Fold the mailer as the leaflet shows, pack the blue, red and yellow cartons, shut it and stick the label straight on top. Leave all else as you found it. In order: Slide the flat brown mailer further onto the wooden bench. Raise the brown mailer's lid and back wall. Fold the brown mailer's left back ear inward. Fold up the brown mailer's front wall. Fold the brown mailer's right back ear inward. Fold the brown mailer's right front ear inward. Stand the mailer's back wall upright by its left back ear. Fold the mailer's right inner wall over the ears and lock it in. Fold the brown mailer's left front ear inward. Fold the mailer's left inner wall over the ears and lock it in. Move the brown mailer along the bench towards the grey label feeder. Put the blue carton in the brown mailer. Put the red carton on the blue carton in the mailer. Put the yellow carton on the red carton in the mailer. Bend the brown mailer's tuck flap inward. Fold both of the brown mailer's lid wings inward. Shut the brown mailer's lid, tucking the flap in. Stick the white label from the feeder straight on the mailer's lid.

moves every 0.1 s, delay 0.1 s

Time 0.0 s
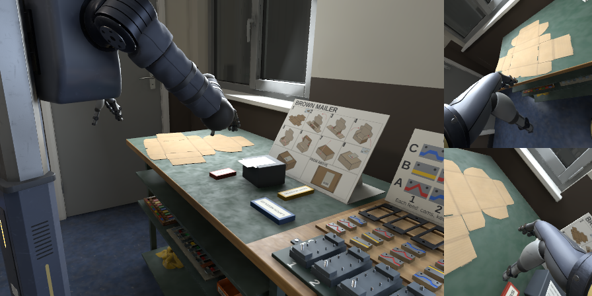C517 R501576569500600500563500578096t515488623i521606624m504606625r487607622l472604602e498541471 L384567573500600500437500422096t515512623i521394624m504394625r487393622l472396602e299536517

hold
R500502500 L500502500
R500508500e500508500 L500508500e500508500
R500514500e500514500 L500513500e500514500
R500513500e500514500 L500513500e500514501
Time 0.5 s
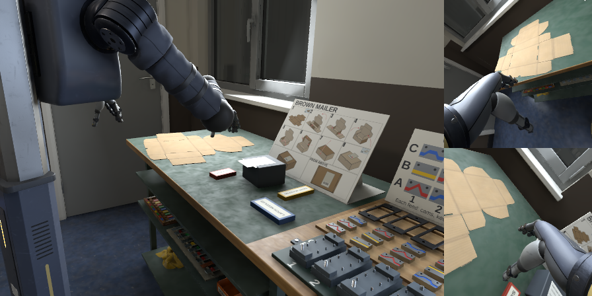C517 R501579569500600500563500578096t515488623i521606624m504606625r487607622l472604602e498542471 L384570573500600500437500422096t515512623i521394624m504394625r487393622l472396602e299538517

R500506500e500507500 L500506500e500507501
hold
hold
hold
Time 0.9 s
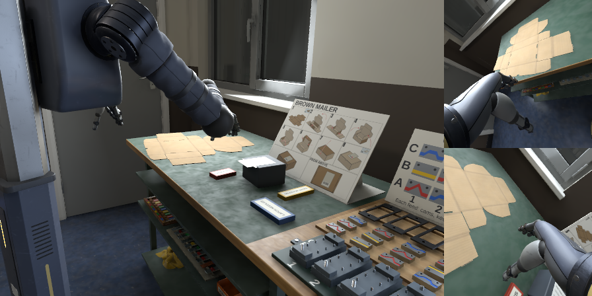C517 R501581569500600500563500578096t515488623i521606624m504606625r487607622l472604602e498546471 L384572573500600500437500422096t515512623i521394624m504394625r487393622l472396602e299541517

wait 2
B500500503
B500500510
B500500518
B500500526
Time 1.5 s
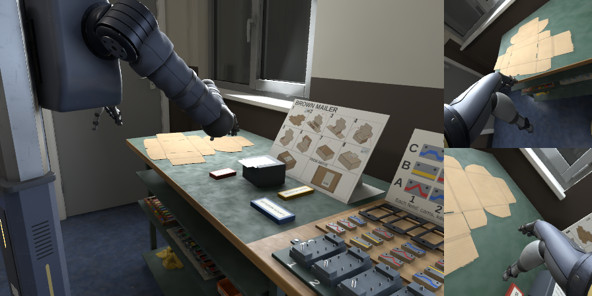C517 R500581570500600500562500578096t515488623i521606624m504606625r487607622l472604602e498546472 L383572573500600500438500422096t515512623i521394624m504394625r487393622l472396602e299541516

R499499501 B500500533
L499500500 B500500541
B500500547
R499500500 B500500553
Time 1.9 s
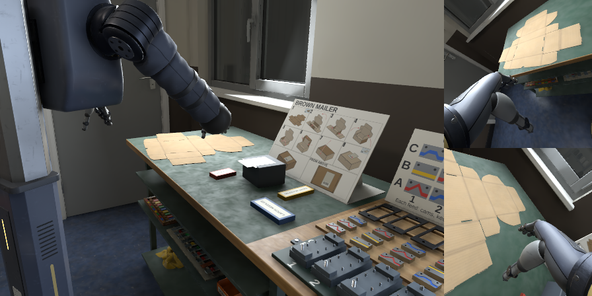C517 R488581580500600500554500584096t515488623i521606624m504606625r487607622l472604602e496546482 L371572571500600500446500416096t515512623i521394624m504394625r487393622l472396602e293541506

B500500559
R499500500 B500500564
L499500499 B500500569
B500500573
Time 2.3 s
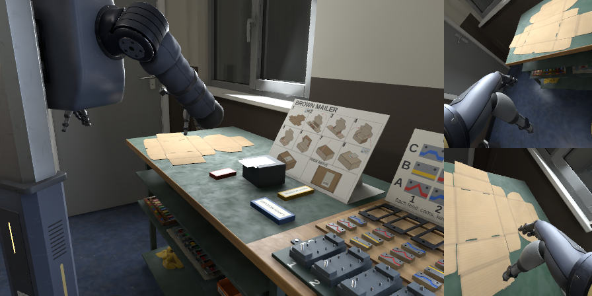C517 R465581594500600500539500592096t515488623i521606624m504606625r487607622l472604602e489546499 L352572565500600500461500408096t515512623i521394624m504394625r487393622l472396602e286541487

B500500577
B500500579
R499500500 B500500582
B500500583
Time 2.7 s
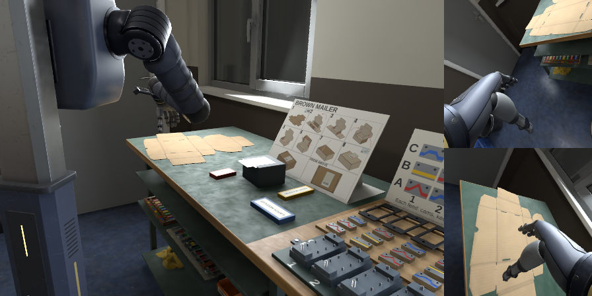C517 R432581606500600500517500599096t515488623i521606624m504606625r487607622l472604602e477546519 L328572552500600500483500401096t515512623i521394624m504394625r487393622l472396602e282541462

B500500584
B500500584
B500500584
B500500582
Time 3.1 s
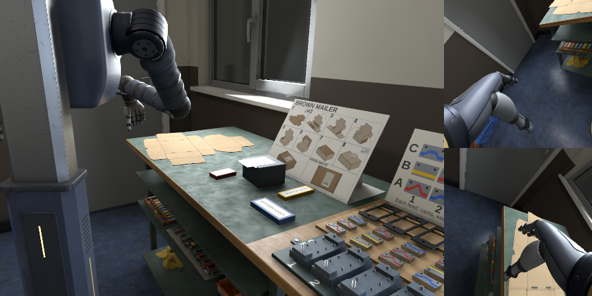C517 R393581611500600500492500600096t515488623i521606624m504606625r487607622l472604602e459546538 L306572532500600500508500400096t515512623i521394624m504394625r487393622l472396602e284541433

B500500580
B500500577
B500500574
B500500569
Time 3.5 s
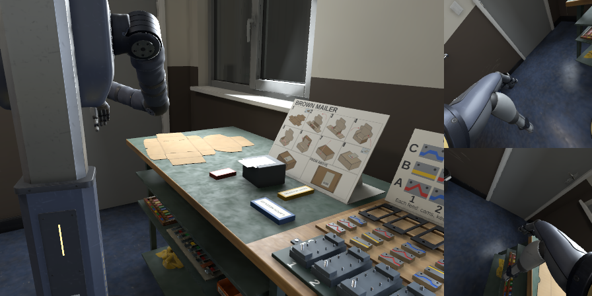C517 R356581605500600500468500595096t515488623i521606624m504606625r487607622l472604602e437546550 L290572509500600500532500405096t515512623i521394624m504394625r487393622l472396602e293541407

R501500500 B500500565
B500500559
R501500501 B500500554
B500500547
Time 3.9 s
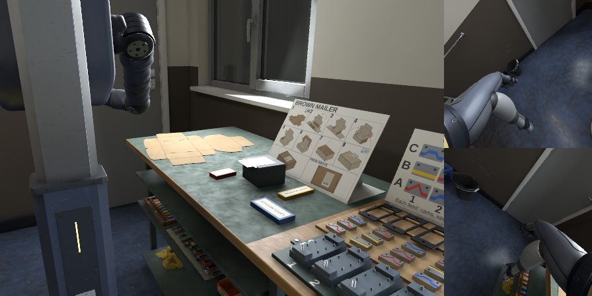C517 R327581595500600500450500587096t515488623i521606624m504606625r487607622l472604602e418546557 L282572487500600500550500413096t515512623i521394624m504394625r487393622l472396602e305541388

L500500501 B500500540
B500500533
R501500500 B500500526
B500500519
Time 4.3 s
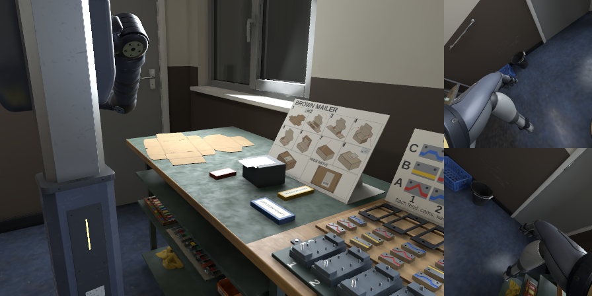C517 R310581585500600500440500580096t515488623i521606624m504606625r487607622l472604602e405546559 L279572473500600500560500420096t515512623i521394624m504394625r487393622l472396602e314541377

R501500501 B500500511
R501500501 L501500501 B501500504
B505500499
B513500498
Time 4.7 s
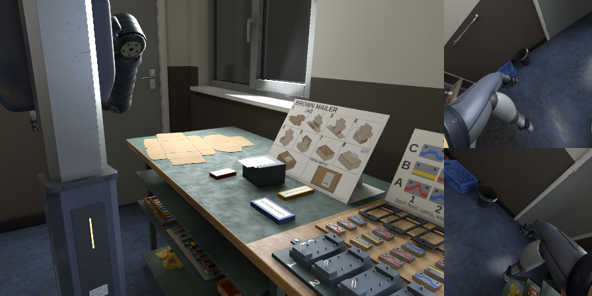C517 R305581582500600500437500577096t515488623i521606624m504606625r487607622l472604602e401546559 L278573468500600500563500423096t515512623i521394624m504394625r487393622l472396602e317541374

B522500497
B530500496
R499502502 B538500494
B545500493
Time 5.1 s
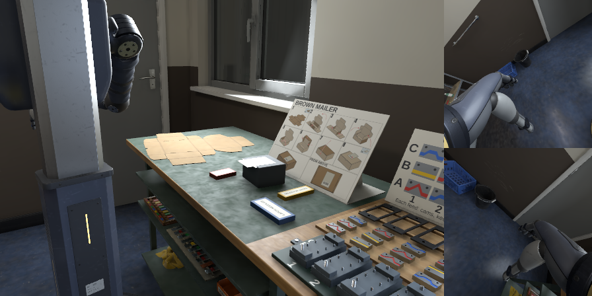C517 R301581589500600500437500578096t515488623i521606624m504606625r487607622l472604602e397546566 L273572475500600500563500422096t515512623i521394624m504394625r487393622l472396602e311541381

B551500493
B556499492
L499500501 B561499491
B565499492
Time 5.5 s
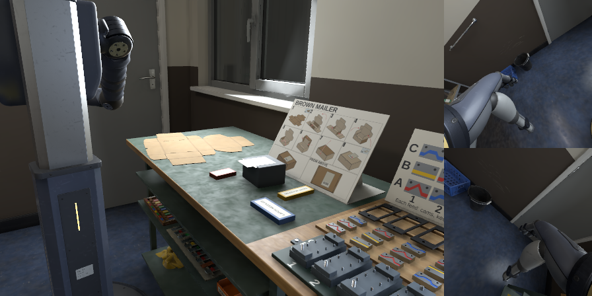C517 R291581608500600500439500579096t515488623i521606624m504606625r487607622l472604602e386546583 L260572495500600500561500421096t515512623i521394624m504394625r487393622l472396602e296541400

B568500493
B570500492
B571499490
B571499489
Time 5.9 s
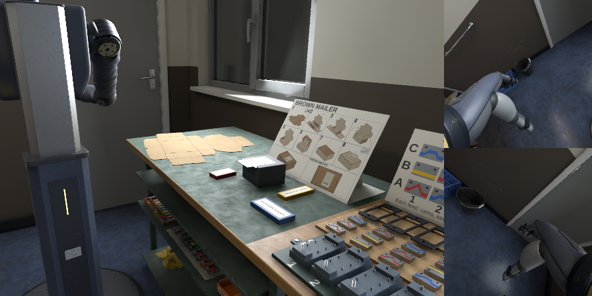C517 R276581633500600500441500580096t515488623i521606624m504606625r487607622l472604602e371546606 L243572521500600500559500420096t515512623i521394624m504394625r487393622l472396602e276541425

B570499492
B568500493
B564500492
B560499492
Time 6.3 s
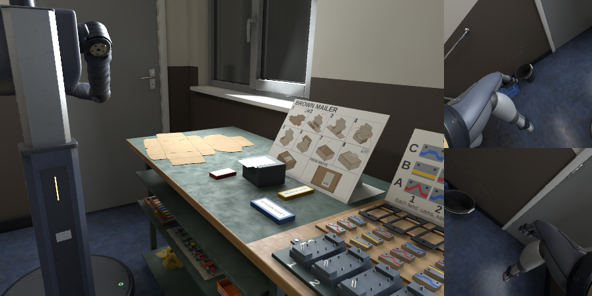C517 R262582660500600500443500582096t515488623i521606624m504606625r487607622l472604602e356546630 L226572549500600500557500418096t515512623i521394624m504394625r487393622l472396602e256541452

B556499491
R501499500 B551500494
B544500496
B536500495
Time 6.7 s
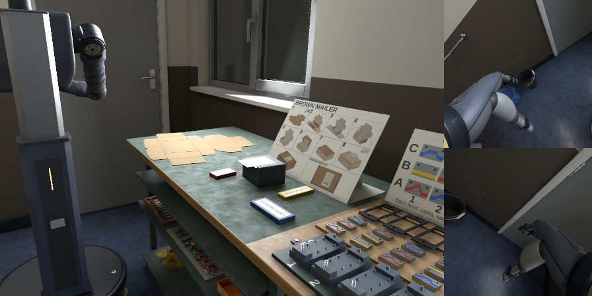C517 R252582683500600500445500583096t515488623i521606624m504606625r487607622l472604602e344546650 L213573573500600500555500416096t515512623i521394624m504394625r487393622l472396602e241541475

B529500495
B521500497
B513500498
hold
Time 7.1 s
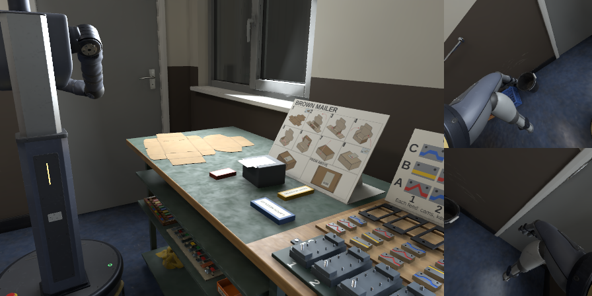C517 R246582695500600500446500584096t515488623i521606624m504606625r487607622l472604602e338546661 L205573585500600500554500416096t515512623i521394624m504394625r487393622l472396602e233541487

B500500496
B499500491
B500500483
B500500477
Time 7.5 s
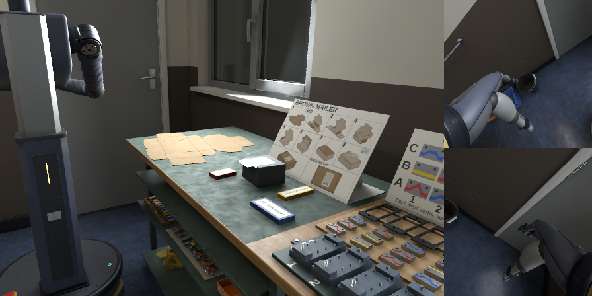C517 R247581696500600500447500585096t515488623i521606624m504606625r487607622l472604602e339546662 L205572587500600500553500415096t515512623i521394624m504394625r487393622l472396602e231541489

R501501502 L500500502 B499500470
B499500464
L501499500 B499500458
B499500453
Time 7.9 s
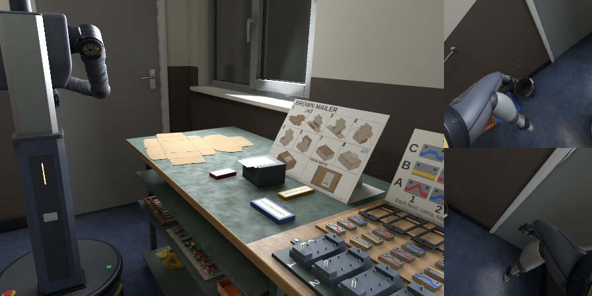C517 R257582701500600500453500588096t515488623i521606624m504606625r487607622l472604602e348546659 L208573595500600500547500412096t515512623i521394624m504394625r487393622l472396602e226541497

B499500448
B499500443
R501500500 B499500438
L501500500 B499500433
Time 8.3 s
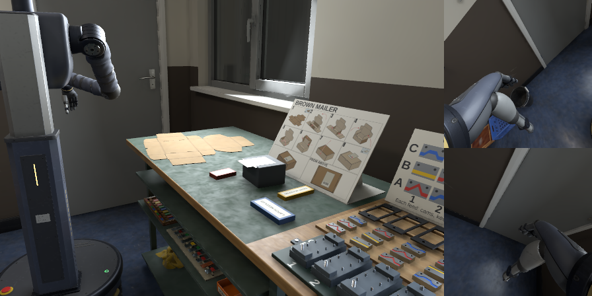C517 R282581709500600500469500595096t515488623i521606624m504606625r487607622l472604602e363546654 L215572613500600500531500405096t515512623i521394624m504394625r487393622l472396602e217542512

B499500429
R501500500 B499500426
B499500423
B498500420
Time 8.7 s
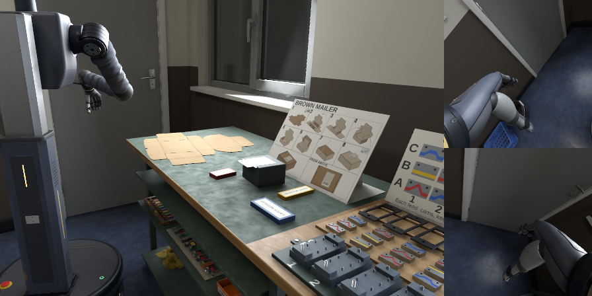C517 R315581713500600500489500599096t515488623i521606624m504606625r487607622l472604602e382546642 L229573634500600500511500401096t515512623i521394624m504394625r487393622l472396602e209542534

B498500418
B498500416
B499500415
B499500414
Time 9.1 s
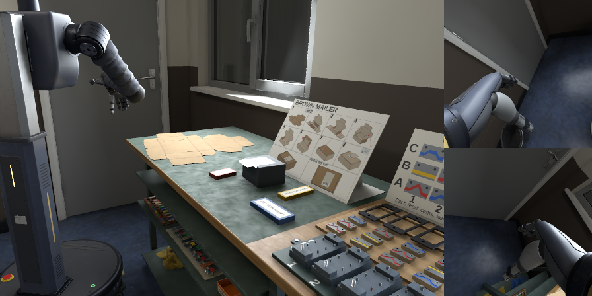C517 R353581709500600500514500599096t515488623i521606624m504606625r487607622l472604602e401546623 L250572653500600500486500401096t515512623i521394624m504394625r487393622l472396602e207542561

B498500414
B498500414
B498500415
B499500417
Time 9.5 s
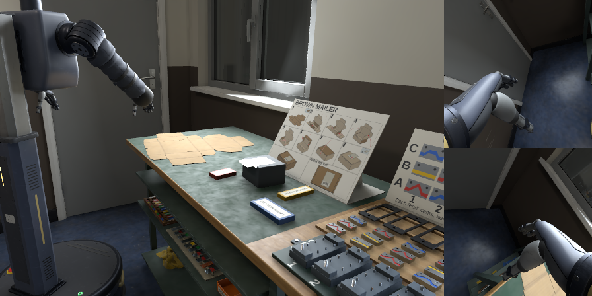C517 R390581695500600500539500592096t515488623i521606624m504606625r487607622l472604602e415546600 L277573667500600500461500408096t515512623i521394624m504394625r487393622l472396602e211542589

B499500419
B499500422
B498500424
B498500428
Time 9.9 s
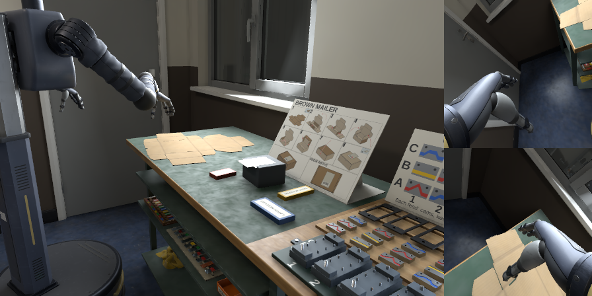C517 R421581674500600500560500580096t515488623i521606624m504606625r487607622l472604602e422546575 L304573674500600500440500420096t515512623i521394624m504394625r487393622l472396602e222542615

B499500432
B499500436
B499500440
B499500445
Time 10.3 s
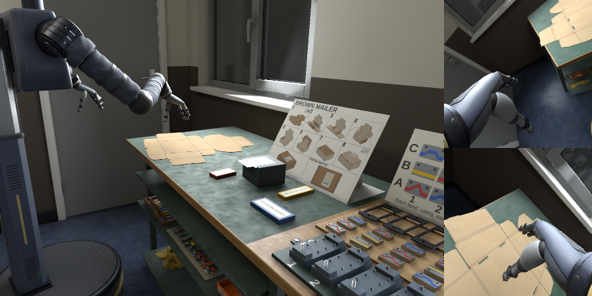C517 R441581652500600500574500568096t515488623i521606624m504606625r487607622l472604602e423546553 L326572674500600500426500433096t515512623i521394624m504394625r487393622l472396602e235542633

B499500451
B499500457
R499500501 B499500462
B499500468
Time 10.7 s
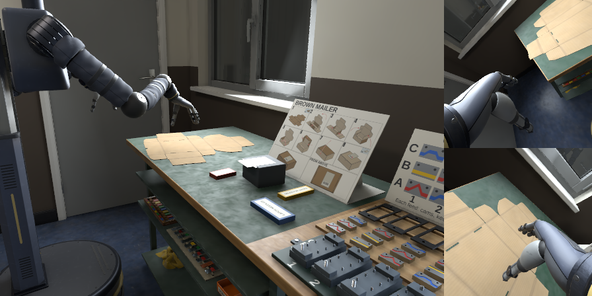C517 R454581632500600500584500555096t515488623i521606624m504606625r487607622l472604602e421546537 L344572671500600500416500445096t515512623i521394624m504394625r487393622l472396602e248542645

R500500501 L499500500 B499500474
B500500481
B500500488
R499500501 L499500501 B500500494
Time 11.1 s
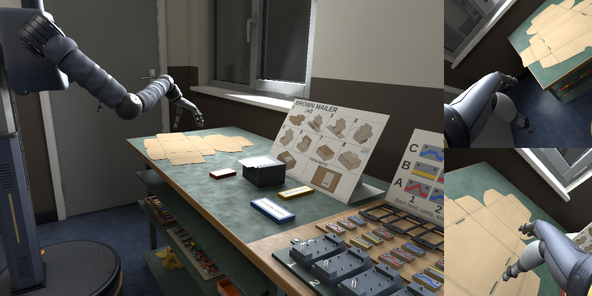C517 R460581619500600500588500547096t515488623i521606624m504606625r487607622l472604602e419546529 L354572668500600500412500453096t515512623i521394624m504394625r487393622l472396602e255542650

hold
hold
R500500500
hold
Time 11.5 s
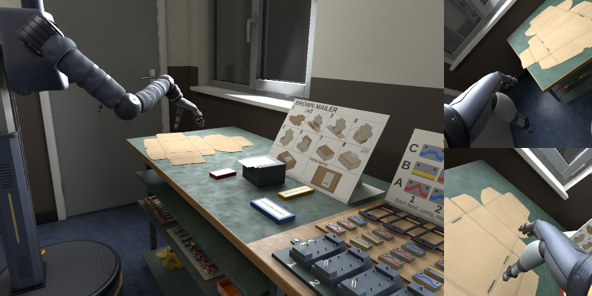C517 R461581617500600500589500545096t515488623i521606624m504606625r487607622l472604602e418546528 L356572668500600500411500455096t515512623i521394624m504394625r487393622l472396602e256541651

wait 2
R501499498
R504496492500501500500e506496492
R509492481500502501500e513489482
R513488470500503502500e519483472
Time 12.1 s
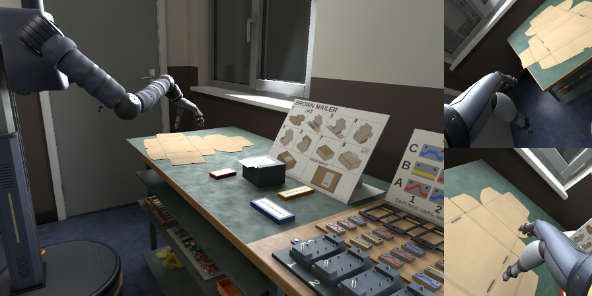C517 R461581616500600500589500545096t515488623i521606624m504606625r487607622l472604602e419546527 L356573668500600500411500455096t515512623i521394624m504394625r487393622l472396602e255541651

R515485461499504503500e522477465
R513484455498505504500e521473460
R510484453498506505500e518471459
R507486454498506506500e514472461
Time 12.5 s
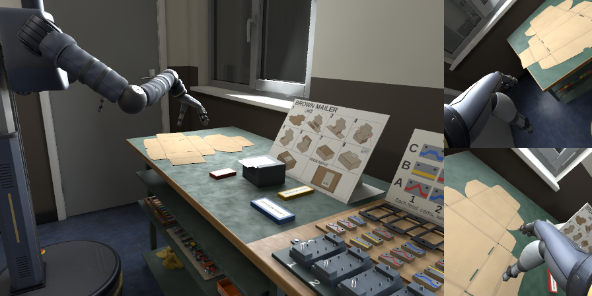C517 R467575600496600499592504540096t515488623i521606624m504606625r487607622l472604602e428537512 L356572668500600500411500455096t515512623i521394624m504394625r487393622l472396602e255541651

R504488461498506505500e509476467
R501491472498504504500e505482477
R500496485e502490488
R500499495499501501500
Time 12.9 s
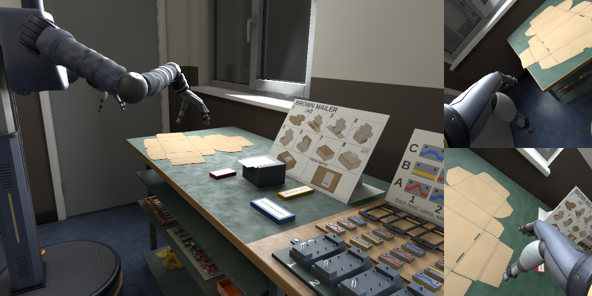C517 R469570583489599497594511532096t515488623i521606624m504606625r487607622l472604602e432526498 L356572668500600500411500455096t515512623i521394624m504394625r487393622l472396602e255541651

hold
hold
hold
hold
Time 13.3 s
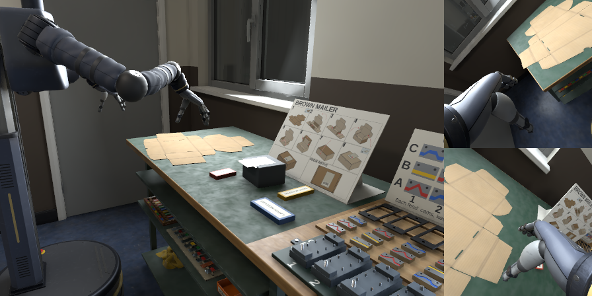C517 R469570582488599496594512531096t515488623i521606624m504606625r487607622l472604602e432526497 L356572668500600500411500455096t515512623i521394624m504394625r487393622l472396602e255541650

L501501500
L504502500499500500500
L509504501498500499500
L513506501497500499500e512509504
L516508501496500499500e515512505
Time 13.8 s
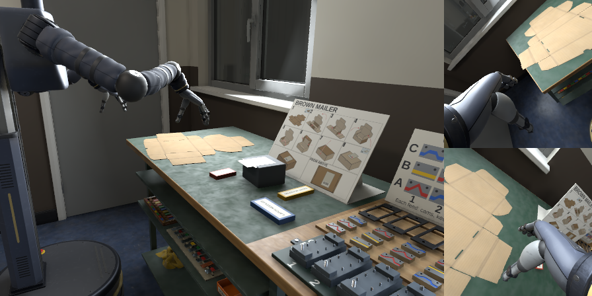C517 R469570582488599496594512531096t515488623i521606624m504606625r487607622l472604602e432526497 L358574668501600498411500454096t515512623i521394624m504394625r487393622l472396602e257542651

L519509501495501499500e518512506
R500499500 L523510501495501499500
L528511500495501498500
L532511499495502498500
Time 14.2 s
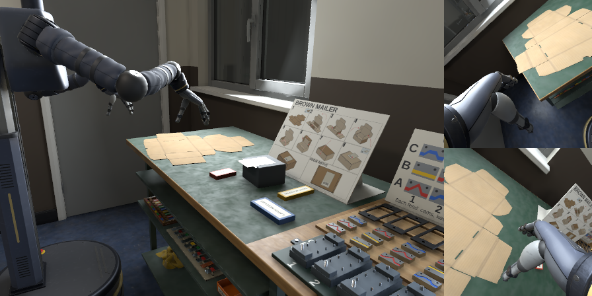C517 R469569582488599496594512531096t515488623i521606624m504606625r487607622l472604602e432526497 L367578668502600491410498456096t515512623i521394624m504394625r487393622l472396602e265547654

L534510499495503499500
L537509499495503500500e535509514
L539507498495503500500e538506516
L541505499496504500500e539504516
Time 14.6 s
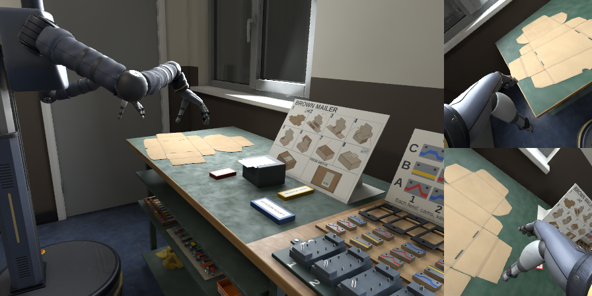C517 R469569582488599496594512531096t515488623i521606624m504606625r487607622l472604602e432526497 L381582668502599484409495459096t515512623i521394624m504394625r487393622l472396602e279552659

L542504499497504500500e540501515
L542502500498504500500e541497516
L541499500499504501500e541494516
L540497502501504502500e541491516
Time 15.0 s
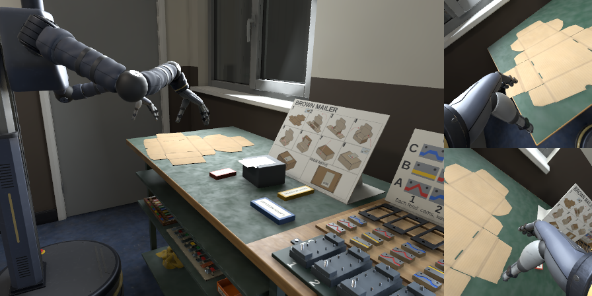C517 R469569582488599496594512531096t515488623i521606624m504606625r487607622l472604602e432526497 L399584667500598479407493465096t515512623i521394624m504394625r487393622l472396602e297552667

L538495505502504502500e540487515
L535493507502503502500e537484515
L533490509503502502500e535481514
L530489511504502502500e533480513
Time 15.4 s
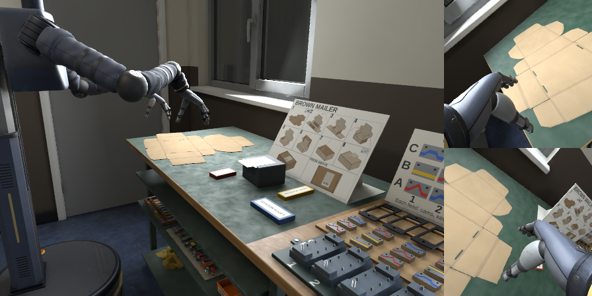C517 R469569582488599496594512531096t515488623i521606624m504606625r487607622l472604602e432526497 L417582670495598481405489471096t515512623i521394624m504394625r487393622l472396602e315547673

L527487513505501502500e530479511
L524487514505500502500e526479510
L521486515505500502500e523479508
L517487515505500502500e519480507
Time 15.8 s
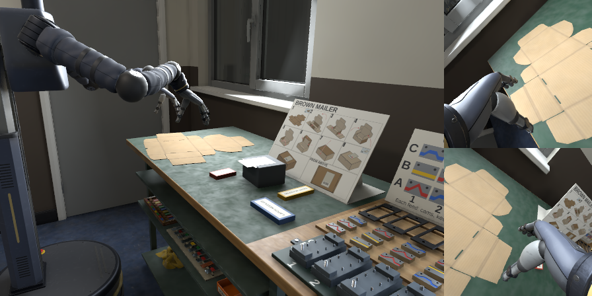C517 R469569582488599496594512531096t515488623i521606624m504606625r487607622l472604602e432526497 L428576676491599488405488471096t515512623i521394624m504394625r487393622l472396602e328538679

L514487514504499501500e516482506
L511488512504499501500e512485505
L509490510503499500500e510487504
L506493508502499500500e507490503
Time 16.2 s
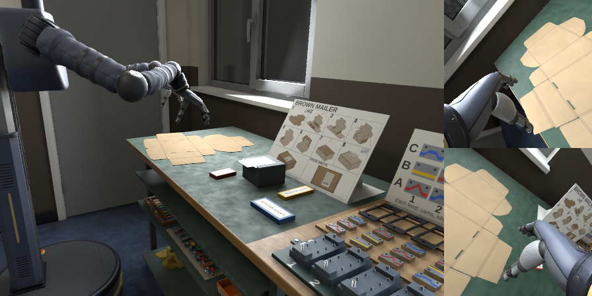C517 R469569582488599496594512531096t515488623i521606624m504606625r487607622l472604602e432526497 L433572681489599494406487470096t515512623i521394624m504394625r487393622l472396602e336530681

L503495505502499500500
L501498502501500500500
hold
hold
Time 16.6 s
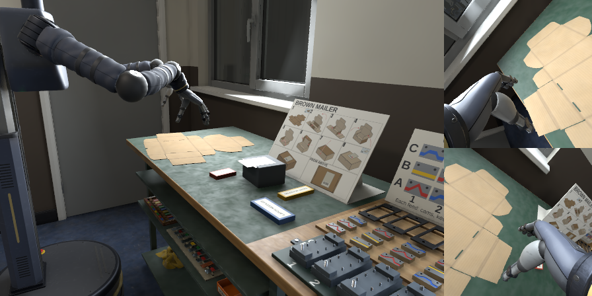C517 R469569582488599496594512531096t515488623i521606624m504606625r487607622l472604602e432526497 L435570684488599496406488469096t515512623i521394624m504394625r487393622l472396602e338527682

R503509501t500501501i500499501m500498500r500498500l500499501 L503508501t500499500i500501500m500502500r500502500l500501501
R506518502t500510501i500490501m500490500r500490500l500493504 L506518502t500490501i500510501m500510500r500510500l500507504
R508529502t500513501i500487501m500488500r500488500l500492504 L508529502t500488501i500513501m500512500r500512500l500508504
R509536503t500514501i500487500m500488500r500488500l501492504 L509536502t500486501i500513501m500512500r500512500l501508504
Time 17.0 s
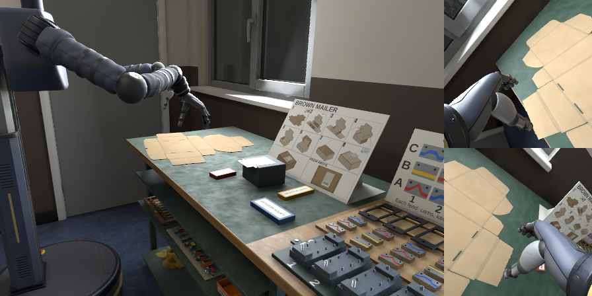C517 R470574583488599496594512531089t515495624i521598625m504600625r488600622l472600605e432527498 L437575684489599496406488469090t515506624i521402625m504400625r488400622l472400605e339529681

R509539503t500513500i500488500m500488500r500488500l501492503 L509539502t500487500i500512500m500512500r500512500l501508503
R508535502t500512500i500489500m500488500r500488500l500492503 L508536502t500488500i500511500m500512500r500512500l500508503
R506527502t500505500i500495500m500494500r500495500l500491502 L506527502t500497500i500500499m500501500r500506500l500507502
R505517501t500504500i500496500m500495500r500495500l500493501 L505517502501500500500t500486499i500506500m500504500r500505500l500508501
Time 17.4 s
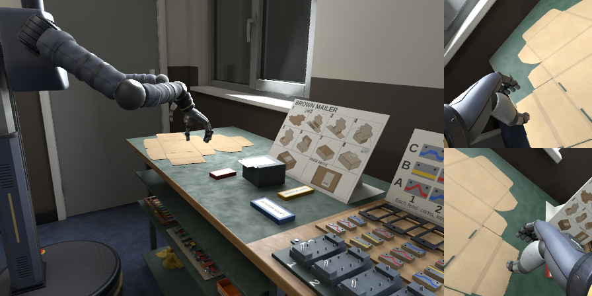C517 R474590584488599496594513531058t515511624i521583625m504584625r488584622l472589609e429533501 L440590685488599496406487469059t515490624i521417626m504416625r488416622l472411609e343533676

R503508501t500503500m500499500l500495500 L503507501t500499500i500502500m500501500
Rt501513499i500493500m500497500 Lt501487499i500509500m500506500
Rt500503500i500498500 Lt500503500i500501500m500503500
Rt500497500i500501500
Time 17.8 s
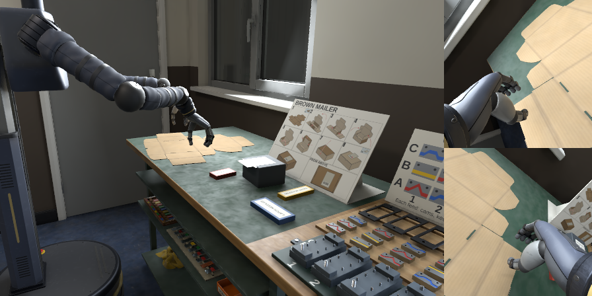C517 R475594584488599496594512531046t516519624i521578625m504581625r488581622l472583609e429534503 L442593686488599496406488469046t516481624i521422625m504418625r488419622l472417610e345534674

hold
hold
R502507501e501499501 L502508501
R504515502 L505515501
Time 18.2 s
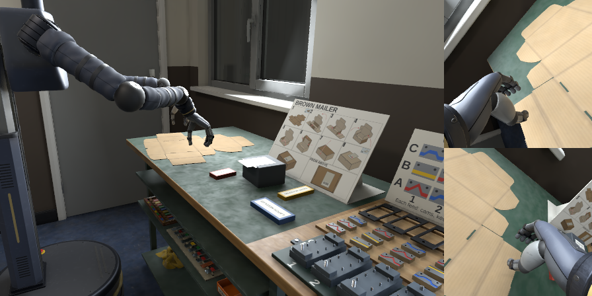C517 R475594584488599496594512531052t515513624i521580625m504580625r488581622l472583609e429534503 L442594686488599497406488469052t515486624i521420625m504419625r488419622l472417610e345534674

R506519502501500500500 L506520501
R505520502 L505520502
R503517501 L502517501
R500513500 L500512500
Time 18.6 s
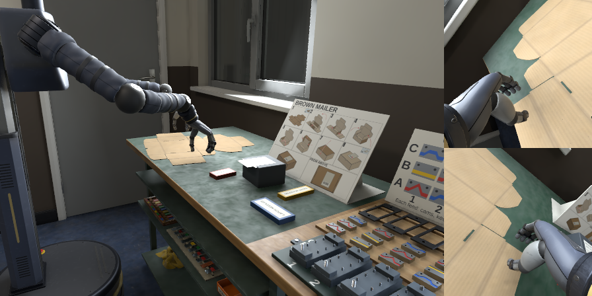C517 R478602585488599497594512531052t515513624i521580625m504580625r488581622l472583609e428536505 L444602687488599496406487469052t515486624i521420625m504419625r488419622l472417610e348536670

R499511500 L500510500
R499510500 L500510500
R500506500
L500502500
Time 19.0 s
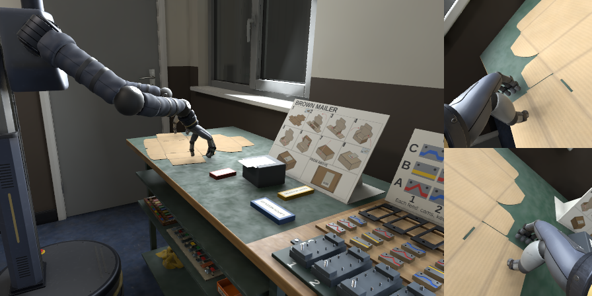C517 R477606585488599497594512531052t515513624i521580625m504580625r488581622l472583609e427538507 L444606687488599497406488469052t515486624i521420625m504419625r488419622l472417610e350537668

hold
hold
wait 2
R500503500 L500503500
R500505500 L500505500
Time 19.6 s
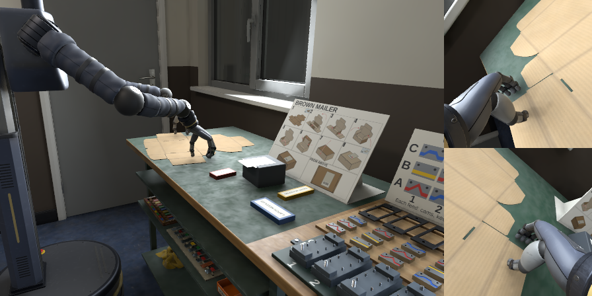C517 R477607585488599497594512531052t515513624i521580625m504580625r488581622l472583609e427538507 L444607687488599497406488469052t515486624i521420625m504419625r488419622l472417610e350538668

R500504500
Ri500501500 Li500499500
hold
hold
R495502505m500501500 L499503493i500498500
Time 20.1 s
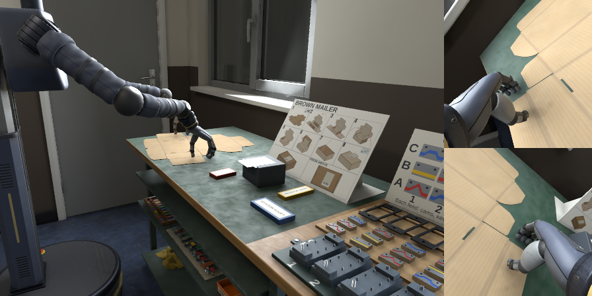C517 R478607585489599497594511531051t515513624i521579625m504580625r488581622l472583609e426538507 L444607687489599497406489469051t515486624i521421625m504420625r488419622l472417610e350538667

R489501509i500502500 L497501487
R485501507 L491501485
R482500501 L484501486i501499500e481504509
R478500493499499500500i501500500 L476501485499499500500
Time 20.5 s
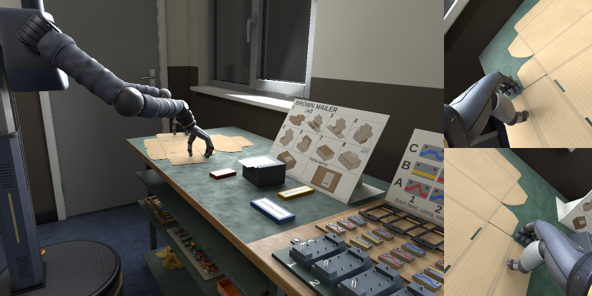C517 R475607587489599497594512531053t515513624i521581625m504580625r488581622l472583609e426539508 L443607683489599497406488469052t515486624i521419625m504420625r488419622l472417610e347539668

R475501489500498500500 L469501483499498501500i501501501
R474501487500497501500i501499500e496500479 L466501483500497501500
R476500487500497501500e497498480 L466501483500497501500i500503500
R478501488500496501500i500498500 L467502482499497501500i500503500
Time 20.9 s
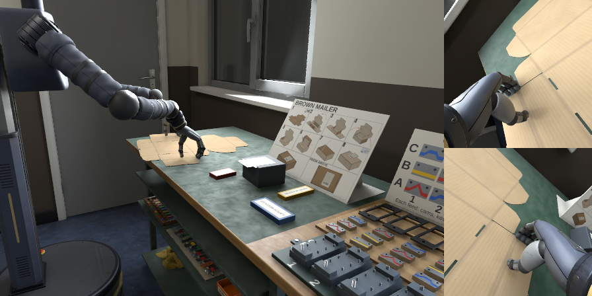C517 R464607583489599496593511534053t515513624i521582625m504581625r488581622l472583609e424540500 L431607676489599497407489466053t515486624i521417626m504419625r488419622l472417610e334542673

R480501489500495500500i500498500 L467502482499496501500i500503500
R482501490500495500500i500497501 L466501483500495501500
R483500490500495501500 L466501483500495501500i500503500
R483501490499495501500i499497500 L467502482499495500500
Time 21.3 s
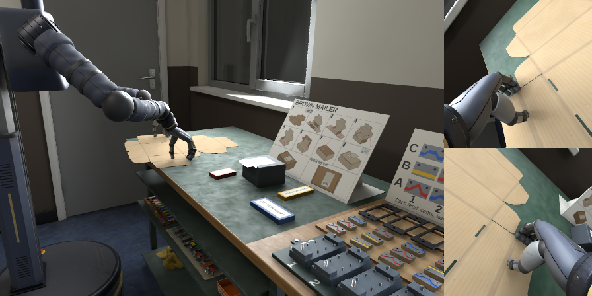C517 R457607579490599496592511539053t515513624i521581625m504581625r488581622l472583609e422540493 L419607670489599496408488461052t515486624i521419626m504419625r488419622l472417610e321544675

R485501491499495501500 L468502482499495500500
R488501493500496500500 L473501485500496501500
R491501494500497500500i500499500 L480501489500497501500e487498502
R495501497500498501500 L489501494i500501499
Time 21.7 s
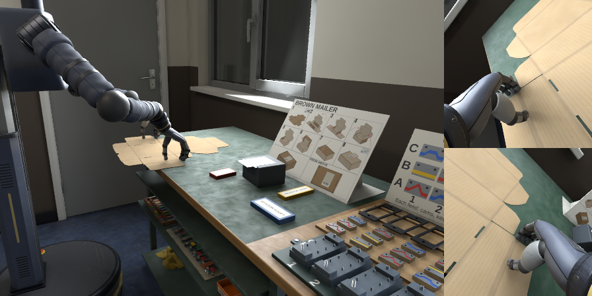C517 R449607575490599495588512546052t515513624i521579625m504581625r488581622l472583609e420539487 L404607662490599495412489454052t515486624i521420626m504419625r488419622l472417610e310545675

Ri501500500
hold
hold
R501489501i500501500 L501489501i500499500
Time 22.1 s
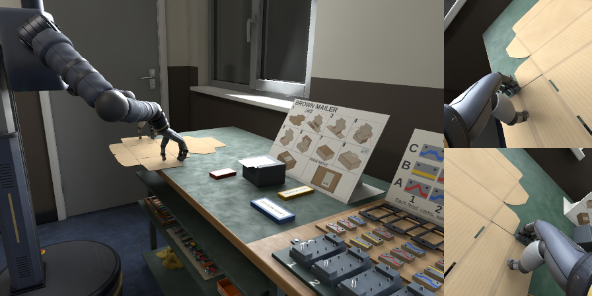C517 R448607574489599495587512547052t515513624i521579625m504581625r488581622l472583609e420539486 L402607660490599495413488453051t515486624i521421625m504420625r488419622l472417610e308545676

R503477501 L502477501
R504472502 L503472502i500499501
R502476501e508489499 L502477501
R501486501 L501486501
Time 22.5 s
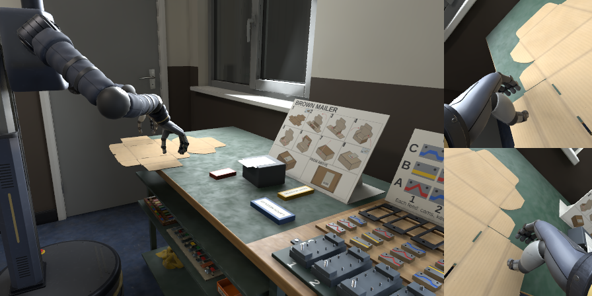C517 R449598575489599495587512547052t515513624i521580625m504581625r488581622l472583609e422537485 L402598661490599495412488453052t515486624i521420625m504419625r488419622l472417610e309543678

hold
hold
hold
B497500500
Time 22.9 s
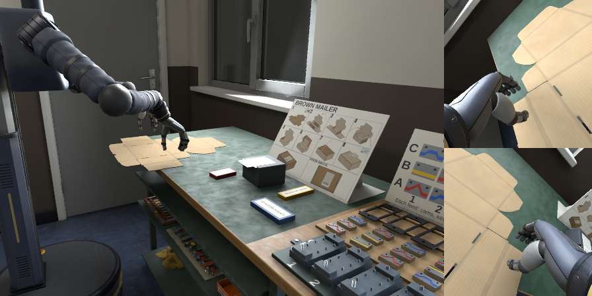C517 R449596575489599495587512547052t515513624i521580625m504581625r488581622l472583609e423535485 L402596661490599494413488453052t515486624i521420626m504419625r488419622l472417610e309542679

B489500499
B483500499
R498498498500500499500 B486500499
hold
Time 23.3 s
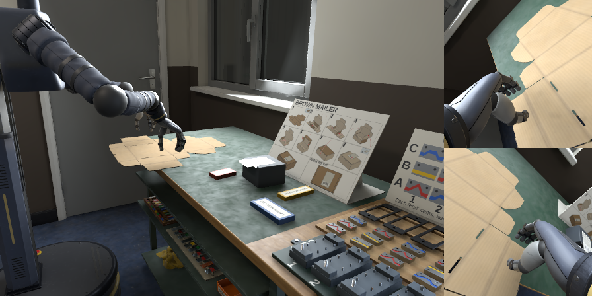C517 R445596572489599495587512547052t515513624i521580625m504581625r488581622l472583609e419535483 L398596658489599494412488453052t515486624i521420626m504419625r488419622l472417610e306542677

hold
hold
R501501501
hold
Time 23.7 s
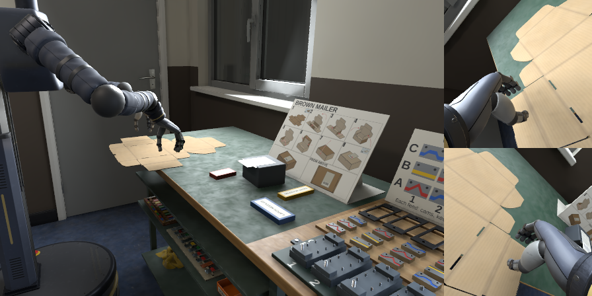C517 R445597572489599494587512547052t515513624i521580625m504581625r488581622l472583609e418535482 L398597658489599494412488453052t515486624i521420626m504419625r488419622l472417610e305542676

hold
hold
hold
R491494499502499496500 L506501496500506500500
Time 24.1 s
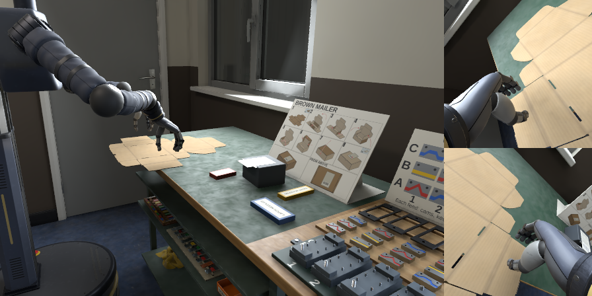C517 R444596572489599495587512547052t515513624i521580625m504581625r488581622l472583609e418535483 L398596658490599495412488453052t515486624i521420626m504419625r488419622l472417610e305542676

R479486498504498492500 L511501491500513499500
R471483497505497491500 L514500487501517498500
R471484497506497490500 L515501486501518498500
R471488498506497490500 L517502487500519499500
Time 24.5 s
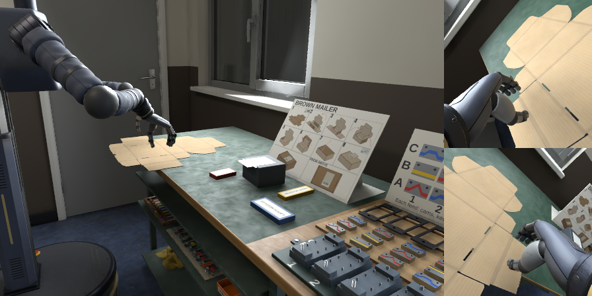C517 R436590571501600500586499550052t515513624i521580625m504581625r488581622l472583609e415535478 L403597654490599497405490471052t515486624i521420626m504419625r488419622l472417610e307542676

R470491499506497490500 L517502487500519499500
R470494500506497490500 L517501487500519498500
R471496499506498491500e488508494 L516501487500519498500
R471497500506498492500 L516501487500519498500
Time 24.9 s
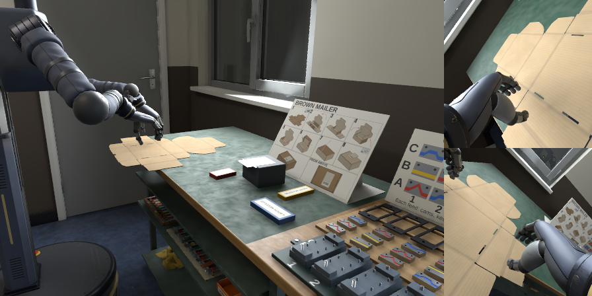C517 R424587571516598510583481553052t515513624i521580625m504581625r488581622l472583609e410538473 L410597649492600500400492499052t515486624i521420626m504419625r488419622l472417610e314541676

R472498500505497492500 L516501487499518498500
R472500501505497492500 L516502487499518498500
R472501502505497492500 L516502487500519498500
R472502503506497492500 L516501486500519498500
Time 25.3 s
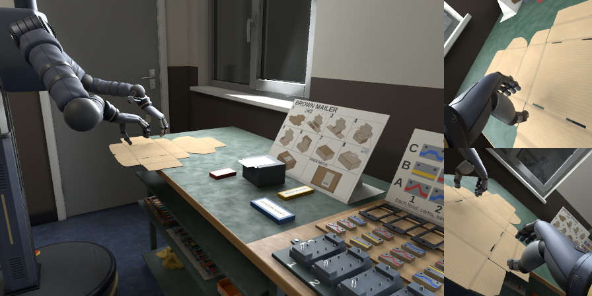C517 R412586571527594519578467554052t515513624i521580625m504581625r488581622l472583609e404543471 L417598643494600502404494527052t515486624i521420626m504419625r488419622l472417610e321540675

R474504503505497492500 L517501487499519499500
R476508505505498493500e486513503 L517501487499519499500
R478511507505498493500e487513505 L516502487499519499500
R479515508505497494500e486513506 L516502488499519498500
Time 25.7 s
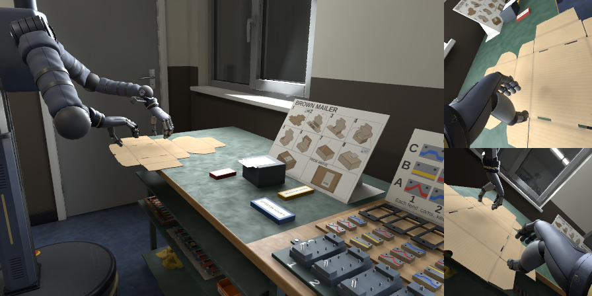C517 R401588574536589527571454553052t515513624i521580625m504581625r488581622l472583609e396549471 L425599637497600502415496553052t515486624i521420626m504419625r488419622l472417610e330539673

R479517509505497494500e486513507 L516501488499519498500
R479519511505497494500e486514510 L516501487499519499500
R481521511505498495500e486514512 L516502487499518499500
R484519510504498496500 L514502490499516499500
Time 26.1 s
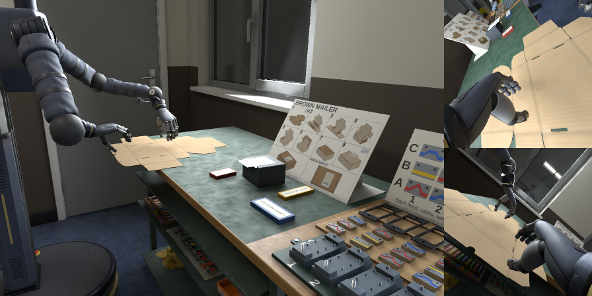C517 R393594577543584534565445553052t515513624i521580625m504581625r488581622l472583609e390555475 L431599633499600501431498572052t515486624i521420626m504419625r488419622l472417610e341538668

R488515508502498497500 L510501492500512499500
R493508504501499498500 L505500496500507499500
hold
R500500500 L500500501
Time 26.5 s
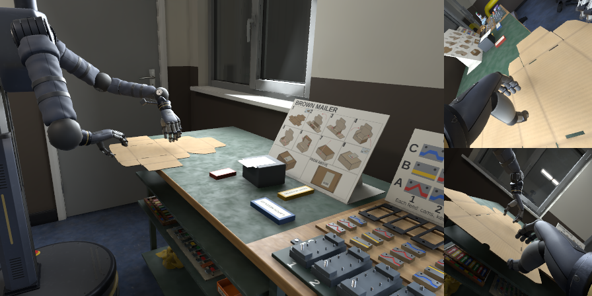C517 R388601581546580539561440552052t515513624i521580625m504581625r488581622l472583609e386559478 L435600629500600500446500584052t515486624i521420626m504419625r488419622l472417610e348538663

hold
hold
hold
R499510501501500499500 L500505500
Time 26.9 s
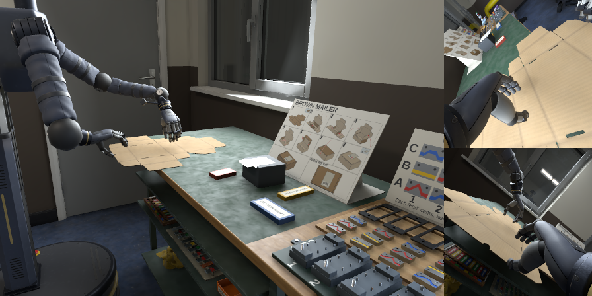C517 R388601581546580539561440552052t515513624i521580625m504581625r488581622l472583609e386559478 L436600629500600500445500584052t515486624i521420626m504419625r488419622l472417610e349538663

R498521503502500497500 L500510501
R498523504502500497500 L500515501
R501518505502500498500 L500516502
R507512506 L500515501
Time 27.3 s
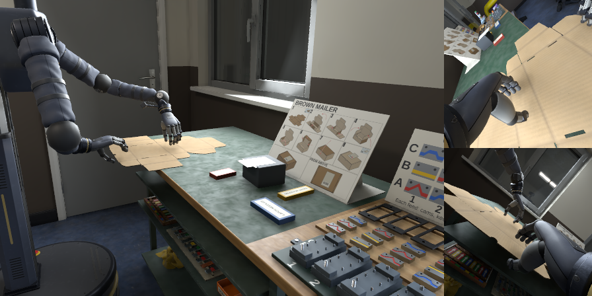C517 R388608582548577541559437550052t515513624i521580625m504581625r488581622l472583609e384561481 L436605629500600500445500584052t515486624i521420626m504419625r488419622l472417610e349539661

R513506508e507501509 L500512501
R512500508 L500507500
R508494506500501500500 L500508501
R504479504501502499500
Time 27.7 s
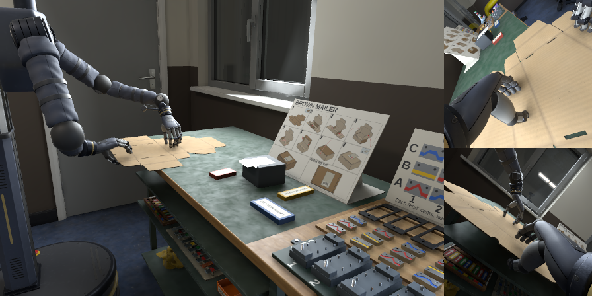C517 R392610585549577541559436550052t515513624i521580625m504581625r488581622l472583609e386561484 L436607630501600500445501584052t515487624i521421625m504420625r488419622l472417610e349540659

R502465503501503499500 Li499498500
R504456504501503499500e504497498
R507452507501504498500t500501500e506498503 Li499497500
R511452510502504498500e506500508
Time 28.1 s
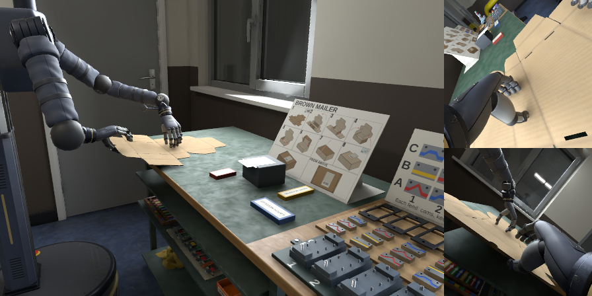C517 R393594587552575540560434546053t515512624i521580625m504581625r488581622l472583609e386560483 L436607630501600500445501584052t515487624i521421625m504420625r488419622l472417610e350540659

R514454512502504498500t500502500e506502511 Lt499499501i499497500
R518455514501505498500e508503516
R522457516501505498500t501503500e509502520
R526461518502504498500e511501523 Lt499499500
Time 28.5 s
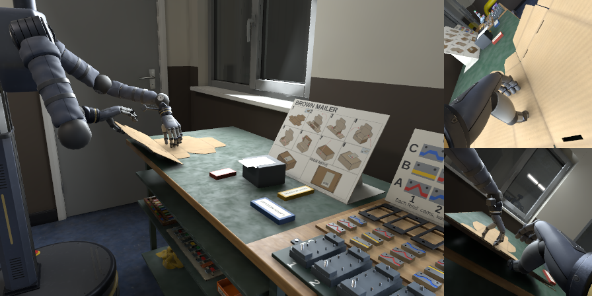C517 R400574592557573538560431541054t514512624i521580625m504581625r488581622l472583609e389561488 L436607630500600500445500584053t516487625i520419625m504420625r488419622l472417610e350540659

R529465519502504497500t501504500e513500524
R529470519501504498500e513499525 Lt498499500
R526477517501504498500e512497523 Lm499499500
R515488510t501504500e507498513 Lt498498500
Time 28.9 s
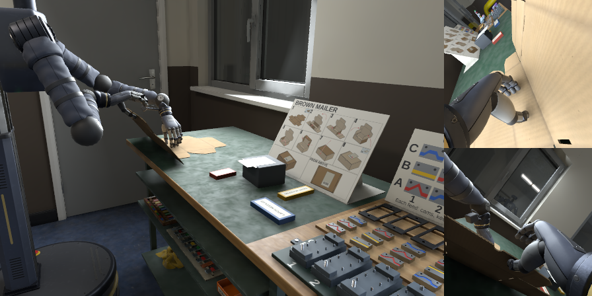C517 R411560599561570536561429536053t514512624i521580625m504581625r488581622l472583609e395561497 L436607630500600500445500584053t516487625i520419625m504420625r488419622l472417610e350540659

R502500502500500500500
R487514492500498501500
R476525484499497502500t501503500 Li501499501
R472534480499496502500t501502500 Lm500500501
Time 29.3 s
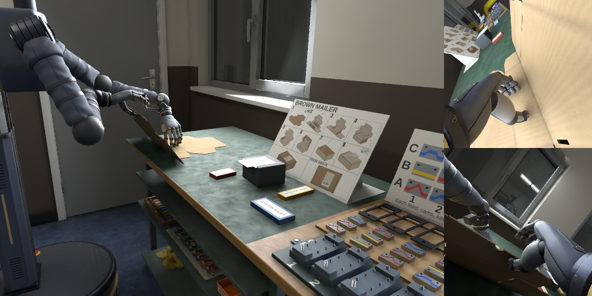C517 R410562598561570536560429536051t515515624i521580625m504581625r488581622l472583609e395561499 L436607630500600500445500584053t515487625i520419625m503419625r488419622l472417610e350540659

R473539481499495502500e488499474
R476543483498495503500t500501500e491497478 Li501500500m501501500
R481543486498496503500e491497482
R487535490498497502500t500500499e493498488
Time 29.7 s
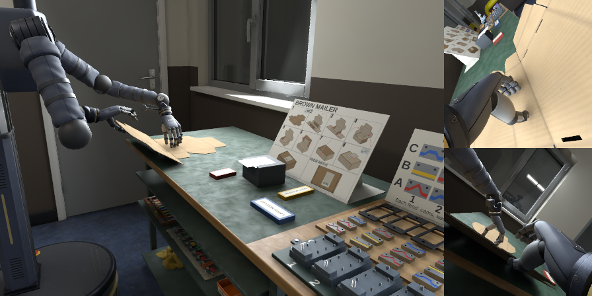C517 R398578590556573539560432541050t516515625i521580625m504581625r488581622l472583609e389561488 L436607630501600500445501584053t516487625i521419626m504419626r488419622l472417610e350540659

R492523495499497501500t499499500e497499493 Lt497498499
R498511498t499498500
hold
R501501500
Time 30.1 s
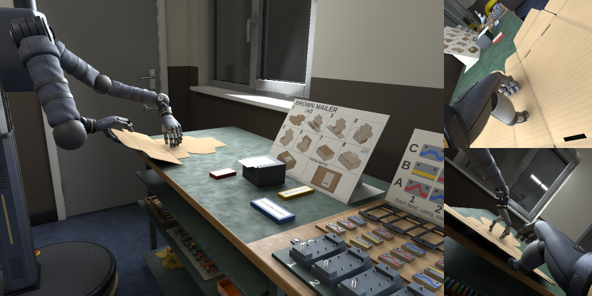C517 R395587588554574540559432544051t515514624i521580625m504581625r488581622l472583609e388560484 L436607630501600500445501584052t515487624i521419625m504420625r488419622l472417610e350540659

hold
hold
R501500501
R502500502 Lt498499501
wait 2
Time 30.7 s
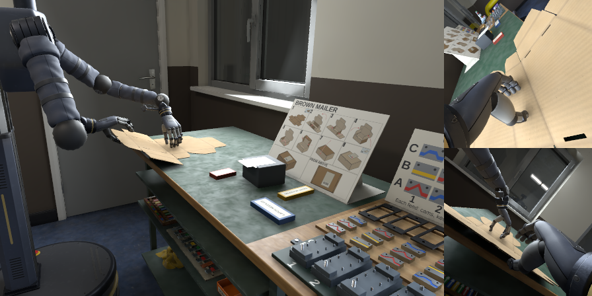C517 R395587588554574540559433544052t515513624i521580625m504581625r488581622l472583609e387560484 L436607630501600500445501584052t514486624i521419625m504420625r488419622l472417610e350540659

Lt499499500i499500500
hold
hold
R497502498498500503500t500505500i500495500m500495500r500495500l500496500 L498496502
R492504494496499506500 L497482504
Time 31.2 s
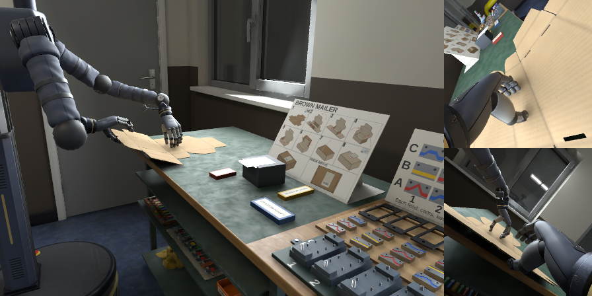C517 R395587588554574540560433544052t515513624i521580625m504580625r488581622l472582609e388561484 L436607630501600500445500584052t514486624i521419625m504420625r488419622l472417610e350540659

R488504492494496509500t500505500i500495500m500495500r500495500l500496500 L498465508500498500500t501501500
R487501493492494510500t500504500i500495500m500495500r500495500l500496500 L496457514500496500500e491482524
R491490497492493509500t500504500i500495500m500495500r500495500l500496500 L495463520499493501500i501500500
R497480502493493507500t500504500i500495500m500495500r500495500l500496500 L496473524499489502500
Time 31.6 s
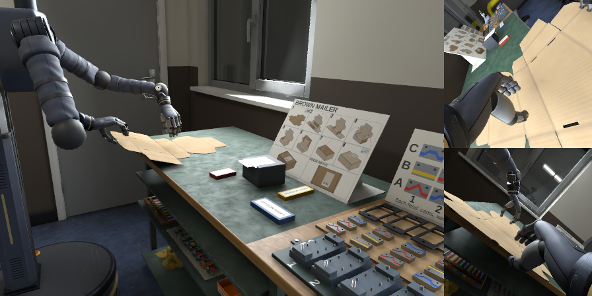C517 R390588585543583535564444552040t515519624i521573625m504574625r488574622l472577609e388559481 L435595633500600500443500582052t514486624i520419625m504420625r488419622l472417610e347535666

R500481506496494505500t500504500i500495500m500495500r500495500l500496500 L497480528499486502500
R501489509499495501500t500504500i500495500m500495500r500495500l500496500 L497481532498484501500
R504496515502497498500t500504500i500495500m500495500r500495500l500495500e508500511 L497483533498482501500
R508501522504498496500t500504500i500495500m500495500r500495500l500495500 L497485531499481501500
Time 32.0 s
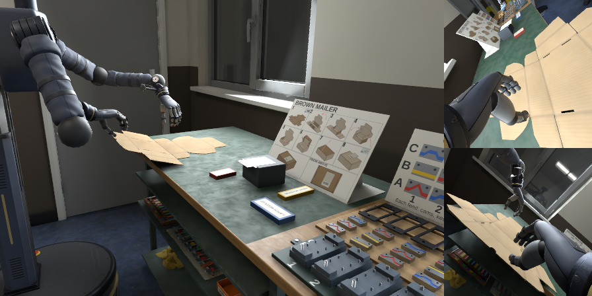C517 R389582588534588534562452562027t515524624i521566625m504567625r488567622l472571609e392558482 L433584647498600498426500567052t515487624i521419625m504420625r488419622l472417610e341531674

R512503527505498495500t500505500i500495500m500495500r500495500l500495500 L497488529499481501500
R514503528506499495500t500505500i500494500m500495500r500495500l500494500 L498490527498481501500
R514503527506499495500t500505500i500494500m500495500r500495500l501494500 L500491523498482501500
R514505526506500494500t500505500i500494500m500495500r500495500l501494500e504503518 L501493519499482501500
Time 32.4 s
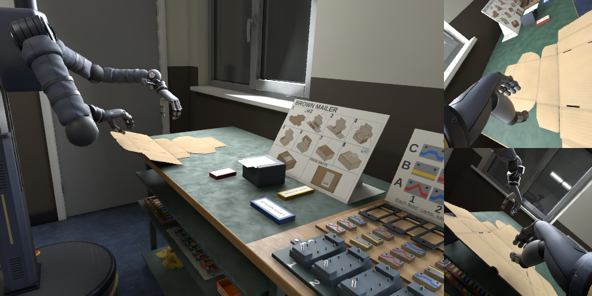C517 R395583600540582541557443559015t515530624i521559626m504560625r488561622l472564610e394559490 L432579659498600494410500543052t515487624i521419625m504420625r488419622l472417610e334528679

R517508527508500492500t500505500i500494500m500495500r500494500l500494500e504503519 L505495515500481500500
R519512528509500491500t500505500i500494500m500495500r500494500l500494500e501504519 L508498511500481500500
R520517528509500492500t499505500m500495500r500495500l500494500e499505520 L511500508500481501500
R518521525508500492500t499505500m500496500e498505521 L514500506501481501500
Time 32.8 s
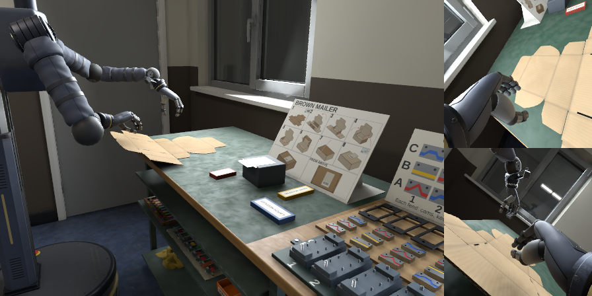C517 R402586612549572550550430552002t516536625i521552626m504554625r488553622l472556610e395561498 L434577665499600493401500516052t515487624i521419625m504420625r488419622l472417610e332527680

R512526517506500494500t500505500 L516502505501481502500
R504530509t500502499i500499499 L516503505501481502500
R498530502t501510497i500494498m500497499 L517504505502482503500
R495527499t502521491i499488495m500494497 L518505505502482503500
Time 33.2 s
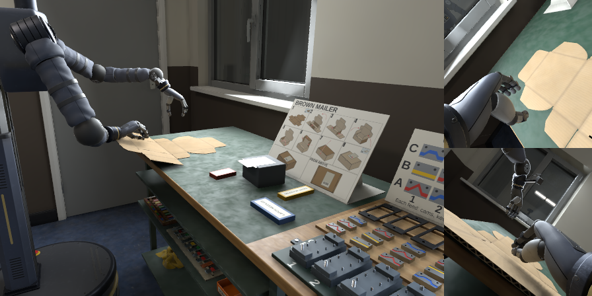C517 R407598619553565555545424546000t515540624i521551626m504551625r488551622l472553610e393563506 L441578668498600494401497488052t515487624i521419625m504420625r488419622l472417610e337528677

R495524498t503523490i498487494m500494497 L519507505502482504500
R496520498t502513495i499492496m500497498 L519510505502483504500
R498515498t502502499i500497499m501500500 L519510505502484504500
R499512499t501499500i501497499m501500500 L516511504501486504500
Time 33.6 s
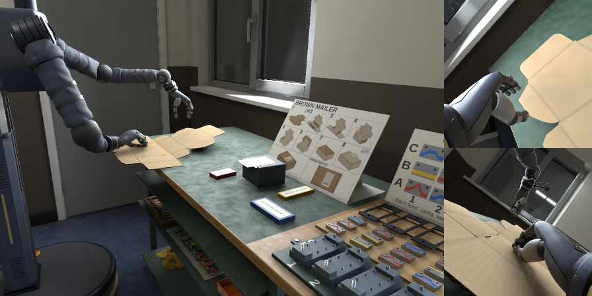C517 R405607618553565555545424547000t514544623i521551626m503549625r488551622l472553610e389565508 L449581670493600495408492462052t515487624i521419625m504420625r488419622l472417610e348528671

Ri500497499 L510506502501492502500
R500506500t502508496i499490496m500496498
Rt503519490i499483493m500492496 L500501502
R500505500t504524486i498481491m501490495
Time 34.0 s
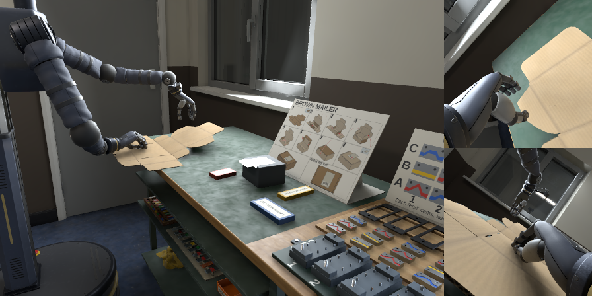C517 R405609618553564555545423546000t514548621i522553626m504551625r488551622l472553610e388565508 L453583671491599495412490453052t515487624i521419625m504420625r488419622l472417610e355527665

R500503500500500500500t504520488i495483492m501491495r500495500l500498500
Rt501505497i495491496m501494497l500496500
Rt501496501i500493498m501496498 L503505501
Rt501489505i501498500m501498500 L507514503499500501500
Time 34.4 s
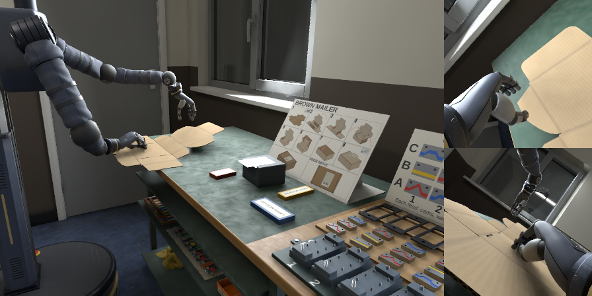C517 R405609618554564555544423546000t514556617i522548624m503550625r487547622l472550610e388566509 L453584671491599495412490453052t515487624i521419625m504420625r488419622l472417610e355527665

Rt499486506i500500499m500499500 L510522504499500502500
Ri500500499 L510528505499500503500
L507527504499500503500
Rt498488504i501500500 L503521501499500502500
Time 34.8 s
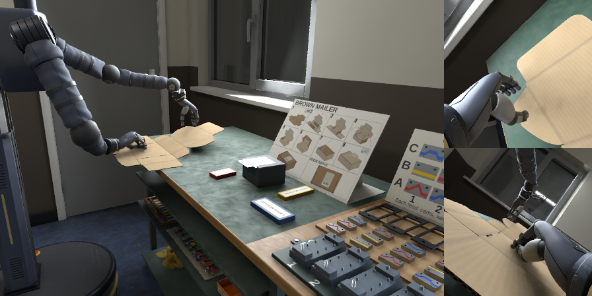C517 R405609618554564555544423546000t514553618i523548625m503550625r488547622l472549610e388566509 L456594673487599493413485453052t515487624i521419625m504420625r488419622l472417610e361527659

Rt498488503 L496514498499500501500
Rt497488503 L487510493499500501500
Ri501501500 L482502491e480508520
Rt497489503 L483492491500500501500e479504521
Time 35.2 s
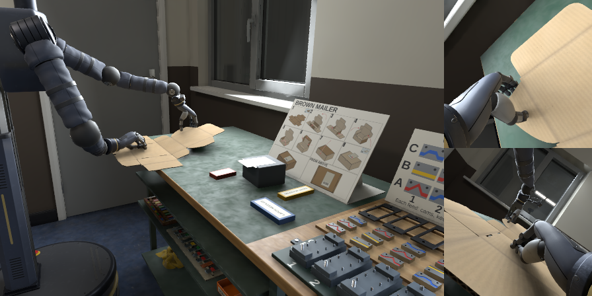C517 R405609618554564555544423546000t514551618i524548625m503550625r488547622l472549610e388566509 L453599671485599492413483454052t515487624i521419625m504420625r488419622l472417610e362529656

Rt496489503 L484477492e480500522
Ri502503501 L482463490i500504500e479495524
R501504499 L479454489500504500500e476491527
L475454489501510498500i500506500e472490529
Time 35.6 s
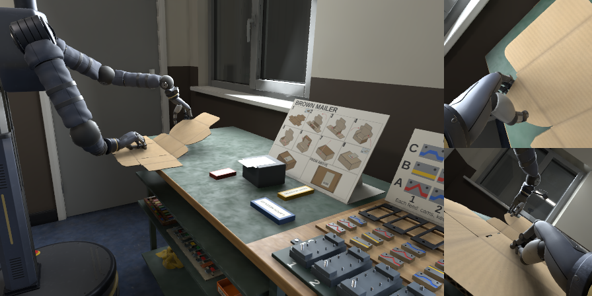C517 R405609618554564555544423546000t514550617i525547625m503549624r488547622l472549610e388565509 L446587667485599492413483454053t515487624i521417625m504420625r488419622l472417610e352529666

Rt495489503 L471460489501515497500
L470466489501518497500i500503500
L471473489500520497500
L473479491500520497500
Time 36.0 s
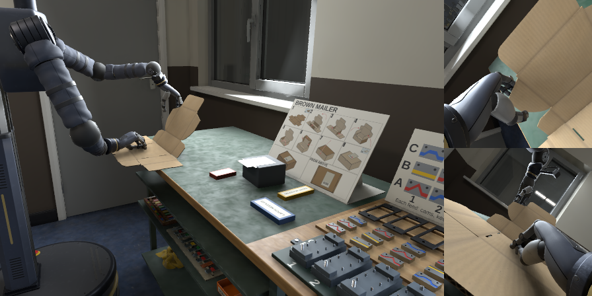C517 R405609618554564555544423546000t514550617i525547625m503549624r488547622l472549610e388566509 L433571662489599498404489474051t515487624i521421625m504420625r488419622l472417610e339526678

L476483492500519497500
L479485494500519497500
Rm501500500 L482487495499519498500i499500500
L483490495499519499500
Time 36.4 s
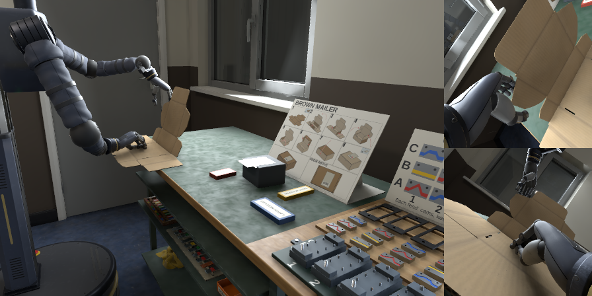C517 R405608618554564555544423546000t514550616i525547625m503549624r488547622l472549610e388566508 L423563659493600501400493503051t515487624i521421625m504420625r488419622l472417610e327523684

L484493495499519499500
Rt495490503 L484496496499520500500i501501500
L484498496499520500500i501501500
L485499495500519500500
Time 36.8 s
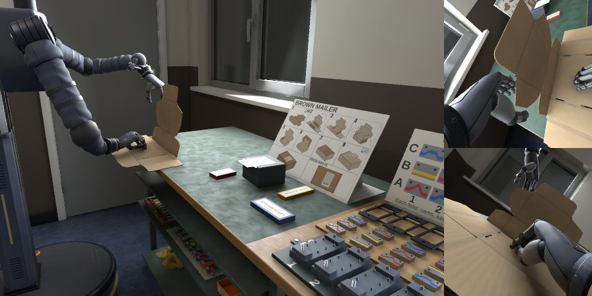C517 R405609618554564555544423546000t515550616i525547625m504549624r488547622l472549610e388566508 L416560657495600502405494532052t515487624i520420625m504420625r488419622l472417610e321520687

L485500495500519500500
L486500495500519500500
L487500496500519501500i501501500
L488501496500519501500
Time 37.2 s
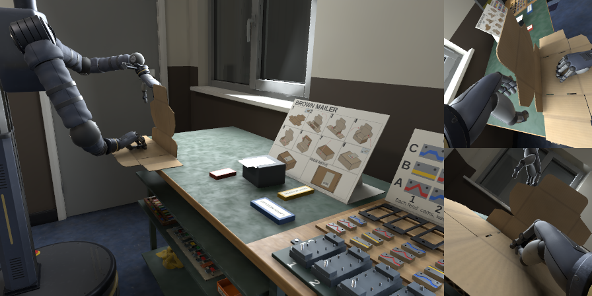C517 R405609618554564555544423546000t515550616i525547625m504549624r488547622l472549610e388566508 L409560655496600504418495557052t515487624i521419625m504420625r488419622l472417610e317519688

L490503495500520501500
L491505495501520501500
L490507493501519502500i500502500e505499499
L488511491502518502500e504500499
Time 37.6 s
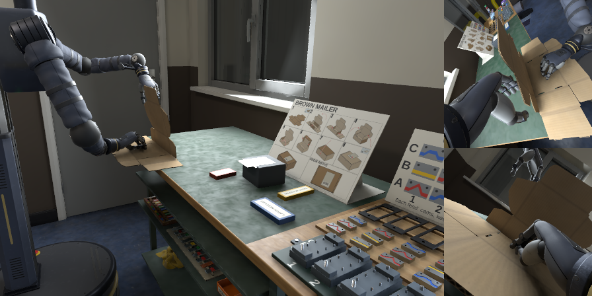C517 R405609618554564555544423546000t515549616i525547625m504549624r488547622l472549610e388566508 L405561652496600506438493578052t515487624i521420625m504420625r488419622l472417610e318519688

L488520488502515501500e502505498
Re503499501 L490531484502511501500
L496538483502505502500i500499500
L503541484503500502500
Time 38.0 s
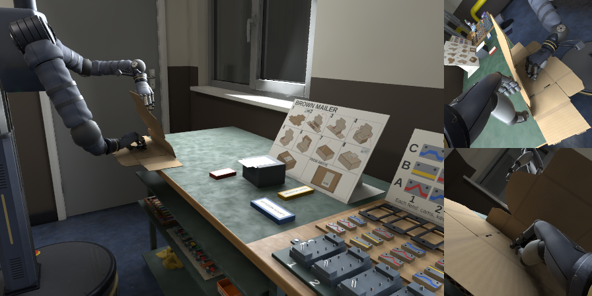C517 R405609618554564555544423546000t515549616i525547625m504549624r488547622l472549610e388565509 L400571647496599510455490589051t515487624i521422625m504420625r488419622l472417610e319521687

L510540488503496502500i500498500
L514535491502494501500i500498500
L514530495500493500500i500497500
L511526498500493499500
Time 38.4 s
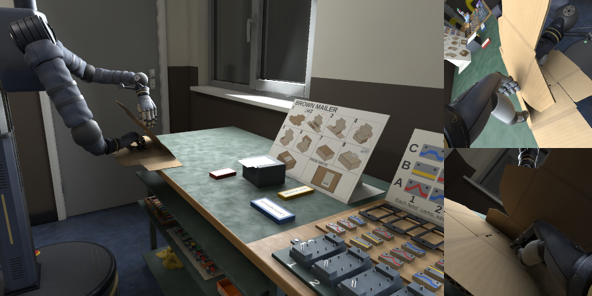C517 R405609618554564555544423546000t515549616i525547625m504549624r488547622l472549610e389565509 L404587642493599512450486586051t515487624i521421625m504420625r488419622l472417610e323528682

L507519500i501498500
L503509501500498500500
hold
hold
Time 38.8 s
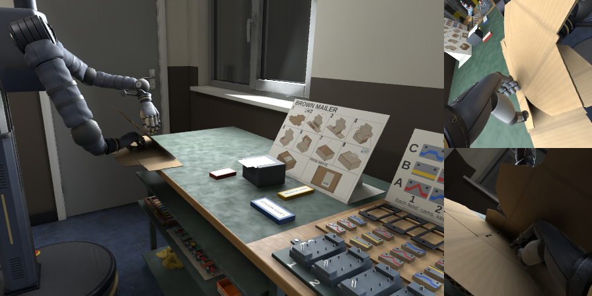C517 R405609618554564555544423546000t515549616i525547625m504549624r488547622l472549610e389565509 L407593642492599511445486583052t515487624i521420625m504420625r488419622l472417610e325532680

L502505501
L504508502500499500500
L509503506497499498500
L515497514494499496500
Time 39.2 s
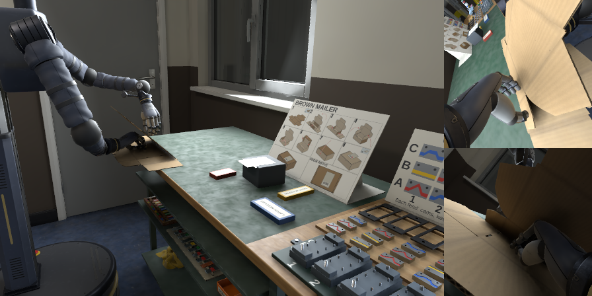C517 R405609618554564555544423546000t515549616i525547625m504549624r488547622l472549610e389565509 L408595642493599511445487582052t515487624i521419625m504420625r488419622l472417610e326533679

L519496526492496495500
L518499536491492495500
L511504544491488497500
Rt495491503 L503508546492484501500i500501500
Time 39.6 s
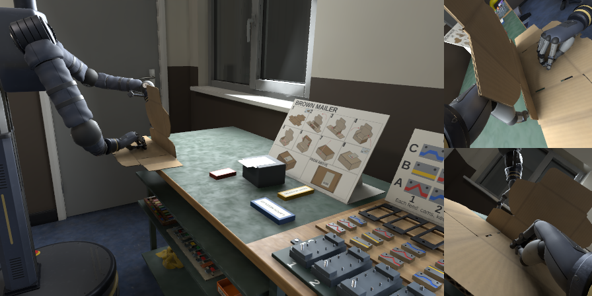C517 R405609618554564555544423546000t515549616i525547625m504549624r488547622l472549610e389565509 L415594654499600498437501578052t515486624i522418625m504420625r488419622l472417610e326533679

L498508539493482503500
L495507529494482504500
L493506523495482503500
L493506519496482503500e485497506
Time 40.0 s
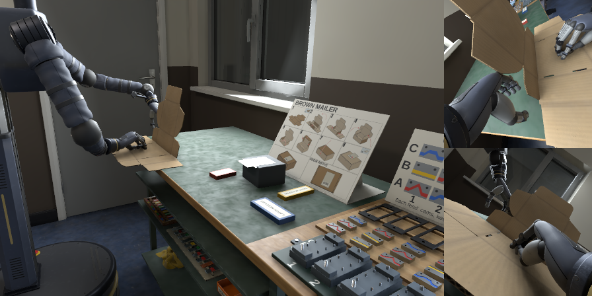C517 R405609618554564555544423546000t515549616i525547625m504549624r488547622l472549610e389565509 L414597669497599487419505559052t515486624i522419625m504420625r488419622l472417610e323534679

L493506515496482503500
L493505513496482502500
L493505510495481502500
L495504507495481501500
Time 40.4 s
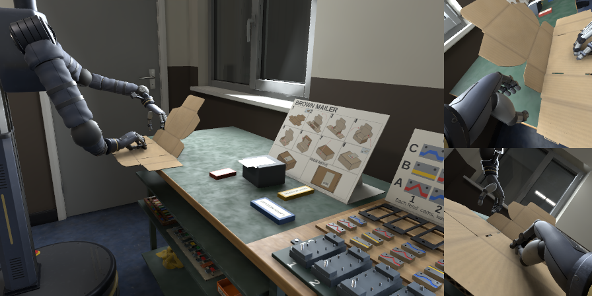C517 R405609618554564555544423546000t515549616i525547625m504549624r488547622l472549610e389565509 L411599675498598480406505534052t515486624i522419625m504420625r488419622l472417610e316533681

L497504503495481501500
L497505499495482501500
L497505496495482501500
L498504495495482501500
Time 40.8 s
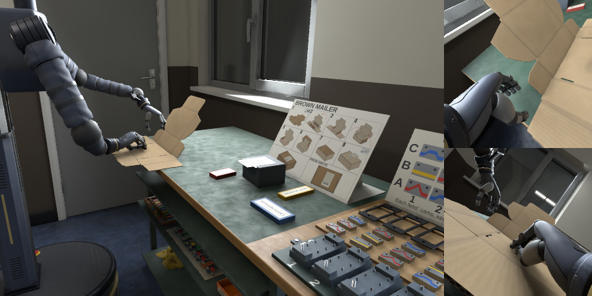C517 R405609618554564555544423546000t515549616i525547625m504549624r488547622l472549610e389565509 L409601675503596472400505506052t515486624i522419625m504420625r488419622l472417610e310533682

L499504495495481501500
L499504495494481501500
L499504495494482501500
L499504494494482501500
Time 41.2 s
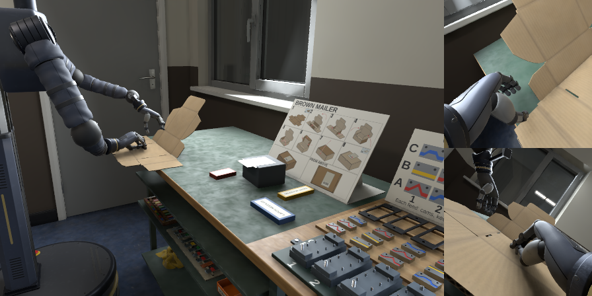C517 R405609618554564555544423546000t515549616i525547625m504549624r488547622l472549610e389565509 L409603673510594467402503478052t515486624i522419625m504420625r488419622l472417610e305533682

L499503494494481500500
L499503494494482500500
L500502496496489500500
L500501499499496500500
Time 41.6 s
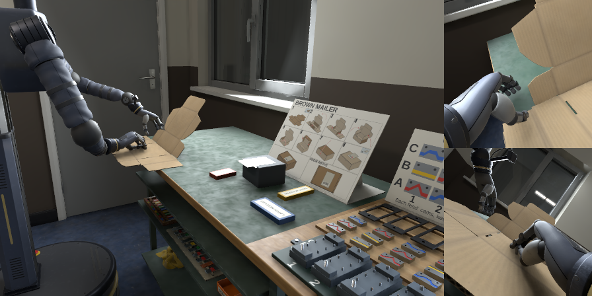C517 R405609618554564555544423546000t515549616i525547625m504549624r488547622l472549610e389565509 L408604670519591462411500454052t515486624i522419625m504420625r488419622l472417610e301537680

hold
L501500500
L501500499
L498501493
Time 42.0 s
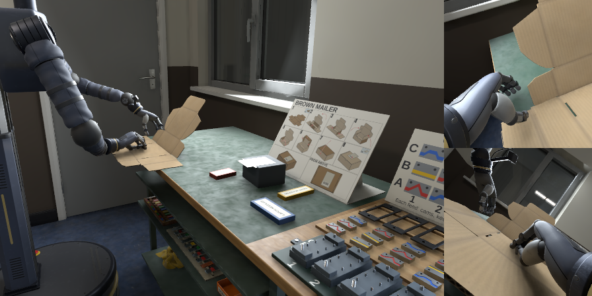C517 R405609618554564555544423546000t515549616i525547625m504549624r488547622l472549610e389565509 L408604670520591463412500453052t515486624i522419625m504420625r488419622l472417610e300538679

L497503486500499500500
L502503480
L506502478
L497500480
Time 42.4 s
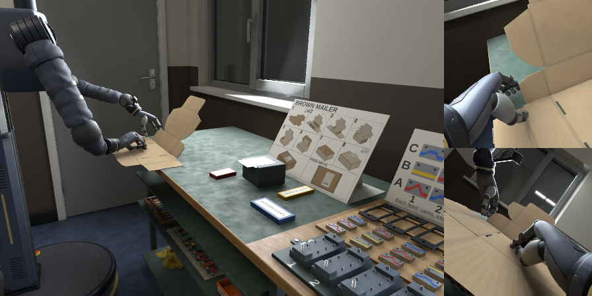C517 R405609618554564555544423546000t515549616i525547625m504549624r488547622l472549610e389565509 L409604663520591463412500452052t515486624i522419625m504420625r488419622l472417610e299540677

L485499483e487499499
L477496482i499501500
L477492477
L483491470500500499500
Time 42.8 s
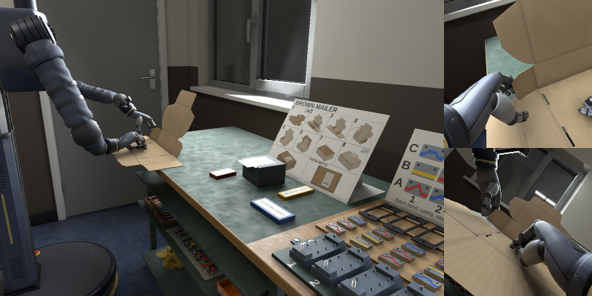C517 R405609618554564555544423546000t515549616i525547625m504549624r488547622l472549610e389565509 L402603655520591463412500452052t515487624i521419625m504420625r488419622l472417610e295541676

L491492466501500497500
L501496464503500494500i501502500
L509501465505501491500
L517506469506501490500
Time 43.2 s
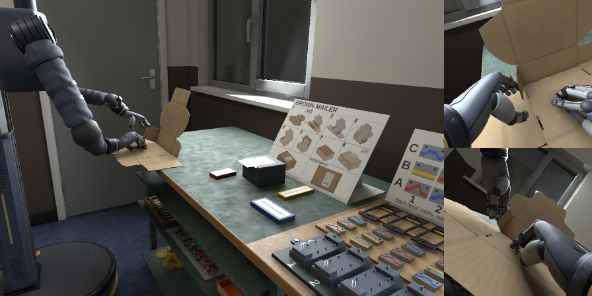C517 R405609618554564555544423546000t515549616i525547625m504549624r488547622l472549610e389565509 L400600641527590466413508452052t515486624i521420625m504420625r488419622l472417610e289546670

L522509474505500490500
L528512482504500492500
L531513490503500495500
L526510497
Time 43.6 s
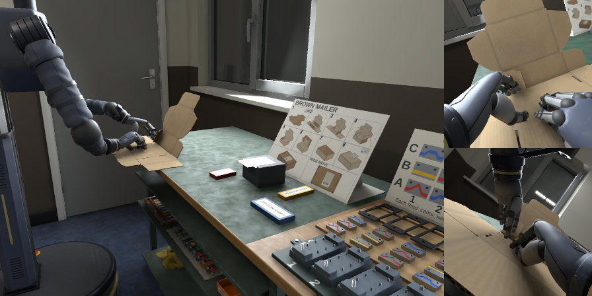C517 R405609618554564555544423546000t515549616i525547625m504549624r488547622l472549610e389565509 L410604631538588473414522453051t515487624i521421625m504420625r488419622l472417610e292558657

L516507500i500499500
L504501500i500499500
L497497498500500502500e500497505
L493491497500500503500r500498500
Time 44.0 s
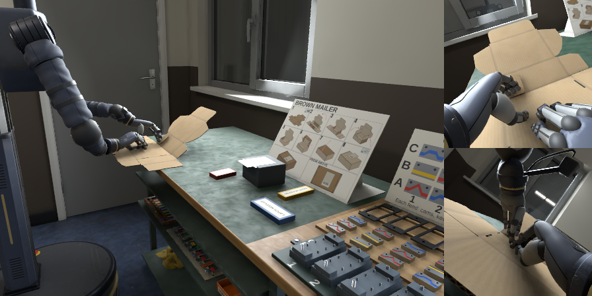C517 R405609618554564555544423546000t515549616i525547625m504549624r488547622l472549610e389565509 L416605631539588473415523453052t515487624i521420625m504420625r488421621l472417610e299561653

L490485497499500505500r500499500
L489483497499500506500m500499500
L491483497500500506500
L494484496502503507500
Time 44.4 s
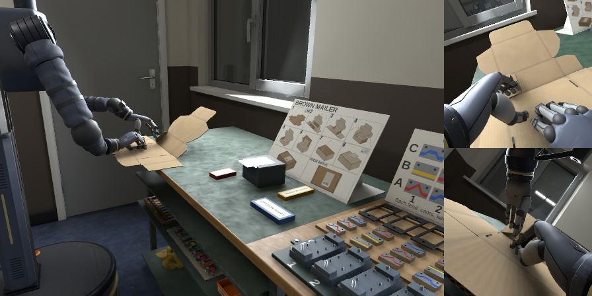C517 R405609618554564555544423546000t515549616i525547625m504549624r488547622l472549610e389565509 L411599629532591473413517453052t515487624i521420625m504420625r487419621l472417610e298559657

L497484494503507507500
L498485493504511506500
L497487493505515505500
L497489493505517505500
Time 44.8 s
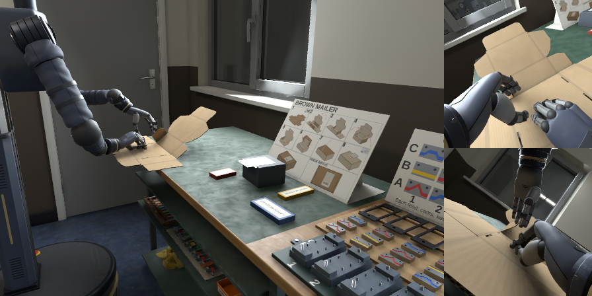C517 R405609618554564555544423546000t515549616i525547625m504549624r488547622l472549610e389565509 L409592626521595475407511464052t515487624i521420625m504419625r487419621l472417610e302555663

L498491495505518504500
L501493497506518503500
L503496498506518503500
L505499498505518502500
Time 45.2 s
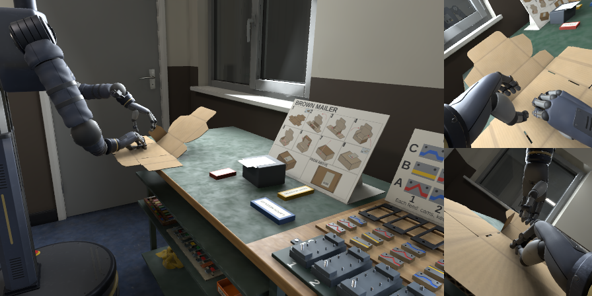C517 R405609618554564555544423546000t515549616i525547625m504549624r488547622l472549610e389565509 L408589624509598480401507491052t515487624i521420625m504419625r487419621l472417610e307548670

L506502499505518502500
L506503499505517502500
L507503498505517501500
L506504498505518500500
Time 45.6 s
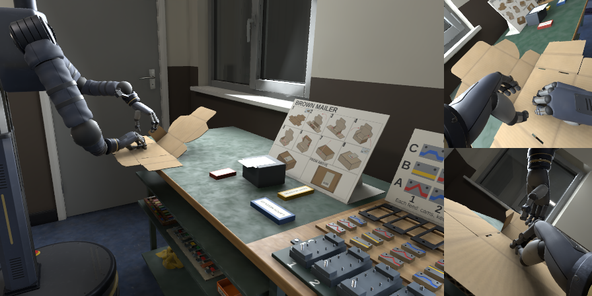C517 R405609618554564555544423546000t515549616i525547625m504549624r488547622l472549610e389565509 L410589624502599486402504518052t515487624i521420625m504419625r487419621l472417610e314543674

L506506498505518500500
L506507498505518500500
L505508497505518499500
L506510497505518499500
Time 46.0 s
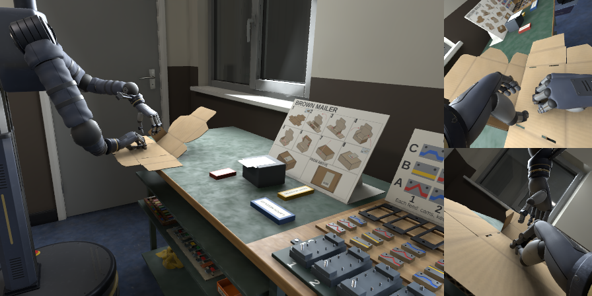C517 R405609618554564555544423546000t515549616i525547625m504549624r488547622l472549610e389565509 L412592623499600494410502544052t515487624i521420625m504419625r487419621l472417610e321540675

L506513498505517499500
L506518498503512499500e513499497
L506523498501507499500
L505525499
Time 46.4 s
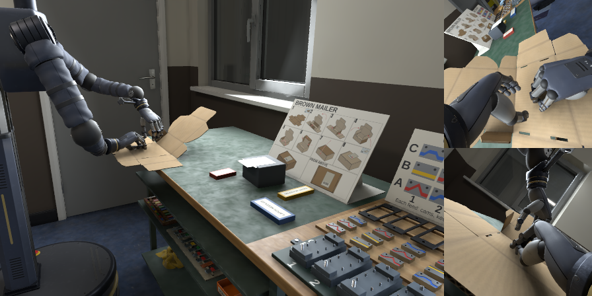C517 R405609618554564555544423546000t515549616i525547625m504549624r488547622l472549610e389565509 L415599622500600500422500562052t515487624i521420625m504419625r487419621l472417610e327539675

L503525499500501500500
L502522500
L502518500
L500512501
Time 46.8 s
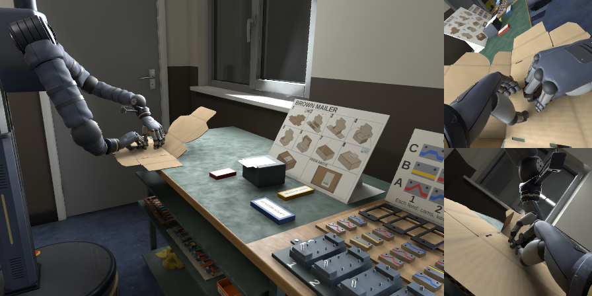C517 R405609618554564555544423546000t515549616i525547625m504549624r488547622l472549610e389565509 L416607621500600500423500563053t515488624i521421625m504420625r487419621l472417610e329542671

Li500498500
Lt500497500
Li500497501
R501502499t496493502r500501500 Lt499496501
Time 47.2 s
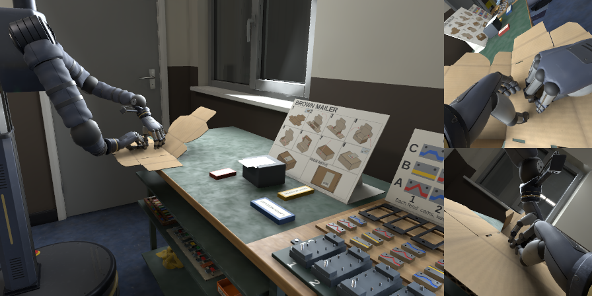C517 R405609618554564555544423546000t515549616i525548625m504549624r488547622l472549610e389565509 L417607621500600500423500563053t515489624i521422625m504420625r487419621l472417610e329542671

R502492494498500503500t496487503i502508502m500507501r499508501l498506501 Li499496501
R503481487496501504500t495475504i503520504m500517502r499521501l498517502 Lt499495501m499499501
R500476477495503505500t495467504i503531505m499530504r499528500l499524500 Lt499495500
R495479468494504506500t499476502i499527503m500519500r500521499l502523499 Li499496500
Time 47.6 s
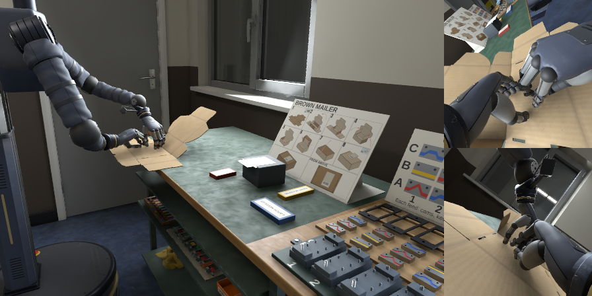C517 R405604614552568552547426548012t511533619i527558628m504561626r486561623l470561611e390564504 L416607621500600500423500563053t515488625i521421625m504420625r487419621l472417610e330542671

R487484462494505506500t501486502i497516500m500512499r501511499e498493467 Li500495500
R481489459495505505500t502495502i497508499r501504499l502507499e494494468 Lt499494499
R476494459497503504500i498504499e490495468
R474499460498502502500t502500501i498503499e488495469 Li500496500
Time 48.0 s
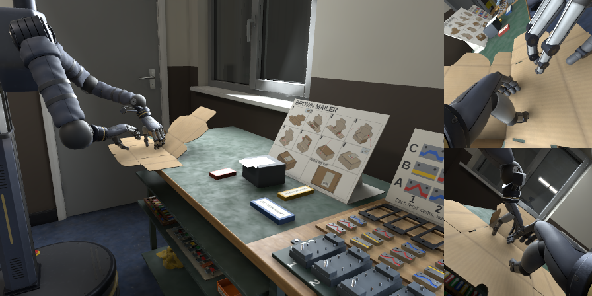C517 R397597596549576543557435550050t512514622i524580629m504578626r487577622l473580610e389562490 L416607621500600500423500564054t515489624i521420625m504420625r487419621l472417610e329542671

R475505463t501501501i498501499e487495473 Lt499493500m500499501
R477513468t501501501i499499499e487496478
R486521481t501501501i499497499e491499490
R497526494i499497499 Lt499492500
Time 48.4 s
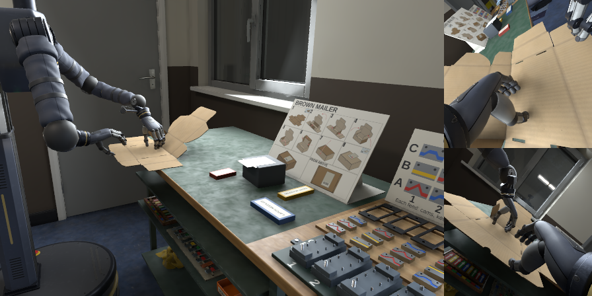C517 R386600581549577542558436550050t513515623i522581628m504578626r487578621l473580609e384560478 L416607621501600500423500563055t515488624i521418625m504420625r487419621l472417610e329542671

R504524502i499498499 Lm500499501
R505519504500500501500t501501501i499499499 Li500499501
R504510503 Lt499491500
Ri500500499
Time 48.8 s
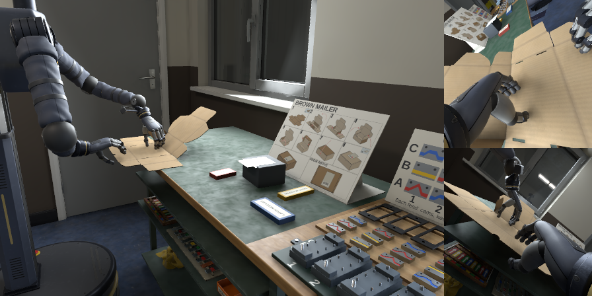C517 R387609581549576542558436550047t514516624i521578626m504578626r487578621l473580609e382561479 L416607621501600500423501563054t515488624i521418626m504420625r487419621l472417610e329542671

Li501500500
R502501501
R503501502 Lt499494499m499498500
R509502506 L498512501i500501500
R515502510
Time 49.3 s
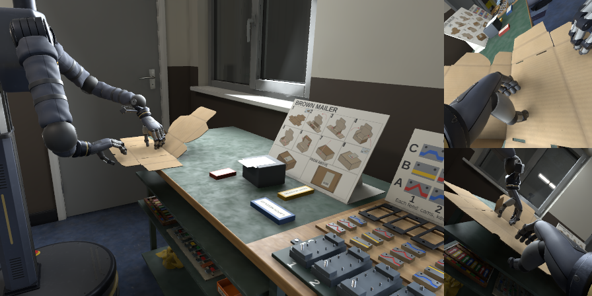C517 R387610581549577542558436550047t515516625i521578625m504578626r487578621l473580609e382561480 L416607621500600500423500563052t515486624i521418626m504420625r487419621l472417610e329542671

R514497509500501500500
R509489506499501501500 Lt499494500i500502500
R508477505497501504500e509496499 Lt499494500
R512466507495502506500e513494499
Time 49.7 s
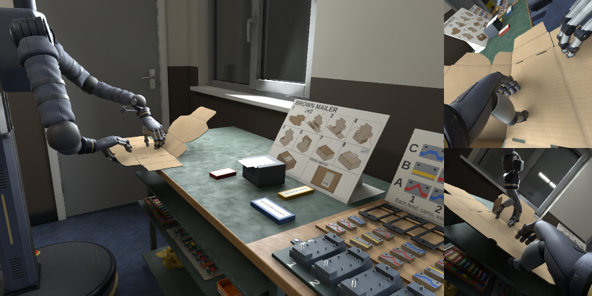C517 R392607585548578541559437550048t515515625i521578625m504578626r487578621l473580609e384561481 L416607621501600500423501563052t515486624i521418625m503420625r487419621l472417610e329542671

R521464511492502510500e517493505 Lt499495500i500503500m500499501
R529468516489502513500t501505500e523493512
R535477520488501514500t501506499e528494521 Lm501499501
R539487523489501514500t500508499e529493526
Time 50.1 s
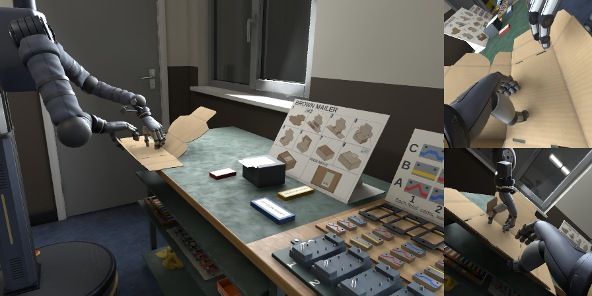C517 R401594589536589529569454556053t515510625i521578625m504578626r487578621l473580609e391558483 L417607621501600500422501563052t515486624i521418625m503420625r487419621l472417610e329542671

R540498523490500513500t500510499e528491527 Lt499495500i501503500
R538506521491500512500t500510499
R530510516493500509500t501511500 Li500504499
R522510512496501505500
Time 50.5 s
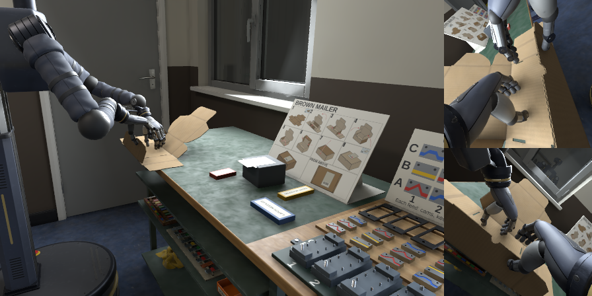C517 R415593597519597515576476561051t515512624i521578625m504578626r487578621l473580609e403555494 L417607621501600500422501563052t515486624i521419625m504420625r487419621l472417610e329542671

R511506505499501501500t501510499 Lt499496500i500503500
R500500499501500499500t500509499 Li500499500
R486490490502500498500 Lt498496500i500498500
R477481484503501500500e494500485 Li500498500
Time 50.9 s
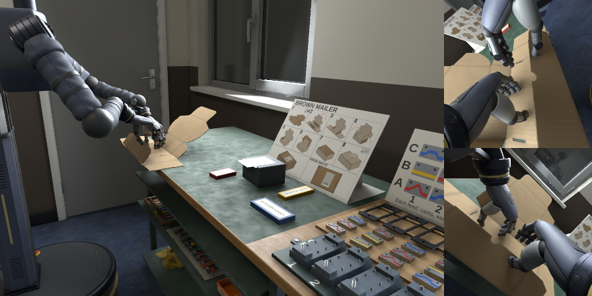C517 R416594598517598514576478561044t515519624i521578625m504578626r487578621l473580609e404554497 L417607621501600500422500563050t515486624i521422625m504419625r487419621l472417610e329542671

R482479481503502504500t500503500e499496483 Lt498497500
R496482480502503508500t500501500
R518488475503504512500t500499500
R535492471504504514500t499496500
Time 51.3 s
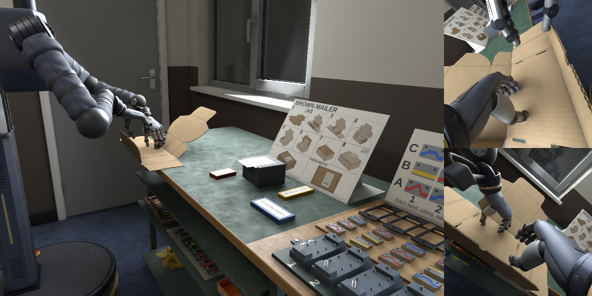C517 R411585590510598518580481558041t516522624i521578625m504578626r487578621l473580609e404553489 L417607621501600500422500563051t515486624i521420625m504419625r487419621l472417610e329542671

R546496470505503514500t499495500
R551499473506503514500t500496500
R552503479507504512500t500497500e510468473
R549508484506504510500 Lt498498501
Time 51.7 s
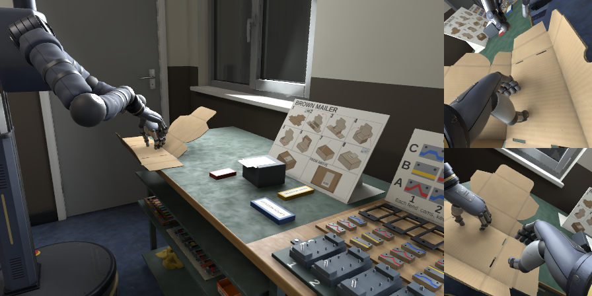C517 R430584578492596526585494552046t515517624i521578625m504578626r487578621l473580609e408540473 L417607621501600500422500563051t515486624i521420625m504420625r487419621l472417610e329542671

R544514488505503508500
R538518491505502506500 Lt498498500
R533520495504502504500
R527521498502501503500
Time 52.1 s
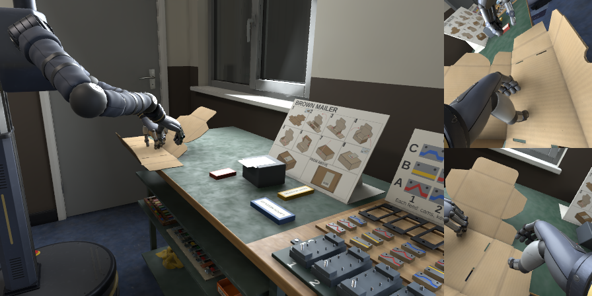C517 R447589573482592534587499549047t515516624i521578625m504578626r487578621l473580609e411532468 L417607621500600501422500563051t515486625i521420625m504420625r487419621l472417610e330542671

R519518501501501502500
R512512502
R505506502 Lm500498501
R502502501500500500500 Lt497498500
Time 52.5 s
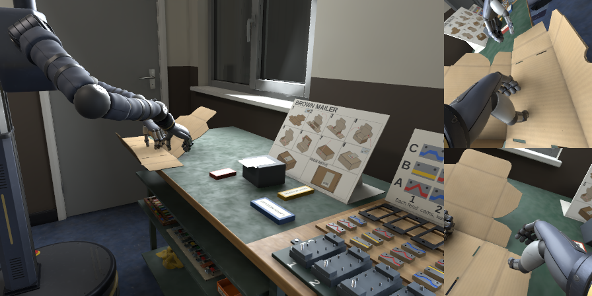C517 R454595573481591536588500547047t515516624i521578625m504578626r487578621l473580609e412534471 L417607621501600500422500563051t515486624i521420625m504420625r487419621l472417610e330542671

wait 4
R501502501 Lt497499500
hold
R502502501
hold
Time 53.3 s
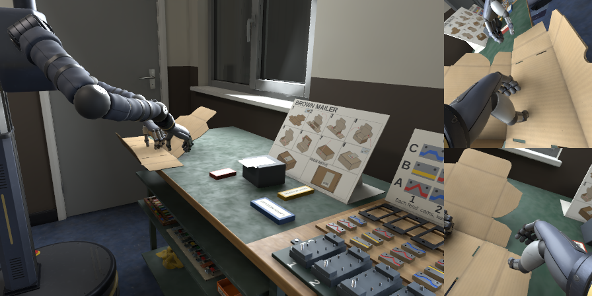C517 R454596573481591536588500548047t515516624i521578625m504578626r487578621l473580609e412534471 L417607621501600500422500563051t515486624i521420625m504420625r487419621l472417610e330542671

Lm501497501
hold
R505504503
R511510507
R517517512501499501500
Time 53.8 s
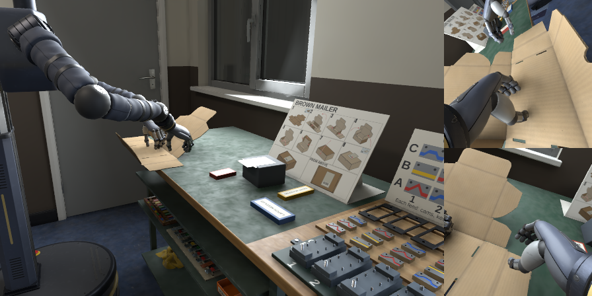C517 R455596573481591536588500548047t515516624i521578625m504578626r487578621l473580609e412534472 L417607621501600500422500563051t515486624i521420625m504420625r487419621l472417610e330542671

R521523518 Lt497500500i500499501
R516519522
R501511523501500500500
R490504517
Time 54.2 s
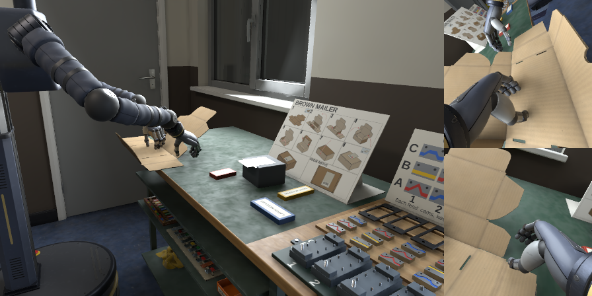C517 R461604580479591536587500549047t515516624i521578625m504578626r487578621l473580609e415538482 L417607621501600500422500563051t515487624i521421625m504420625r487419621l472417610e329542671

R485502507
R481500497 Lm500498501
R475499489e490500481 Li500498500
R469496489i500499500
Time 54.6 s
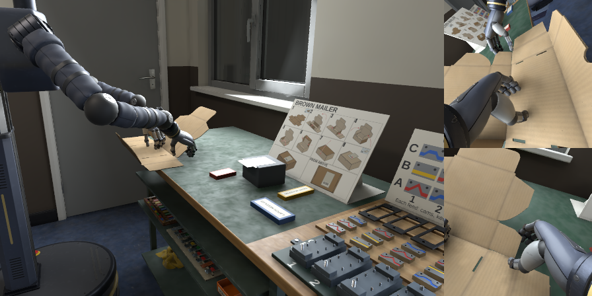C517 R456605584480591537587500549047t515516624i521578625m504578626r487578621l473580609e413541482 L417607621501600500422501563052t515486624i521421626m505419625r487419621l472417610e329542671

R467491494
R468488504500500499500i500498500 Li500497500m500498501
R470488513501500497500
R473492522503499494500 Lm500498501l499499499
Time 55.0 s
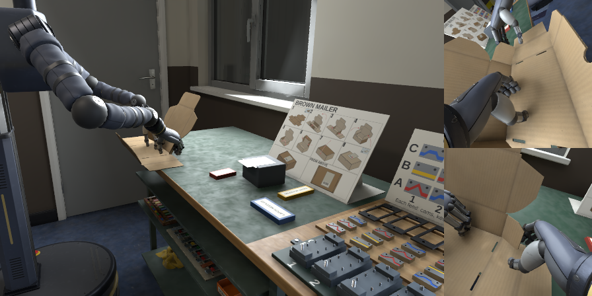C517 R441601581481591537588499548047t515516624i521579625m504578626r487578621l473580609e407542475 L417607621501600500422501563052t515486624i521420625m504419625r487419621l473418610e329542671

R478498528505499491500
R484506532506500490500
R490513533506500491500i500499500
R497517532504500493500e486521527
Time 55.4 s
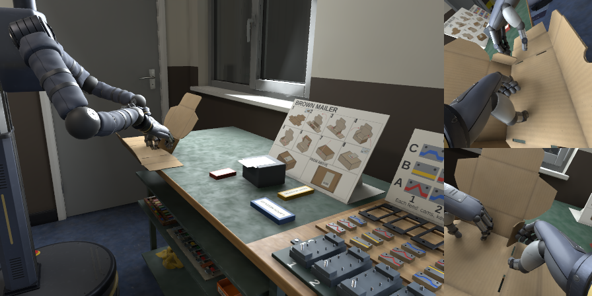C517 R432599592491590543587485548047t515516624i521577625m504578626r487578621l473580609e399552480 L417607621501600500422501563052t515486624i521419625m504419625r487419621l473417609e329542671

R505519530502500495500 Ll500500501
R508515522501500497500 Lt498501501
R506509511i500501500
Rm500501500r500503501 Ll500501500
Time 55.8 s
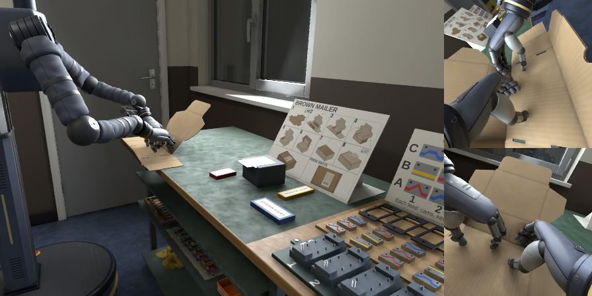C517 R432605604499588547585476547046t515516624i521576625m504577625r487576621l473580609e395559491 L417607621501600500422501563052t515486624i521419625m504419625r487419621l473416609e329542671

R502504502m500501500 Lt498501500i500501500
Rt500500501r500503501 Lm500498500
Rr500504501 Li500502500
hold
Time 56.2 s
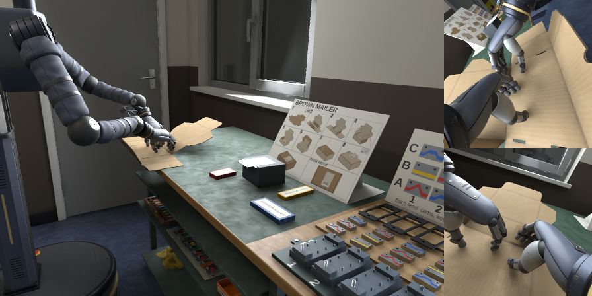C517 R432605604499588547585476547047t515516624i521577625m504578625r487576621l473580609e395559492 L417607621501600500422500563053t515487625i521418625m504420625r487419621l473417609e330542671

R499502499499500502500r500505501
R496497495498500504500 Li500502500
R493493491497499505500 Li500503500m500499501
R491491487497499506500 Lt499501500
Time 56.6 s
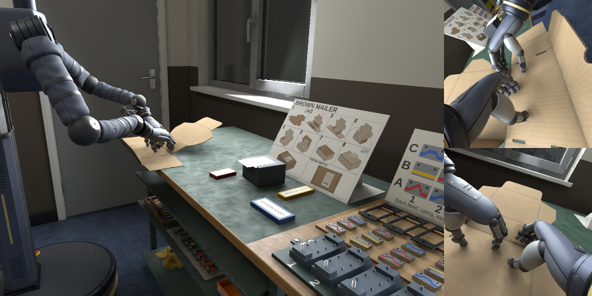C517 R431605604497589546586478547047t515516625i521577625m504578625r488581622l473580609e396559491 L417607621500600500422500563053t514487625i521418625m504419625r487419621l473417609e330542671

R492492484497500506500r500498500
R494494481497500506500 Lt499500500
R500496474497500506500r500498499
R510499464498500504500 Li500503500
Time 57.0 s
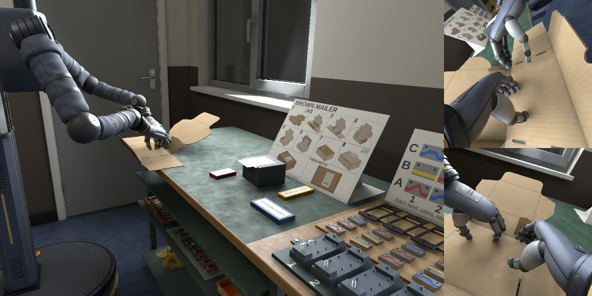C517 R427601596489590542587487548047t515516625i521577625m504578625r488580622l473580609e398555485 L417607621501600500423501563053t515487624i521419625m504420625r487419621l473417609e330542671

R516500456499500502500r500499500e507473462
R517501451499500502500
R511501449500500500500 Li501503500
R500503449502500496500
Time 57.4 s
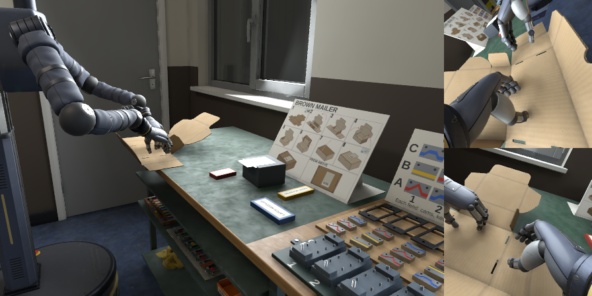C517 R432600578486590540587492548047t515516625i521577625m504578625r488578622l473580609e401544469 L417607621501600500423501563053t515487624i521420625m504420625r487419621l473417609e330542671

R487505456503500495500 Lt499499500
R473507468
R469508483
R473508495 Lt499498500
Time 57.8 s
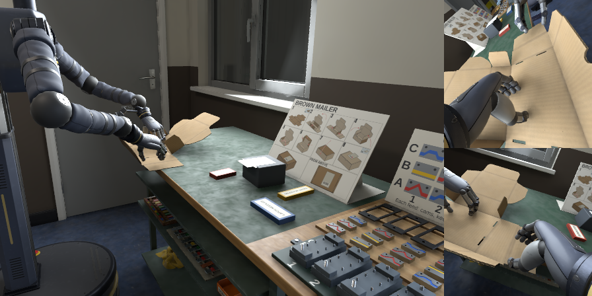C517 R427602559490590543587486548047t515516625i521577625m504578625r488578622l473580609e391536453 L417607621501600500423501563053t515488624i521420625m504420625r487419621l473417609e329542671

R479507508 Lm499498500
R484505520
R494500524 Li500502500
R510494520e514506513
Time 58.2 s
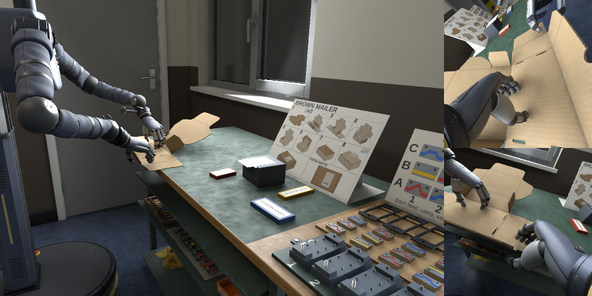C517 R417604561490590543587486548047t515516625i521577625m504578625r488578622l473580609e384541454 L417607621501600500423501563053t515487624i522420625m504419625r487419621l473417609e329542671

R523492518498499502500 Lt500498501i499502500
R530494521496500506500 Lm500500501
R527496528495500509500t500500499
R519495535495500509500
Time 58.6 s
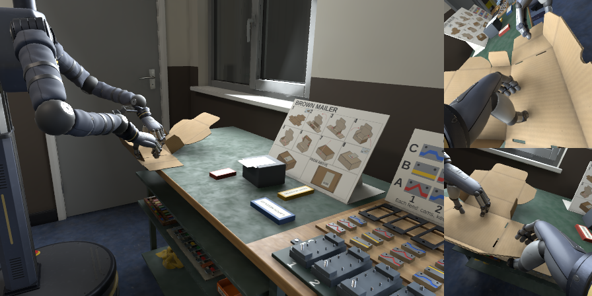C517 R424602569487590541587491548048t515515625i521577625m504578625r488578622l473580609e393543461 L417607621501600500423500563053t514487625i521420625m503419625r487419621l473417609e330542671

R508496538496500507500t501502499
R496498539497500505500t501503500 Lt500498500
R486501535498500504500t501504500 Lm501500501
R478504530498500504500e500515527
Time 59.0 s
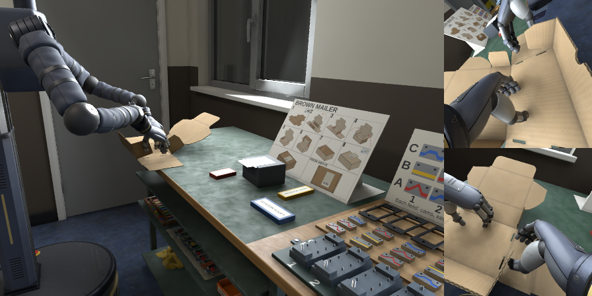C517 R427600584477591535587503549048t514514624i521577625m504578625r488578622l473580609e402548476 L417607621500600500423500563052t515487625i521421625m503419625r487419621l473417609e330542671

R473506522498500503500t502502500
R469508513 Lm501500500
R474507506 Li500500499
R486505503499500500500
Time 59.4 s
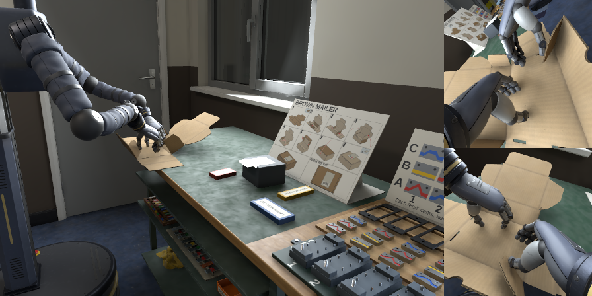C517 R415602594473590533587508549045t515518624i521577625m504578625r488578622l473580609e400554485 L417607621501600500423500563052t515487625i521421625m504419625r487419621l473417609e330542671

R499504505495499497500t501498501 Li500499500m500501500
R506506510489497493500 Lt499499500
R507508513486496490500
R503509511486496489500t500499500 Lm500502501
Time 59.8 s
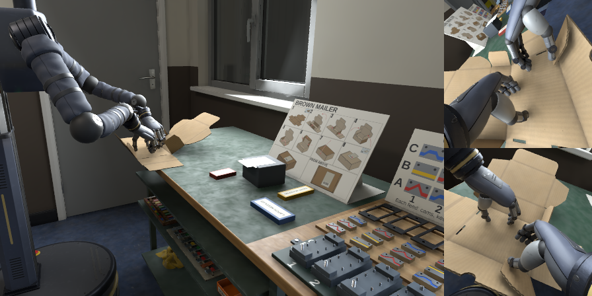C517 R412604595476593528587507549045t516517624i521577625m504578625r488578622l473580609e399556490 L417607621500600501423500563052t515487625i521420625m504419625r487419621l473417609e330542671

R500511508487496488500t500499500
R499512505489497487500t500498500 Li501499501
R498512503492498490500 Lt499498500
Rt499499500
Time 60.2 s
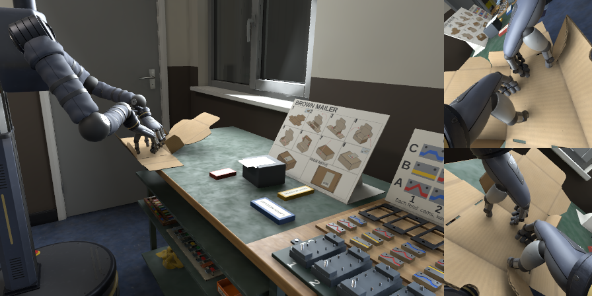C517 R414607599495600507585501553045t516516625i521577625m504575624r488578622l473580609e400558501 L417607621501600500423500563052t515487624i521420625m504419625r487419621l473417609e330542671

R500510500498499500500t500499500m500502501 Lm500502500
Rm500502501 Li500499500
Rm501503501 Lm500503500
L497506502
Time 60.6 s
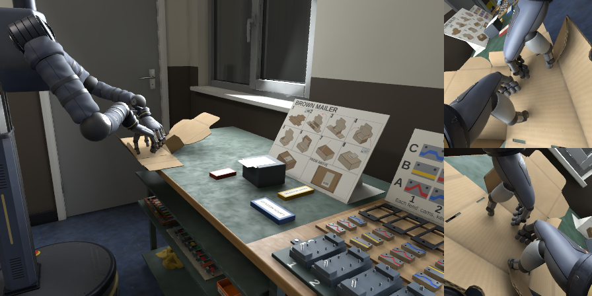C517 R414608599498600503584500555046t515515624i521577625m504576625r488578622l473580609e400559503 L417607621501600500422501563052t515487624i521420626m504419626r487419621l473417609e329542671

Ri500501500 L497494502i501498500
L498476502
Rm500504502 L499456504t500501500i500500499m500500499
R499510498t501501500m500505502 L497453505i499501500m500498500
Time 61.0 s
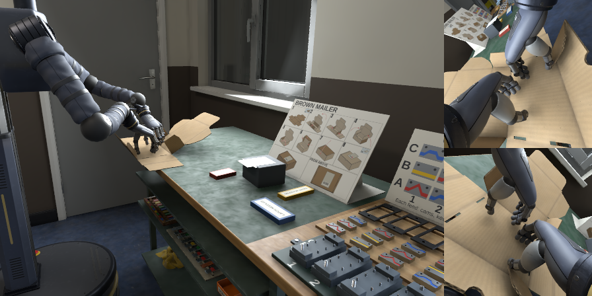C517 R414608599498600503584500555047t515515624i521576625m504576624r488578622l473580609e400559503 L416603621500600500423500563050t514485624i522418626m504421626r487419621l473417609e329540673

L495463508
Ri501502500 L501478515499502503500t501501500i500501500
Rm500506502 L509492526497507506500
Rt501501501 L518499536496511508500
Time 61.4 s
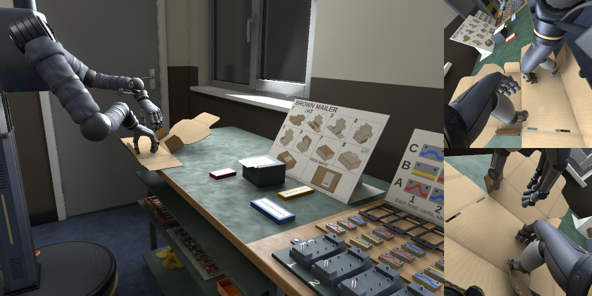C517 R414608599499600503584500555047t515515624i521578625m504577625r488578622l473580609e400559503 L414587625499600500423499564051t515486624i521419626m504420626r487419621l473417609e327534678

Ri500499500 L524501541496512510500
L526501539496513511500
Rm501506502 L525501534496512510500
Rt501501500 L523501531497511509500
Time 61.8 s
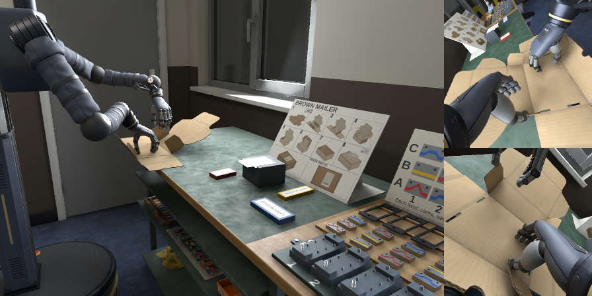C517 R414607599498600503584500555047t515516624i522578625m504577625r488578622l473580609e400559503 L422586641485599495436494577052t515486624i521420625m504420626r487419621l473417609e340529675

Rm501507502 L519503528498509508500
L514505522499507507500
Rt501502500 L502509510500504504500
L491513499
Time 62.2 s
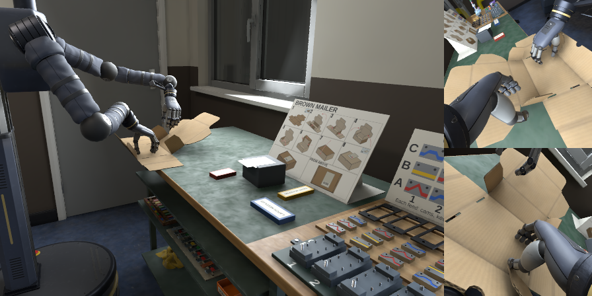C517 R414607599498600503584500555047t515515624i522578625m504577625r488578622l473580609e400559503 L429587652472596494449491585052t515486624i521420625m504420626r487419621l473417609e358524664

Rm500508503 L482516493
L480516491
L479515489e476510514
Rm500508503 L479513488
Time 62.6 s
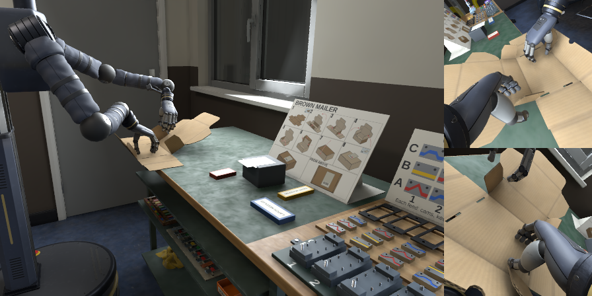C517 R414607599499600503584500555047t515516624i522578625m504577625r488578622l473580609e400559503 L423592649471596495450490586052t515486624i521420625m504420626r487419621l473417609e352528667

L481510490
Rm500509503 L486507493
L493504497
hold
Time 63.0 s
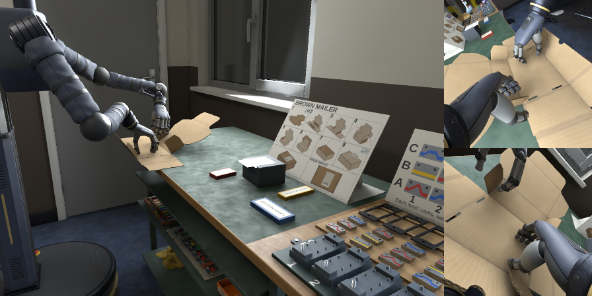C517 R414607599499600503584499555047t515516624i522578625m504577625r488578622l473580609e400559503 L415596645472596495450489586052t515486624i521420625m504420626r487419621l473417609e343531672

hold
Rm500510502
Rt502502501
hold
L502502501
L503503501
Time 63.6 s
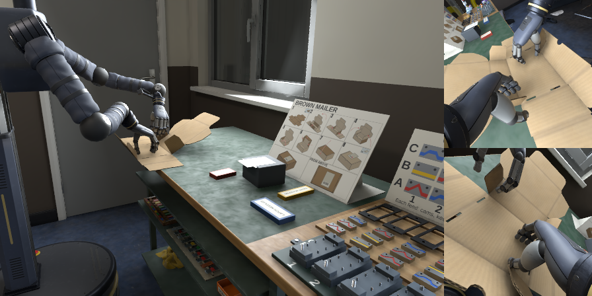C517 R414607599499600503584500555047t515516625i522578625m504578625r488578622l473580609e400559503 L414596644471596495450490586052t515486624i521420625m504420626r487419621l473417609e343532672

hold
L502501501
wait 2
Rt503501499 Lt500495500i500505500m500505500r500505500l500504500
hold
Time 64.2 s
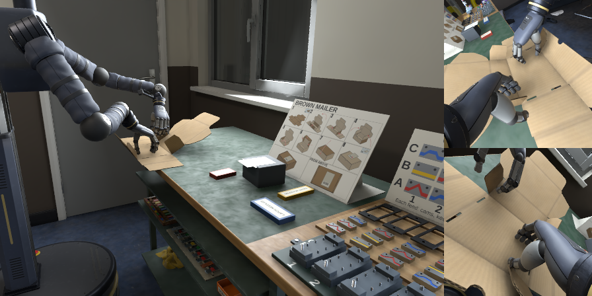C517 R414607599498600503584500555047t515516625i522578625m504578625r488578622l473580609e400559503 L415597645471596495450490586052t515486624i521420625m504420626r487419621l473417609e343532672

Lt500495500i500505500m500505500r500505500l500504500
Lt500496500i500505500m500506500r500505500l500504500
Lt500496500i500505500m500505500r500505500l500504500
Rm500508503 Lt500496500i500505500m500506500r500505500l500504500
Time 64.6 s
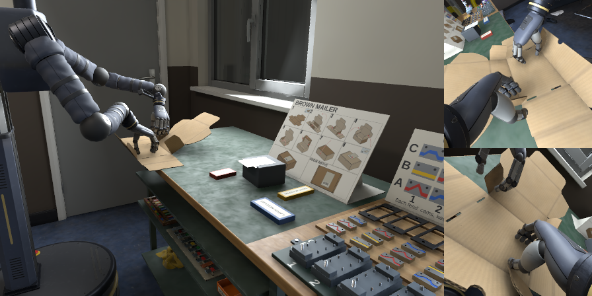C517 R414608599499600503584499555047t515516624i522578625m504578625r488578622l473580609e400559503 L415597645471596495450490586039t515481624i521426625m504426626r487425622l473423609e343532672

Rt503502501 Lt500496500i500505500m500506500r500505500l500504500
Lt499496500i500505500m500506500r500505500l500504500
Lt499496500i500505500m500506500r500505500l500505500
Lt500496500i500505500m500506500r500505500l500505500
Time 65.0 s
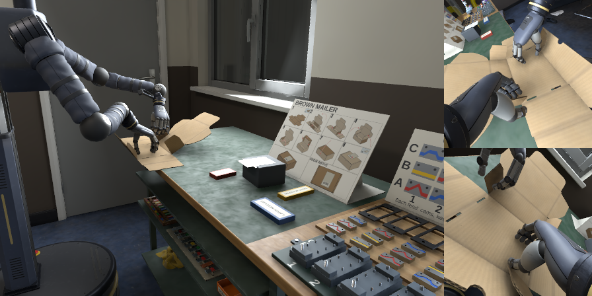C517 R414607599499600503584499555047t515516624i522578625m504578625r488578622l473580609e400559503 L415597645471596495450490586027t515476624i521433625m504434626r488432622l473428609e343532672

Lt500495500i500505500m500506500r500505500l500505500
Lt500495500i500505500m500506500r500505500l500505500
Lt500495500i500505500m500506500r500505500l500505500
Lt500495500i500505500m500506500r500505500l500505500
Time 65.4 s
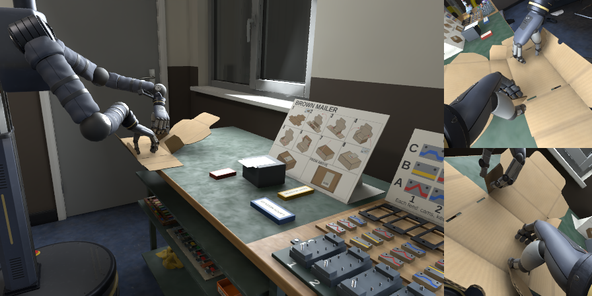C517 R414607599499600503584499555047t515516625i522578625m504578625r488578622l473580609e400559503 L415597645471596495450490586015t515470624i521439625m504442626r488438622l473434609e343532672

Lt500495500i500505500m500506499r500505500l500505500
Lt500495500i500505500r500505500l500505500
Lt500499500i500505500m500501500r500505500l500505500
Lt500495498i500502499m500502499r500507500l500509500
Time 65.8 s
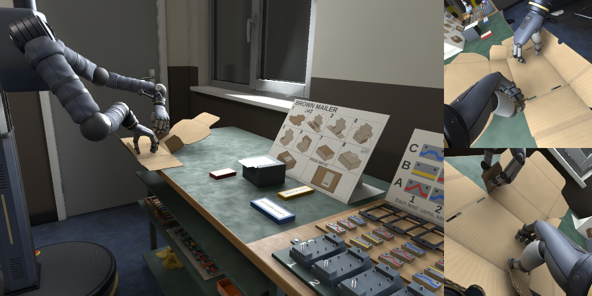C517 R414607599499600503584499555047t515516625i522578625m504578625r488578622l473580609e400559503 L415597645471596495450490586004t515466625i521445626m504447626r487445622l473441609e343532672

Rt504502500 Lt501490496i500503498m500504498r500502499
Lt502484494i499504497m500505497r501504498
Lt502485495r501504498
Lm501505498r501503499l501503499
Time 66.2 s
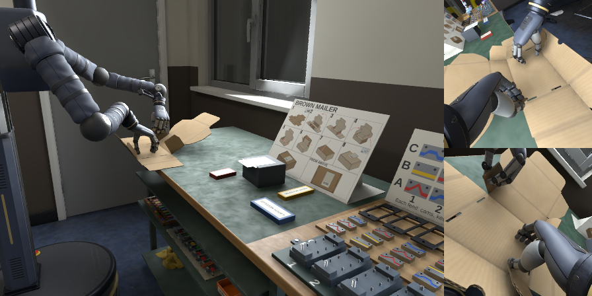C517 R414607599499600503584499555047t515516625i522578625m504578625r488578622l473580609e400559503 L415597644472596495450490586001t515464624i521449624m504448626r487446622l472447610e343532671

Lt501487496i500503499
Lr500504498
hold
hold
Rm500508502
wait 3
L500502502501499500500
L498502501502500498500
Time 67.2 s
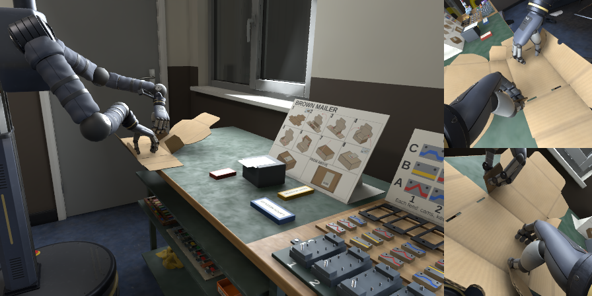C517 R414607599499600503584499555047t515516624i522578625m504578625r488578622l473580609e400559503 L415597644472596495450490586000t515463624i520450624m505448626r487447622l472448610e343532671

L493504499504500495500
Rm499508502 L488507495506501490500
L483510493508502486500
L482514493509502485500
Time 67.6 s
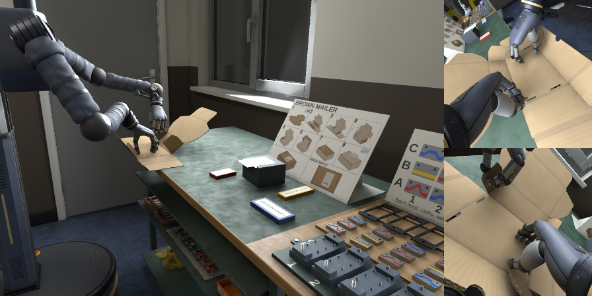C517 R414607599499600503584499555047t515516624i522578625m504578625r488578622l473580609e400559503 L413597643480598501451489586000t515463624i520450624m505448626r487447621l472449610e337532675

L484517494509502485500
L486518495508502485500
Rt503501500 L489519496507501488500
L493521497506501494500
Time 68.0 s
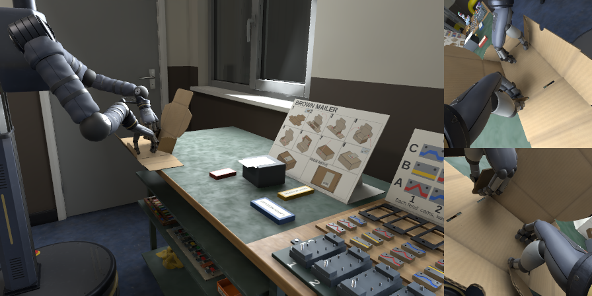C517 R414607599499600503583499555047t515516624i522578625m504578625r488578622l473580609e400559503 L407602639504599514452489587000t515463624i520449624m505449625r487448621l473449609e323534679

Rm500507502 L498521499504500502500
L502518501503498511500
L503514501502498514500
hold
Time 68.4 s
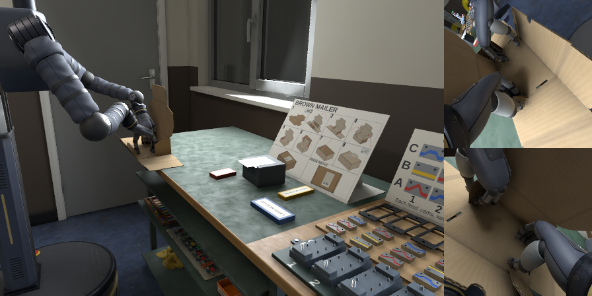C517 R413607599499600503583499555047t515516624i522578625m504579625r488578622l473580609e400559503 L405607638507598521452485587000t515463624i520450624m505449625r487449621l473450609e324536677

Rt503500500m499505502
Rt503499500
hold
R502505499e502499499
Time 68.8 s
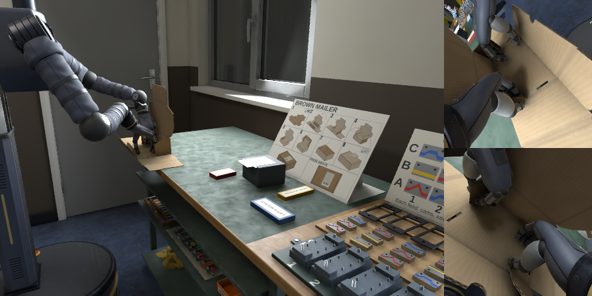C517 R413607599499600503584499555047t515517624i522578625m504579625r488578622l473580609e400559503 L406608638499597522453480586000t515464624i520451623m505450625r487450620l477452609e327536676

R501494499t503499501m500505502e505497499 Le503500499
R503479500501502502500m500504502e506496499
R506464504504506503500m500498500e507495502
R508457502506507505500t499498500m500495498 L500511504500499503500
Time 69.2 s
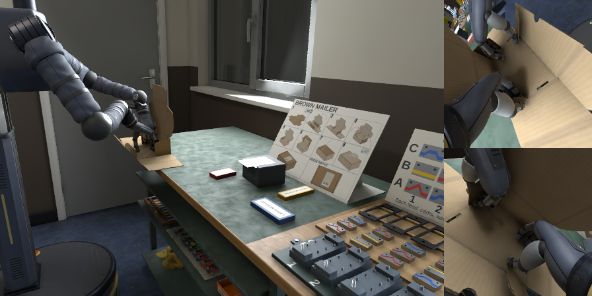C517 R413605599499600503584499555048t518518624i522578625m504583627r488578622l473580609e401558503 L406608638499598522453480586000t515464624i520452623m505450624r487450620l477452609e327536677

R509456495507504505500t498500500m500495498
R513461485507501505500t497500500
R518470476507500504500
R520481467506501502500e506482457
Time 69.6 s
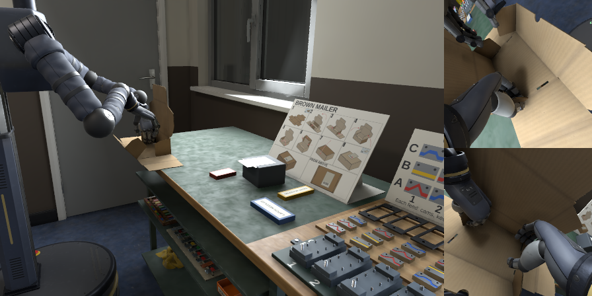C517 R417585596493599514588500548047t516516625i522578625m504578625r488578622l473580609e405554499 L406608638499598522453480586000t515464624i520452623m505450624r487450620l477452609e327536677

R520491457504504498500e499481449
R519497451503507494500e490481444
R516500448504509490500e482479442
R512501448506510488500
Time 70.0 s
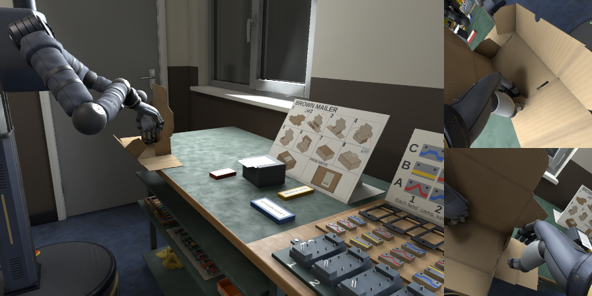C517 R425579579496598521590494543047t515516625i522578625m504578625r488578622l473580609e404546478 L406608638499598522453480586000t515464624i520452623m505450624r487450620l478452609e327536677

R509505451508510487500
R506513456510509487500
R503522462512507488500
R501529468514505489500e468486472
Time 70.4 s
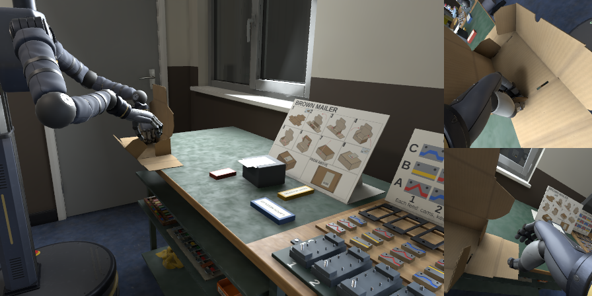C517 R429580557519593532592472528047t515516625i522578625m504578625r488578622l473580609e392536454 L406608638499597522453480586000t515464624i520452623m505451624r487450620l478452609e327536677

R498533474516503489500e468496482
R496532479515501489500
R495528486512500491500
R497520492508500494500
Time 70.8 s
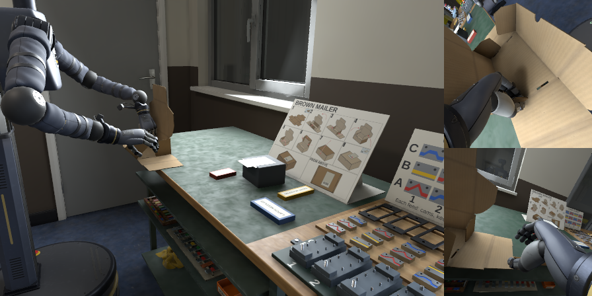C517 R428592545535579550587452515047t515516625i522578625m504578625r488578622l473580609e379533446 L406608638499597522453480586000t515464624i520452623m505450624r487450620l477452609e327536677

R500510498
hold
R502500502
hold
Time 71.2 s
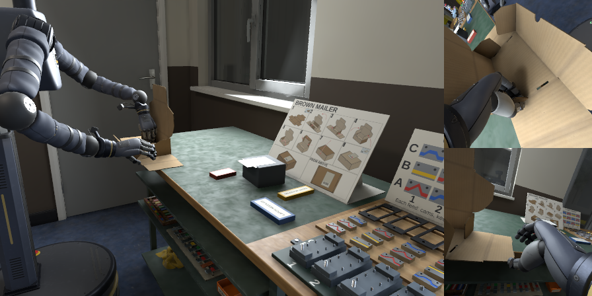C517 R427597543539573556584447512047t515516625i522578625m504578625r488578622l473580609e374536446 L406608638499597522453480586000t515464624i520452623m505451624r487450620l478452609e327536677

hold
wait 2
R503501502
hold
hold
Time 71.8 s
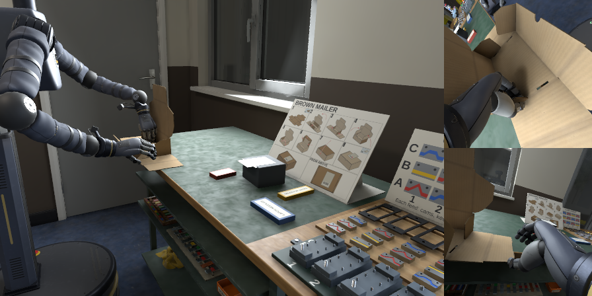C517 R427597543539573556584447512047t515516625i522578625m504578625r488578622l473580609e374536446 L406608638499597522453480586000t515464624i520452623m505451624r487450620l478452609e327536677

hold
R502511500502501498500
R502522499504502496500
R502531499505503494500
R505533500505503493500
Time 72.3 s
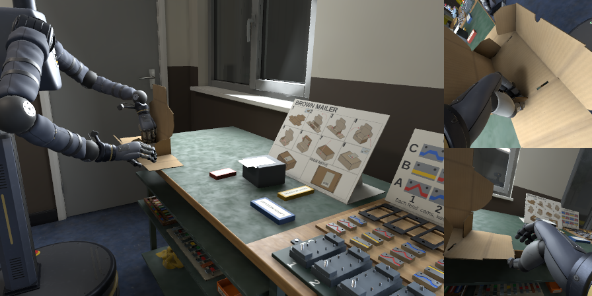C517 R428601543542571557582444509047t515516625i522578625m504578625r488578622l473580609e372540448 L406608638499597522453480586000t515464624i520452623m505450624r487450620l478452609e327536677

R510523504504502496500
R516510509
R522504512
R524501513
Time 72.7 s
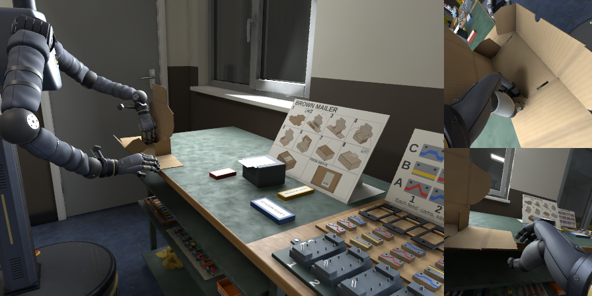C517 R431610544548564560579438503047t515516625i522578625m504578625r488578622l473580609e370548455 L406608638499597522453480586000t515464624i520452623m505450624r487450620l478452609e327536677

R518494509
R509485505
R503472503
R500460505
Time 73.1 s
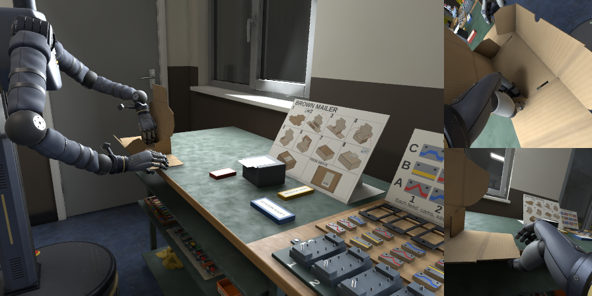C517 R438607548548564560579438503048t515515625i522578625m504578625r488578622l473580609e372549457 L406608638499598522453480586000t515464624i520452623m505450624r487450620l477452609e327536677

R498456510499500503500e507483485
R496457516499499506500e511484489
R495461523499497510500t501501499e517487494
R495467527498495513500t501502499e523489499
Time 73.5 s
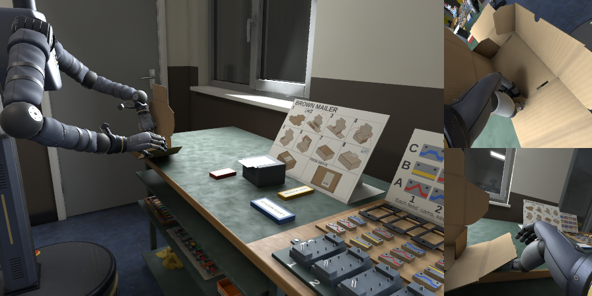C517 R437589551545567559581442504048t514515625i522578625m504578625r488578622l473580609e375542451 L406608638498598522453480586000t515464624i520451623m505450624r487450620l477452609e327536677

R495477524497494512500
R496486519497495509500
R499494511498497506500
hold
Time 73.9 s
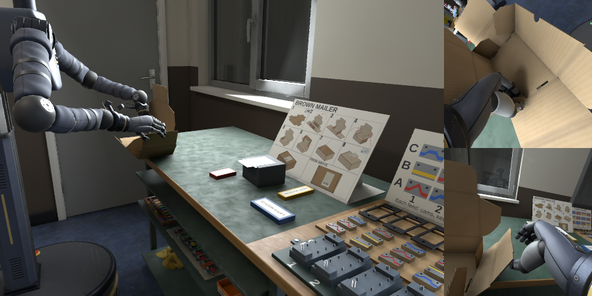C517 R433579561529575559589456512047t515516624i522578625m504578625r488578622l473580609e384539451 L406608638498598522453480586000t515464624i520452623m505451624r487450620l477452609e327536677

hold
Rt501501501
R502501503499499501500t502496501i499505500m500504500r500505500l500505500
R504498509497497507500t502486500i499513500m500513500r500513500l500510499
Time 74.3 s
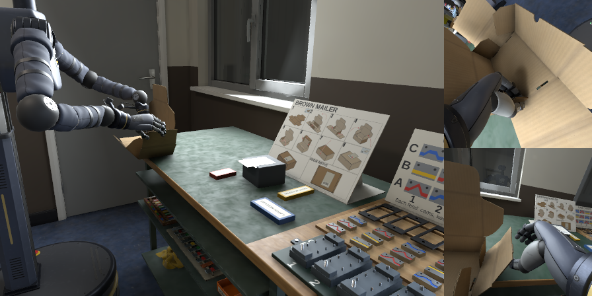C517 R433578561527576559590458513047t515516624i521578625m504578625r488578622l473581610e385538452 L406608638498598522453480586000t515464624i520452623m505451624r487450620l477452609e327536677

R506495515495494513500t502477499i500517500m500518500r500517500l500514497
R505496520493492515500t501478498i500513500r500514500
R502499523491491513500t501484498l500506498
R498502525489490511500t501491498l500503499
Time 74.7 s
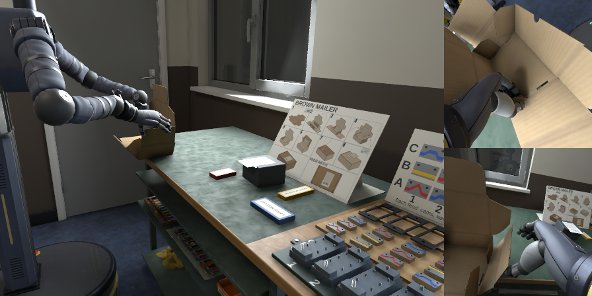C517 R434577567508584554594475525088t515493624i521596625m504596625r488597622l473595607e394535455 L406608638498597522453480586000t515464624i520452623m505451624r487450620l477451609e328536676

R494504526488488509500t502496499
R491505524488488504500t502500500
R489506519488489499500t502502501
R481507510490492492500t501504501e505507513
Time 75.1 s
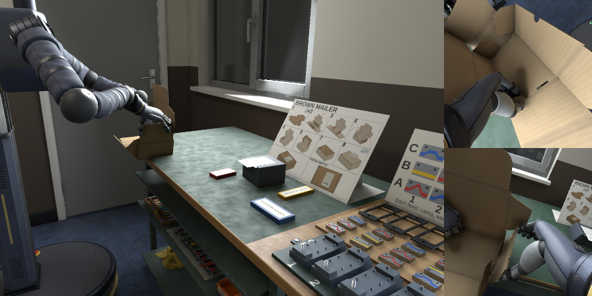C517 R430578577493592539589489544094t515488623i521597625m504597625r488598622l473597606e406535465 L406608638498597522453480586000t515464624i520452623m505451624r487450620l477451609e328536676

R474508500493494486500t500506502e493510503
R470511495497496483500t499506501
R472514494501499483500i501499500
R477520494505501483500
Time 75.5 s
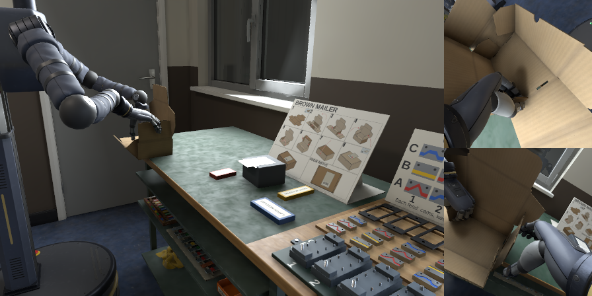C517 R419582576510595531582475551088t516495624i520598625m504597625r488598622l473597606e403540468 L406608638498597522453480586000t515464624i520452623m505451624r487450620l477451609e328536676

R481525494506502483500t499501500
R482529495506503484500e465518494
R483528497506504485500i502498501e468518500
R487520501503507489500
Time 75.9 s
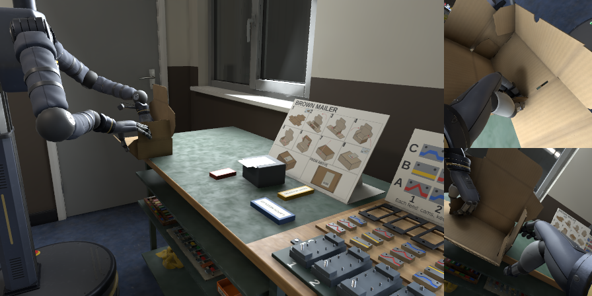C517 R412592573534586538575451545087t515496624i520599625m504597625r488598622l473597606e389548464 L406608638498597522453480586000t515464624i520452623m505451624r487450620l477451609e328536676

R492510506499512494500
R496504509497516498500i501497501
R497502509497517499500i501496501
R498501509497518499500
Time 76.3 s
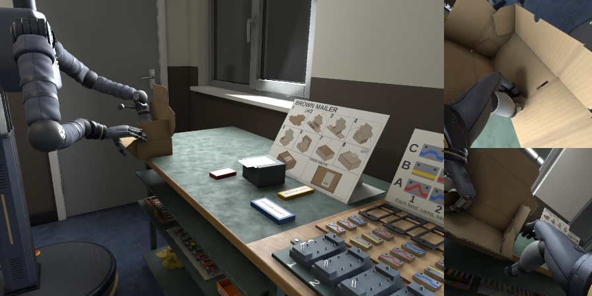C517 R408595574548582530577444531086t515496624i521598625m504597625r488598622l473597606e377558471 L406608638498597522453480586000t515464624i520452623m505451624r487450620l477451609e328536676

R499501509497517500500
R500502506498511501500
Ri501498500
R502502502
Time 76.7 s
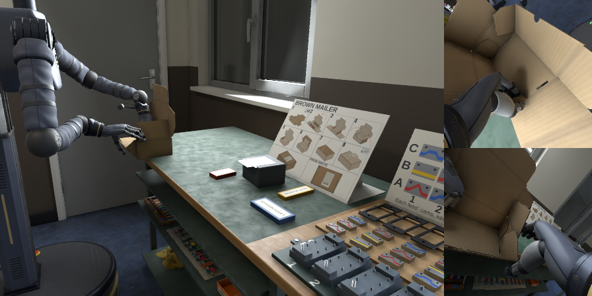C517 R407595576553582519581444516085t515496624i521596626m504597625r488598622l473597606e368566482 L406608638498598522453480586000t515464624i520452623m505451624r487450620l477451609e328536676

R502502502499500500500i501499500
Ri501500500
hold
R503500503i501500500
R508493506499499500500
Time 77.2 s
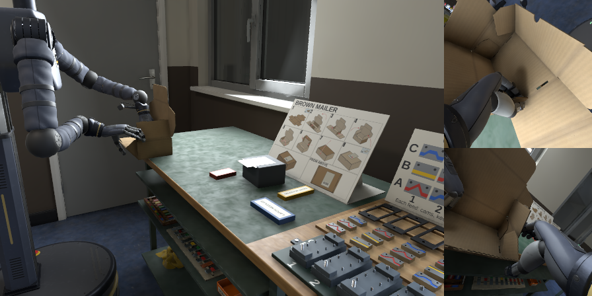C517 R407595576554582518581444516085t515496624i521596626m504597625r488598622l473597606e368566482 L406608638498598522453480586000t515464624i520452623m505451624r487450620l477451609e328536676

R513487510499498499500
R518485514498495498500i501501500e517499507
R519487516497492497500e523496504
R516491515497487497500i500501499
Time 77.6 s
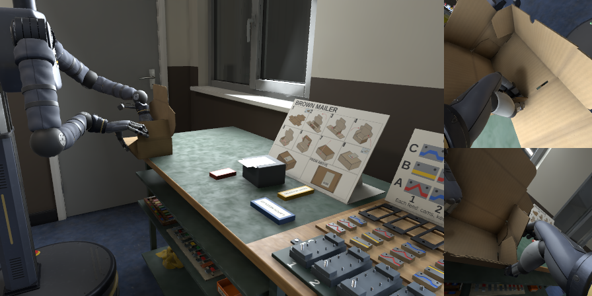C517 R411590579554582519579442520086t515496624i522596626m504597625r488598622l473597606e372566484 L406608638498598522453480586000t515464624i520452623m505451624r487450620l477451609e328536676

R511496514496484499500
R506500511494482501500i501501500
R502501510492483503500t501502501i502502500
R500503510490484506500
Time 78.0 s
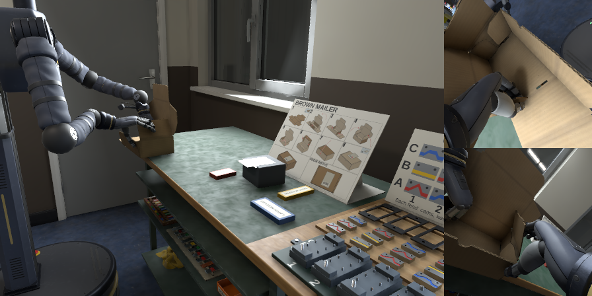C517 R416587584552582525572443539087t514495624i519596625m504597625r488598622l473597606e382562481 L406608638498597522452479586000t515465624i520452622m505451624r487450620l475451609e328536676

R500505511488486507500t501503501i503502500
R501507510486489508500
R501508509484492508500t501504500e523495515
R501508509483494508500i503499501
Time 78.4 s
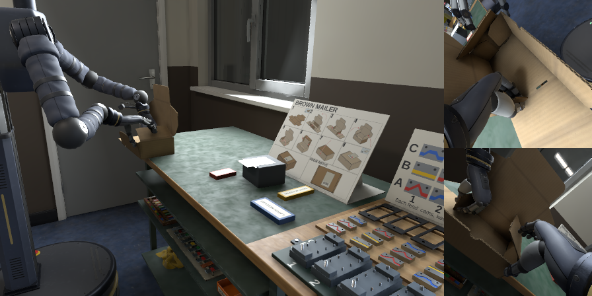C517 R416589587539590520566457561088t515495625i520599625m504597625r488598622l473597606e390558482 L406608638497597522453479586000t515465624i520453622m505452624r487450620l475450609e328536676

R501509507483494507500
R499507501488490505500i502498501
R497505494494485503500
R497505490497482503500i501497500
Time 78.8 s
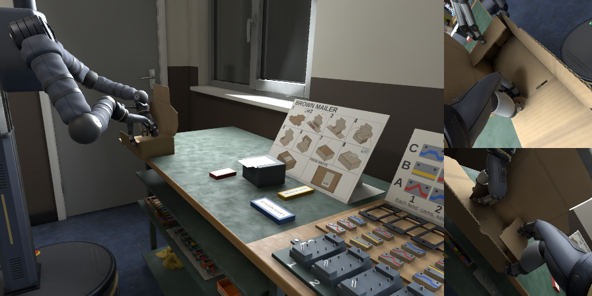C517 R415591589531595504561477575086t516498624i522600625m503598625r488598622l473597606e398556488 L406608638497597522453479586000t515465624i520452622m505452624r487450620l475450609e328536676

R499505490497481503500t499499500i500495500m501498500
R502505493497482502500t499498500
R505507496496484502500i500495501
R510507501495490503500i500495501m502497500
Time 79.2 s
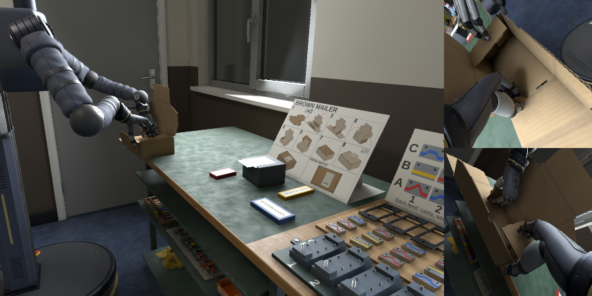C517 R415592586528596509540480590087t515497624i522599625m503599625r488598622l473597606e404548479 L406608638497597522453479586000t515465624i520452622m505452624r487450620l475450609e328536676

R515508506493496504500i499496501m502497501
R516508511492506503500i499497501e512501523
R513508511493513503500
R508507507495511502500i499501500m499499501
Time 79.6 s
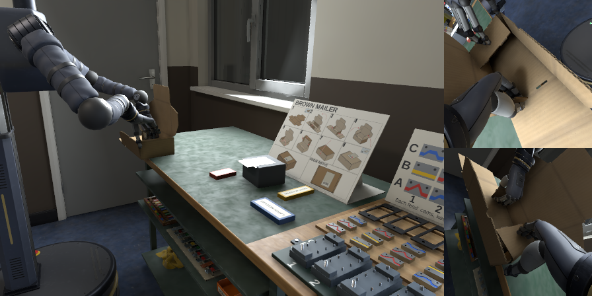C517 R419593588524597505534487593084t515496624i522594626m506597625r488598622l473597606e410544483 L406608638497597522453479586000t515465624i520452622m505452624r487450620l475450609e328536676

Ri499503499m498499501
Rt502505501i500503499
R503504501499501501500t503506502
Rt503507502m498499501
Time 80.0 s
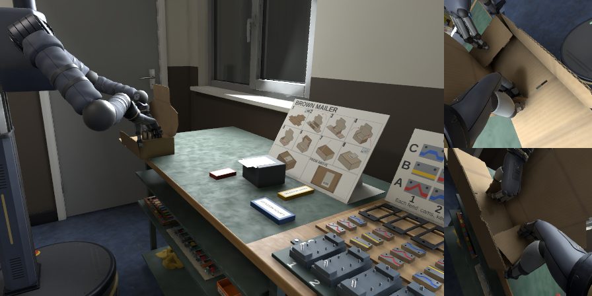C517 R420594589523597499542491590090t513492623i521596625m505597625r488598622l473597606e410546487 L406608638497597522453479586000t515465624i520452622m505452624r487450620l475450609e328536676

hold
Rt503505501i500495500m498496500r500497500l500497502
R504505502498497501500t502504501i500494500m499496499r500496500l500496502
R506506503496493502500t502503501i500494500
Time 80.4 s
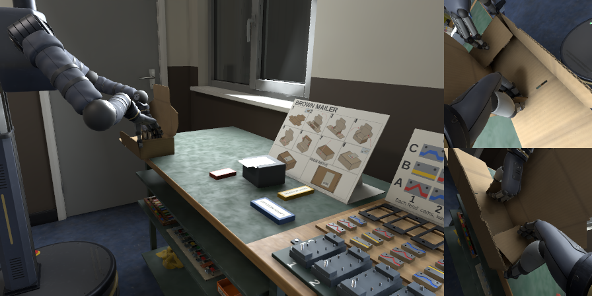C517 R420594589523597499542491590089t513492623i521596625m505597626r488597622l473596606e410546487 L406608638497597522453479586000t515465624i520452622m505452624r487450620l475450609e328536676

R506507503496491502500i500494500m500495500r500496500l500498501
R505508503496491502500i500494500m500495500r500496500l500496501
R504508501495492502500i500494500m500495500r500495500l500496501
R502509500495493502500i500494500m500495500r500495500l500495501
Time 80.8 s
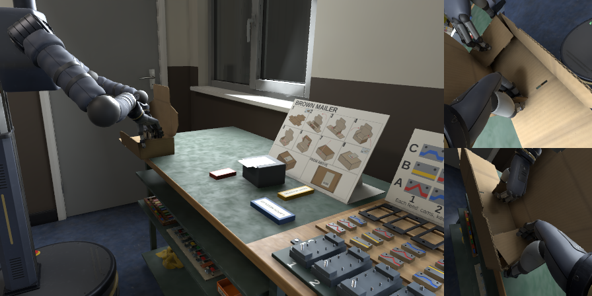C517 R422595590522598498530496595081t514493624i521587625m504592625r488593622l473592608e414543488 L406608638497597522453479586000t515465624i520452622m505452624r487450620l475450609e328536676

R501510500495492502500i500494500m500495500r500495500l500493501
R501511499495491503500t500501500i500495500m500495500r500495500
R501511499495491503500i500495500m500500501r500499500l500496500
R501511499494490503500i500495500l500497500
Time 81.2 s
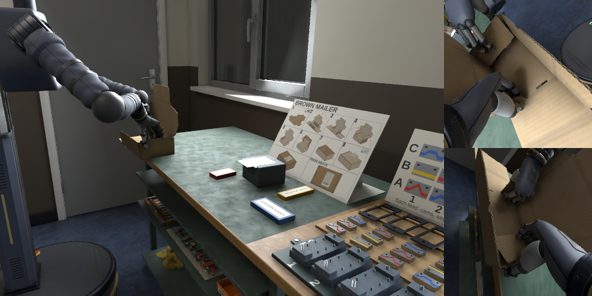C517 R422597590520598495517502599074t515495624i521580625m504587625r488589621l473584610e417540490 L406608638497597522453479586000t515465624i520452622m505452624r487450620l475450609e328536676

R501510499494488503500i500495500m500501500l500497500
R501510499495487504500i500495500l500501500
R501510498495486504500t500508502i500497500m500498500r500499500l500501500
R502510498495485504500r500499500
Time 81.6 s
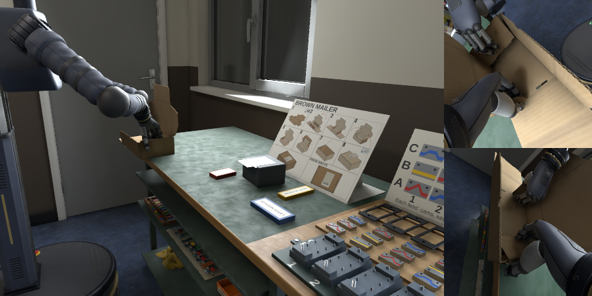C517 R422600590518598492499509600071t515495624i521575625m504588625r488590621l473581610e420536492 L406608638497597522453479586000t515465624i520452622m505452624r487450620l475450609e328536676

R502508498496485505500t500507501i500497500m500498500r500499500l500501500
R501508497497485505500r500499500
R501508497497484505500r500499500
R501508497496485504500r500499500l500501500
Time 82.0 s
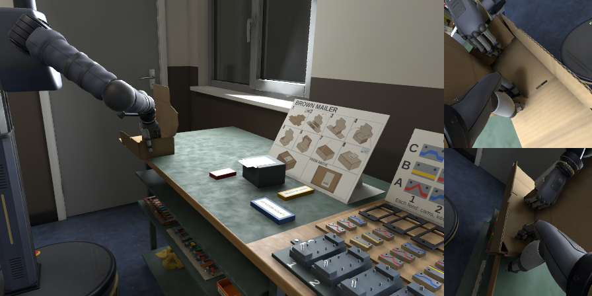C517 R422602590514599491477512596062t515504626i521575626m504586625r488589621l472583610e424532495 L406608638497597522453479586000t515465624i520452622m505452624r487450620l475450609e328536676

R502507497497487504500r500499500
R502506496497489505500r500499500
R502505497497490505500r500499500l500501500
R501505498497490504500i500496499r500499500
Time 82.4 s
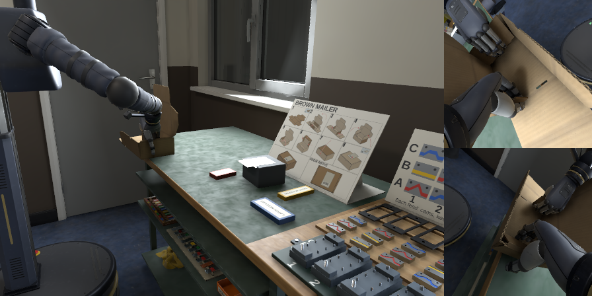C517 R423604589510599490457513590062t515504626i521576626m504586625r488588621l472584610e426530498 L406608638497597522453479586000t515465624i520452622m505452624r487450620l475450609e328536676

R501505498497493503500r500499500
R501505498498497502500r500499500l500501500
R501504498499498501500r500499500
R501504498500499501500r500499500
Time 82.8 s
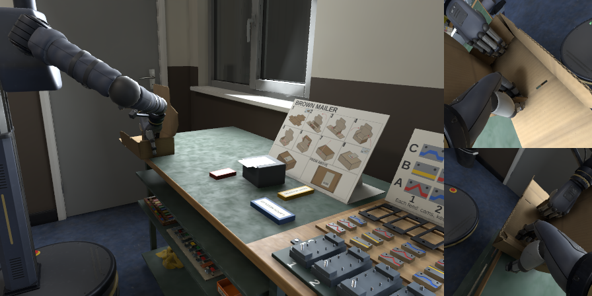C517 R423604589507599489448513585062t515504626i520577625m504586625r488586621l472585609e426530500 L406608638497597522453479586000t515465624i520452622m505452624r487450620l475450609e328536676

R501504498501499501500r500499500
R502503497501500502500
R502503497502500502500r500499500l500501500
R501503497502500502500
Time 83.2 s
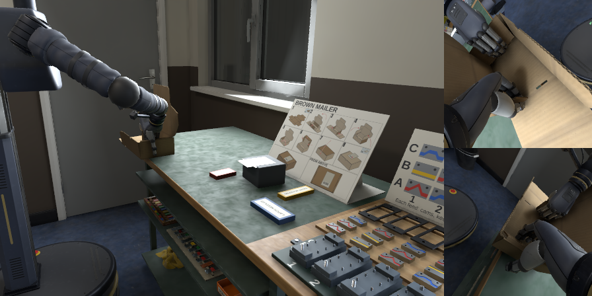C517 R423604589505600492447510584062t515504626i520577625m504586625r488585621l472586609e426531500 L406608638497597522453479586000t515465624i520452622m505452624r487450620l475450609e328536676

R501502497504500503500r500499500e499500493
R502501496506500505500
R503501496507500505500t500501500
R503501496508500505500r500499500
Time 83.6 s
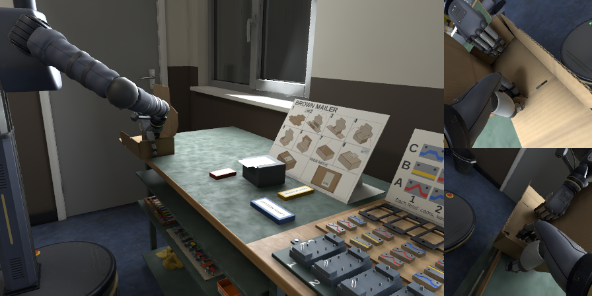C517 R423604588501600499447501585062t515504626i520577625m504586625r488585621l472587609e425531497 L406608638497598522453479586000t515465624i520452622m505452624r487450620l475450609e328536676

R503501496509500506500i500495500
R504500496510500507500
R504500496510500507500i500494500r500499500
R504500496510500507500t500501500i500494499m500499500
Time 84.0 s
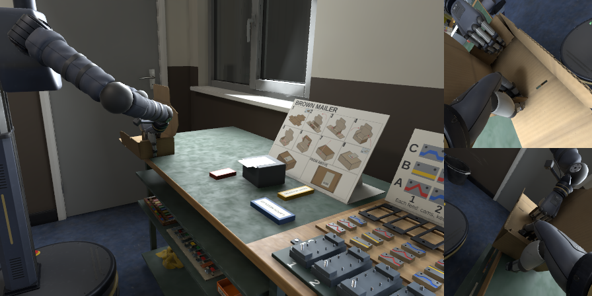C517 R423604588492599513448485584061t515505626i521577626m504586625r488584621l472587609e422534492 L406608638497597522453479586000t515465624i520452622m505452624r487450620l475450609e328536676

R503501496510500507500t500503500i500493499r500499500
R503501496510500506500t500504500i500493499m500498500r500499500
R502501497510500506500t500505500i500493499m500498500r500498500
R502501497509500506500t500506500i500492499m500497500
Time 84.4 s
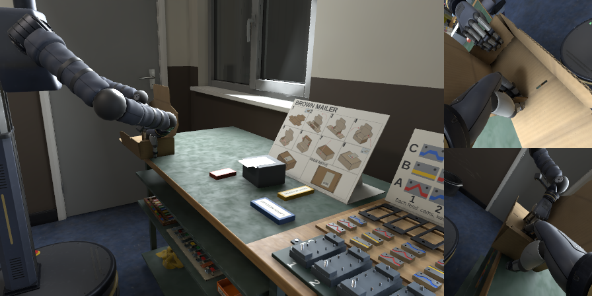C517 R424603587483595528450468580057t515508626i521575625m504585625r488583621l472587609e417539489 L406608638497597522453479586000t515465624i520452622m505452624r487450620l475450609e328536676

R502501497508500506500t500506499i500491498m500497499
R503501498507500505500t500507499i500490498m500496499r500498500
R503501498506500504500t501509498i500487498m500493499
R502501498505500504500t501512498i499484498m500491500r500498500
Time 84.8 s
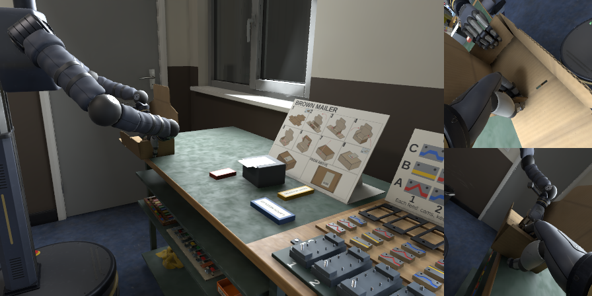C517 R424602586476589540453454575046t515515625i521571625m504581624r488581621l472587609e414543488 L406608638497597522453479586000t515465624i520452622m505452624r487450620l475450609e328536676

R502501498t501512497i499483497m500491499r500498500
Rt500511497i499482496m500491499r500498500
Rt500510498i500481496m500492500r500498500
Rt500510498i500480495m500493500r500497500
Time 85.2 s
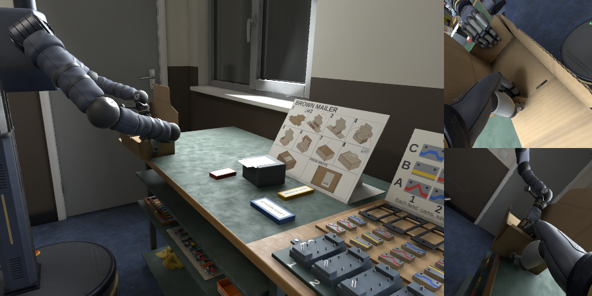C517 R424602587473586544454449573024t516528622i521565626m504570624r488578621l472587609e412545489 L406608638497598522453479586000t515465624i520452622m505452624r487450620l475450609e328536676

Rt501512497i499479494m500494499
Rt501514496i498478493m500494499r500497500
Rt501516495i498478493r500497500l500499500
Rt501517495r500497500
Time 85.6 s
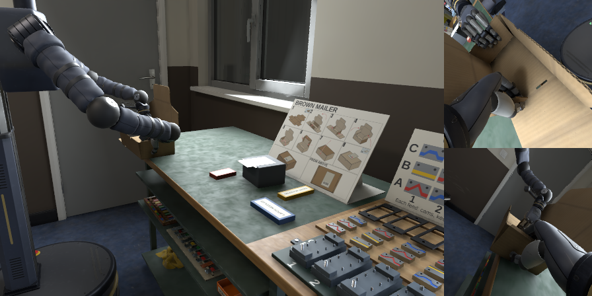C517 R424602587473586544455449573019t516529623i521562627m504564624r488575621l472587609e412544489 L406608638497598522453479586000t515465624i520452622m505451624r487450620l475450609e328536676

R501503499493499497500t502518494i499478492r500497500e508491499
R500504501487499493500t502520493i500477491m501495498r500497499
R500505502484500491500t502520493i500477491r500497499l500499500
R500506503484500490500t502521493r500497500
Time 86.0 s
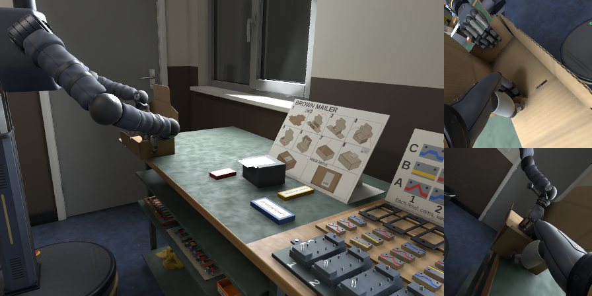C517 R424602587478591536452458576017t516529623i521560627m504563624r488571621l472586609e416541488 L406608638497598522453479586000t515465624i520452622m505452624r487450620l475450609e328536676

R499507502484500490500t501522492i496477491
R499507503484500490500t502523491r500498500l500499500
R501508504483500490500t503524490r500497500
R502508504485500491500i504477491m500496499e514485516
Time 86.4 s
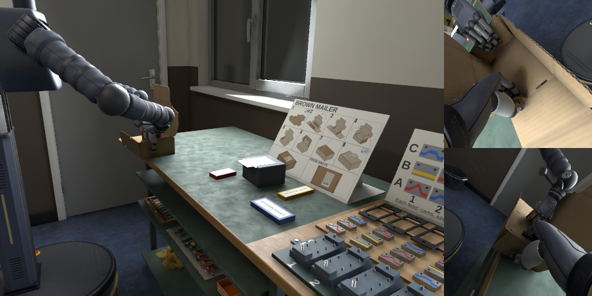C517 R423602587491598515447483583015t515529623i516559626m505561623r488568621l472584610e421534491 L406608638497597522453479586000t515465624i520452622m505451624r487450620l475450609e328536676

R504507502494501497500
R504507499504501503500t502526490i503479491m500498499r500497499l500499500
R504506496510500507500i501481492m500499500
R504506496513500508500
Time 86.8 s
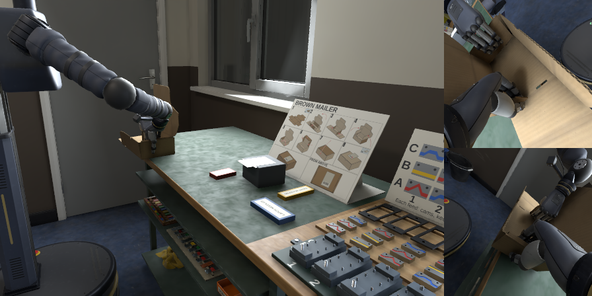C517 R424603588495600508447491584015t517528623i518557626m505559623r488565621l472583610e424532494 L406608638497598522453479586000t515465624i520452622m505451624r487450620l475450609e328536676

R505506497514500509500t502525491i502479492m500498499r500499500
R503505497515500510500
R503505498515500510500t500522492i501476490m500495497
R504505499514500509500
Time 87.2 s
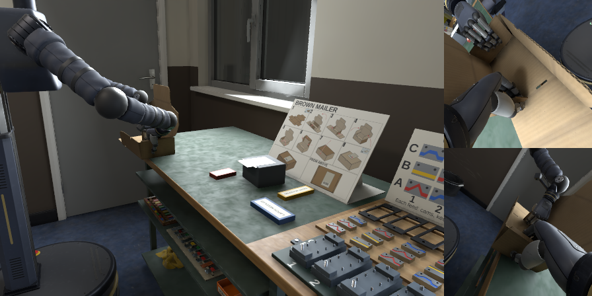C517 R424603587484595525449470581015t516531622i517560627m504562624r488563620l472583610e418538489 L406608638497598522453479586000t515465624i520452622m505451624r487450620l475451609e328536676

R504504500511501507500t502520493i504474489m500493497r500498500
R503503500507501505500
hold
R501504499503500502500t500521493i499477490r500497499
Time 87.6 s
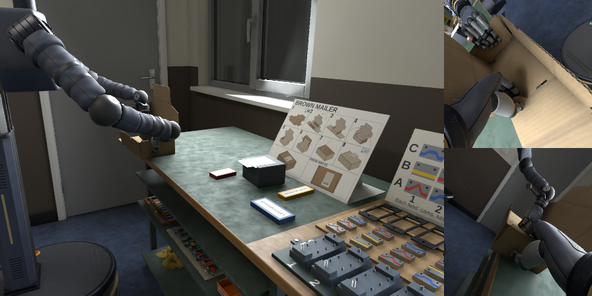C517 R425602587475587541454452574015t517531622i521560627m504562624r488563621l472583610e414543489 L406608638497598522453480586000t515465624i520452622m505451624r487450620l474450609e328536676

R501504499
hold
Ri502475490
hold
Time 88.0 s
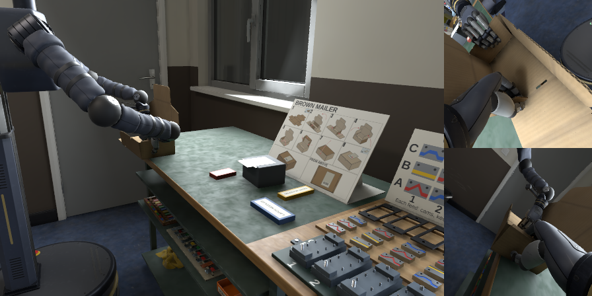C517 R424602587475587542453451574015t516531622i517560626m504562624r488563621l472583610e414543489 L406608638497598522453479586000t515465624i520452622m505451624r487450620l474450609e328536676

R502504500501500502500
R501504501496500498500t500520494i499476491
R500505502489500494500e511488501
R499506503486499492500e515483503
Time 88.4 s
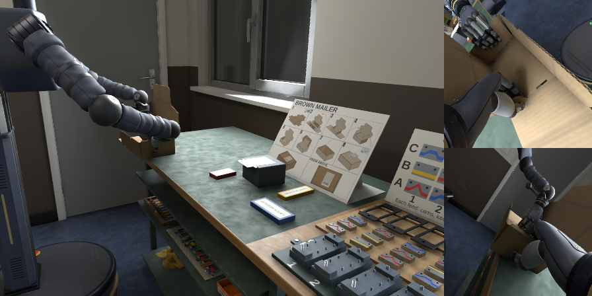C517 R425602587477589539453455576014t517531622i522559627m504561624r488563621l472583610e415542489 L406608638497598522453479586000t515465624i520452622m505451624r487450620l474450609e328536676

R498508503484499491500t498520493i495479491
R498509502483500491500
R499510502483500490500
R500511503483500490500t500521492i501478490m501497498
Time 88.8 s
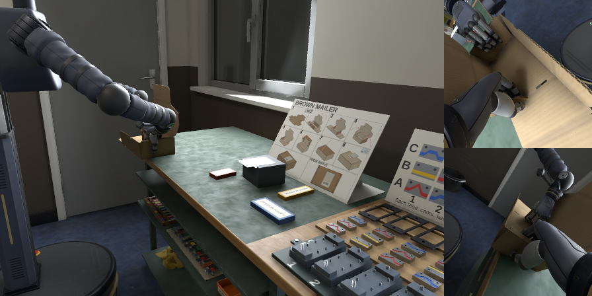C517 R424603587489598518448479583013t516530622i518558626m504559623r488561620l472583610e422534491 L406608638497597522453479586000t515465624i520452622m505451624r487450620l474451609e328536676

R501513503483500490500
R501514502482500490500t500523492i501480492m500499500
R500515500483500490500t501524491i498481492
R501515498489500494500
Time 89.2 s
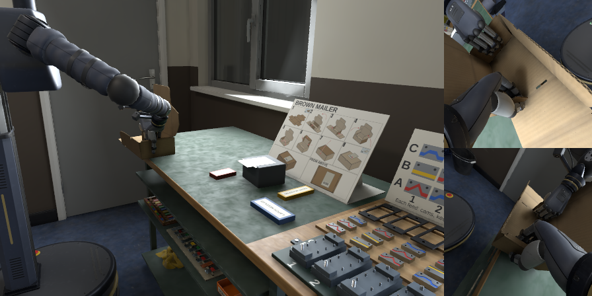C517 R424603588504600495447506585013t518528623i522555625m505557621r488561620l472583610e427528499 L406608638497598522453479586000t515465624i520452622m505451624r487450620l474451609e328536676

hold
R505512497498500499500
hold
hold
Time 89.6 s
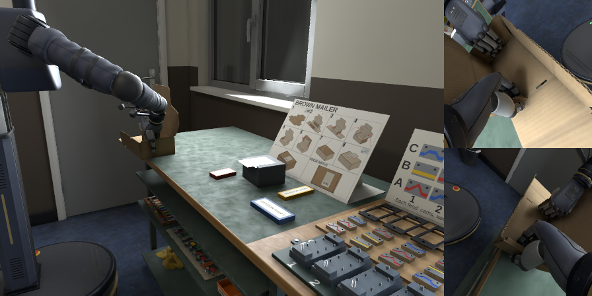C517 R423604588509599486448516584014t515527623i517554625m504557622r488561620l472583610e428527503 L406608638498597522453479586000t515465624i520452622m505451624r487450620l474450609e328536676

R505510497504500503500
R505507496510500507500
R506506496514500509500
R505505497514500509500
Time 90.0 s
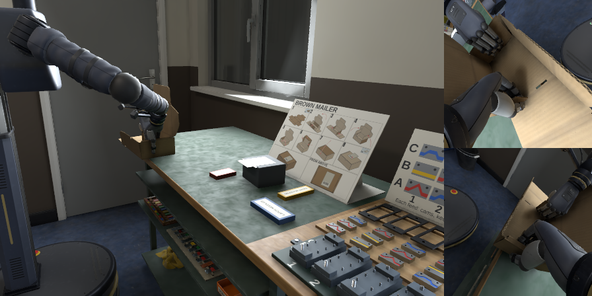C517 R423604588504600494447507584013t515528623i517555625m504557622r488561620l472583610e427528499 L406608638498598522453479586000t515465624i520452622m505451624r487450620l474450609e328536676

R505504497514500509500
R505504498514500509500t503523492i503478490m500498499
R505503498514501509500e487513489
R504502498515501509500t502520493e487514491
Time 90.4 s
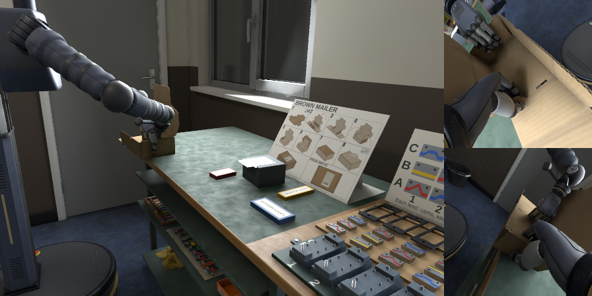C517 R424603587490598515447482583012t516531622i518557626m504559623r488561620l472583610e422534492 L406608638497598522453479586000t515465624i520452622m505451624r487450620l474451609e328536676

R503502497515500509500i499475488m500495498r500499500
R503501497514500509500
R502500499510500507500t500514496i498476489
R502500499506500504500t501516496i498478490m501494497r500497499
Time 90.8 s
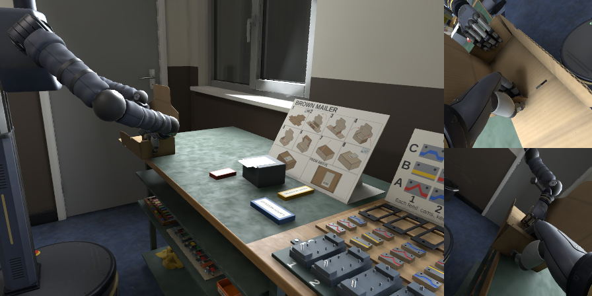C517 R425603587479591535451459577012t517532621i522558627m504560624r488562621l472583610e417540489 L406608638497598522453479586000t515465624i520452622m505451624r487450620l474451609e328536676

Rt501519494i497477489
Ri499476489
hold
hold
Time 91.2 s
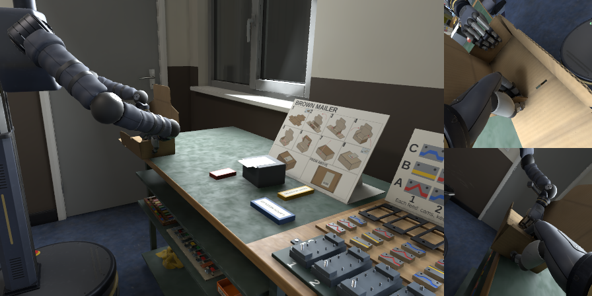C517 R425603587477589538452455576012t516531622i520557626m505559623r488561620l472583610e416541489 L406608638497598522453479586000t515465624i520452622m505451624r487450620l474451609e328536676

R502502500495500498500
R502503502488500493500
R501504503486500491500
R501506503485500491500
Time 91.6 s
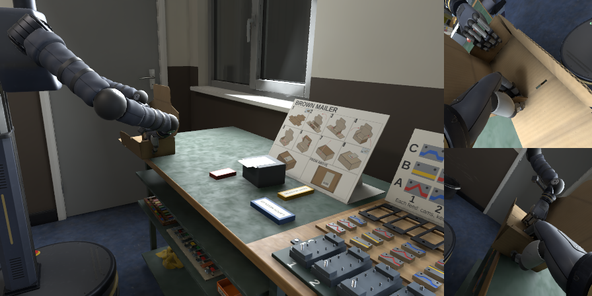C517 R425603587483595528450468580011t516532622i519556626m505559623r488560620l472583610e418538489 L406608638497598522453479586000t515465624i520452622m505451624r487450620l474451609e328536676

R501508502484500491500e516482512
R501509502483500490500
R501511502483500490500
R502512501484500491500t502520493i500479490m500499500r500500501
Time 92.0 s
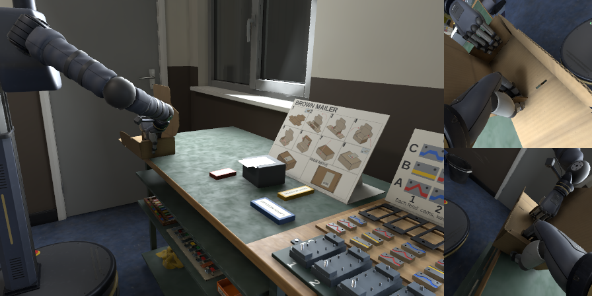C517 R424603588497600506447493584010t516530622i519554625m505556621r488559620l472583610e425530494 L406608638497598522453479586000t515465624i520452622m505451624r487450620l474451609e328536676

R503512499490500494500
hold
Rt501523492i499483493m500501501r500498500
hold
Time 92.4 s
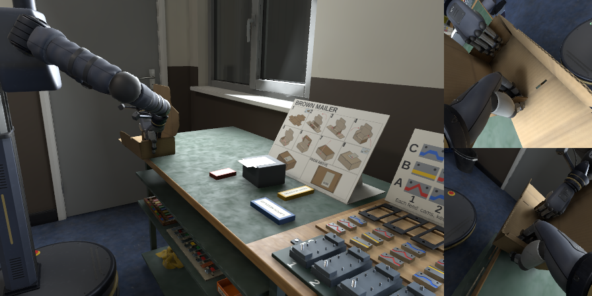C517 R425604588504600496447506584010t517530623i521553625m505556622r488559621l472583610e428527499 L406608638497598522453480586000t515465624i520452622m505451624r487450620l474450609e328536676

hold
Rr500498500
R504510498499501500500
R504508497505501504500
R505505496511500508500r500498499
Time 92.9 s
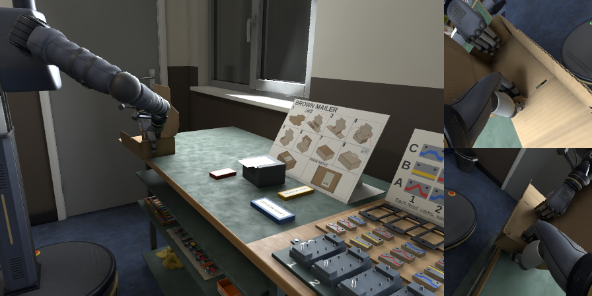C517 R424604588503600496447505585010t516531622i517554625m505557622r488556621l472583610e428527499 L406608638497598522453480586000t515465624i520452622m505451624r487450620l474450609e328536676

R505504496514500509500
R505504496515500509500
R505503497515501510500t503525491i502474490m500493499r500496499
R505503497515501510500
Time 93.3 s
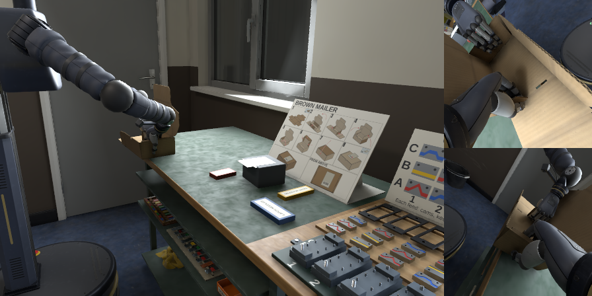C517 R425603587489598517447479582009t515533622i517556626m505559623r488558621l472583610e423533492 L406608638497598522453479586000t515465624i520452622m505451624r487450620l474451609e328536676

R504503497514501508500t502523491i500472488m500492497r501494498
R503503497511500506500
R502504498501500501500e500500500
R501505499492500496500t502527489m500495497e509489503
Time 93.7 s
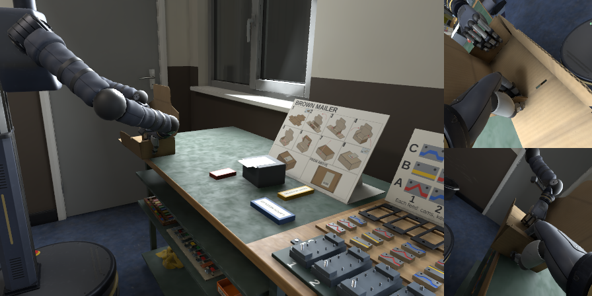C517 R425603587481593531451463579009t517531622i522554627m504556624r488557621l472583610e418539489 L406608638497598522453480586000t515465624i520452622m505451624r487450620l474450609e328536676

R500505501489499494500
R500506502487499493500
R499507502486500492500t502524491
R499509502485500491500
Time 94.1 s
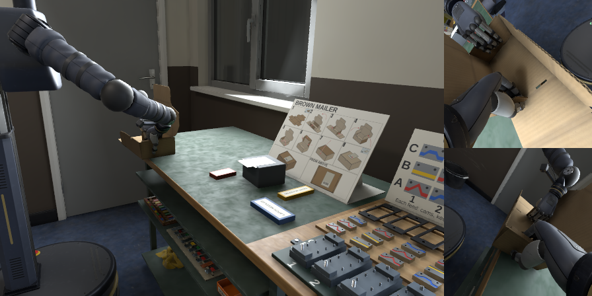C517 R425603587492599513447485584006t517533622i522552626m504555623r488555621l472583610e423532492 L406608638497598522453479586000t515465624i520452622m505451624r487450620l474451609e328536676

R500510501485500491500
R500511500486500492500
R501511500491500495500t502525490i497477489m500499501e506494512
hold
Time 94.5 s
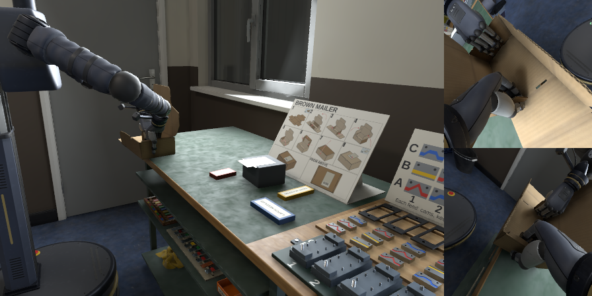C517 R425604588504600494447507585004t517532622i522550626m504552622r488553620l472583610e428526498 L406608638497598522453479586000t515465624i520452622m505451624r487450620l474451609e328536676

Ri497480490m500499499
hold
hold
R502506498t501514496i498490496m500499500
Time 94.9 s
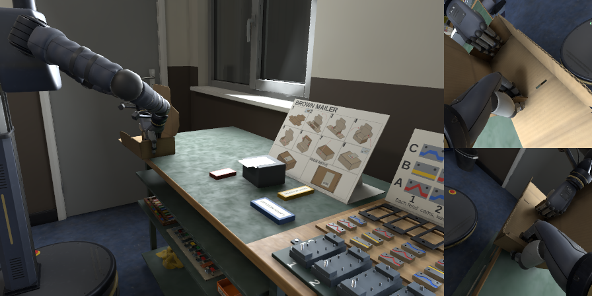C517 R425604588505600493447508585004t517532623i522550626m504552622r488553620l472583610e429525500 L406608638497598522453479586000t515465624i520452622m505451624r487450620l474451609e328536676

R502503498t499500500i499500500m500500501
R502502498t500498500i500501500m500501501r500502500l500502500
R503499498502500501500t500497500i500501500m500503500r500503500l500503500
R505488498507499505500t500496500i500505501m500504500r500504500l500504500
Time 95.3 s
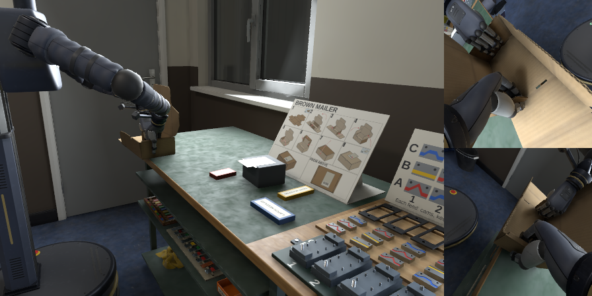C517 R425604587505600493447508584007t516531623i521553626m504554623r488554620l472583610e429525499 L406608638497598522453480586000t515465624i520452622m505451624r487450620l474451609e328536676

R505476497512498508500t500492500i500511500m500509500r500509501l501504500
R506470498515499509500t499486501i500522497m500514501r500512501l500510497
R506471500516500510500t499490501i500522496m500519501r499517501
R506475502516500511500t499496501i499515496m500517501r499511500l500504498
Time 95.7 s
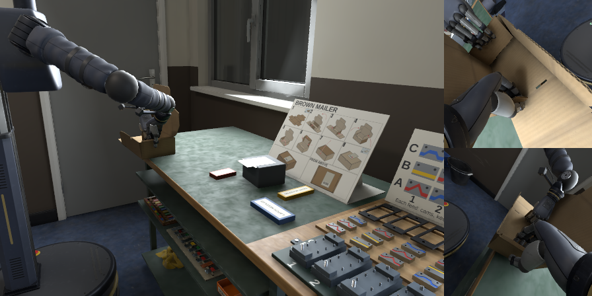C517 R426593587493599512446486583035t516519623i521571625m504568624r488566621l472593608e427525492 L406608638497598522453479586000t515465624i520452622m505451624r487450620l474451609e328536676

R505480505516499511500t500501501i500502500m500509501l500499500
R505483507516500511500i500496502m500499501r500502500l500496501
R504486509516500511500t500501500m500495500l500496502e493513502
R503491512516500511500i500497501m500496500l500495502
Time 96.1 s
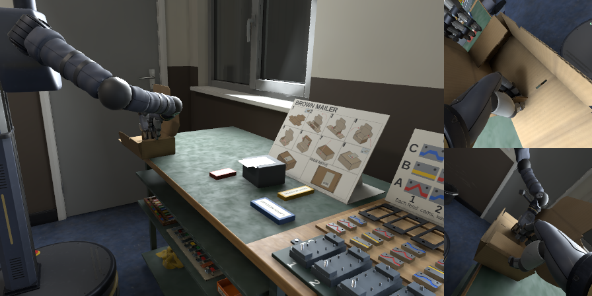C517 R428584590478591535450458576044t515518625i521577625m504578625r487575621l472592608e423530487 L406608638497598522453479586000t515465624i520452622m505451624r487450620l474451609e328536676

R502497514515500511500l500494501
R500503514513500509500l500493500
R499507512511500507500l499497500
R500512508506500504500l500494500
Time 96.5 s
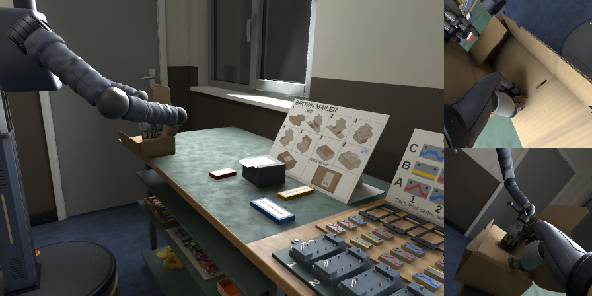C517 R427582596466577553458436564042t515519624i521575626m504575625r488576621l472584609e419538491 L406608638497598522453479586000t515465624i520452622m505451624r487450620l474451609e328536676

R501515504l500494500
R501518502
R500520501t499496501
R500521501495500498500t498491501
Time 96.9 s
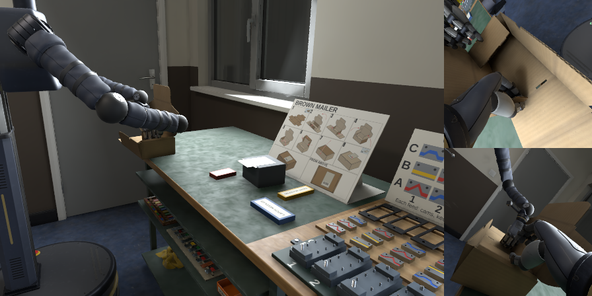C517 R427586597464574557459433562032t516528623i521575626m504575625r488576621l472578609e417542496 L406608638497598522453479586000t515465624i520452622m505451624r487450620l474451609e328536676

R499521502492500496500t498485502
R498519503492500496500t498479503e504496501
R498518503493500496500t497475503
R498515503495499498500t497472503
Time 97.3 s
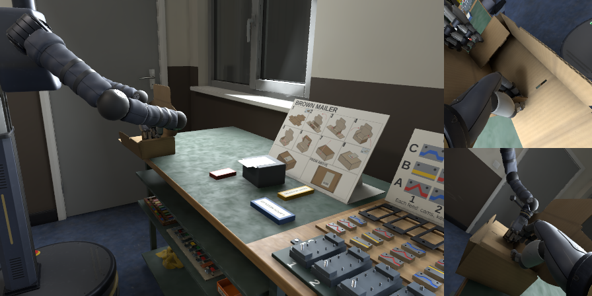C517 R427588597469581549455442568026t517534622i521575626m504575625r488576621l472578609e419540495 L406608638497597522453479586000t515465624i520452622m505451624r487450620l474451609e328536676

R498511502t497469502
R499503502t497467502
R500495501t497467501
R501489500498500500500t497470500
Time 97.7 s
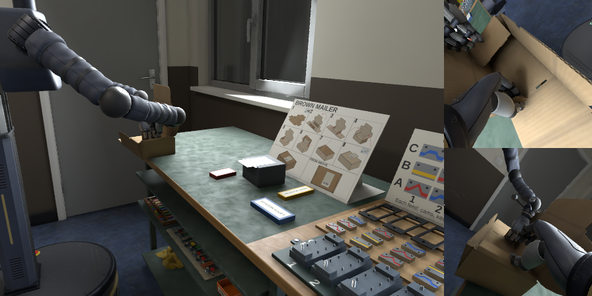C517 R426586598470583546454445569038t515522624i521575626m504575625r488576621l472578609e420538495 L406608638497598522453480586000t515465624i520452622m505451624r487450620l474451609e328536676

R502486499497501499500t498475499
R502491499t499483498
R502498499499500499500t500491499
Rt500498500
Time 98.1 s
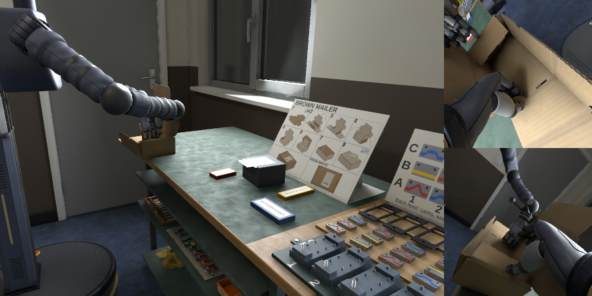C517 R426581598471585545454447571059t513502624i521575626m504575625r488576621l472578609e422535493 L406608638497598522453479586000t515465624i520452622m505451624r487450620l474451609e328536676

Rt500502500
Rt500505500
Rt501508500
Rt501510500
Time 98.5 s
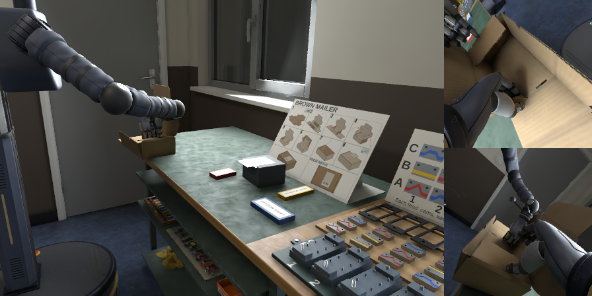C517 R426581597472585544453447571055t514505624i521575626m504575625r488576621l472578609e422535493 L406608638497598522453479586000t515465624i520452622m505451624r487450620l474451609e328536676

Rt501511500
Rt501508500
R501501500
R501499494495500497500
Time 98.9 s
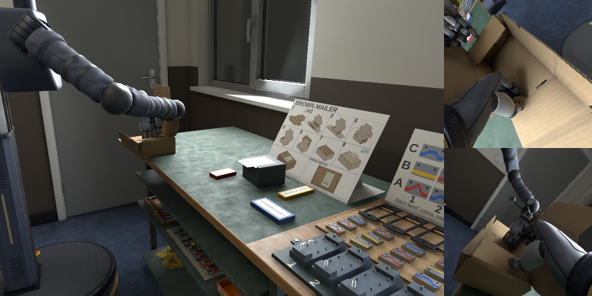C517 R426581597471585544453447571043t515517624i521575626m504575625r488576621l472578609e422535493 L406608638497598522453479586000t515465624i520452622m505451624r487450620l474451609e328536676

R501498487490500494500t500501500e508481487
R500499484488500492500e510476486
R499502485487500492500
R497506490486500491500
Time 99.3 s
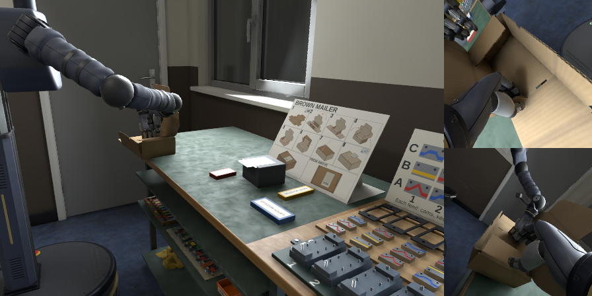C517 R426581591480593532449462577042t515518624i521575626m504575625r488576621l472578609e424528489 L406608638497598522453479586000t515465624i520452622m505451624r487450620l474451609e328536676

R496510494485500491500
R496516496485500491500
R497521499486500491500
R497525504486500492500
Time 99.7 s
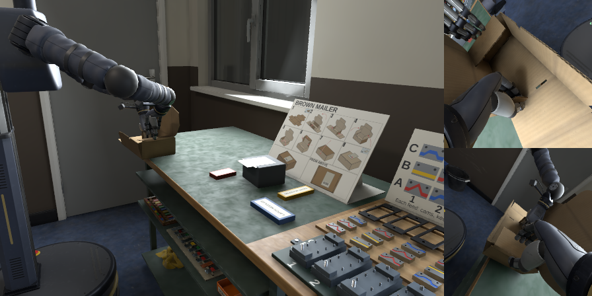C517 R425587587493599511446487583042t515518624i521575626m504575625r488576621l472578609e428522489 L406608638497598522453479586000t515465624i520452622m505451624r487450620l474451609e328536676

R496526508487500492500e508496526
R497528507489500493500
R498527506491500494500m500501501
R499525503493500496500
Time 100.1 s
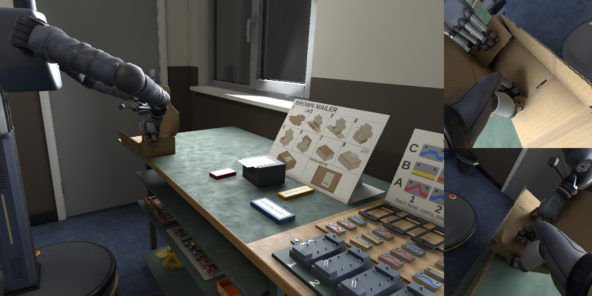C517 R423596590504600495446507584043t515518624i521575626m504577624r488576621l472578609e431520499 L406608638497598522453480586000t515465624i520452622m505451624r487450620l474450609e328536676

R501526499494500497500t500502500i500499500m500501501r500497500l500497500
R502523496t500510499i500495499m500499501r500495500l500495500
Rt501513499
Rr500499500
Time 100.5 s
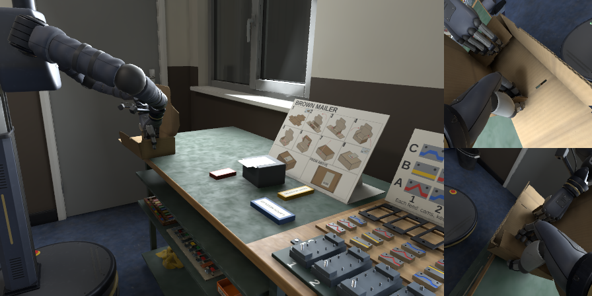C517 R422599592507599492446511583051t515512625i521577625m504579624r488574621l472575609e431522504 L406608638498598522453480586000t515465624i520452622m505451624r487450620l474450609e328536676

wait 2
R504518492
R504518491496500500500
R505519491r500499500
R505519491
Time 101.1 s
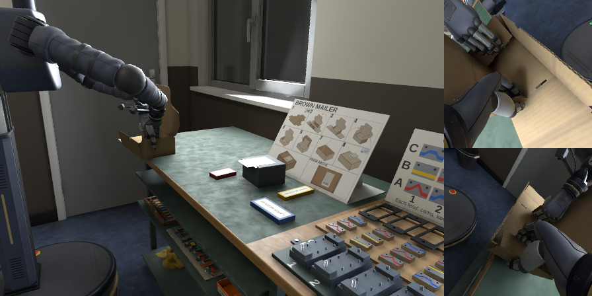C517 R423599591507599493446510583051t515513625i521578625m504579624r487575621l472573609e431522503 L406608638498598522453480586000t515465624i520452622m505451624r487450620l474450609e328536676

R505519490496500500500
R505520490
R505520489r500499500
R506521489495501500500
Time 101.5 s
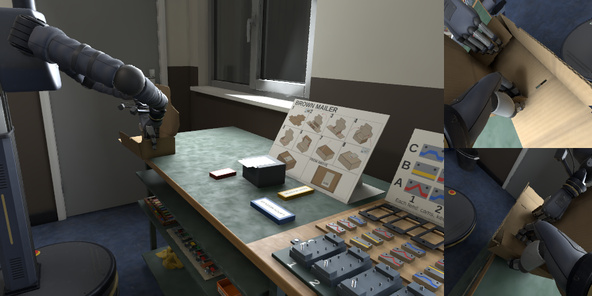C517 R423599591507600494445508583051t515514625i521579625m504580624r487576621l472573609e430522502 L406608638498598522453480586000t515465624i520452622m505451624r487450620l474450609e328536676

R506522488
R506523488495500500500
R507524487495500500500r500499500
R507524487
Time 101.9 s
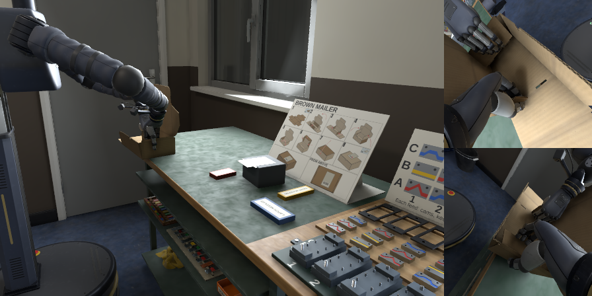C517 R423599591506600496445507583050t515516625i521580625m504581624r487577621l472573609e430523501 L406608638498598522453480586000t515465624i520452623m505451624r487450620l474450609e328536676

R507525487
R507526487r500499500
hold
R507527487
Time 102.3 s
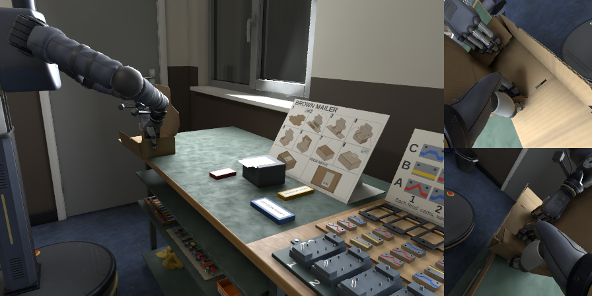C517 R423600590505600497445505583050t515517624i521581625m504583624r487578621l472573609e430523500 L406608638498598522453480586000t515465624i520452623m505451624r487450620l474450609e328536676

R507528487
R507528486
L498511502
R504503501500500501500 L504502501500500501500
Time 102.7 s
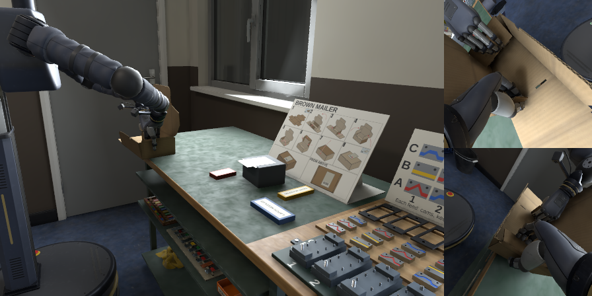C517 R423600590505600498445504583050t515518624i521582625m504583624r487579621l472573609e430523500 L406608638498598522452480586000t515465624i520452623m505451624r487450620l474450609e328536676

Rr500499500
hold
R501503499t500511499r500499500
hold
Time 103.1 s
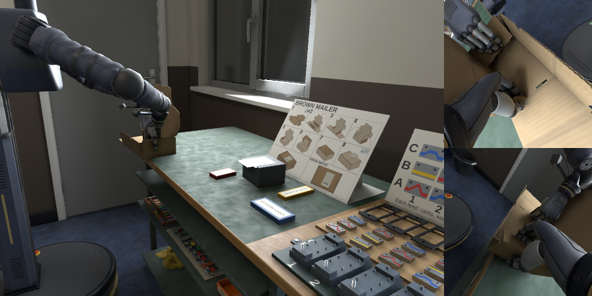C517 R424600591503600500445501584049t516516625i521579625m504581625r487578621l472573609e429524499 L407608638497598522453479586000t515464624i520451623m505451624r487450620l474451609e328536676

R501503500498500499500t500506499i500496500m500498500r500499500 L499505500
R500502501t500501500i500499500m501500500r500501500 L498508500i500504498m500503498r500499501
R501501500500500501500t500499500i500501500m500502500r500502500l500502500 L497510501i500502499
R503500496503500503500t500498500i500503500m500503500r500504500l500503500 L497511501
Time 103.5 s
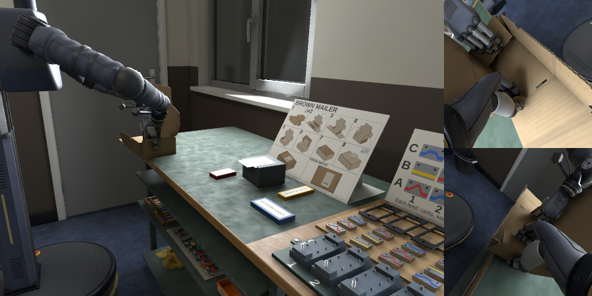C517 R424599591504600498445504584050t516515625i521579625m504581625r488577621l472573609e430524500 L407608638498598522453480586000t515464624i520451623m505451624r487450621l474451609e328536676

R506497491507500506500
R510494486511500509500 L497511502m500501499r500501500
R511492485514500511500
R509491489516500511500i500498500
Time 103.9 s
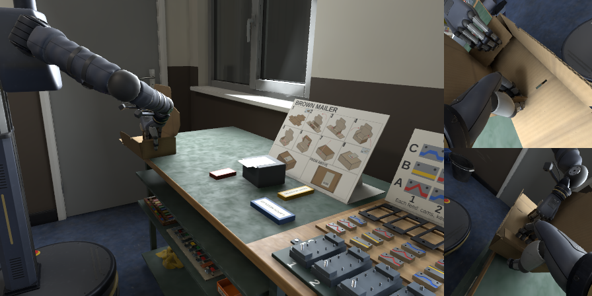C517 R426598588496600508445491583055t515514625i521584625m504584625r487581621l472576609e427526493 L407608638498598522452480586000t515465624i520452622m505451624r487449621l474451609e328536676

R505490494516500511500 L496511502
R503490497516500511500i500497500
R502491498517500511500m500499500e489514494 Lr500501500
R502491498517500511500t500498500i500499500m500497500r500501500l500502500
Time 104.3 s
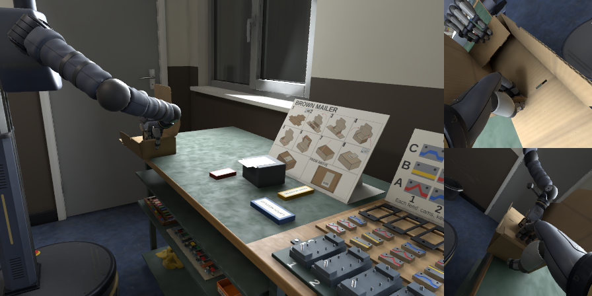C517 R427593585480593531449463578055t515513625i521582625m504584625r487581621l472576609e421532486 L407608638498598522452480586000t515465624i520452622m505451624r487450621l474451609e328536676

R502492499513500509500m500498500l501506500
R501497500507500505500t500499500
Rl500505500 Lr500501500
R500501501
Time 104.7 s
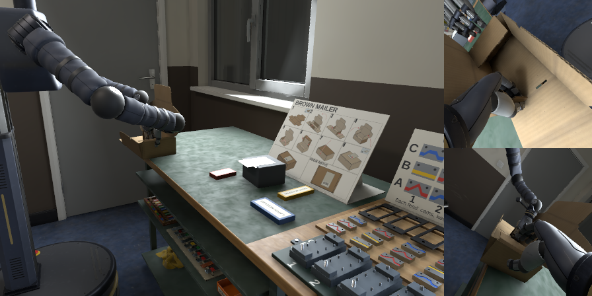C517 R427589584469582548455443569055t515512625i521581625m504582625r487582621l473581609e418536485 L407608638498598522452480586000t515465624i520452622m505451624r487451621l474451609e328536676

hold
R500500502t500508500i500492500m500493500r500493500l500492500
R499499502t500512500i500488500m500488500r500488500l500488500 Lr500501499
Rt500512500i500488500m500488500r500488500l500489500
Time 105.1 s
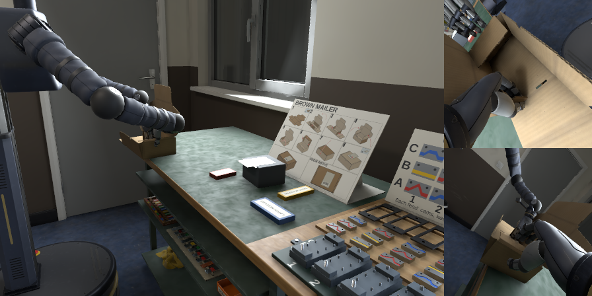C517 R427589585469582548455443569046t515516625i521576625m505578625r487578621l472578609e418537485 L407608638498598522452480586000t515465624i520452622m505451624r487452621l474451609e328536676

R500501500t500502499i500499500m500499500r500494500l500495500
R501502499t500512497i499493499m500497499r500496500l500496500
R502502499t499504500i500497500m499495500
R503503499t500502501i500497500m499495500
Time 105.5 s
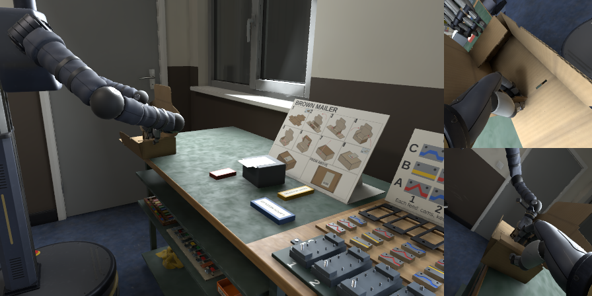C517 R427589584469582548455443569025t515528623i521567625m504570625r487568621l472570609e418536484 L407608638498598522452480586000t515465624i520452622m505451624r487452621l474451609e328536676

R502503499t500500501i500498500m500499500
R502502499t501514496i500492498m500497499
R502502499t500499500i500501500m500499500
R501503500t500496501i500503501
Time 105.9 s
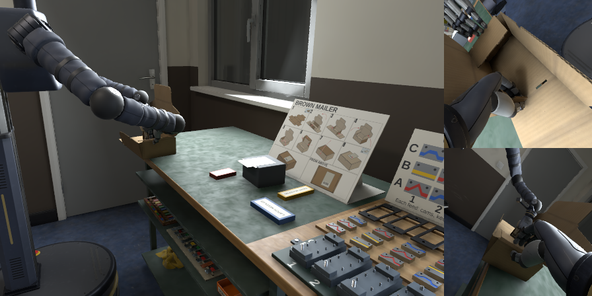C517 R427590583469582548455443569014t516535623i521561624m504566625r487567621l472569609e417537484 L407608638498598522452480586000t515465624i520452622m505451624r487452621l474451609e328536676

R499503504i500504501
R497502507499500499500
R496502508497500498500
R497503508493500496500
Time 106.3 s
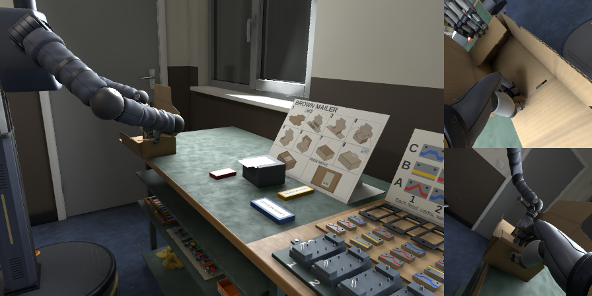C517 R427591585470583547454444569023t515528624i521566625m504566625r487567621l472569609e417537485 L407608638498598522452480586000t515465624i520452622m505451624r487452621l474451609e328536676

R497504507488500493500
R498504505485500491500
R498505504484500491500e515480505
R498507504484500490500t499500500e516479509
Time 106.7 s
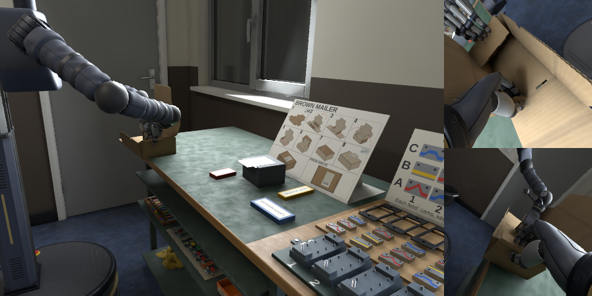C517 R426591587479592532449462577024t515527625i521566625m504567625r487567621l472569609e421533486 L407608638498598522452480586000t515465624i520452622m505451624r487452621l474451609e328536676

R498510504484500490500
R498513503483500490500m501499502
R498516502482500490500
R499518500485500492500t499503499
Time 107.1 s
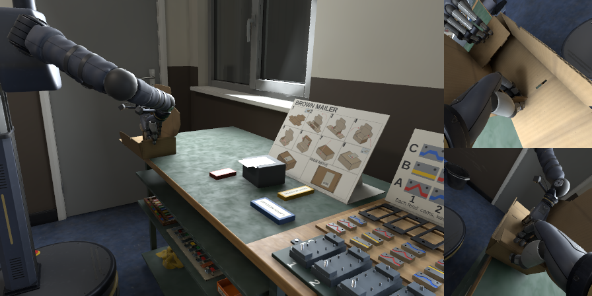C517 R425591588494599512446487583025t515525625i521566625m504564622r487567621l472569609e427524490 L407608638498598522452480586000t515465624i520452622m505451624r487452621l474450609e328536676

R501519497
R502519495494500499500t499507498m499504505
Rt500507498m499508506r500498500l500498500
R503519494496500500500t500510498i500499500m499506504r500495500l500496500
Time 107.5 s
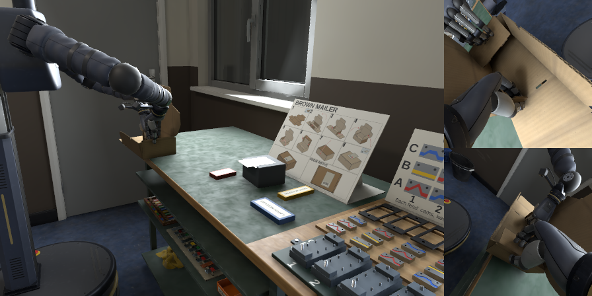C517 R424591589500600504445496584026t515523625i521566625m505562621r487567621l472569609e430520494 L407608638499598522452480586000t515465624i520451622m505451624r487452621l473450609e328536676

R503516495497500501500m500505503r500497500l500497500 L497512502
R502510497498500502500t500503499i500503500m500508503r500504501l500504500 L497513502
R502504498501500503500t500495500i500508501m500512504r500511500l500512500 L497514502
R502498498505501505500t500492500i500510500m500513504r500514500l500513500
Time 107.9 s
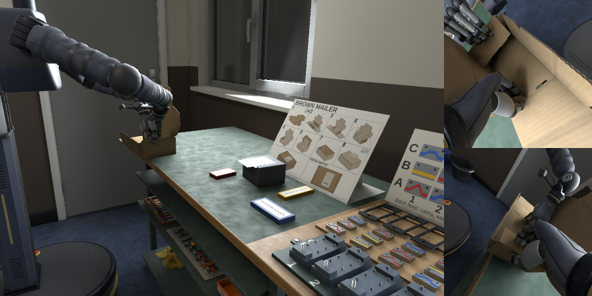C517 R425591588498600505445494584028t515524624i521569625m504566622r487567622l472569609e430521494 L407608638498598522452480586000t515465624i520452622m505451623r487452620l474451609e328536676

R502492496509504507500t500492500i500509500m500511503l500509500
R501490493512507508500i500504500m499507501e490503474
R500493491511510506500m500502500r500501500
R496497492506514502500i500499500m500499500
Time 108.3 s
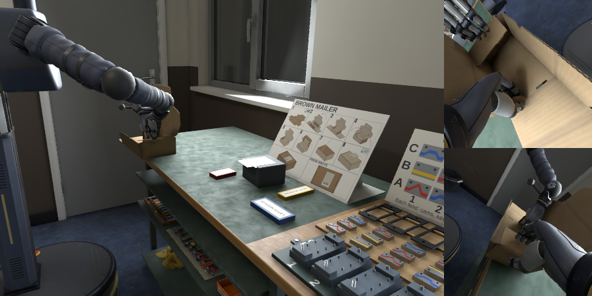C517 R424588586489597520453477585048t515516624i521578626m504580626r487578622l472580610e427523486 L407608638498598522452480586000t515465624i520452622m505451623r487453620l474451609e328536676

R494500494501517500500
R493501494499519499500
R493502494499518498500
R493502495499516498500
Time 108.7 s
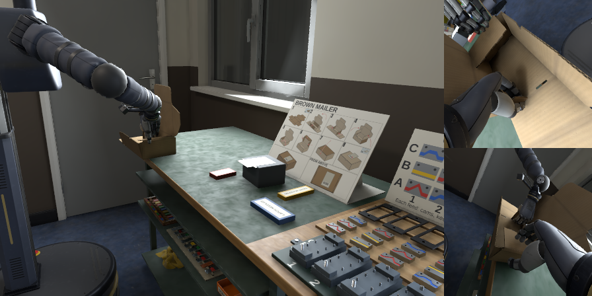C517 R422587583496597524476475594047t515515624i521578625m504578626r487578622l472580610e424520477 L407608638498598522452480586000t515465624i520452622m505451623r487453620l474451609e328536676

R493502496499515499500e490506487
R492502496499516499500e479523483
R492503494500518498500
R491503495501519497500
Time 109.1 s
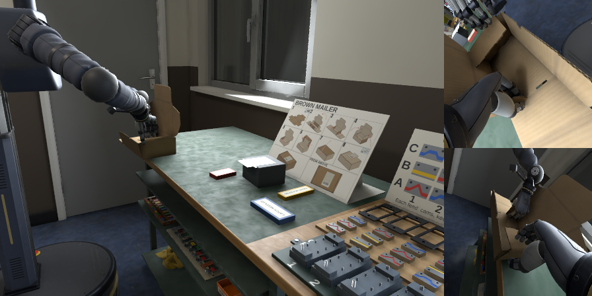C517 R418588580503597524498476597047t515515624i521578625m504578626r487578622l472580610e419522470 L407608638498598522452480586000t515465624i520452622m505451623r487453620l474451609e328536676

R489503497502519497500
R490503500502519497500
R491503502502519496500
R494504505503519495500
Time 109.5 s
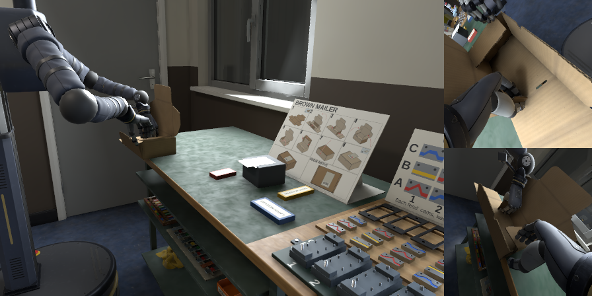C517 R414588578513596524521474594047t515515624i521578625m504578626r487578622l472580610e405536465 L407608638498598522452480586000t515465624i520452622m505451623r487453620l474451609e328536676

R496505507504518494500
R497506509504516494500
R498506509504515495500
R503504508502510497500
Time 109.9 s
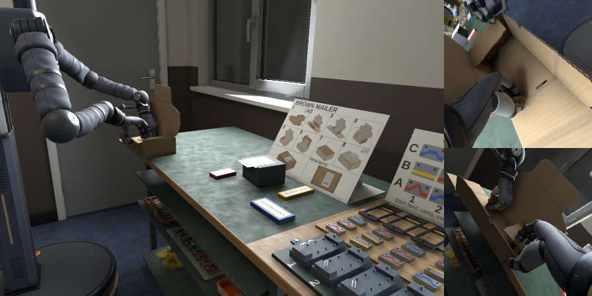C517 R412590581528593524545465582047t515515624i521578625m504578626r487578622l472580610e390550468 L407608638498598522452480586000t515465624i520452622m505451623r487453620l474451609e328536676

R508502508500505499500
R512501509
R512501509500501500500
R510501507t500501500
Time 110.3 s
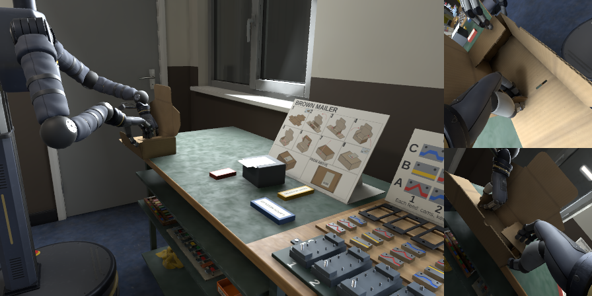C517 R415591584531592523550463578048t515515624i521578625m504578626r487578622l472580610e386556472 L407608638498598522452480586000t515465624i520452622m505451623r487453620l474451609e328536676

R507501505t500502500
hold
hold
Rt500502500
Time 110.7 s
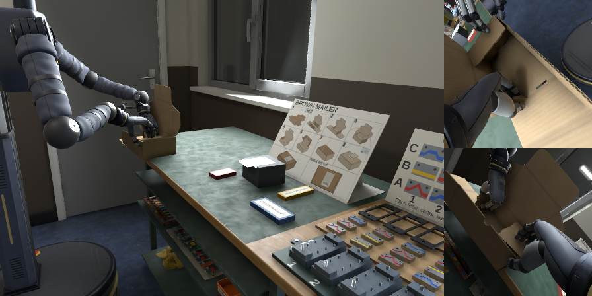C517 R417590585531592523551463578048t515515624i521578625m504578626r487578622l472580610e387556474 L407608638498598522452480586000t515465624i520452622m505451623r487453620l474451609e328536676

hold
R502501502499500500500t500503500
R502503504494497501500
R501504506487494503500
R501505507483493503500t501502500
R501506506482494503500m500499499
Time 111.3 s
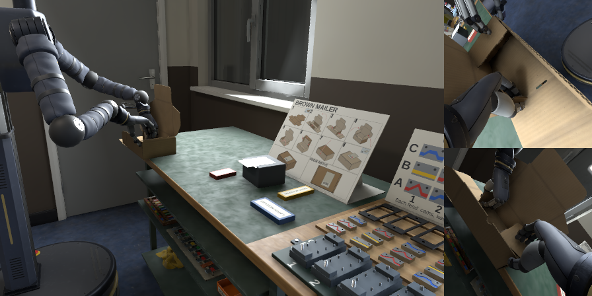C517 R417591586529594516548471583047t515516624i521578625m504578626r487578622l472580610e391556477 L407608638498598522452480586000t515465624i520452622m505451623r487453620l474451609e328536676

R501507505482495504500e523497526
R501508505482496504500t500502500
R502509505482497506500
R502509505482497507500
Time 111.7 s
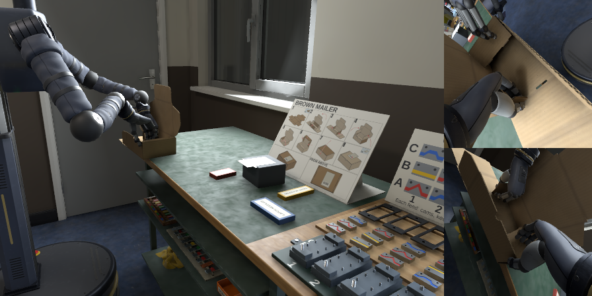C517 R416593587525597493542496591046t516516624i521578625m504577625r487579621l472580610e401555488 L407608638498598522452480586000t515465624i520452622m505451623r487453620l474451609e328536676

R502509503482498508500
R503510502483500508500
R503507502489501506500t499502500
hold
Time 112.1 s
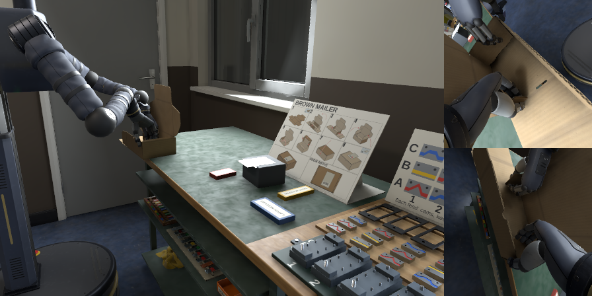C517 R416596587515594468538524589046t516516625i521578625m504577625r488579621l472580610e406554502 L407608638498598522452480586000t515465624i520452622m505451623r487453620l474451609e328536676

R502502500
Rr500499500
R502502500500500500500r500498500
R501503496499494501500
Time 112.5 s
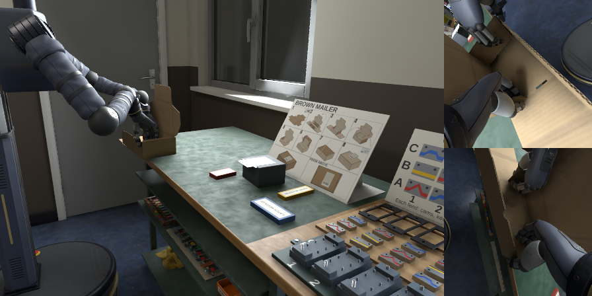C517 R416597587513593465538528588046t515516625i521578625m504577625r488580622l472580610e406554503 L407608638498598522452480586000t515465624i520452622m505451623r487453620l474451609e328536676

R500503492499487502500t499501499
R500503490499484503500r500497500
R501503491499483503500t499499500
R501504494499484504500t499499500
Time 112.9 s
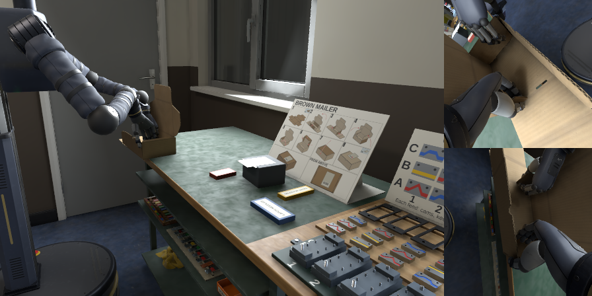C517 R415597584517593466523530593045t515517624i521578625m504577625r488580622l472580610e408552499 L407608638498598522452480586000t515465624i520452622m505451623r487453620l474451609e328536676

R502504496499485504500r499496500
R505504499499488504500t500499500
R509504502500492505500
R511505506502498505500t501500500r500498500
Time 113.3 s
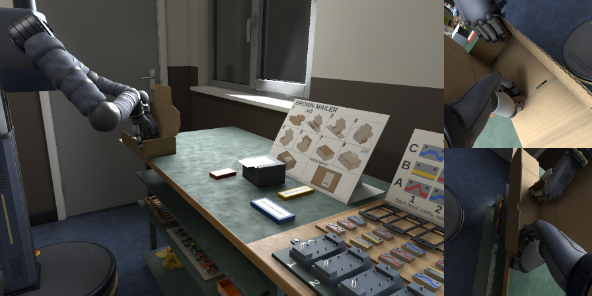C517 R416598583520593469500532595046t514516624i521578625m504577625r487578622l472580610e411549496 L407608638498598522452480586000t515465624i520452622m505451623r487453620l474451609e328536676

R513506509504503505500
R513507510505504504500
R512507508505502504500r500499500
R510508507504499504500
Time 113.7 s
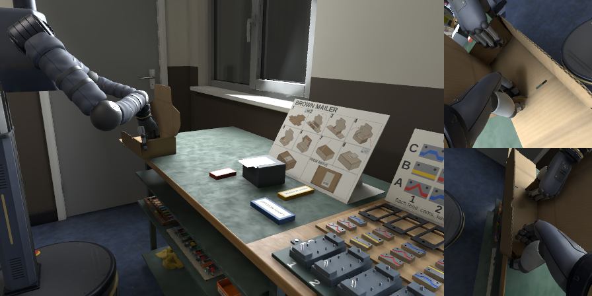C517 R420600586513596473498527596047t515515624i521578625m504577625r487577622l472580610e411548497 L407608638498598522452480586000t515465624i520452622m505451623r487453620l474451609e328536676

R510508507504496504500
Rr500501500
R503502503501499501500
Rt500502501
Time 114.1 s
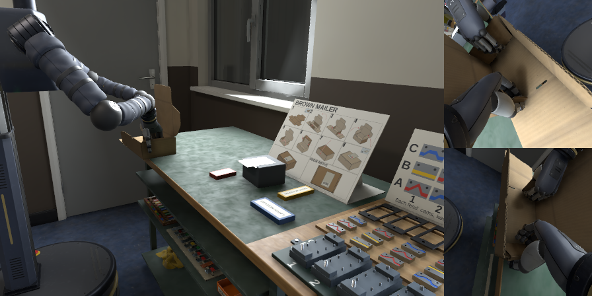C517 R423603588509597479494521597048t515515624i521578625m504577625r488577622l472580610e412548497 L407608638498598522452480586000t515465624i520452622m505451623r487453620l474451609e328536676

hold
R501502501499499501500t500501500i500496500m500498500l500498500
R501503500500494502500i500495500m500496501l500496500
R501504500501488502500i500495500
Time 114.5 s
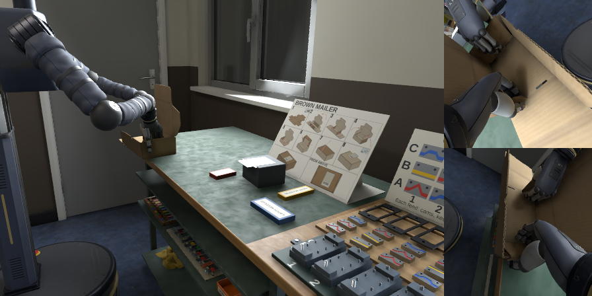C517 R423603588509598480493521598047t515515625i521577625m504577625r488578622l472580610e412548497 L407608638498598522452480586000t515465624i520452622m505451623r487453620l474451609e328536676

R502505499501484502500i500495500m500495500l500496500
R503505499501483503500i500495500m500494500l500496500
R503504499501484503500i500495500m500499500l500496500
R503504499500485503500t500499500i500495500m500501500l500495500
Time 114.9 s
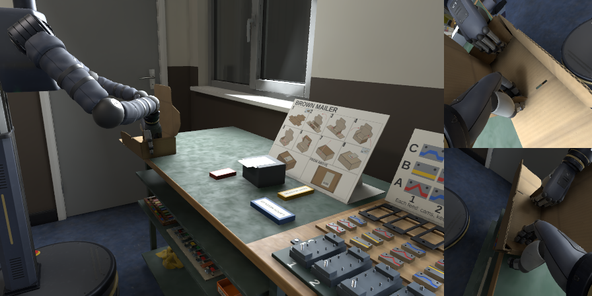C517 R423604588510598483474519595041t515516624i521570626m504573626r488578622l472575610e414546497 L407608638498598522452480586000t515465624i520452622m505451623r487453620l474451609e328536676

R504504499500485503500i500495500l501495500
R504504499500486503500t500509499i500496499m500496499r500499500l501494500
R504503499500490502500m500496499
R504502499501496502500t500508499i500497499m500496499l500496500
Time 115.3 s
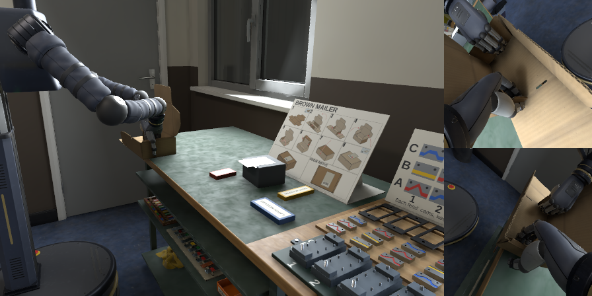C517 R424605587509599486450516585036t515517624i521565626m504572625r488578622l473568610e416544499 L407608638498598522452480586000t515465624i520452622m505451623r487453620l474451609e328536676

R503502499502499502500t500506499i500495499m500496500r500499500l500497500
R503502500502499501500t500506499i500494499l500497500
Rt500506499i500494499m500497500r500498500
R502501500t501506499i500493498m500496499l500497500
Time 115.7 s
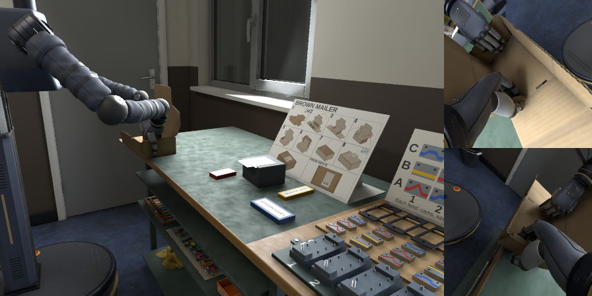C517 R425606586507599489446513583022t515527623i521563625m504566625r488577622l473563610e416544499 L407608638498598522452480586000t515465624i520452622m505451623r487453620l474451609e328536676

R502501500t501506499i499492498m500496499r500498500
Rt501506499i499492498m500496499r500498500l500497500
R502501500t500506499i500492498m500497500r500498500
Rt500507498i500492498m500497500r500498500l500498500
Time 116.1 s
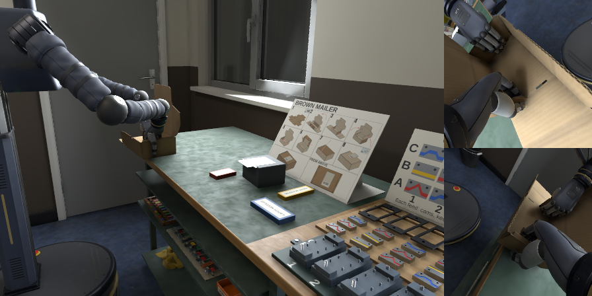C517 R425606586507599489446513583012t516534622i521559624m504562624r488574622l473560610e416544499 L407608638498598522452480586000t515465624i520452622m505451623r487453620l474451609e328536676

Rt500508498i500491498m500497500r500498499l500498500
R502501501t501509497i499491497m500497499r500497499l500497500
Rt501511497i499490497m500496499
R502501500t501512496i499489496m500496499l500498500
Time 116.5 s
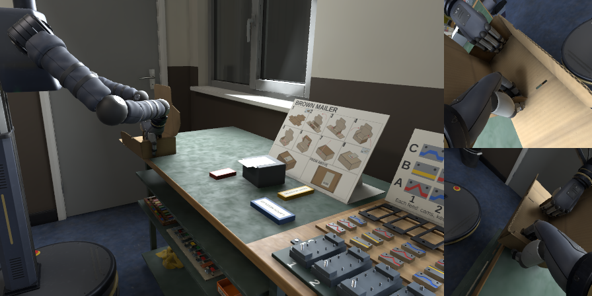C517 R425606586507599489446513583006t516536622i521557625m504558624r488571621l473557610e416544498 L407608638498598522452480586000t515465624i520452622m505451623r487453620l474451609e328536676

Rt501513496i499488496m500496499r500499500l500498500
Rt501514495i499486495m500495499r500499500
Rt501516494i499485494m500494498r500499500l500498499
Rt502517493i500484494r500498500l501497499
Rt502519493i500483494m501493498
Rt502520492l501498499
R502501500499500501500t502522491i498482493m501493497r500498500
R503503499497501507500
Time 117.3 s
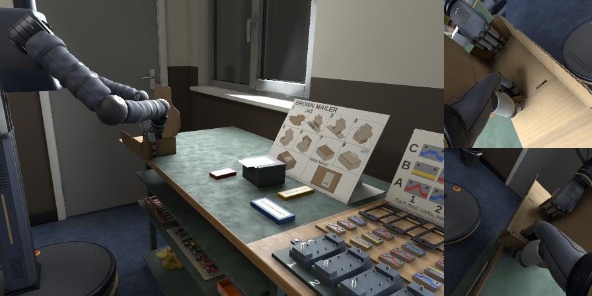C517 R425606586507599490446513583004t516537622i521556626m504556625r488568621l473554609e416544498 L407608638498598522452480586000t515465624i520452622m505451623r487453620l474450609e328536676

R504505499496501513500t502524489i499481491m500493496r500498500l500499500
R504506499495501515500
R503507498495501514500t503526488i500480491m500492497r500498500
R502507498497501509500
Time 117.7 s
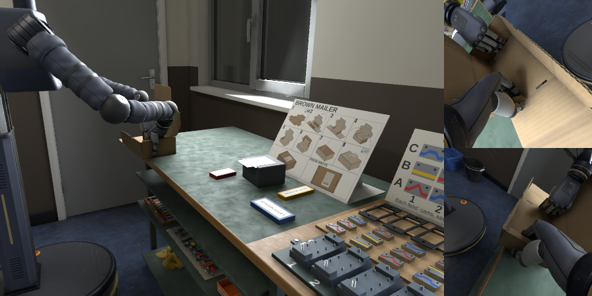C517 R425606586490598485445507583004t516537622i519556626m504556624r488565621l472555609e417544503 L407608638498598522452480586000t515465624i520452622m505451623r487453620l474450609e328536676

R501507498498500504500
Rr500498500
hold
hold
R501507497501500507500r500498500
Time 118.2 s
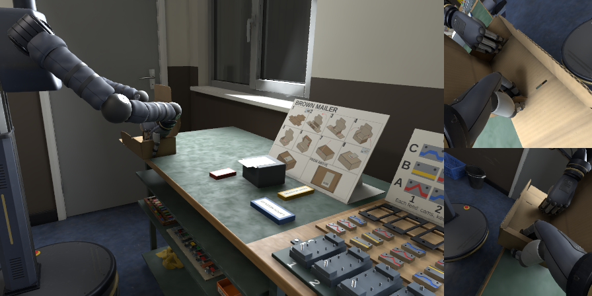C517 R426606586485598484445505583003t517537622i524555626m504556624r488563621l473555609e417544506 L407608638498598522452480586000t515465624i520452622m505451623r487453620l474450609e328536676

R501507496503500513500
R501507496504500516500
R501507496504500515500i496479490r500498500
R500507496503500513500
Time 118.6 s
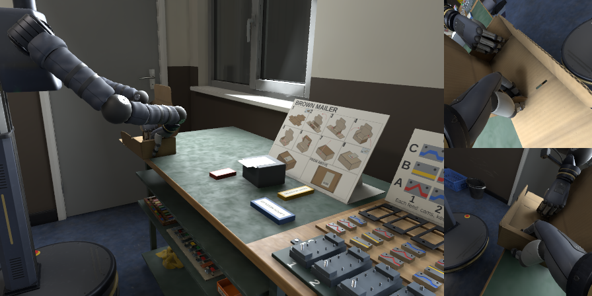C517 R426606586472595489444493583003t517537622i524555626m504556624r488561621l473555609e416545508 L407608638498598522452480586000t515465624i520452622m505451623r487453620l474450609e328536676

R501509495502500512500
R502509496500501510500t504527487i500481491m501495497r500498500l502499500
Rm501494497l501499500
hold
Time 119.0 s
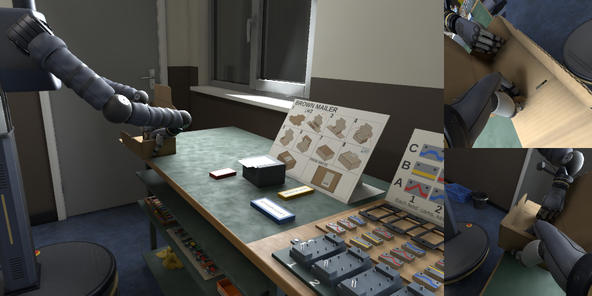C517 R425605586464593493442483580003t515536623i519554625m504554624r488559621l472554609e416546511 L407608638498598522452480586000t515465624i520452622m505451623r487453620l473450609e329536676

Rr500498499l501499499
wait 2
R501511495497504510500t503524489i499483492m500495497l501500500
R501513495497503511500t502522491i499484493m500496498r500500501
R501515495497503512500t502521492i498486494r500501501
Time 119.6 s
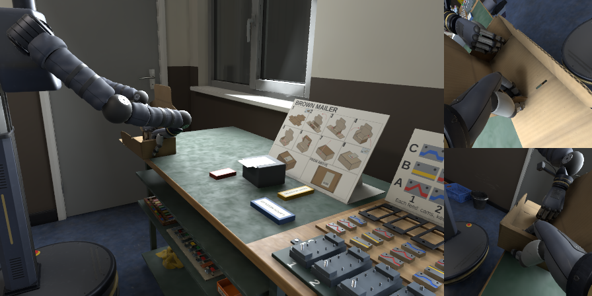C517 R425605586464593494442483579003t516535623i522554626m505554624r488556620l472553609e416546512 L407608638498598522452480586000t515465624i520452622m505451623r487453620l473450609e329536676

R500517494496503512500t502520492i496487494m500497498
R500519494495503513500t502519493i497488495m500498499r500499500
R500520494r500499500
R501520494494504512500t502519493
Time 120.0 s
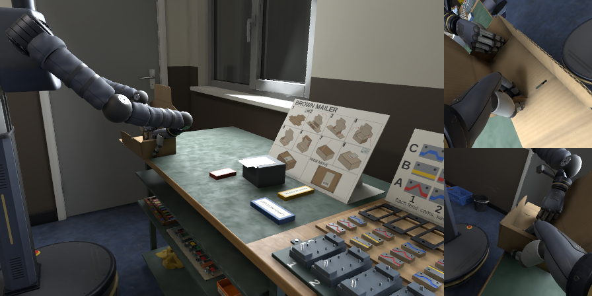C517 R425605586461592495441480578004t516534623i521554625m505553624r488557621l472553609e416546514 L407608638499598522452480586000t515465624i520452622m505451623r487453620l473450609e329536676

Rt502518493
hold
Rt502518494i500489495
hold
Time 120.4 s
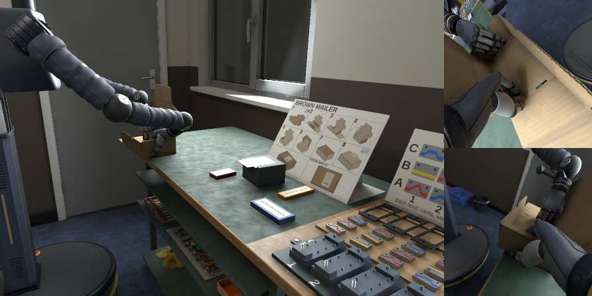C517 R425605586461592495441480578004t516534623i520553625m505553624r488556621l472553609e416546514 L407608638499598522452480586000t515465624i520452622m505451623r487453620l473450609e329536676

hold
R501519494494505510500t503527489i498484493m500496498r500498500 L498509502t501492498m500501500
R501517494494505508500t503529487i498483492 L498505501t500501500m500501500
R500514494494506506500r500498499e499501499 L499504501t500502500i500499500m500499500r500499500l500498500
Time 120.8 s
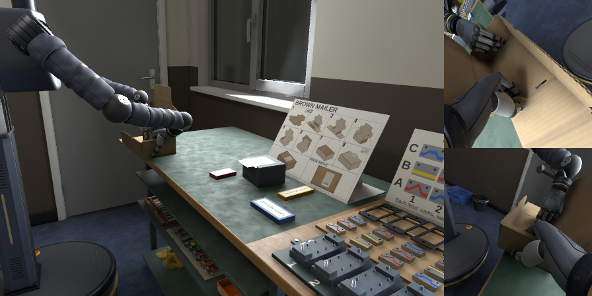C517 R425606586463593495441480578004t516535623i518553625m505553624r488555621l472553609e416546513 L407608638498598522452480586000t514466624i520452622m505451624r487452621l473450609e329536676

R500511495496506503500r500498499 L500503501t501502500i500497500m500497500r500497500l500497500
R500509495497505501500 L500497501t501502500i500495500m500495500r500495500l500496500
R499507495498505500500 L500488501t501506500i500488502m500488501r499487501l500488500
R499504496498504498500m500494497 L499469501t500514500i500479503m500481501r499476501l498479500
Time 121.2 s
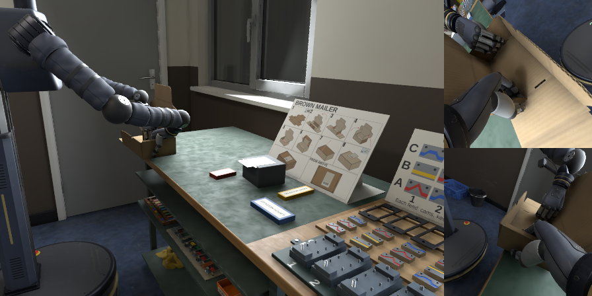C517 R426606586467594495443485580003t517536622i522554625m505554624r488554620l473553609e416545508 L407608638497598522453479586004t515469625i520450622m505448623r487450620l473448609e328536676

R499503497499503497500 L498454501t500514500i501477503m500479502r500481501l499477500
R499502498500502498500 L494449502r501489500l500485500
R499502499500501499500 L490454500m500492500r501493500l501492500
L486469491497498500500l500497500
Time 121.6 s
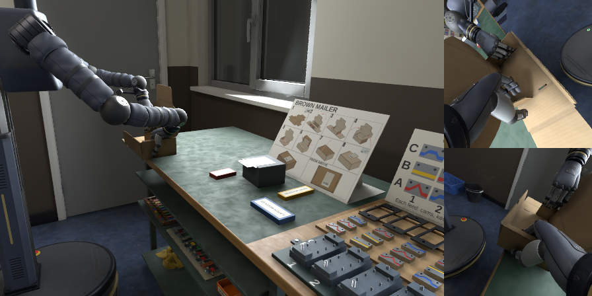C517 R426606585472596495445488583003t517536622i522554626m504554624r488554620l473553609e416546505 L405588639498598522453480586044t515483625i521424625m505425626r487427622l473422609e326529681

L483484479495497500500i500499500r500496500
L478492466492496500500
L475495456490495500500e488505500
L474499452490495501500
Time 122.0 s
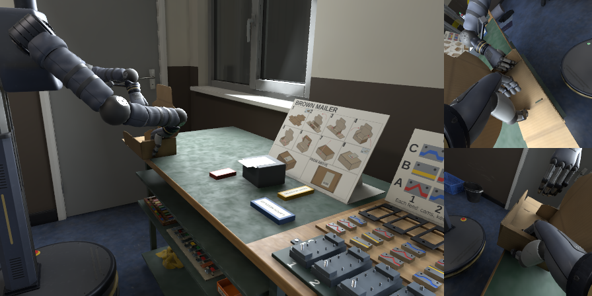C517 R426606585472596495445488583003t517536622i522554626m504554624r488554620l473553609e416546504 L397580628497599513448487585047t515484625i521423625m505423625r487422622l472420609e321527684

L475503450491497501500
L478508450492499502500
L481513451493500502500
L486519451494500503500
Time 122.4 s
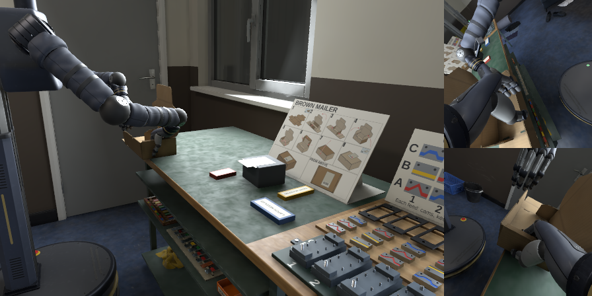C517 R426606585472596495445488583003t517536623i522554625m504554624r488554620l473553609e416545504 L386582606495600500445497584047t515484625i521423625m505422625r487422622l472420609e319533681

L493524452495500503500
L502532456496500503500
L508538463497500503500
L509539475498500502500
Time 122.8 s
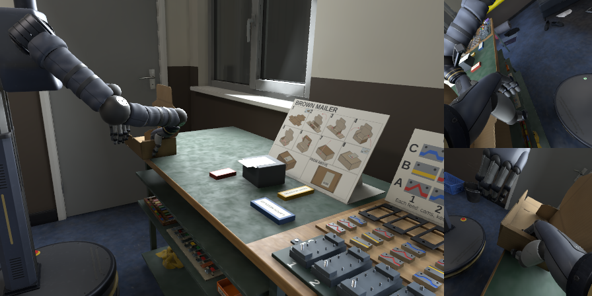C517 R426606585472596495445488583003t517536622i522554625m504554624r488554620l473553609e416545504 L384594586490599494445500584047t515484625i521423625m505422625r487422622l472420609e324544671

L507537487499500501500
R499502500 L506530497
L506522502
L505512503
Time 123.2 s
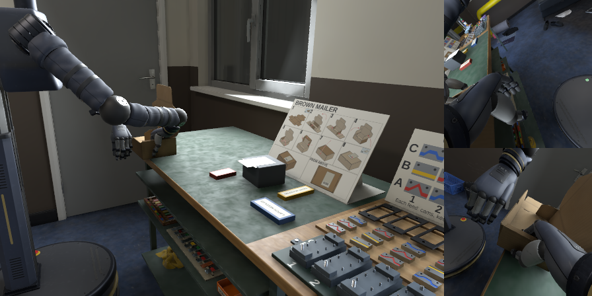C517 R426606585472596495445488583003t517536622i522554626m504554624r488554620l473553609e416545504 L387607580488599492445500584047t515484625i521423625m505422625r487422622l472420609e327551662

hold
hold
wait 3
L499499500
hold
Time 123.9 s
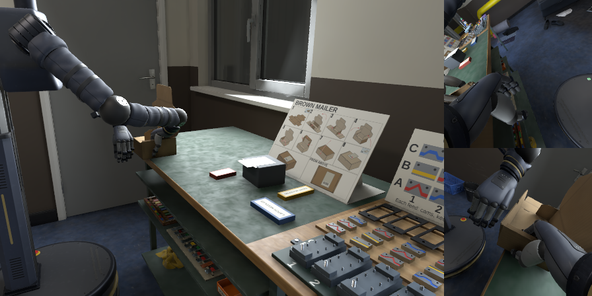C517 R426606585472596495445488583003t517536622i522554626m504554624r488554620l473553609e416545504 L388610581489599492445500584047t515484625i521423625m505422625r487422622l472420609e327552662

Rt502526488r501498499l499499500
L500500500
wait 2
Rl501498500 L503500502500501500500
L507500503
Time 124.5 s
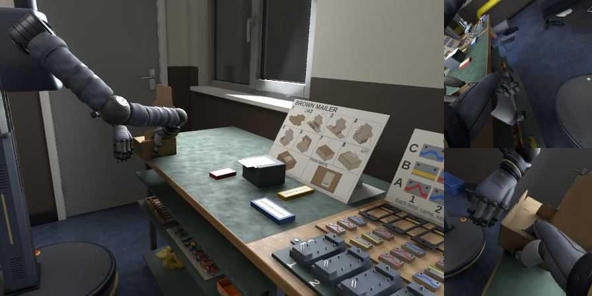C517 R426606585472596495445488583003t517536623i522554625m504554624r488554620l472553609e416545504 L388610581489599492445500584047t515484625i521423625m505422625r487422622l472420609e327552662

L509500504500502500500
L509500504
L509500504500502500500
L509500503
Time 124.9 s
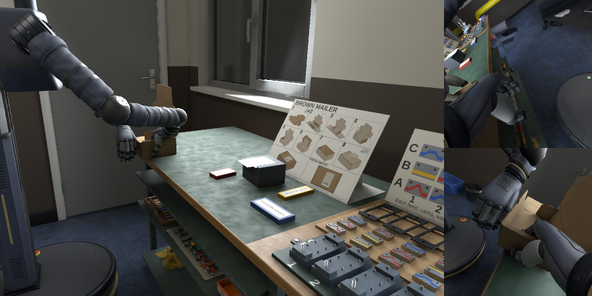C517 R426606585472596495445488583003t517536623i522554625m504554624r488554620l472553610e416545504 L391610583488599493447500585047t515484625i521423625m505422625r487422622l472420609e329551662

L507500503
L504500502500501501500
hold
hold
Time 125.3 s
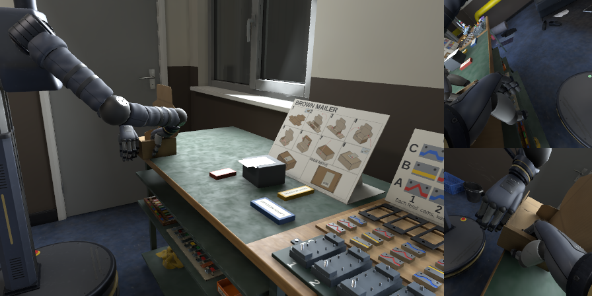C517 R426606585472596495445488583003t517536623i522554625m504554624r488554620l472553610e416545504 L394610584489599493449500586047t515484625i521423625m505422625r487422622l472420609e331550662

R500505499499499507500t501524490r500499500l501498499
R500508499498498514500t501522491i497484493m500495497
R500510498498498513500t501520493i497485494
R500512497498499510500t501519493i499486494m500496498r499500500
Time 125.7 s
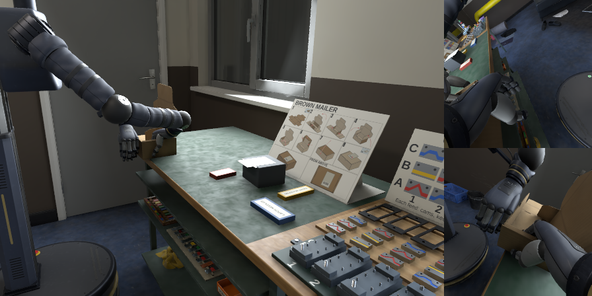C517 R426606585464593494445484582003t517535623i521554625m504554624r488553620l473552609e416545509 L394609584489599493449500586047t515484625i521423625m505422625r487422622l472420609e331550662

R500514497497499509500m500497499
R499516496496500509500t501518493i501487494
R499517496495500510500t501517493 L503501501
R499518496495500510500t501516494i500487495
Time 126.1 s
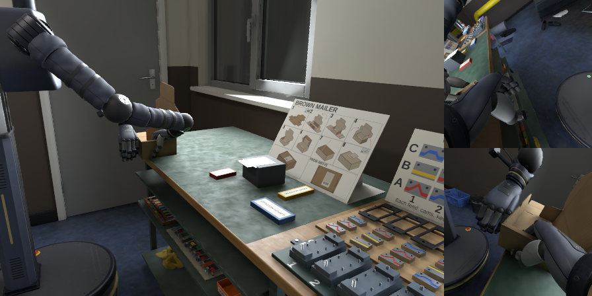C517 R426606585459591496444479580004t517536623i520555626m504554624r487553620l472551609e416545512 L393609584488599493449500586047t515484625i521423625m505422625r487422622l472420609e331550662

R498518496
hold
Rm500497498
Rl500501500
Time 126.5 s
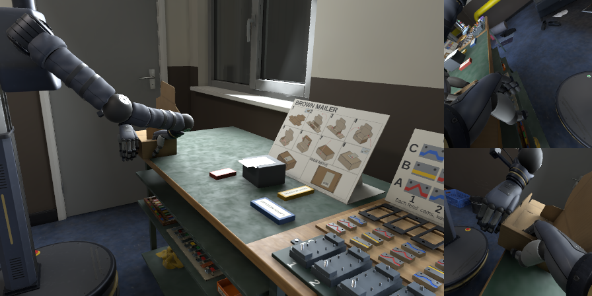C517 R426606586459591496444478580004t518536623i521556626m504554624r487553620l472551609e416545513 L393609584488599493449500586047t515484625i521423625m505422625r487422622l472420609e332550661

hold
hold
hold
hold
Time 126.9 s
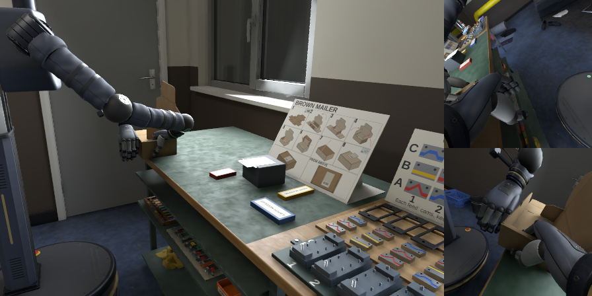C517 R426606586459591496444478580004t518536623i521556626m504554624r487553620l472551609e416546513 L393609584488599493449500586047t515484625i521423625m505422625r487422622l472420609e332550662

R498514497492500509500
R499511498491501508500
R499508499488502504500
R500505500486503500500
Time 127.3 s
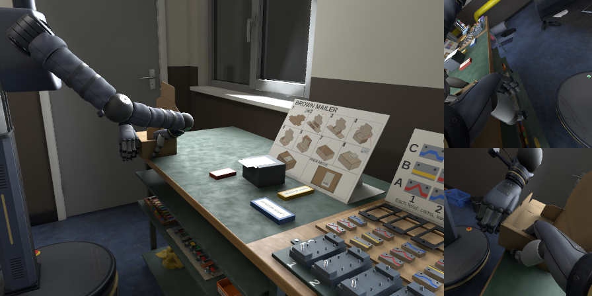C517 R426606586459591494444480581004t518536623i521556626m504554624r487553620l472552609e416545513 L393609584488599493449500586047t515484625i521423625m505422625r487422622l472420609e331550662

R499504500486503496500
R498503500488504494500
R497502500492503496500
hold
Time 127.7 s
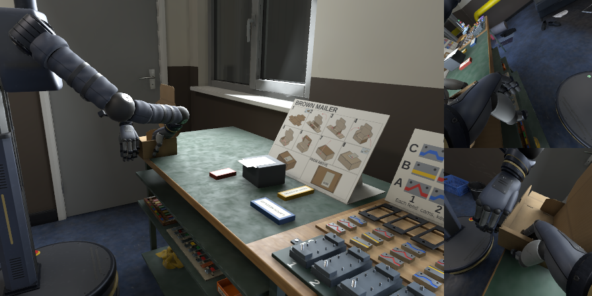C517 R426606586470593481447501585004t517536623i521555626m504555624r487555621l471553609e418544511 L394610584488599493449500586047t515484625i521423625m505422625r487422622l472420609e331550662

hold
hold
R500500500t501512496i500491497m501497499
R499499500t500504499i500497499m500499500r500499500
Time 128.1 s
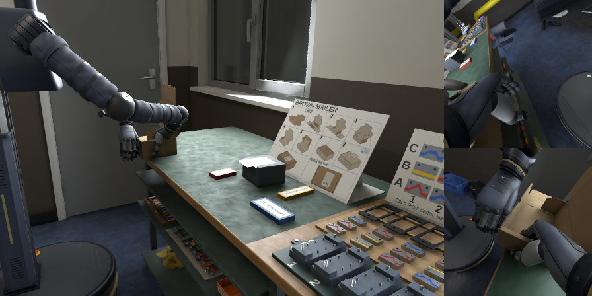C517 R426606586470593479447502585004t516536623i521555626m504555624r487554620l472553609e418544511 L394609584488599493449500586047t515484625i521423625m505422625r487422622l472420609e331550662

R499499500t500499500i500501500m500501500r500501500l500501500e503497499
Rt500498500i499502500m500502500r500502500l500502500
Rt500497500i500503500m500504500r500504500l500503500
Rt500497500i500504500m500504500r500505500l500505500
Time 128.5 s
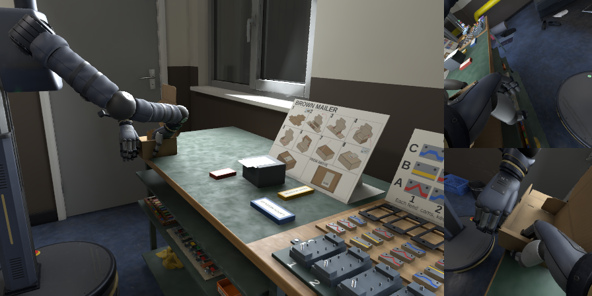C517 R426606586469593479448502585009t516533623i520557626m504557624r487556621l472554609e419543511 L394609584488599493449500586047t515484625i521423625m505422625r487422622l472420609e331550662

Rt500488500i500515499m500512500r500509500l500516500
Rt499491501i500513500m500512501r500510501
Rr500510501l500510500
Ri500502500l501506500
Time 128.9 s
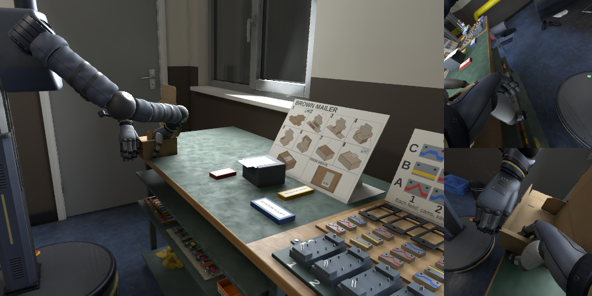C517 R426606586469593479448502585032t516523624i521571626m504569625r487567621l471569609e419543511 L394610584488599493449500586047t515484625i521423625m505422625r487422622l472420609e332550662

Rr500504500
R500500500r500503500
R499499499
R498499499
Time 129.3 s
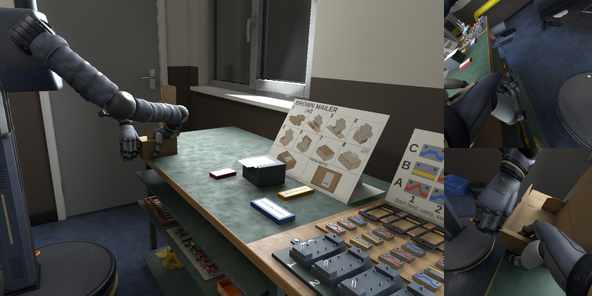C517 R426605586469593479448502585034t515522624i521571626m504571625r487572621l472573609e419543511 L394610584488599493449500586047t515484625i521423625m505422625r487422622l472420609e332550662

hold
Rr500499500
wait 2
R500496500t500494500i500506500m500507500r500506500l500507500 L491498498
R500491500r500507500 L482495497500499500500
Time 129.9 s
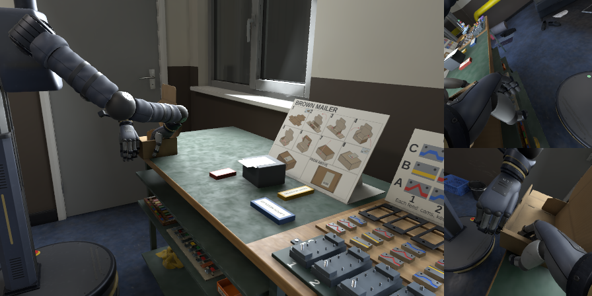C517 R425605585469593479448502585034t515522624i521571626m504571625r487571621l472573609e419543510 L394610584488599493449500586047t515484625i521423625m505422625r487422622l472420609e332550662

R500488500501501498500t500495500 L476491505500495500500
R500488500503501495500 L475487516499491500500
R500490499504501492500 L477487523499486501500
R500493499505501491500 L480489525499483501500
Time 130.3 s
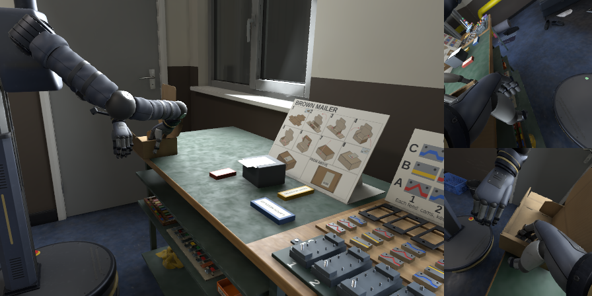C517 R425601586472594481448502586046t515517624i521577626m504578625r487578621l472580609e419542507 L385606586488599492443500582047t515484625i521423625m505422625r487422622l472420609e322549667

R500495499506502490500 L483491525499482501500
R501497499506502490500 L485493525499482501500
R501499499505501492500 L487494522499484501500
R501499500504501494500 L490495517499488501500
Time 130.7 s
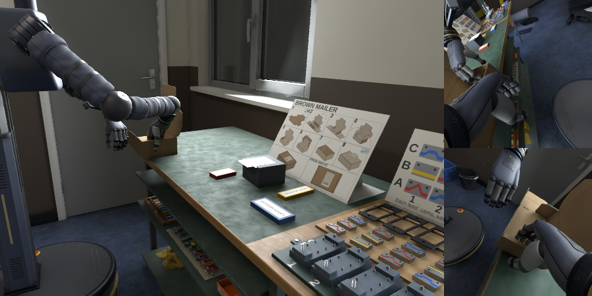C517 R426599585486598489451503587046t515516624i521577626m504578625r487578621l472580609e418541499 L377602597490599487423501564047t515484625i521423625m505422625r487422622l472420609e306545673

R500500500 L495498509500493501500
hold
R500501500500500499500
R500500500 L500500500
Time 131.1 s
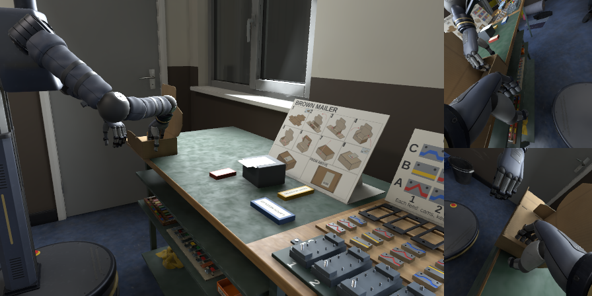C517 R427599586491599493452502588046t515516624i521577626m504578625r487578621l472580609e418542496 L375600602491598485416500555047t515484625i521423625m505422625r487422622l472420609e299544675

R500500500500500500500
hold
hold
R500488500502500498500t500497500i500503500m500503500r500503500l500503500 L497498504500496500500
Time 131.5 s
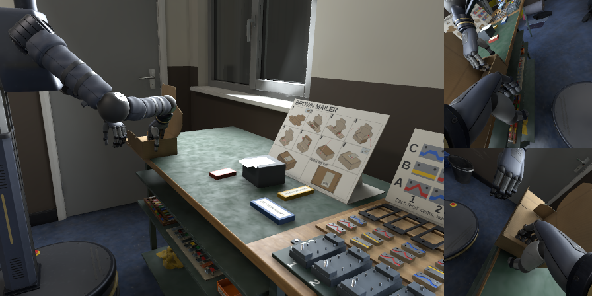C517 R427599586492599493452502588046t515516624i521577626m504578625r487578621l472580609e418542496 L375600602491598485416500555047t515484625i521423625m505422625r487422622l472420609e300543675

R500475500504500496500 L494495508499492500500
R502465501505500494500m500502500r500502500 L490492513499487500500
R503463505504500495500 L488491516499484501500
R500469516503501497500 L488492517498484501500
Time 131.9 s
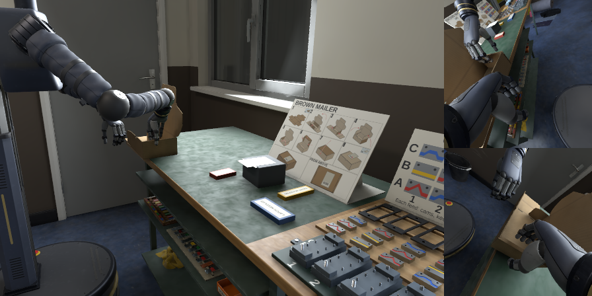C517 R427590586497600498452501588051t515514624i521580626m504581625r487581621l472583609e419539493 L372598605492598483411500545047t515484625i521423625m505422625r487422622l472420609e294542675

R496480527501503499500 L490493516498485501500
R492494536500505500500 L490494516498485501500
R491506539499506500500 L489494517497484501500
R495518530497506499500 L488495518497484500500
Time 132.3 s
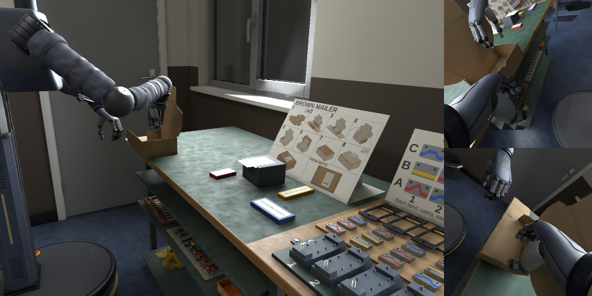C517 R426581597500600500456500590052t515514624i521580626m504581625r487581621l472583609e421538500 L368595612495598479403500523047t515484625i521423625m505422625r487422622l472420609e283537677

R500526518496505498500 L488497518497484500500
R503535509496504498500 L489498519497483500500e480481503
R503540504498503499500 L489499521497483500500e481480503
R502538501 L494499525496483500500
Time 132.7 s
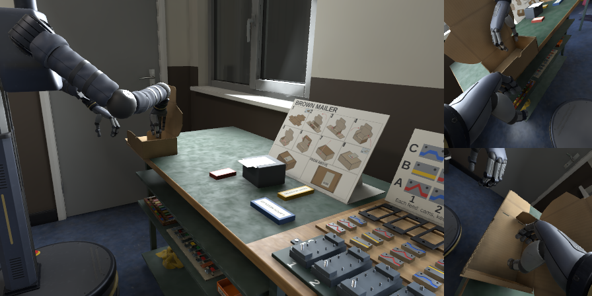C517 R425591606502600494463506593052t515514624i521580626m504581625r487581621l472583609e419542510 L363593620501596474400500498047t515484625i521423625m505422625r487422622l472420609e273530677

R501533499503501500500 L500500529495484500500
R501526499505500501500 L506500533495484499500
R502521498505500501500 L511501535495485498500
R501512498 L515502534495484498500
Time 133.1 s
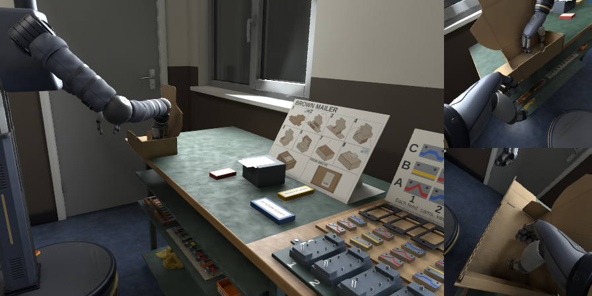C517 R426606606501600497464503593052t515514624i521580626m504581625r487581621l472583609e415547511 L363593632509594468404500474047t515484625i521423625m505422625r487422622l472420609e268522679

R500507497500500500500 L518504532496484498500
R496507496499499500500e501499497 L521512523497486499500
R493507494499498500500 L522520514497490499500
R491508492499497501500t501499500i501502500 L516522503498495499500
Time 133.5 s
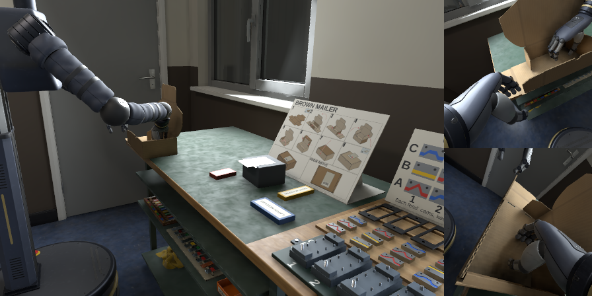C517 R426607606500600501464499593051t514514624i520579625m504580625r487581621l472583609e414547510 L370595645519592465412500453047t515484625i521423625m505422625r487422622l472420609e268525677

R490508492 L509517497499498499500
Rt505498501m501500500 L503510496
Rt506498501i501500500
R497508496t506498501
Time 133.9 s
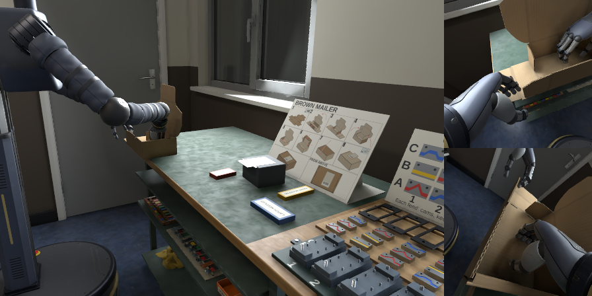C517 R423607605500600501462499592052t512514624i521581625m504580625r487581621l472583609e414547508 L375603645522591464414500448047t515484625i521423625m505422625r487422622l472420609e270534673

Rt506498501
hold
hold
Ri501499500 L509500493500501500500
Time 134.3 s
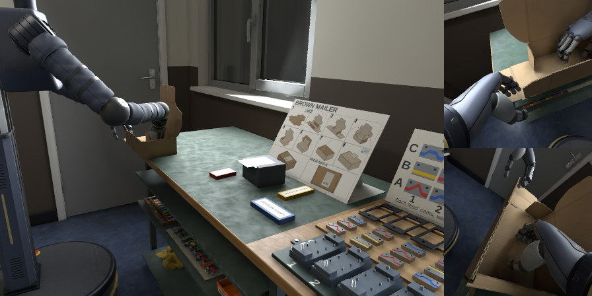C517 R423607605501600500461500592053t514513624i521581625m505580625r487581621l472583609e414547508 L375603645522591464414500448047t515484625i521423625m505422625r487422622l472420609e270534673

Rt505499500m499500500 L518501488500502500500
L524501492
L527501499500501499500
Ri500499500 L531500508
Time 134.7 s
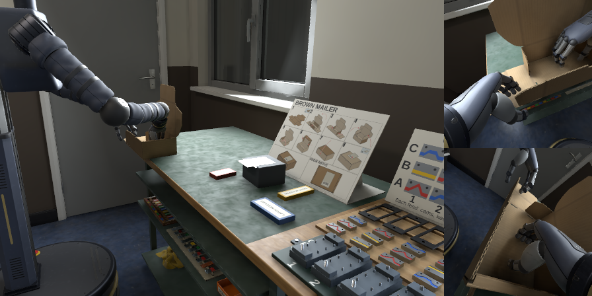C517 R423607605500600501461500592053t514513624i522581625m504580625r487581621l472583609e414547508 L381603642521591464413500450047t515484625i521423625m505422625r487422622l472420609e275539671

Rt506500501 L534500512500500500500
L536500508e532509503
Rm500501501 L536499499500500501500e534512499
L535499489498500504500t501497499
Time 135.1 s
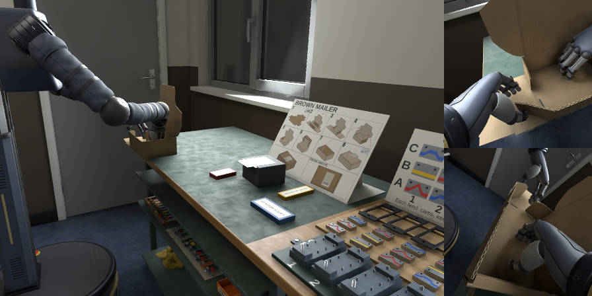C517 R423607605501600500461500592052t514513624i521581625m504580625r487581621l472583609e414547508 L397603645521591463413500450049t514486625i521423625m505422625r487422622l472420609e287544672

L531499480496500507500
Rt507500500i500498500 L525497473495500509500t502497499
L517497468495500509500t502497500
L505498465496500507500i500499500
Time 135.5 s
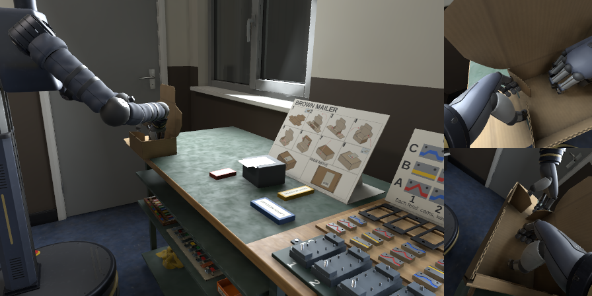C517 R423607605501600500461500592052t515513624i521580625m504580625r487581621l472583609e414547508 L408602636511590458414488451046t514484624i521423625m505422625r487422622l472420609e303550669

L496499465498500505500
L491499472499500502500t501501500
Rt502500500i499500500 L491499481
L497494493502500498500t501502500
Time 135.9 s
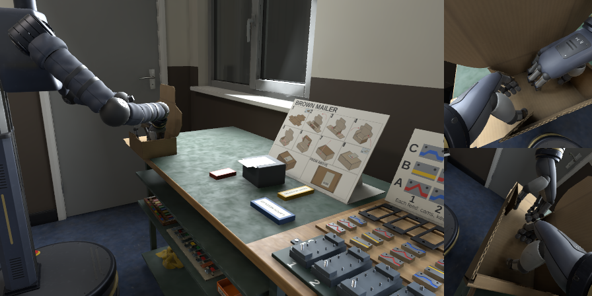C517 R423607604500600501461499592052t518513624i521580625m504580625r487581621l472583609e414547508 L406602622506589455415482451044t515482624i521422625m505422625r487422622l472420609e308554664

Rt501501501m501501501 L503485503506500496500t501503501
Rt500501501i500500501 L504471511508500494500e501492509
Rt499501501 L502461515509501493500t500503501e499487514
Rm501501500 L497461518508501495500m499500500e496486516
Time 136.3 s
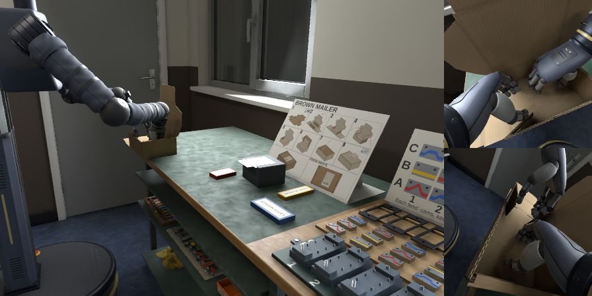C517 R423607604500600501462500592052t518513625i521580626m504581626r487581621l472583609e414547508 L407592625513592463414492450047t516484625i521422625m505422625r487422622l472420609e307553665

Rt498500500i500501500 L491467520507500496500t499500500e490485516
Rt498501500 L484478526508498496500e480484516
Rt497500499i501501499 L476489531510495496500e469484514
Rm499500500 L470495533512492496500e463484511
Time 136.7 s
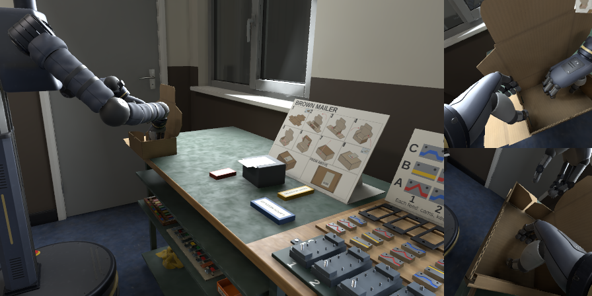C517 R423607604500600500462500592052t518513625i520580626m505581625r487581621l472583609e414547508 L402580635520595475414504449047t515485625i521422625m504423625r487422622l472420609e302547672

Rt496500500 L468497532512491496500
Rt496501500i501501500 L474498525509492498500
L484499515505495499500
L494500508
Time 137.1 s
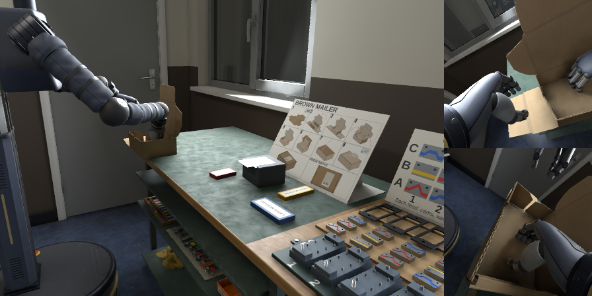C517 R423607604500600500462500592053t516513624i521580625m504581625r487581621l472583609e414547508 L390579646526596491421516441047t515485625i521422625m504423625r487422622l472420609e287540675

Rt496501500 L500501503501499500500
Ri499500500
Rm501500500 L501501500500500501500
Rt496502500i499500501m501499501 L501501500
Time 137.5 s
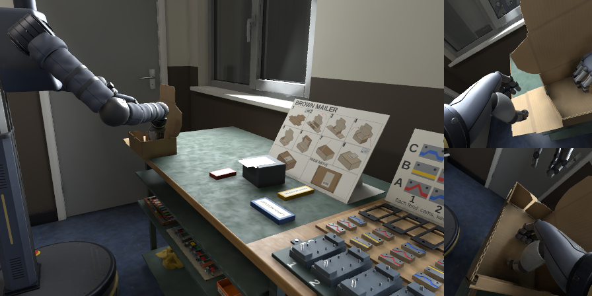C517 R423608604500600500462500592053t516513624i521581625m504581625r487581621l472583609e414547508 L389579649527596494422518440047t515485625i521422625m504423625r487422622l472420609e285539675

L501501500
R501508498500499500500t496502500
Rt496502500
hold
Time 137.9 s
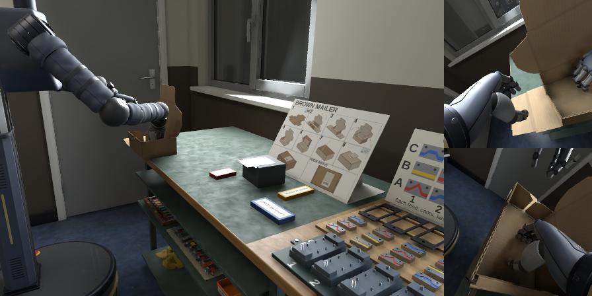C517 R423607604500600501461499592052t515513624i521580626m504580626r487581621l472583609e414547508 L388579648526596494422518440047t515485625i521422625m504423625r487422622l472420609e285539676

L502502501
Rt498501500
R500508497t499501500i500501500
hold
hold
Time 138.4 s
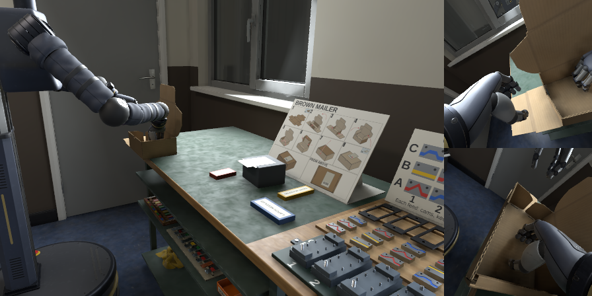C517 R423607604500600501461499592051t513514624i521580626m504580626r487581621l472583609e414547508 L389579649526596494422517440047t515485625i521422625m504423625r487422622l472420609e285539675

Rt500501501 L489502506500499495500
Ri500501499 L477505511501497489500
Rt501500500m500500499 L468511515501496485500
L467517516501496483500
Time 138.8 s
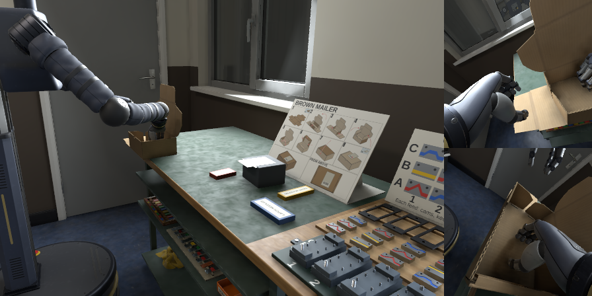C517 R423607604501600501461500592051t513514625i521581625m504580626r487581621l472583609e414547508 L382580652537593496426526438047t515485625i521422625m504423625r487422622l472420609e277535676

L469523515502496482500e461486486
Ri500499500 L474529514503496482500
Rt502500501i500499501 L479535511503496482500
Rt502499501m499500501 L484540509503495483500e482530460
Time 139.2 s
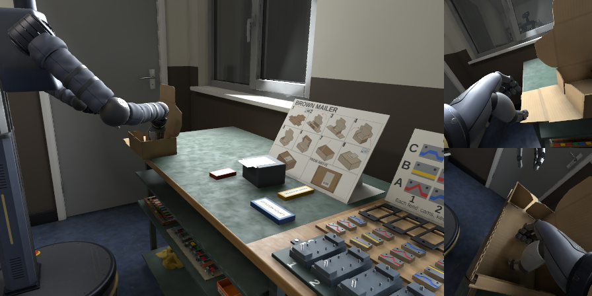C517 R423608604501600500461500592052t513514624i521581625m504580625r487581621l472583609e414547508 L370590658560580501439546435047t515484625i521422625m504423625r487422622l472420609e260529670

L490544506504496485500e497535464
Rt503499500 L498544504504497487500e509535471
L506531504502498492500e514526483
L511516506501499496500
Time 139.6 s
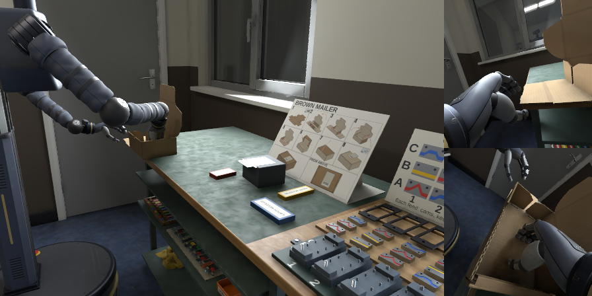C517 R423607604501600501461500592052t514514624i521580626m504580625r487581621l472583609e414547508 L367608661575566509454560435047t515485625i521422625m504423625r487422622l472420609e257543654

R500508497t503499500 L517506510
Rt504499500m501500500 L519501511
L513493508
L505484504
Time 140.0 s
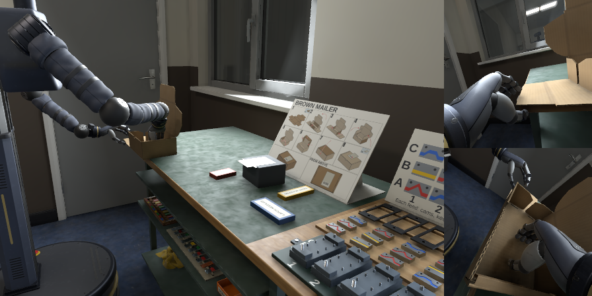C517 R423607604500600501461499592052t514513624i521580626m504580625r487581621l472583609e414547508 L374610665576564510456562435047t515484625i521422625m504423625r487422622l472420609e263548653

Rt504499501 L502470500
L504459498
Ri499500500 L512456496498499502500
Rm499500500 L519458493495500504500t500499499e501490512
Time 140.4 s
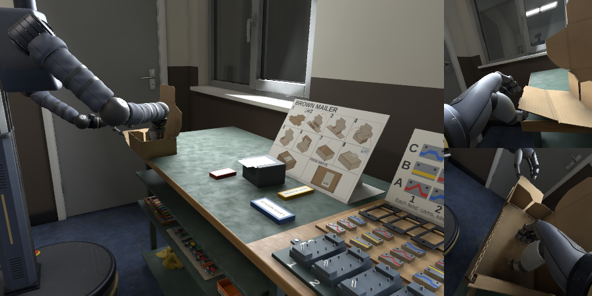C517 R423607604501600501461499592052t514513624i521580626m505580625r487581621l472583609e414547508 L375596665575565509456561435048t515485625i521422625m504423625r487422622l472420609e260544656

L522461487492503506500e509488521
L522466482491505508500t501498499e515486527
Rt505499501 L518476482492506509500t502497500
L513485486494505508500
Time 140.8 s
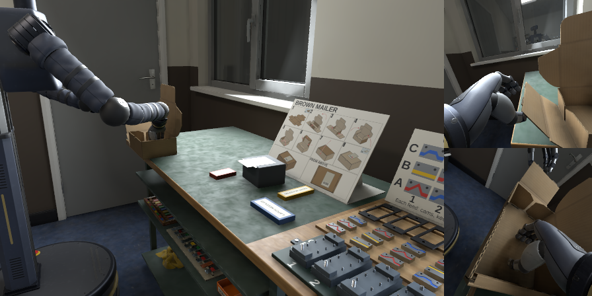C517 R423607604501600501461500592052t514514624i521580625m504580625r487581621l472583609e414547508 L384581658569572498447549431048t514485624i521422625m504423625r487422622l472420609e263539664

Rt505499500 L507494493496503505500
hold
L500500500
L500500500
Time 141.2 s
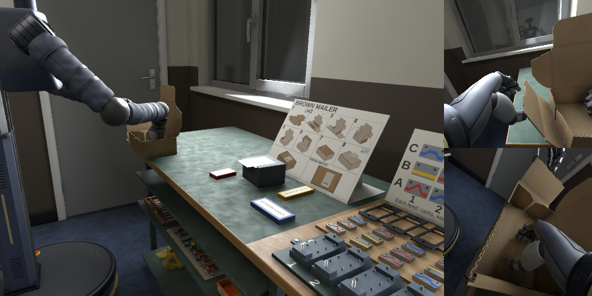C517 R423607604501600501461500592052t515513624i521580625m504580625r487581621l472583609e414547508 L386578655564576492442542431046t515483624i521422625m504423625r487422622l472420609e267536669

Rt505499500 L502500500499500501500t501504500i500496500m500495500r500496500l500495500
Rm501501500 L509497498495503505500t501515500i500487500m500487500r500487500l501491500
L515495495491506511500t502524500i500483500m500481500r500483500l501487497
L518496492491508514500t502523499i500486500r500486500
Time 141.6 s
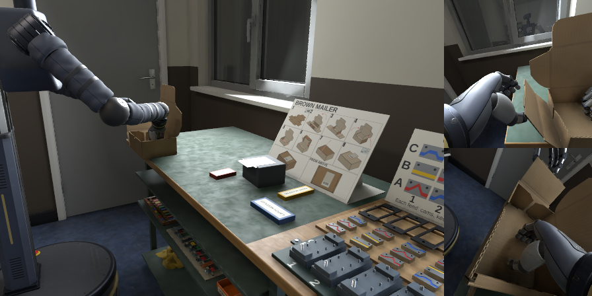C517 R423607604501600501461499592052t517513624i521580625m504580625r487581621l472583609e414547508 L388577654560579487438536431065t515492624i521413626m503413625r487413622l473412609e269535671

Rt502499501 L519498488494510515500t502517498l499493497
L518501484497511516500i500498500
L518504481500512515500t501504499
Rt501499500 L516506478504510511500t501500500
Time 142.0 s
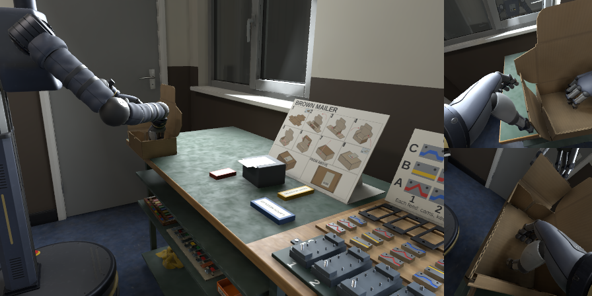C517 R423607604501600501461500592053t517513625i521580625m505581625r487581621l472583609e414547508 L395577648538589474422515439095t515513623i521403625m503403625r487402622l473405607e282532680

Rt500499500m499500500 L514508478509507506500t501497500
Ri501500499 L509509481513503498500t501495501
Rt499500500 L505510486514500491500t500495501i500501500m501501500
Ri501500500 L501510489514499488500t500488503i500505501m501503501e494522481
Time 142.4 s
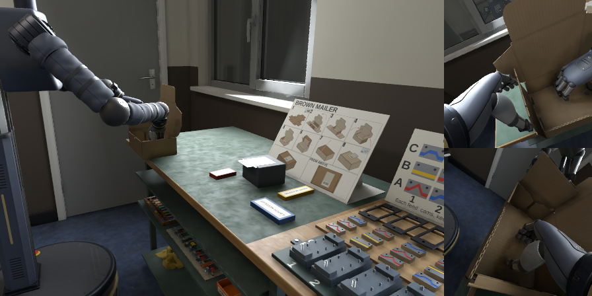C517 R423607604500600500461500592052t517513624i521580625m504581625r487581621l472583609e414547508 L399581640533593484417520449092t516510623i521403625m504402625r487402622l473404607e293539677

L500510491515499487500t500483503i500508501m500504500e491520481
Rt499500501m501499501 L500511492515499487500t500487502i500505501e489519479
Ri499500501 L499512493515499488500t501495501i500501500m500501500
Rt498500501 L497512493515501490500t501502499i500498499m500499500
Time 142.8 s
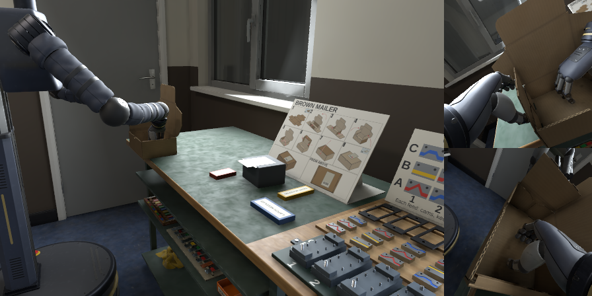C517 R423607604500600500461500592052t517513625i522580625m504581625r487581621l472583609e414547508 L400585637550587505424546455072t514494626i521409626m504406625r487402622l472404607e289548669

Rt498500500 L497511493515503492500t501505499i500497499m500498500
Rt498500500 L501507493512509496500t501505499
Ri500501500 L504503492508515501500i501499500m500498500
L505501493506518505500t501503499
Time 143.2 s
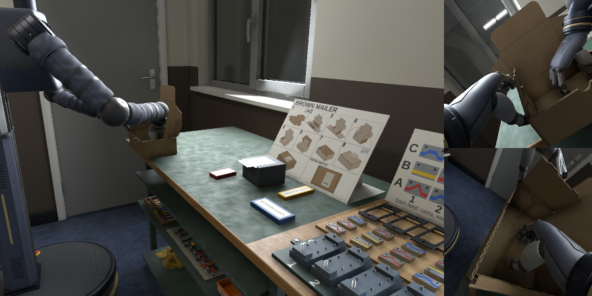C517 R423607604500600501461500592052t516513625i521580626m504580626r487581621l472583609e414547508 L399588635558580516425560472079t514498625i519405625m504405625r487402622l472404607e286552663

Rt498501500 L505502493505518507500
Rt497501500 L506503493505515510500t501503500i502500500
Rt497501499i500501499 L506504493506513514500
Rm500501499 L507504494507510516500
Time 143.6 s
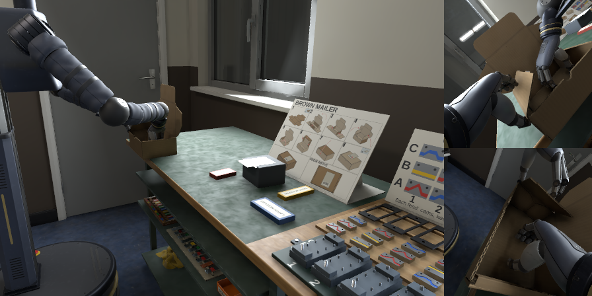C517 R423607604500600501461500592052t516513625i521580626m504580626r487581621l472583609e414547508 L401589632551585510415552496083t514502625i519403625m504404625r487402622l472404606e289545671

L507506495507507517500i502500501e533488514
Rt497501500 L507507496507504518500
Ri501500501m500500501 L507507497506502519500t501500500
L507508498505501519500t501497500i501502500
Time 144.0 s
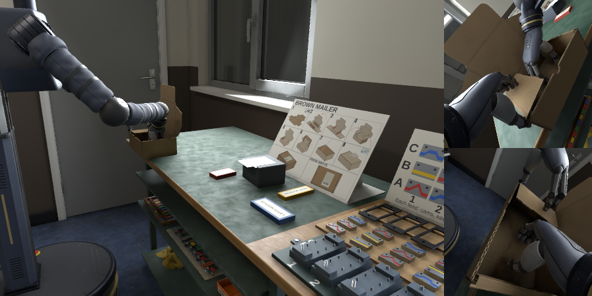C517 R423608604500600500461500592053t515513624i521581625m504581625r487581621l472583609e414547508 L402591630533593514406532507085t514503625i520403626m504403625r487402622l472404606e302541677

L506508499504500518500t502493501i500503500m500501500
Rt497501500 L504505499503500512500
Ri501500500 Lt502495501
L502503500t502497501i500503500m501505501r500510500l500507503
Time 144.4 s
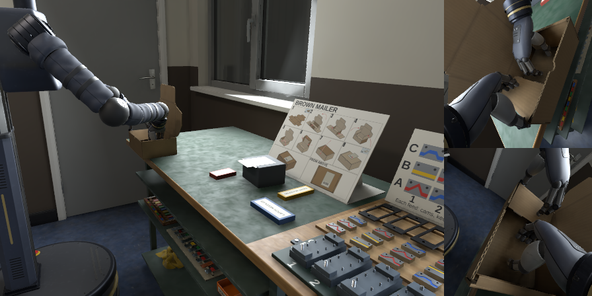C517 R423607604500600501461499592052t515513624i521580625m504580625r487581621l472583609e414548508 L403594630511597520401509511083t513503624i521406626m503403625r487402622l472404606e314539677

Li500502500
L502503500500500501500t503495501i500502500
Rt496502500 L500506500500504504500t503483502i500507501m500507500l500501500
L499508499500509507500t504470500i500513500m500510499
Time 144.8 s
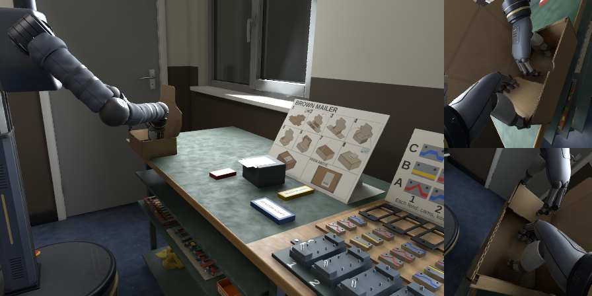C517 R423607604500600501461499592053t515513624i521581625m504580625r487581621l472583609e414548508 L403594630511597521401508513082t512503624i520408626m504405625r487410622l472410609e314539677

Rm499500500 L499509499500510507500t504463498i500516499m500512499
Rt497502500 L501509500500508506500
Rt497502501 L503510500500507506500t506468493i500513497m500515499r501510500l499504499
Ri500499501 L504511499499508506500t507469492i500513498m500516499r501515500l499509499
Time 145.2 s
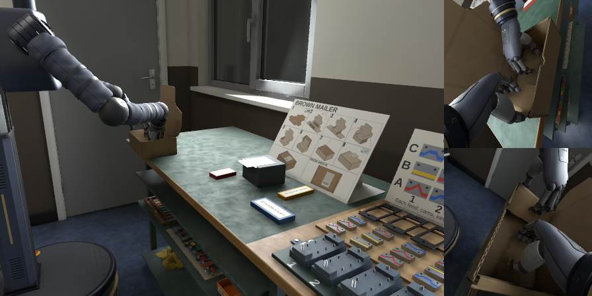C517 R422607604501600501462500592052t515513624i521580625m503580625r487581621l472583609e414548508 L401596630505598521404500527049t510484625i520426625m504414624r487410622l473414610e316536679

Rm501501501 L505511498499509506500t507470491i500513497m500516498r500505500l500512499
L504510499499510507500t508471491i500511498m500513499r500505499l500501500
Rt499504500i500502500m501500500 L503511498498511507500t508471491i500508498r500505499l500503500
Rt501501500i500502500 L503512498497512507500t508472491i500506499m500509499e513490503
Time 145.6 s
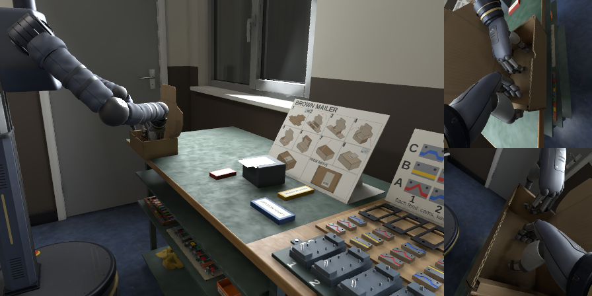C517 R423607604501600501461500592053t512511625i521578626m504580626r487581621l472583609e414547508 L401598629500598520410491542023t510473622i520442622m504429624r488420621l473421609e319533681

Rt503505499i500499499m500498499 L502512499497512507500t509472491i500505499m500509499r500504500l500501500
Rt504510499i500496499m500497499 L501513500498512507500t509472491m500510498r500504500l500502500
Rt504510499 L500514501498513506500
Rt504508500i500498500 L500515501497513506500r500503500
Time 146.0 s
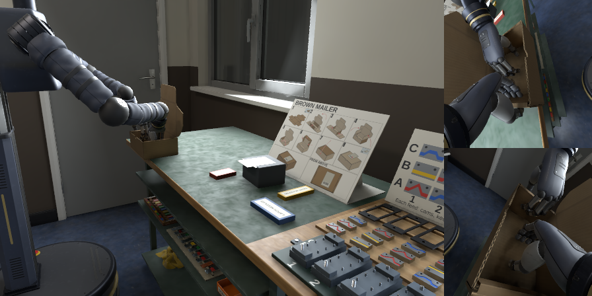C517 R423608604501600500461500592050t512513624i521577625m504578625r487581621l472583609e414547508 L401600629495598518420486559021t509474623i521442622m504432624r488426621l473424609e324528682

Rt503504500i500500501m500501500 L499515502496513505500r500503500l500502500
Rt502502500i500501500 L498515503496514505500
Rt502501500i500502500 L498515504497513504500r500503500l500502500
Rt502500500 L498515504498512504500
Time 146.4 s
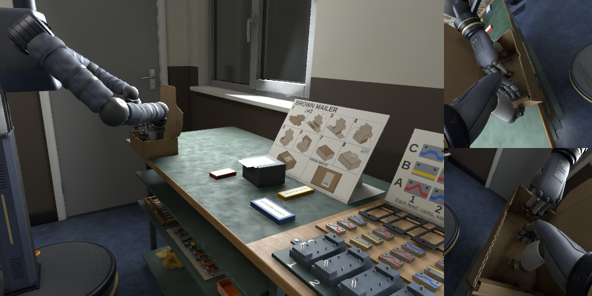C517 R423608604501600501461500592047t513515624i521576625m504579625r487581621l472583609e414547508 L401601629494599514435486575020t512473623i521441622m503435624r488429621l473426609e327525683

Rm500501501 L497516505498512504500r500503500l500502500
Rt502499501i500502501 L497516506498512503500
Rt502498501i500503501 L496516507498508502500m501504499r500503500
L496517507499504502500
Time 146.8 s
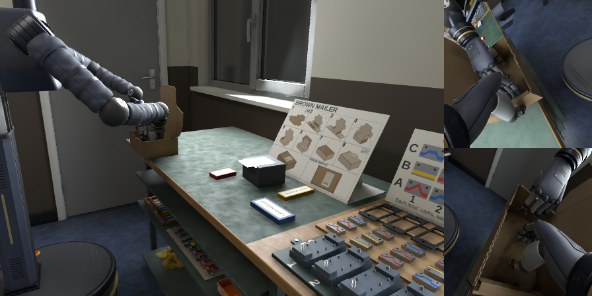C517 R423607604501600501461500592048t513515624i521577625m504579625r487581621l472583609e414547508 L401601630495599511449488585019t516471623i521438623m504436623r488433621l473428609e329524683

L496517507499502502500r500503500l500502500
L496517508499501501500
Lt502476491r500503500
L496517507
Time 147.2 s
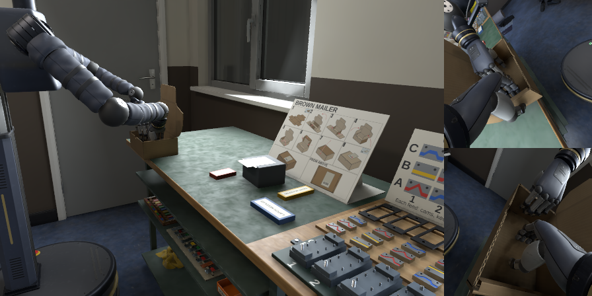C517 R423607604501600501461499592047t513516624i521577625m504579625r487581621l472583609e414547508 L401601631497600508451492587019t517469622i521436623m504434624r488435621l473430609e328524683

Rt502497500
Lr500503499l500501500
L496518507
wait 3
L495518508
hold
hold
L495518508l499501500
hold
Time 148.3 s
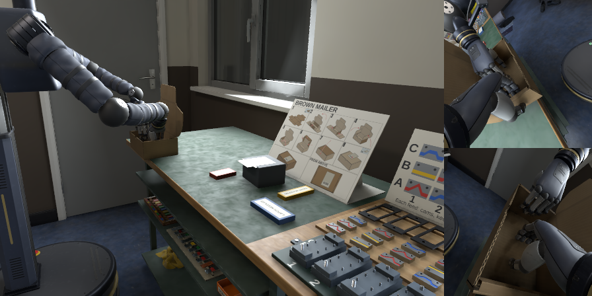C517 R423607604501600501461499592048t513515624i521577625m504579625r487581621l472583609e414548508 L401601631498600507451492587019t517469622i521436623m504434624r487436621l473431609e327524683

hold
L497517506503499503500t500488497i500506499m500503500r500502500
L498517503t500501500i500501500m500501500r500501500l501500500
L500517501503499504500t500501500i500499500m500498500r500498500l501498500
L501515500503499504500t500501500i500498500m500498500r500497500l500497500
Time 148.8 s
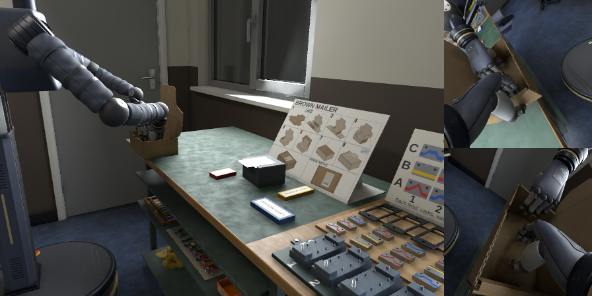C517 R423607604500600501461499592048t513515624i521576625m504579625r487581621l472583609e414548508 L401603630496600509451490587023t517472623i521434624m504433624r487435621l473432609e328524683

L501511500503499502500
L501508500
L500506500501499501500t501497499l500499500
Lt501496499i500502500
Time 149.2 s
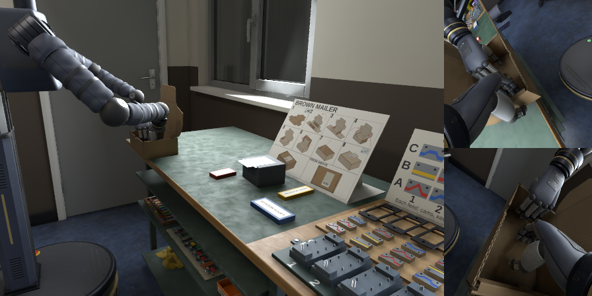C517 R423607604500600501461499592048t513515624i521576625m504579625r487581621l472583609e414548508 L401605630494599511451487586028t516474623i521432624m504431624r487433621l473429609e331526682

Lt501495498
Lt501494498
hold
Lt501493499i500502500
Lt499497501i500499501m500499501l500504500
L500502502t500486498i500505500m500502500r500502500
L499501503t502474492i500512497m500506498r500503499
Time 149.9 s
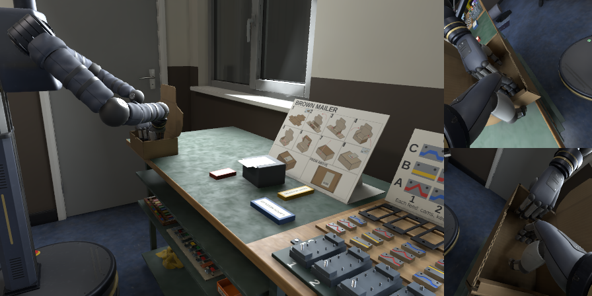C517 R423607604500600501461499592048t513514624i521576625m504579625r487581621l472583609e414548508 L401606629494599512451487586029t516475623i521431625m504431625r487433621l473430609e331526681

L499501504499500500500t503471490i499515496m500508498r501504499
L499501504498500499500t503471489i499517495m500510497r501504499l500502500
L499500504497499499500t502476492i499515496l500503500
L500499503497499498500t503476490i500516495m500509497r500504499
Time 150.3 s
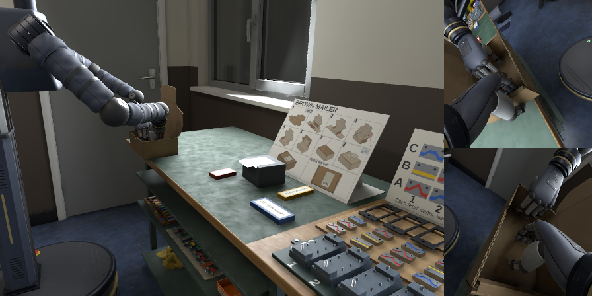C517 R423607604500600501461499592048t513514624i521576625m504579625r487581621l472583609e414548508 L400606631494599510451489586017t516467622i520435624m504434624r488435621l473433609e329526682

L501499501497500498500t503478491r500504499
L501498501t503477491i500516495m501509498r500502500l500503500
L501498500498500499500t503478491l500504500
Lt503479491m500507499r500501500l500504500
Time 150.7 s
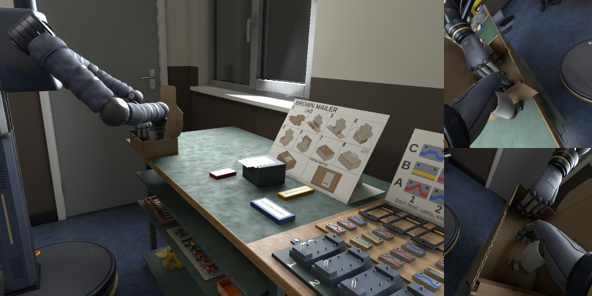C517 R423607604500600501461499592048t513514624i521576625m504579625r487581621l472583609e414548508 L400606632496600507451492587006t516461621i521441623m504440623r488439620l473436609e327526683

L502499499t503477490i499514495m500507498l500504500
L502499499499500500500
Lt503476489i499515494m500508497r500501500l499503500
Lt503475489
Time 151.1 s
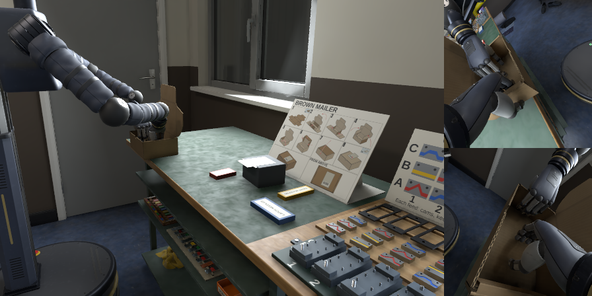C517 R423607604500600501461499592048t513514624i521576625m504579625r487581621l472583609e414547508 L400605632497600505451494587004t516461622i521442624m504442624r488439620l473441609e326526683

Lr500501500
Li499515494m501508497r500501500
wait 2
L502503499503499502500
L502506499507499503500e513496498
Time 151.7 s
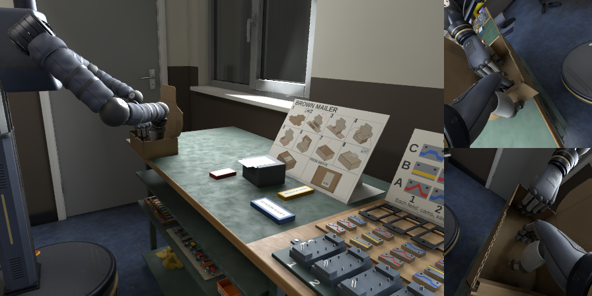C517 R423607604500600501461499592048t513514624i521576625m504579625r487581621l472583609e414547508 L400605632497600505451494587004t516461622i521442624m504442624r488441620l472442609e326526683

L502508499507500503500
L502508499505500503500
hold
hold
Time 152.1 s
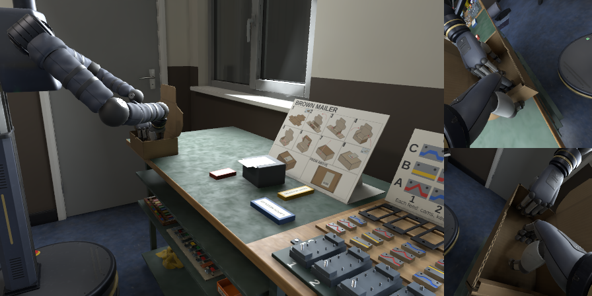C517 R423607604501600501461499592048t513514624i521576625m504579625r487581621l472583609e414548508 L400606632493599513451485586004t516462623i521443624m504443624r488441620l472442609e330524682

L501508501t504474487r500501500
hold
L501507501499500501500t503475488i499513495m500506498
L501506502493499503500t503478490i499512495m500505498
L501504503486499505500t502480491i500510496
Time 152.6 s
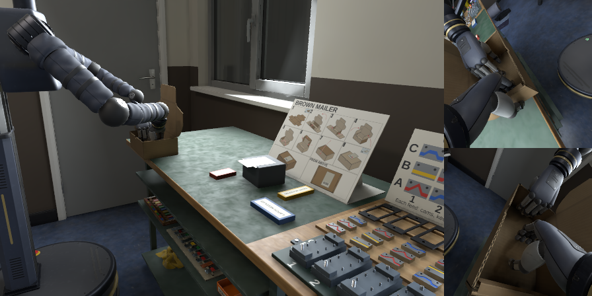C517 R423607604500600501461499592048t513514624i521576625m504579625r487581621l472583609e414548508 L400606632493599511451486586004t516462623i520443624m504443624r488442620l472442609e330524682

L502503503483499507500t502481492
L502503503482499509500t502482493m500504499
L502504502483500510500t502483493i499510496l501502500
L502505501484500511500
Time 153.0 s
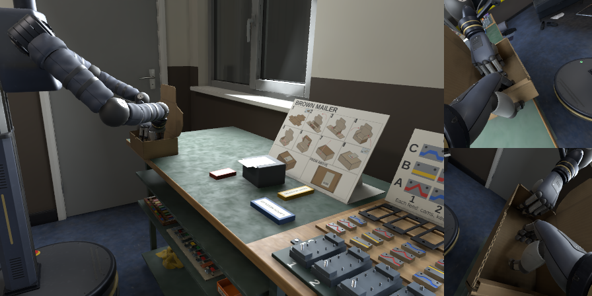C517 R423607604500600501461499592048t513514624i521576625m504579625r487581621l472583609e414548508 L400606632482598487450503587004t516462622i521443624m504442624r488441620l472442609e330528681

L501506501486501510500t502484494
L500509500488501508500i500509497l500501500
L499513500490500507500m501503499l499499500
L498516501492499508500t502482493i500506498l500499500
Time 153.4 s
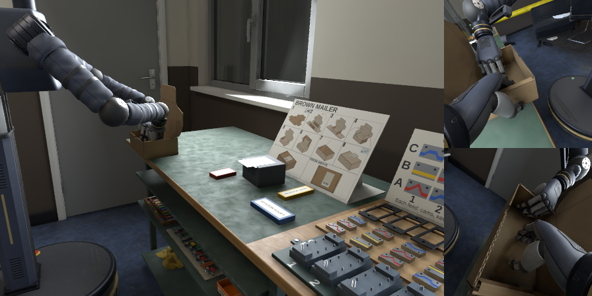C517 R423607604501600501461499592048t513515624i520576625m504579625r487581621l472583609e414548508 L400605632474592472453513587005t515464623i521444624m504444624r488442620l473444609e334533676

L498517501
L498517501494498509500l500501500
hold
L497517501
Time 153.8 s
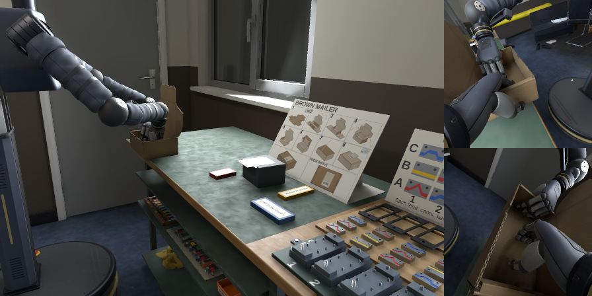C517 R423607604501600501461499592049t513514624i520576625m504579625r487581621l472583609e414548508 L400605632474592470454516587005t516464623i521444624m504445624r488442620l473443609e335534675

hold
Ll500499500
Rt502501501i501497500m500496500r500495500l500495500 L498516501495497509500t501486495i500504498
R501507500t502512499i501492499m500493499 L498512499496497509500t500495499i500501500m500501500l501500500
R501505499t503524496i500486497m500491498 L499508498497496509500t500501500i500499500m500499500r500499500l500499500
R500498500t504531493i500484497m500491498 L499504498498496509500t500502500i500498500m500497500r500498500l500498500
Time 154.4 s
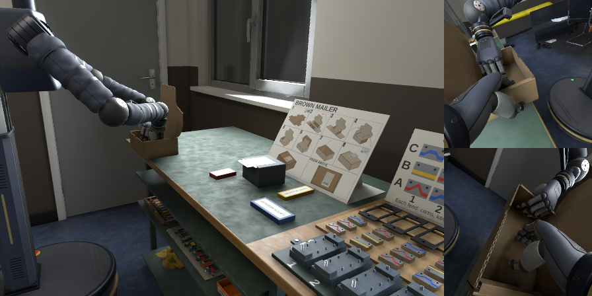C517 R423607604501600501461500592042t514516624i521572625m504574625r487577621l472579609e414548508 L400605632474592471453514587006t516466624i521444624m504445624r488442620l473443609e334534675

R500488502t503522495i500493499m500495499 L499501498500497507500t500502499i500496500m500496500r500496500l500496500
R505472503499500500500t499484504i500512503m500505502 L499498499504498502500t500503499i500495500m500495500r500495500l500496500
R507462501497499499500 L499495500508498497500t500507500i500492501m500491501r500493501l499489500e494488509
R505470500t499482503i500510501 L500494499507499496500t500506501i500492501m500491501r500494501l500489500
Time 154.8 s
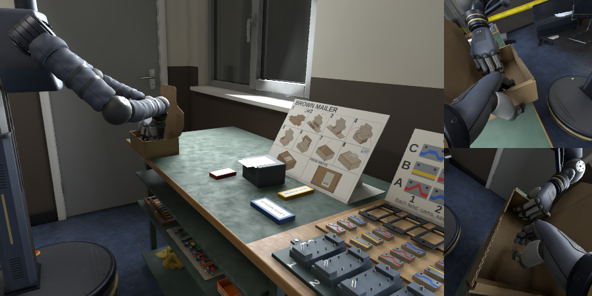C517 R423602604500600499461501592016t516537621i521565624m504570624r487576621l472578609e416546507 L400605631472592474450510586013t515469623i521440624m504441624r488438620l472440609e333532677

R502487499t500494500m500502500
L500499499500500500500
Li500499500r500499500
hold
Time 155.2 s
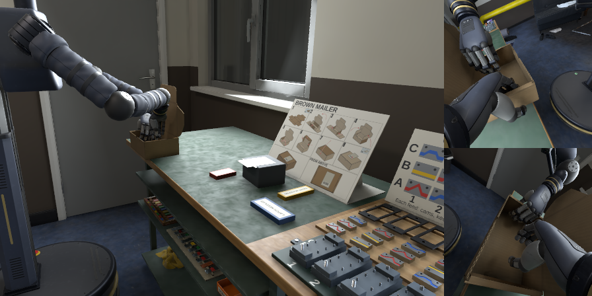C517 R425594604501600497460503592041t515519624i521575625m504575625r487576621l472578609e419542508 L400603631476595479450506586028t515475624i521432625m504432625r488432621l472429609e332529679

hold
R499488497501499500500 L499496499504500496500
R499476494501498501500 L499492499508499491500
R499470493502497501500 L499489500510499490500
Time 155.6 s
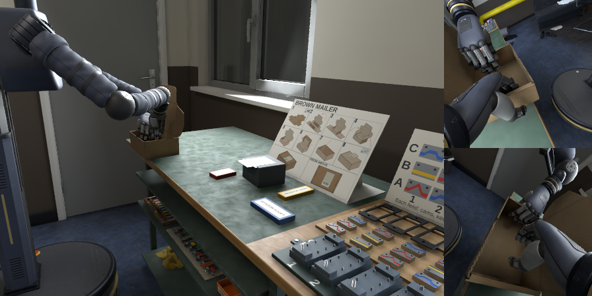C517 R425591603501600498459502591041t515519624i521575625m504575625r487576621l472578609e419542507 L401602631480597483450505586028t515475624i521432625m504432625r488431621l472429609e331529680

R499473491502497501500 L498490499510499490500
R503480481501496500500 L499489499509500490500i500499500
R507488470500494500500 L499489499507500490500
R508498466500494500500 L500492499504500493500
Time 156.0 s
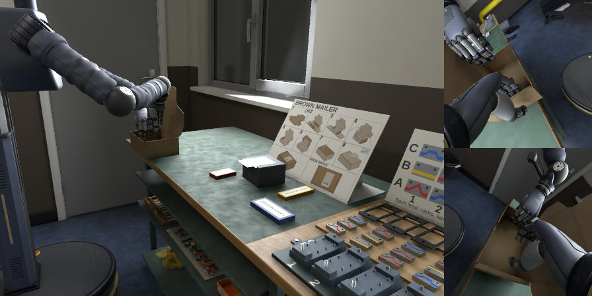C517 R425580597501600500454500589041t515519624i521575625m504575625r487576621l472578609e421538501 L401597632495600497449500586028t515475624i521432625m504432625r488431621l472429609e325524684

R508506468500496501500 L500497499502500497500
R506510477
R504511486499499500500
R502507494 L500500500500500500500
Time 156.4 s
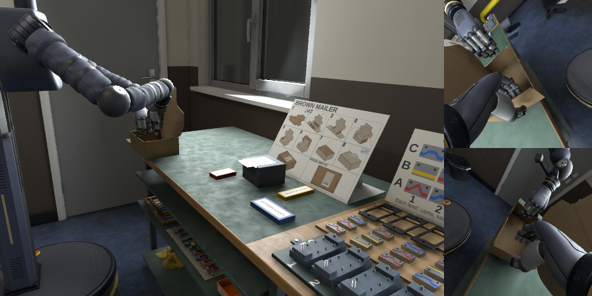C517 R428583585500600501450499587041t515519624i521575625m504575625r487576621l472578609e420536491 L401596631500600500449500586028t515475624i521431625m504432625r488431621l472429609e323522685

hold
hold
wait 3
L499500500
hold
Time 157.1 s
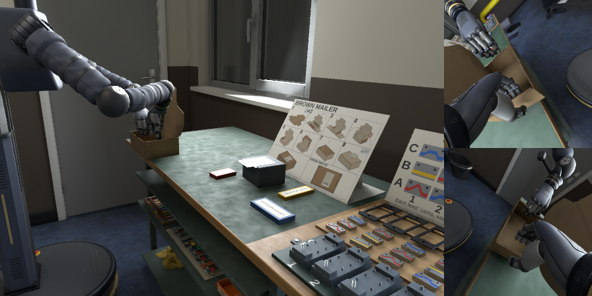C517 R429584584500600500449500586041t515519624i521575625m504575625r487576621l472578609e420536490 L401596631500600500449500586028t515475624i521431625m504432625r488431621l472429609e323522685

hold
hold
R500510501t500505500i500496500m500495500r500495500l500495500 Lt500496500i500504500m500504500r500504500l500505500
R500519501 L500500501
R501525501500499500500t500505500i500496500m500495500r500495500l501495500 Lt500496500i500504500m500504500r499504500l500505500
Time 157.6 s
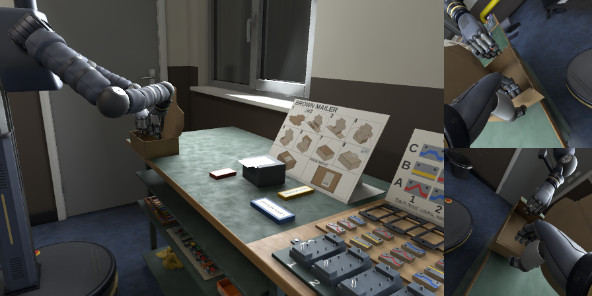C517 R429587584500600500449500586036t515521624i521573625m504572625r487573621l472575609e419537490 L401596631500600500449500586024t515473624i521433625m504434625r488433621l472432609e323522685

R501524502t500504500i500496500m500495500r500495500l501495500 L500500501500499500500t500497500i500504500m500504500r499504500l500506500
R500518501t500503500i500496500m500495500r500495500l500495500 Lt500497500i500504500m500504500r500504500l500506500
R500509500t500503500i500496500m500495500r500495500l500495500 Lt500497500i500504500m500504500r500504500l500506500
R501503500t500504500i500496500m500495500r500495500l500495500 Lt499497500i500504500m500504500r500504500l500506500
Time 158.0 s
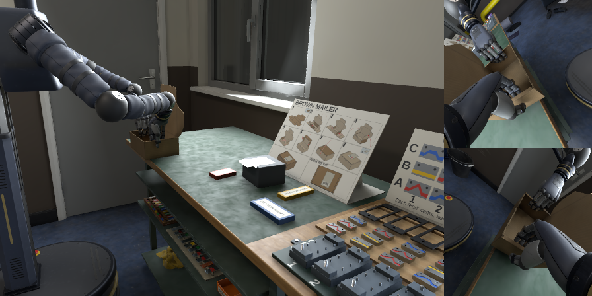C517 R429595585500600500449500586026t515526624i521567625m504566625r487567621l472569609e417540492 L401596632500600500448500586015t516469624i521438625m504439625r487438621l472439610e323522686

R500501500t500504500i500496500m500495500r500495500l500495500 Lt499497500i500504500m500504500r500504500l501506500
Rt500504500i500496500m500495500r500495500l500495500 Lt500496500i500504500m500504500r500504500l501506500
Rt500504500i500496500m500495500r500495500l500495500 Lt500496500i500504500m500504500r500504500l501502500
R500500500t500504500i500496500m500495500r500495500l500495500 Lt500501500i500504500m499500500r500504500
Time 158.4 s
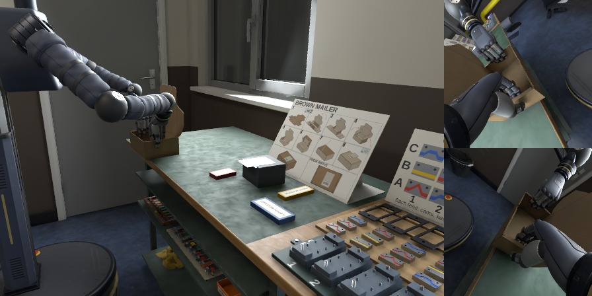C517 R429596585500600500449500586016t515531624i521562625m504560626r487561621l472563609e417541492 L401596632500600500448500586008t515466625i521443625m504443625r487443621l472445610e323522686

Rt500504500i500496500m500500499r500495500l500495500 Lt500498500i500501500r500505500l500502499
Rt500504500i500496500m500501499r500501500l500495500 L500500501t501490497i499503498m500502499r500501500
Rt499504500i500495500l500495500 Lt502481494i499507497m501505498r501503499
Rt499504500i501500500l501500500 L500499501t502477491i499510496m501506498r501504498
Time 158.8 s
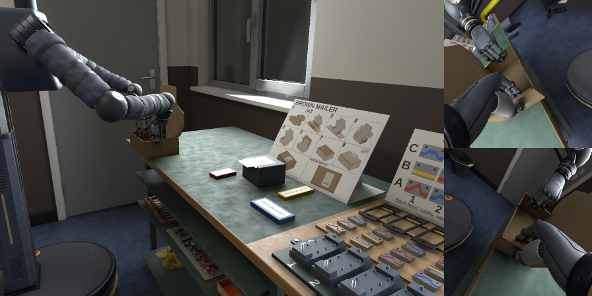C517 R429596585500600500449500586009t515535624i521558626m504560625r487559622l472557610e417541493 L401596632500600500449500586006t515465625i521444625m504444625r487445622l472446610e323522685

R501498499t500505499i500498499m500499500r501499500l501498499 L500495501l501503499
R500490499t502512495i499493497m500497499r501498499 L500487501i500511496
R501482500t502519492i499488496m500495498r500497499 L502480501
R506478500500502500500t502519492i499488496m500495498r500497499 L510478502500501500500t502479492
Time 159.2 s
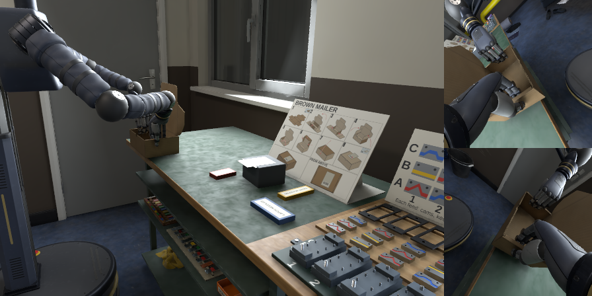C517 R429593585500600500448500586006t515537624i521558625m504559625r488559621l472557610e418540492 L401592632500600500449500586005t515464624i521445625m505444625r487445622l472445610e323521686

R510480499500504500500m500495498l501497499 L517481504500504500500i499510496e515492499
R512485499500505500500 L520487504500504500500e517494497
R511490500500504500500 L517492504500503500500
R507495500 L509496502
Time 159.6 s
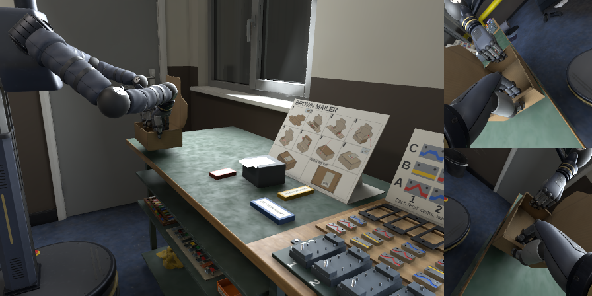C517 R433585585500600500453500588005t515538624i520557625m504558625r488558621l472557609e420537492 L408585633500600500454500589005t515464624i522445625m505444625r487445622l472446610e328518686

R502498500
R499499500500501500500
hold
hold
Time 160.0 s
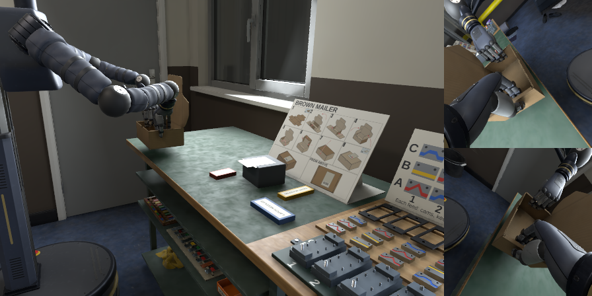C517 R434584585500600500454500589005t515538624i520557625m504558625r488558621l472557609e420536492 L409584634500600500454500589005t515464624i522445625m505444625r487445622l472446610e330518685

hold
B500500503
B500500510
R500500500 Lr501505498l502503499 B500500518
B500500525
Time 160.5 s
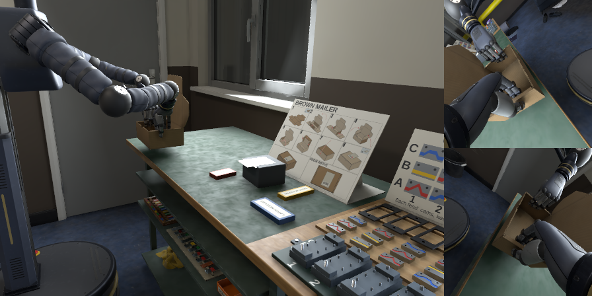C517 R434585586500600500453500588005t515538624i520557625m504558625r488558621l472557609e421536493 L408584634500600500454500589005t515464624i522445625m505444625r487445622l472446610e328518685

L499500502 B500500531
B500500537
B500500543
R500499500 B500500550
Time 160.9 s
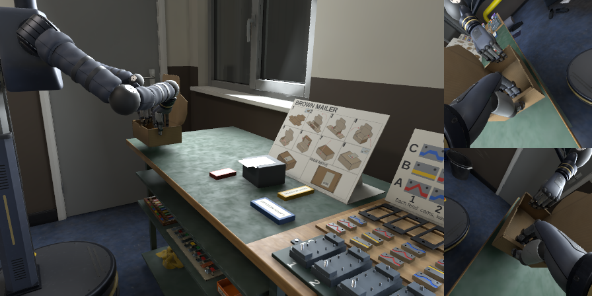C517 R431585597500600500445500584005t515538624i520557625m504558625r488558621l472557609e426536503 L401584643500600500446500584005t515464624i522445625m505444625r488445622l473446609e316518686

B500500556
R499500501 Lm500506497l501502499 B500500560
B500500565
L499499501 B500500569
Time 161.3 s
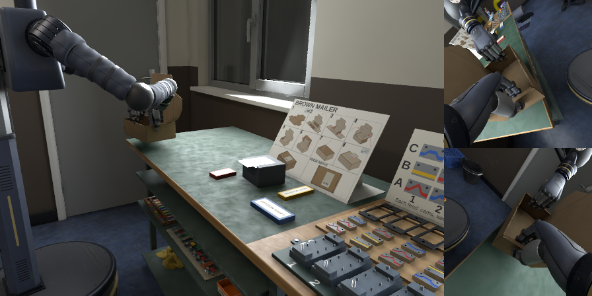C517 R422585616500600500432500574005t515538624i520557625m504558625r488558621l472557609e433536522 L385584656500600500433500574005t515464624i522445625m505445625r488445622l473446609e295518685

B500500573
R500499500 B500500576
L499500500 B500500580
B500500582
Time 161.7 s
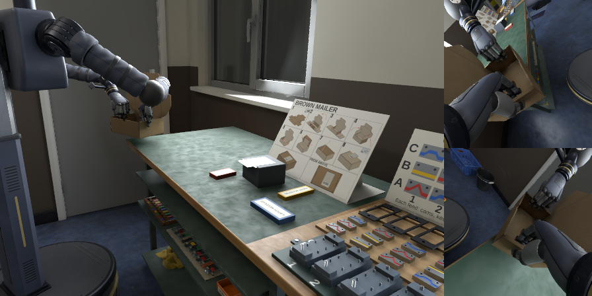C517 R406585638500600500418500557005t515538624i520557625m504558625r488558621l472557609e437537548 L361584669500600500418500558005t515464624i522445625m504445625r488445622l473445609e267518677

B500500583
B500500584
B500500585
Lr501506497l501501500 B500500586
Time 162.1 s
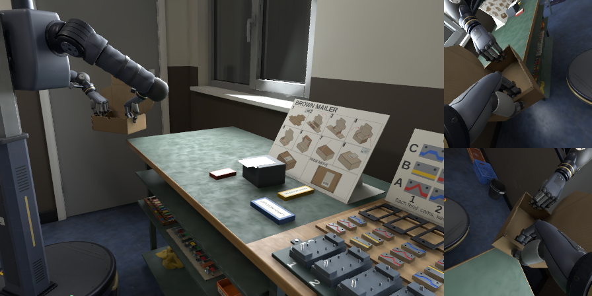C517 R382585658500600500406500535005t515538624i520557625m504558625r488558621l472557609e434537579 L331584677500600500407500536005t515464624i522445625m504445625r488445622l473446609e238518662

B500500585
B500500583
B500500581
B500500578
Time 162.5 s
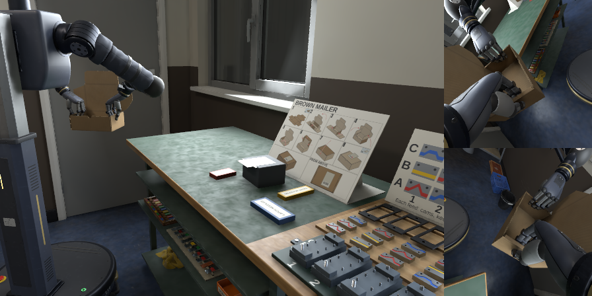C517 R354585672500600500401500510005t515538624i520557625m504558625r488558621l472557609e424537609 L299584677500600500401500511005t515464624i522445625m504445625r488445622l473445610e213518639

B500500575
B500500572
B500500568
B500500563
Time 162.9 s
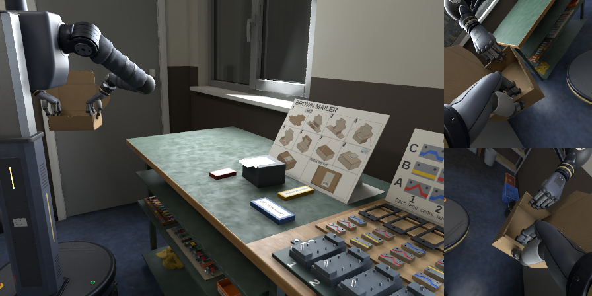C517 R326585678500600500401500487005t515538624i520557625m504558625r488558621l472557609e408536632 L272584671500600500401500488005t515464624i522445625m504445625r488445622l473445610e196518614

B500500558
B500500553
B500500547
R502500500 B500500541
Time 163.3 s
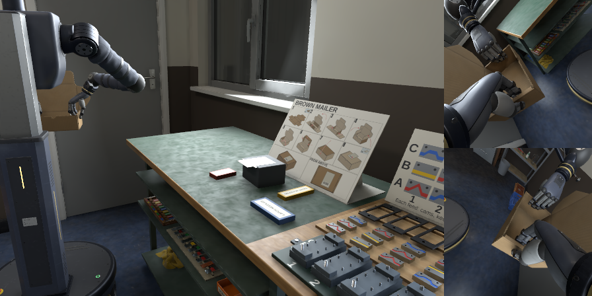C517 R304585678500600500405500470005t515538624i520557625m504558625r488558621l472557609e393536648 L251584661500600500404500471005t515464624i522445625m504445625r488445622l473445610e187518592

L501500500 B500500535
Rt503519493i500488495m500496499r500499500 B500500528
B500500521
B500500514
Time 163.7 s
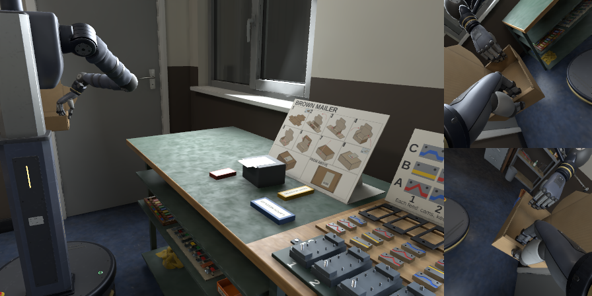C517 R290585676500600500409500460005t515538624i521557625m504558625r488558621l472557609e383536656 L240585654500600500408500460005t515464624i522445625m504445625r488445622l473445610e184518578

R502500501 L501499501 B500500507
B498500500
B492500494
B483500488
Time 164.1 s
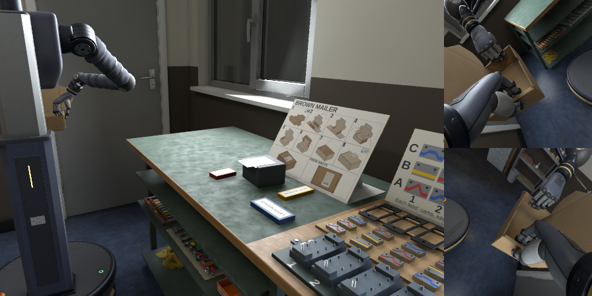C517 R288585675500600500410500457005t515538624i521557625m504558625r487558622l472557609e380536657 L238584652500600500409500458005t515464624i522445625m504445625r488445622l473445610e184518574

B475500482
B467501476
B459501470
R502499499 Lt502480492i499509496l499502499 B452501467
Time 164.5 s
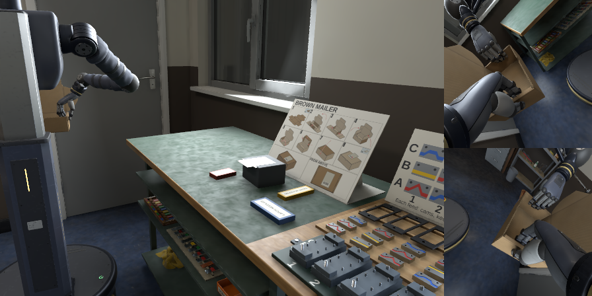C517 R297585667500600500408500462005t516538624i521557625m504558625r487558622l472557609e389536645 L247585646500600500407500462005t515464624i522445625m504445625r488445622l473445610e189518572

B447502464
B442502459
L500499499 B437503457
B433503455
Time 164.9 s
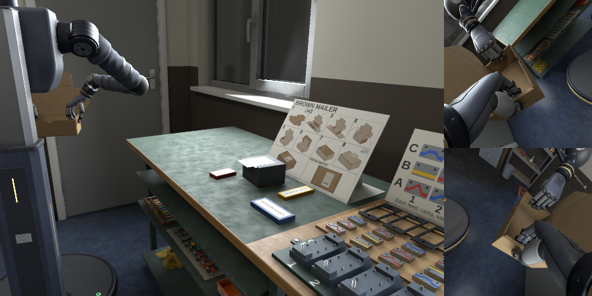C517 R319585648500600500404500472005t516538624i521557625m504558625r487558622l472557609e407536615 L266584632500600500404500473005t515464624i521445625m504445625r488445622l472445609e200518565

Ll501501500 B431503453
B429503453
B429503452
B429503452
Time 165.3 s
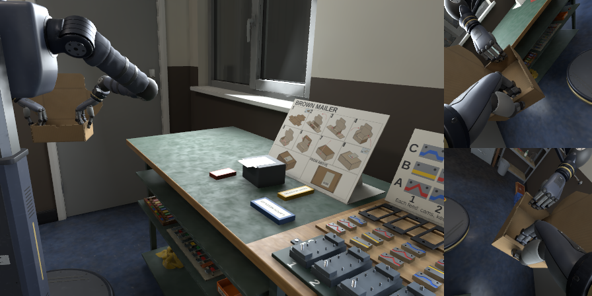C517 R343585618500600500401500486005t516538624i521557625m504558625r487558622l472557609e425536573 L288584610500600500401500487005t515464624i521445625m504445625r488445622l472445610e213518553

B431503453
B433503454
R500500500 B437503457
B442503460
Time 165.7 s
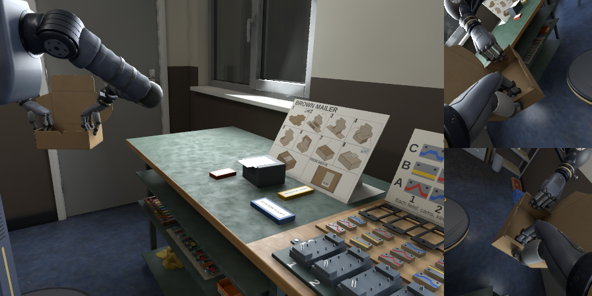C517 R362584585500600500400500501005t516538624i521557625m504558625r487558622l472557609e438536529 L307584585500600500400500501005t515464624i521445625m504445625r488445622l472445610e225518539

B447502465
B453502470
B459502473
B467501477
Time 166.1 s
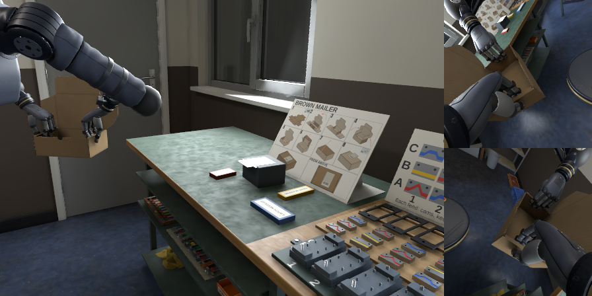C517 R374584557500600500401500512005t516538624i521557625m504558625r487558622l472557609e443536493 L319584564500600500401500512005t515464624i521445625m504445625r488445622l472445610e232518527

B475501485
R499501502 L498501502 B483501490
B491501494
Li499509497r501506496l501502499 B501501494
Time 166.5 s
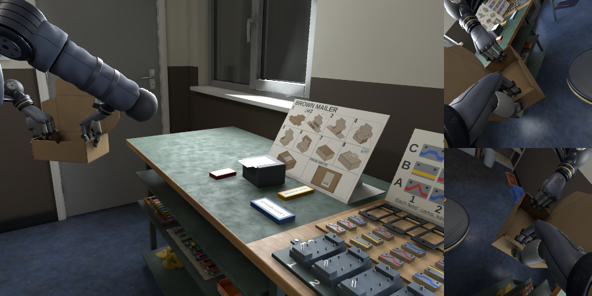C517 R378584543500600500401500517005t516538624i521557625m504558625r487558622l472557609e444536476 L324584553500600500402500518005t515464624i521445625m504445625r488445622l472445610e235518521

Rt502518493m501496498r500498499 B511500485
B522500470
R503501502 L502501502r500505497l501501500 B532499455
L503501502 B541498443
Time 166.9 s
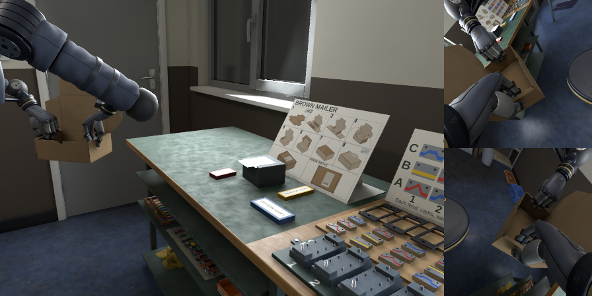C517 R382584545501600500402501520005t516538624i521557625m504558625r487558621l472557609e446537476 L328584556500600500402500521005t516464624i521445625m504445625r488445621l473445609e239518528

R504501501 L503501502500500500500 B548497434
R503501500500501501500 B554497429
L501500500 B558496424
B559495421
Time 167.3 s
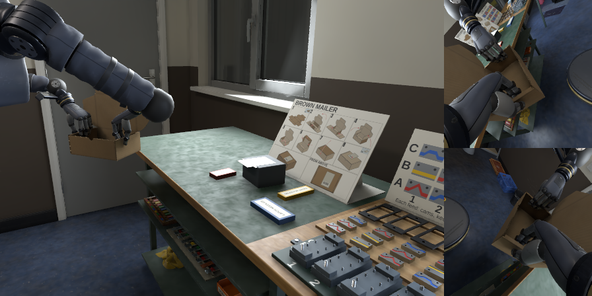C517 R408585553500600500407500538005t516538624i521557625m504558625r487558621l472557609e458536473 L357584574500600500408500539005t515464624i521445625m504445625r488445620l473445610e264518562

R501500499 Lr501504498 B559495422
B557496428
B553496434
B546497440
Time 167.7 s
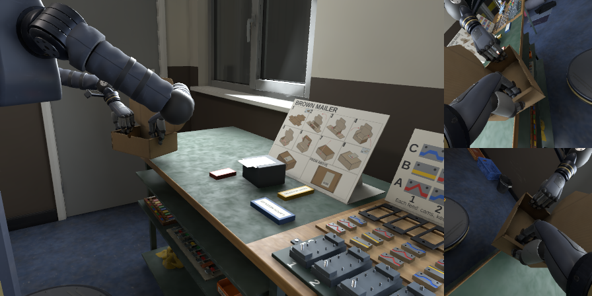C517 R438585557500600500417500556005t516538624i521557625m504558625r487558621l472557609e472536467 L392585587500600500417500556005t515464624i521445625m504445625r488445620l473445610e303518598

B538497451
B529498464
R498498499 L497498499 B519498478
B508499492
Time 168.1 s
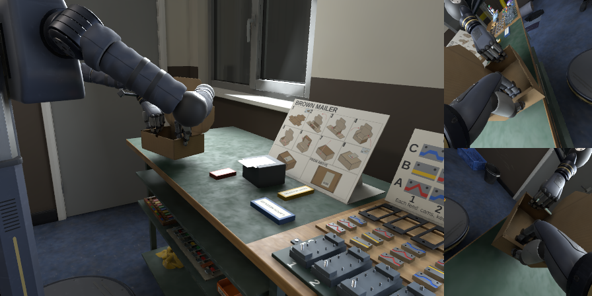C517 R465585554500600500429500570005t516538624i521557625m504558625r487558621l472557609e480536461 L426585593500600500429500570005t515464624i521445625m504445625r488445620l473445610e334518617

R497498500 L496499500
hold
hold
R502500500500500500500 L501500501
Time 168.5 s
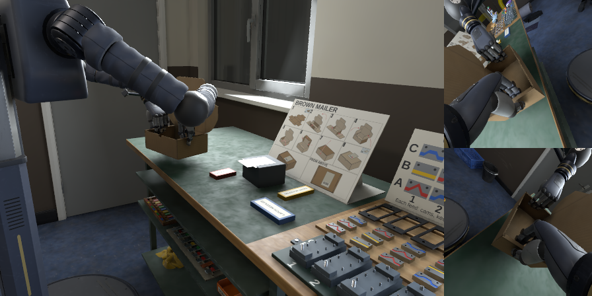C517 R466584555500600500429500571005t516538624i521557625m504558625r487558621l472557609e481537461 L427584593500600500430500571005t516464624i521445625m504444625r488445620l473445610e337518618

hold
R500500500 Lt502480493r500503498l499502499
hold
hold
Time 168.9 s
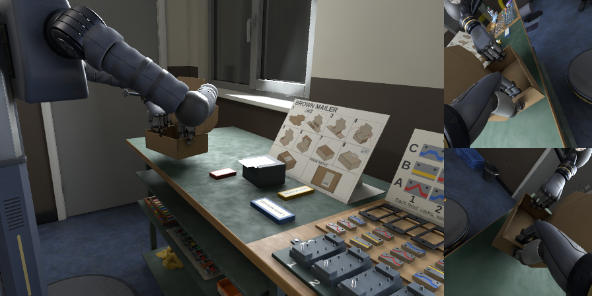C517 R467585555500600500429500571005t516538624i521557625m504558625r487558621l472557609e481536461 L428585593500600500430500571005t516464624i521445625m504444625r488444620l473445610e337518618

hold
R500500500500500500500 L500500500500500500500 B500500500
R500500500 L500500500 B505500500
Lr500502499l501501500 B512500500
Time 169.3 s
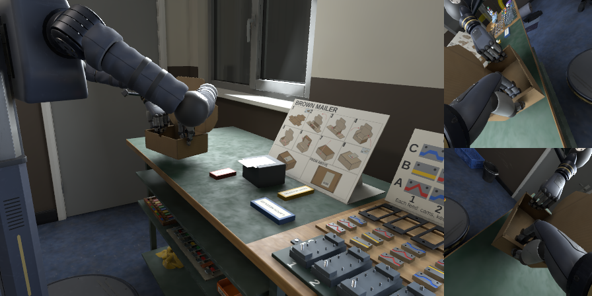C517 R467585555500600500429500571005t516538624i521557625m504558625r487558621l472557609e481537461 L428585593500600500430500572005t515464624i521444625m504444625r488444620l472445609e337518618

B514500501
hold
hold
hold
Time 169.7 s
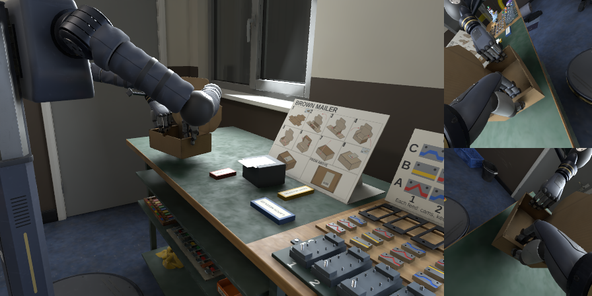C517 R471585558500600500429500571005t516538624i521557625m504558625r487558621l472557609e484537464 L432585597500600500430500572005t515464624i521444625m504444625r488444620l473445610e340518621

hold
hold
hold
hold
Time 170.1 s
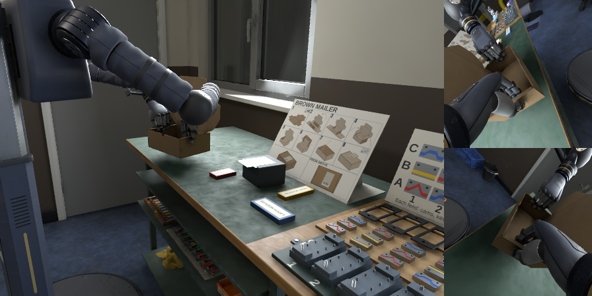C517 R469584557500600500429500570005t516538624i521557625m504558625r487558621l472557609e484536465 L430584596500600500430500572005t515464624i521444625m504444625r488444620l473445610e339518621

hold
hold
hold
R505505503 L505505503
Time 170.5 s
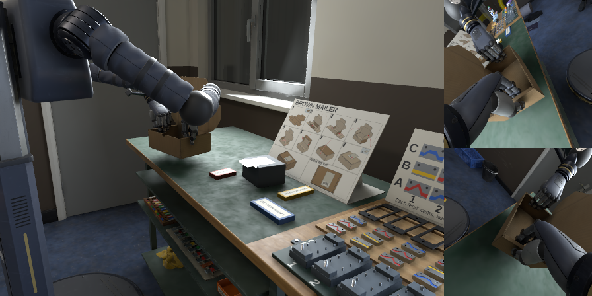C517 R469585557500600500429500570005t516538624i521557625m504558625r487558621l472557609e484536464 L431584596500600500430500572005t515464624i521444625m504444625r488444620l473445610e340518621

R509510507500501500500 L509510507
R513515510 L513515511
R515518511500501500500 L515518512
R511517507 L511517508
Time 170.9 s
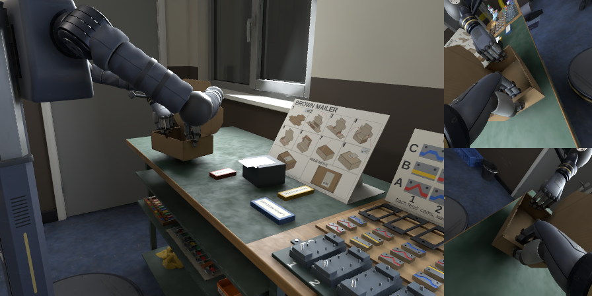C517 R473589560500600500429500571005t516538624i521557625m504558625r487558621l472557609e483538467 L434588599500600500430500572005t515464624i521444625m504444625r488444620l473445610e343520620

R505513503 L505513503t501480492i499510496m500507496r500501500l501502499
R500510500 L500511501
R499509499 L499510500
L499506500
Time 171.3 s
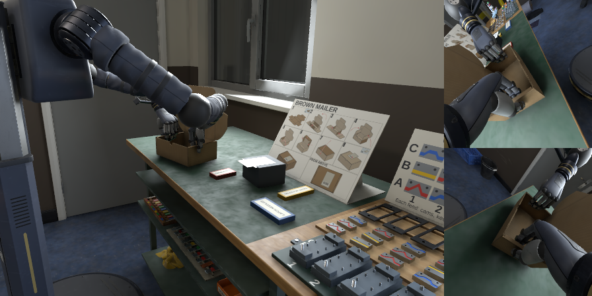C517 R476595562500600500430500571005t516538624i521557625m504558625r487558621l472557609e482539470 L437595601500600500430500572005t515464624i521445625m504444625r487444620l473445609e347524618

R500502500
hold
L500502501500499500500
Rt502514495i499491497m500497499r500499500
Rt501505499i500497499m500499500r500499500l500499500
Rt500499500i500501500m500501500r500501500l500501500 Ll500501500
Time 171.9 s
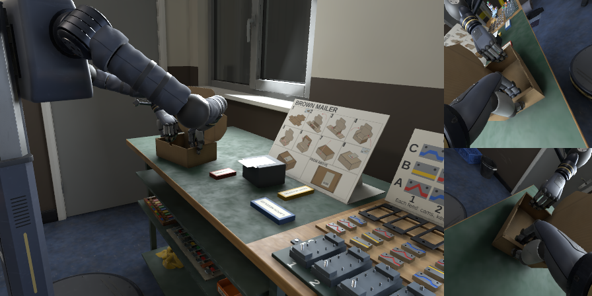C517 R475596562500600500430500571005t516537624i521557625m504557625r487558621l472557609e481540470 L437596601500600500430500571004t515464624i521445625m504445624r487444620l473445609e347525618

Rt500498500i500502500m500502500r500502500l500502500
Rt500497500i500503500m500504500r500504500l500502500
Rt500496500i500504500m500505500r500505500l500505500
Rt500488500i500512500m500512500r500512500l498514500
Rt500481500i500519500m500517500r500518500l498520500
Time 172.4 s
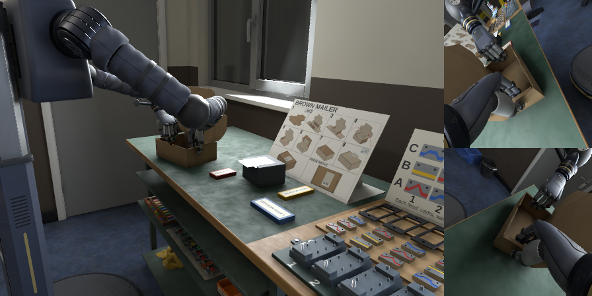C517 R475596562500600500430500571013t515533624i521560625m504562625r487562621l472560609e481540470 L437596601501600500430500571004t515464624i521445625m504445624r487444620l472445610e347525618

Rt500476500i500523500m500522501r500522500l498524500
Rt500474500i500525500m500525501r500524500l501524497
Rt500478500i500519500m500521500r500518500l502517496
Rm500513499r500512500l502510496
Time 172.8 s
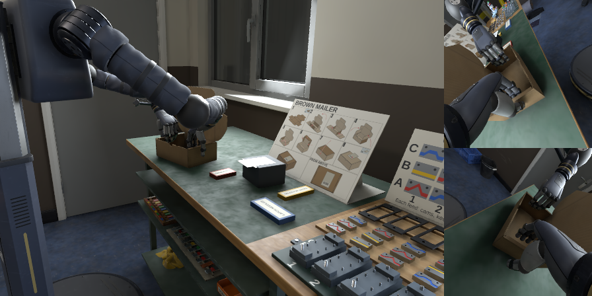C517 R475596562500600500430500571066t515507625i521587626m504587626r487588622l470589609e481540470 L437596601501600500430500571004t515464624i521445625m504445624r487444620l472445610e347525618

Ri500506499r500507500l501506497
Ri500503500
R501499500
R501490500
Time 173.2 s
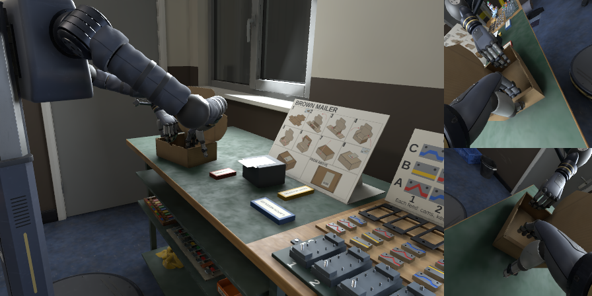C517 R475596562500600500430500571091t515493625i521599625m504600625r487600622l472600605e481540470 L437596601501600500430500571004t515464624i521445625m504445624r487444620l472445610e347525618

R500480500
R500471500
R502467498500501500500
R508474489500506500500
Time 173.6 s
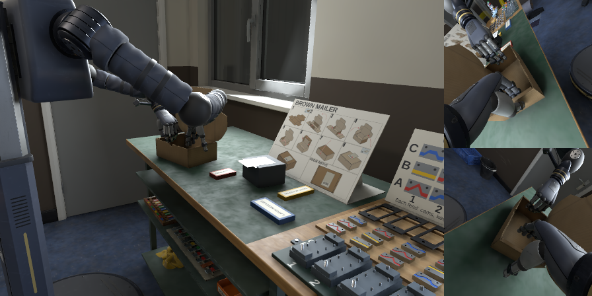C517 R476589562500600500430500571092t515493625i521600626m504600625r487601622l472600605e483537469 L437596601501600500430500571004t515464624i521445625m504445624r487444620l472445610e347525618

R514485478500512500500
R520492469500516501500 L499502500
R523494464500519501500
R524497463500520500500
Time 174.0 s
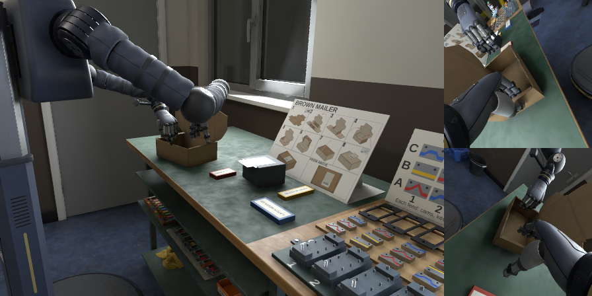C517 R481580553500600500442500581092t515493625i521600626m504600625r487601622l472600605e486534458 L437596601501600500430501571004t515464624i521445625m504445624r487444620l472445610e347525618

R523498463500519500500e499483455
R523498463500519500500
R523499463500519500500
R523500463500519500500
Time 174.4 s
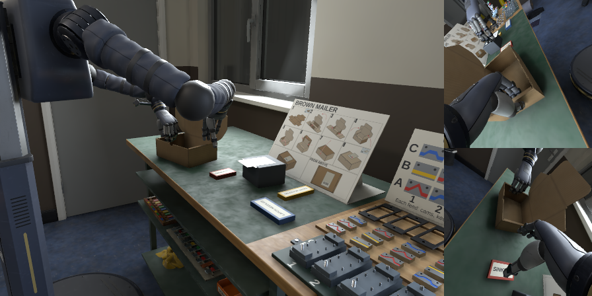C517 R491579537500600500468500595092t515493625i521600626m504600625r487601622l472600605e485527438 L437596601501600500430501571004t515464624i521445625m504445624r487444620l472445610e347525618

R523501463499519500500
R524502463499520500500
R524503463500520500500
R523503463500519500500
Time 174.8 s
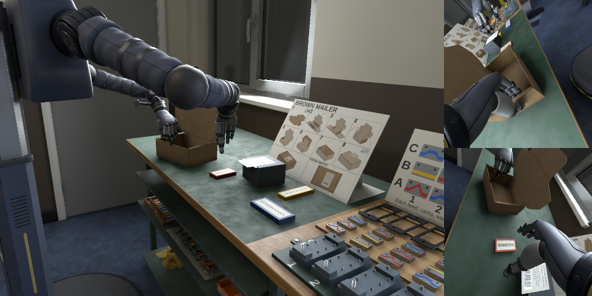C517 R502579521500600500497500600092t515493625i521600626m504600625r487601622l472600605e482517422 L437596601501600500430501571004t515464624i521445625m504445624r487444620l472445610e347525618

R523504463500519500500
R524504464500519500500
R524505463500519500500
R523505463499520500500
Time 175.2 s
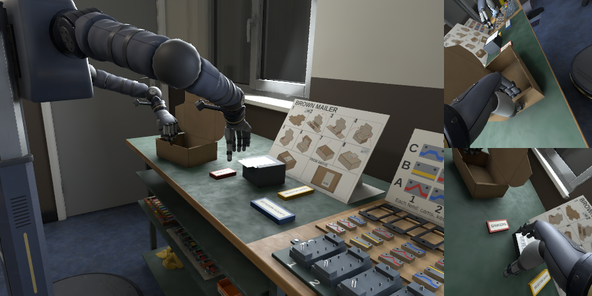C517 R512581505500600500526500597092t515493625i521600626m504600625r487601622l472600605e479505412 L437596601501600500430501571004t515464624i521445625m504445624r487444620l472445610e347525618

R523506463499520500500
R523506463500519500500
R523507463500519500500
R523508463500519500500
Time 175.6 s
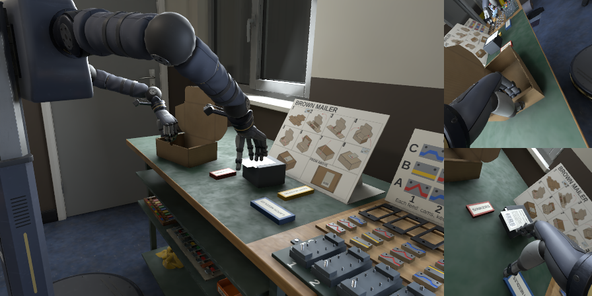C517 R522583489500600500553500585092t515493625i521600626m504600625r487601622l472600605e477494408 L437596601501600500430501571004t515464624i521445625m504445624r487444620l472445610e347525618

R524509464500519500500
R524510463499520500500
R523510464499520500500
R519509470500516500500
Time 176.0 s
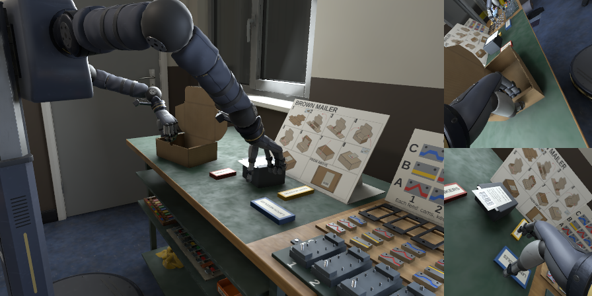C517 R532587473500600500575500566092t515493625i521600626m504600625r487601622l472600605e476489407 L437596601501600500430501571004t515464624i521445625m504445624r487444620l472445610e347525618

R515507478500512500500
R508504488500507500500
hold
hold
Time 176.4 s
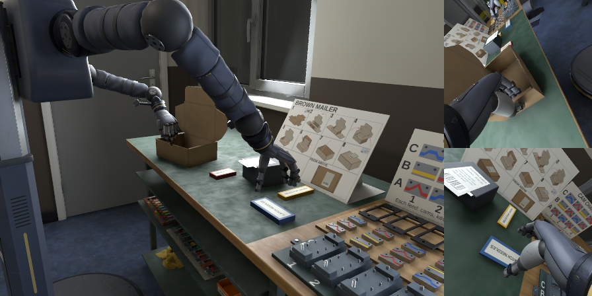C517 R538590463500600500586500551092t515493625i521600626m504600625r487601622l472600605e476489407 L437596601501600500430500571004t515464624i521445625m504445624r487444620l472445610e347525618

hold
hold
Li500511496m500506498r500500501l499502499
R499506500t500503500i500496500m500495500r500496500l500496502
R497518499
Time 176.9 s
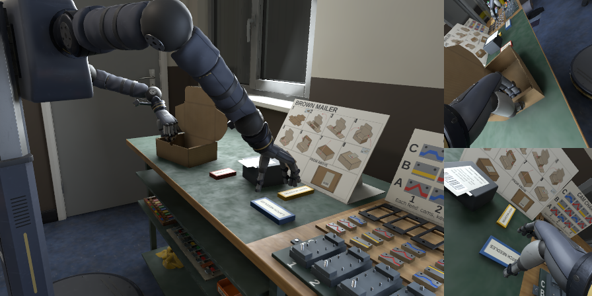C517 R538590463500600500586500551092t515494625i521600626m504600625r487601622l472600605e476489407 L437596601501600500430500571004t515464624i522445625m504444625r487444621l472445609e347525618

R496526499500501500500t500503499i500496499m500495500r500496500l500496502 Li498510496r500502499l501501500
R497529500t500503499i500496499m500495500r500496500l500496502
R499528499t500504500i500495500m500495500r500496500l500496502
R499526500t499506500i500493500m500495500r500496500l500496502
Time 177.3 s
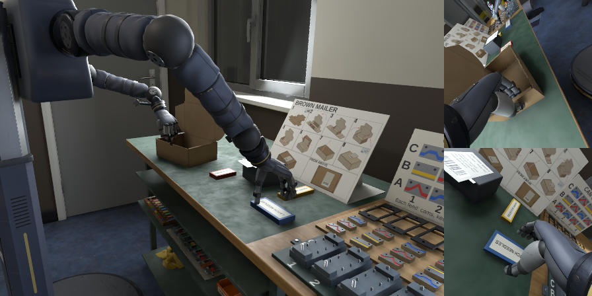C517 R537601462500600500586500551080t516499624i521593625m504593625r487595622l472594607e477496408 L437596601501600500430500571004t515464624i521445625m503445625r487444621l472445610e347525618

R500519500t499506500i500493500m500495500r500496500l500495501
R501511500t500505500i500494500m500495500r500496500l500495501
R501504500t500505500i500494500m500495500r500495500l500494500
Rt500505500i500494500m500495500r500495500l500494500
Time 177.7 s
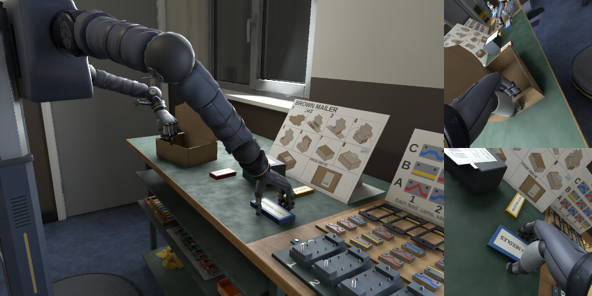C517 R537608462500600500586500551066t515505624i521585625m504586625r487590622l473587609e477503409 L437596601501600500430500571004t515464624i521445625m503445625r487444621l472445610e347525618

Rt500505500i500495500m500495500r500495500l500495500
Rt500505500i500495500m500495500r500495500l500495500
Rt500505500i500499500m500495500r500495500l500495500
Rt500499500m500495500r500495500l500495500
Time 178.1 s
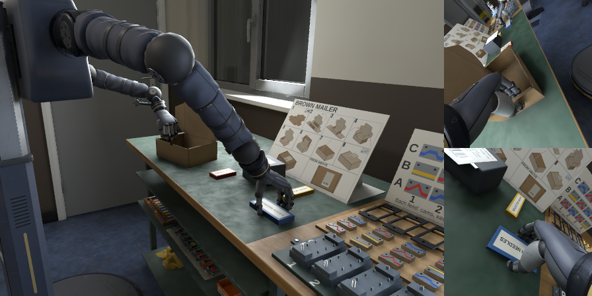C517 R537608462500600500586500551056t515510624i521580625m504581625r487583622l473580609e477504409 L437596601501600500430500571004t515464624i521445625m503445625r487444621l472445610e347525618

Rt500504500i500498500m499500500r500493500l500498500
Rt500509500i500496500
Rt501514499i500494499m500499499r500498500
Rm500498499
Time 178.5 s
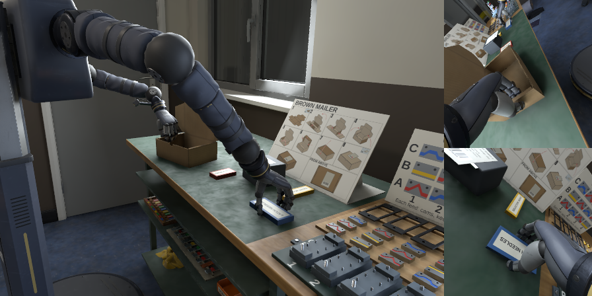C517 R537608462500600500586500551055t515510624i521579625m504580625r487579622l473576609e477504409 L437596601501600500430500571004t515464624i521445625m503445625r487444621l472445610e347525618

Rt500513499i500493500m500496500l500499500
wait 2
R500495500t499512499
R500487500
R500473501
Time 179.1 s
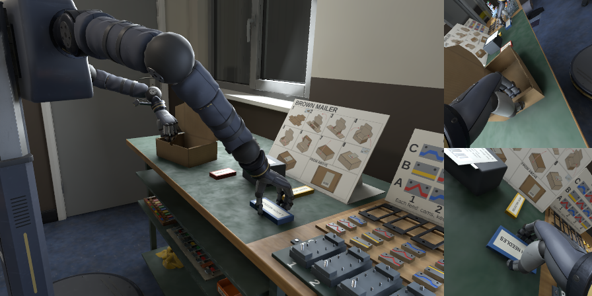C517 R537607462500600500586500551053t516511624i521579626m504579626r487579622l473576609e477503409 L437596601501600500430500571004t515464624i521445625m503445625r487444621l472445610e347525618

R499462502
R494463510
R487470520500499500500
R480477532500498500500
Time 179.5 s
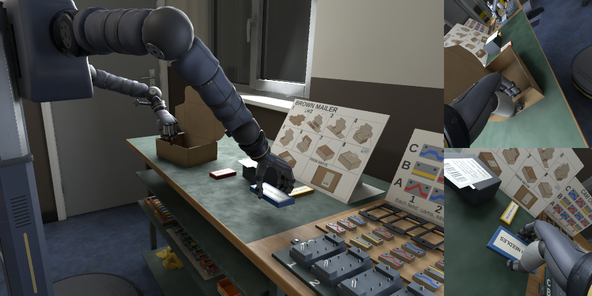C517 R536594463500600500586500551053t515511624i521579626m504579626r487579622l473576609e476491407 L437596601501600500430500571004t515464624i521445625m503445625r487444621l472445610e347525618

R475482541500497500500
R472486546500497500500
R472489547500497501500
R472491547500497501500
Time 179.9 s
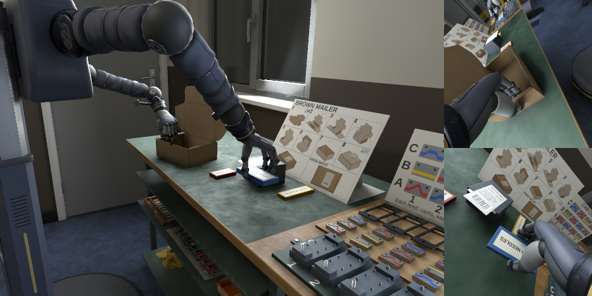C517 R526586480500600500584500554053t515511624i521579626m504579626r487579622l473576609e477491407 L437596601501600500430500571004t515464624i521445625m503445625r487444621l472445610e347525618

R472492547500497500500
R471493547500497500500e507534516 Li500511496m501506497l499501500
R471494547500497500500
R472494548500497500500
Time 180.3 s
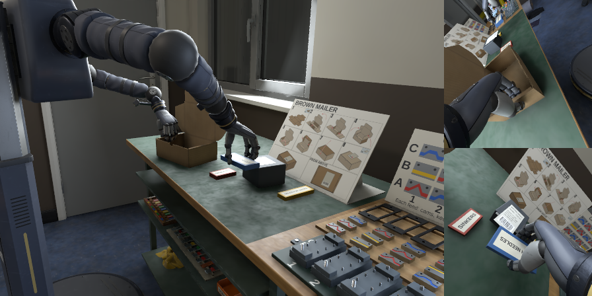C517 R513582500500600500582500557053t515511624i521579626m504579626r487579622l473576609e479504412 L437596601501600500430500571004t515464624i521445625m503445625r487444621l472445610e347525618

R471495547500497500500 Li499510496l500502500
R471495547500497500500
R471496547500497500500
R471497548500497500500
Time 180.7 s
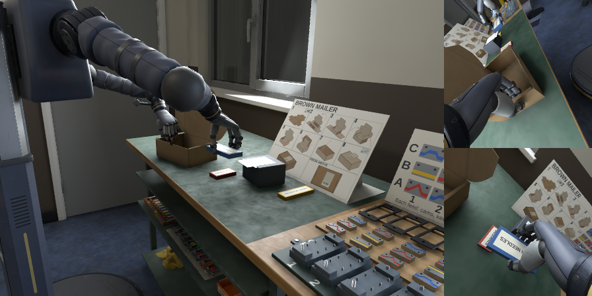C517 R501580520500600500580500561053t515511624i521579626m504579626r487579622l473576609e481522424 L437596601501600500430500571004t515464624i522445625m504445625r487444621l471446610e347525618

R471498548500497500500
R471498547501497500500e500527548
R471499547501497500500e498522549
R471500547500497500500e495520551 Ll501502499
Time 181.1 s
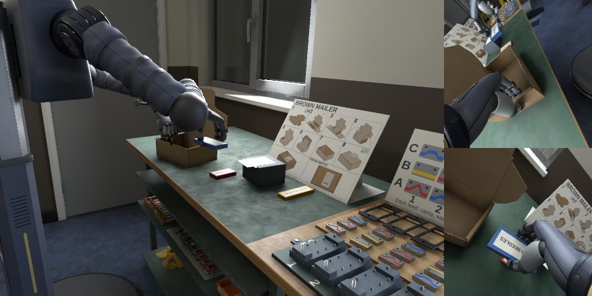C517 R488579540500600500577500564053t515511624i521579626m504579626r487579622l473576609e481536444 L437596601501600500430500571004t515464624i521445625m504445625r487444621l471446610e347525618

R470500547500497500500e492518551
R470501546500497500500e490515550
R470501546500497500500e487511550
R471501547500497500500e485508549
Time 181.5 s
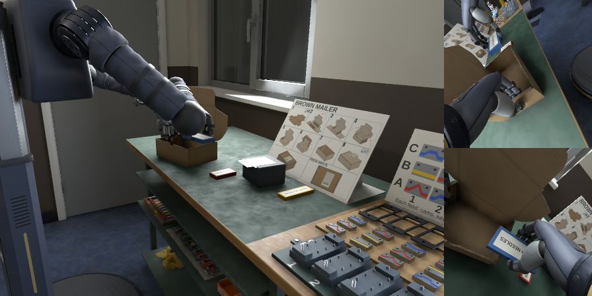C517 R475579561500600500574500567053t515511624i521579626m504579626r487579622l473576609e478544466 L437596601501600500430500571004t515464624i521445625m504445625r487444621l472446610e347525618

R472502546501497500500e484505547
R477503539501497500500
R483506531500498500500
R492517518
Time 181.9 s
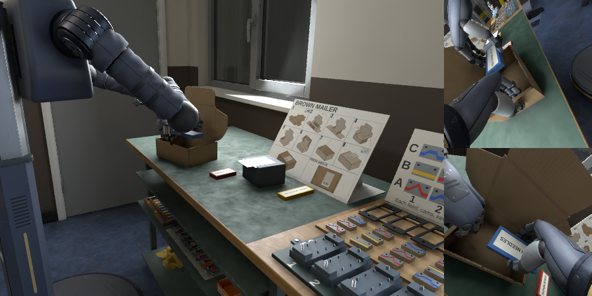C517 R463580580500600500571500571053t515511624i521579626m504579626r487579622l473576609e472547486 L437596601501600500430501571004t515464624i521445625m504445625r487444621l472446610e347525618

R499529507
R502540500
R502544499e492510493
R500538500e493507496
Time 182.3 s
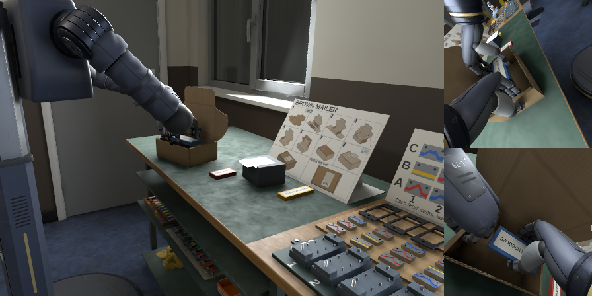C517 R462592585500600500570500571053t515511624i521579626m504579626r487579622l473576609e467550489 L437596601501600500430500571004t515464624i521445625m504445625r487444621l472446610e347525618

R500528500
R500520500
R500516500 Lt500480492i499511495r500501500l502502499
R500508500
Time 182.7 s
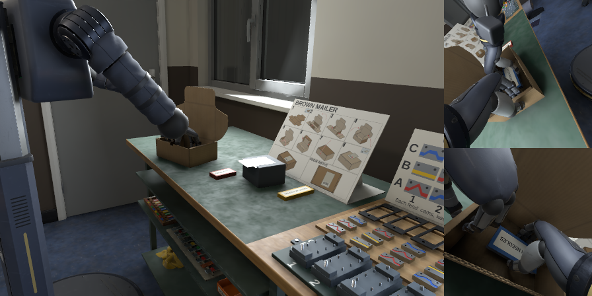C517 R462604585500600500570500571053t515511624i521579626m504579626r487579622l473576609e464552488 L437596601501600500430501571004t515464624i521445625m504445625r487444621l472446610e347525618

R500502500
Ll501501500
hold
Rt499509499i499495499m500498499r501498499
Rt500503500i500498500m500499500r500499500
Rt500499500i500501500m500501500r500501500l500501500
R500500500t500498500i500502500m500502500r500503500l500503500
Rt500497500i500504500m500504500r500504500l500504500
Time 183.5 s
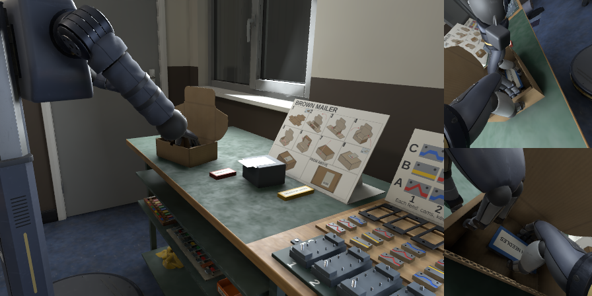C517 R462607584500600500570500571055t515510624i521580626m504580626r487580622l473576609e463553488 L437596601501600500430500571004t515464624i522445625m504445625r487444621l473446610e347525618

Rt500496500i500504500m500505500r500505500l500505500
Rt500490500i500512500m500512500r500512500l500516498
Rt500489500i500514500m500514500r500515500l499518496
hold
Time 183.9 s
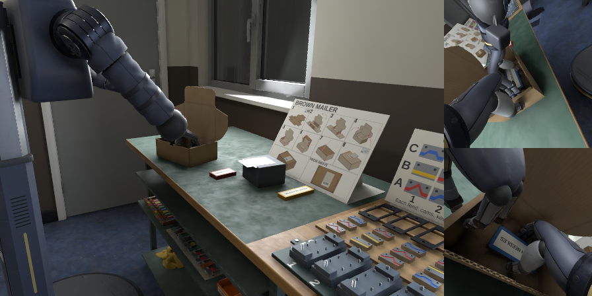C517 R462607584500600500570500571068t515504625i521587626m504587626r487587622l473586609e463553488 L437596601501600500430501571004t515464624i522445625m504445625r487444621l473446610e347525618

hold
hold
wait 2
R500497500 Lt501480493r501502500l500501499
R500491500
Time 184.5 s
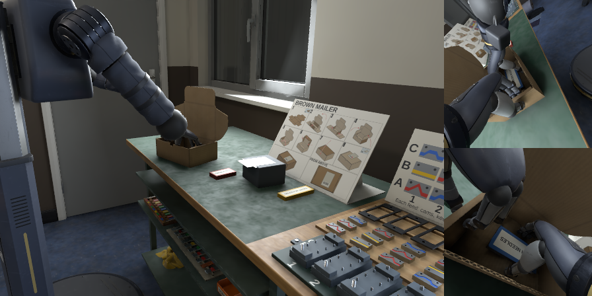C517 R462607584500600500570500571087t515496624i521597626m504598626r487598622l472598605e463553488 L437596601501600500430500571004t515464624i522445625m504445625r487444621l473446610e347525618

R501478500
R501466500
R500457500e512488504
R500454499e513487505
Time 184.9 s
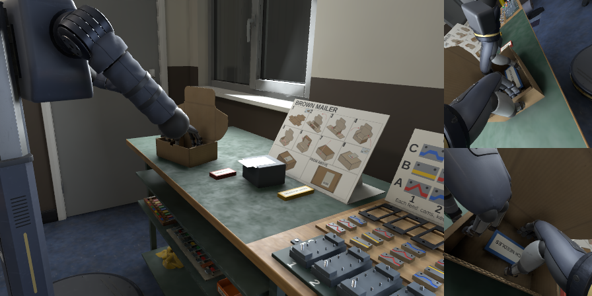C517 R462600584500600500570500571087t515496624i521597626m504598626r487598622l472598605e465551488 L437596601501600500430501571004t515464624i522445625m504445625r488445622l472446609e347525618

R502463497500497500500e513489501
R505476493500494500500
R511486486499489500500
R517492480499484500500
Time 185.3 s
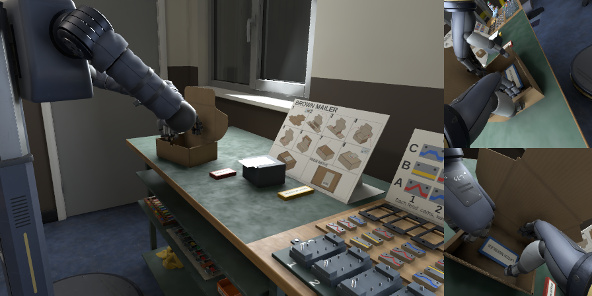C517 R463583583500600500567499574087t515496624i521597626m504598626r487598622l472598605e471547488 L437596601501600500430501571004t515464624i522445625m504445625r488445622l472446609e347525618

R519495477500482501500 Lt501480492r500503499
R519497477500482501500
R518498478500482500500
R518498478500482500500
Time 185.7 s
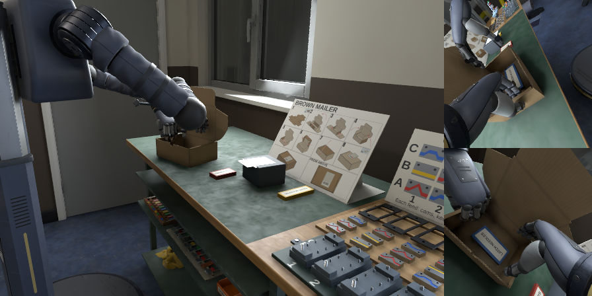C517 R470580574500600500547500588087t515496624i521597626m504598626r487598622l472598605e479542474 L437596601501600500430500571004t515464624i522445625m504445625r488445622l472446609e347525618

R519498477500481500500
R519498477500481501500
R519499477500482501500
R519500477500482500500e510478475
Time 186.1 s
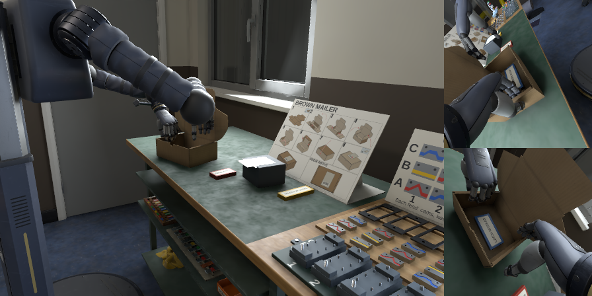C517 R478579564500600500520500598087t515496624i521597626m504598626r487598622l472598605e485534461 L437596601501600500430500571004t515464624i522445625m504445625r488445622l472446609e347525618

R519500477500482500500
R519501477500482500500
R518504478500481500500
R518507478500481500500
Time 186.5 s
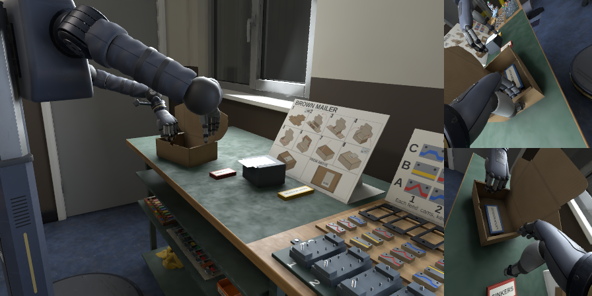C517 R486579554500600500493500600087t515496624i521597626m504598626r487598622l472598605e489526450 L437596601501600500430500571004t515464624i522445625m504445625r488445622l472446609e347524618

R518510477500481500500
R518513477500481500500
R519515477499482500500
R518516478499482500500 Li499510496l501500500
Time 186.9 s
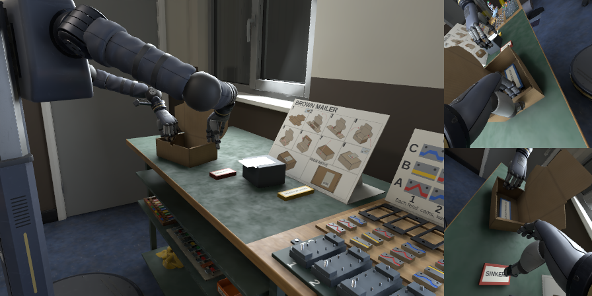C517 R494583544500600501466500594087t515496624i521597626m504598626r487598622l472598605e489523446 L437596601501600500430500571004t515464624i522445625m504445625r488445622l472446609e347525618

R515515481500484500500
R512513485500487500500
R507507491500492500500
hold
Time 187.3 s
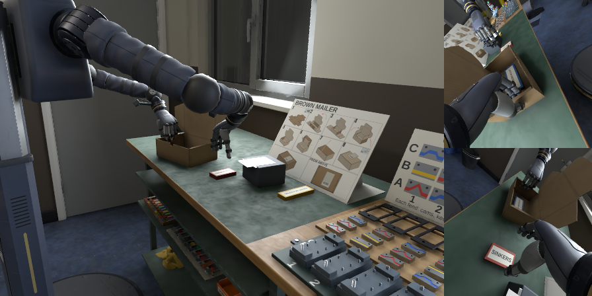C517 R501589536500600500445500584087t515496624i521597626m504598626r487598622l472598605e489525446 L437596601501600500430500571004t515464624i522445625m504445625r488445622l473445609e347524618

hold
hold
R500512496t500505500i500496500m500496500r500496500l500484504
R499524492
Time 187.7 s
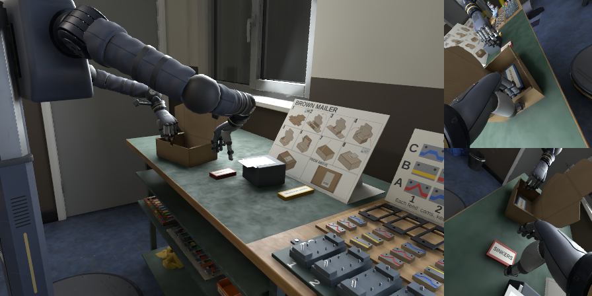C517 R502590535500600500443500582086t515496624i521597626m504597626r487598622l472597606e489525446 L437596601501600500430501571004t515464624i522445625m504445625r488445622l473445609e347524618

R499529493t500505500i500497500m500496500r500496500l500488502 Lr500504498l499500500
R499528496t500504500i500497500m500495500r500496500l500493500
R499527499t500505500i500497500m500495500r500496500l500494500
R500523500i500497500m500495500r500496500l500493500 Ll501501500
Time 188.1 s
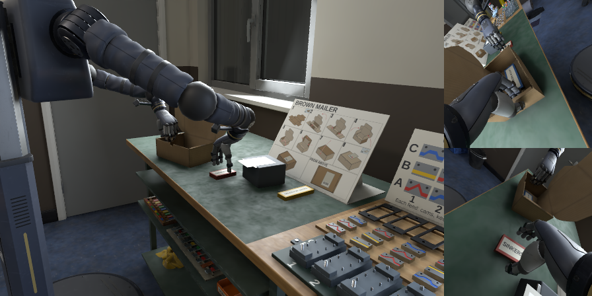C517 R501602532500600500443500582074t515503624i521592626m504591626r487592622l472579609e486529446 L437596601501600500430500571004t515464624i522445625m504445625r487445621l472445609e347524618

R500515500t500504500i500497500m500495500r500496500l500493500
R500508500t500504500i500497500m500495500r500496500l500494500
Rt500504500i500497500m500495500r500496500l500494500
Rt500504500i500497500m500495500r500495500l500495500
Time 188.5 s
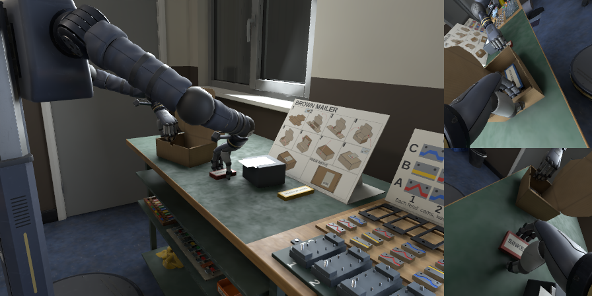C517 R501608532500600500443500582065t515507624i521588626m504585626r487588622l472572609e485532448 L437596601501600500430500571004t515464624i522445625m504445625r487445621l473445609e347524618

Rt500505500i500497500m500495500r500496500l500495500
Rt500505500i500496500m500495500r500495500l500495500
Rt500505500m500500499r500495500l500495500
Rt500504500i500496500m500501500r500495500l500495500 Ll499501499
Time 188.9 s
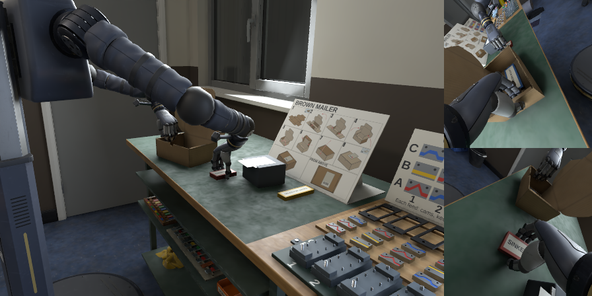C517 R501608532500600500443500582053t515513624i521584626m504580626r487581622l472564609e485533448 L437596601501600500430500571004t515464624i522445625m504445625r487445621l473445609e347525618

Rt500505500i500496500r500495500l500495500
Rt500505500i500496500r500498500l500495500
Rt499500500i500495500r500500499l500495500
Rt500501500i500499500m500499500r500499499l499503501
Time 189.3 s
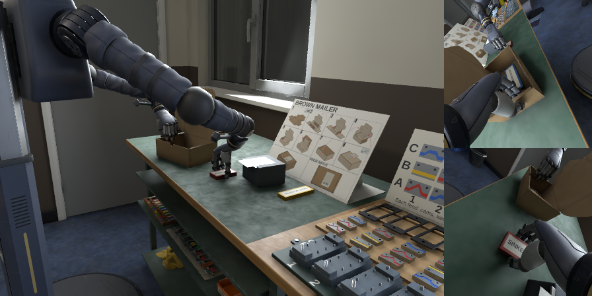C517 R501608532500600500443500582049t515517625i521580626m504581626r487578622l472558609e485533448 L437596601501600500430500571004t515464624i522445625m504445625r487445621l472446609e347525618

Rt500506499i500498499m500498499l500520500
Rt501512498i500496499m500497499
Rt501513498i500494499m500497499
R500500500
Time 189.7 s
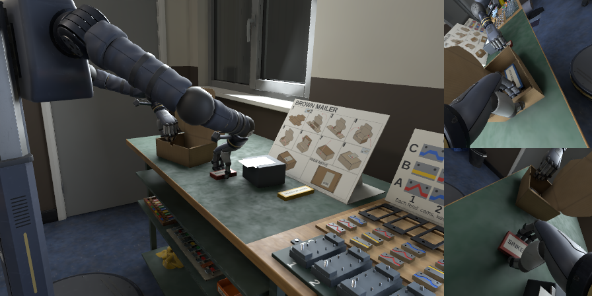C517 R501608532500600500443500582046t516518624i521579625m504580625r487578621l472575609e485533448 L437596601501600500430500571004t515464624i522445625m504445625r487445621l472446609e347525618

R500499500t500512498i500492499m500497500l500499500
R500494500
R500487500 Ll501501500
R500473501e507485492
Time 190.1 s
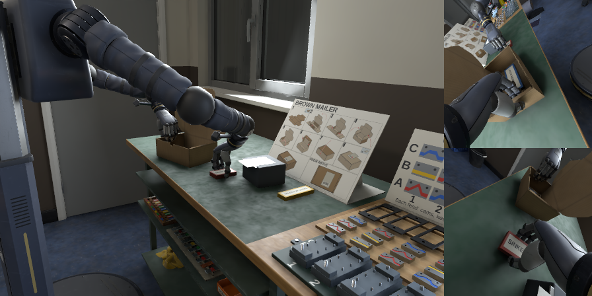C517 R501607532500600500443500582046t516519624i521579625m504579625r487578621l472576609e485532448 L437596601500600500430500571004t515464624i522445625m504445625r487445621l472446609e347525618

R500462501500501500500
R495458507500506500500
R489461514500511500500
R485468520500515500500
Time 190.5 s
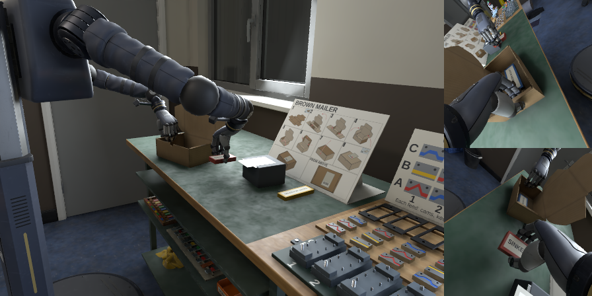C517 R500591534500600500448500585046t516519624i521579625m504579625r487578621l472575609e488526444 L437596601500600500430500571004t515464624i522445625m504445625r487445621l472446609e347525618

R482476523500517500500
R481482526500518501500
R481486526500519501500
R481490525500519500500
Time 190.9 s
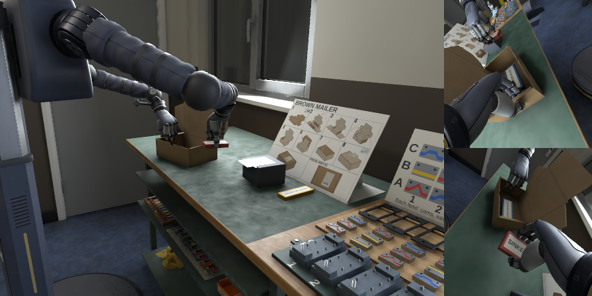C517 R492581544500600500471500596045t516519624i521579625m504579625r487578621l472575609e489523444 L437596601501600500430500571004t515464624i522445625m504445625r487445621l472446609e347525618

R481492525500519500500
R480496525500519500500
R481499525500519500500
R481500524500519500500
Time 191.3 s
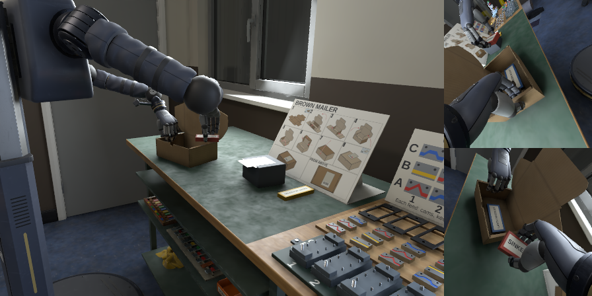C517 R484579554500600500499500600045t516519624i521579625m504579625r487578621l472575609e489526450 L437596601500600500430500571004t515464624i522445625m504445625r487445621l472446609e347525618

R481499524501519500500
R480499525501519500500
R481500525500519500500e491517531
R481500524500518500500e489515533
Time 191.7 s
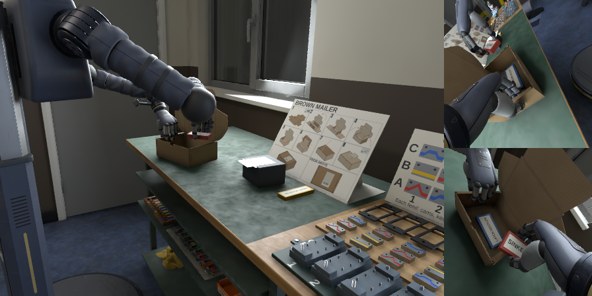C517 R475579565500600500527500596045t516519624i521579625m504579625r487578621l472575609e486534461 L437596601501600500430500571004t515464624i522445625m504445625r487445621l472446609e347525618

R481501524500518500500e486516535
R480502524500519500500e483516537
R481501525500519500500
R482501525500518500500
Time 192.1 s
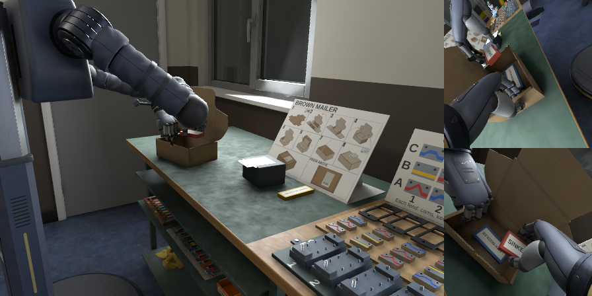C517 R467579575500600500552500585045t516519624i521579625m504579625r487578621l472575609e480541475 L437596601501600500430500571004t515464624i522445625m504445625r487445621l472446609e347525618

R483504524500516500500
R490510517500511500500
R497518509500505499500
R501532503
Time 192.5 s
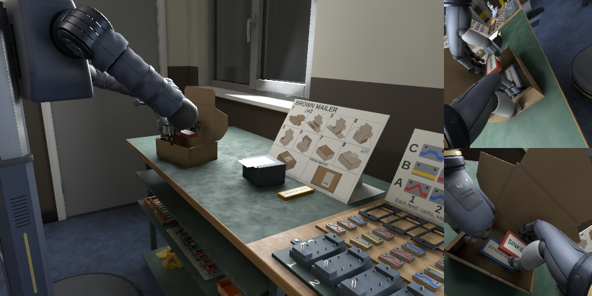C517 R462583584500600500569500573045t516519624i521579625m504579625r487578621l472575609e471545489 L437596601501600500430501571004t515464624i522445625m504445625r487445621l472446609e347525618

R502541500500500500500 Lm500505498r501505498
R501537500e493508496
R500527500e496504498
R500519500
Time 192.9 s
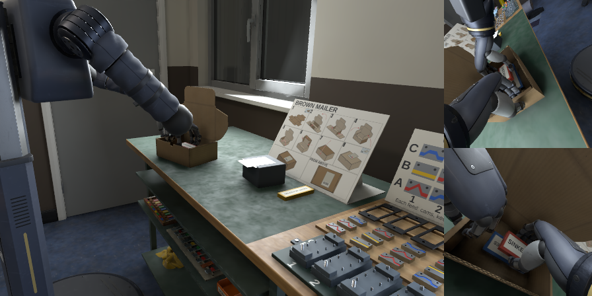C517 R462597584500600500569500573045t516519624i521579625m504579625r487578621l472575609e467549488 L437596601501600500430500571004t515464624i522445625m504445625r487446621l472446609e347525618

R500514500
R499507500
hold
R500500500
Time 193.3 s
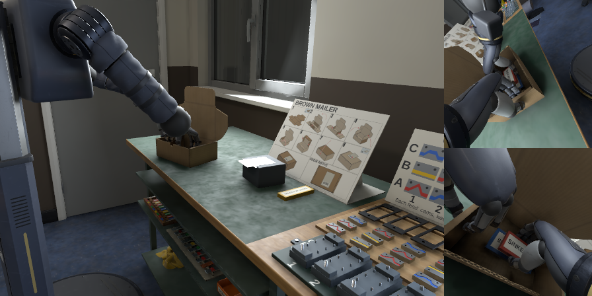C517 R462603585500600500569500573045t515519624i521579625m504579625r487578621l472575609e466551488 L437596601501600500430500571004t515464624i522445625m503445625r487446621l472446609e347525618

hold
hold
hold
Rt500506500i500496500m500498500
Rt501500500i500499500m500499500r500499500
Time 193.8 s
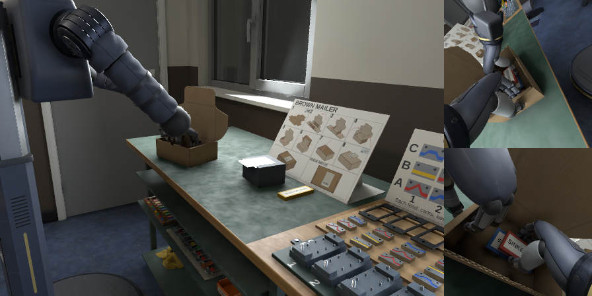C517 R462603584500600500569500573046t515519624i521579625m504579625r487578621l472575609e466551488 L437596601501600500430500571004t515464624i522445625m503445625r487446621l472446609e347525618

Rt500499500i500502500m500502500r500502500l500502500
Rt500498500i500503500m500503500r500503500l500503500
Rt500497500i500504500m500505500r500505500l500505500
Rt500491500i500507500m500508500r500508500l500511500
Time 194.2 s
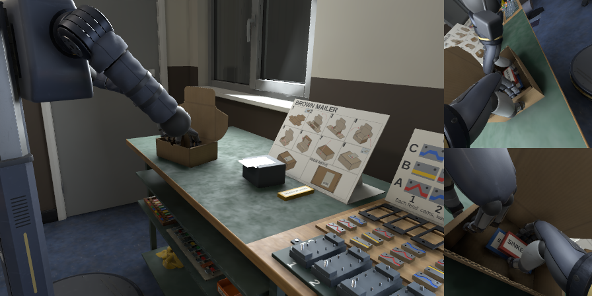C517 R462603585500600500569500573050t516516625i521581625m504581625r487580621l472577609e466551488 L437596601501600500430500571004t515464624i522445625m503445625r487446621l472446609e347525618

Rt499487500i500510500m500511500r500511500l501512499
Ri500507500m500507500l501508499
hold
Rl500501500
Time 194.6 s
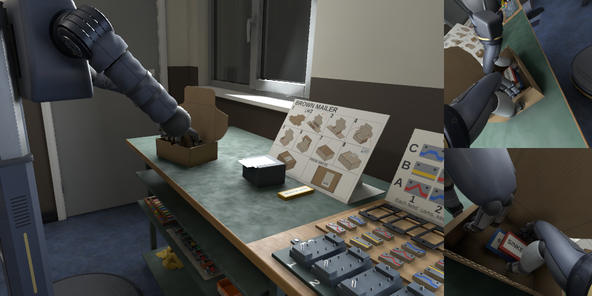C517 R462603585500600500569500573072t515504625i521591625m504592625r487591621l473590608e466551488 L437596601501600500430500571004t515464624i522445625m503445625r487446621l472446609e347525618

Rt500499500l500502500
Rl499502499
R500498500
R500494500
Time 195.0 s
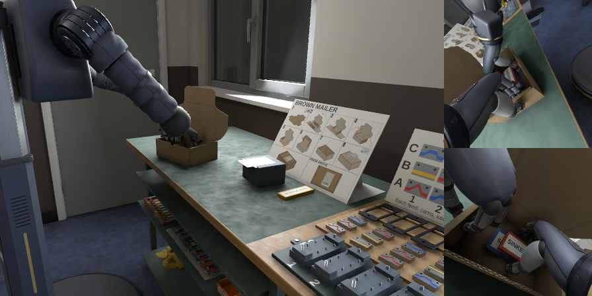C517 R462603584500600500569500573075t515502625i521591625m504592625r487592621l473591609e466551488 L437596601501600500430500571004t515464624i522445625m503445625r487446621l472446609e347525618

R500484500
R500470500
R500461501
R501458500e511487506
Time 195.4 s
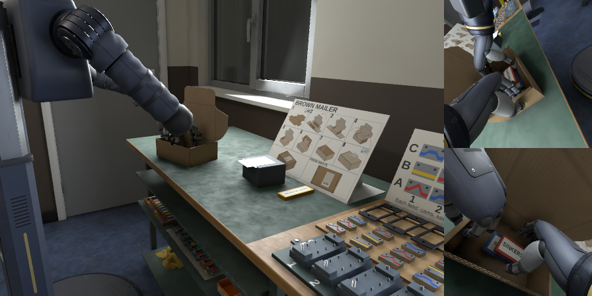C517 R462594584500600500569500573075t515502625i521591625m504592625r487592621l473590609e468549488 L437596601501600500430500571004t515464624i522445625m503445625r487446621l472446609e347525618

R506464495500502500500e512488502
R515474487500505500500
R525483477499509500500
R534488469499512500500
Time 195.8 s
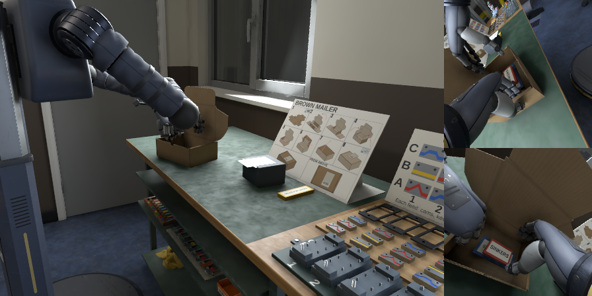C517 R465581582500600500571499570075t515502625i521591625m504592625r487592621l473590609e472545488 L437596601501600500430501571004t515464624i522445625m503445625r487446621l472446609e347525618

R538491465500513500500
R539494464500514500500e514494468 Ll499500500
R540496464500515500500e512492469
R540497464500516500500e509493470
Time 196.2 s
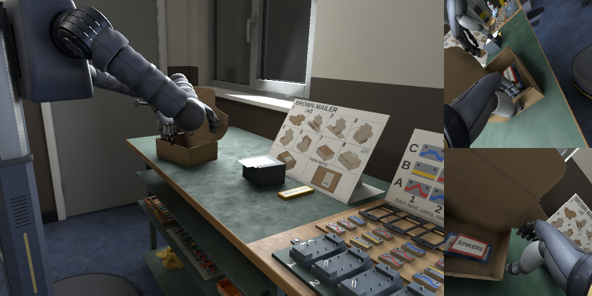C517 R483576566500600500585500553075t515502625i521591625m504592625r487592621l473590609e478543476 L437596601501600500430500571004t515464624i522445625m503445625r487446621l472446609e347525618

R539499463499516500500e507494471
R540500463499516500500e506494473
R540500464500516500500e506493474
R540501464500516500500e505492475 Ll501501500
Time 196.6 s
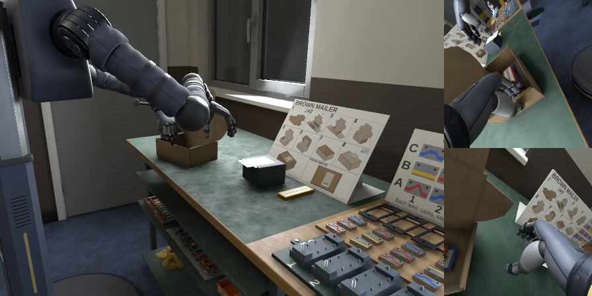C517 R498576552500600500594500534075t515502625i521591625m504592625r487592621l473590609e481540463 L437596601501600500430500571004t515464624i522445625m503445625r487446621l471446609e347525618

R540500464500517500500e504492478
R540500464500518500500e503492480
R539501464499518500500e502492483
R538500465499518500500e502492486
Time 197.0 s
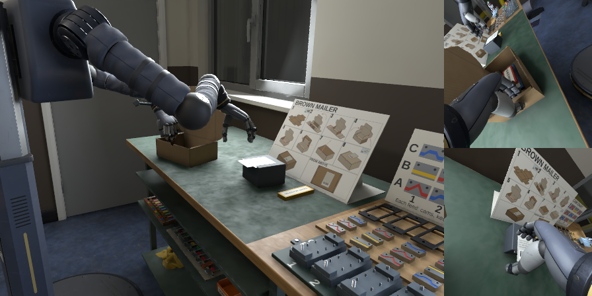C517 R517576534500600500600500506075t515502625i521591625m504592625r487592621l473590609e483537453 L437596601501600500430500571004t515464624i522445625m503445625r487446621l472446609e347525618

R536500468500518500500
R533500470500519499500
R529500473500519499500
R526500476499519500500
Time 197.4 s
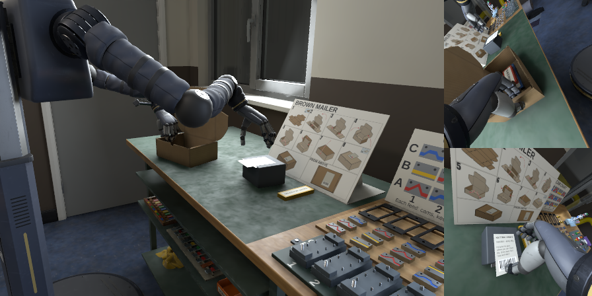C517 R532576520500600501597500478075t515502625i521591625m504592625r487592621l473590609e484534448 L437596601501600500430500571004t515464624i522445625m503445625r487446621l472446609e347525618

R523500479499518500500
R520500482500518500500
R519500484500518500500
R518501484500519500500
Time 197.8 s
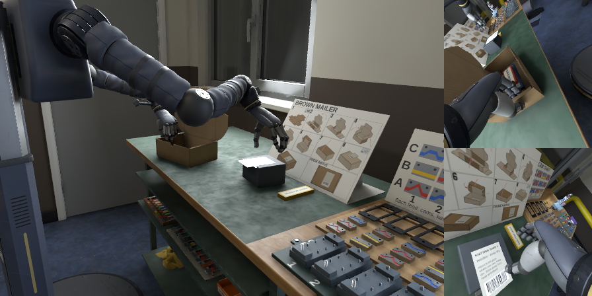C517 R542576511499600500588501452075t515502625i521591625m504592625r487592621l473590609e484534450 L437596601501600500430500571004t515464624i522445625m503445625r487446621l472446609e347525618

R518501484500519499500e504497511
R518501484499518499500e505496511
R518502484499518500500e504496513
R519503483500519500500
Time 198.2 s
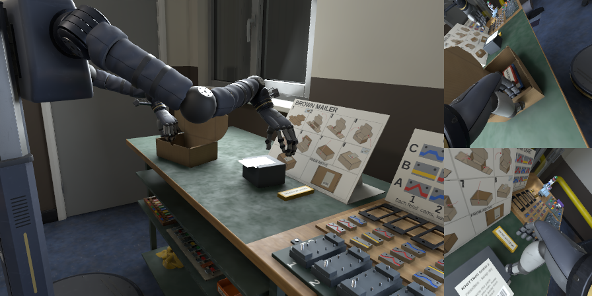C517 R550576504500600500571500430075t515502625i521591625m504592625r487592621l473590609e486533454 L437596601501600500430500571004t515464624i522445625m503445625r487446621l472446609e347525618

R521503481500517500500
R522505480500514500500
R520511482500509499500
R514522487500504499500
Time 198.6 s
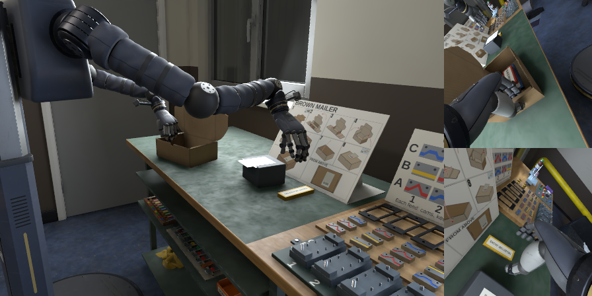C517 R559578496500600500552501415075t515502625i521591625m504592625r487592621l473590609e488531460 L437596601501600500430500571004t515464624i522445625m503445625r487446621l472446609e347525618

R508526492
R504523496
R502515498
R501507500
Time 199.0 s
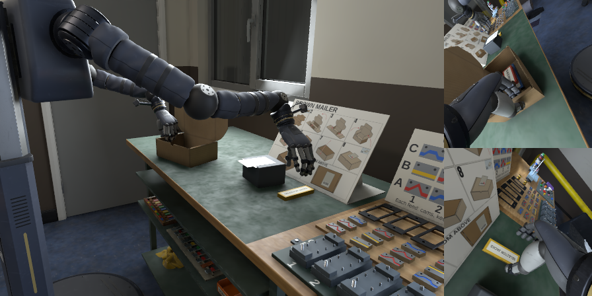C517 R562587493500600500551500414075t515502625i521591625m504592625r487592621l473590609e487532463 L437596601501600500430500571004t515464624i522445625m503445625r487446621l472446609e347525618

hold
hold
hold
R501512501t500504500i500495500m500495500r500494500l500496500
R501524502l500496500
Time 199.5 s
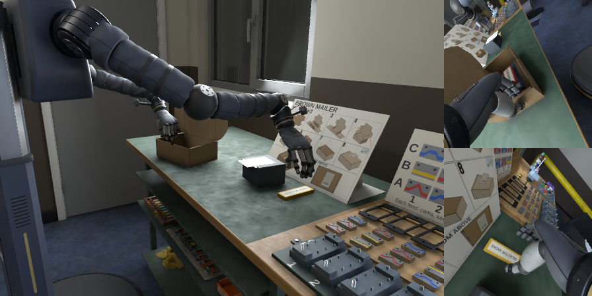C517 R563589493500600500551500414075t515502625i521591625m504592625r487592621l473590609e487532463 L437596601501600500430500571004t515464624i522445625m503445625r487446621l472446609e347525618

R500530502t500504500i500495500m500495500r500494500l499498500
R500529502t500504500i500495500m500495500r500495500l499502499
R500527501t500504500i500495500m500495500r500495500l499503498 Lt500480493l500502499
R500523500t500504500i500495500m500495500r500495500l499506498
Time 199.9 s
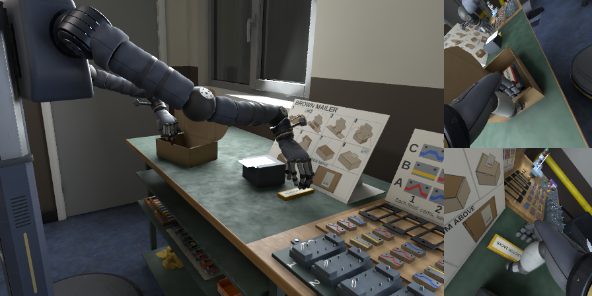C517 R563601493500600500551500414063t515507625i521585625m504585625r487585621l474582611e485535469 L437596601501600500430500571004t515464624i522445625m503445625r487446621l472446609e347525618

R500515500t500504500i500495500m500495500r500495500l499508498
R500507501t500504500i500495500m500495500r500495500
Rt500504500i500495500m500495500r500495500
R500501500t500504500i500495500m500495500r500495500
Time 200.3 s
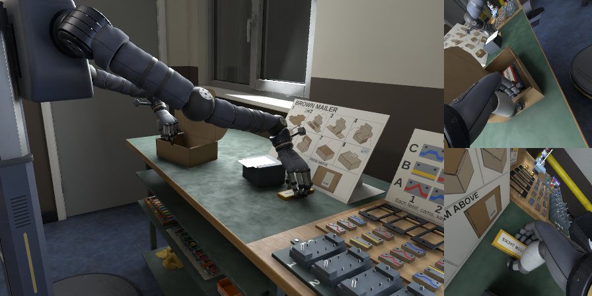C517 R563608493500600500551500414052t515512625i521578625m504579625r487578621l473589609e484535474 L437596601500600500430500571005t515464624i521445625m503445625r487446621l472447609e347525618

Rt500504500i500495500m500495500r500495500
Rt500504500i500495500m500495500r500495500
Rt500504500i500495500m500495500r500495500
Rt500505500i500495500m500495500r500495500
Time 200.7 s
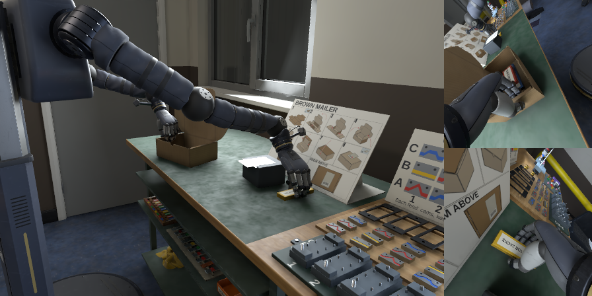C517 R563608493500600500551500414041t515516625i521572625m504572625r487572621l473590609e484535474 L437596601500600500430500571005t515464624i521445625m503445625r487446621l472447609e347525618

Rt500500499i500497500m500495500r500495500
Rt500504499m500499499r501500500 Lr501505497l502501500
Rt500509499i500497499r500499500
Rt500514498i500496499m500499499
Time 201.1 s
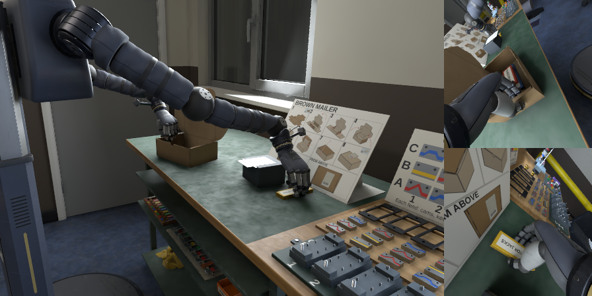C517 R563608493500600500551500414038t515516624i521569626m504568626r487568622l473590609e484535474 L437596601500600500430500571005t515464624i521445625m503445625r487446621l472447609e347525618

Ri500495498
Rt500512498i499493498m501496499r500498499 Lr501504498l500501500
hold
hold
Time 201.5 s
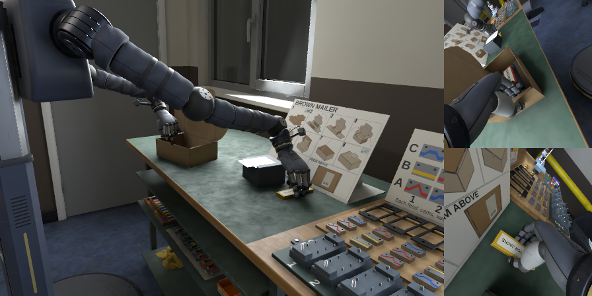C517 R563608493500600500551500414036t515519624i521569625m504569625r487569622l473590609e484535474 L437596601500600500430500571005t515464624i522445625m503445625r488446621l472446609e347525618

R500494500i500493499
R500485500
R500471500
R500458501e508491478
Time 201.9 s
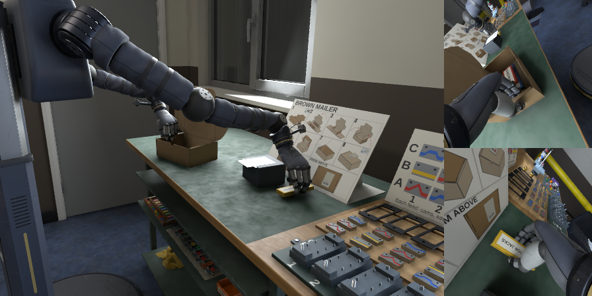C517 R563605493500600500551500414036t515519624i521569625m504569625r487569621l473590609e484535472 L437596601500600500430500571005t515464624i522445625m503445625r488446621l472447609e347525618

R498450501
R494449502
R490460506500498501500
R487473511500496501500
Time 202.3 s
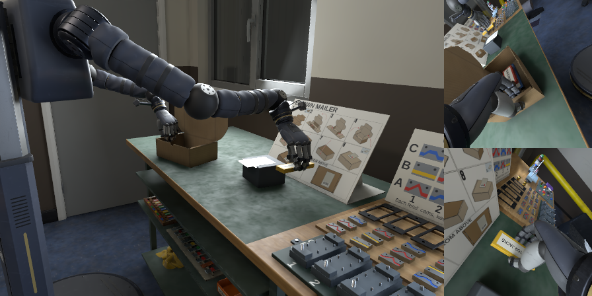C517 R561583494501600500551500414035t515519624i521569625m504569625r487569621l473590609e487532462 L437596601500600500430500571005t515464624i522445625m503445625r488446621l472446609e347525618

R482485516500490501500 Lr500503498l501502499
R479491520500484500500
R479495520500481500500
R480496520500481500500
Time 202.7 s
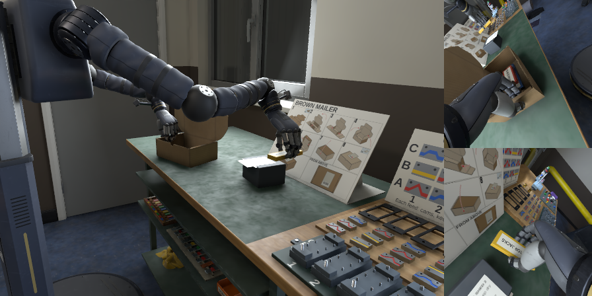C517 R553577501500600500566500425035t515519624i521569625m504569625r487569621l473590609e487532457 L437596601500600500430500571004t515464624i522445625m503445625r488446620l472447609e347525618

R481497520500481500500
R481498519500480500500
R480498519500480501500e499498489
R479498520500481501500e500498491
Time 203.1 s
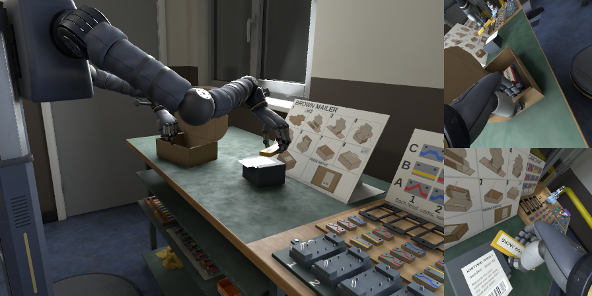C517 R545576509500600500585500447035t515519624i521569625m504569625r487569621l473590609e485534452 L437596601500600500430500571004t515464624i522445625m503445625r488446620l472447609e347525618

R478498521500481500500e499500493
R475500523500481500500e498502495 Lr500502499
R473499526500481500500
R470499529500481500500
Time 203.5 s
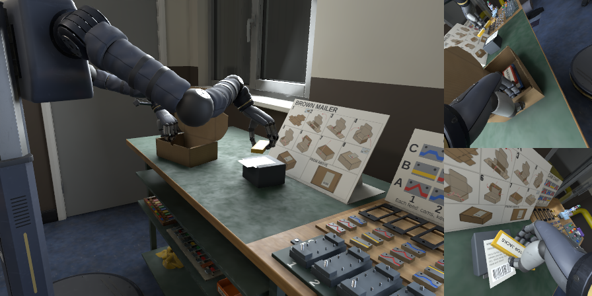C517 R534576519500600500596500473035t515519624i521569625m504569625r487569621l473590609e484534449 L437596601500600500430500571004t515464624i522445625m503445625r488445620l472447609e347525618

R465499533500481500500
R461500536500481501500
R459500537500482501500
R459500537500483500500e498506518
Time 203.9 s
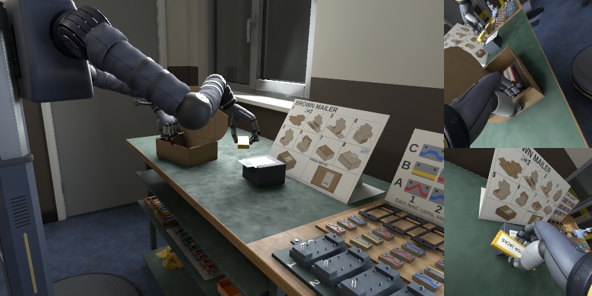C517 R519576533500600500600500502035t515519624i521569625m504569625r487569621l473590609e483536452 L437596601500600500430500571004t515464624i522445625m503445625r487445620l472447609e347525618

R459500537500483500500
R458499537501483500500
R458500538501483501500
R459500538500483501500
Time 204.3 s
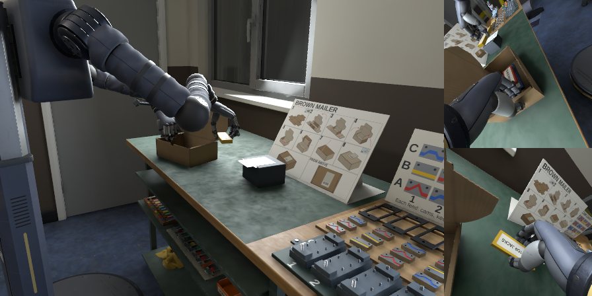C517 R501576549500600500596500527035t515519624i521569625m504569625r487569621l473590609e482540461 L437596601500600500430500571004t515464624i522445625m503445625r487445620l472447609e347525618

R460500538500483500500e495505529
R459501538500484500500e494503529
R459502538500484500500t499512498m499497499e492504530
R459503538500484500500e490504531
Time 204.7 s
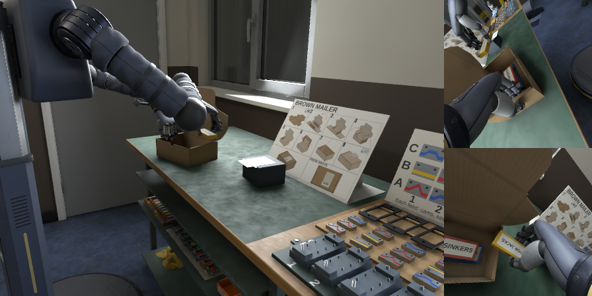C517 R485576563500600500588500547035t515519624i521569625m504569625r487569621l473590609e479542473 L437596601500600500430500571004t515464624i522445625m503445625r487445620l472447609e347525618

R459504538500484500500e489504531
R461505536500484501500e488503529
R469508528501487501500e489503522
R480513519501492500500e490503513
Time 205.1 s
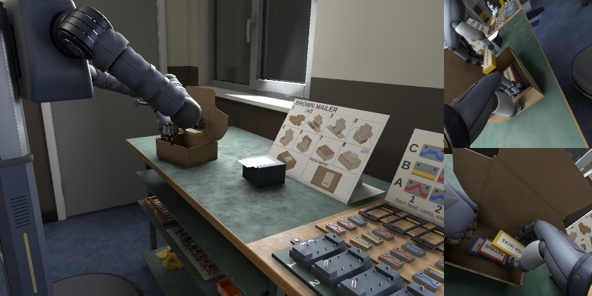C517 R466578581500600499572500569035t515519624i521569625m503569625r487569621l473590609e474544487 L437596601500600500430500571004t515464624i522445625m503445625r487445620l472447609e347525618

R491527510500496500500e491507504
R498538505e491510498
R502537501
R501529500 Lt501479492r501501500
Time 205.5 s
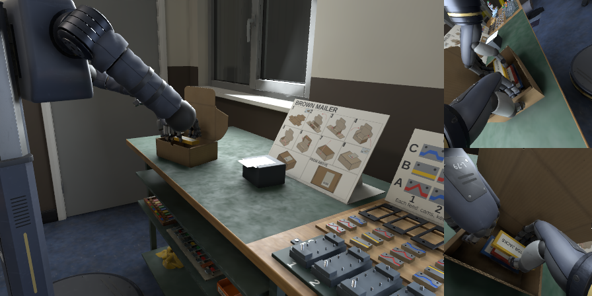C517 R462591585500600499569501573035t515519624i521569625m503569625r487569621l473590609e470547490 L437596601500600500430500571004t515464624i522445625m503445625r487445620l472447609e347525618

R500521500
R500515500
R500508500
hold
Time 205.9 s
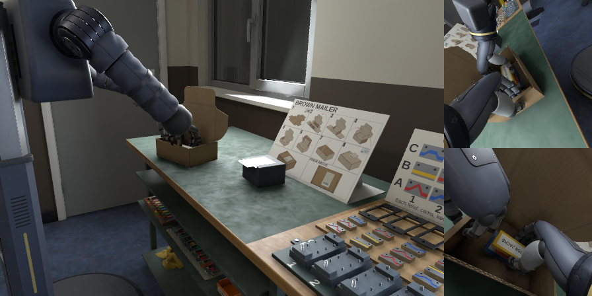C517 R462599585500600500569500573035t515519624i521569625m503569625r487569621l473590609e467550489 L437596601500600500430500571004t515464624i522445625m503445625r488445621l472447609e347525618

hold
Rt499509499i500495499m500498500
Rt500503500i500498500m500499500r500499500
Rt500499500i500501500m500501500r500501500l500501500
R501501500t500498500i500502500m500502500r500502500l500502499
Rt500497500i500504500m500504500r500504500l500503499
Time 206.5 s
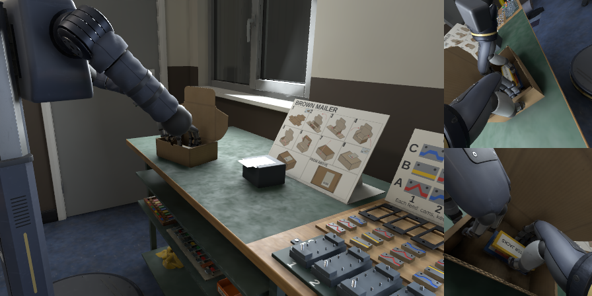C517 R462599585500600500569500573037t515517625i521569626m503570625r487569622l473590609e467550489 L437596601500600500430500571004t515464624i522445625m503445625r488445621l472447609e347525618

Rt500496500i500505500m500505500r500505500l500505498
Rt500489500i500517500m500514500r500513500l499511495
Rt500488500i500518500m500517500r500514500l500508496
Rt500493500i500512500m501512500r500513500l500507497
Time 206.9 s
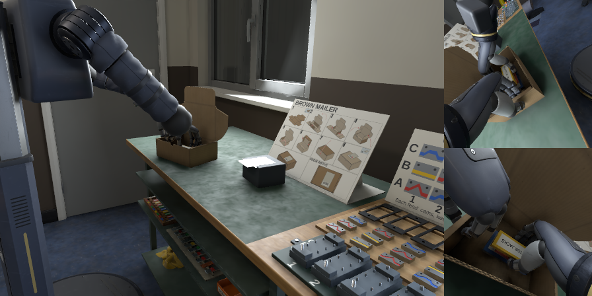C517 R462600585500600500569500573051t515511625i521578626m503577625r487577622l473594607e467550489 L437596601500600500430500571004t515464624i522445625m503445625r488445621l472447609e347525618

Rl499504498
Rl499501499
Rl500498501
Rl500498501
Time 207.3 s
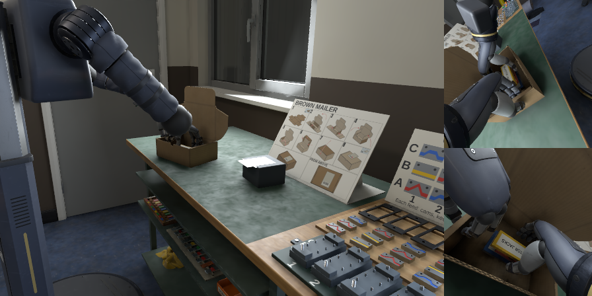C517 R462600585500600500569500573070t515504625i521590626m504589625r487589622l472598606e467550489 L437596601500600500430500571004t515464624i522445625m503445625r488445621l472447609e347525618

Rl500498501
R500499500l500496502
R500492500
R500483500
R500469499
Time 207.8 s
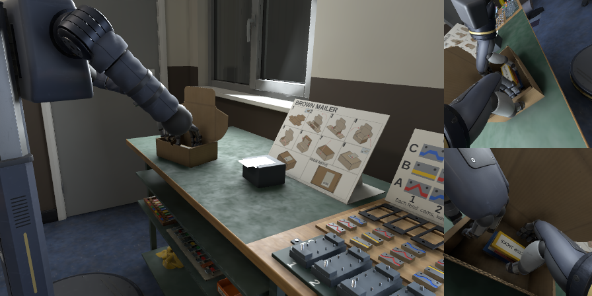C517 R462598585500600500569500573070t515504625i521590626m504589625r487589622l473593608e467550489 L437596601500600500430500571004t515464624i522445625m503445625r488445621l472447609e347525618

R499457499e512487504
R499450498502500498500e513485504
R501447496504500496500e513486502
R502447494507500493500e513488498
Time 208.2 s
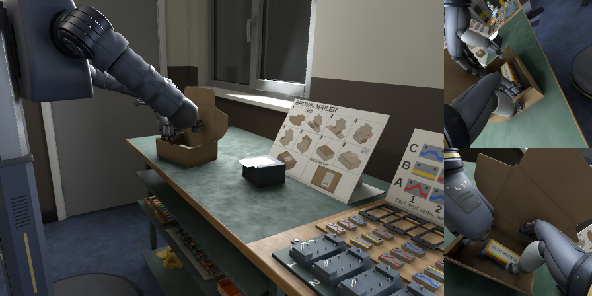C517 R462578584502600502569497573070t515504625i521590626m504589625r487589622l473592608e471545490 L437596601500600500430500571004t515464624i522445625m503445625r488445621l472447609e347525618

R502447493509500491500e512488497
R502447496509500491500e511487501
R502447499508500492500e510485506
R504448504507500494500e509483511
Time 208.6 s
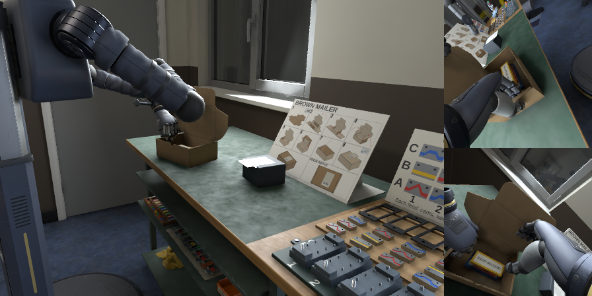C517 R463555583514598515567479571070t515504625i521590626m504589625r487589622l473592608e477539490 L437596601500600500430500571004t515464624i522445625m503445625r488445621l472447609e347525618

R507449508506500495500e508480515
R512455513504500495500
R516463517503499496500
R522477524502500498500
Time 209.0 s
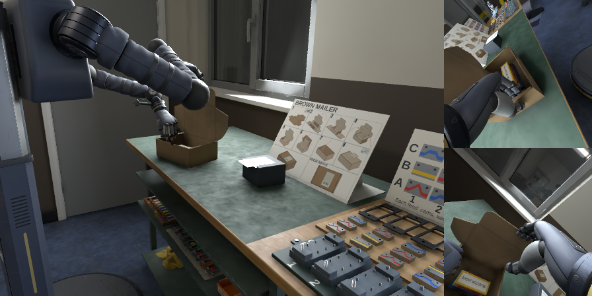C517 R468534587522595523565468569070t515504625i521590626m504589625r487589622l473592608e480531495 L437596601501600500430500571004t515464624i522445625m503445625r488445621l472447609e347525618

R526490528
R522497524
R515499516
R508500508
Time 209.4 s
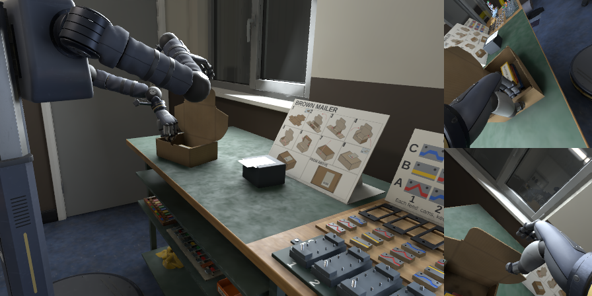C517 R476530596523594524565467569070t515504625i521590626m504589625r487589622l473592608e480526501 L437596601500600500430500571004t515464624i522445625m503445625r488445621l472447609e347525618

hold
hold
hold
R500512500t500504500i500496500m500495500r500495500l500493501 Lt503474489i499512495m501507496r499501499
R500522499501499499500e500509491 Lt503473488i499513495m501508496
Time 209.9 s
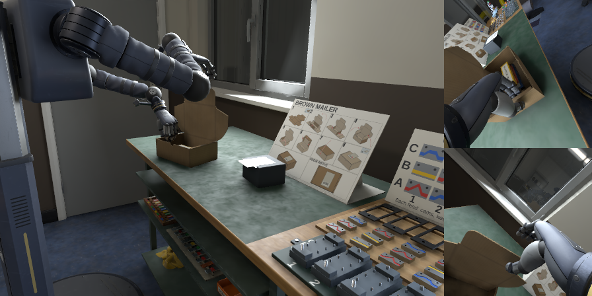C517 R478530598523594524565467569070t515504625i521590626m504589625r487589622l473592608e480526501 L437596601500600500430500571004t515464624i522445625m503445625r488445621l472447609e347525618

R500524499t500504500i500496500m500495500r500495500l500494500e500509490
R500518500t500504500i500496500m500495500r500495500l500495500 Lr500501500
R500511500i500496500m500495500r500495500l500495500
Rt500504500i500496500m500495500r500495500l500495500
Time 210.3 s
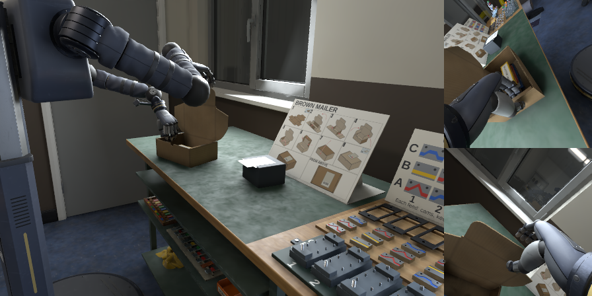C517 R478538598524594525564465569060t515509625i521584626m504583626r487583622l473583609e480529498 L437596601500600500430500571004t516464624i522445625m504445625r487445620l473447609e347525618

Rt500504500i500495500m500495500r500495500l500495500
Rt500504500i500495500m500495500r500495500l500495500
Rt500504500i500495500m500495500r500495500l500495500
Rt500504500i500494500m500495500r500495500l500495500
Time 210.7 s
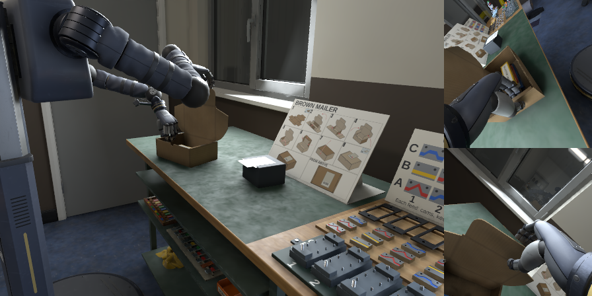C517 R478539598524594525564466569049t515514625i521578626m504576626r487576622l473576609e480530498 L437596601501600500430500571004t516464624i522445625m504445625r487445621l473447609e347525618

Rt500505500i500494500m500495500r500495500l500495500
Rt500505500i500494500m500495500r500495500l500495500
Rt500505500i500494500m500495500r500495500l500495500
Rt500505500i500494500m500494500r500495500l500495500
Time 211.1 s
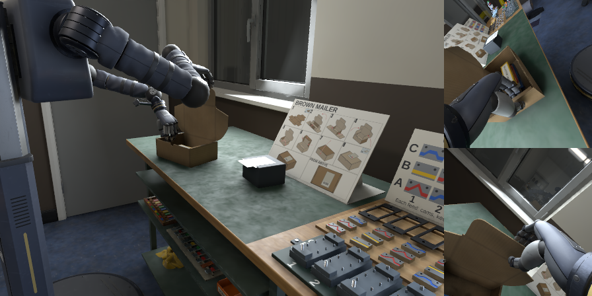C517 R478539598524594525564466569036t515519625i521571626m504570626r487570622l472570609e480530498 L437596601501600500430500571004t516464624i522445625m504445625r487445621l473447609e347525618

Rt500505500i500494500m500494500r500495500l500495500 L499503499
Rt500506500i500494500m500494500r500495500l500495500 L499505499
Rt500506500i500494500m500494500r500495500l500495500
Rt500506500i500493500m500494500r500495500l500495500
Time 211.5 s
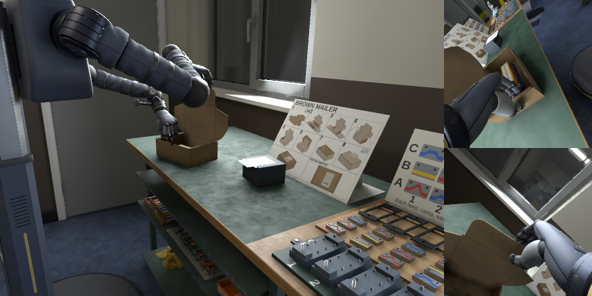C517 R478539598524594525564465569023t515525625i521563626m504562626r487564622l472563609e480530498 L437596601501600500430501571004t516464624i522445625m504445625r487445621l473447609e347525618

Rt500506500i500493500m500494500r500495500l500495500 Lt502473489i498514494r501502500l500503499
Rt500506500i500493500m500494500r500495500
Rt500506499i500493499m500494499r500495500l500501500
Rt500506499r500494500
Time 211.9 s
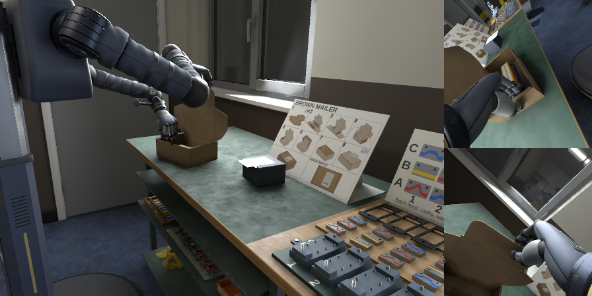C517 R478539598524594525564465569007t515533625i521555626m504555626r487557622l472557609e480530498 L437596601501600500430501571004t516464624i522445625m504445624r488445621l472447609e347525618

Rt500505500
R499501499501500499500t500506498i500496498r500493500l500499500
R492503492504500496500t502516494i499491496m500496498r501497499
R485505484508500493500t503526488i498486494m500493496r501495497l501498500
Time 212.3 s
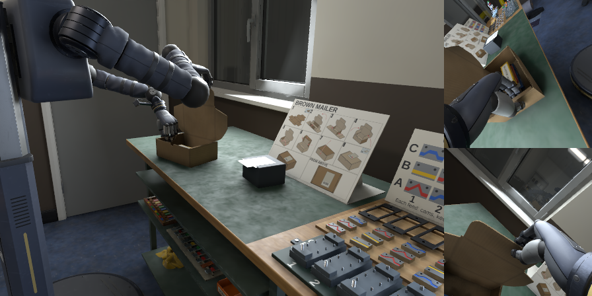C517 R478539598524594526564465569001t515536625i521551625m504552625r487552623l472559609e480530497 L437596601501600500430500571004t516464624i522445625m504445624r488445621l472447609e347525618

R480506478511500490500t503527488i498486494r501493497
R479507477513501487500i500484493m501492496r501494497l501498500 Lt502473488m501507497r500502499l502503499
R485508483515501487500e496517478
R492507490515500487500r502494497e497513480
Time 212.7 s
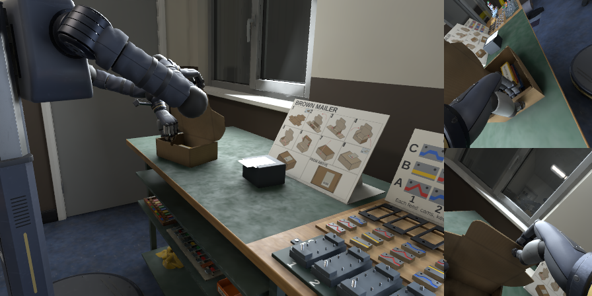C517 R471541590537584539557446562000t514538624i517550625m504551625r487552622l473557609e478537489 L437596601501600500430501571004t516464624i522445625m504445624r488445621l472447609e347525618

R498508497514500487500l500498499e495511485
R502509502514501487500e494511488
R503512503515501486500e493511490
R502516501515500486500
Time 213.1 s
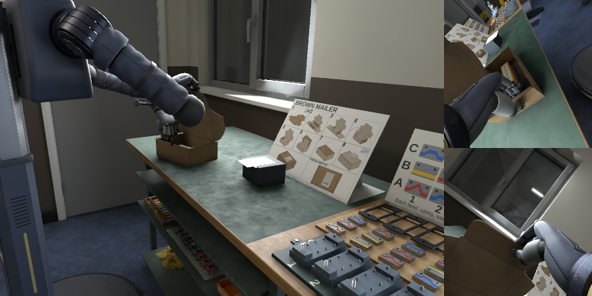C517 R469542588552565556544424548000t515538624i518551625m504551625r488552622l473557609e477542482 L437596601501600500430500571004t516464624i522445625m505445625r488445621l473447609e347525618

R500518499514500487500
R499520498514501487500t503525489l499499500
R501525501514501487500
R503530503514500488500e489510506
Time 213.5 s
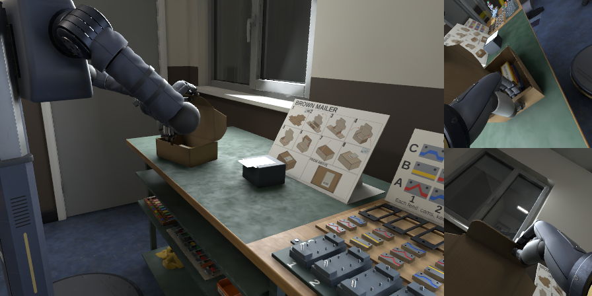C517 R469546588563540567527408529000t515539623i518551625m505551625r488552622l473556609e473547478 L437596601501600500430500571004t516464624i522445625m505445625r488445621l473447609e347525618

R506529506511500490500
R507523508507500493500r500496498l501499500
R505514506
R503507503501500500500
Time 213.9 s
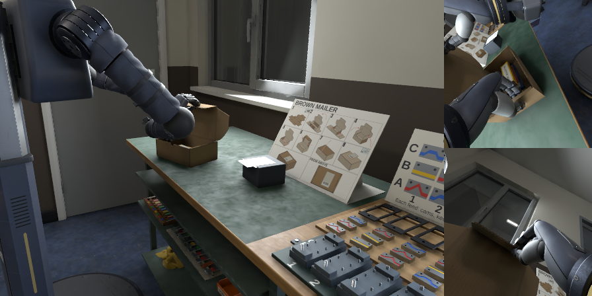C517 R470555590567518572512402513000t515538624i518550625m505551624r488550621l472555609e469550481 L437596601501600500430500571004t516464624i522445625m505445625r488445621l473447609e347525618

Rt503526488m500494497
hold
Rt502520492i501488495m500495498r501498499
Rt501507498i501496499m500498500r500499500
Rt500499500i500501500m500501500r500501500l500501500
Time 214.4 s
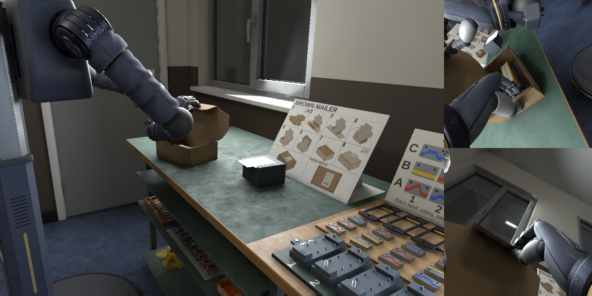C517 R471556590567516572511401512000t515537624i519550625m504551625r487550621l473555609e469551482 L437596601501600500430500571004t516464624i522445625m505445625r488445621l473447609e347525618

Rt500498500i499502500m500502500r500502500l500503500
Rt500497499i499505500m500503499r500504500l500504500
R501502501t500496500i499504500m500504500r500504500l500505500
Rt500493500i500513500m500512500r500511500l499509500
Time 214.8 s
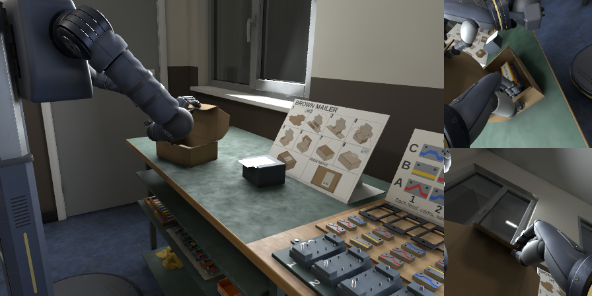C517 R471556590567517572511401512006t515534624i518555626m504555625r487554622l473558609e469551482 L437596601501600500430500571004t516464624i522445625m505445625r488445621l473447609e347525618

Rt500495500i502513499m501511500r500511500
Ri503510499m501510500r501509499l500505500
Ri503504499m500505500r501507499l500502500
R501502501i501498500
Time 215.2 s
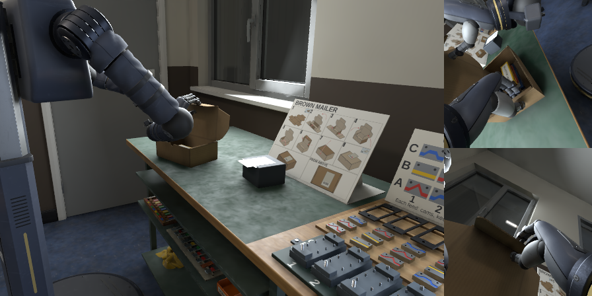C517 R471556590567517572512401513025t515529624i520569625m505568625r488567621l473566609e469551482 L437596601501600500430500571004t516464624i522445625m505445625r488445621l473447609e347525618

R499505499i500496501
R496510497499500501500i500495501m500498501r500497500
R494517495498500502500i500495500m500497500r500495501
R493522495497500503500i500494500m500496500
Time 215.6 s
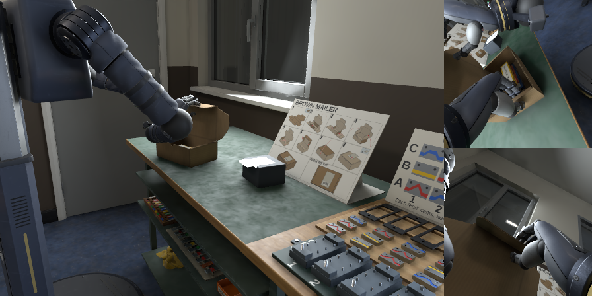C517 R470559589567518572512402513026t515528624i521568626m504569626r488568621l473567609e468551482 L437596601501600500430500571004t516464624i522445625m505445625r488445621l473447609e347525618

R494522496496500504500i500494499
R497519498494500505500i500494499m500496500
R499510500i500494498m500496499
R501498502499500501500m500495498
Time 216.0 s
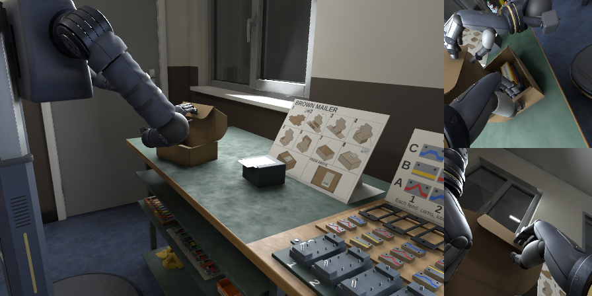C517 R468567587566526570518403519023t515528624i521565626m504567626r488565622l473567609e465554480 L437596601501600500430500571004t516464624i522445625m505445625r488445621l473447609e347525618

R502486502501500499500m500496499
R500479499m500497499e509493498
R492481487i501499500e509495490
R483486474499500501500i501500500m500501501e505500481
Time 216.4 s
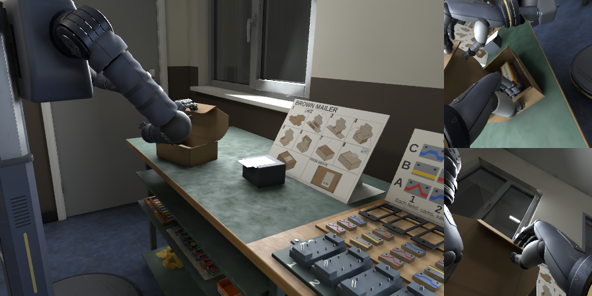C517 R467560587566525571517403518019t515528624i521562625m504563625r488565622l473567609e467552479 L437596601501600500430501571004t516464624i522445625m505445625r488445621l473447609e347525618

R477492468498500503500m500502501e501503476
R477496469497500503500i500501500e499504478
R484498478498500502500i499502500
R491499488499500501500
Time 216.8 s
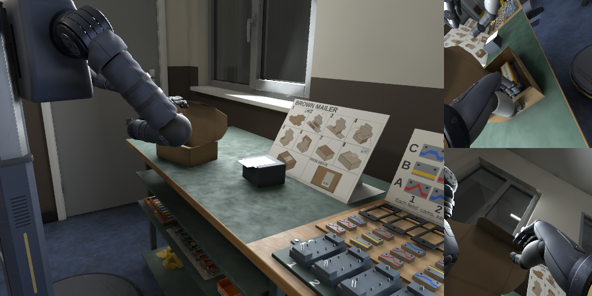C517 R458557574565530570520405522020t515528624i522563625m504565625r488565622l473567609e468553470 L437596601501600500430500571004t516464624i522445625m505445625r488445621l473447609e347525618

hold
hold
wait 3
R500501501 Lm500506497l503503499
hold
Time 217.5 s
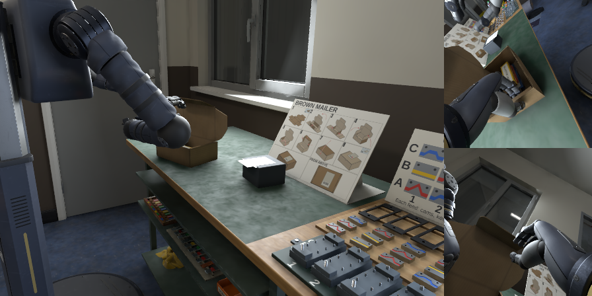C517 R456557572565530570521405522021t515528624i521564625m504565625r488565622l473567609e468554468 L437596601501600500430500571004t516464624i522445625m505445625r488445621l473447609e347525618

hold
hold
R503496494497499504500t500491501i500510501m500509500r499509500l500509500 L499505500500500501500t501486495i499507497m500503499r500501500l500501499
R506492488494498507500 L499504500t500499500i500501500m500501500r500501500l499500500
R508491485493497507500i500507500 L499502500t500501500i500498500m500498500r500498500l500498500
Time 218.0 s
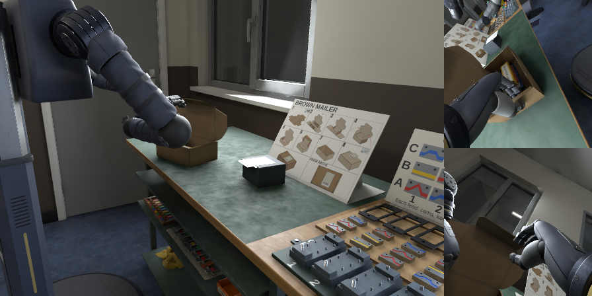C517 R457556570563535569524406525031t515524624i521570626m504570625r488570622l473572609e469553467 L437596601500600500430500572005t516465624i522445625m505445625r488445621l473447609e348525618

R509491487494497507500t500498500 L499497500t500502500i500497500m500497500r500497500l500497500
R509492489494498507500 L499483500t500503500i500496500m500496500r500496500l500496500
R508493490495498507500 L499467500t500507500i500492500m500492500r500491500l500490500e494482508
R511491486494497509500 L497460501499496500500t500513499i500485500m500485500r500485500l500484501e491478510
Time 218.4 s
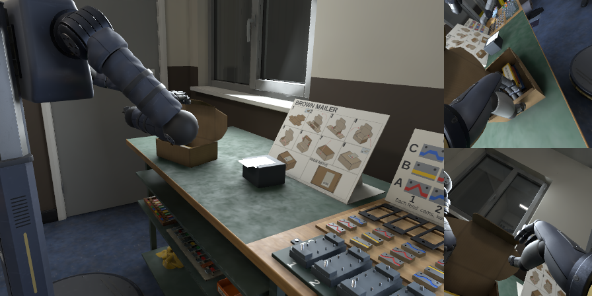C517 R461553565556548568533412535038t515520625i521574625m504574625r487574622l473576609e474549459 L437591601500600500430500571012t516468625i522441625m505441625r488442621l473443609e347523619

R516490483492496511500 L495462502497492501500t500511499i499487500
R517492484493496511500e518473477 L492472504495488501500t499507500m500492500r500491500l500490500
R515495487494496510500 L490482506494484501500l500494499
R513497490495497509500 L488490507494482500500
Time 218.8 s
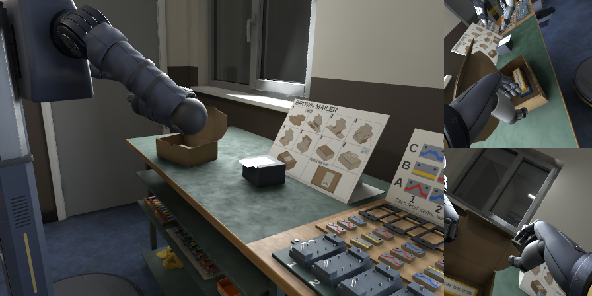C517 R466550558544562565543422546038t515520625i521574625m504574625r487574622l473576609e480539450 L434577602499600495421502561039t515480624i521427625m504427625r488427621l473427610e341516622

R512497491496498508500 L488493507494482500500
R515497492497498507500 L489494507494482499500
R519498494498498507500 L489495506494481499500
R522500496498498507500 L489495506494481499500
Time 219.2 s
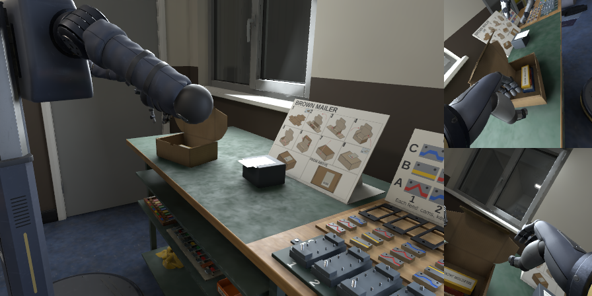C517 R472549554533570563550430552038t515520625i521574625m504574625r487574622l473576609e485530442 L430574605503599486407508536039t515481624i521426625m504426625r488426621l473424609e331514623

R523500497497498507500 L489494506493482498500
R525499499498498508500 L490493507494482498500
R528498500498499508500 L490492507494482498500
R531499501498499509500 L492489507494482497500
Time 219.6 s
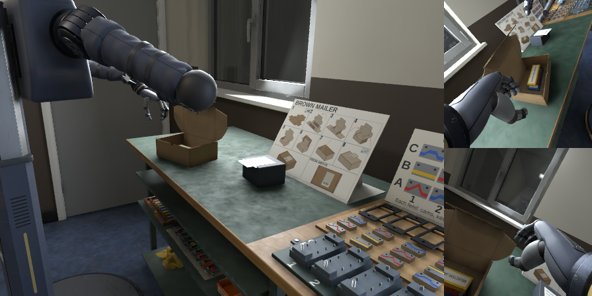C517 R482549554523576561556438555038t515520625i521574625m504574625r487574622l473576609e487522436 L425571608510597479401512509039t515481624i521426625m504426625r488426621l473424609e320511622

R533499504498498510500e506479495 L494485508495482496500
R531499506498498510500 L496481510496482496500
R529499508498498510500 L498479513496482496500
R525499510498498510500 L502477516496481495500
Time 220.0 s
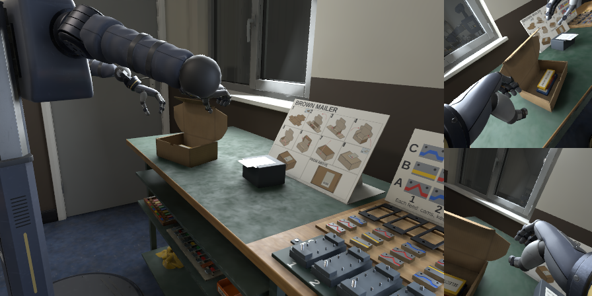C517 R495549556510580559563449559038t515520625i521574625m504574625r487574622l473576609e489514434 L423564611522595476403517481039t515481624i521426625m504426625r488426621l473424609e312508620

R521500512498498510500 L505477518496481495500
R518502516497498511500 L507478520496481495500
R517505520496498512500 L510480520496482495500e501499501
R515507522496498512500 L513485521496482495500
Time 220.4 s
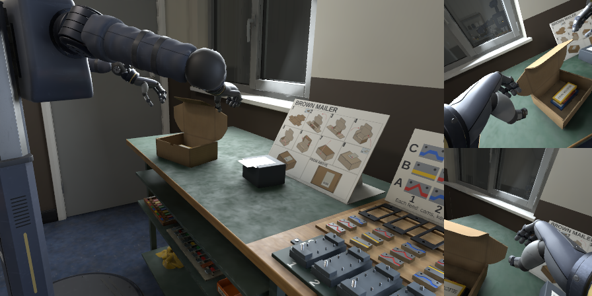C517 R504550562495583556568462563038t515520625i521574625m504574625r487574622l473576609e492510438 L426554619535591479414523454039t515481624i521426625m504426625r488426621l473424609e308507619

R512509521497499511500 L516491522495482495500
R507510516498500508500 L523501522494482494500
R501511510498500505500 L529508522493484493500
R497511507e501503510 L527513514495489495500
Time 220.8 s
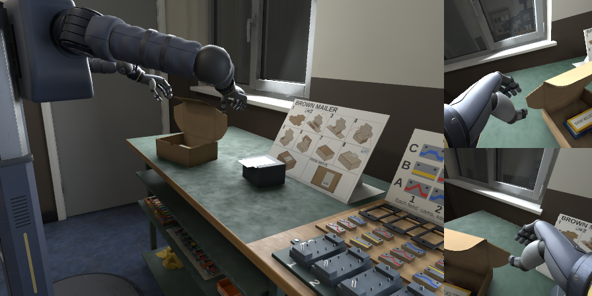C517 R507554570482584552572475565038t515520625i521574625m504574625r487574622l473576609e495508448 L435551629547586483431524432039t515481624i521426625m504426625r488426621l473424609e313511620

R495512507e500505508 L521515504497494497500
R491517508 L517520495499497498500
R489521509 L514524489
R490518509 L511523488
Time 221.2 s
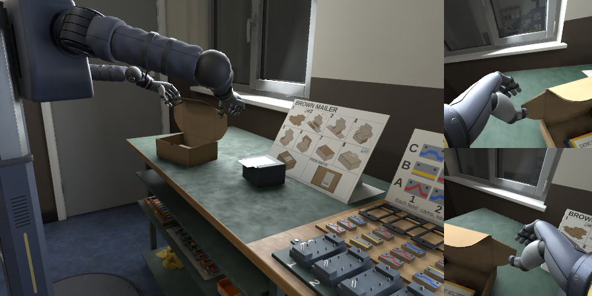C517 R505560573481584551572476565038t515520625i521574625m504574625r487574622l473576609e495511452 L444559630553583483438524425039t515481624i521426625m504426625r488426621l473424609e322520619

R493514507 L509518492
R496507504 L505509495
hold
hold
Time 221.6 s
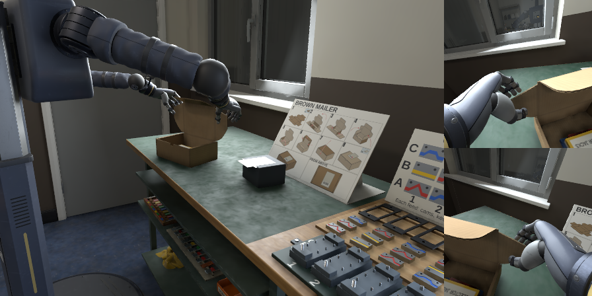C517 R502565576481584551572476565038t515520625i521574625m504574625r487574622l473576609e494516455 L448565627553583484438524425039t515481624i521426625m504426625r488426621l473424609e326526617

R499500500 L499500500
hold
hold
R500500501500499500500t500507500i500495500m500495500r500494500l500495500 L499500499500499500500t500494500i500504500m500504500r500504500l500505500
L498500499
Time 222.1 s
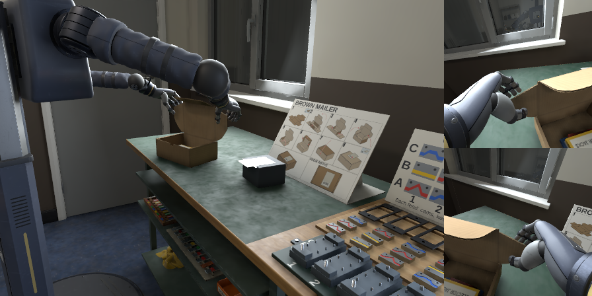C517 R502565576481584551572476565038t515520625i521574625m504574625r487574622l473576609e494516455 L447565627553583484438524425039t515481624i521426625m504426625r488426621l473424609e326526617

R500499501500499500500t500506500i500495500m500495500r500494500l500495500 L498500499500499500500t500494500i500504500m500504500r500504500l500505500
R500500500t500505500i500495500m500495500r500494500l500495500 Lt500495500i500504500m499504500r500504500l500505500
Rt500505500i500495500m500495500r500494500l500495500 Lt500496500i500504500m499504500r500504500l500505500
Rt500505500i500495500m500494500r500494500l500495500 Lt500496500i500504500m500504500r500504500l500505500
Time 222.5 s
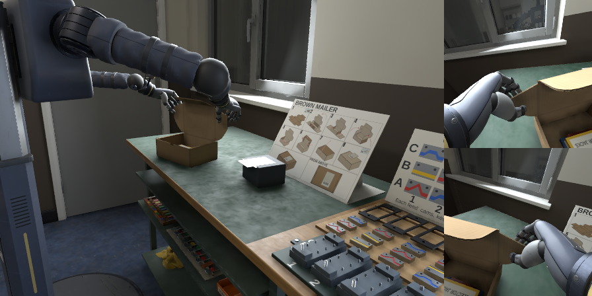C517 R502565576481584551571476566026t515527625i521568625m504568626r487568622l473570609e494516456 L447565627553583484439524424029t515474624i521431625m504431625r488430621l473430609e325526617

Rt500505500i500495500m500494500r500494500l500495500 Lt500496500i500504500m500504500r500504500l500505500
Rt500505500i500495500m500494500r500494500l500495500 Lt500496500i500504500m500504500r500504500l500505500
Rt500505500i500495500m500494500r500494499l500495500 Lt500496500i500504500m500504500r500504500l500505500
Rt500505500i500495500m500494500r500494499l500495500 Lt500496500i500505500m500504500r500504500l500505500
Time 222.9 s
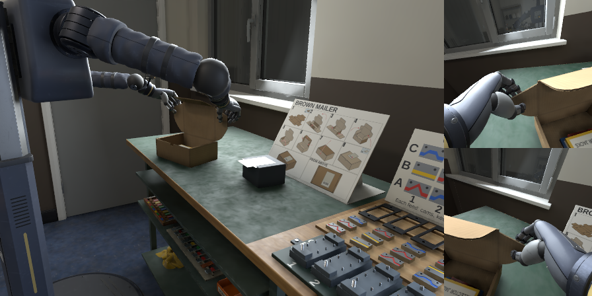C517 R502565576480584551571476566011t515534625i521561625m504560626r487559622l473563609e494516456 L447565627553583484439524424017t515469624i521437625m504437625r488436621l472437609e326526617

Rt500505500i500495500m500494500r500494500l500495500 Lt500495500i500505500m500504500r500504500l500505500
Rt500506500i500494500m500495500l500495500 Lt500495500i500505500m500504500r500504500l500505500
R498500499501502500500t500501499i500494499m500498499r501500500l500495500 L499500498500498500500t500495500i500505500m500504500r500504500l500505500
R496501497501506501500t501515494i500494497m500496497r501497499l500494500 L497501496499494500500t500495500i500505500m500504500r500504500
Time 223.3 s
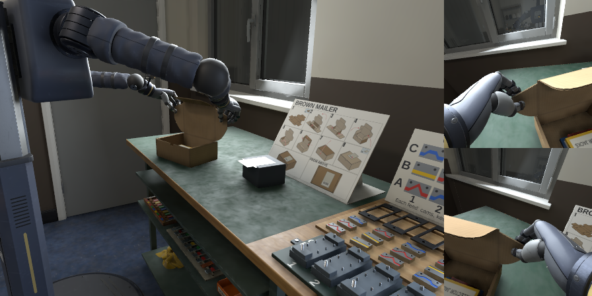C517 R502565576481584551571476566001t515538625i521555626m504553626r487552622l473556609e494516456 L447565627553583485439524424006t515463625i521443625m504442625r488441621l472444609e326526617

R493502494501511502500t503527488i499489495m500494496r501496498 L494501493498489499500t500495500i500505500m500504500r500504500
R490502492502516501500t504535482i499485492m501491495r501495498 L492502490499484498500t500500499i500500499m500502500r500504500e498518490
R489502491503519501500r501494497 L491503488499481497500t501487495i499508497m500503498r500506500l500502500e501521488
R489502491503519502500 L491503487499481497500t502475489i498514494m501506497r500502499
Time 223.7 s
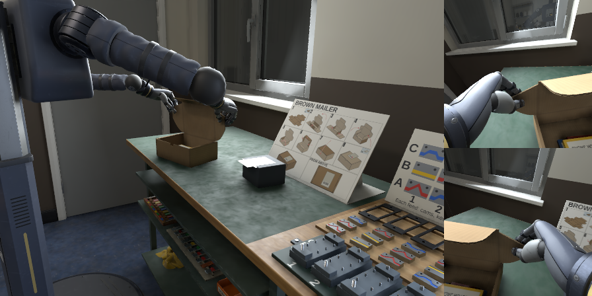C517 R499566574487583555580476554000t515541624i522553625m504553625r487553622l473551609e491522453 L445565625556582492452524416001t515460625i522445626m504445626r488446621l472447609e325531614

R489502492503519502500e491518504 L492503487499481497500t504466483i498518492m501508496r501505498
R488502493503519501500t504533483e491518508 L493503487499481497500r501506497
R486502494502519502500e490520513 L495503485498481498500i499518492m500510495r501506497
R483501497502518503500e489520518 L498502483497482499500
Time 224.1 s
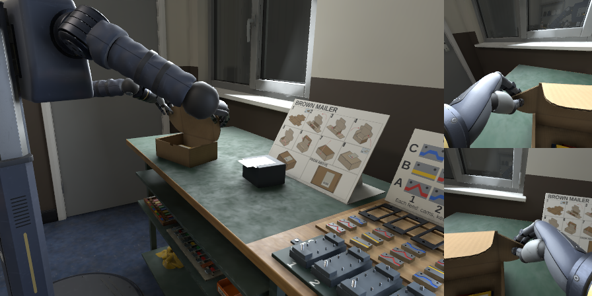C517 R496566570500580560592476532000t516541624i524552625m505553625r487553622l473551609e487531455 L442566620560580505475525406000t515458624i521446625m504445625r487446622l472449609e328541608

R477500503501513502500 L505501478497487500500r501505498
R472500510499508502500 L512501473498493500500
R472500515499503502500t503531484i495481491r500497499 L516501474498497500500t503470484i497522490m501508496r501501500
R476501516500500501500 L516502479499499500500t501471484i498523490m501505497r500501500
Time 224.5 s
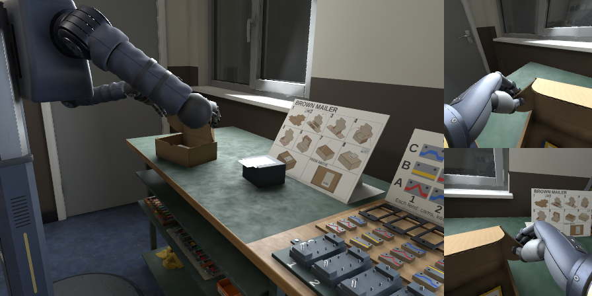C517 R488567570513580559597478508000t519543624i525557626m505551624r488547620l473551609e482539463 L442566612558579517499522402000t518456624i522442627m504448624r488451620l472449609e337549601

R484501511t498529484m500497498 L512502486t497471484m501500500
R490502507t496527485i499477490m500496498
L505502495t495475486i502528487m500503499
Rt494525487r500499500
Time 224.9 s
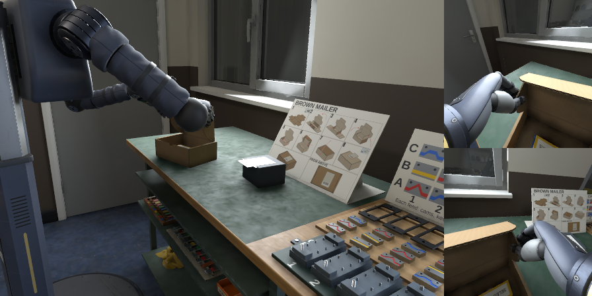C517 R483567573516580559597478504000t522545623i520561627m505550624r488547620l473551609e480542468 L445566607557579520503522403000t521454623i517439627m504448623r488452620l472449609e343552598

R492502505t493523488i500476491 L504502495t493478489i502526490m500503499
R488505504502496501500t492519491i500478492m500497499 L503504491500504498500t491482491i501524491m500501499
R484508501504496499500t491516492i500479493e497504497 L500508486502504497500t489485493i500523492m501500500r500499501e493502498
R480515496506496497500t490514493i501480493m500498499r500501501 L496514482504504495500t488487493i500522492m500499500
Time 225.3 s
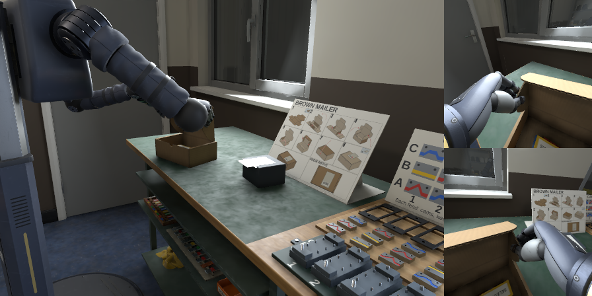C517 R483567573517579559597477503000t521545623i519562627m504551624r488546620l473551609e479542468 L445567607558579521504523403000t522454623i520438627m504449623r488452620l472449609e343552597

R479521492507495495500t490513494m500497499 L493519481506505493500t487488494m500499501
R480526489508495494500t497516493i502481494m500496498 L490525481507505492500t488489495i500521493m500501500
R482529490508495494500t498515493i501481494 L491528483508505492500
R487527493506495496500t497515494m501496498 L494526488506505494500i499520493
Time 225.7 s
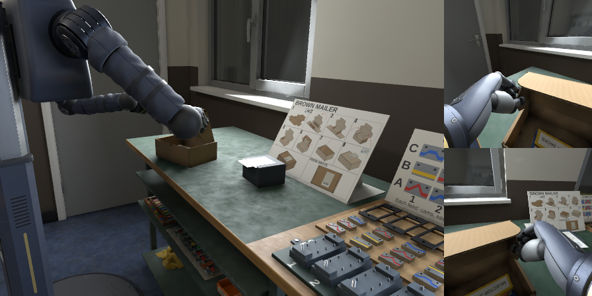C517 R478571568524572566595468501000t520545623i519564627m504552625r488547621l473551609e476547463 L440571603564572528506531405000t520456623i521437628m504448624r488451621l472449609e336555594

R493522497503495497500t496514494m501498499e497503491 L497521493503505497500t490487494e489501498
R497514501501496499500 L501513497501504499500t491487494e495498502
Rt496514494 Lt491487494
hold
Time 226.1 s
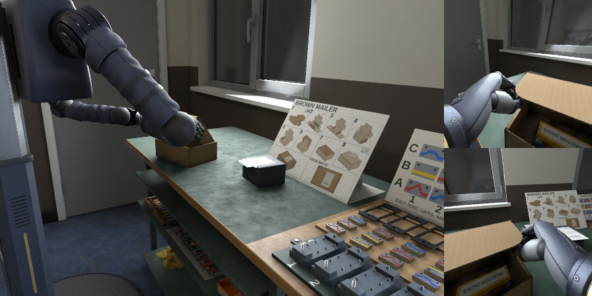C517 R474579564528562573592460498000t521544623i520564627m504551624r488547621l473551609e473550458 L437579599571563533508539408000t518458624i521437627m504449624r488451621l472449609e331557591

hold
L502501500t496493498i500510498
L501498501t500499500i500499500
L502498502t500501500i500499500m500498500r500498500l500498500
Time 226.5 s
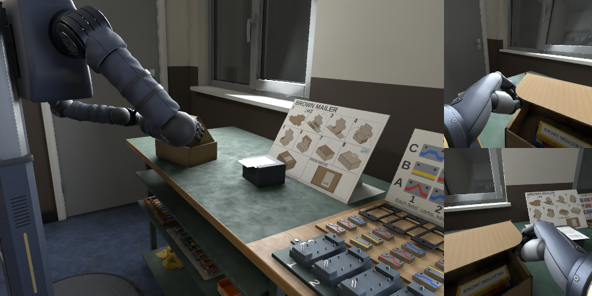C517 R474579564528562573592461499000t521544623i520564627m504551624r488547621l473551609e473549458 L436579599571563532508539408002t518460625i521437628m504449623r488451621l472449609e330557591

L501498501t500502499i500498499m500497500r500497500l500497500
L499496499t499503499i500497499m500495500r500495500l500495500
L495493496t499509500i500495499m500491501r500492500l499490500
L488487492t498516500i501490498m500484501r500481501l500483500
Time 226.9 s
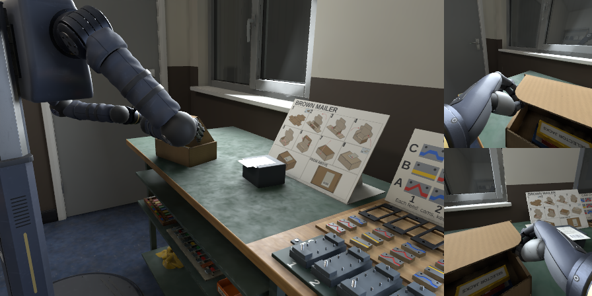C517 R475579565527562573592461499000t521544623i521564627m504551624r488547621l473551609e473549458 L436578599571564531506538408007t518462624i520433627m504446623r488447621l472446609e329556592

L482481491t498522500i501483497m500482501r500478501l500477500
L484479500498504502500t499520500i500486499m500481501l499481501
L489480511496508505500i500494500m500486501r500488500l501487500e484478523
L493483518495511508500t500506500r500492500l501494499e484470529
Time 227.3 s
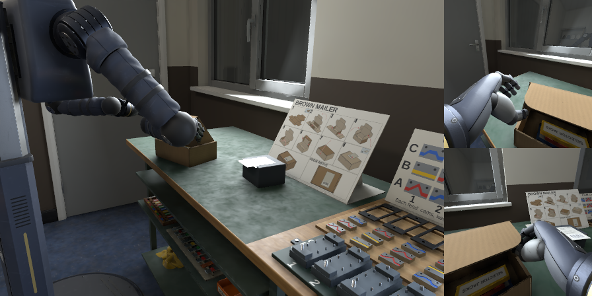C517 R474579565527562573592461499000t521544623i521564627m504551624r488547621l473551609e473549458 L429569597570566527501536407052t516486624i521416625m504422625r488424622l471419610e324554594

L496487519494513509500l501497499e483467529
L497489517494514510500
L498490515494515511500
L499490514495515512500
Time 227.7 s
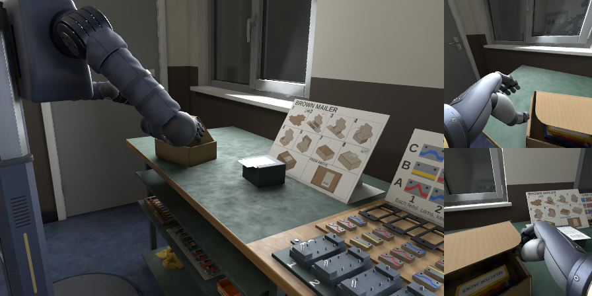C517 R474579565527562573592461499000t521544623i521563627m504551624r488547621l473551609e473549458 L427564603564577508478527406058t515490624i521417625m504417625r488417622l472415609e317541606

L500491512496514513500
L501490509498514513500
L503489506499514513500
L508488502500512514500
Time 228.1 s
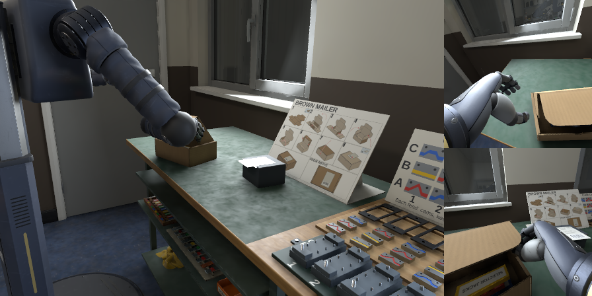C517 R474579565527562573592461499000t521544623i521563627m504551624r488547621l473551609e473549458 L427560607548587492455517412058t515490624i521417625m504417625r488417622l472415609e315528614

L516487497501511515500
L525487491502511515500
L530488486503511515500e554493509
L532491480504509513500e556494505
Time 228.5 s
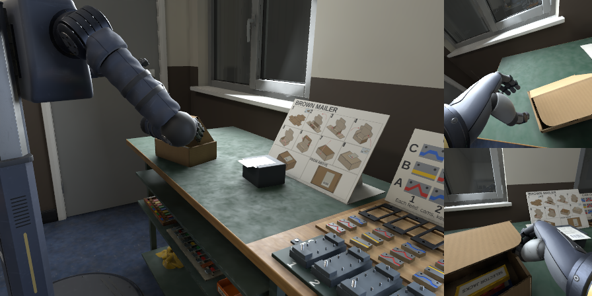C517 R474579565527562573592461499000t521544623i521563627m504551624r488547621l473551609e473549458 L434555605526596487438506422058t515490624i521417625m504417625r488417622l472415609e327523619

L530494476504507509500
L524501475502504505500
L517507476
L512513479
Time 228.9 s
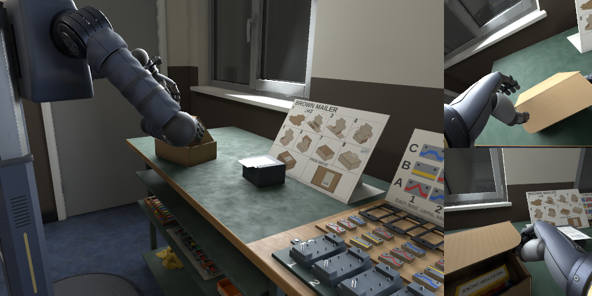C517 R474579565527562573592461499000t521544623i521563627m504551624r488547621l473551609e473549458 L444553596513599489431502428058t515490624i521417625m504417625r488417622l472415609e349522619

L510517481
L508518485
L506516489
L503509494
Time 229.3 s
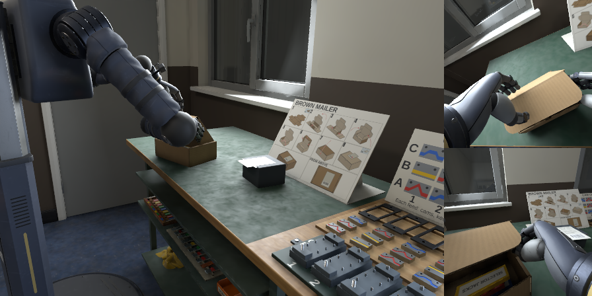C517 R474579565527562573592461499000t521544623i521563627m504551624r488547621l473551609e473549458 L449560587513599489431502428058t515490624i521417625m504417625r488417622l472415609e356527615

hold
Ri500482495m500498500
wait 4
L500500502
hold
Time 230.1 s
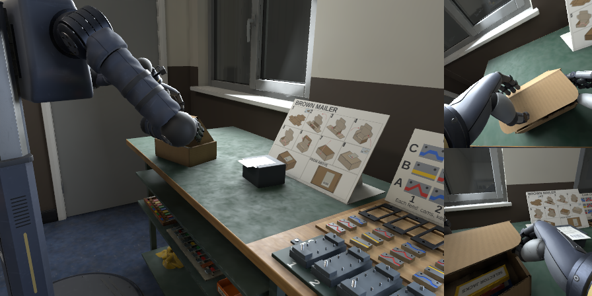C517 R474579565527562573592461499000t521544623i522563628m504551625r488547621l473551609e473549458 L450562586514599489431502428058t515490624i521417625m504417625r488417622l472415609e357528614

hold
hold
R500501500t498507497i499491497m500500499
R501498499t499500500i500499500m500499500
R501497499t500499500i500502500m500502500r500502500l500502500
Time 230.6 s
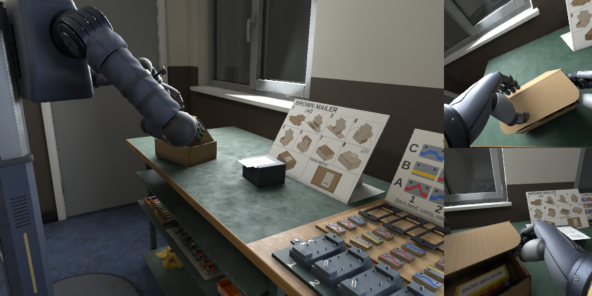C517 R474579565526563573592461500000t521543624i521563627m504550624r488547621l473551609e473549458 L450562587514599489431502428058t516490624i521417625m504417625r488417622l472415609e356528614

R500497499t500498500i500503500m500504501r500503500l500503500 Lt499499500
R499496497t499497499i500504499m500505500r500505500l500505500
R497494494t498492500i500505499m500510500r500513501l499511500
R494488487t495481500i500510498m500515500r500517501l499517500
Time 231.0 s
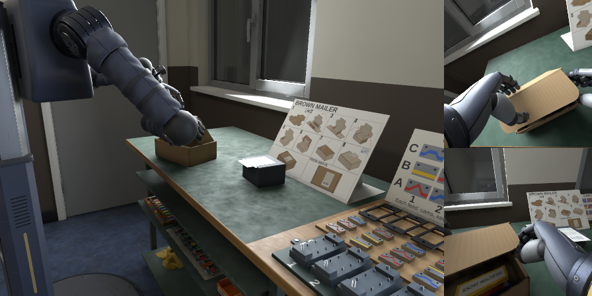C517 R474577564525564573592462501007t521539624i521567627m504555625r488552621l473555609e474548457 L450562587514599489431502428057t515489624i521417625m504417625r488417622l472415609e356528614

R492481481t494479500i500508499r500519501l500515501 L500501500501500499500
R495481480500497500500t496487500i500504499m500512500r500512500l500511500 L497503500504499496500
R501486481500495500500r500507500l500507500 L495506500508498493500e490505500
R509490480500490500500t499500501i500499500 L495508500510499490500e489507498
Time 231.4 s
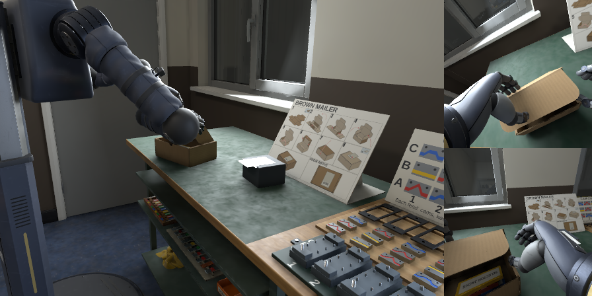C517 R472570556523564573592462504039t516519624i521575625m504572625r488572622l472573610e475546451 L449562587517598493432507427057t515489624i521417625m504417625r488417622l472415609e356529614

R514492479500485500500i500499500 L497510499511499489500e489511496
R518494480500482500500 L498512499511500490500
R518496482500483500500 L500515499510500491500
R512498488500488500500 L501520500509500492500
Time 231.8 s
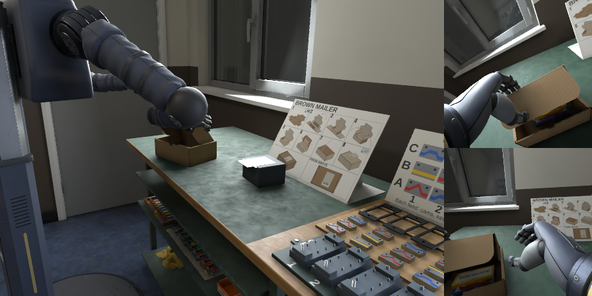C517 R478567548507564577589462524040t515520625i521574625m504574625r488574622l472576610e481531435 L449566587532594509435529430057t515489624i521417625m504417625r488417622l472415609e351533613

R505499495500494500500 L501525501508500493500
R501500499 L500528501507500493500t500501500m499501500
R501500500 L499528500505500495500e494512492
L498526499501500499500e497507495
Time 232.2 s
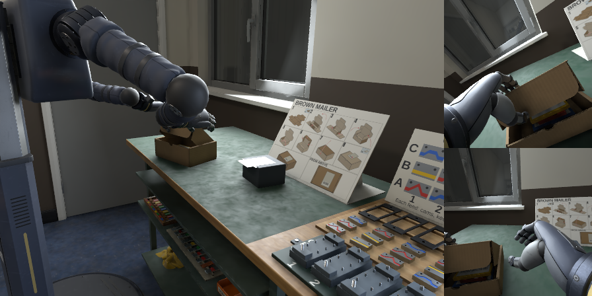C517 R479567545501564577587461531040t515520625i521574625m504574625r488574622l472576610e482524428 L449575588541589519439542433058t515489624i521417625m504417625r488417622l472415609e348539609

L499523499498500502500e499505496
L500515500t500498500
L500508501t500497500i500501500m500501500l500502500
L500504501499500501500t501491500i500504500m501503500l500505500
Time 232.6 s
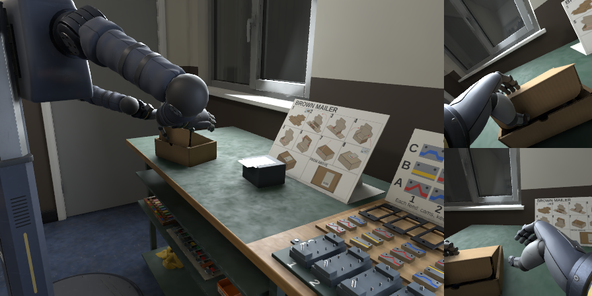C517 R480567545501564577587461531040t515520625i521574625m504574625r488574622l472576610e482523428 L449583587541589519439543434062t515493624i521417625m503415625r488416622l472415609e347541607

Lt501490500
L500503501498500502500
L497501499494500506500t500493500m500504500
L493500498489500510500i500504500r500502500
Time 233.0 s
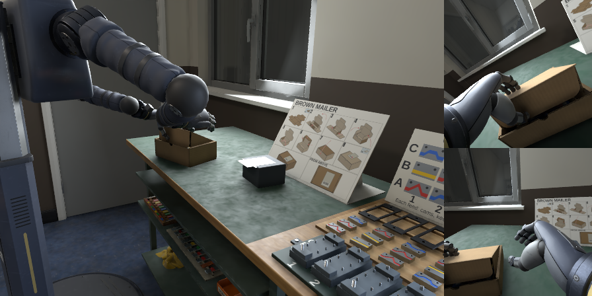C517 R480567545501564577587461531040t515520625i521574625m504574625r488574622l472576610e482524428 L448583587539590518438540433058t515489625i521418625m504415625r488416622l472419609e347541607

L492500497487500511500i500503500m500504500r500502500
L492500497487500512500
L495501498487500512500t500498500m500504499r500501500e506489507
L498502499487499512500t500504500i500497500r499499500l501495500e508490506
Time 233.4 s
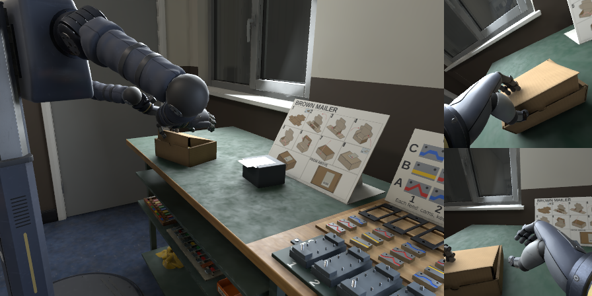C517 R480567545501564577587461531040t515520625i521574625m504574625r488574622l472576610e482524428 L445583585524597501433517428053t515485625i521420625m505414626r488417622l472420609e347538610

L499506499488499511500t500505500
L499510498489500510500m499504500r500499500
L499512499492500507500m499504500l500499500
L499512499495500504500m499504500
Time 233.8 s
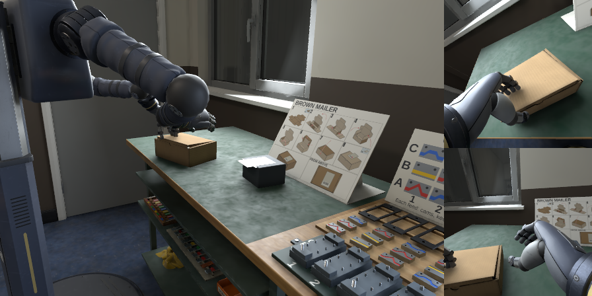C517 R480567545501564577587461531040t515520625i521574625m504574625r488574622l472576610e482524428 L444586584509598485432495426057t515489625i521418625m504416625r487416622l473415609e350536611

L499510499
L500506500m500502501
L499506499
hold
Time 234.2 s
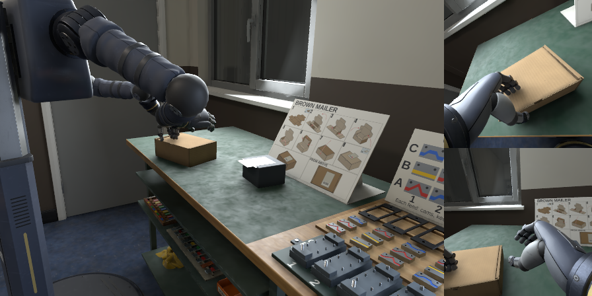C517 R479567545501564577587461531040t515520625i521574625m504574625r488574622l472576610e482523428 L444588584508598483433493427056t515489625i521418625m504419624r488417621l473414609e350536611

hold
Rt500499500i500501501m500500501 Lm500500502
Rt500493501i500509502m500505502r500495498l500499500
Rt500481501i501520501m500515502r500480487l503485496 Lm500499502r499498500
Rt500474499i502523499m501525500r502469467l506467481
Rt500477497i502520497m502525498r503474454l506467463 Lm500498502
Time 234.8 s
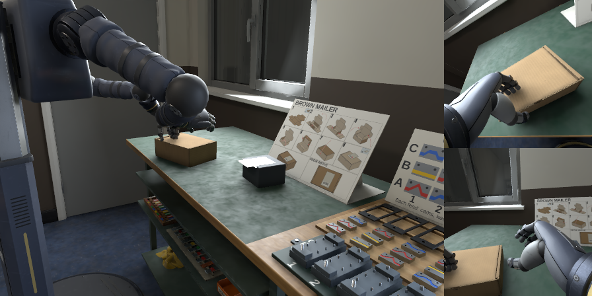C517 R479567545501564577587461531057t515511626i521585627m504581627r488565617l473571609e482524428 L444588584508598483433493426056t515489625i521418625m504419625r488417622l473414609e350536611

Rt500486497i502512497m502517498r502489462l506483458
hold
Rl499500488 Lm500497502r501500500
Ri500501500r500500498l500501497 Lr501501500
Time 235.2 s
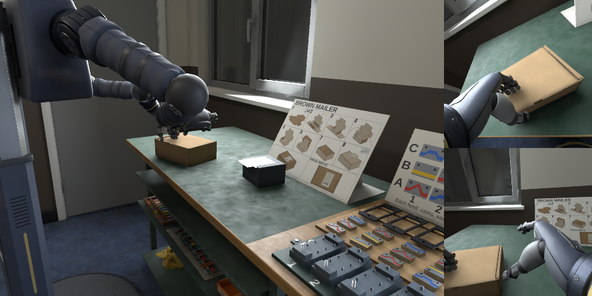C517 R479567545501564577587461531096t515488623i524605624m506606625r490540568l479539564e482524428 L444588584508598483433493426056t515489625i521418625m504419625r487416621l473414609e350536611

Rl500500498
Rl500500499
Lm500496502
hold
Rt500512501i500489501m500492500 L500502500t500493500i500508500m500507501r500508500l500508500
Rt500517501i500485501m500488500 L501492501t500488500i500512500m500512501r500512500l500513500
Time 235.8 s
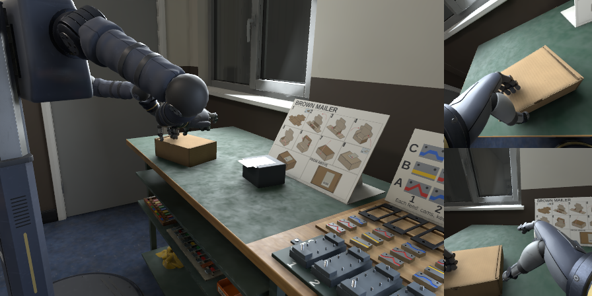C517 R479567545501564577587461531096t515488623i524606624m506607625r490540566l479539560e482524428 L444588584508598483433493426057t515489625i521418625m504418625r488416621l473414609e350536611

Rt500515501i500487500m500488500 L502482504499503501500t500488500i500512500m500512500r500512500l500512500e502488508
Rt500513500i500488500m500488500 L500475510500507501500t500489500i500511500m500508499r500511500l500510500e499481512
Rt500513500i500487500m500488500 L496478513501511502500t500495500i500505500m500506499r500505500l500505500e492480513
Rt500513500i500487500m500488500 L494485516502515501500t500496500i500504500m500505500r500504500l500504500e488481512
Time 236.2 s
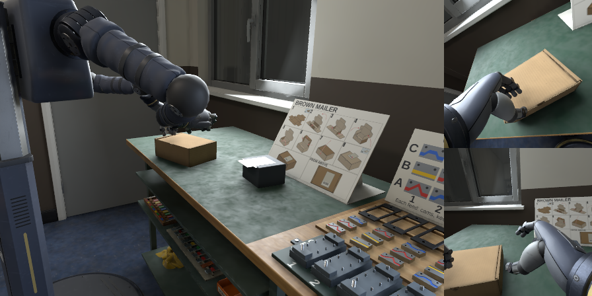C517 R480567545501564577587462531072t515505624i524590625m506594625r490540566l479539560e482524428 L444583585506598482430491429033t515478625i521430625m504429626r488429622l472428609e350532614

Rt500509500i500495500m500488500 L494491519502518501500t500499499m500501500
Rt500502500i500495500m500494500 L494494519502519502500t500493498i500505499m500501499
Rt500502500m500495500 L495496518503519502500t500498500i500501500m500501500
Rt500501500i500498500m500499500r500500499 L495497517503519501500t500494499i500503499m500503500
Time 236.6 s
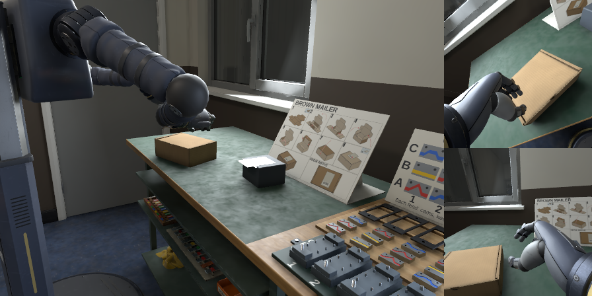C517 R480567545501564577587461531043t515519624i524577625m506577625r490540566l479539560e482524428 L441577593499599485414491449021t515472624i521436625m504434625r488435622l472433609e345524619

Rt500507499i499497500m500496499r500500498l500501498 L495497517503518501500t501490497i500505498m500504499
Rt500501500i500499500m500499500r500501500l501500500 L495498517503518501500t500502500i500498500m500499500
Rt500507499i500496499m500496499r500500499l501500499 L495498517503519501500t499506502m500498501
Rt500497500i500501500m500500501r500500501l500500501 L494499516503519500500m500498501
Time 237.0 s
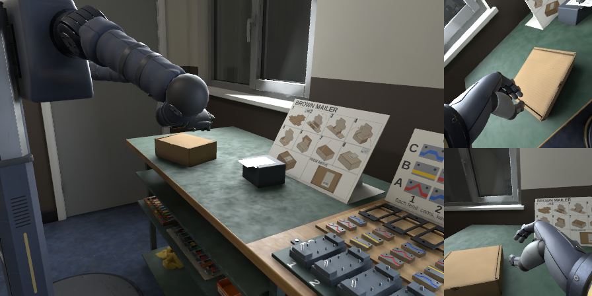C517 R480567545501564577587461531036t515522624i523573625m506574625r490540565l479539559e482524428 L439575601494599490404491474011t516464622i521440624m504437624r488435622l472433609e341518621

L493499515503519500500
L492499515503519500500
L493499514503518500500
L493500514503518500500
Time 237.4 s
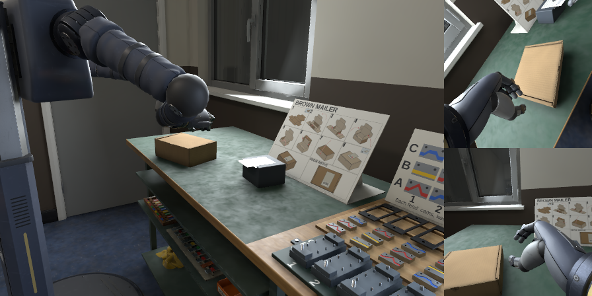C517 R480567545501564577587461531039t515520624i523574625m506574626r490540566l478539560e482524428 L436575608491600497400491502021t515472625i521436625m504435625r488435622l472433609e337515623

L495500511502514500500
L498500506501507500500
L499500501
hold
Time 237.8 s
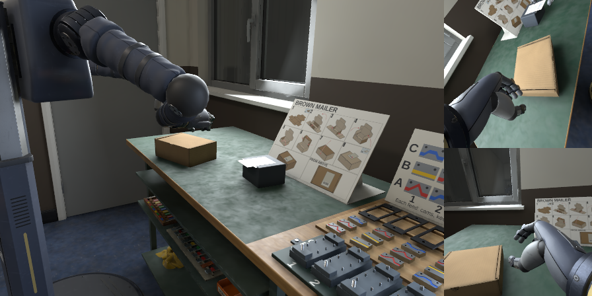C517 R480567545501564577587461531039t515520624i523574625m506574626r490540566l478539560e482524428 L434575613491600501403491521021t515472625i521436625m504435625r488435622l472433609e336513623

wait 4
R499500499 L499500499
hold
hold
hold
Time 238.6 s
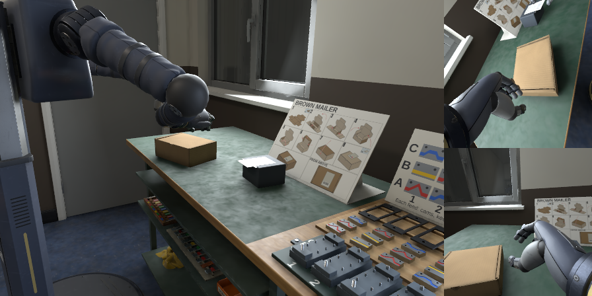C517 R479567545501564577587461531039t515520624i523574625m506574626r490540566l478539560e482524428 L433575612491600502403491521021t515472625i521436625m504435625r488435622l472433609e336513623

hold
R499501500499499500500
R497504500498498501500
R495507500496497501500 L500500500
R493510500494496500500
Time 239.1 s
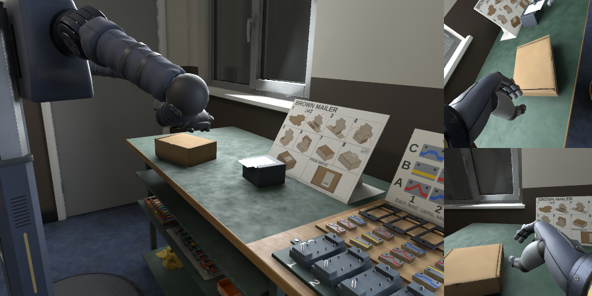C517 R478568545499565576587463534039t515520624i523574625m506574626r490540566l478539560e482523428 L433575612491600502403491521021t515472625i521436625m504435625r488435622l472433609e336513623

R490512500493494500500e499503500
R487515500492492501500e497505499 Le501497501
R484517499491491501500e496506499
R481517499491489501500e496506499
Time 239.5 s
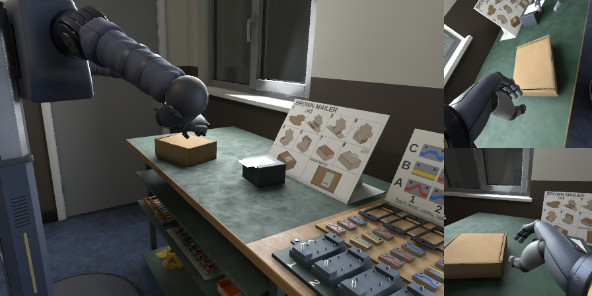C517 R474574545491573567583468546039t515520624i523574625m506574626r490540566l478539560e482524428 L433575612491600502403491521021t515472625i521436625m504435625r488435622l472433609e336513623

R478516499492487502500e496505498
R475515499492485502500e495506498
R472513499494484502500e494508498
R471511498496483502500e494508497
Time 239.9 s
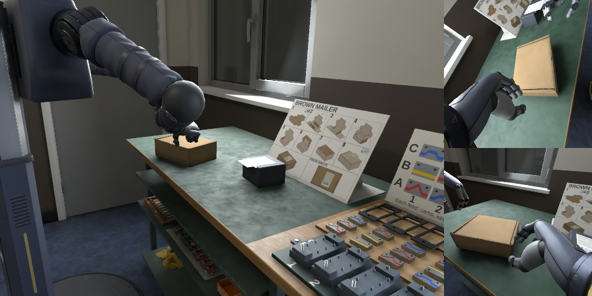C517 R463581544477581555572476565039t515520624i523574625m506574626r490540566l478539560e480527427 L433575612491600502403491521021t515472625i521436625m504435625r488435622l472433609e336512623

R470507499498482502500e493508497
R470502500501481502500e493508497
R471498500504481501500e492508496
R473493501508483501500e491508495
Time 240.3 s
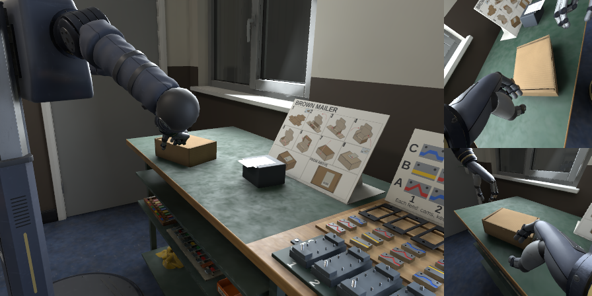C517 R449584543461580545553479582039t515520624i523574625m506574626r490540566l478539560e477531426 L433575612491600502403491521021t515472625i521436625m504435625r488435622l472433609e336512623

R476488503511485501500e491508495
R481484504514487500500e490509495
R486480505517491499500e489509494
R493477505520495497500e489508494
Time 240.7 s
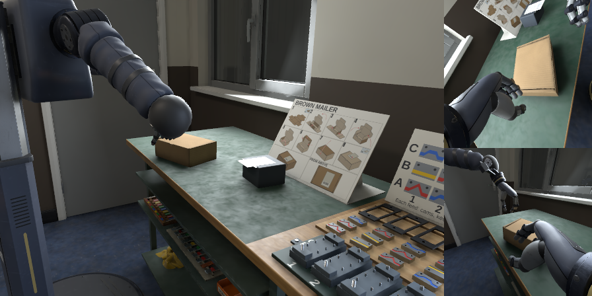C517 R439577545451571550535464586039t515520624i523574625m506574626r490540566l478539560e473535424 L433575612491600502403491521021t515472625i521436625m504435625r488435622l472433609e336512623

R500476506521499496500e489508494
R508475506521503496500e488508494
R518474506521509494500e487508493
R525477503519513493500e487507493
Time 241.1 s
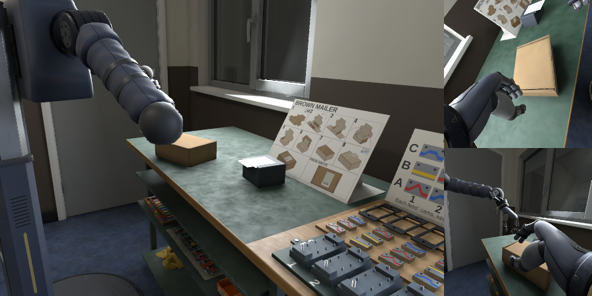C517 R441566548455556570532437571039t515520624i523574625m506574626r490540566l478539560e468538422 L433575612491600502403491521021t515472625i521436625m504435625r488435622l472433609e336512623

R531480500517517492500e486507493
R537484497514521491500e486506493
R542489493511524491500e486506493
R545494489507526491500e486506493
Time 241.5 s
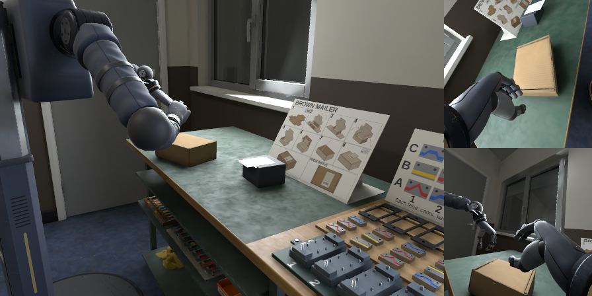C517 R457558548483541590539419544039t515520624i523574625m506574626r490540566l478539560e463540418 L433575612491600502403491521021t515472625i521436625m504435625r488435622l472433609e336512623

R546499485503527491500e487505493
R546504480500527492500e487504493
R545508476497527493500e487504493
R542512473493527494500e487504494
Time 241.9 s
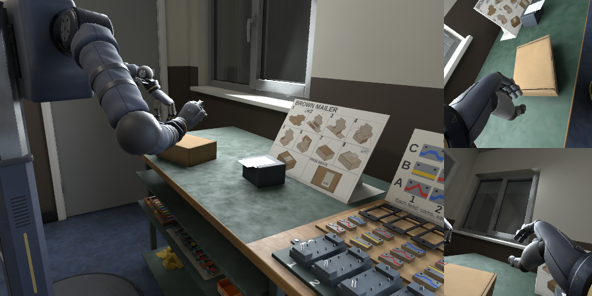C517 R476557542519537591542413527039t515520624i523574625m506574626r490540566l478539560e458542415 L433575612491600501403491521021t515472625i521436625m504435625r488435622l472433609e336512623

R538515471491526495500e488503494
R533516470490524497500e489502495 L500500500
R529517470489522498500e490502495
R524517471488519499500
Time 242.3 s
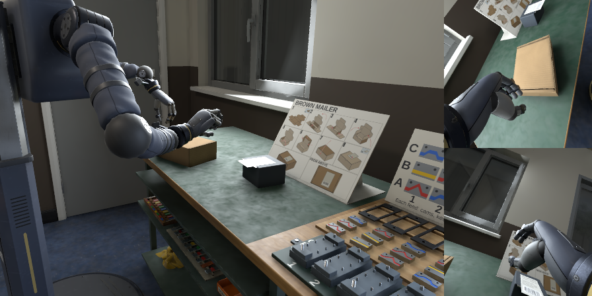C517 R494563529553544572545413520039t515520624i523574625m506574626r490540566l478539560e453543412 L433575612491600502403491521021t515472625i521436625m504435625r488435622l472433609e336512623

R520516472488517499500
R516515475489514500500
R512513478491512501500
R509510482493510501500
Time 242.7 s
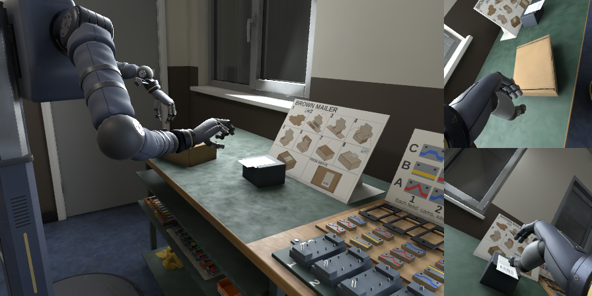C517 R505572515570555545550417523039t515520624i523574625m506574626r490540566l478539560e449543410 L433575612491600502403491521021t515472625i521436625m504435625r488435622l472433609e336512623

R506508486494507500500
R504506491496504500500
R502502495498502500500
hold
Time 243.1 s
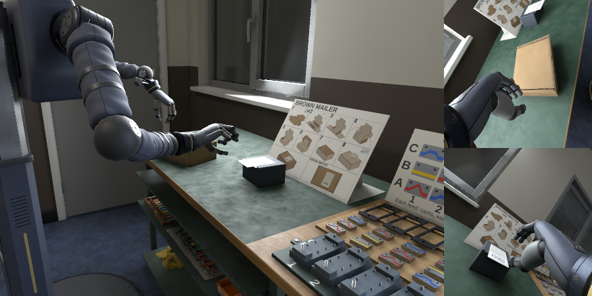C517 R507575509574558534553419525039t515520624i523574625m506574626r490540566l478539560e448543410 L433575612491600502403491521021t515472625i521436625m504435625r488435622l472433609e336512623

hold
hold
R501509502501501498500
R503519503502501495500
R506529506504501492500
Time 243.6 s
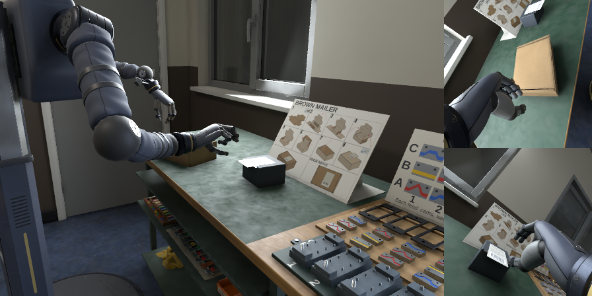C517 R508575509574558534553419524039t515520624i523574625m506574626r490540566l478539560e447544410 L433575612491600502403491521021t515472625i521436625m504435625r488435622l472433609e336512623

R510535508505502490500
R514531509504501490500
R516522509503500492500
R517511508502500496500
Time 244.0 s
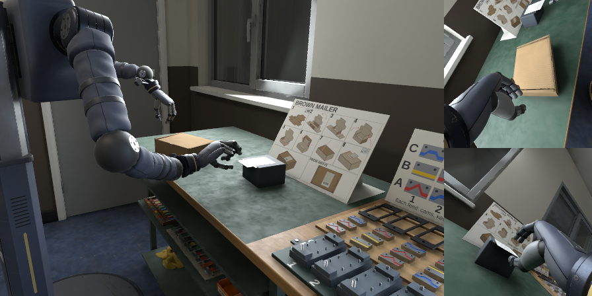C517 R512589512582545535541411518039t515520624i523574625m506574626r490540566l478539560e444554421 L433575612491600502403491521021t515472625i521436625m504435625r488435622l472433609e336512623

R517504507
R516500506
R514500505
R508500503
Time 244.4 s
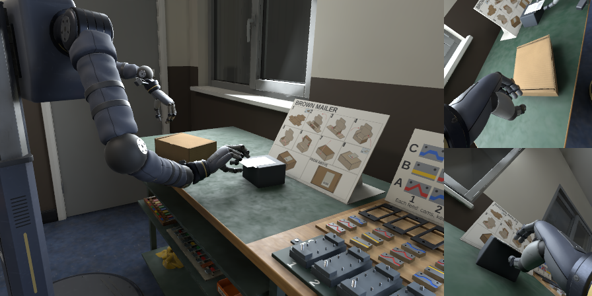C517 R519592515584541536538409516039t515520624i523574625m506574626r490540566l478539560e447557427 L433575612491600502403491521021t515472625i521436625m504435625r488435622l472433609e336512623

R503500501
hold
hold
R498499499t500504500i500496500m500495499
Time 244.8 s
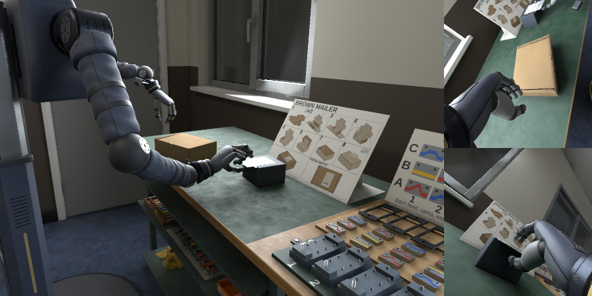C517 R522592516584541536538409516039t515520624i523574625m506574626r490540566l478539560e447557428 L433575612491600502403491521021t515472625i521436625m504435625r488435622l472433609e336512623

R497500499i500495500m500494499
R497500499t500504500m500495500
R498500499t500503500i500495500m500496500
Rt500503500i500496500m500496500
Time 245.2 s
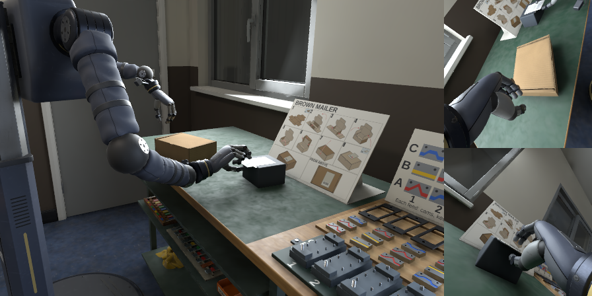C517 R521592516584541536538409516030t515524624i523569625m506568625r490540566l478539560e447557428 L433575612491600502403491521021t515472625i521436625m504435625r488435622l472433609e336512623

Rt500503500i500495500m500495500
Rt500503500i500495500m500495500
Rt500503500i500495500m500495500
Rt500503500i500495500m500495500
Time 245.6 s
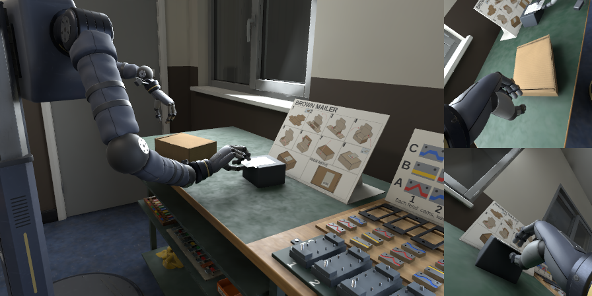C517 R521592516584541536538409516020t515527624i523563625m506562625r490540566l478539560e447557428 L433575612491600502403491521021t515472625i521436625m504435625r488435622l472433609e336512623

Rt500503500i500495500m500495500
Rt500504500i500495500m500495500
Rt500504500i500495500m500495500
Rt499504500i500495500m500495500
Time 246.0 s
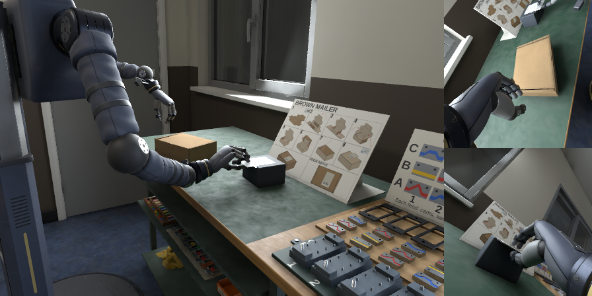C517 R521592516584541536538409516011t516531624i523557626m506557625r490540566l478539560e447557428 L433575612491600502403491521021t515472625i521436625m504435625r488435622l472433609e336512623

Rt499504500i500495500m500495500
Rt500504500i500496500m500497500
Rt500504501
Rt500501500i500498499
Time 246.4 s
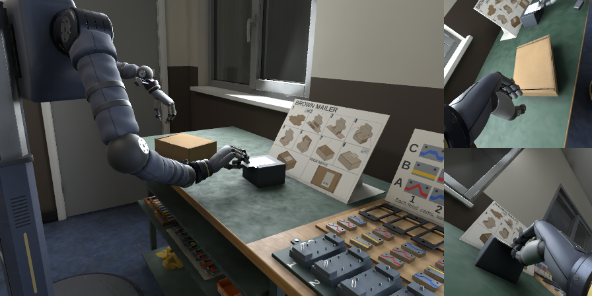C517 R521592516584541536538409516002t515535624i524552626m506552626r490540566l478539560e447557428 L433575612491600502403491521021t515472625i521436625m504435625r488435622l472433609e336512623

R500500500t501506498i499496498m500496498r500500499l501500499
R499499500t501510496i498494498m499494497r500500497l501500497
R497497499t501511496i498494498m499494497
R494494497i498493498m499493497r500500497l501500497e502496493
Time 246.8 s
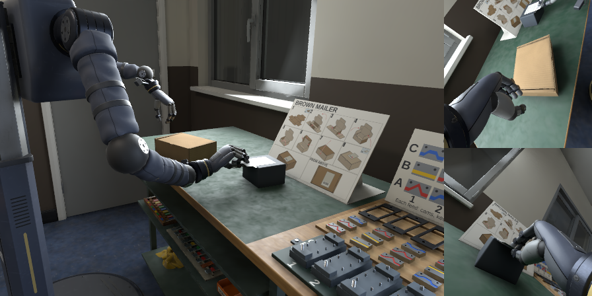C517 R520591516584541536538409516000t515537624i524551626m506551625r490540565l479539558e447557427 L433575612491600502403491521021t515472625i521436625m504435625r488435622l472433609e336512623

R490491496r500500497
R486487494r500500497l500500498
R487483494m500494497r500500497l500500498
R487481494t501509497i499495498r500500497l500500498
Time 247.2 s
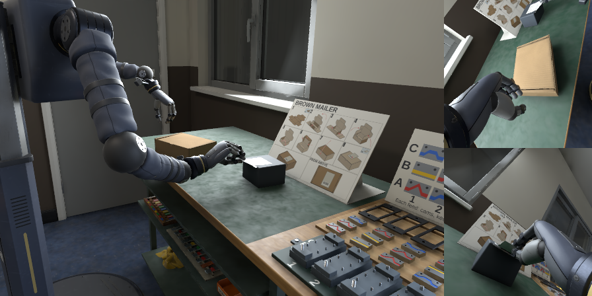C517 R516587514584541536538409516000t515538624i523549625m506549625r491540561l479539555e447555424 L433575612491600502403491521021t515472625i521436625m504435625r488435622l472433609e336513623

R486479495t501510497l500501498
R483476493501500498500
R481472491502500496500i499497499r499501498l500501498
R479469491502500494500
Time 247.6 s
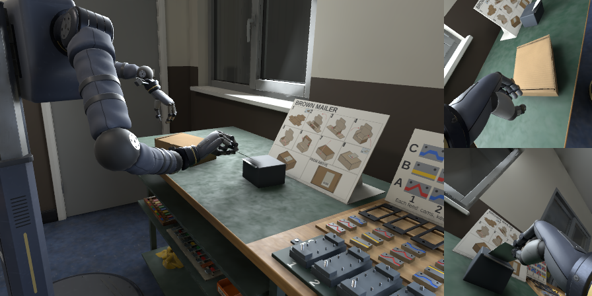C517 R510577511584540537537408515000t515537624i523547625m507549625r491540558l479540553e445552417 L433575612491600502403491521021t515472625i521436625m504435625r488435622l472433609e336513623

R479468491503500492500
R483475493503500493500r500502499l500501499e499491490
R489483495503500494500
R494491498
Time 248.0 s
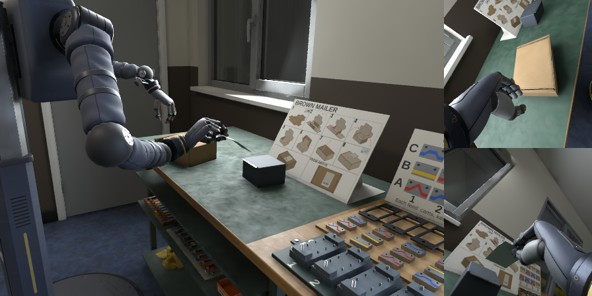C517 R502564507588530538528405512000t515538624i523549625m507549625r490542556l478541551e443547411 L433575612491600502403491521021t515472625i521436625m504435625r488435622l472433609e336512623

hold
R500500500
hold
R499500502500499500500
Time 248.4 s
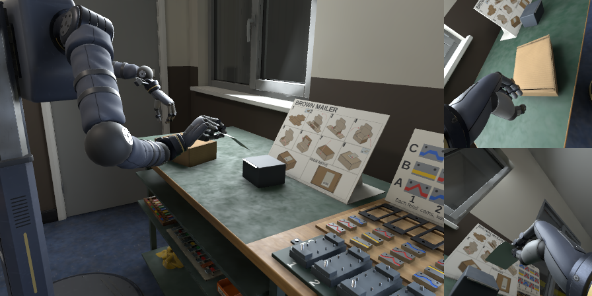C517 R501563507588528538526404511000t515538624i523549625m507549625r490542556l478542551e443547410 L433575612491600502403491521021t515472625i521436625m504435625r488435622l472433609e336512623

R494499510500498500500 L501500498
R488498519500497500500 L502500496
R481498531500495500500
R476497540500493500500
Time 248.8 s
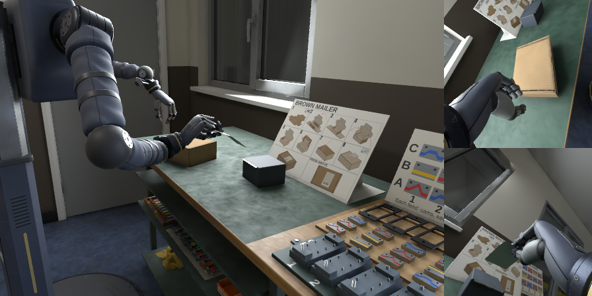C517 R497563513587528541525404512000t515538624i523549625m507549625r490542556l478542551e442549412 L434575611491600502403491521021t515472625i521436625m504435625r488435622l472433609e337513623

R473497543500492500500
R473497544500492500500e497518526
R474499544500492500500e498518528
R475500544500492500500e496517529
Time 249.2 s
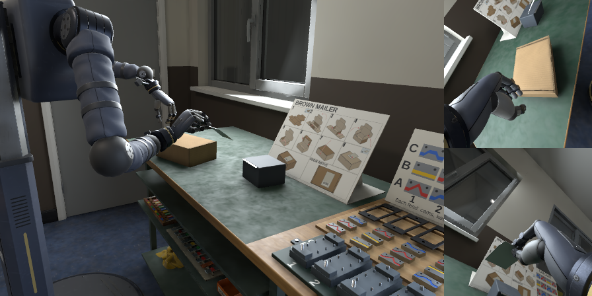C517 R486561532582528550524404514000t515538624i523549625m507549625r490542556l478542551e439557423 L434575611491600502403491521021t515472625i521436625m504435625r488435622l472433609e337513623

R475500544500492500500e495516531
R475500545500492500500
R476501545500492500500
R476501545500492500500
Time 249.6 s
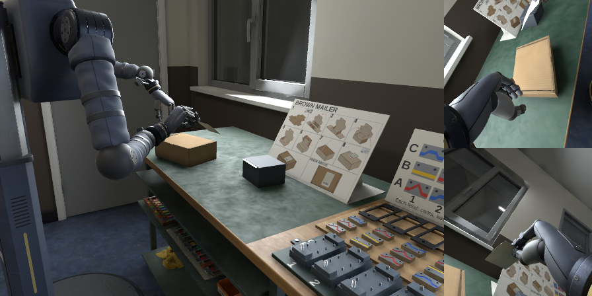C517 R474562552576528559522404517000t515538624i523549625m507549625r490542556l478542551e437565437 L434575611491600502403491521021t515472625i521436625m504435625r488435622l472433609e337513623

R476501545500492500500
R477502544500492500500e499507535
R479503542500492501500e500505534
R481505537500493501500e499503530
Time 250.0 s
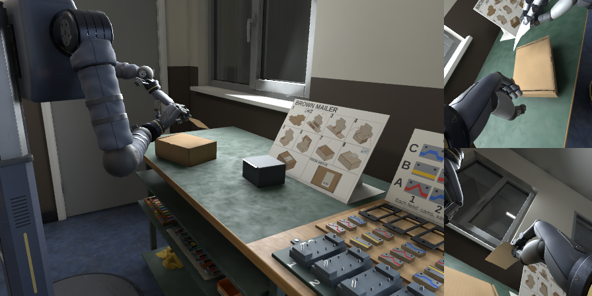C517 R464562572569527567519404519000t515538624i523549625m507549625r490542556l478542551e434569452 L434575611491600502403491521021t515472625i521436625m504435625r488435622l472433609e337513623

R488507524
R495510510500498500500
R498514502
R500515500
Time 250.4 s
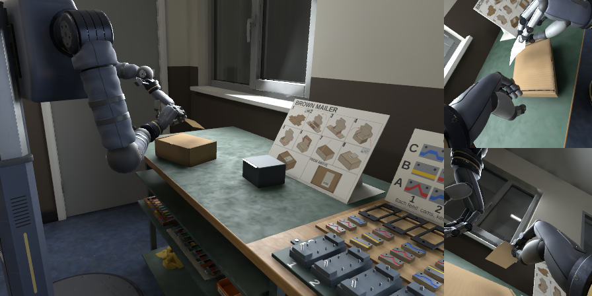C517 R459566581565527571519404520000t515538624i523549625m507549625r490542556l478542551e434570461 L434575612491600502403491521021t515472625i521436625m504435625r488435622l472433609e337513623

R500510500
Ri500497499m499494497r500501500
hold
hold
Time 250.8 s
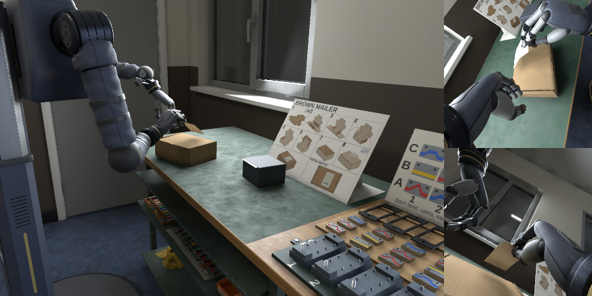C517 R459569581565528571519404520000t515538624i524549625m506549625r490543556l478542551e434570462 L434575612491600502403491521021t515472625i521436625m504435625r488435622l472433609e337513623

hold
hold
R500507499500500501500 L505500497500503500500
R500513499501500502500 L511501494501505501500
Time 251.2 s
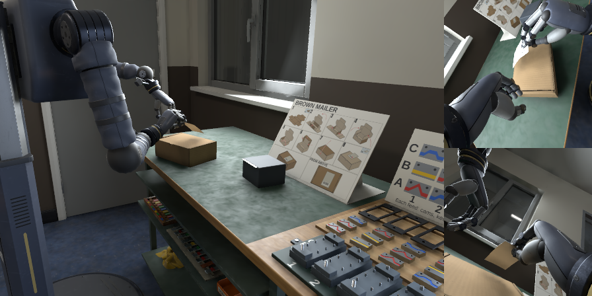C517 R459570581565528571519404520000t515538624i524549625m506549625r490543556l478542551e434570462 L434575611491600502403491521021t515472625i521436625m504435625r488435622l472433609e337513623

R499516499 L515502492501507501500
R498515498500500501500 L517503491500508501500
R495515495497500503500 L517503491500507502500
R494514493494500506500 L516502491501507502500
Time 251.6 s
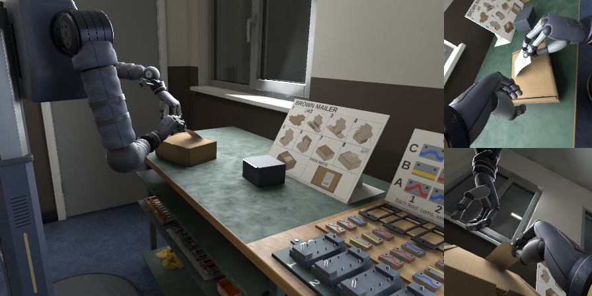C517 R459576580564529571521404520000t515538624i524549625m506549625r490543556l478542551e433570463 L441576608490599503406489532021t515472625i521436625m504435625r488435622l472433609e344514622

R494513493493500507500 L515502492501507501500
R495513494493500507500 L515502492501507501500
R496512496493500506500e495501494 L515503492501507501500
R497511497494500505500 L515503492500506501500
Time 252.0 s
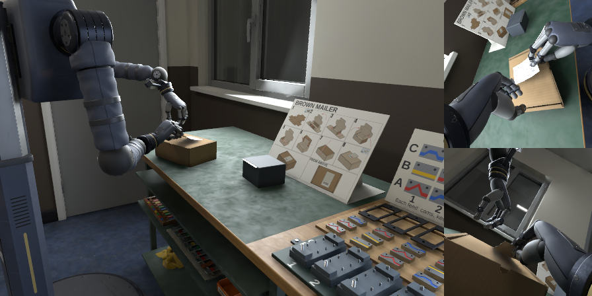C517 R456583577560543567531410529000t515538624i524549625m506549625r490543556l478542551e429571459 L447577604488599506410487541021t515472625i521436625m504435625r488435622l472433609e353515621

L510501495500504501500
hold
hold
hold
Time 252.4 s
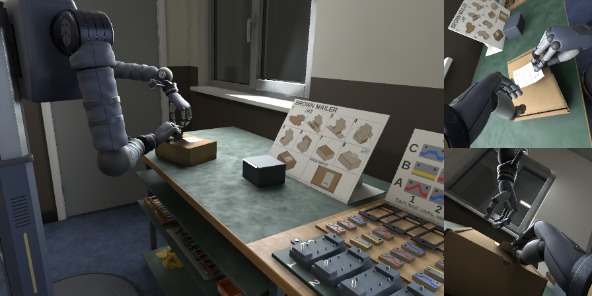C517 R455585577559547566534412533000t515538624i524549625m506549625r490543556l478542551e428571457 L451577603487599506412486546021t515472625i521436625m504435625r488435622l472433609e359516619

L508501496498501500500
L519502491496503502500
L531505484494505503500
L537508480494506504500e546504477
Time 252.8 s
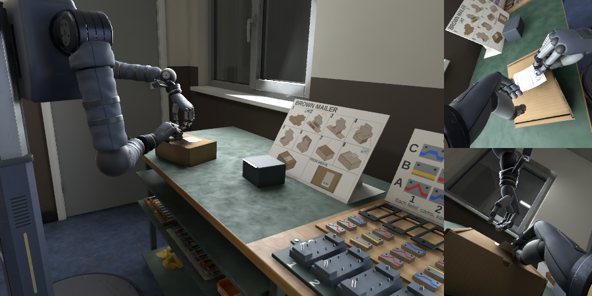C517 R455585577559547566534412533000t515538624i524549625m506549625r490543556l478542551e428571457 L456578600485599503414486549021t515472625i521436625m504435625r488435622l472433609e363516618

L528515482496504503500e537505479
L516520488
L506522495
R499500500 L501518499
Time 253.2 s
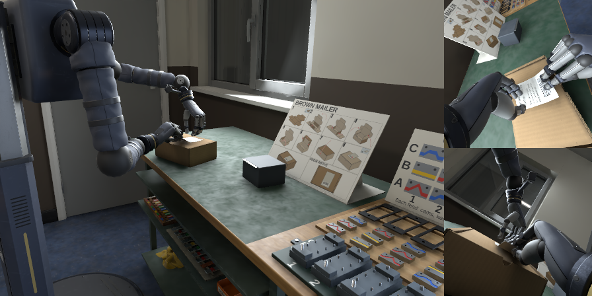C517 R456585576559547566534412533000t515538624i524549625m506549625r490543556l478542551e428571457 L466584594482598498417486554021t515472625i521436625m504435625r488435622l472433609e378519609

L500514500
L499512500
Li500498501m500496502
L497509502m500494503r499497501
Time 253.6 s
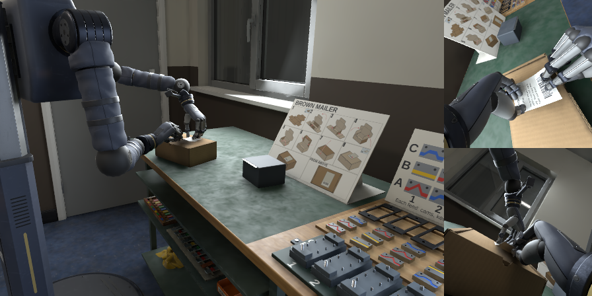C517 R455585576559547566534412533000t515538624i524549625m506549625r490543556l478542551e428571458 L467588593484599499416487553018t515472625i521438624m504440623r488437621l472433609e380522607

L496500501i500496502m500493504r499496501
L494491499m500492504
R501500501 L489490491m500493503
L484493485i500501500m500498501r500501500
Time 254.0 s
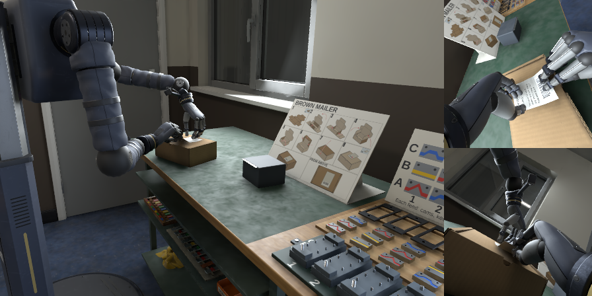C517 R455585577559547566534412533000t515538624i524549625m506549625r490543556l478542551e428571457 L466586593483598499417486553023t515472625i521434626m504433627r487434621l472433609e378521608

R501499501 L486500485m500502499
R502500501 L491505491m500503498e494500503
L496511496e498502500
L500514499e500505497
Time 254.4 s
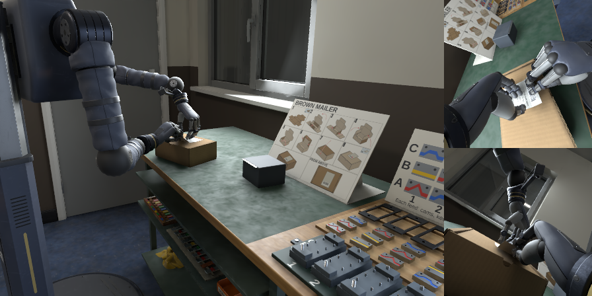C517 R456585577559547566534412533000t515538624i524549625m506549625r490543556l478542551e428571458 L460587587483598499417486554022t515472625i521435626m504434625r487435621l472433609e373521611

L500512500m500501500
L498512501
Li500495501m500498502
Li500494501m500497502
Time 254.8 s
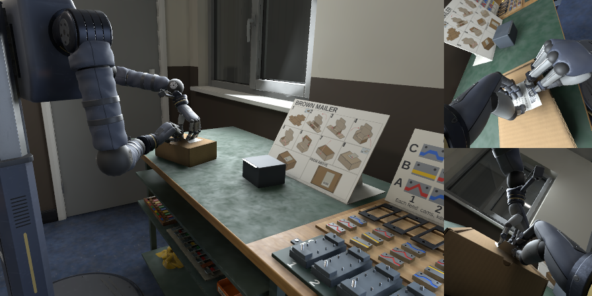C517 R456585577559547566534412533000t515538624i524549625m506549625r490543556l478542551e429571458 L461588587484599498416487553018t515472625i521440624m504438624r487436621l472433609e374522610

Li500492501m500496502r501498501
Li500491502m500495503
hold
L497511502i500491503m499494504
Rt500508497i499498499m499495497 Li500490503
R501498500t500503499i500499500m500498499 Lm499493504r499498501
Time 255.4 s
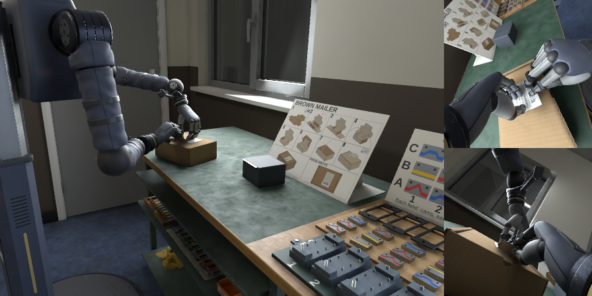C517 R456585577559547566534412533000t515538624i524549625m506549625r490543556l478542551e429571458 L461588587484599499417488554019t515472625i521439624m504438624r488435621l472433609e374522610

R501496500t500499500i500501500m500501500 Li500489503
Rt500499500i500503501m500503500 Lr499498500
Rt500499499i502508502m500505500 Li501488503m499492504
Rt500498499i501509502m500505500 Li501487502
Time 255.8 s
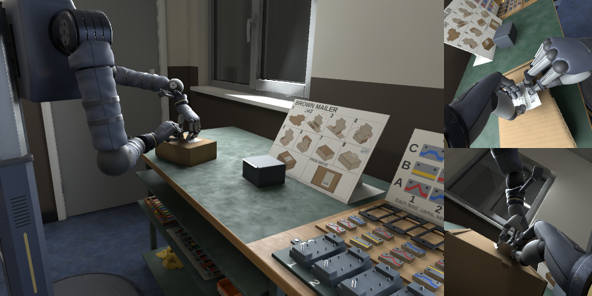C517 R456584577559547566533412533001t515533625i523548625m506551625r490543556l478542551e429571458 L461588587484599498417488554019t515472625i521438625m504437625r487434622l472433609e373522611

Rt500492499i501515501m500513500r500498503l500498504 Lm499492503r500501500
Rt500492499r500497504l500499503 Li501486502
Rt500493499i500509498r500498506l501498506 Lm499491504
Rt500496500 Lm499491504
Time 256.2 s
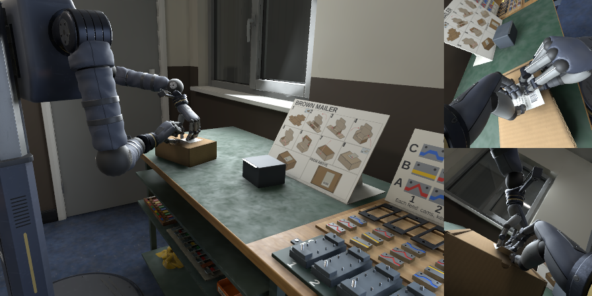C517 R456584577559547566533412533024t515524624i524562626m506563625r490541560l478540554e429571458 L461588587484599498417488554020t515471625i521437625m504437625r487434622l472433609e373522611

Rl500500503 Li501486503m499491504
Rt500500501r500500502l500500502 Lm499490504
Rr500500502
Rt500501500r500500502 Li501486502
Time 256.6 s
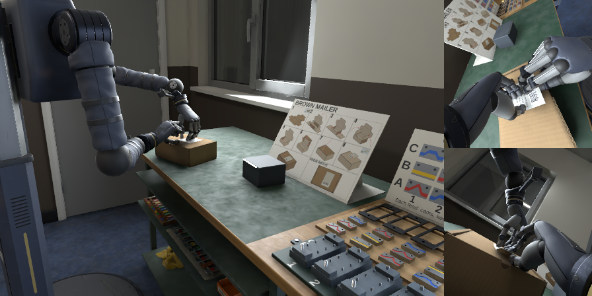C517 R456584577559547566533412533027t515522624i524564625m506565625r490540564l478539558e429571458 L461588587484599498416488554020t515471625i521436625m504436625r487435622l472433609e373522611

R501501501t500502500r500500502l500500501
R500501500 Li501486502
R498500498t500502500 Lm500490504
R497500497t500503499
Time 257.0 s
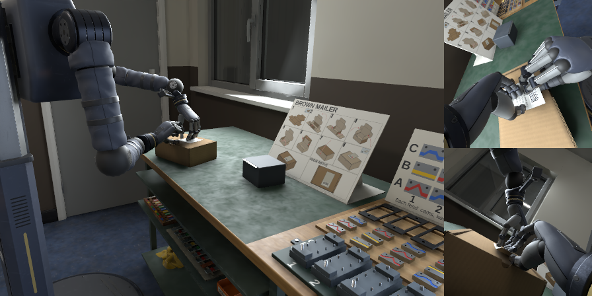C517 R455584576559547566533412533027t515523625i524564625m506565625r490540566l478539559e428571458 L461588587484599498416488554021t515472625i521436625m504436625r487435622l472433609e373522611

R496500495
R493500492
R489499489t500503499 Li500486502
R485498485t500503499
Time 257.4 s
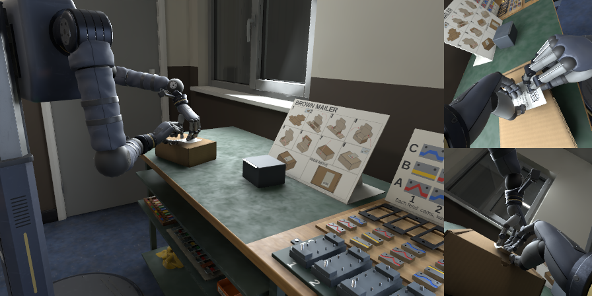C517 R454584575559547566533412533026t515524625i524564625m506565625r490540566l478539559e428571456 L461588587484599498417488554022t515472625i522434625m504436625r487435622l472433609e373522611

R484498482t500503499 L498513503501500502500m499490504
R490498477t500502500 Li499491502
R504497473t500502500 Li499492502
R519494467t500503500e515490466 Li500494501m499491504
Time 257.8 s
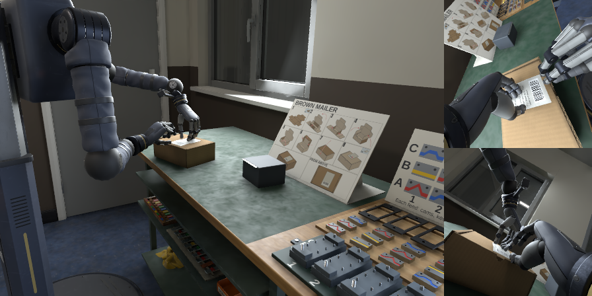C517 R449583565559547566533412533023t515527624i524564625m506565625r490540566l478539559e425570449 L461587587485599498417488554024t515472625i521431626m504434626r487435622l472433609e373522611

R529490462e522485461 Li500495501
R535483464e524483462
R536477470499501500500e521482468 Li499496501m499491504
R529479481e516486478
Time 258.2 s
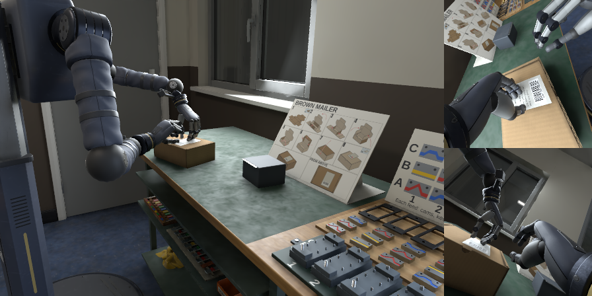C517 R461577550559547566534412533020t515529624i524564625m506565625r490540566l478539559e433564433 L461587586485599498417488554023t515472625i521432626m504435626r487435622l472433609e373522611

R519486490e510491488 Li500497500
R510494497500501500500e504496495 Lm499490503
R505499500e501499500 Li500498500
hold
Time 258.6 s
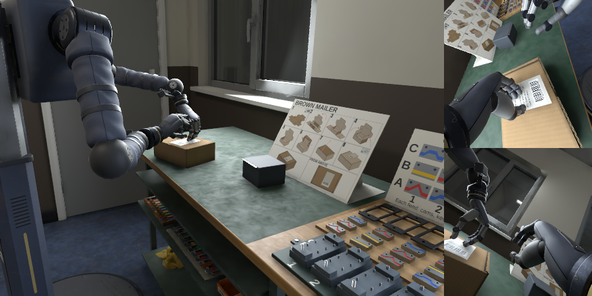C517 R467571545560547565534412533020t515529624i524564625m506565625r490540566l478539559e438560426 L461588586485599498417488554023t515472625i521432626m504436625r487435622l472433609e373522611

R501501502 Li499499501
hold
Li499500501
R502502503 Li500501500
R503502503
R503502503 Li500501500m500489504
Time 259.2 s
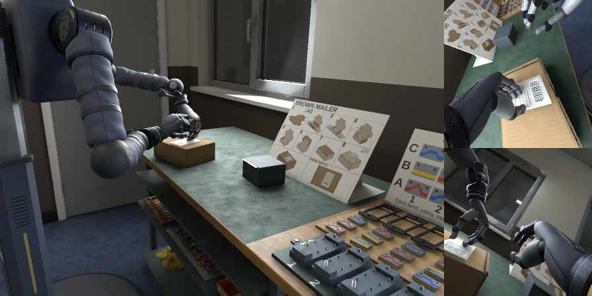C517 R467571545560547565534412533020t515529624i524564625m506565625r490540566l478539559e438560426 L461587586485599498417488554023t515472625i521433626m504436625r487435622l472433609e373522610

Li499502500m500489504
hold
Li499503500
L497511504i500503499
L496502504
L495494502
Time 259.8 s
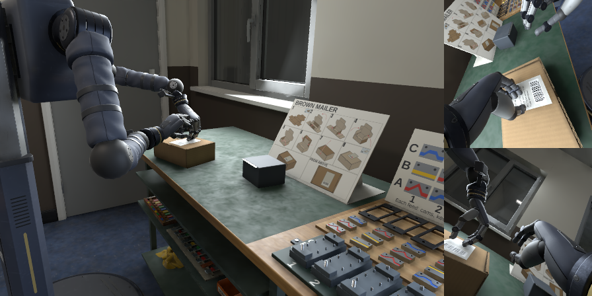C517 R468571545560547565534412533020t515529624i524564625m506565625r490540566l478539559e438560426 L461588586485599498417488554022t515472625i521435626m504435625r487435622l472433609e373522611

L492493494
L487494485500501501500i500499500
L480496477m500507498
L478500474500502500500m500510497e487499506
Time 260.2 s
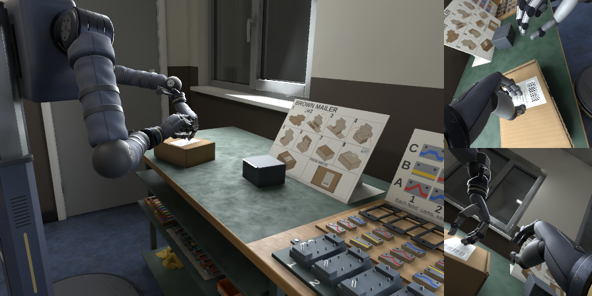C517 R468572546560547565534412533020t515529624i524564625m506565625r490540566l478539559e438560427 L458585584483598499417486554026t515472625i521436625m504425629r487435622l472433609e371521613

L486506483m500508497
L496511494
L499515499
L500514500
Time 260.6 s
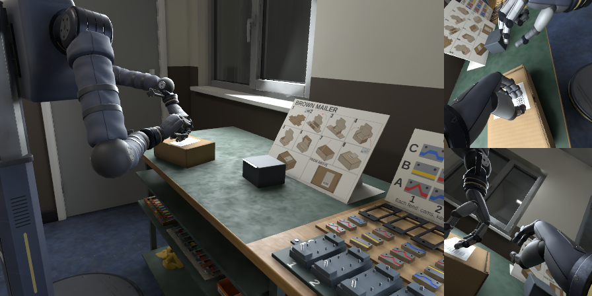C517 R468571546560547565534412533020t515529624i524564625m506565625r490540566l478539559e438560426 L452587577483599499418486556022t515472625i521435625m504435626r487435622l472433609e367522614

L499511501
L498507502r500498501
L497498502i500498501m500496503
L496487504m500495503r500497501
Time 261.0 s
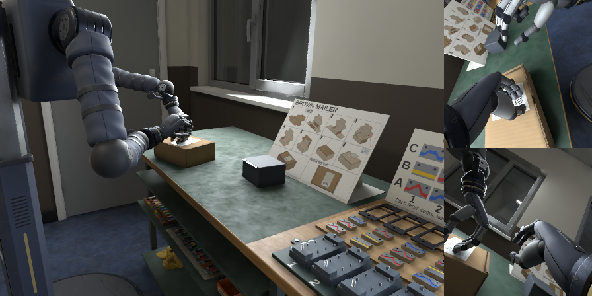C517 R468571545560547565534412533020t515529624i524564625m506565625r490540566l478539559e438560427 L452588576484599499418487556020t515472625i521436625m504438624r487437621l472433609e367523613

L492479509501497499500
L486476517502495497500m500500499r501500500
L477481528502492495500i500501500r500501500
L470485537503489494500m500501499e453487517
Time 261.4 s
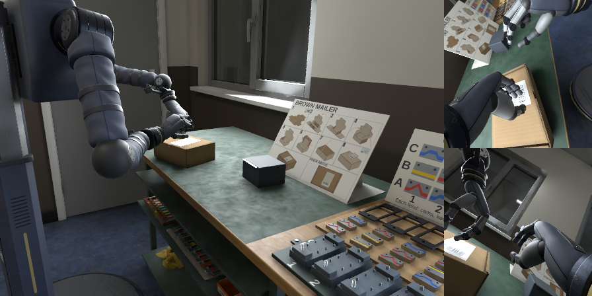C517 R468572546560547565534412533020t515529624i524564625m506565625r490540566l478539559e438560427 L449581580485599500416487552022t515472625i521435626m504434626r488434622l472433609e361519617

L467488541502487494500m500501500e448487514
L468487541501486494500e449488509
L471486538500484495500
L473485536499483495500
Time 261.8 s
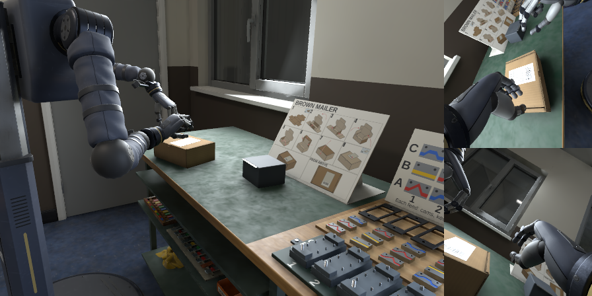C517 R468571546560547565534412533020t515529624i524564625m506565625r490540566l478539559e438560426 L436575597495600501407495535021t515472625i521435626m504435625r487435622l472433609e340514623

L476485533499482495500
L478487529499483495500
L483490522500485496500
L488492516500488497500
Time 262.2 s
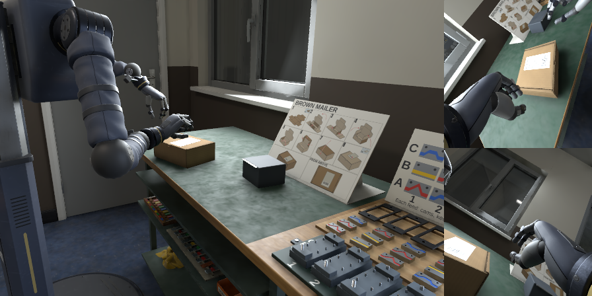C517 R468571546560547565534412533020t515529624i524564625m506565625r490540566l478539559e438560426 L425569611502600500401502510021t515472625i521436626m504435625r487435622l472433609e322510622

L494496509500493499500
hold
hold
hold
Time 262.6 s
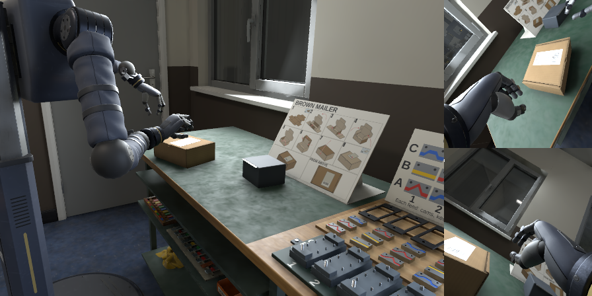C517 R468571546560547565534412533020t515529624i524564625m506565625r490540566l478539559e438560426 L422567616505600500400505498021t515472625i521436626m504435625r487435622l472433609e317509622

hold
R501496495t500493500i500506500m500506500 L494497498t500504500i500495500m500495500r500495500l500495500
R502491489t500485500i500515500m500515500 L488493497t500512500i500487500m500487500r500487500l500487500
R502484483t500485500i500514500m500514500 L481488495t500514500i500485500m500486500r500486500l500486500
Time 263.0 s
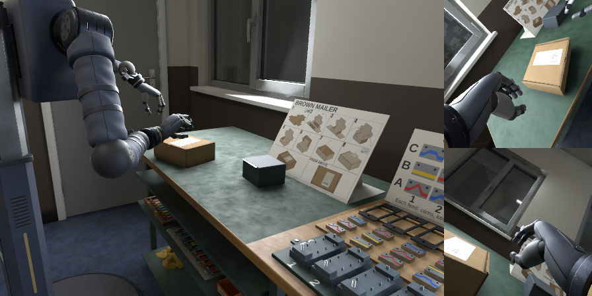C517 R468571545560547564534412533023t515528624i524566625m506566625r490540566l478539559e438559426 L421566616505600500400505499023t515472625i521434626m504434625r487434622l472432609e316508621

R502481478 L476484494m500490500l500490500
R503480477 L474483494
R503481479 L475485494i500499500
R502486484 L482489496r500499500
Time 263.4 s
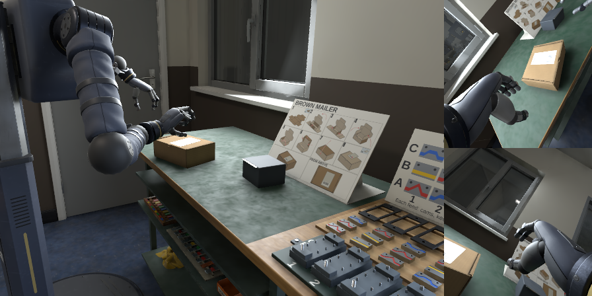C517 R469563537560547565534412533051t515513624i524580625m506580625r490540566l478539559e441553417 L412560614505600500400505499051t514486625i521420626m504420625r487420622l472417609e306504619

R501491490 L489493497
R501496496 L495497499
hold
hold
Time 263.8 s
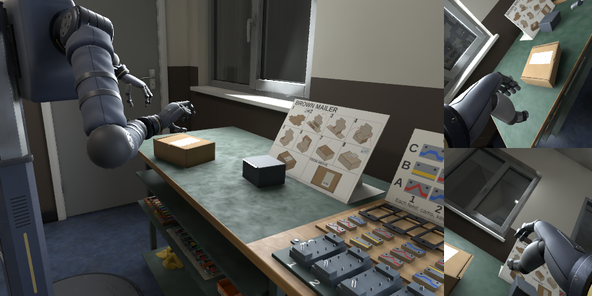C517 R470559532560547565534412533052t515513624i524580625m506580625r490540566l478539559e443549412 L406557612505600500400505499052t514486625i521420626m504420625r487419622l472417609e300501617

hold
hold
R500500499
R499499498
R499499498
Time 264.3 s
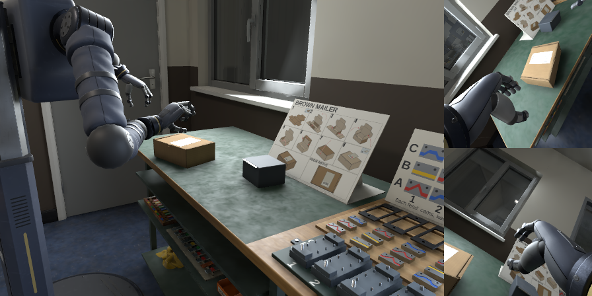C517 R470559531560547565534412533052t515513624i524580625m506580625r490540566l478539559e443549412 L406557612505600500400505499052t514486625i521420626m504420625r487419622l472417609e301501617

hold
hold
hold
hold
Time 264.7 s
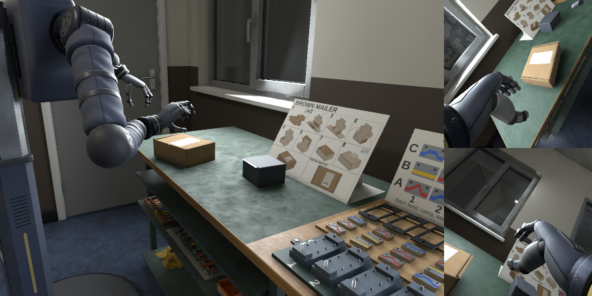C517 R470559531560547565534412533052t515513624i524580625m506580625r490540566l478539559e443548412 L406557612505600500400505499052t514486625i521420626m504420625r487419622l472417609e301501617

hold
hold
hold
hold
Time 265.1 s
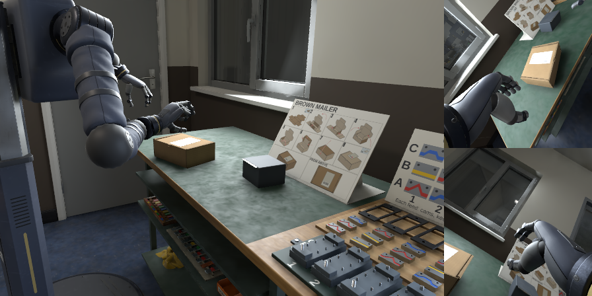C517 R470559531560547565534412533052t515513624i524580625m506580625r490540566l478539559e443548412 L406557612505600500400505499052t514486625i521420626m504420625r487419622l472417609e301501617

done
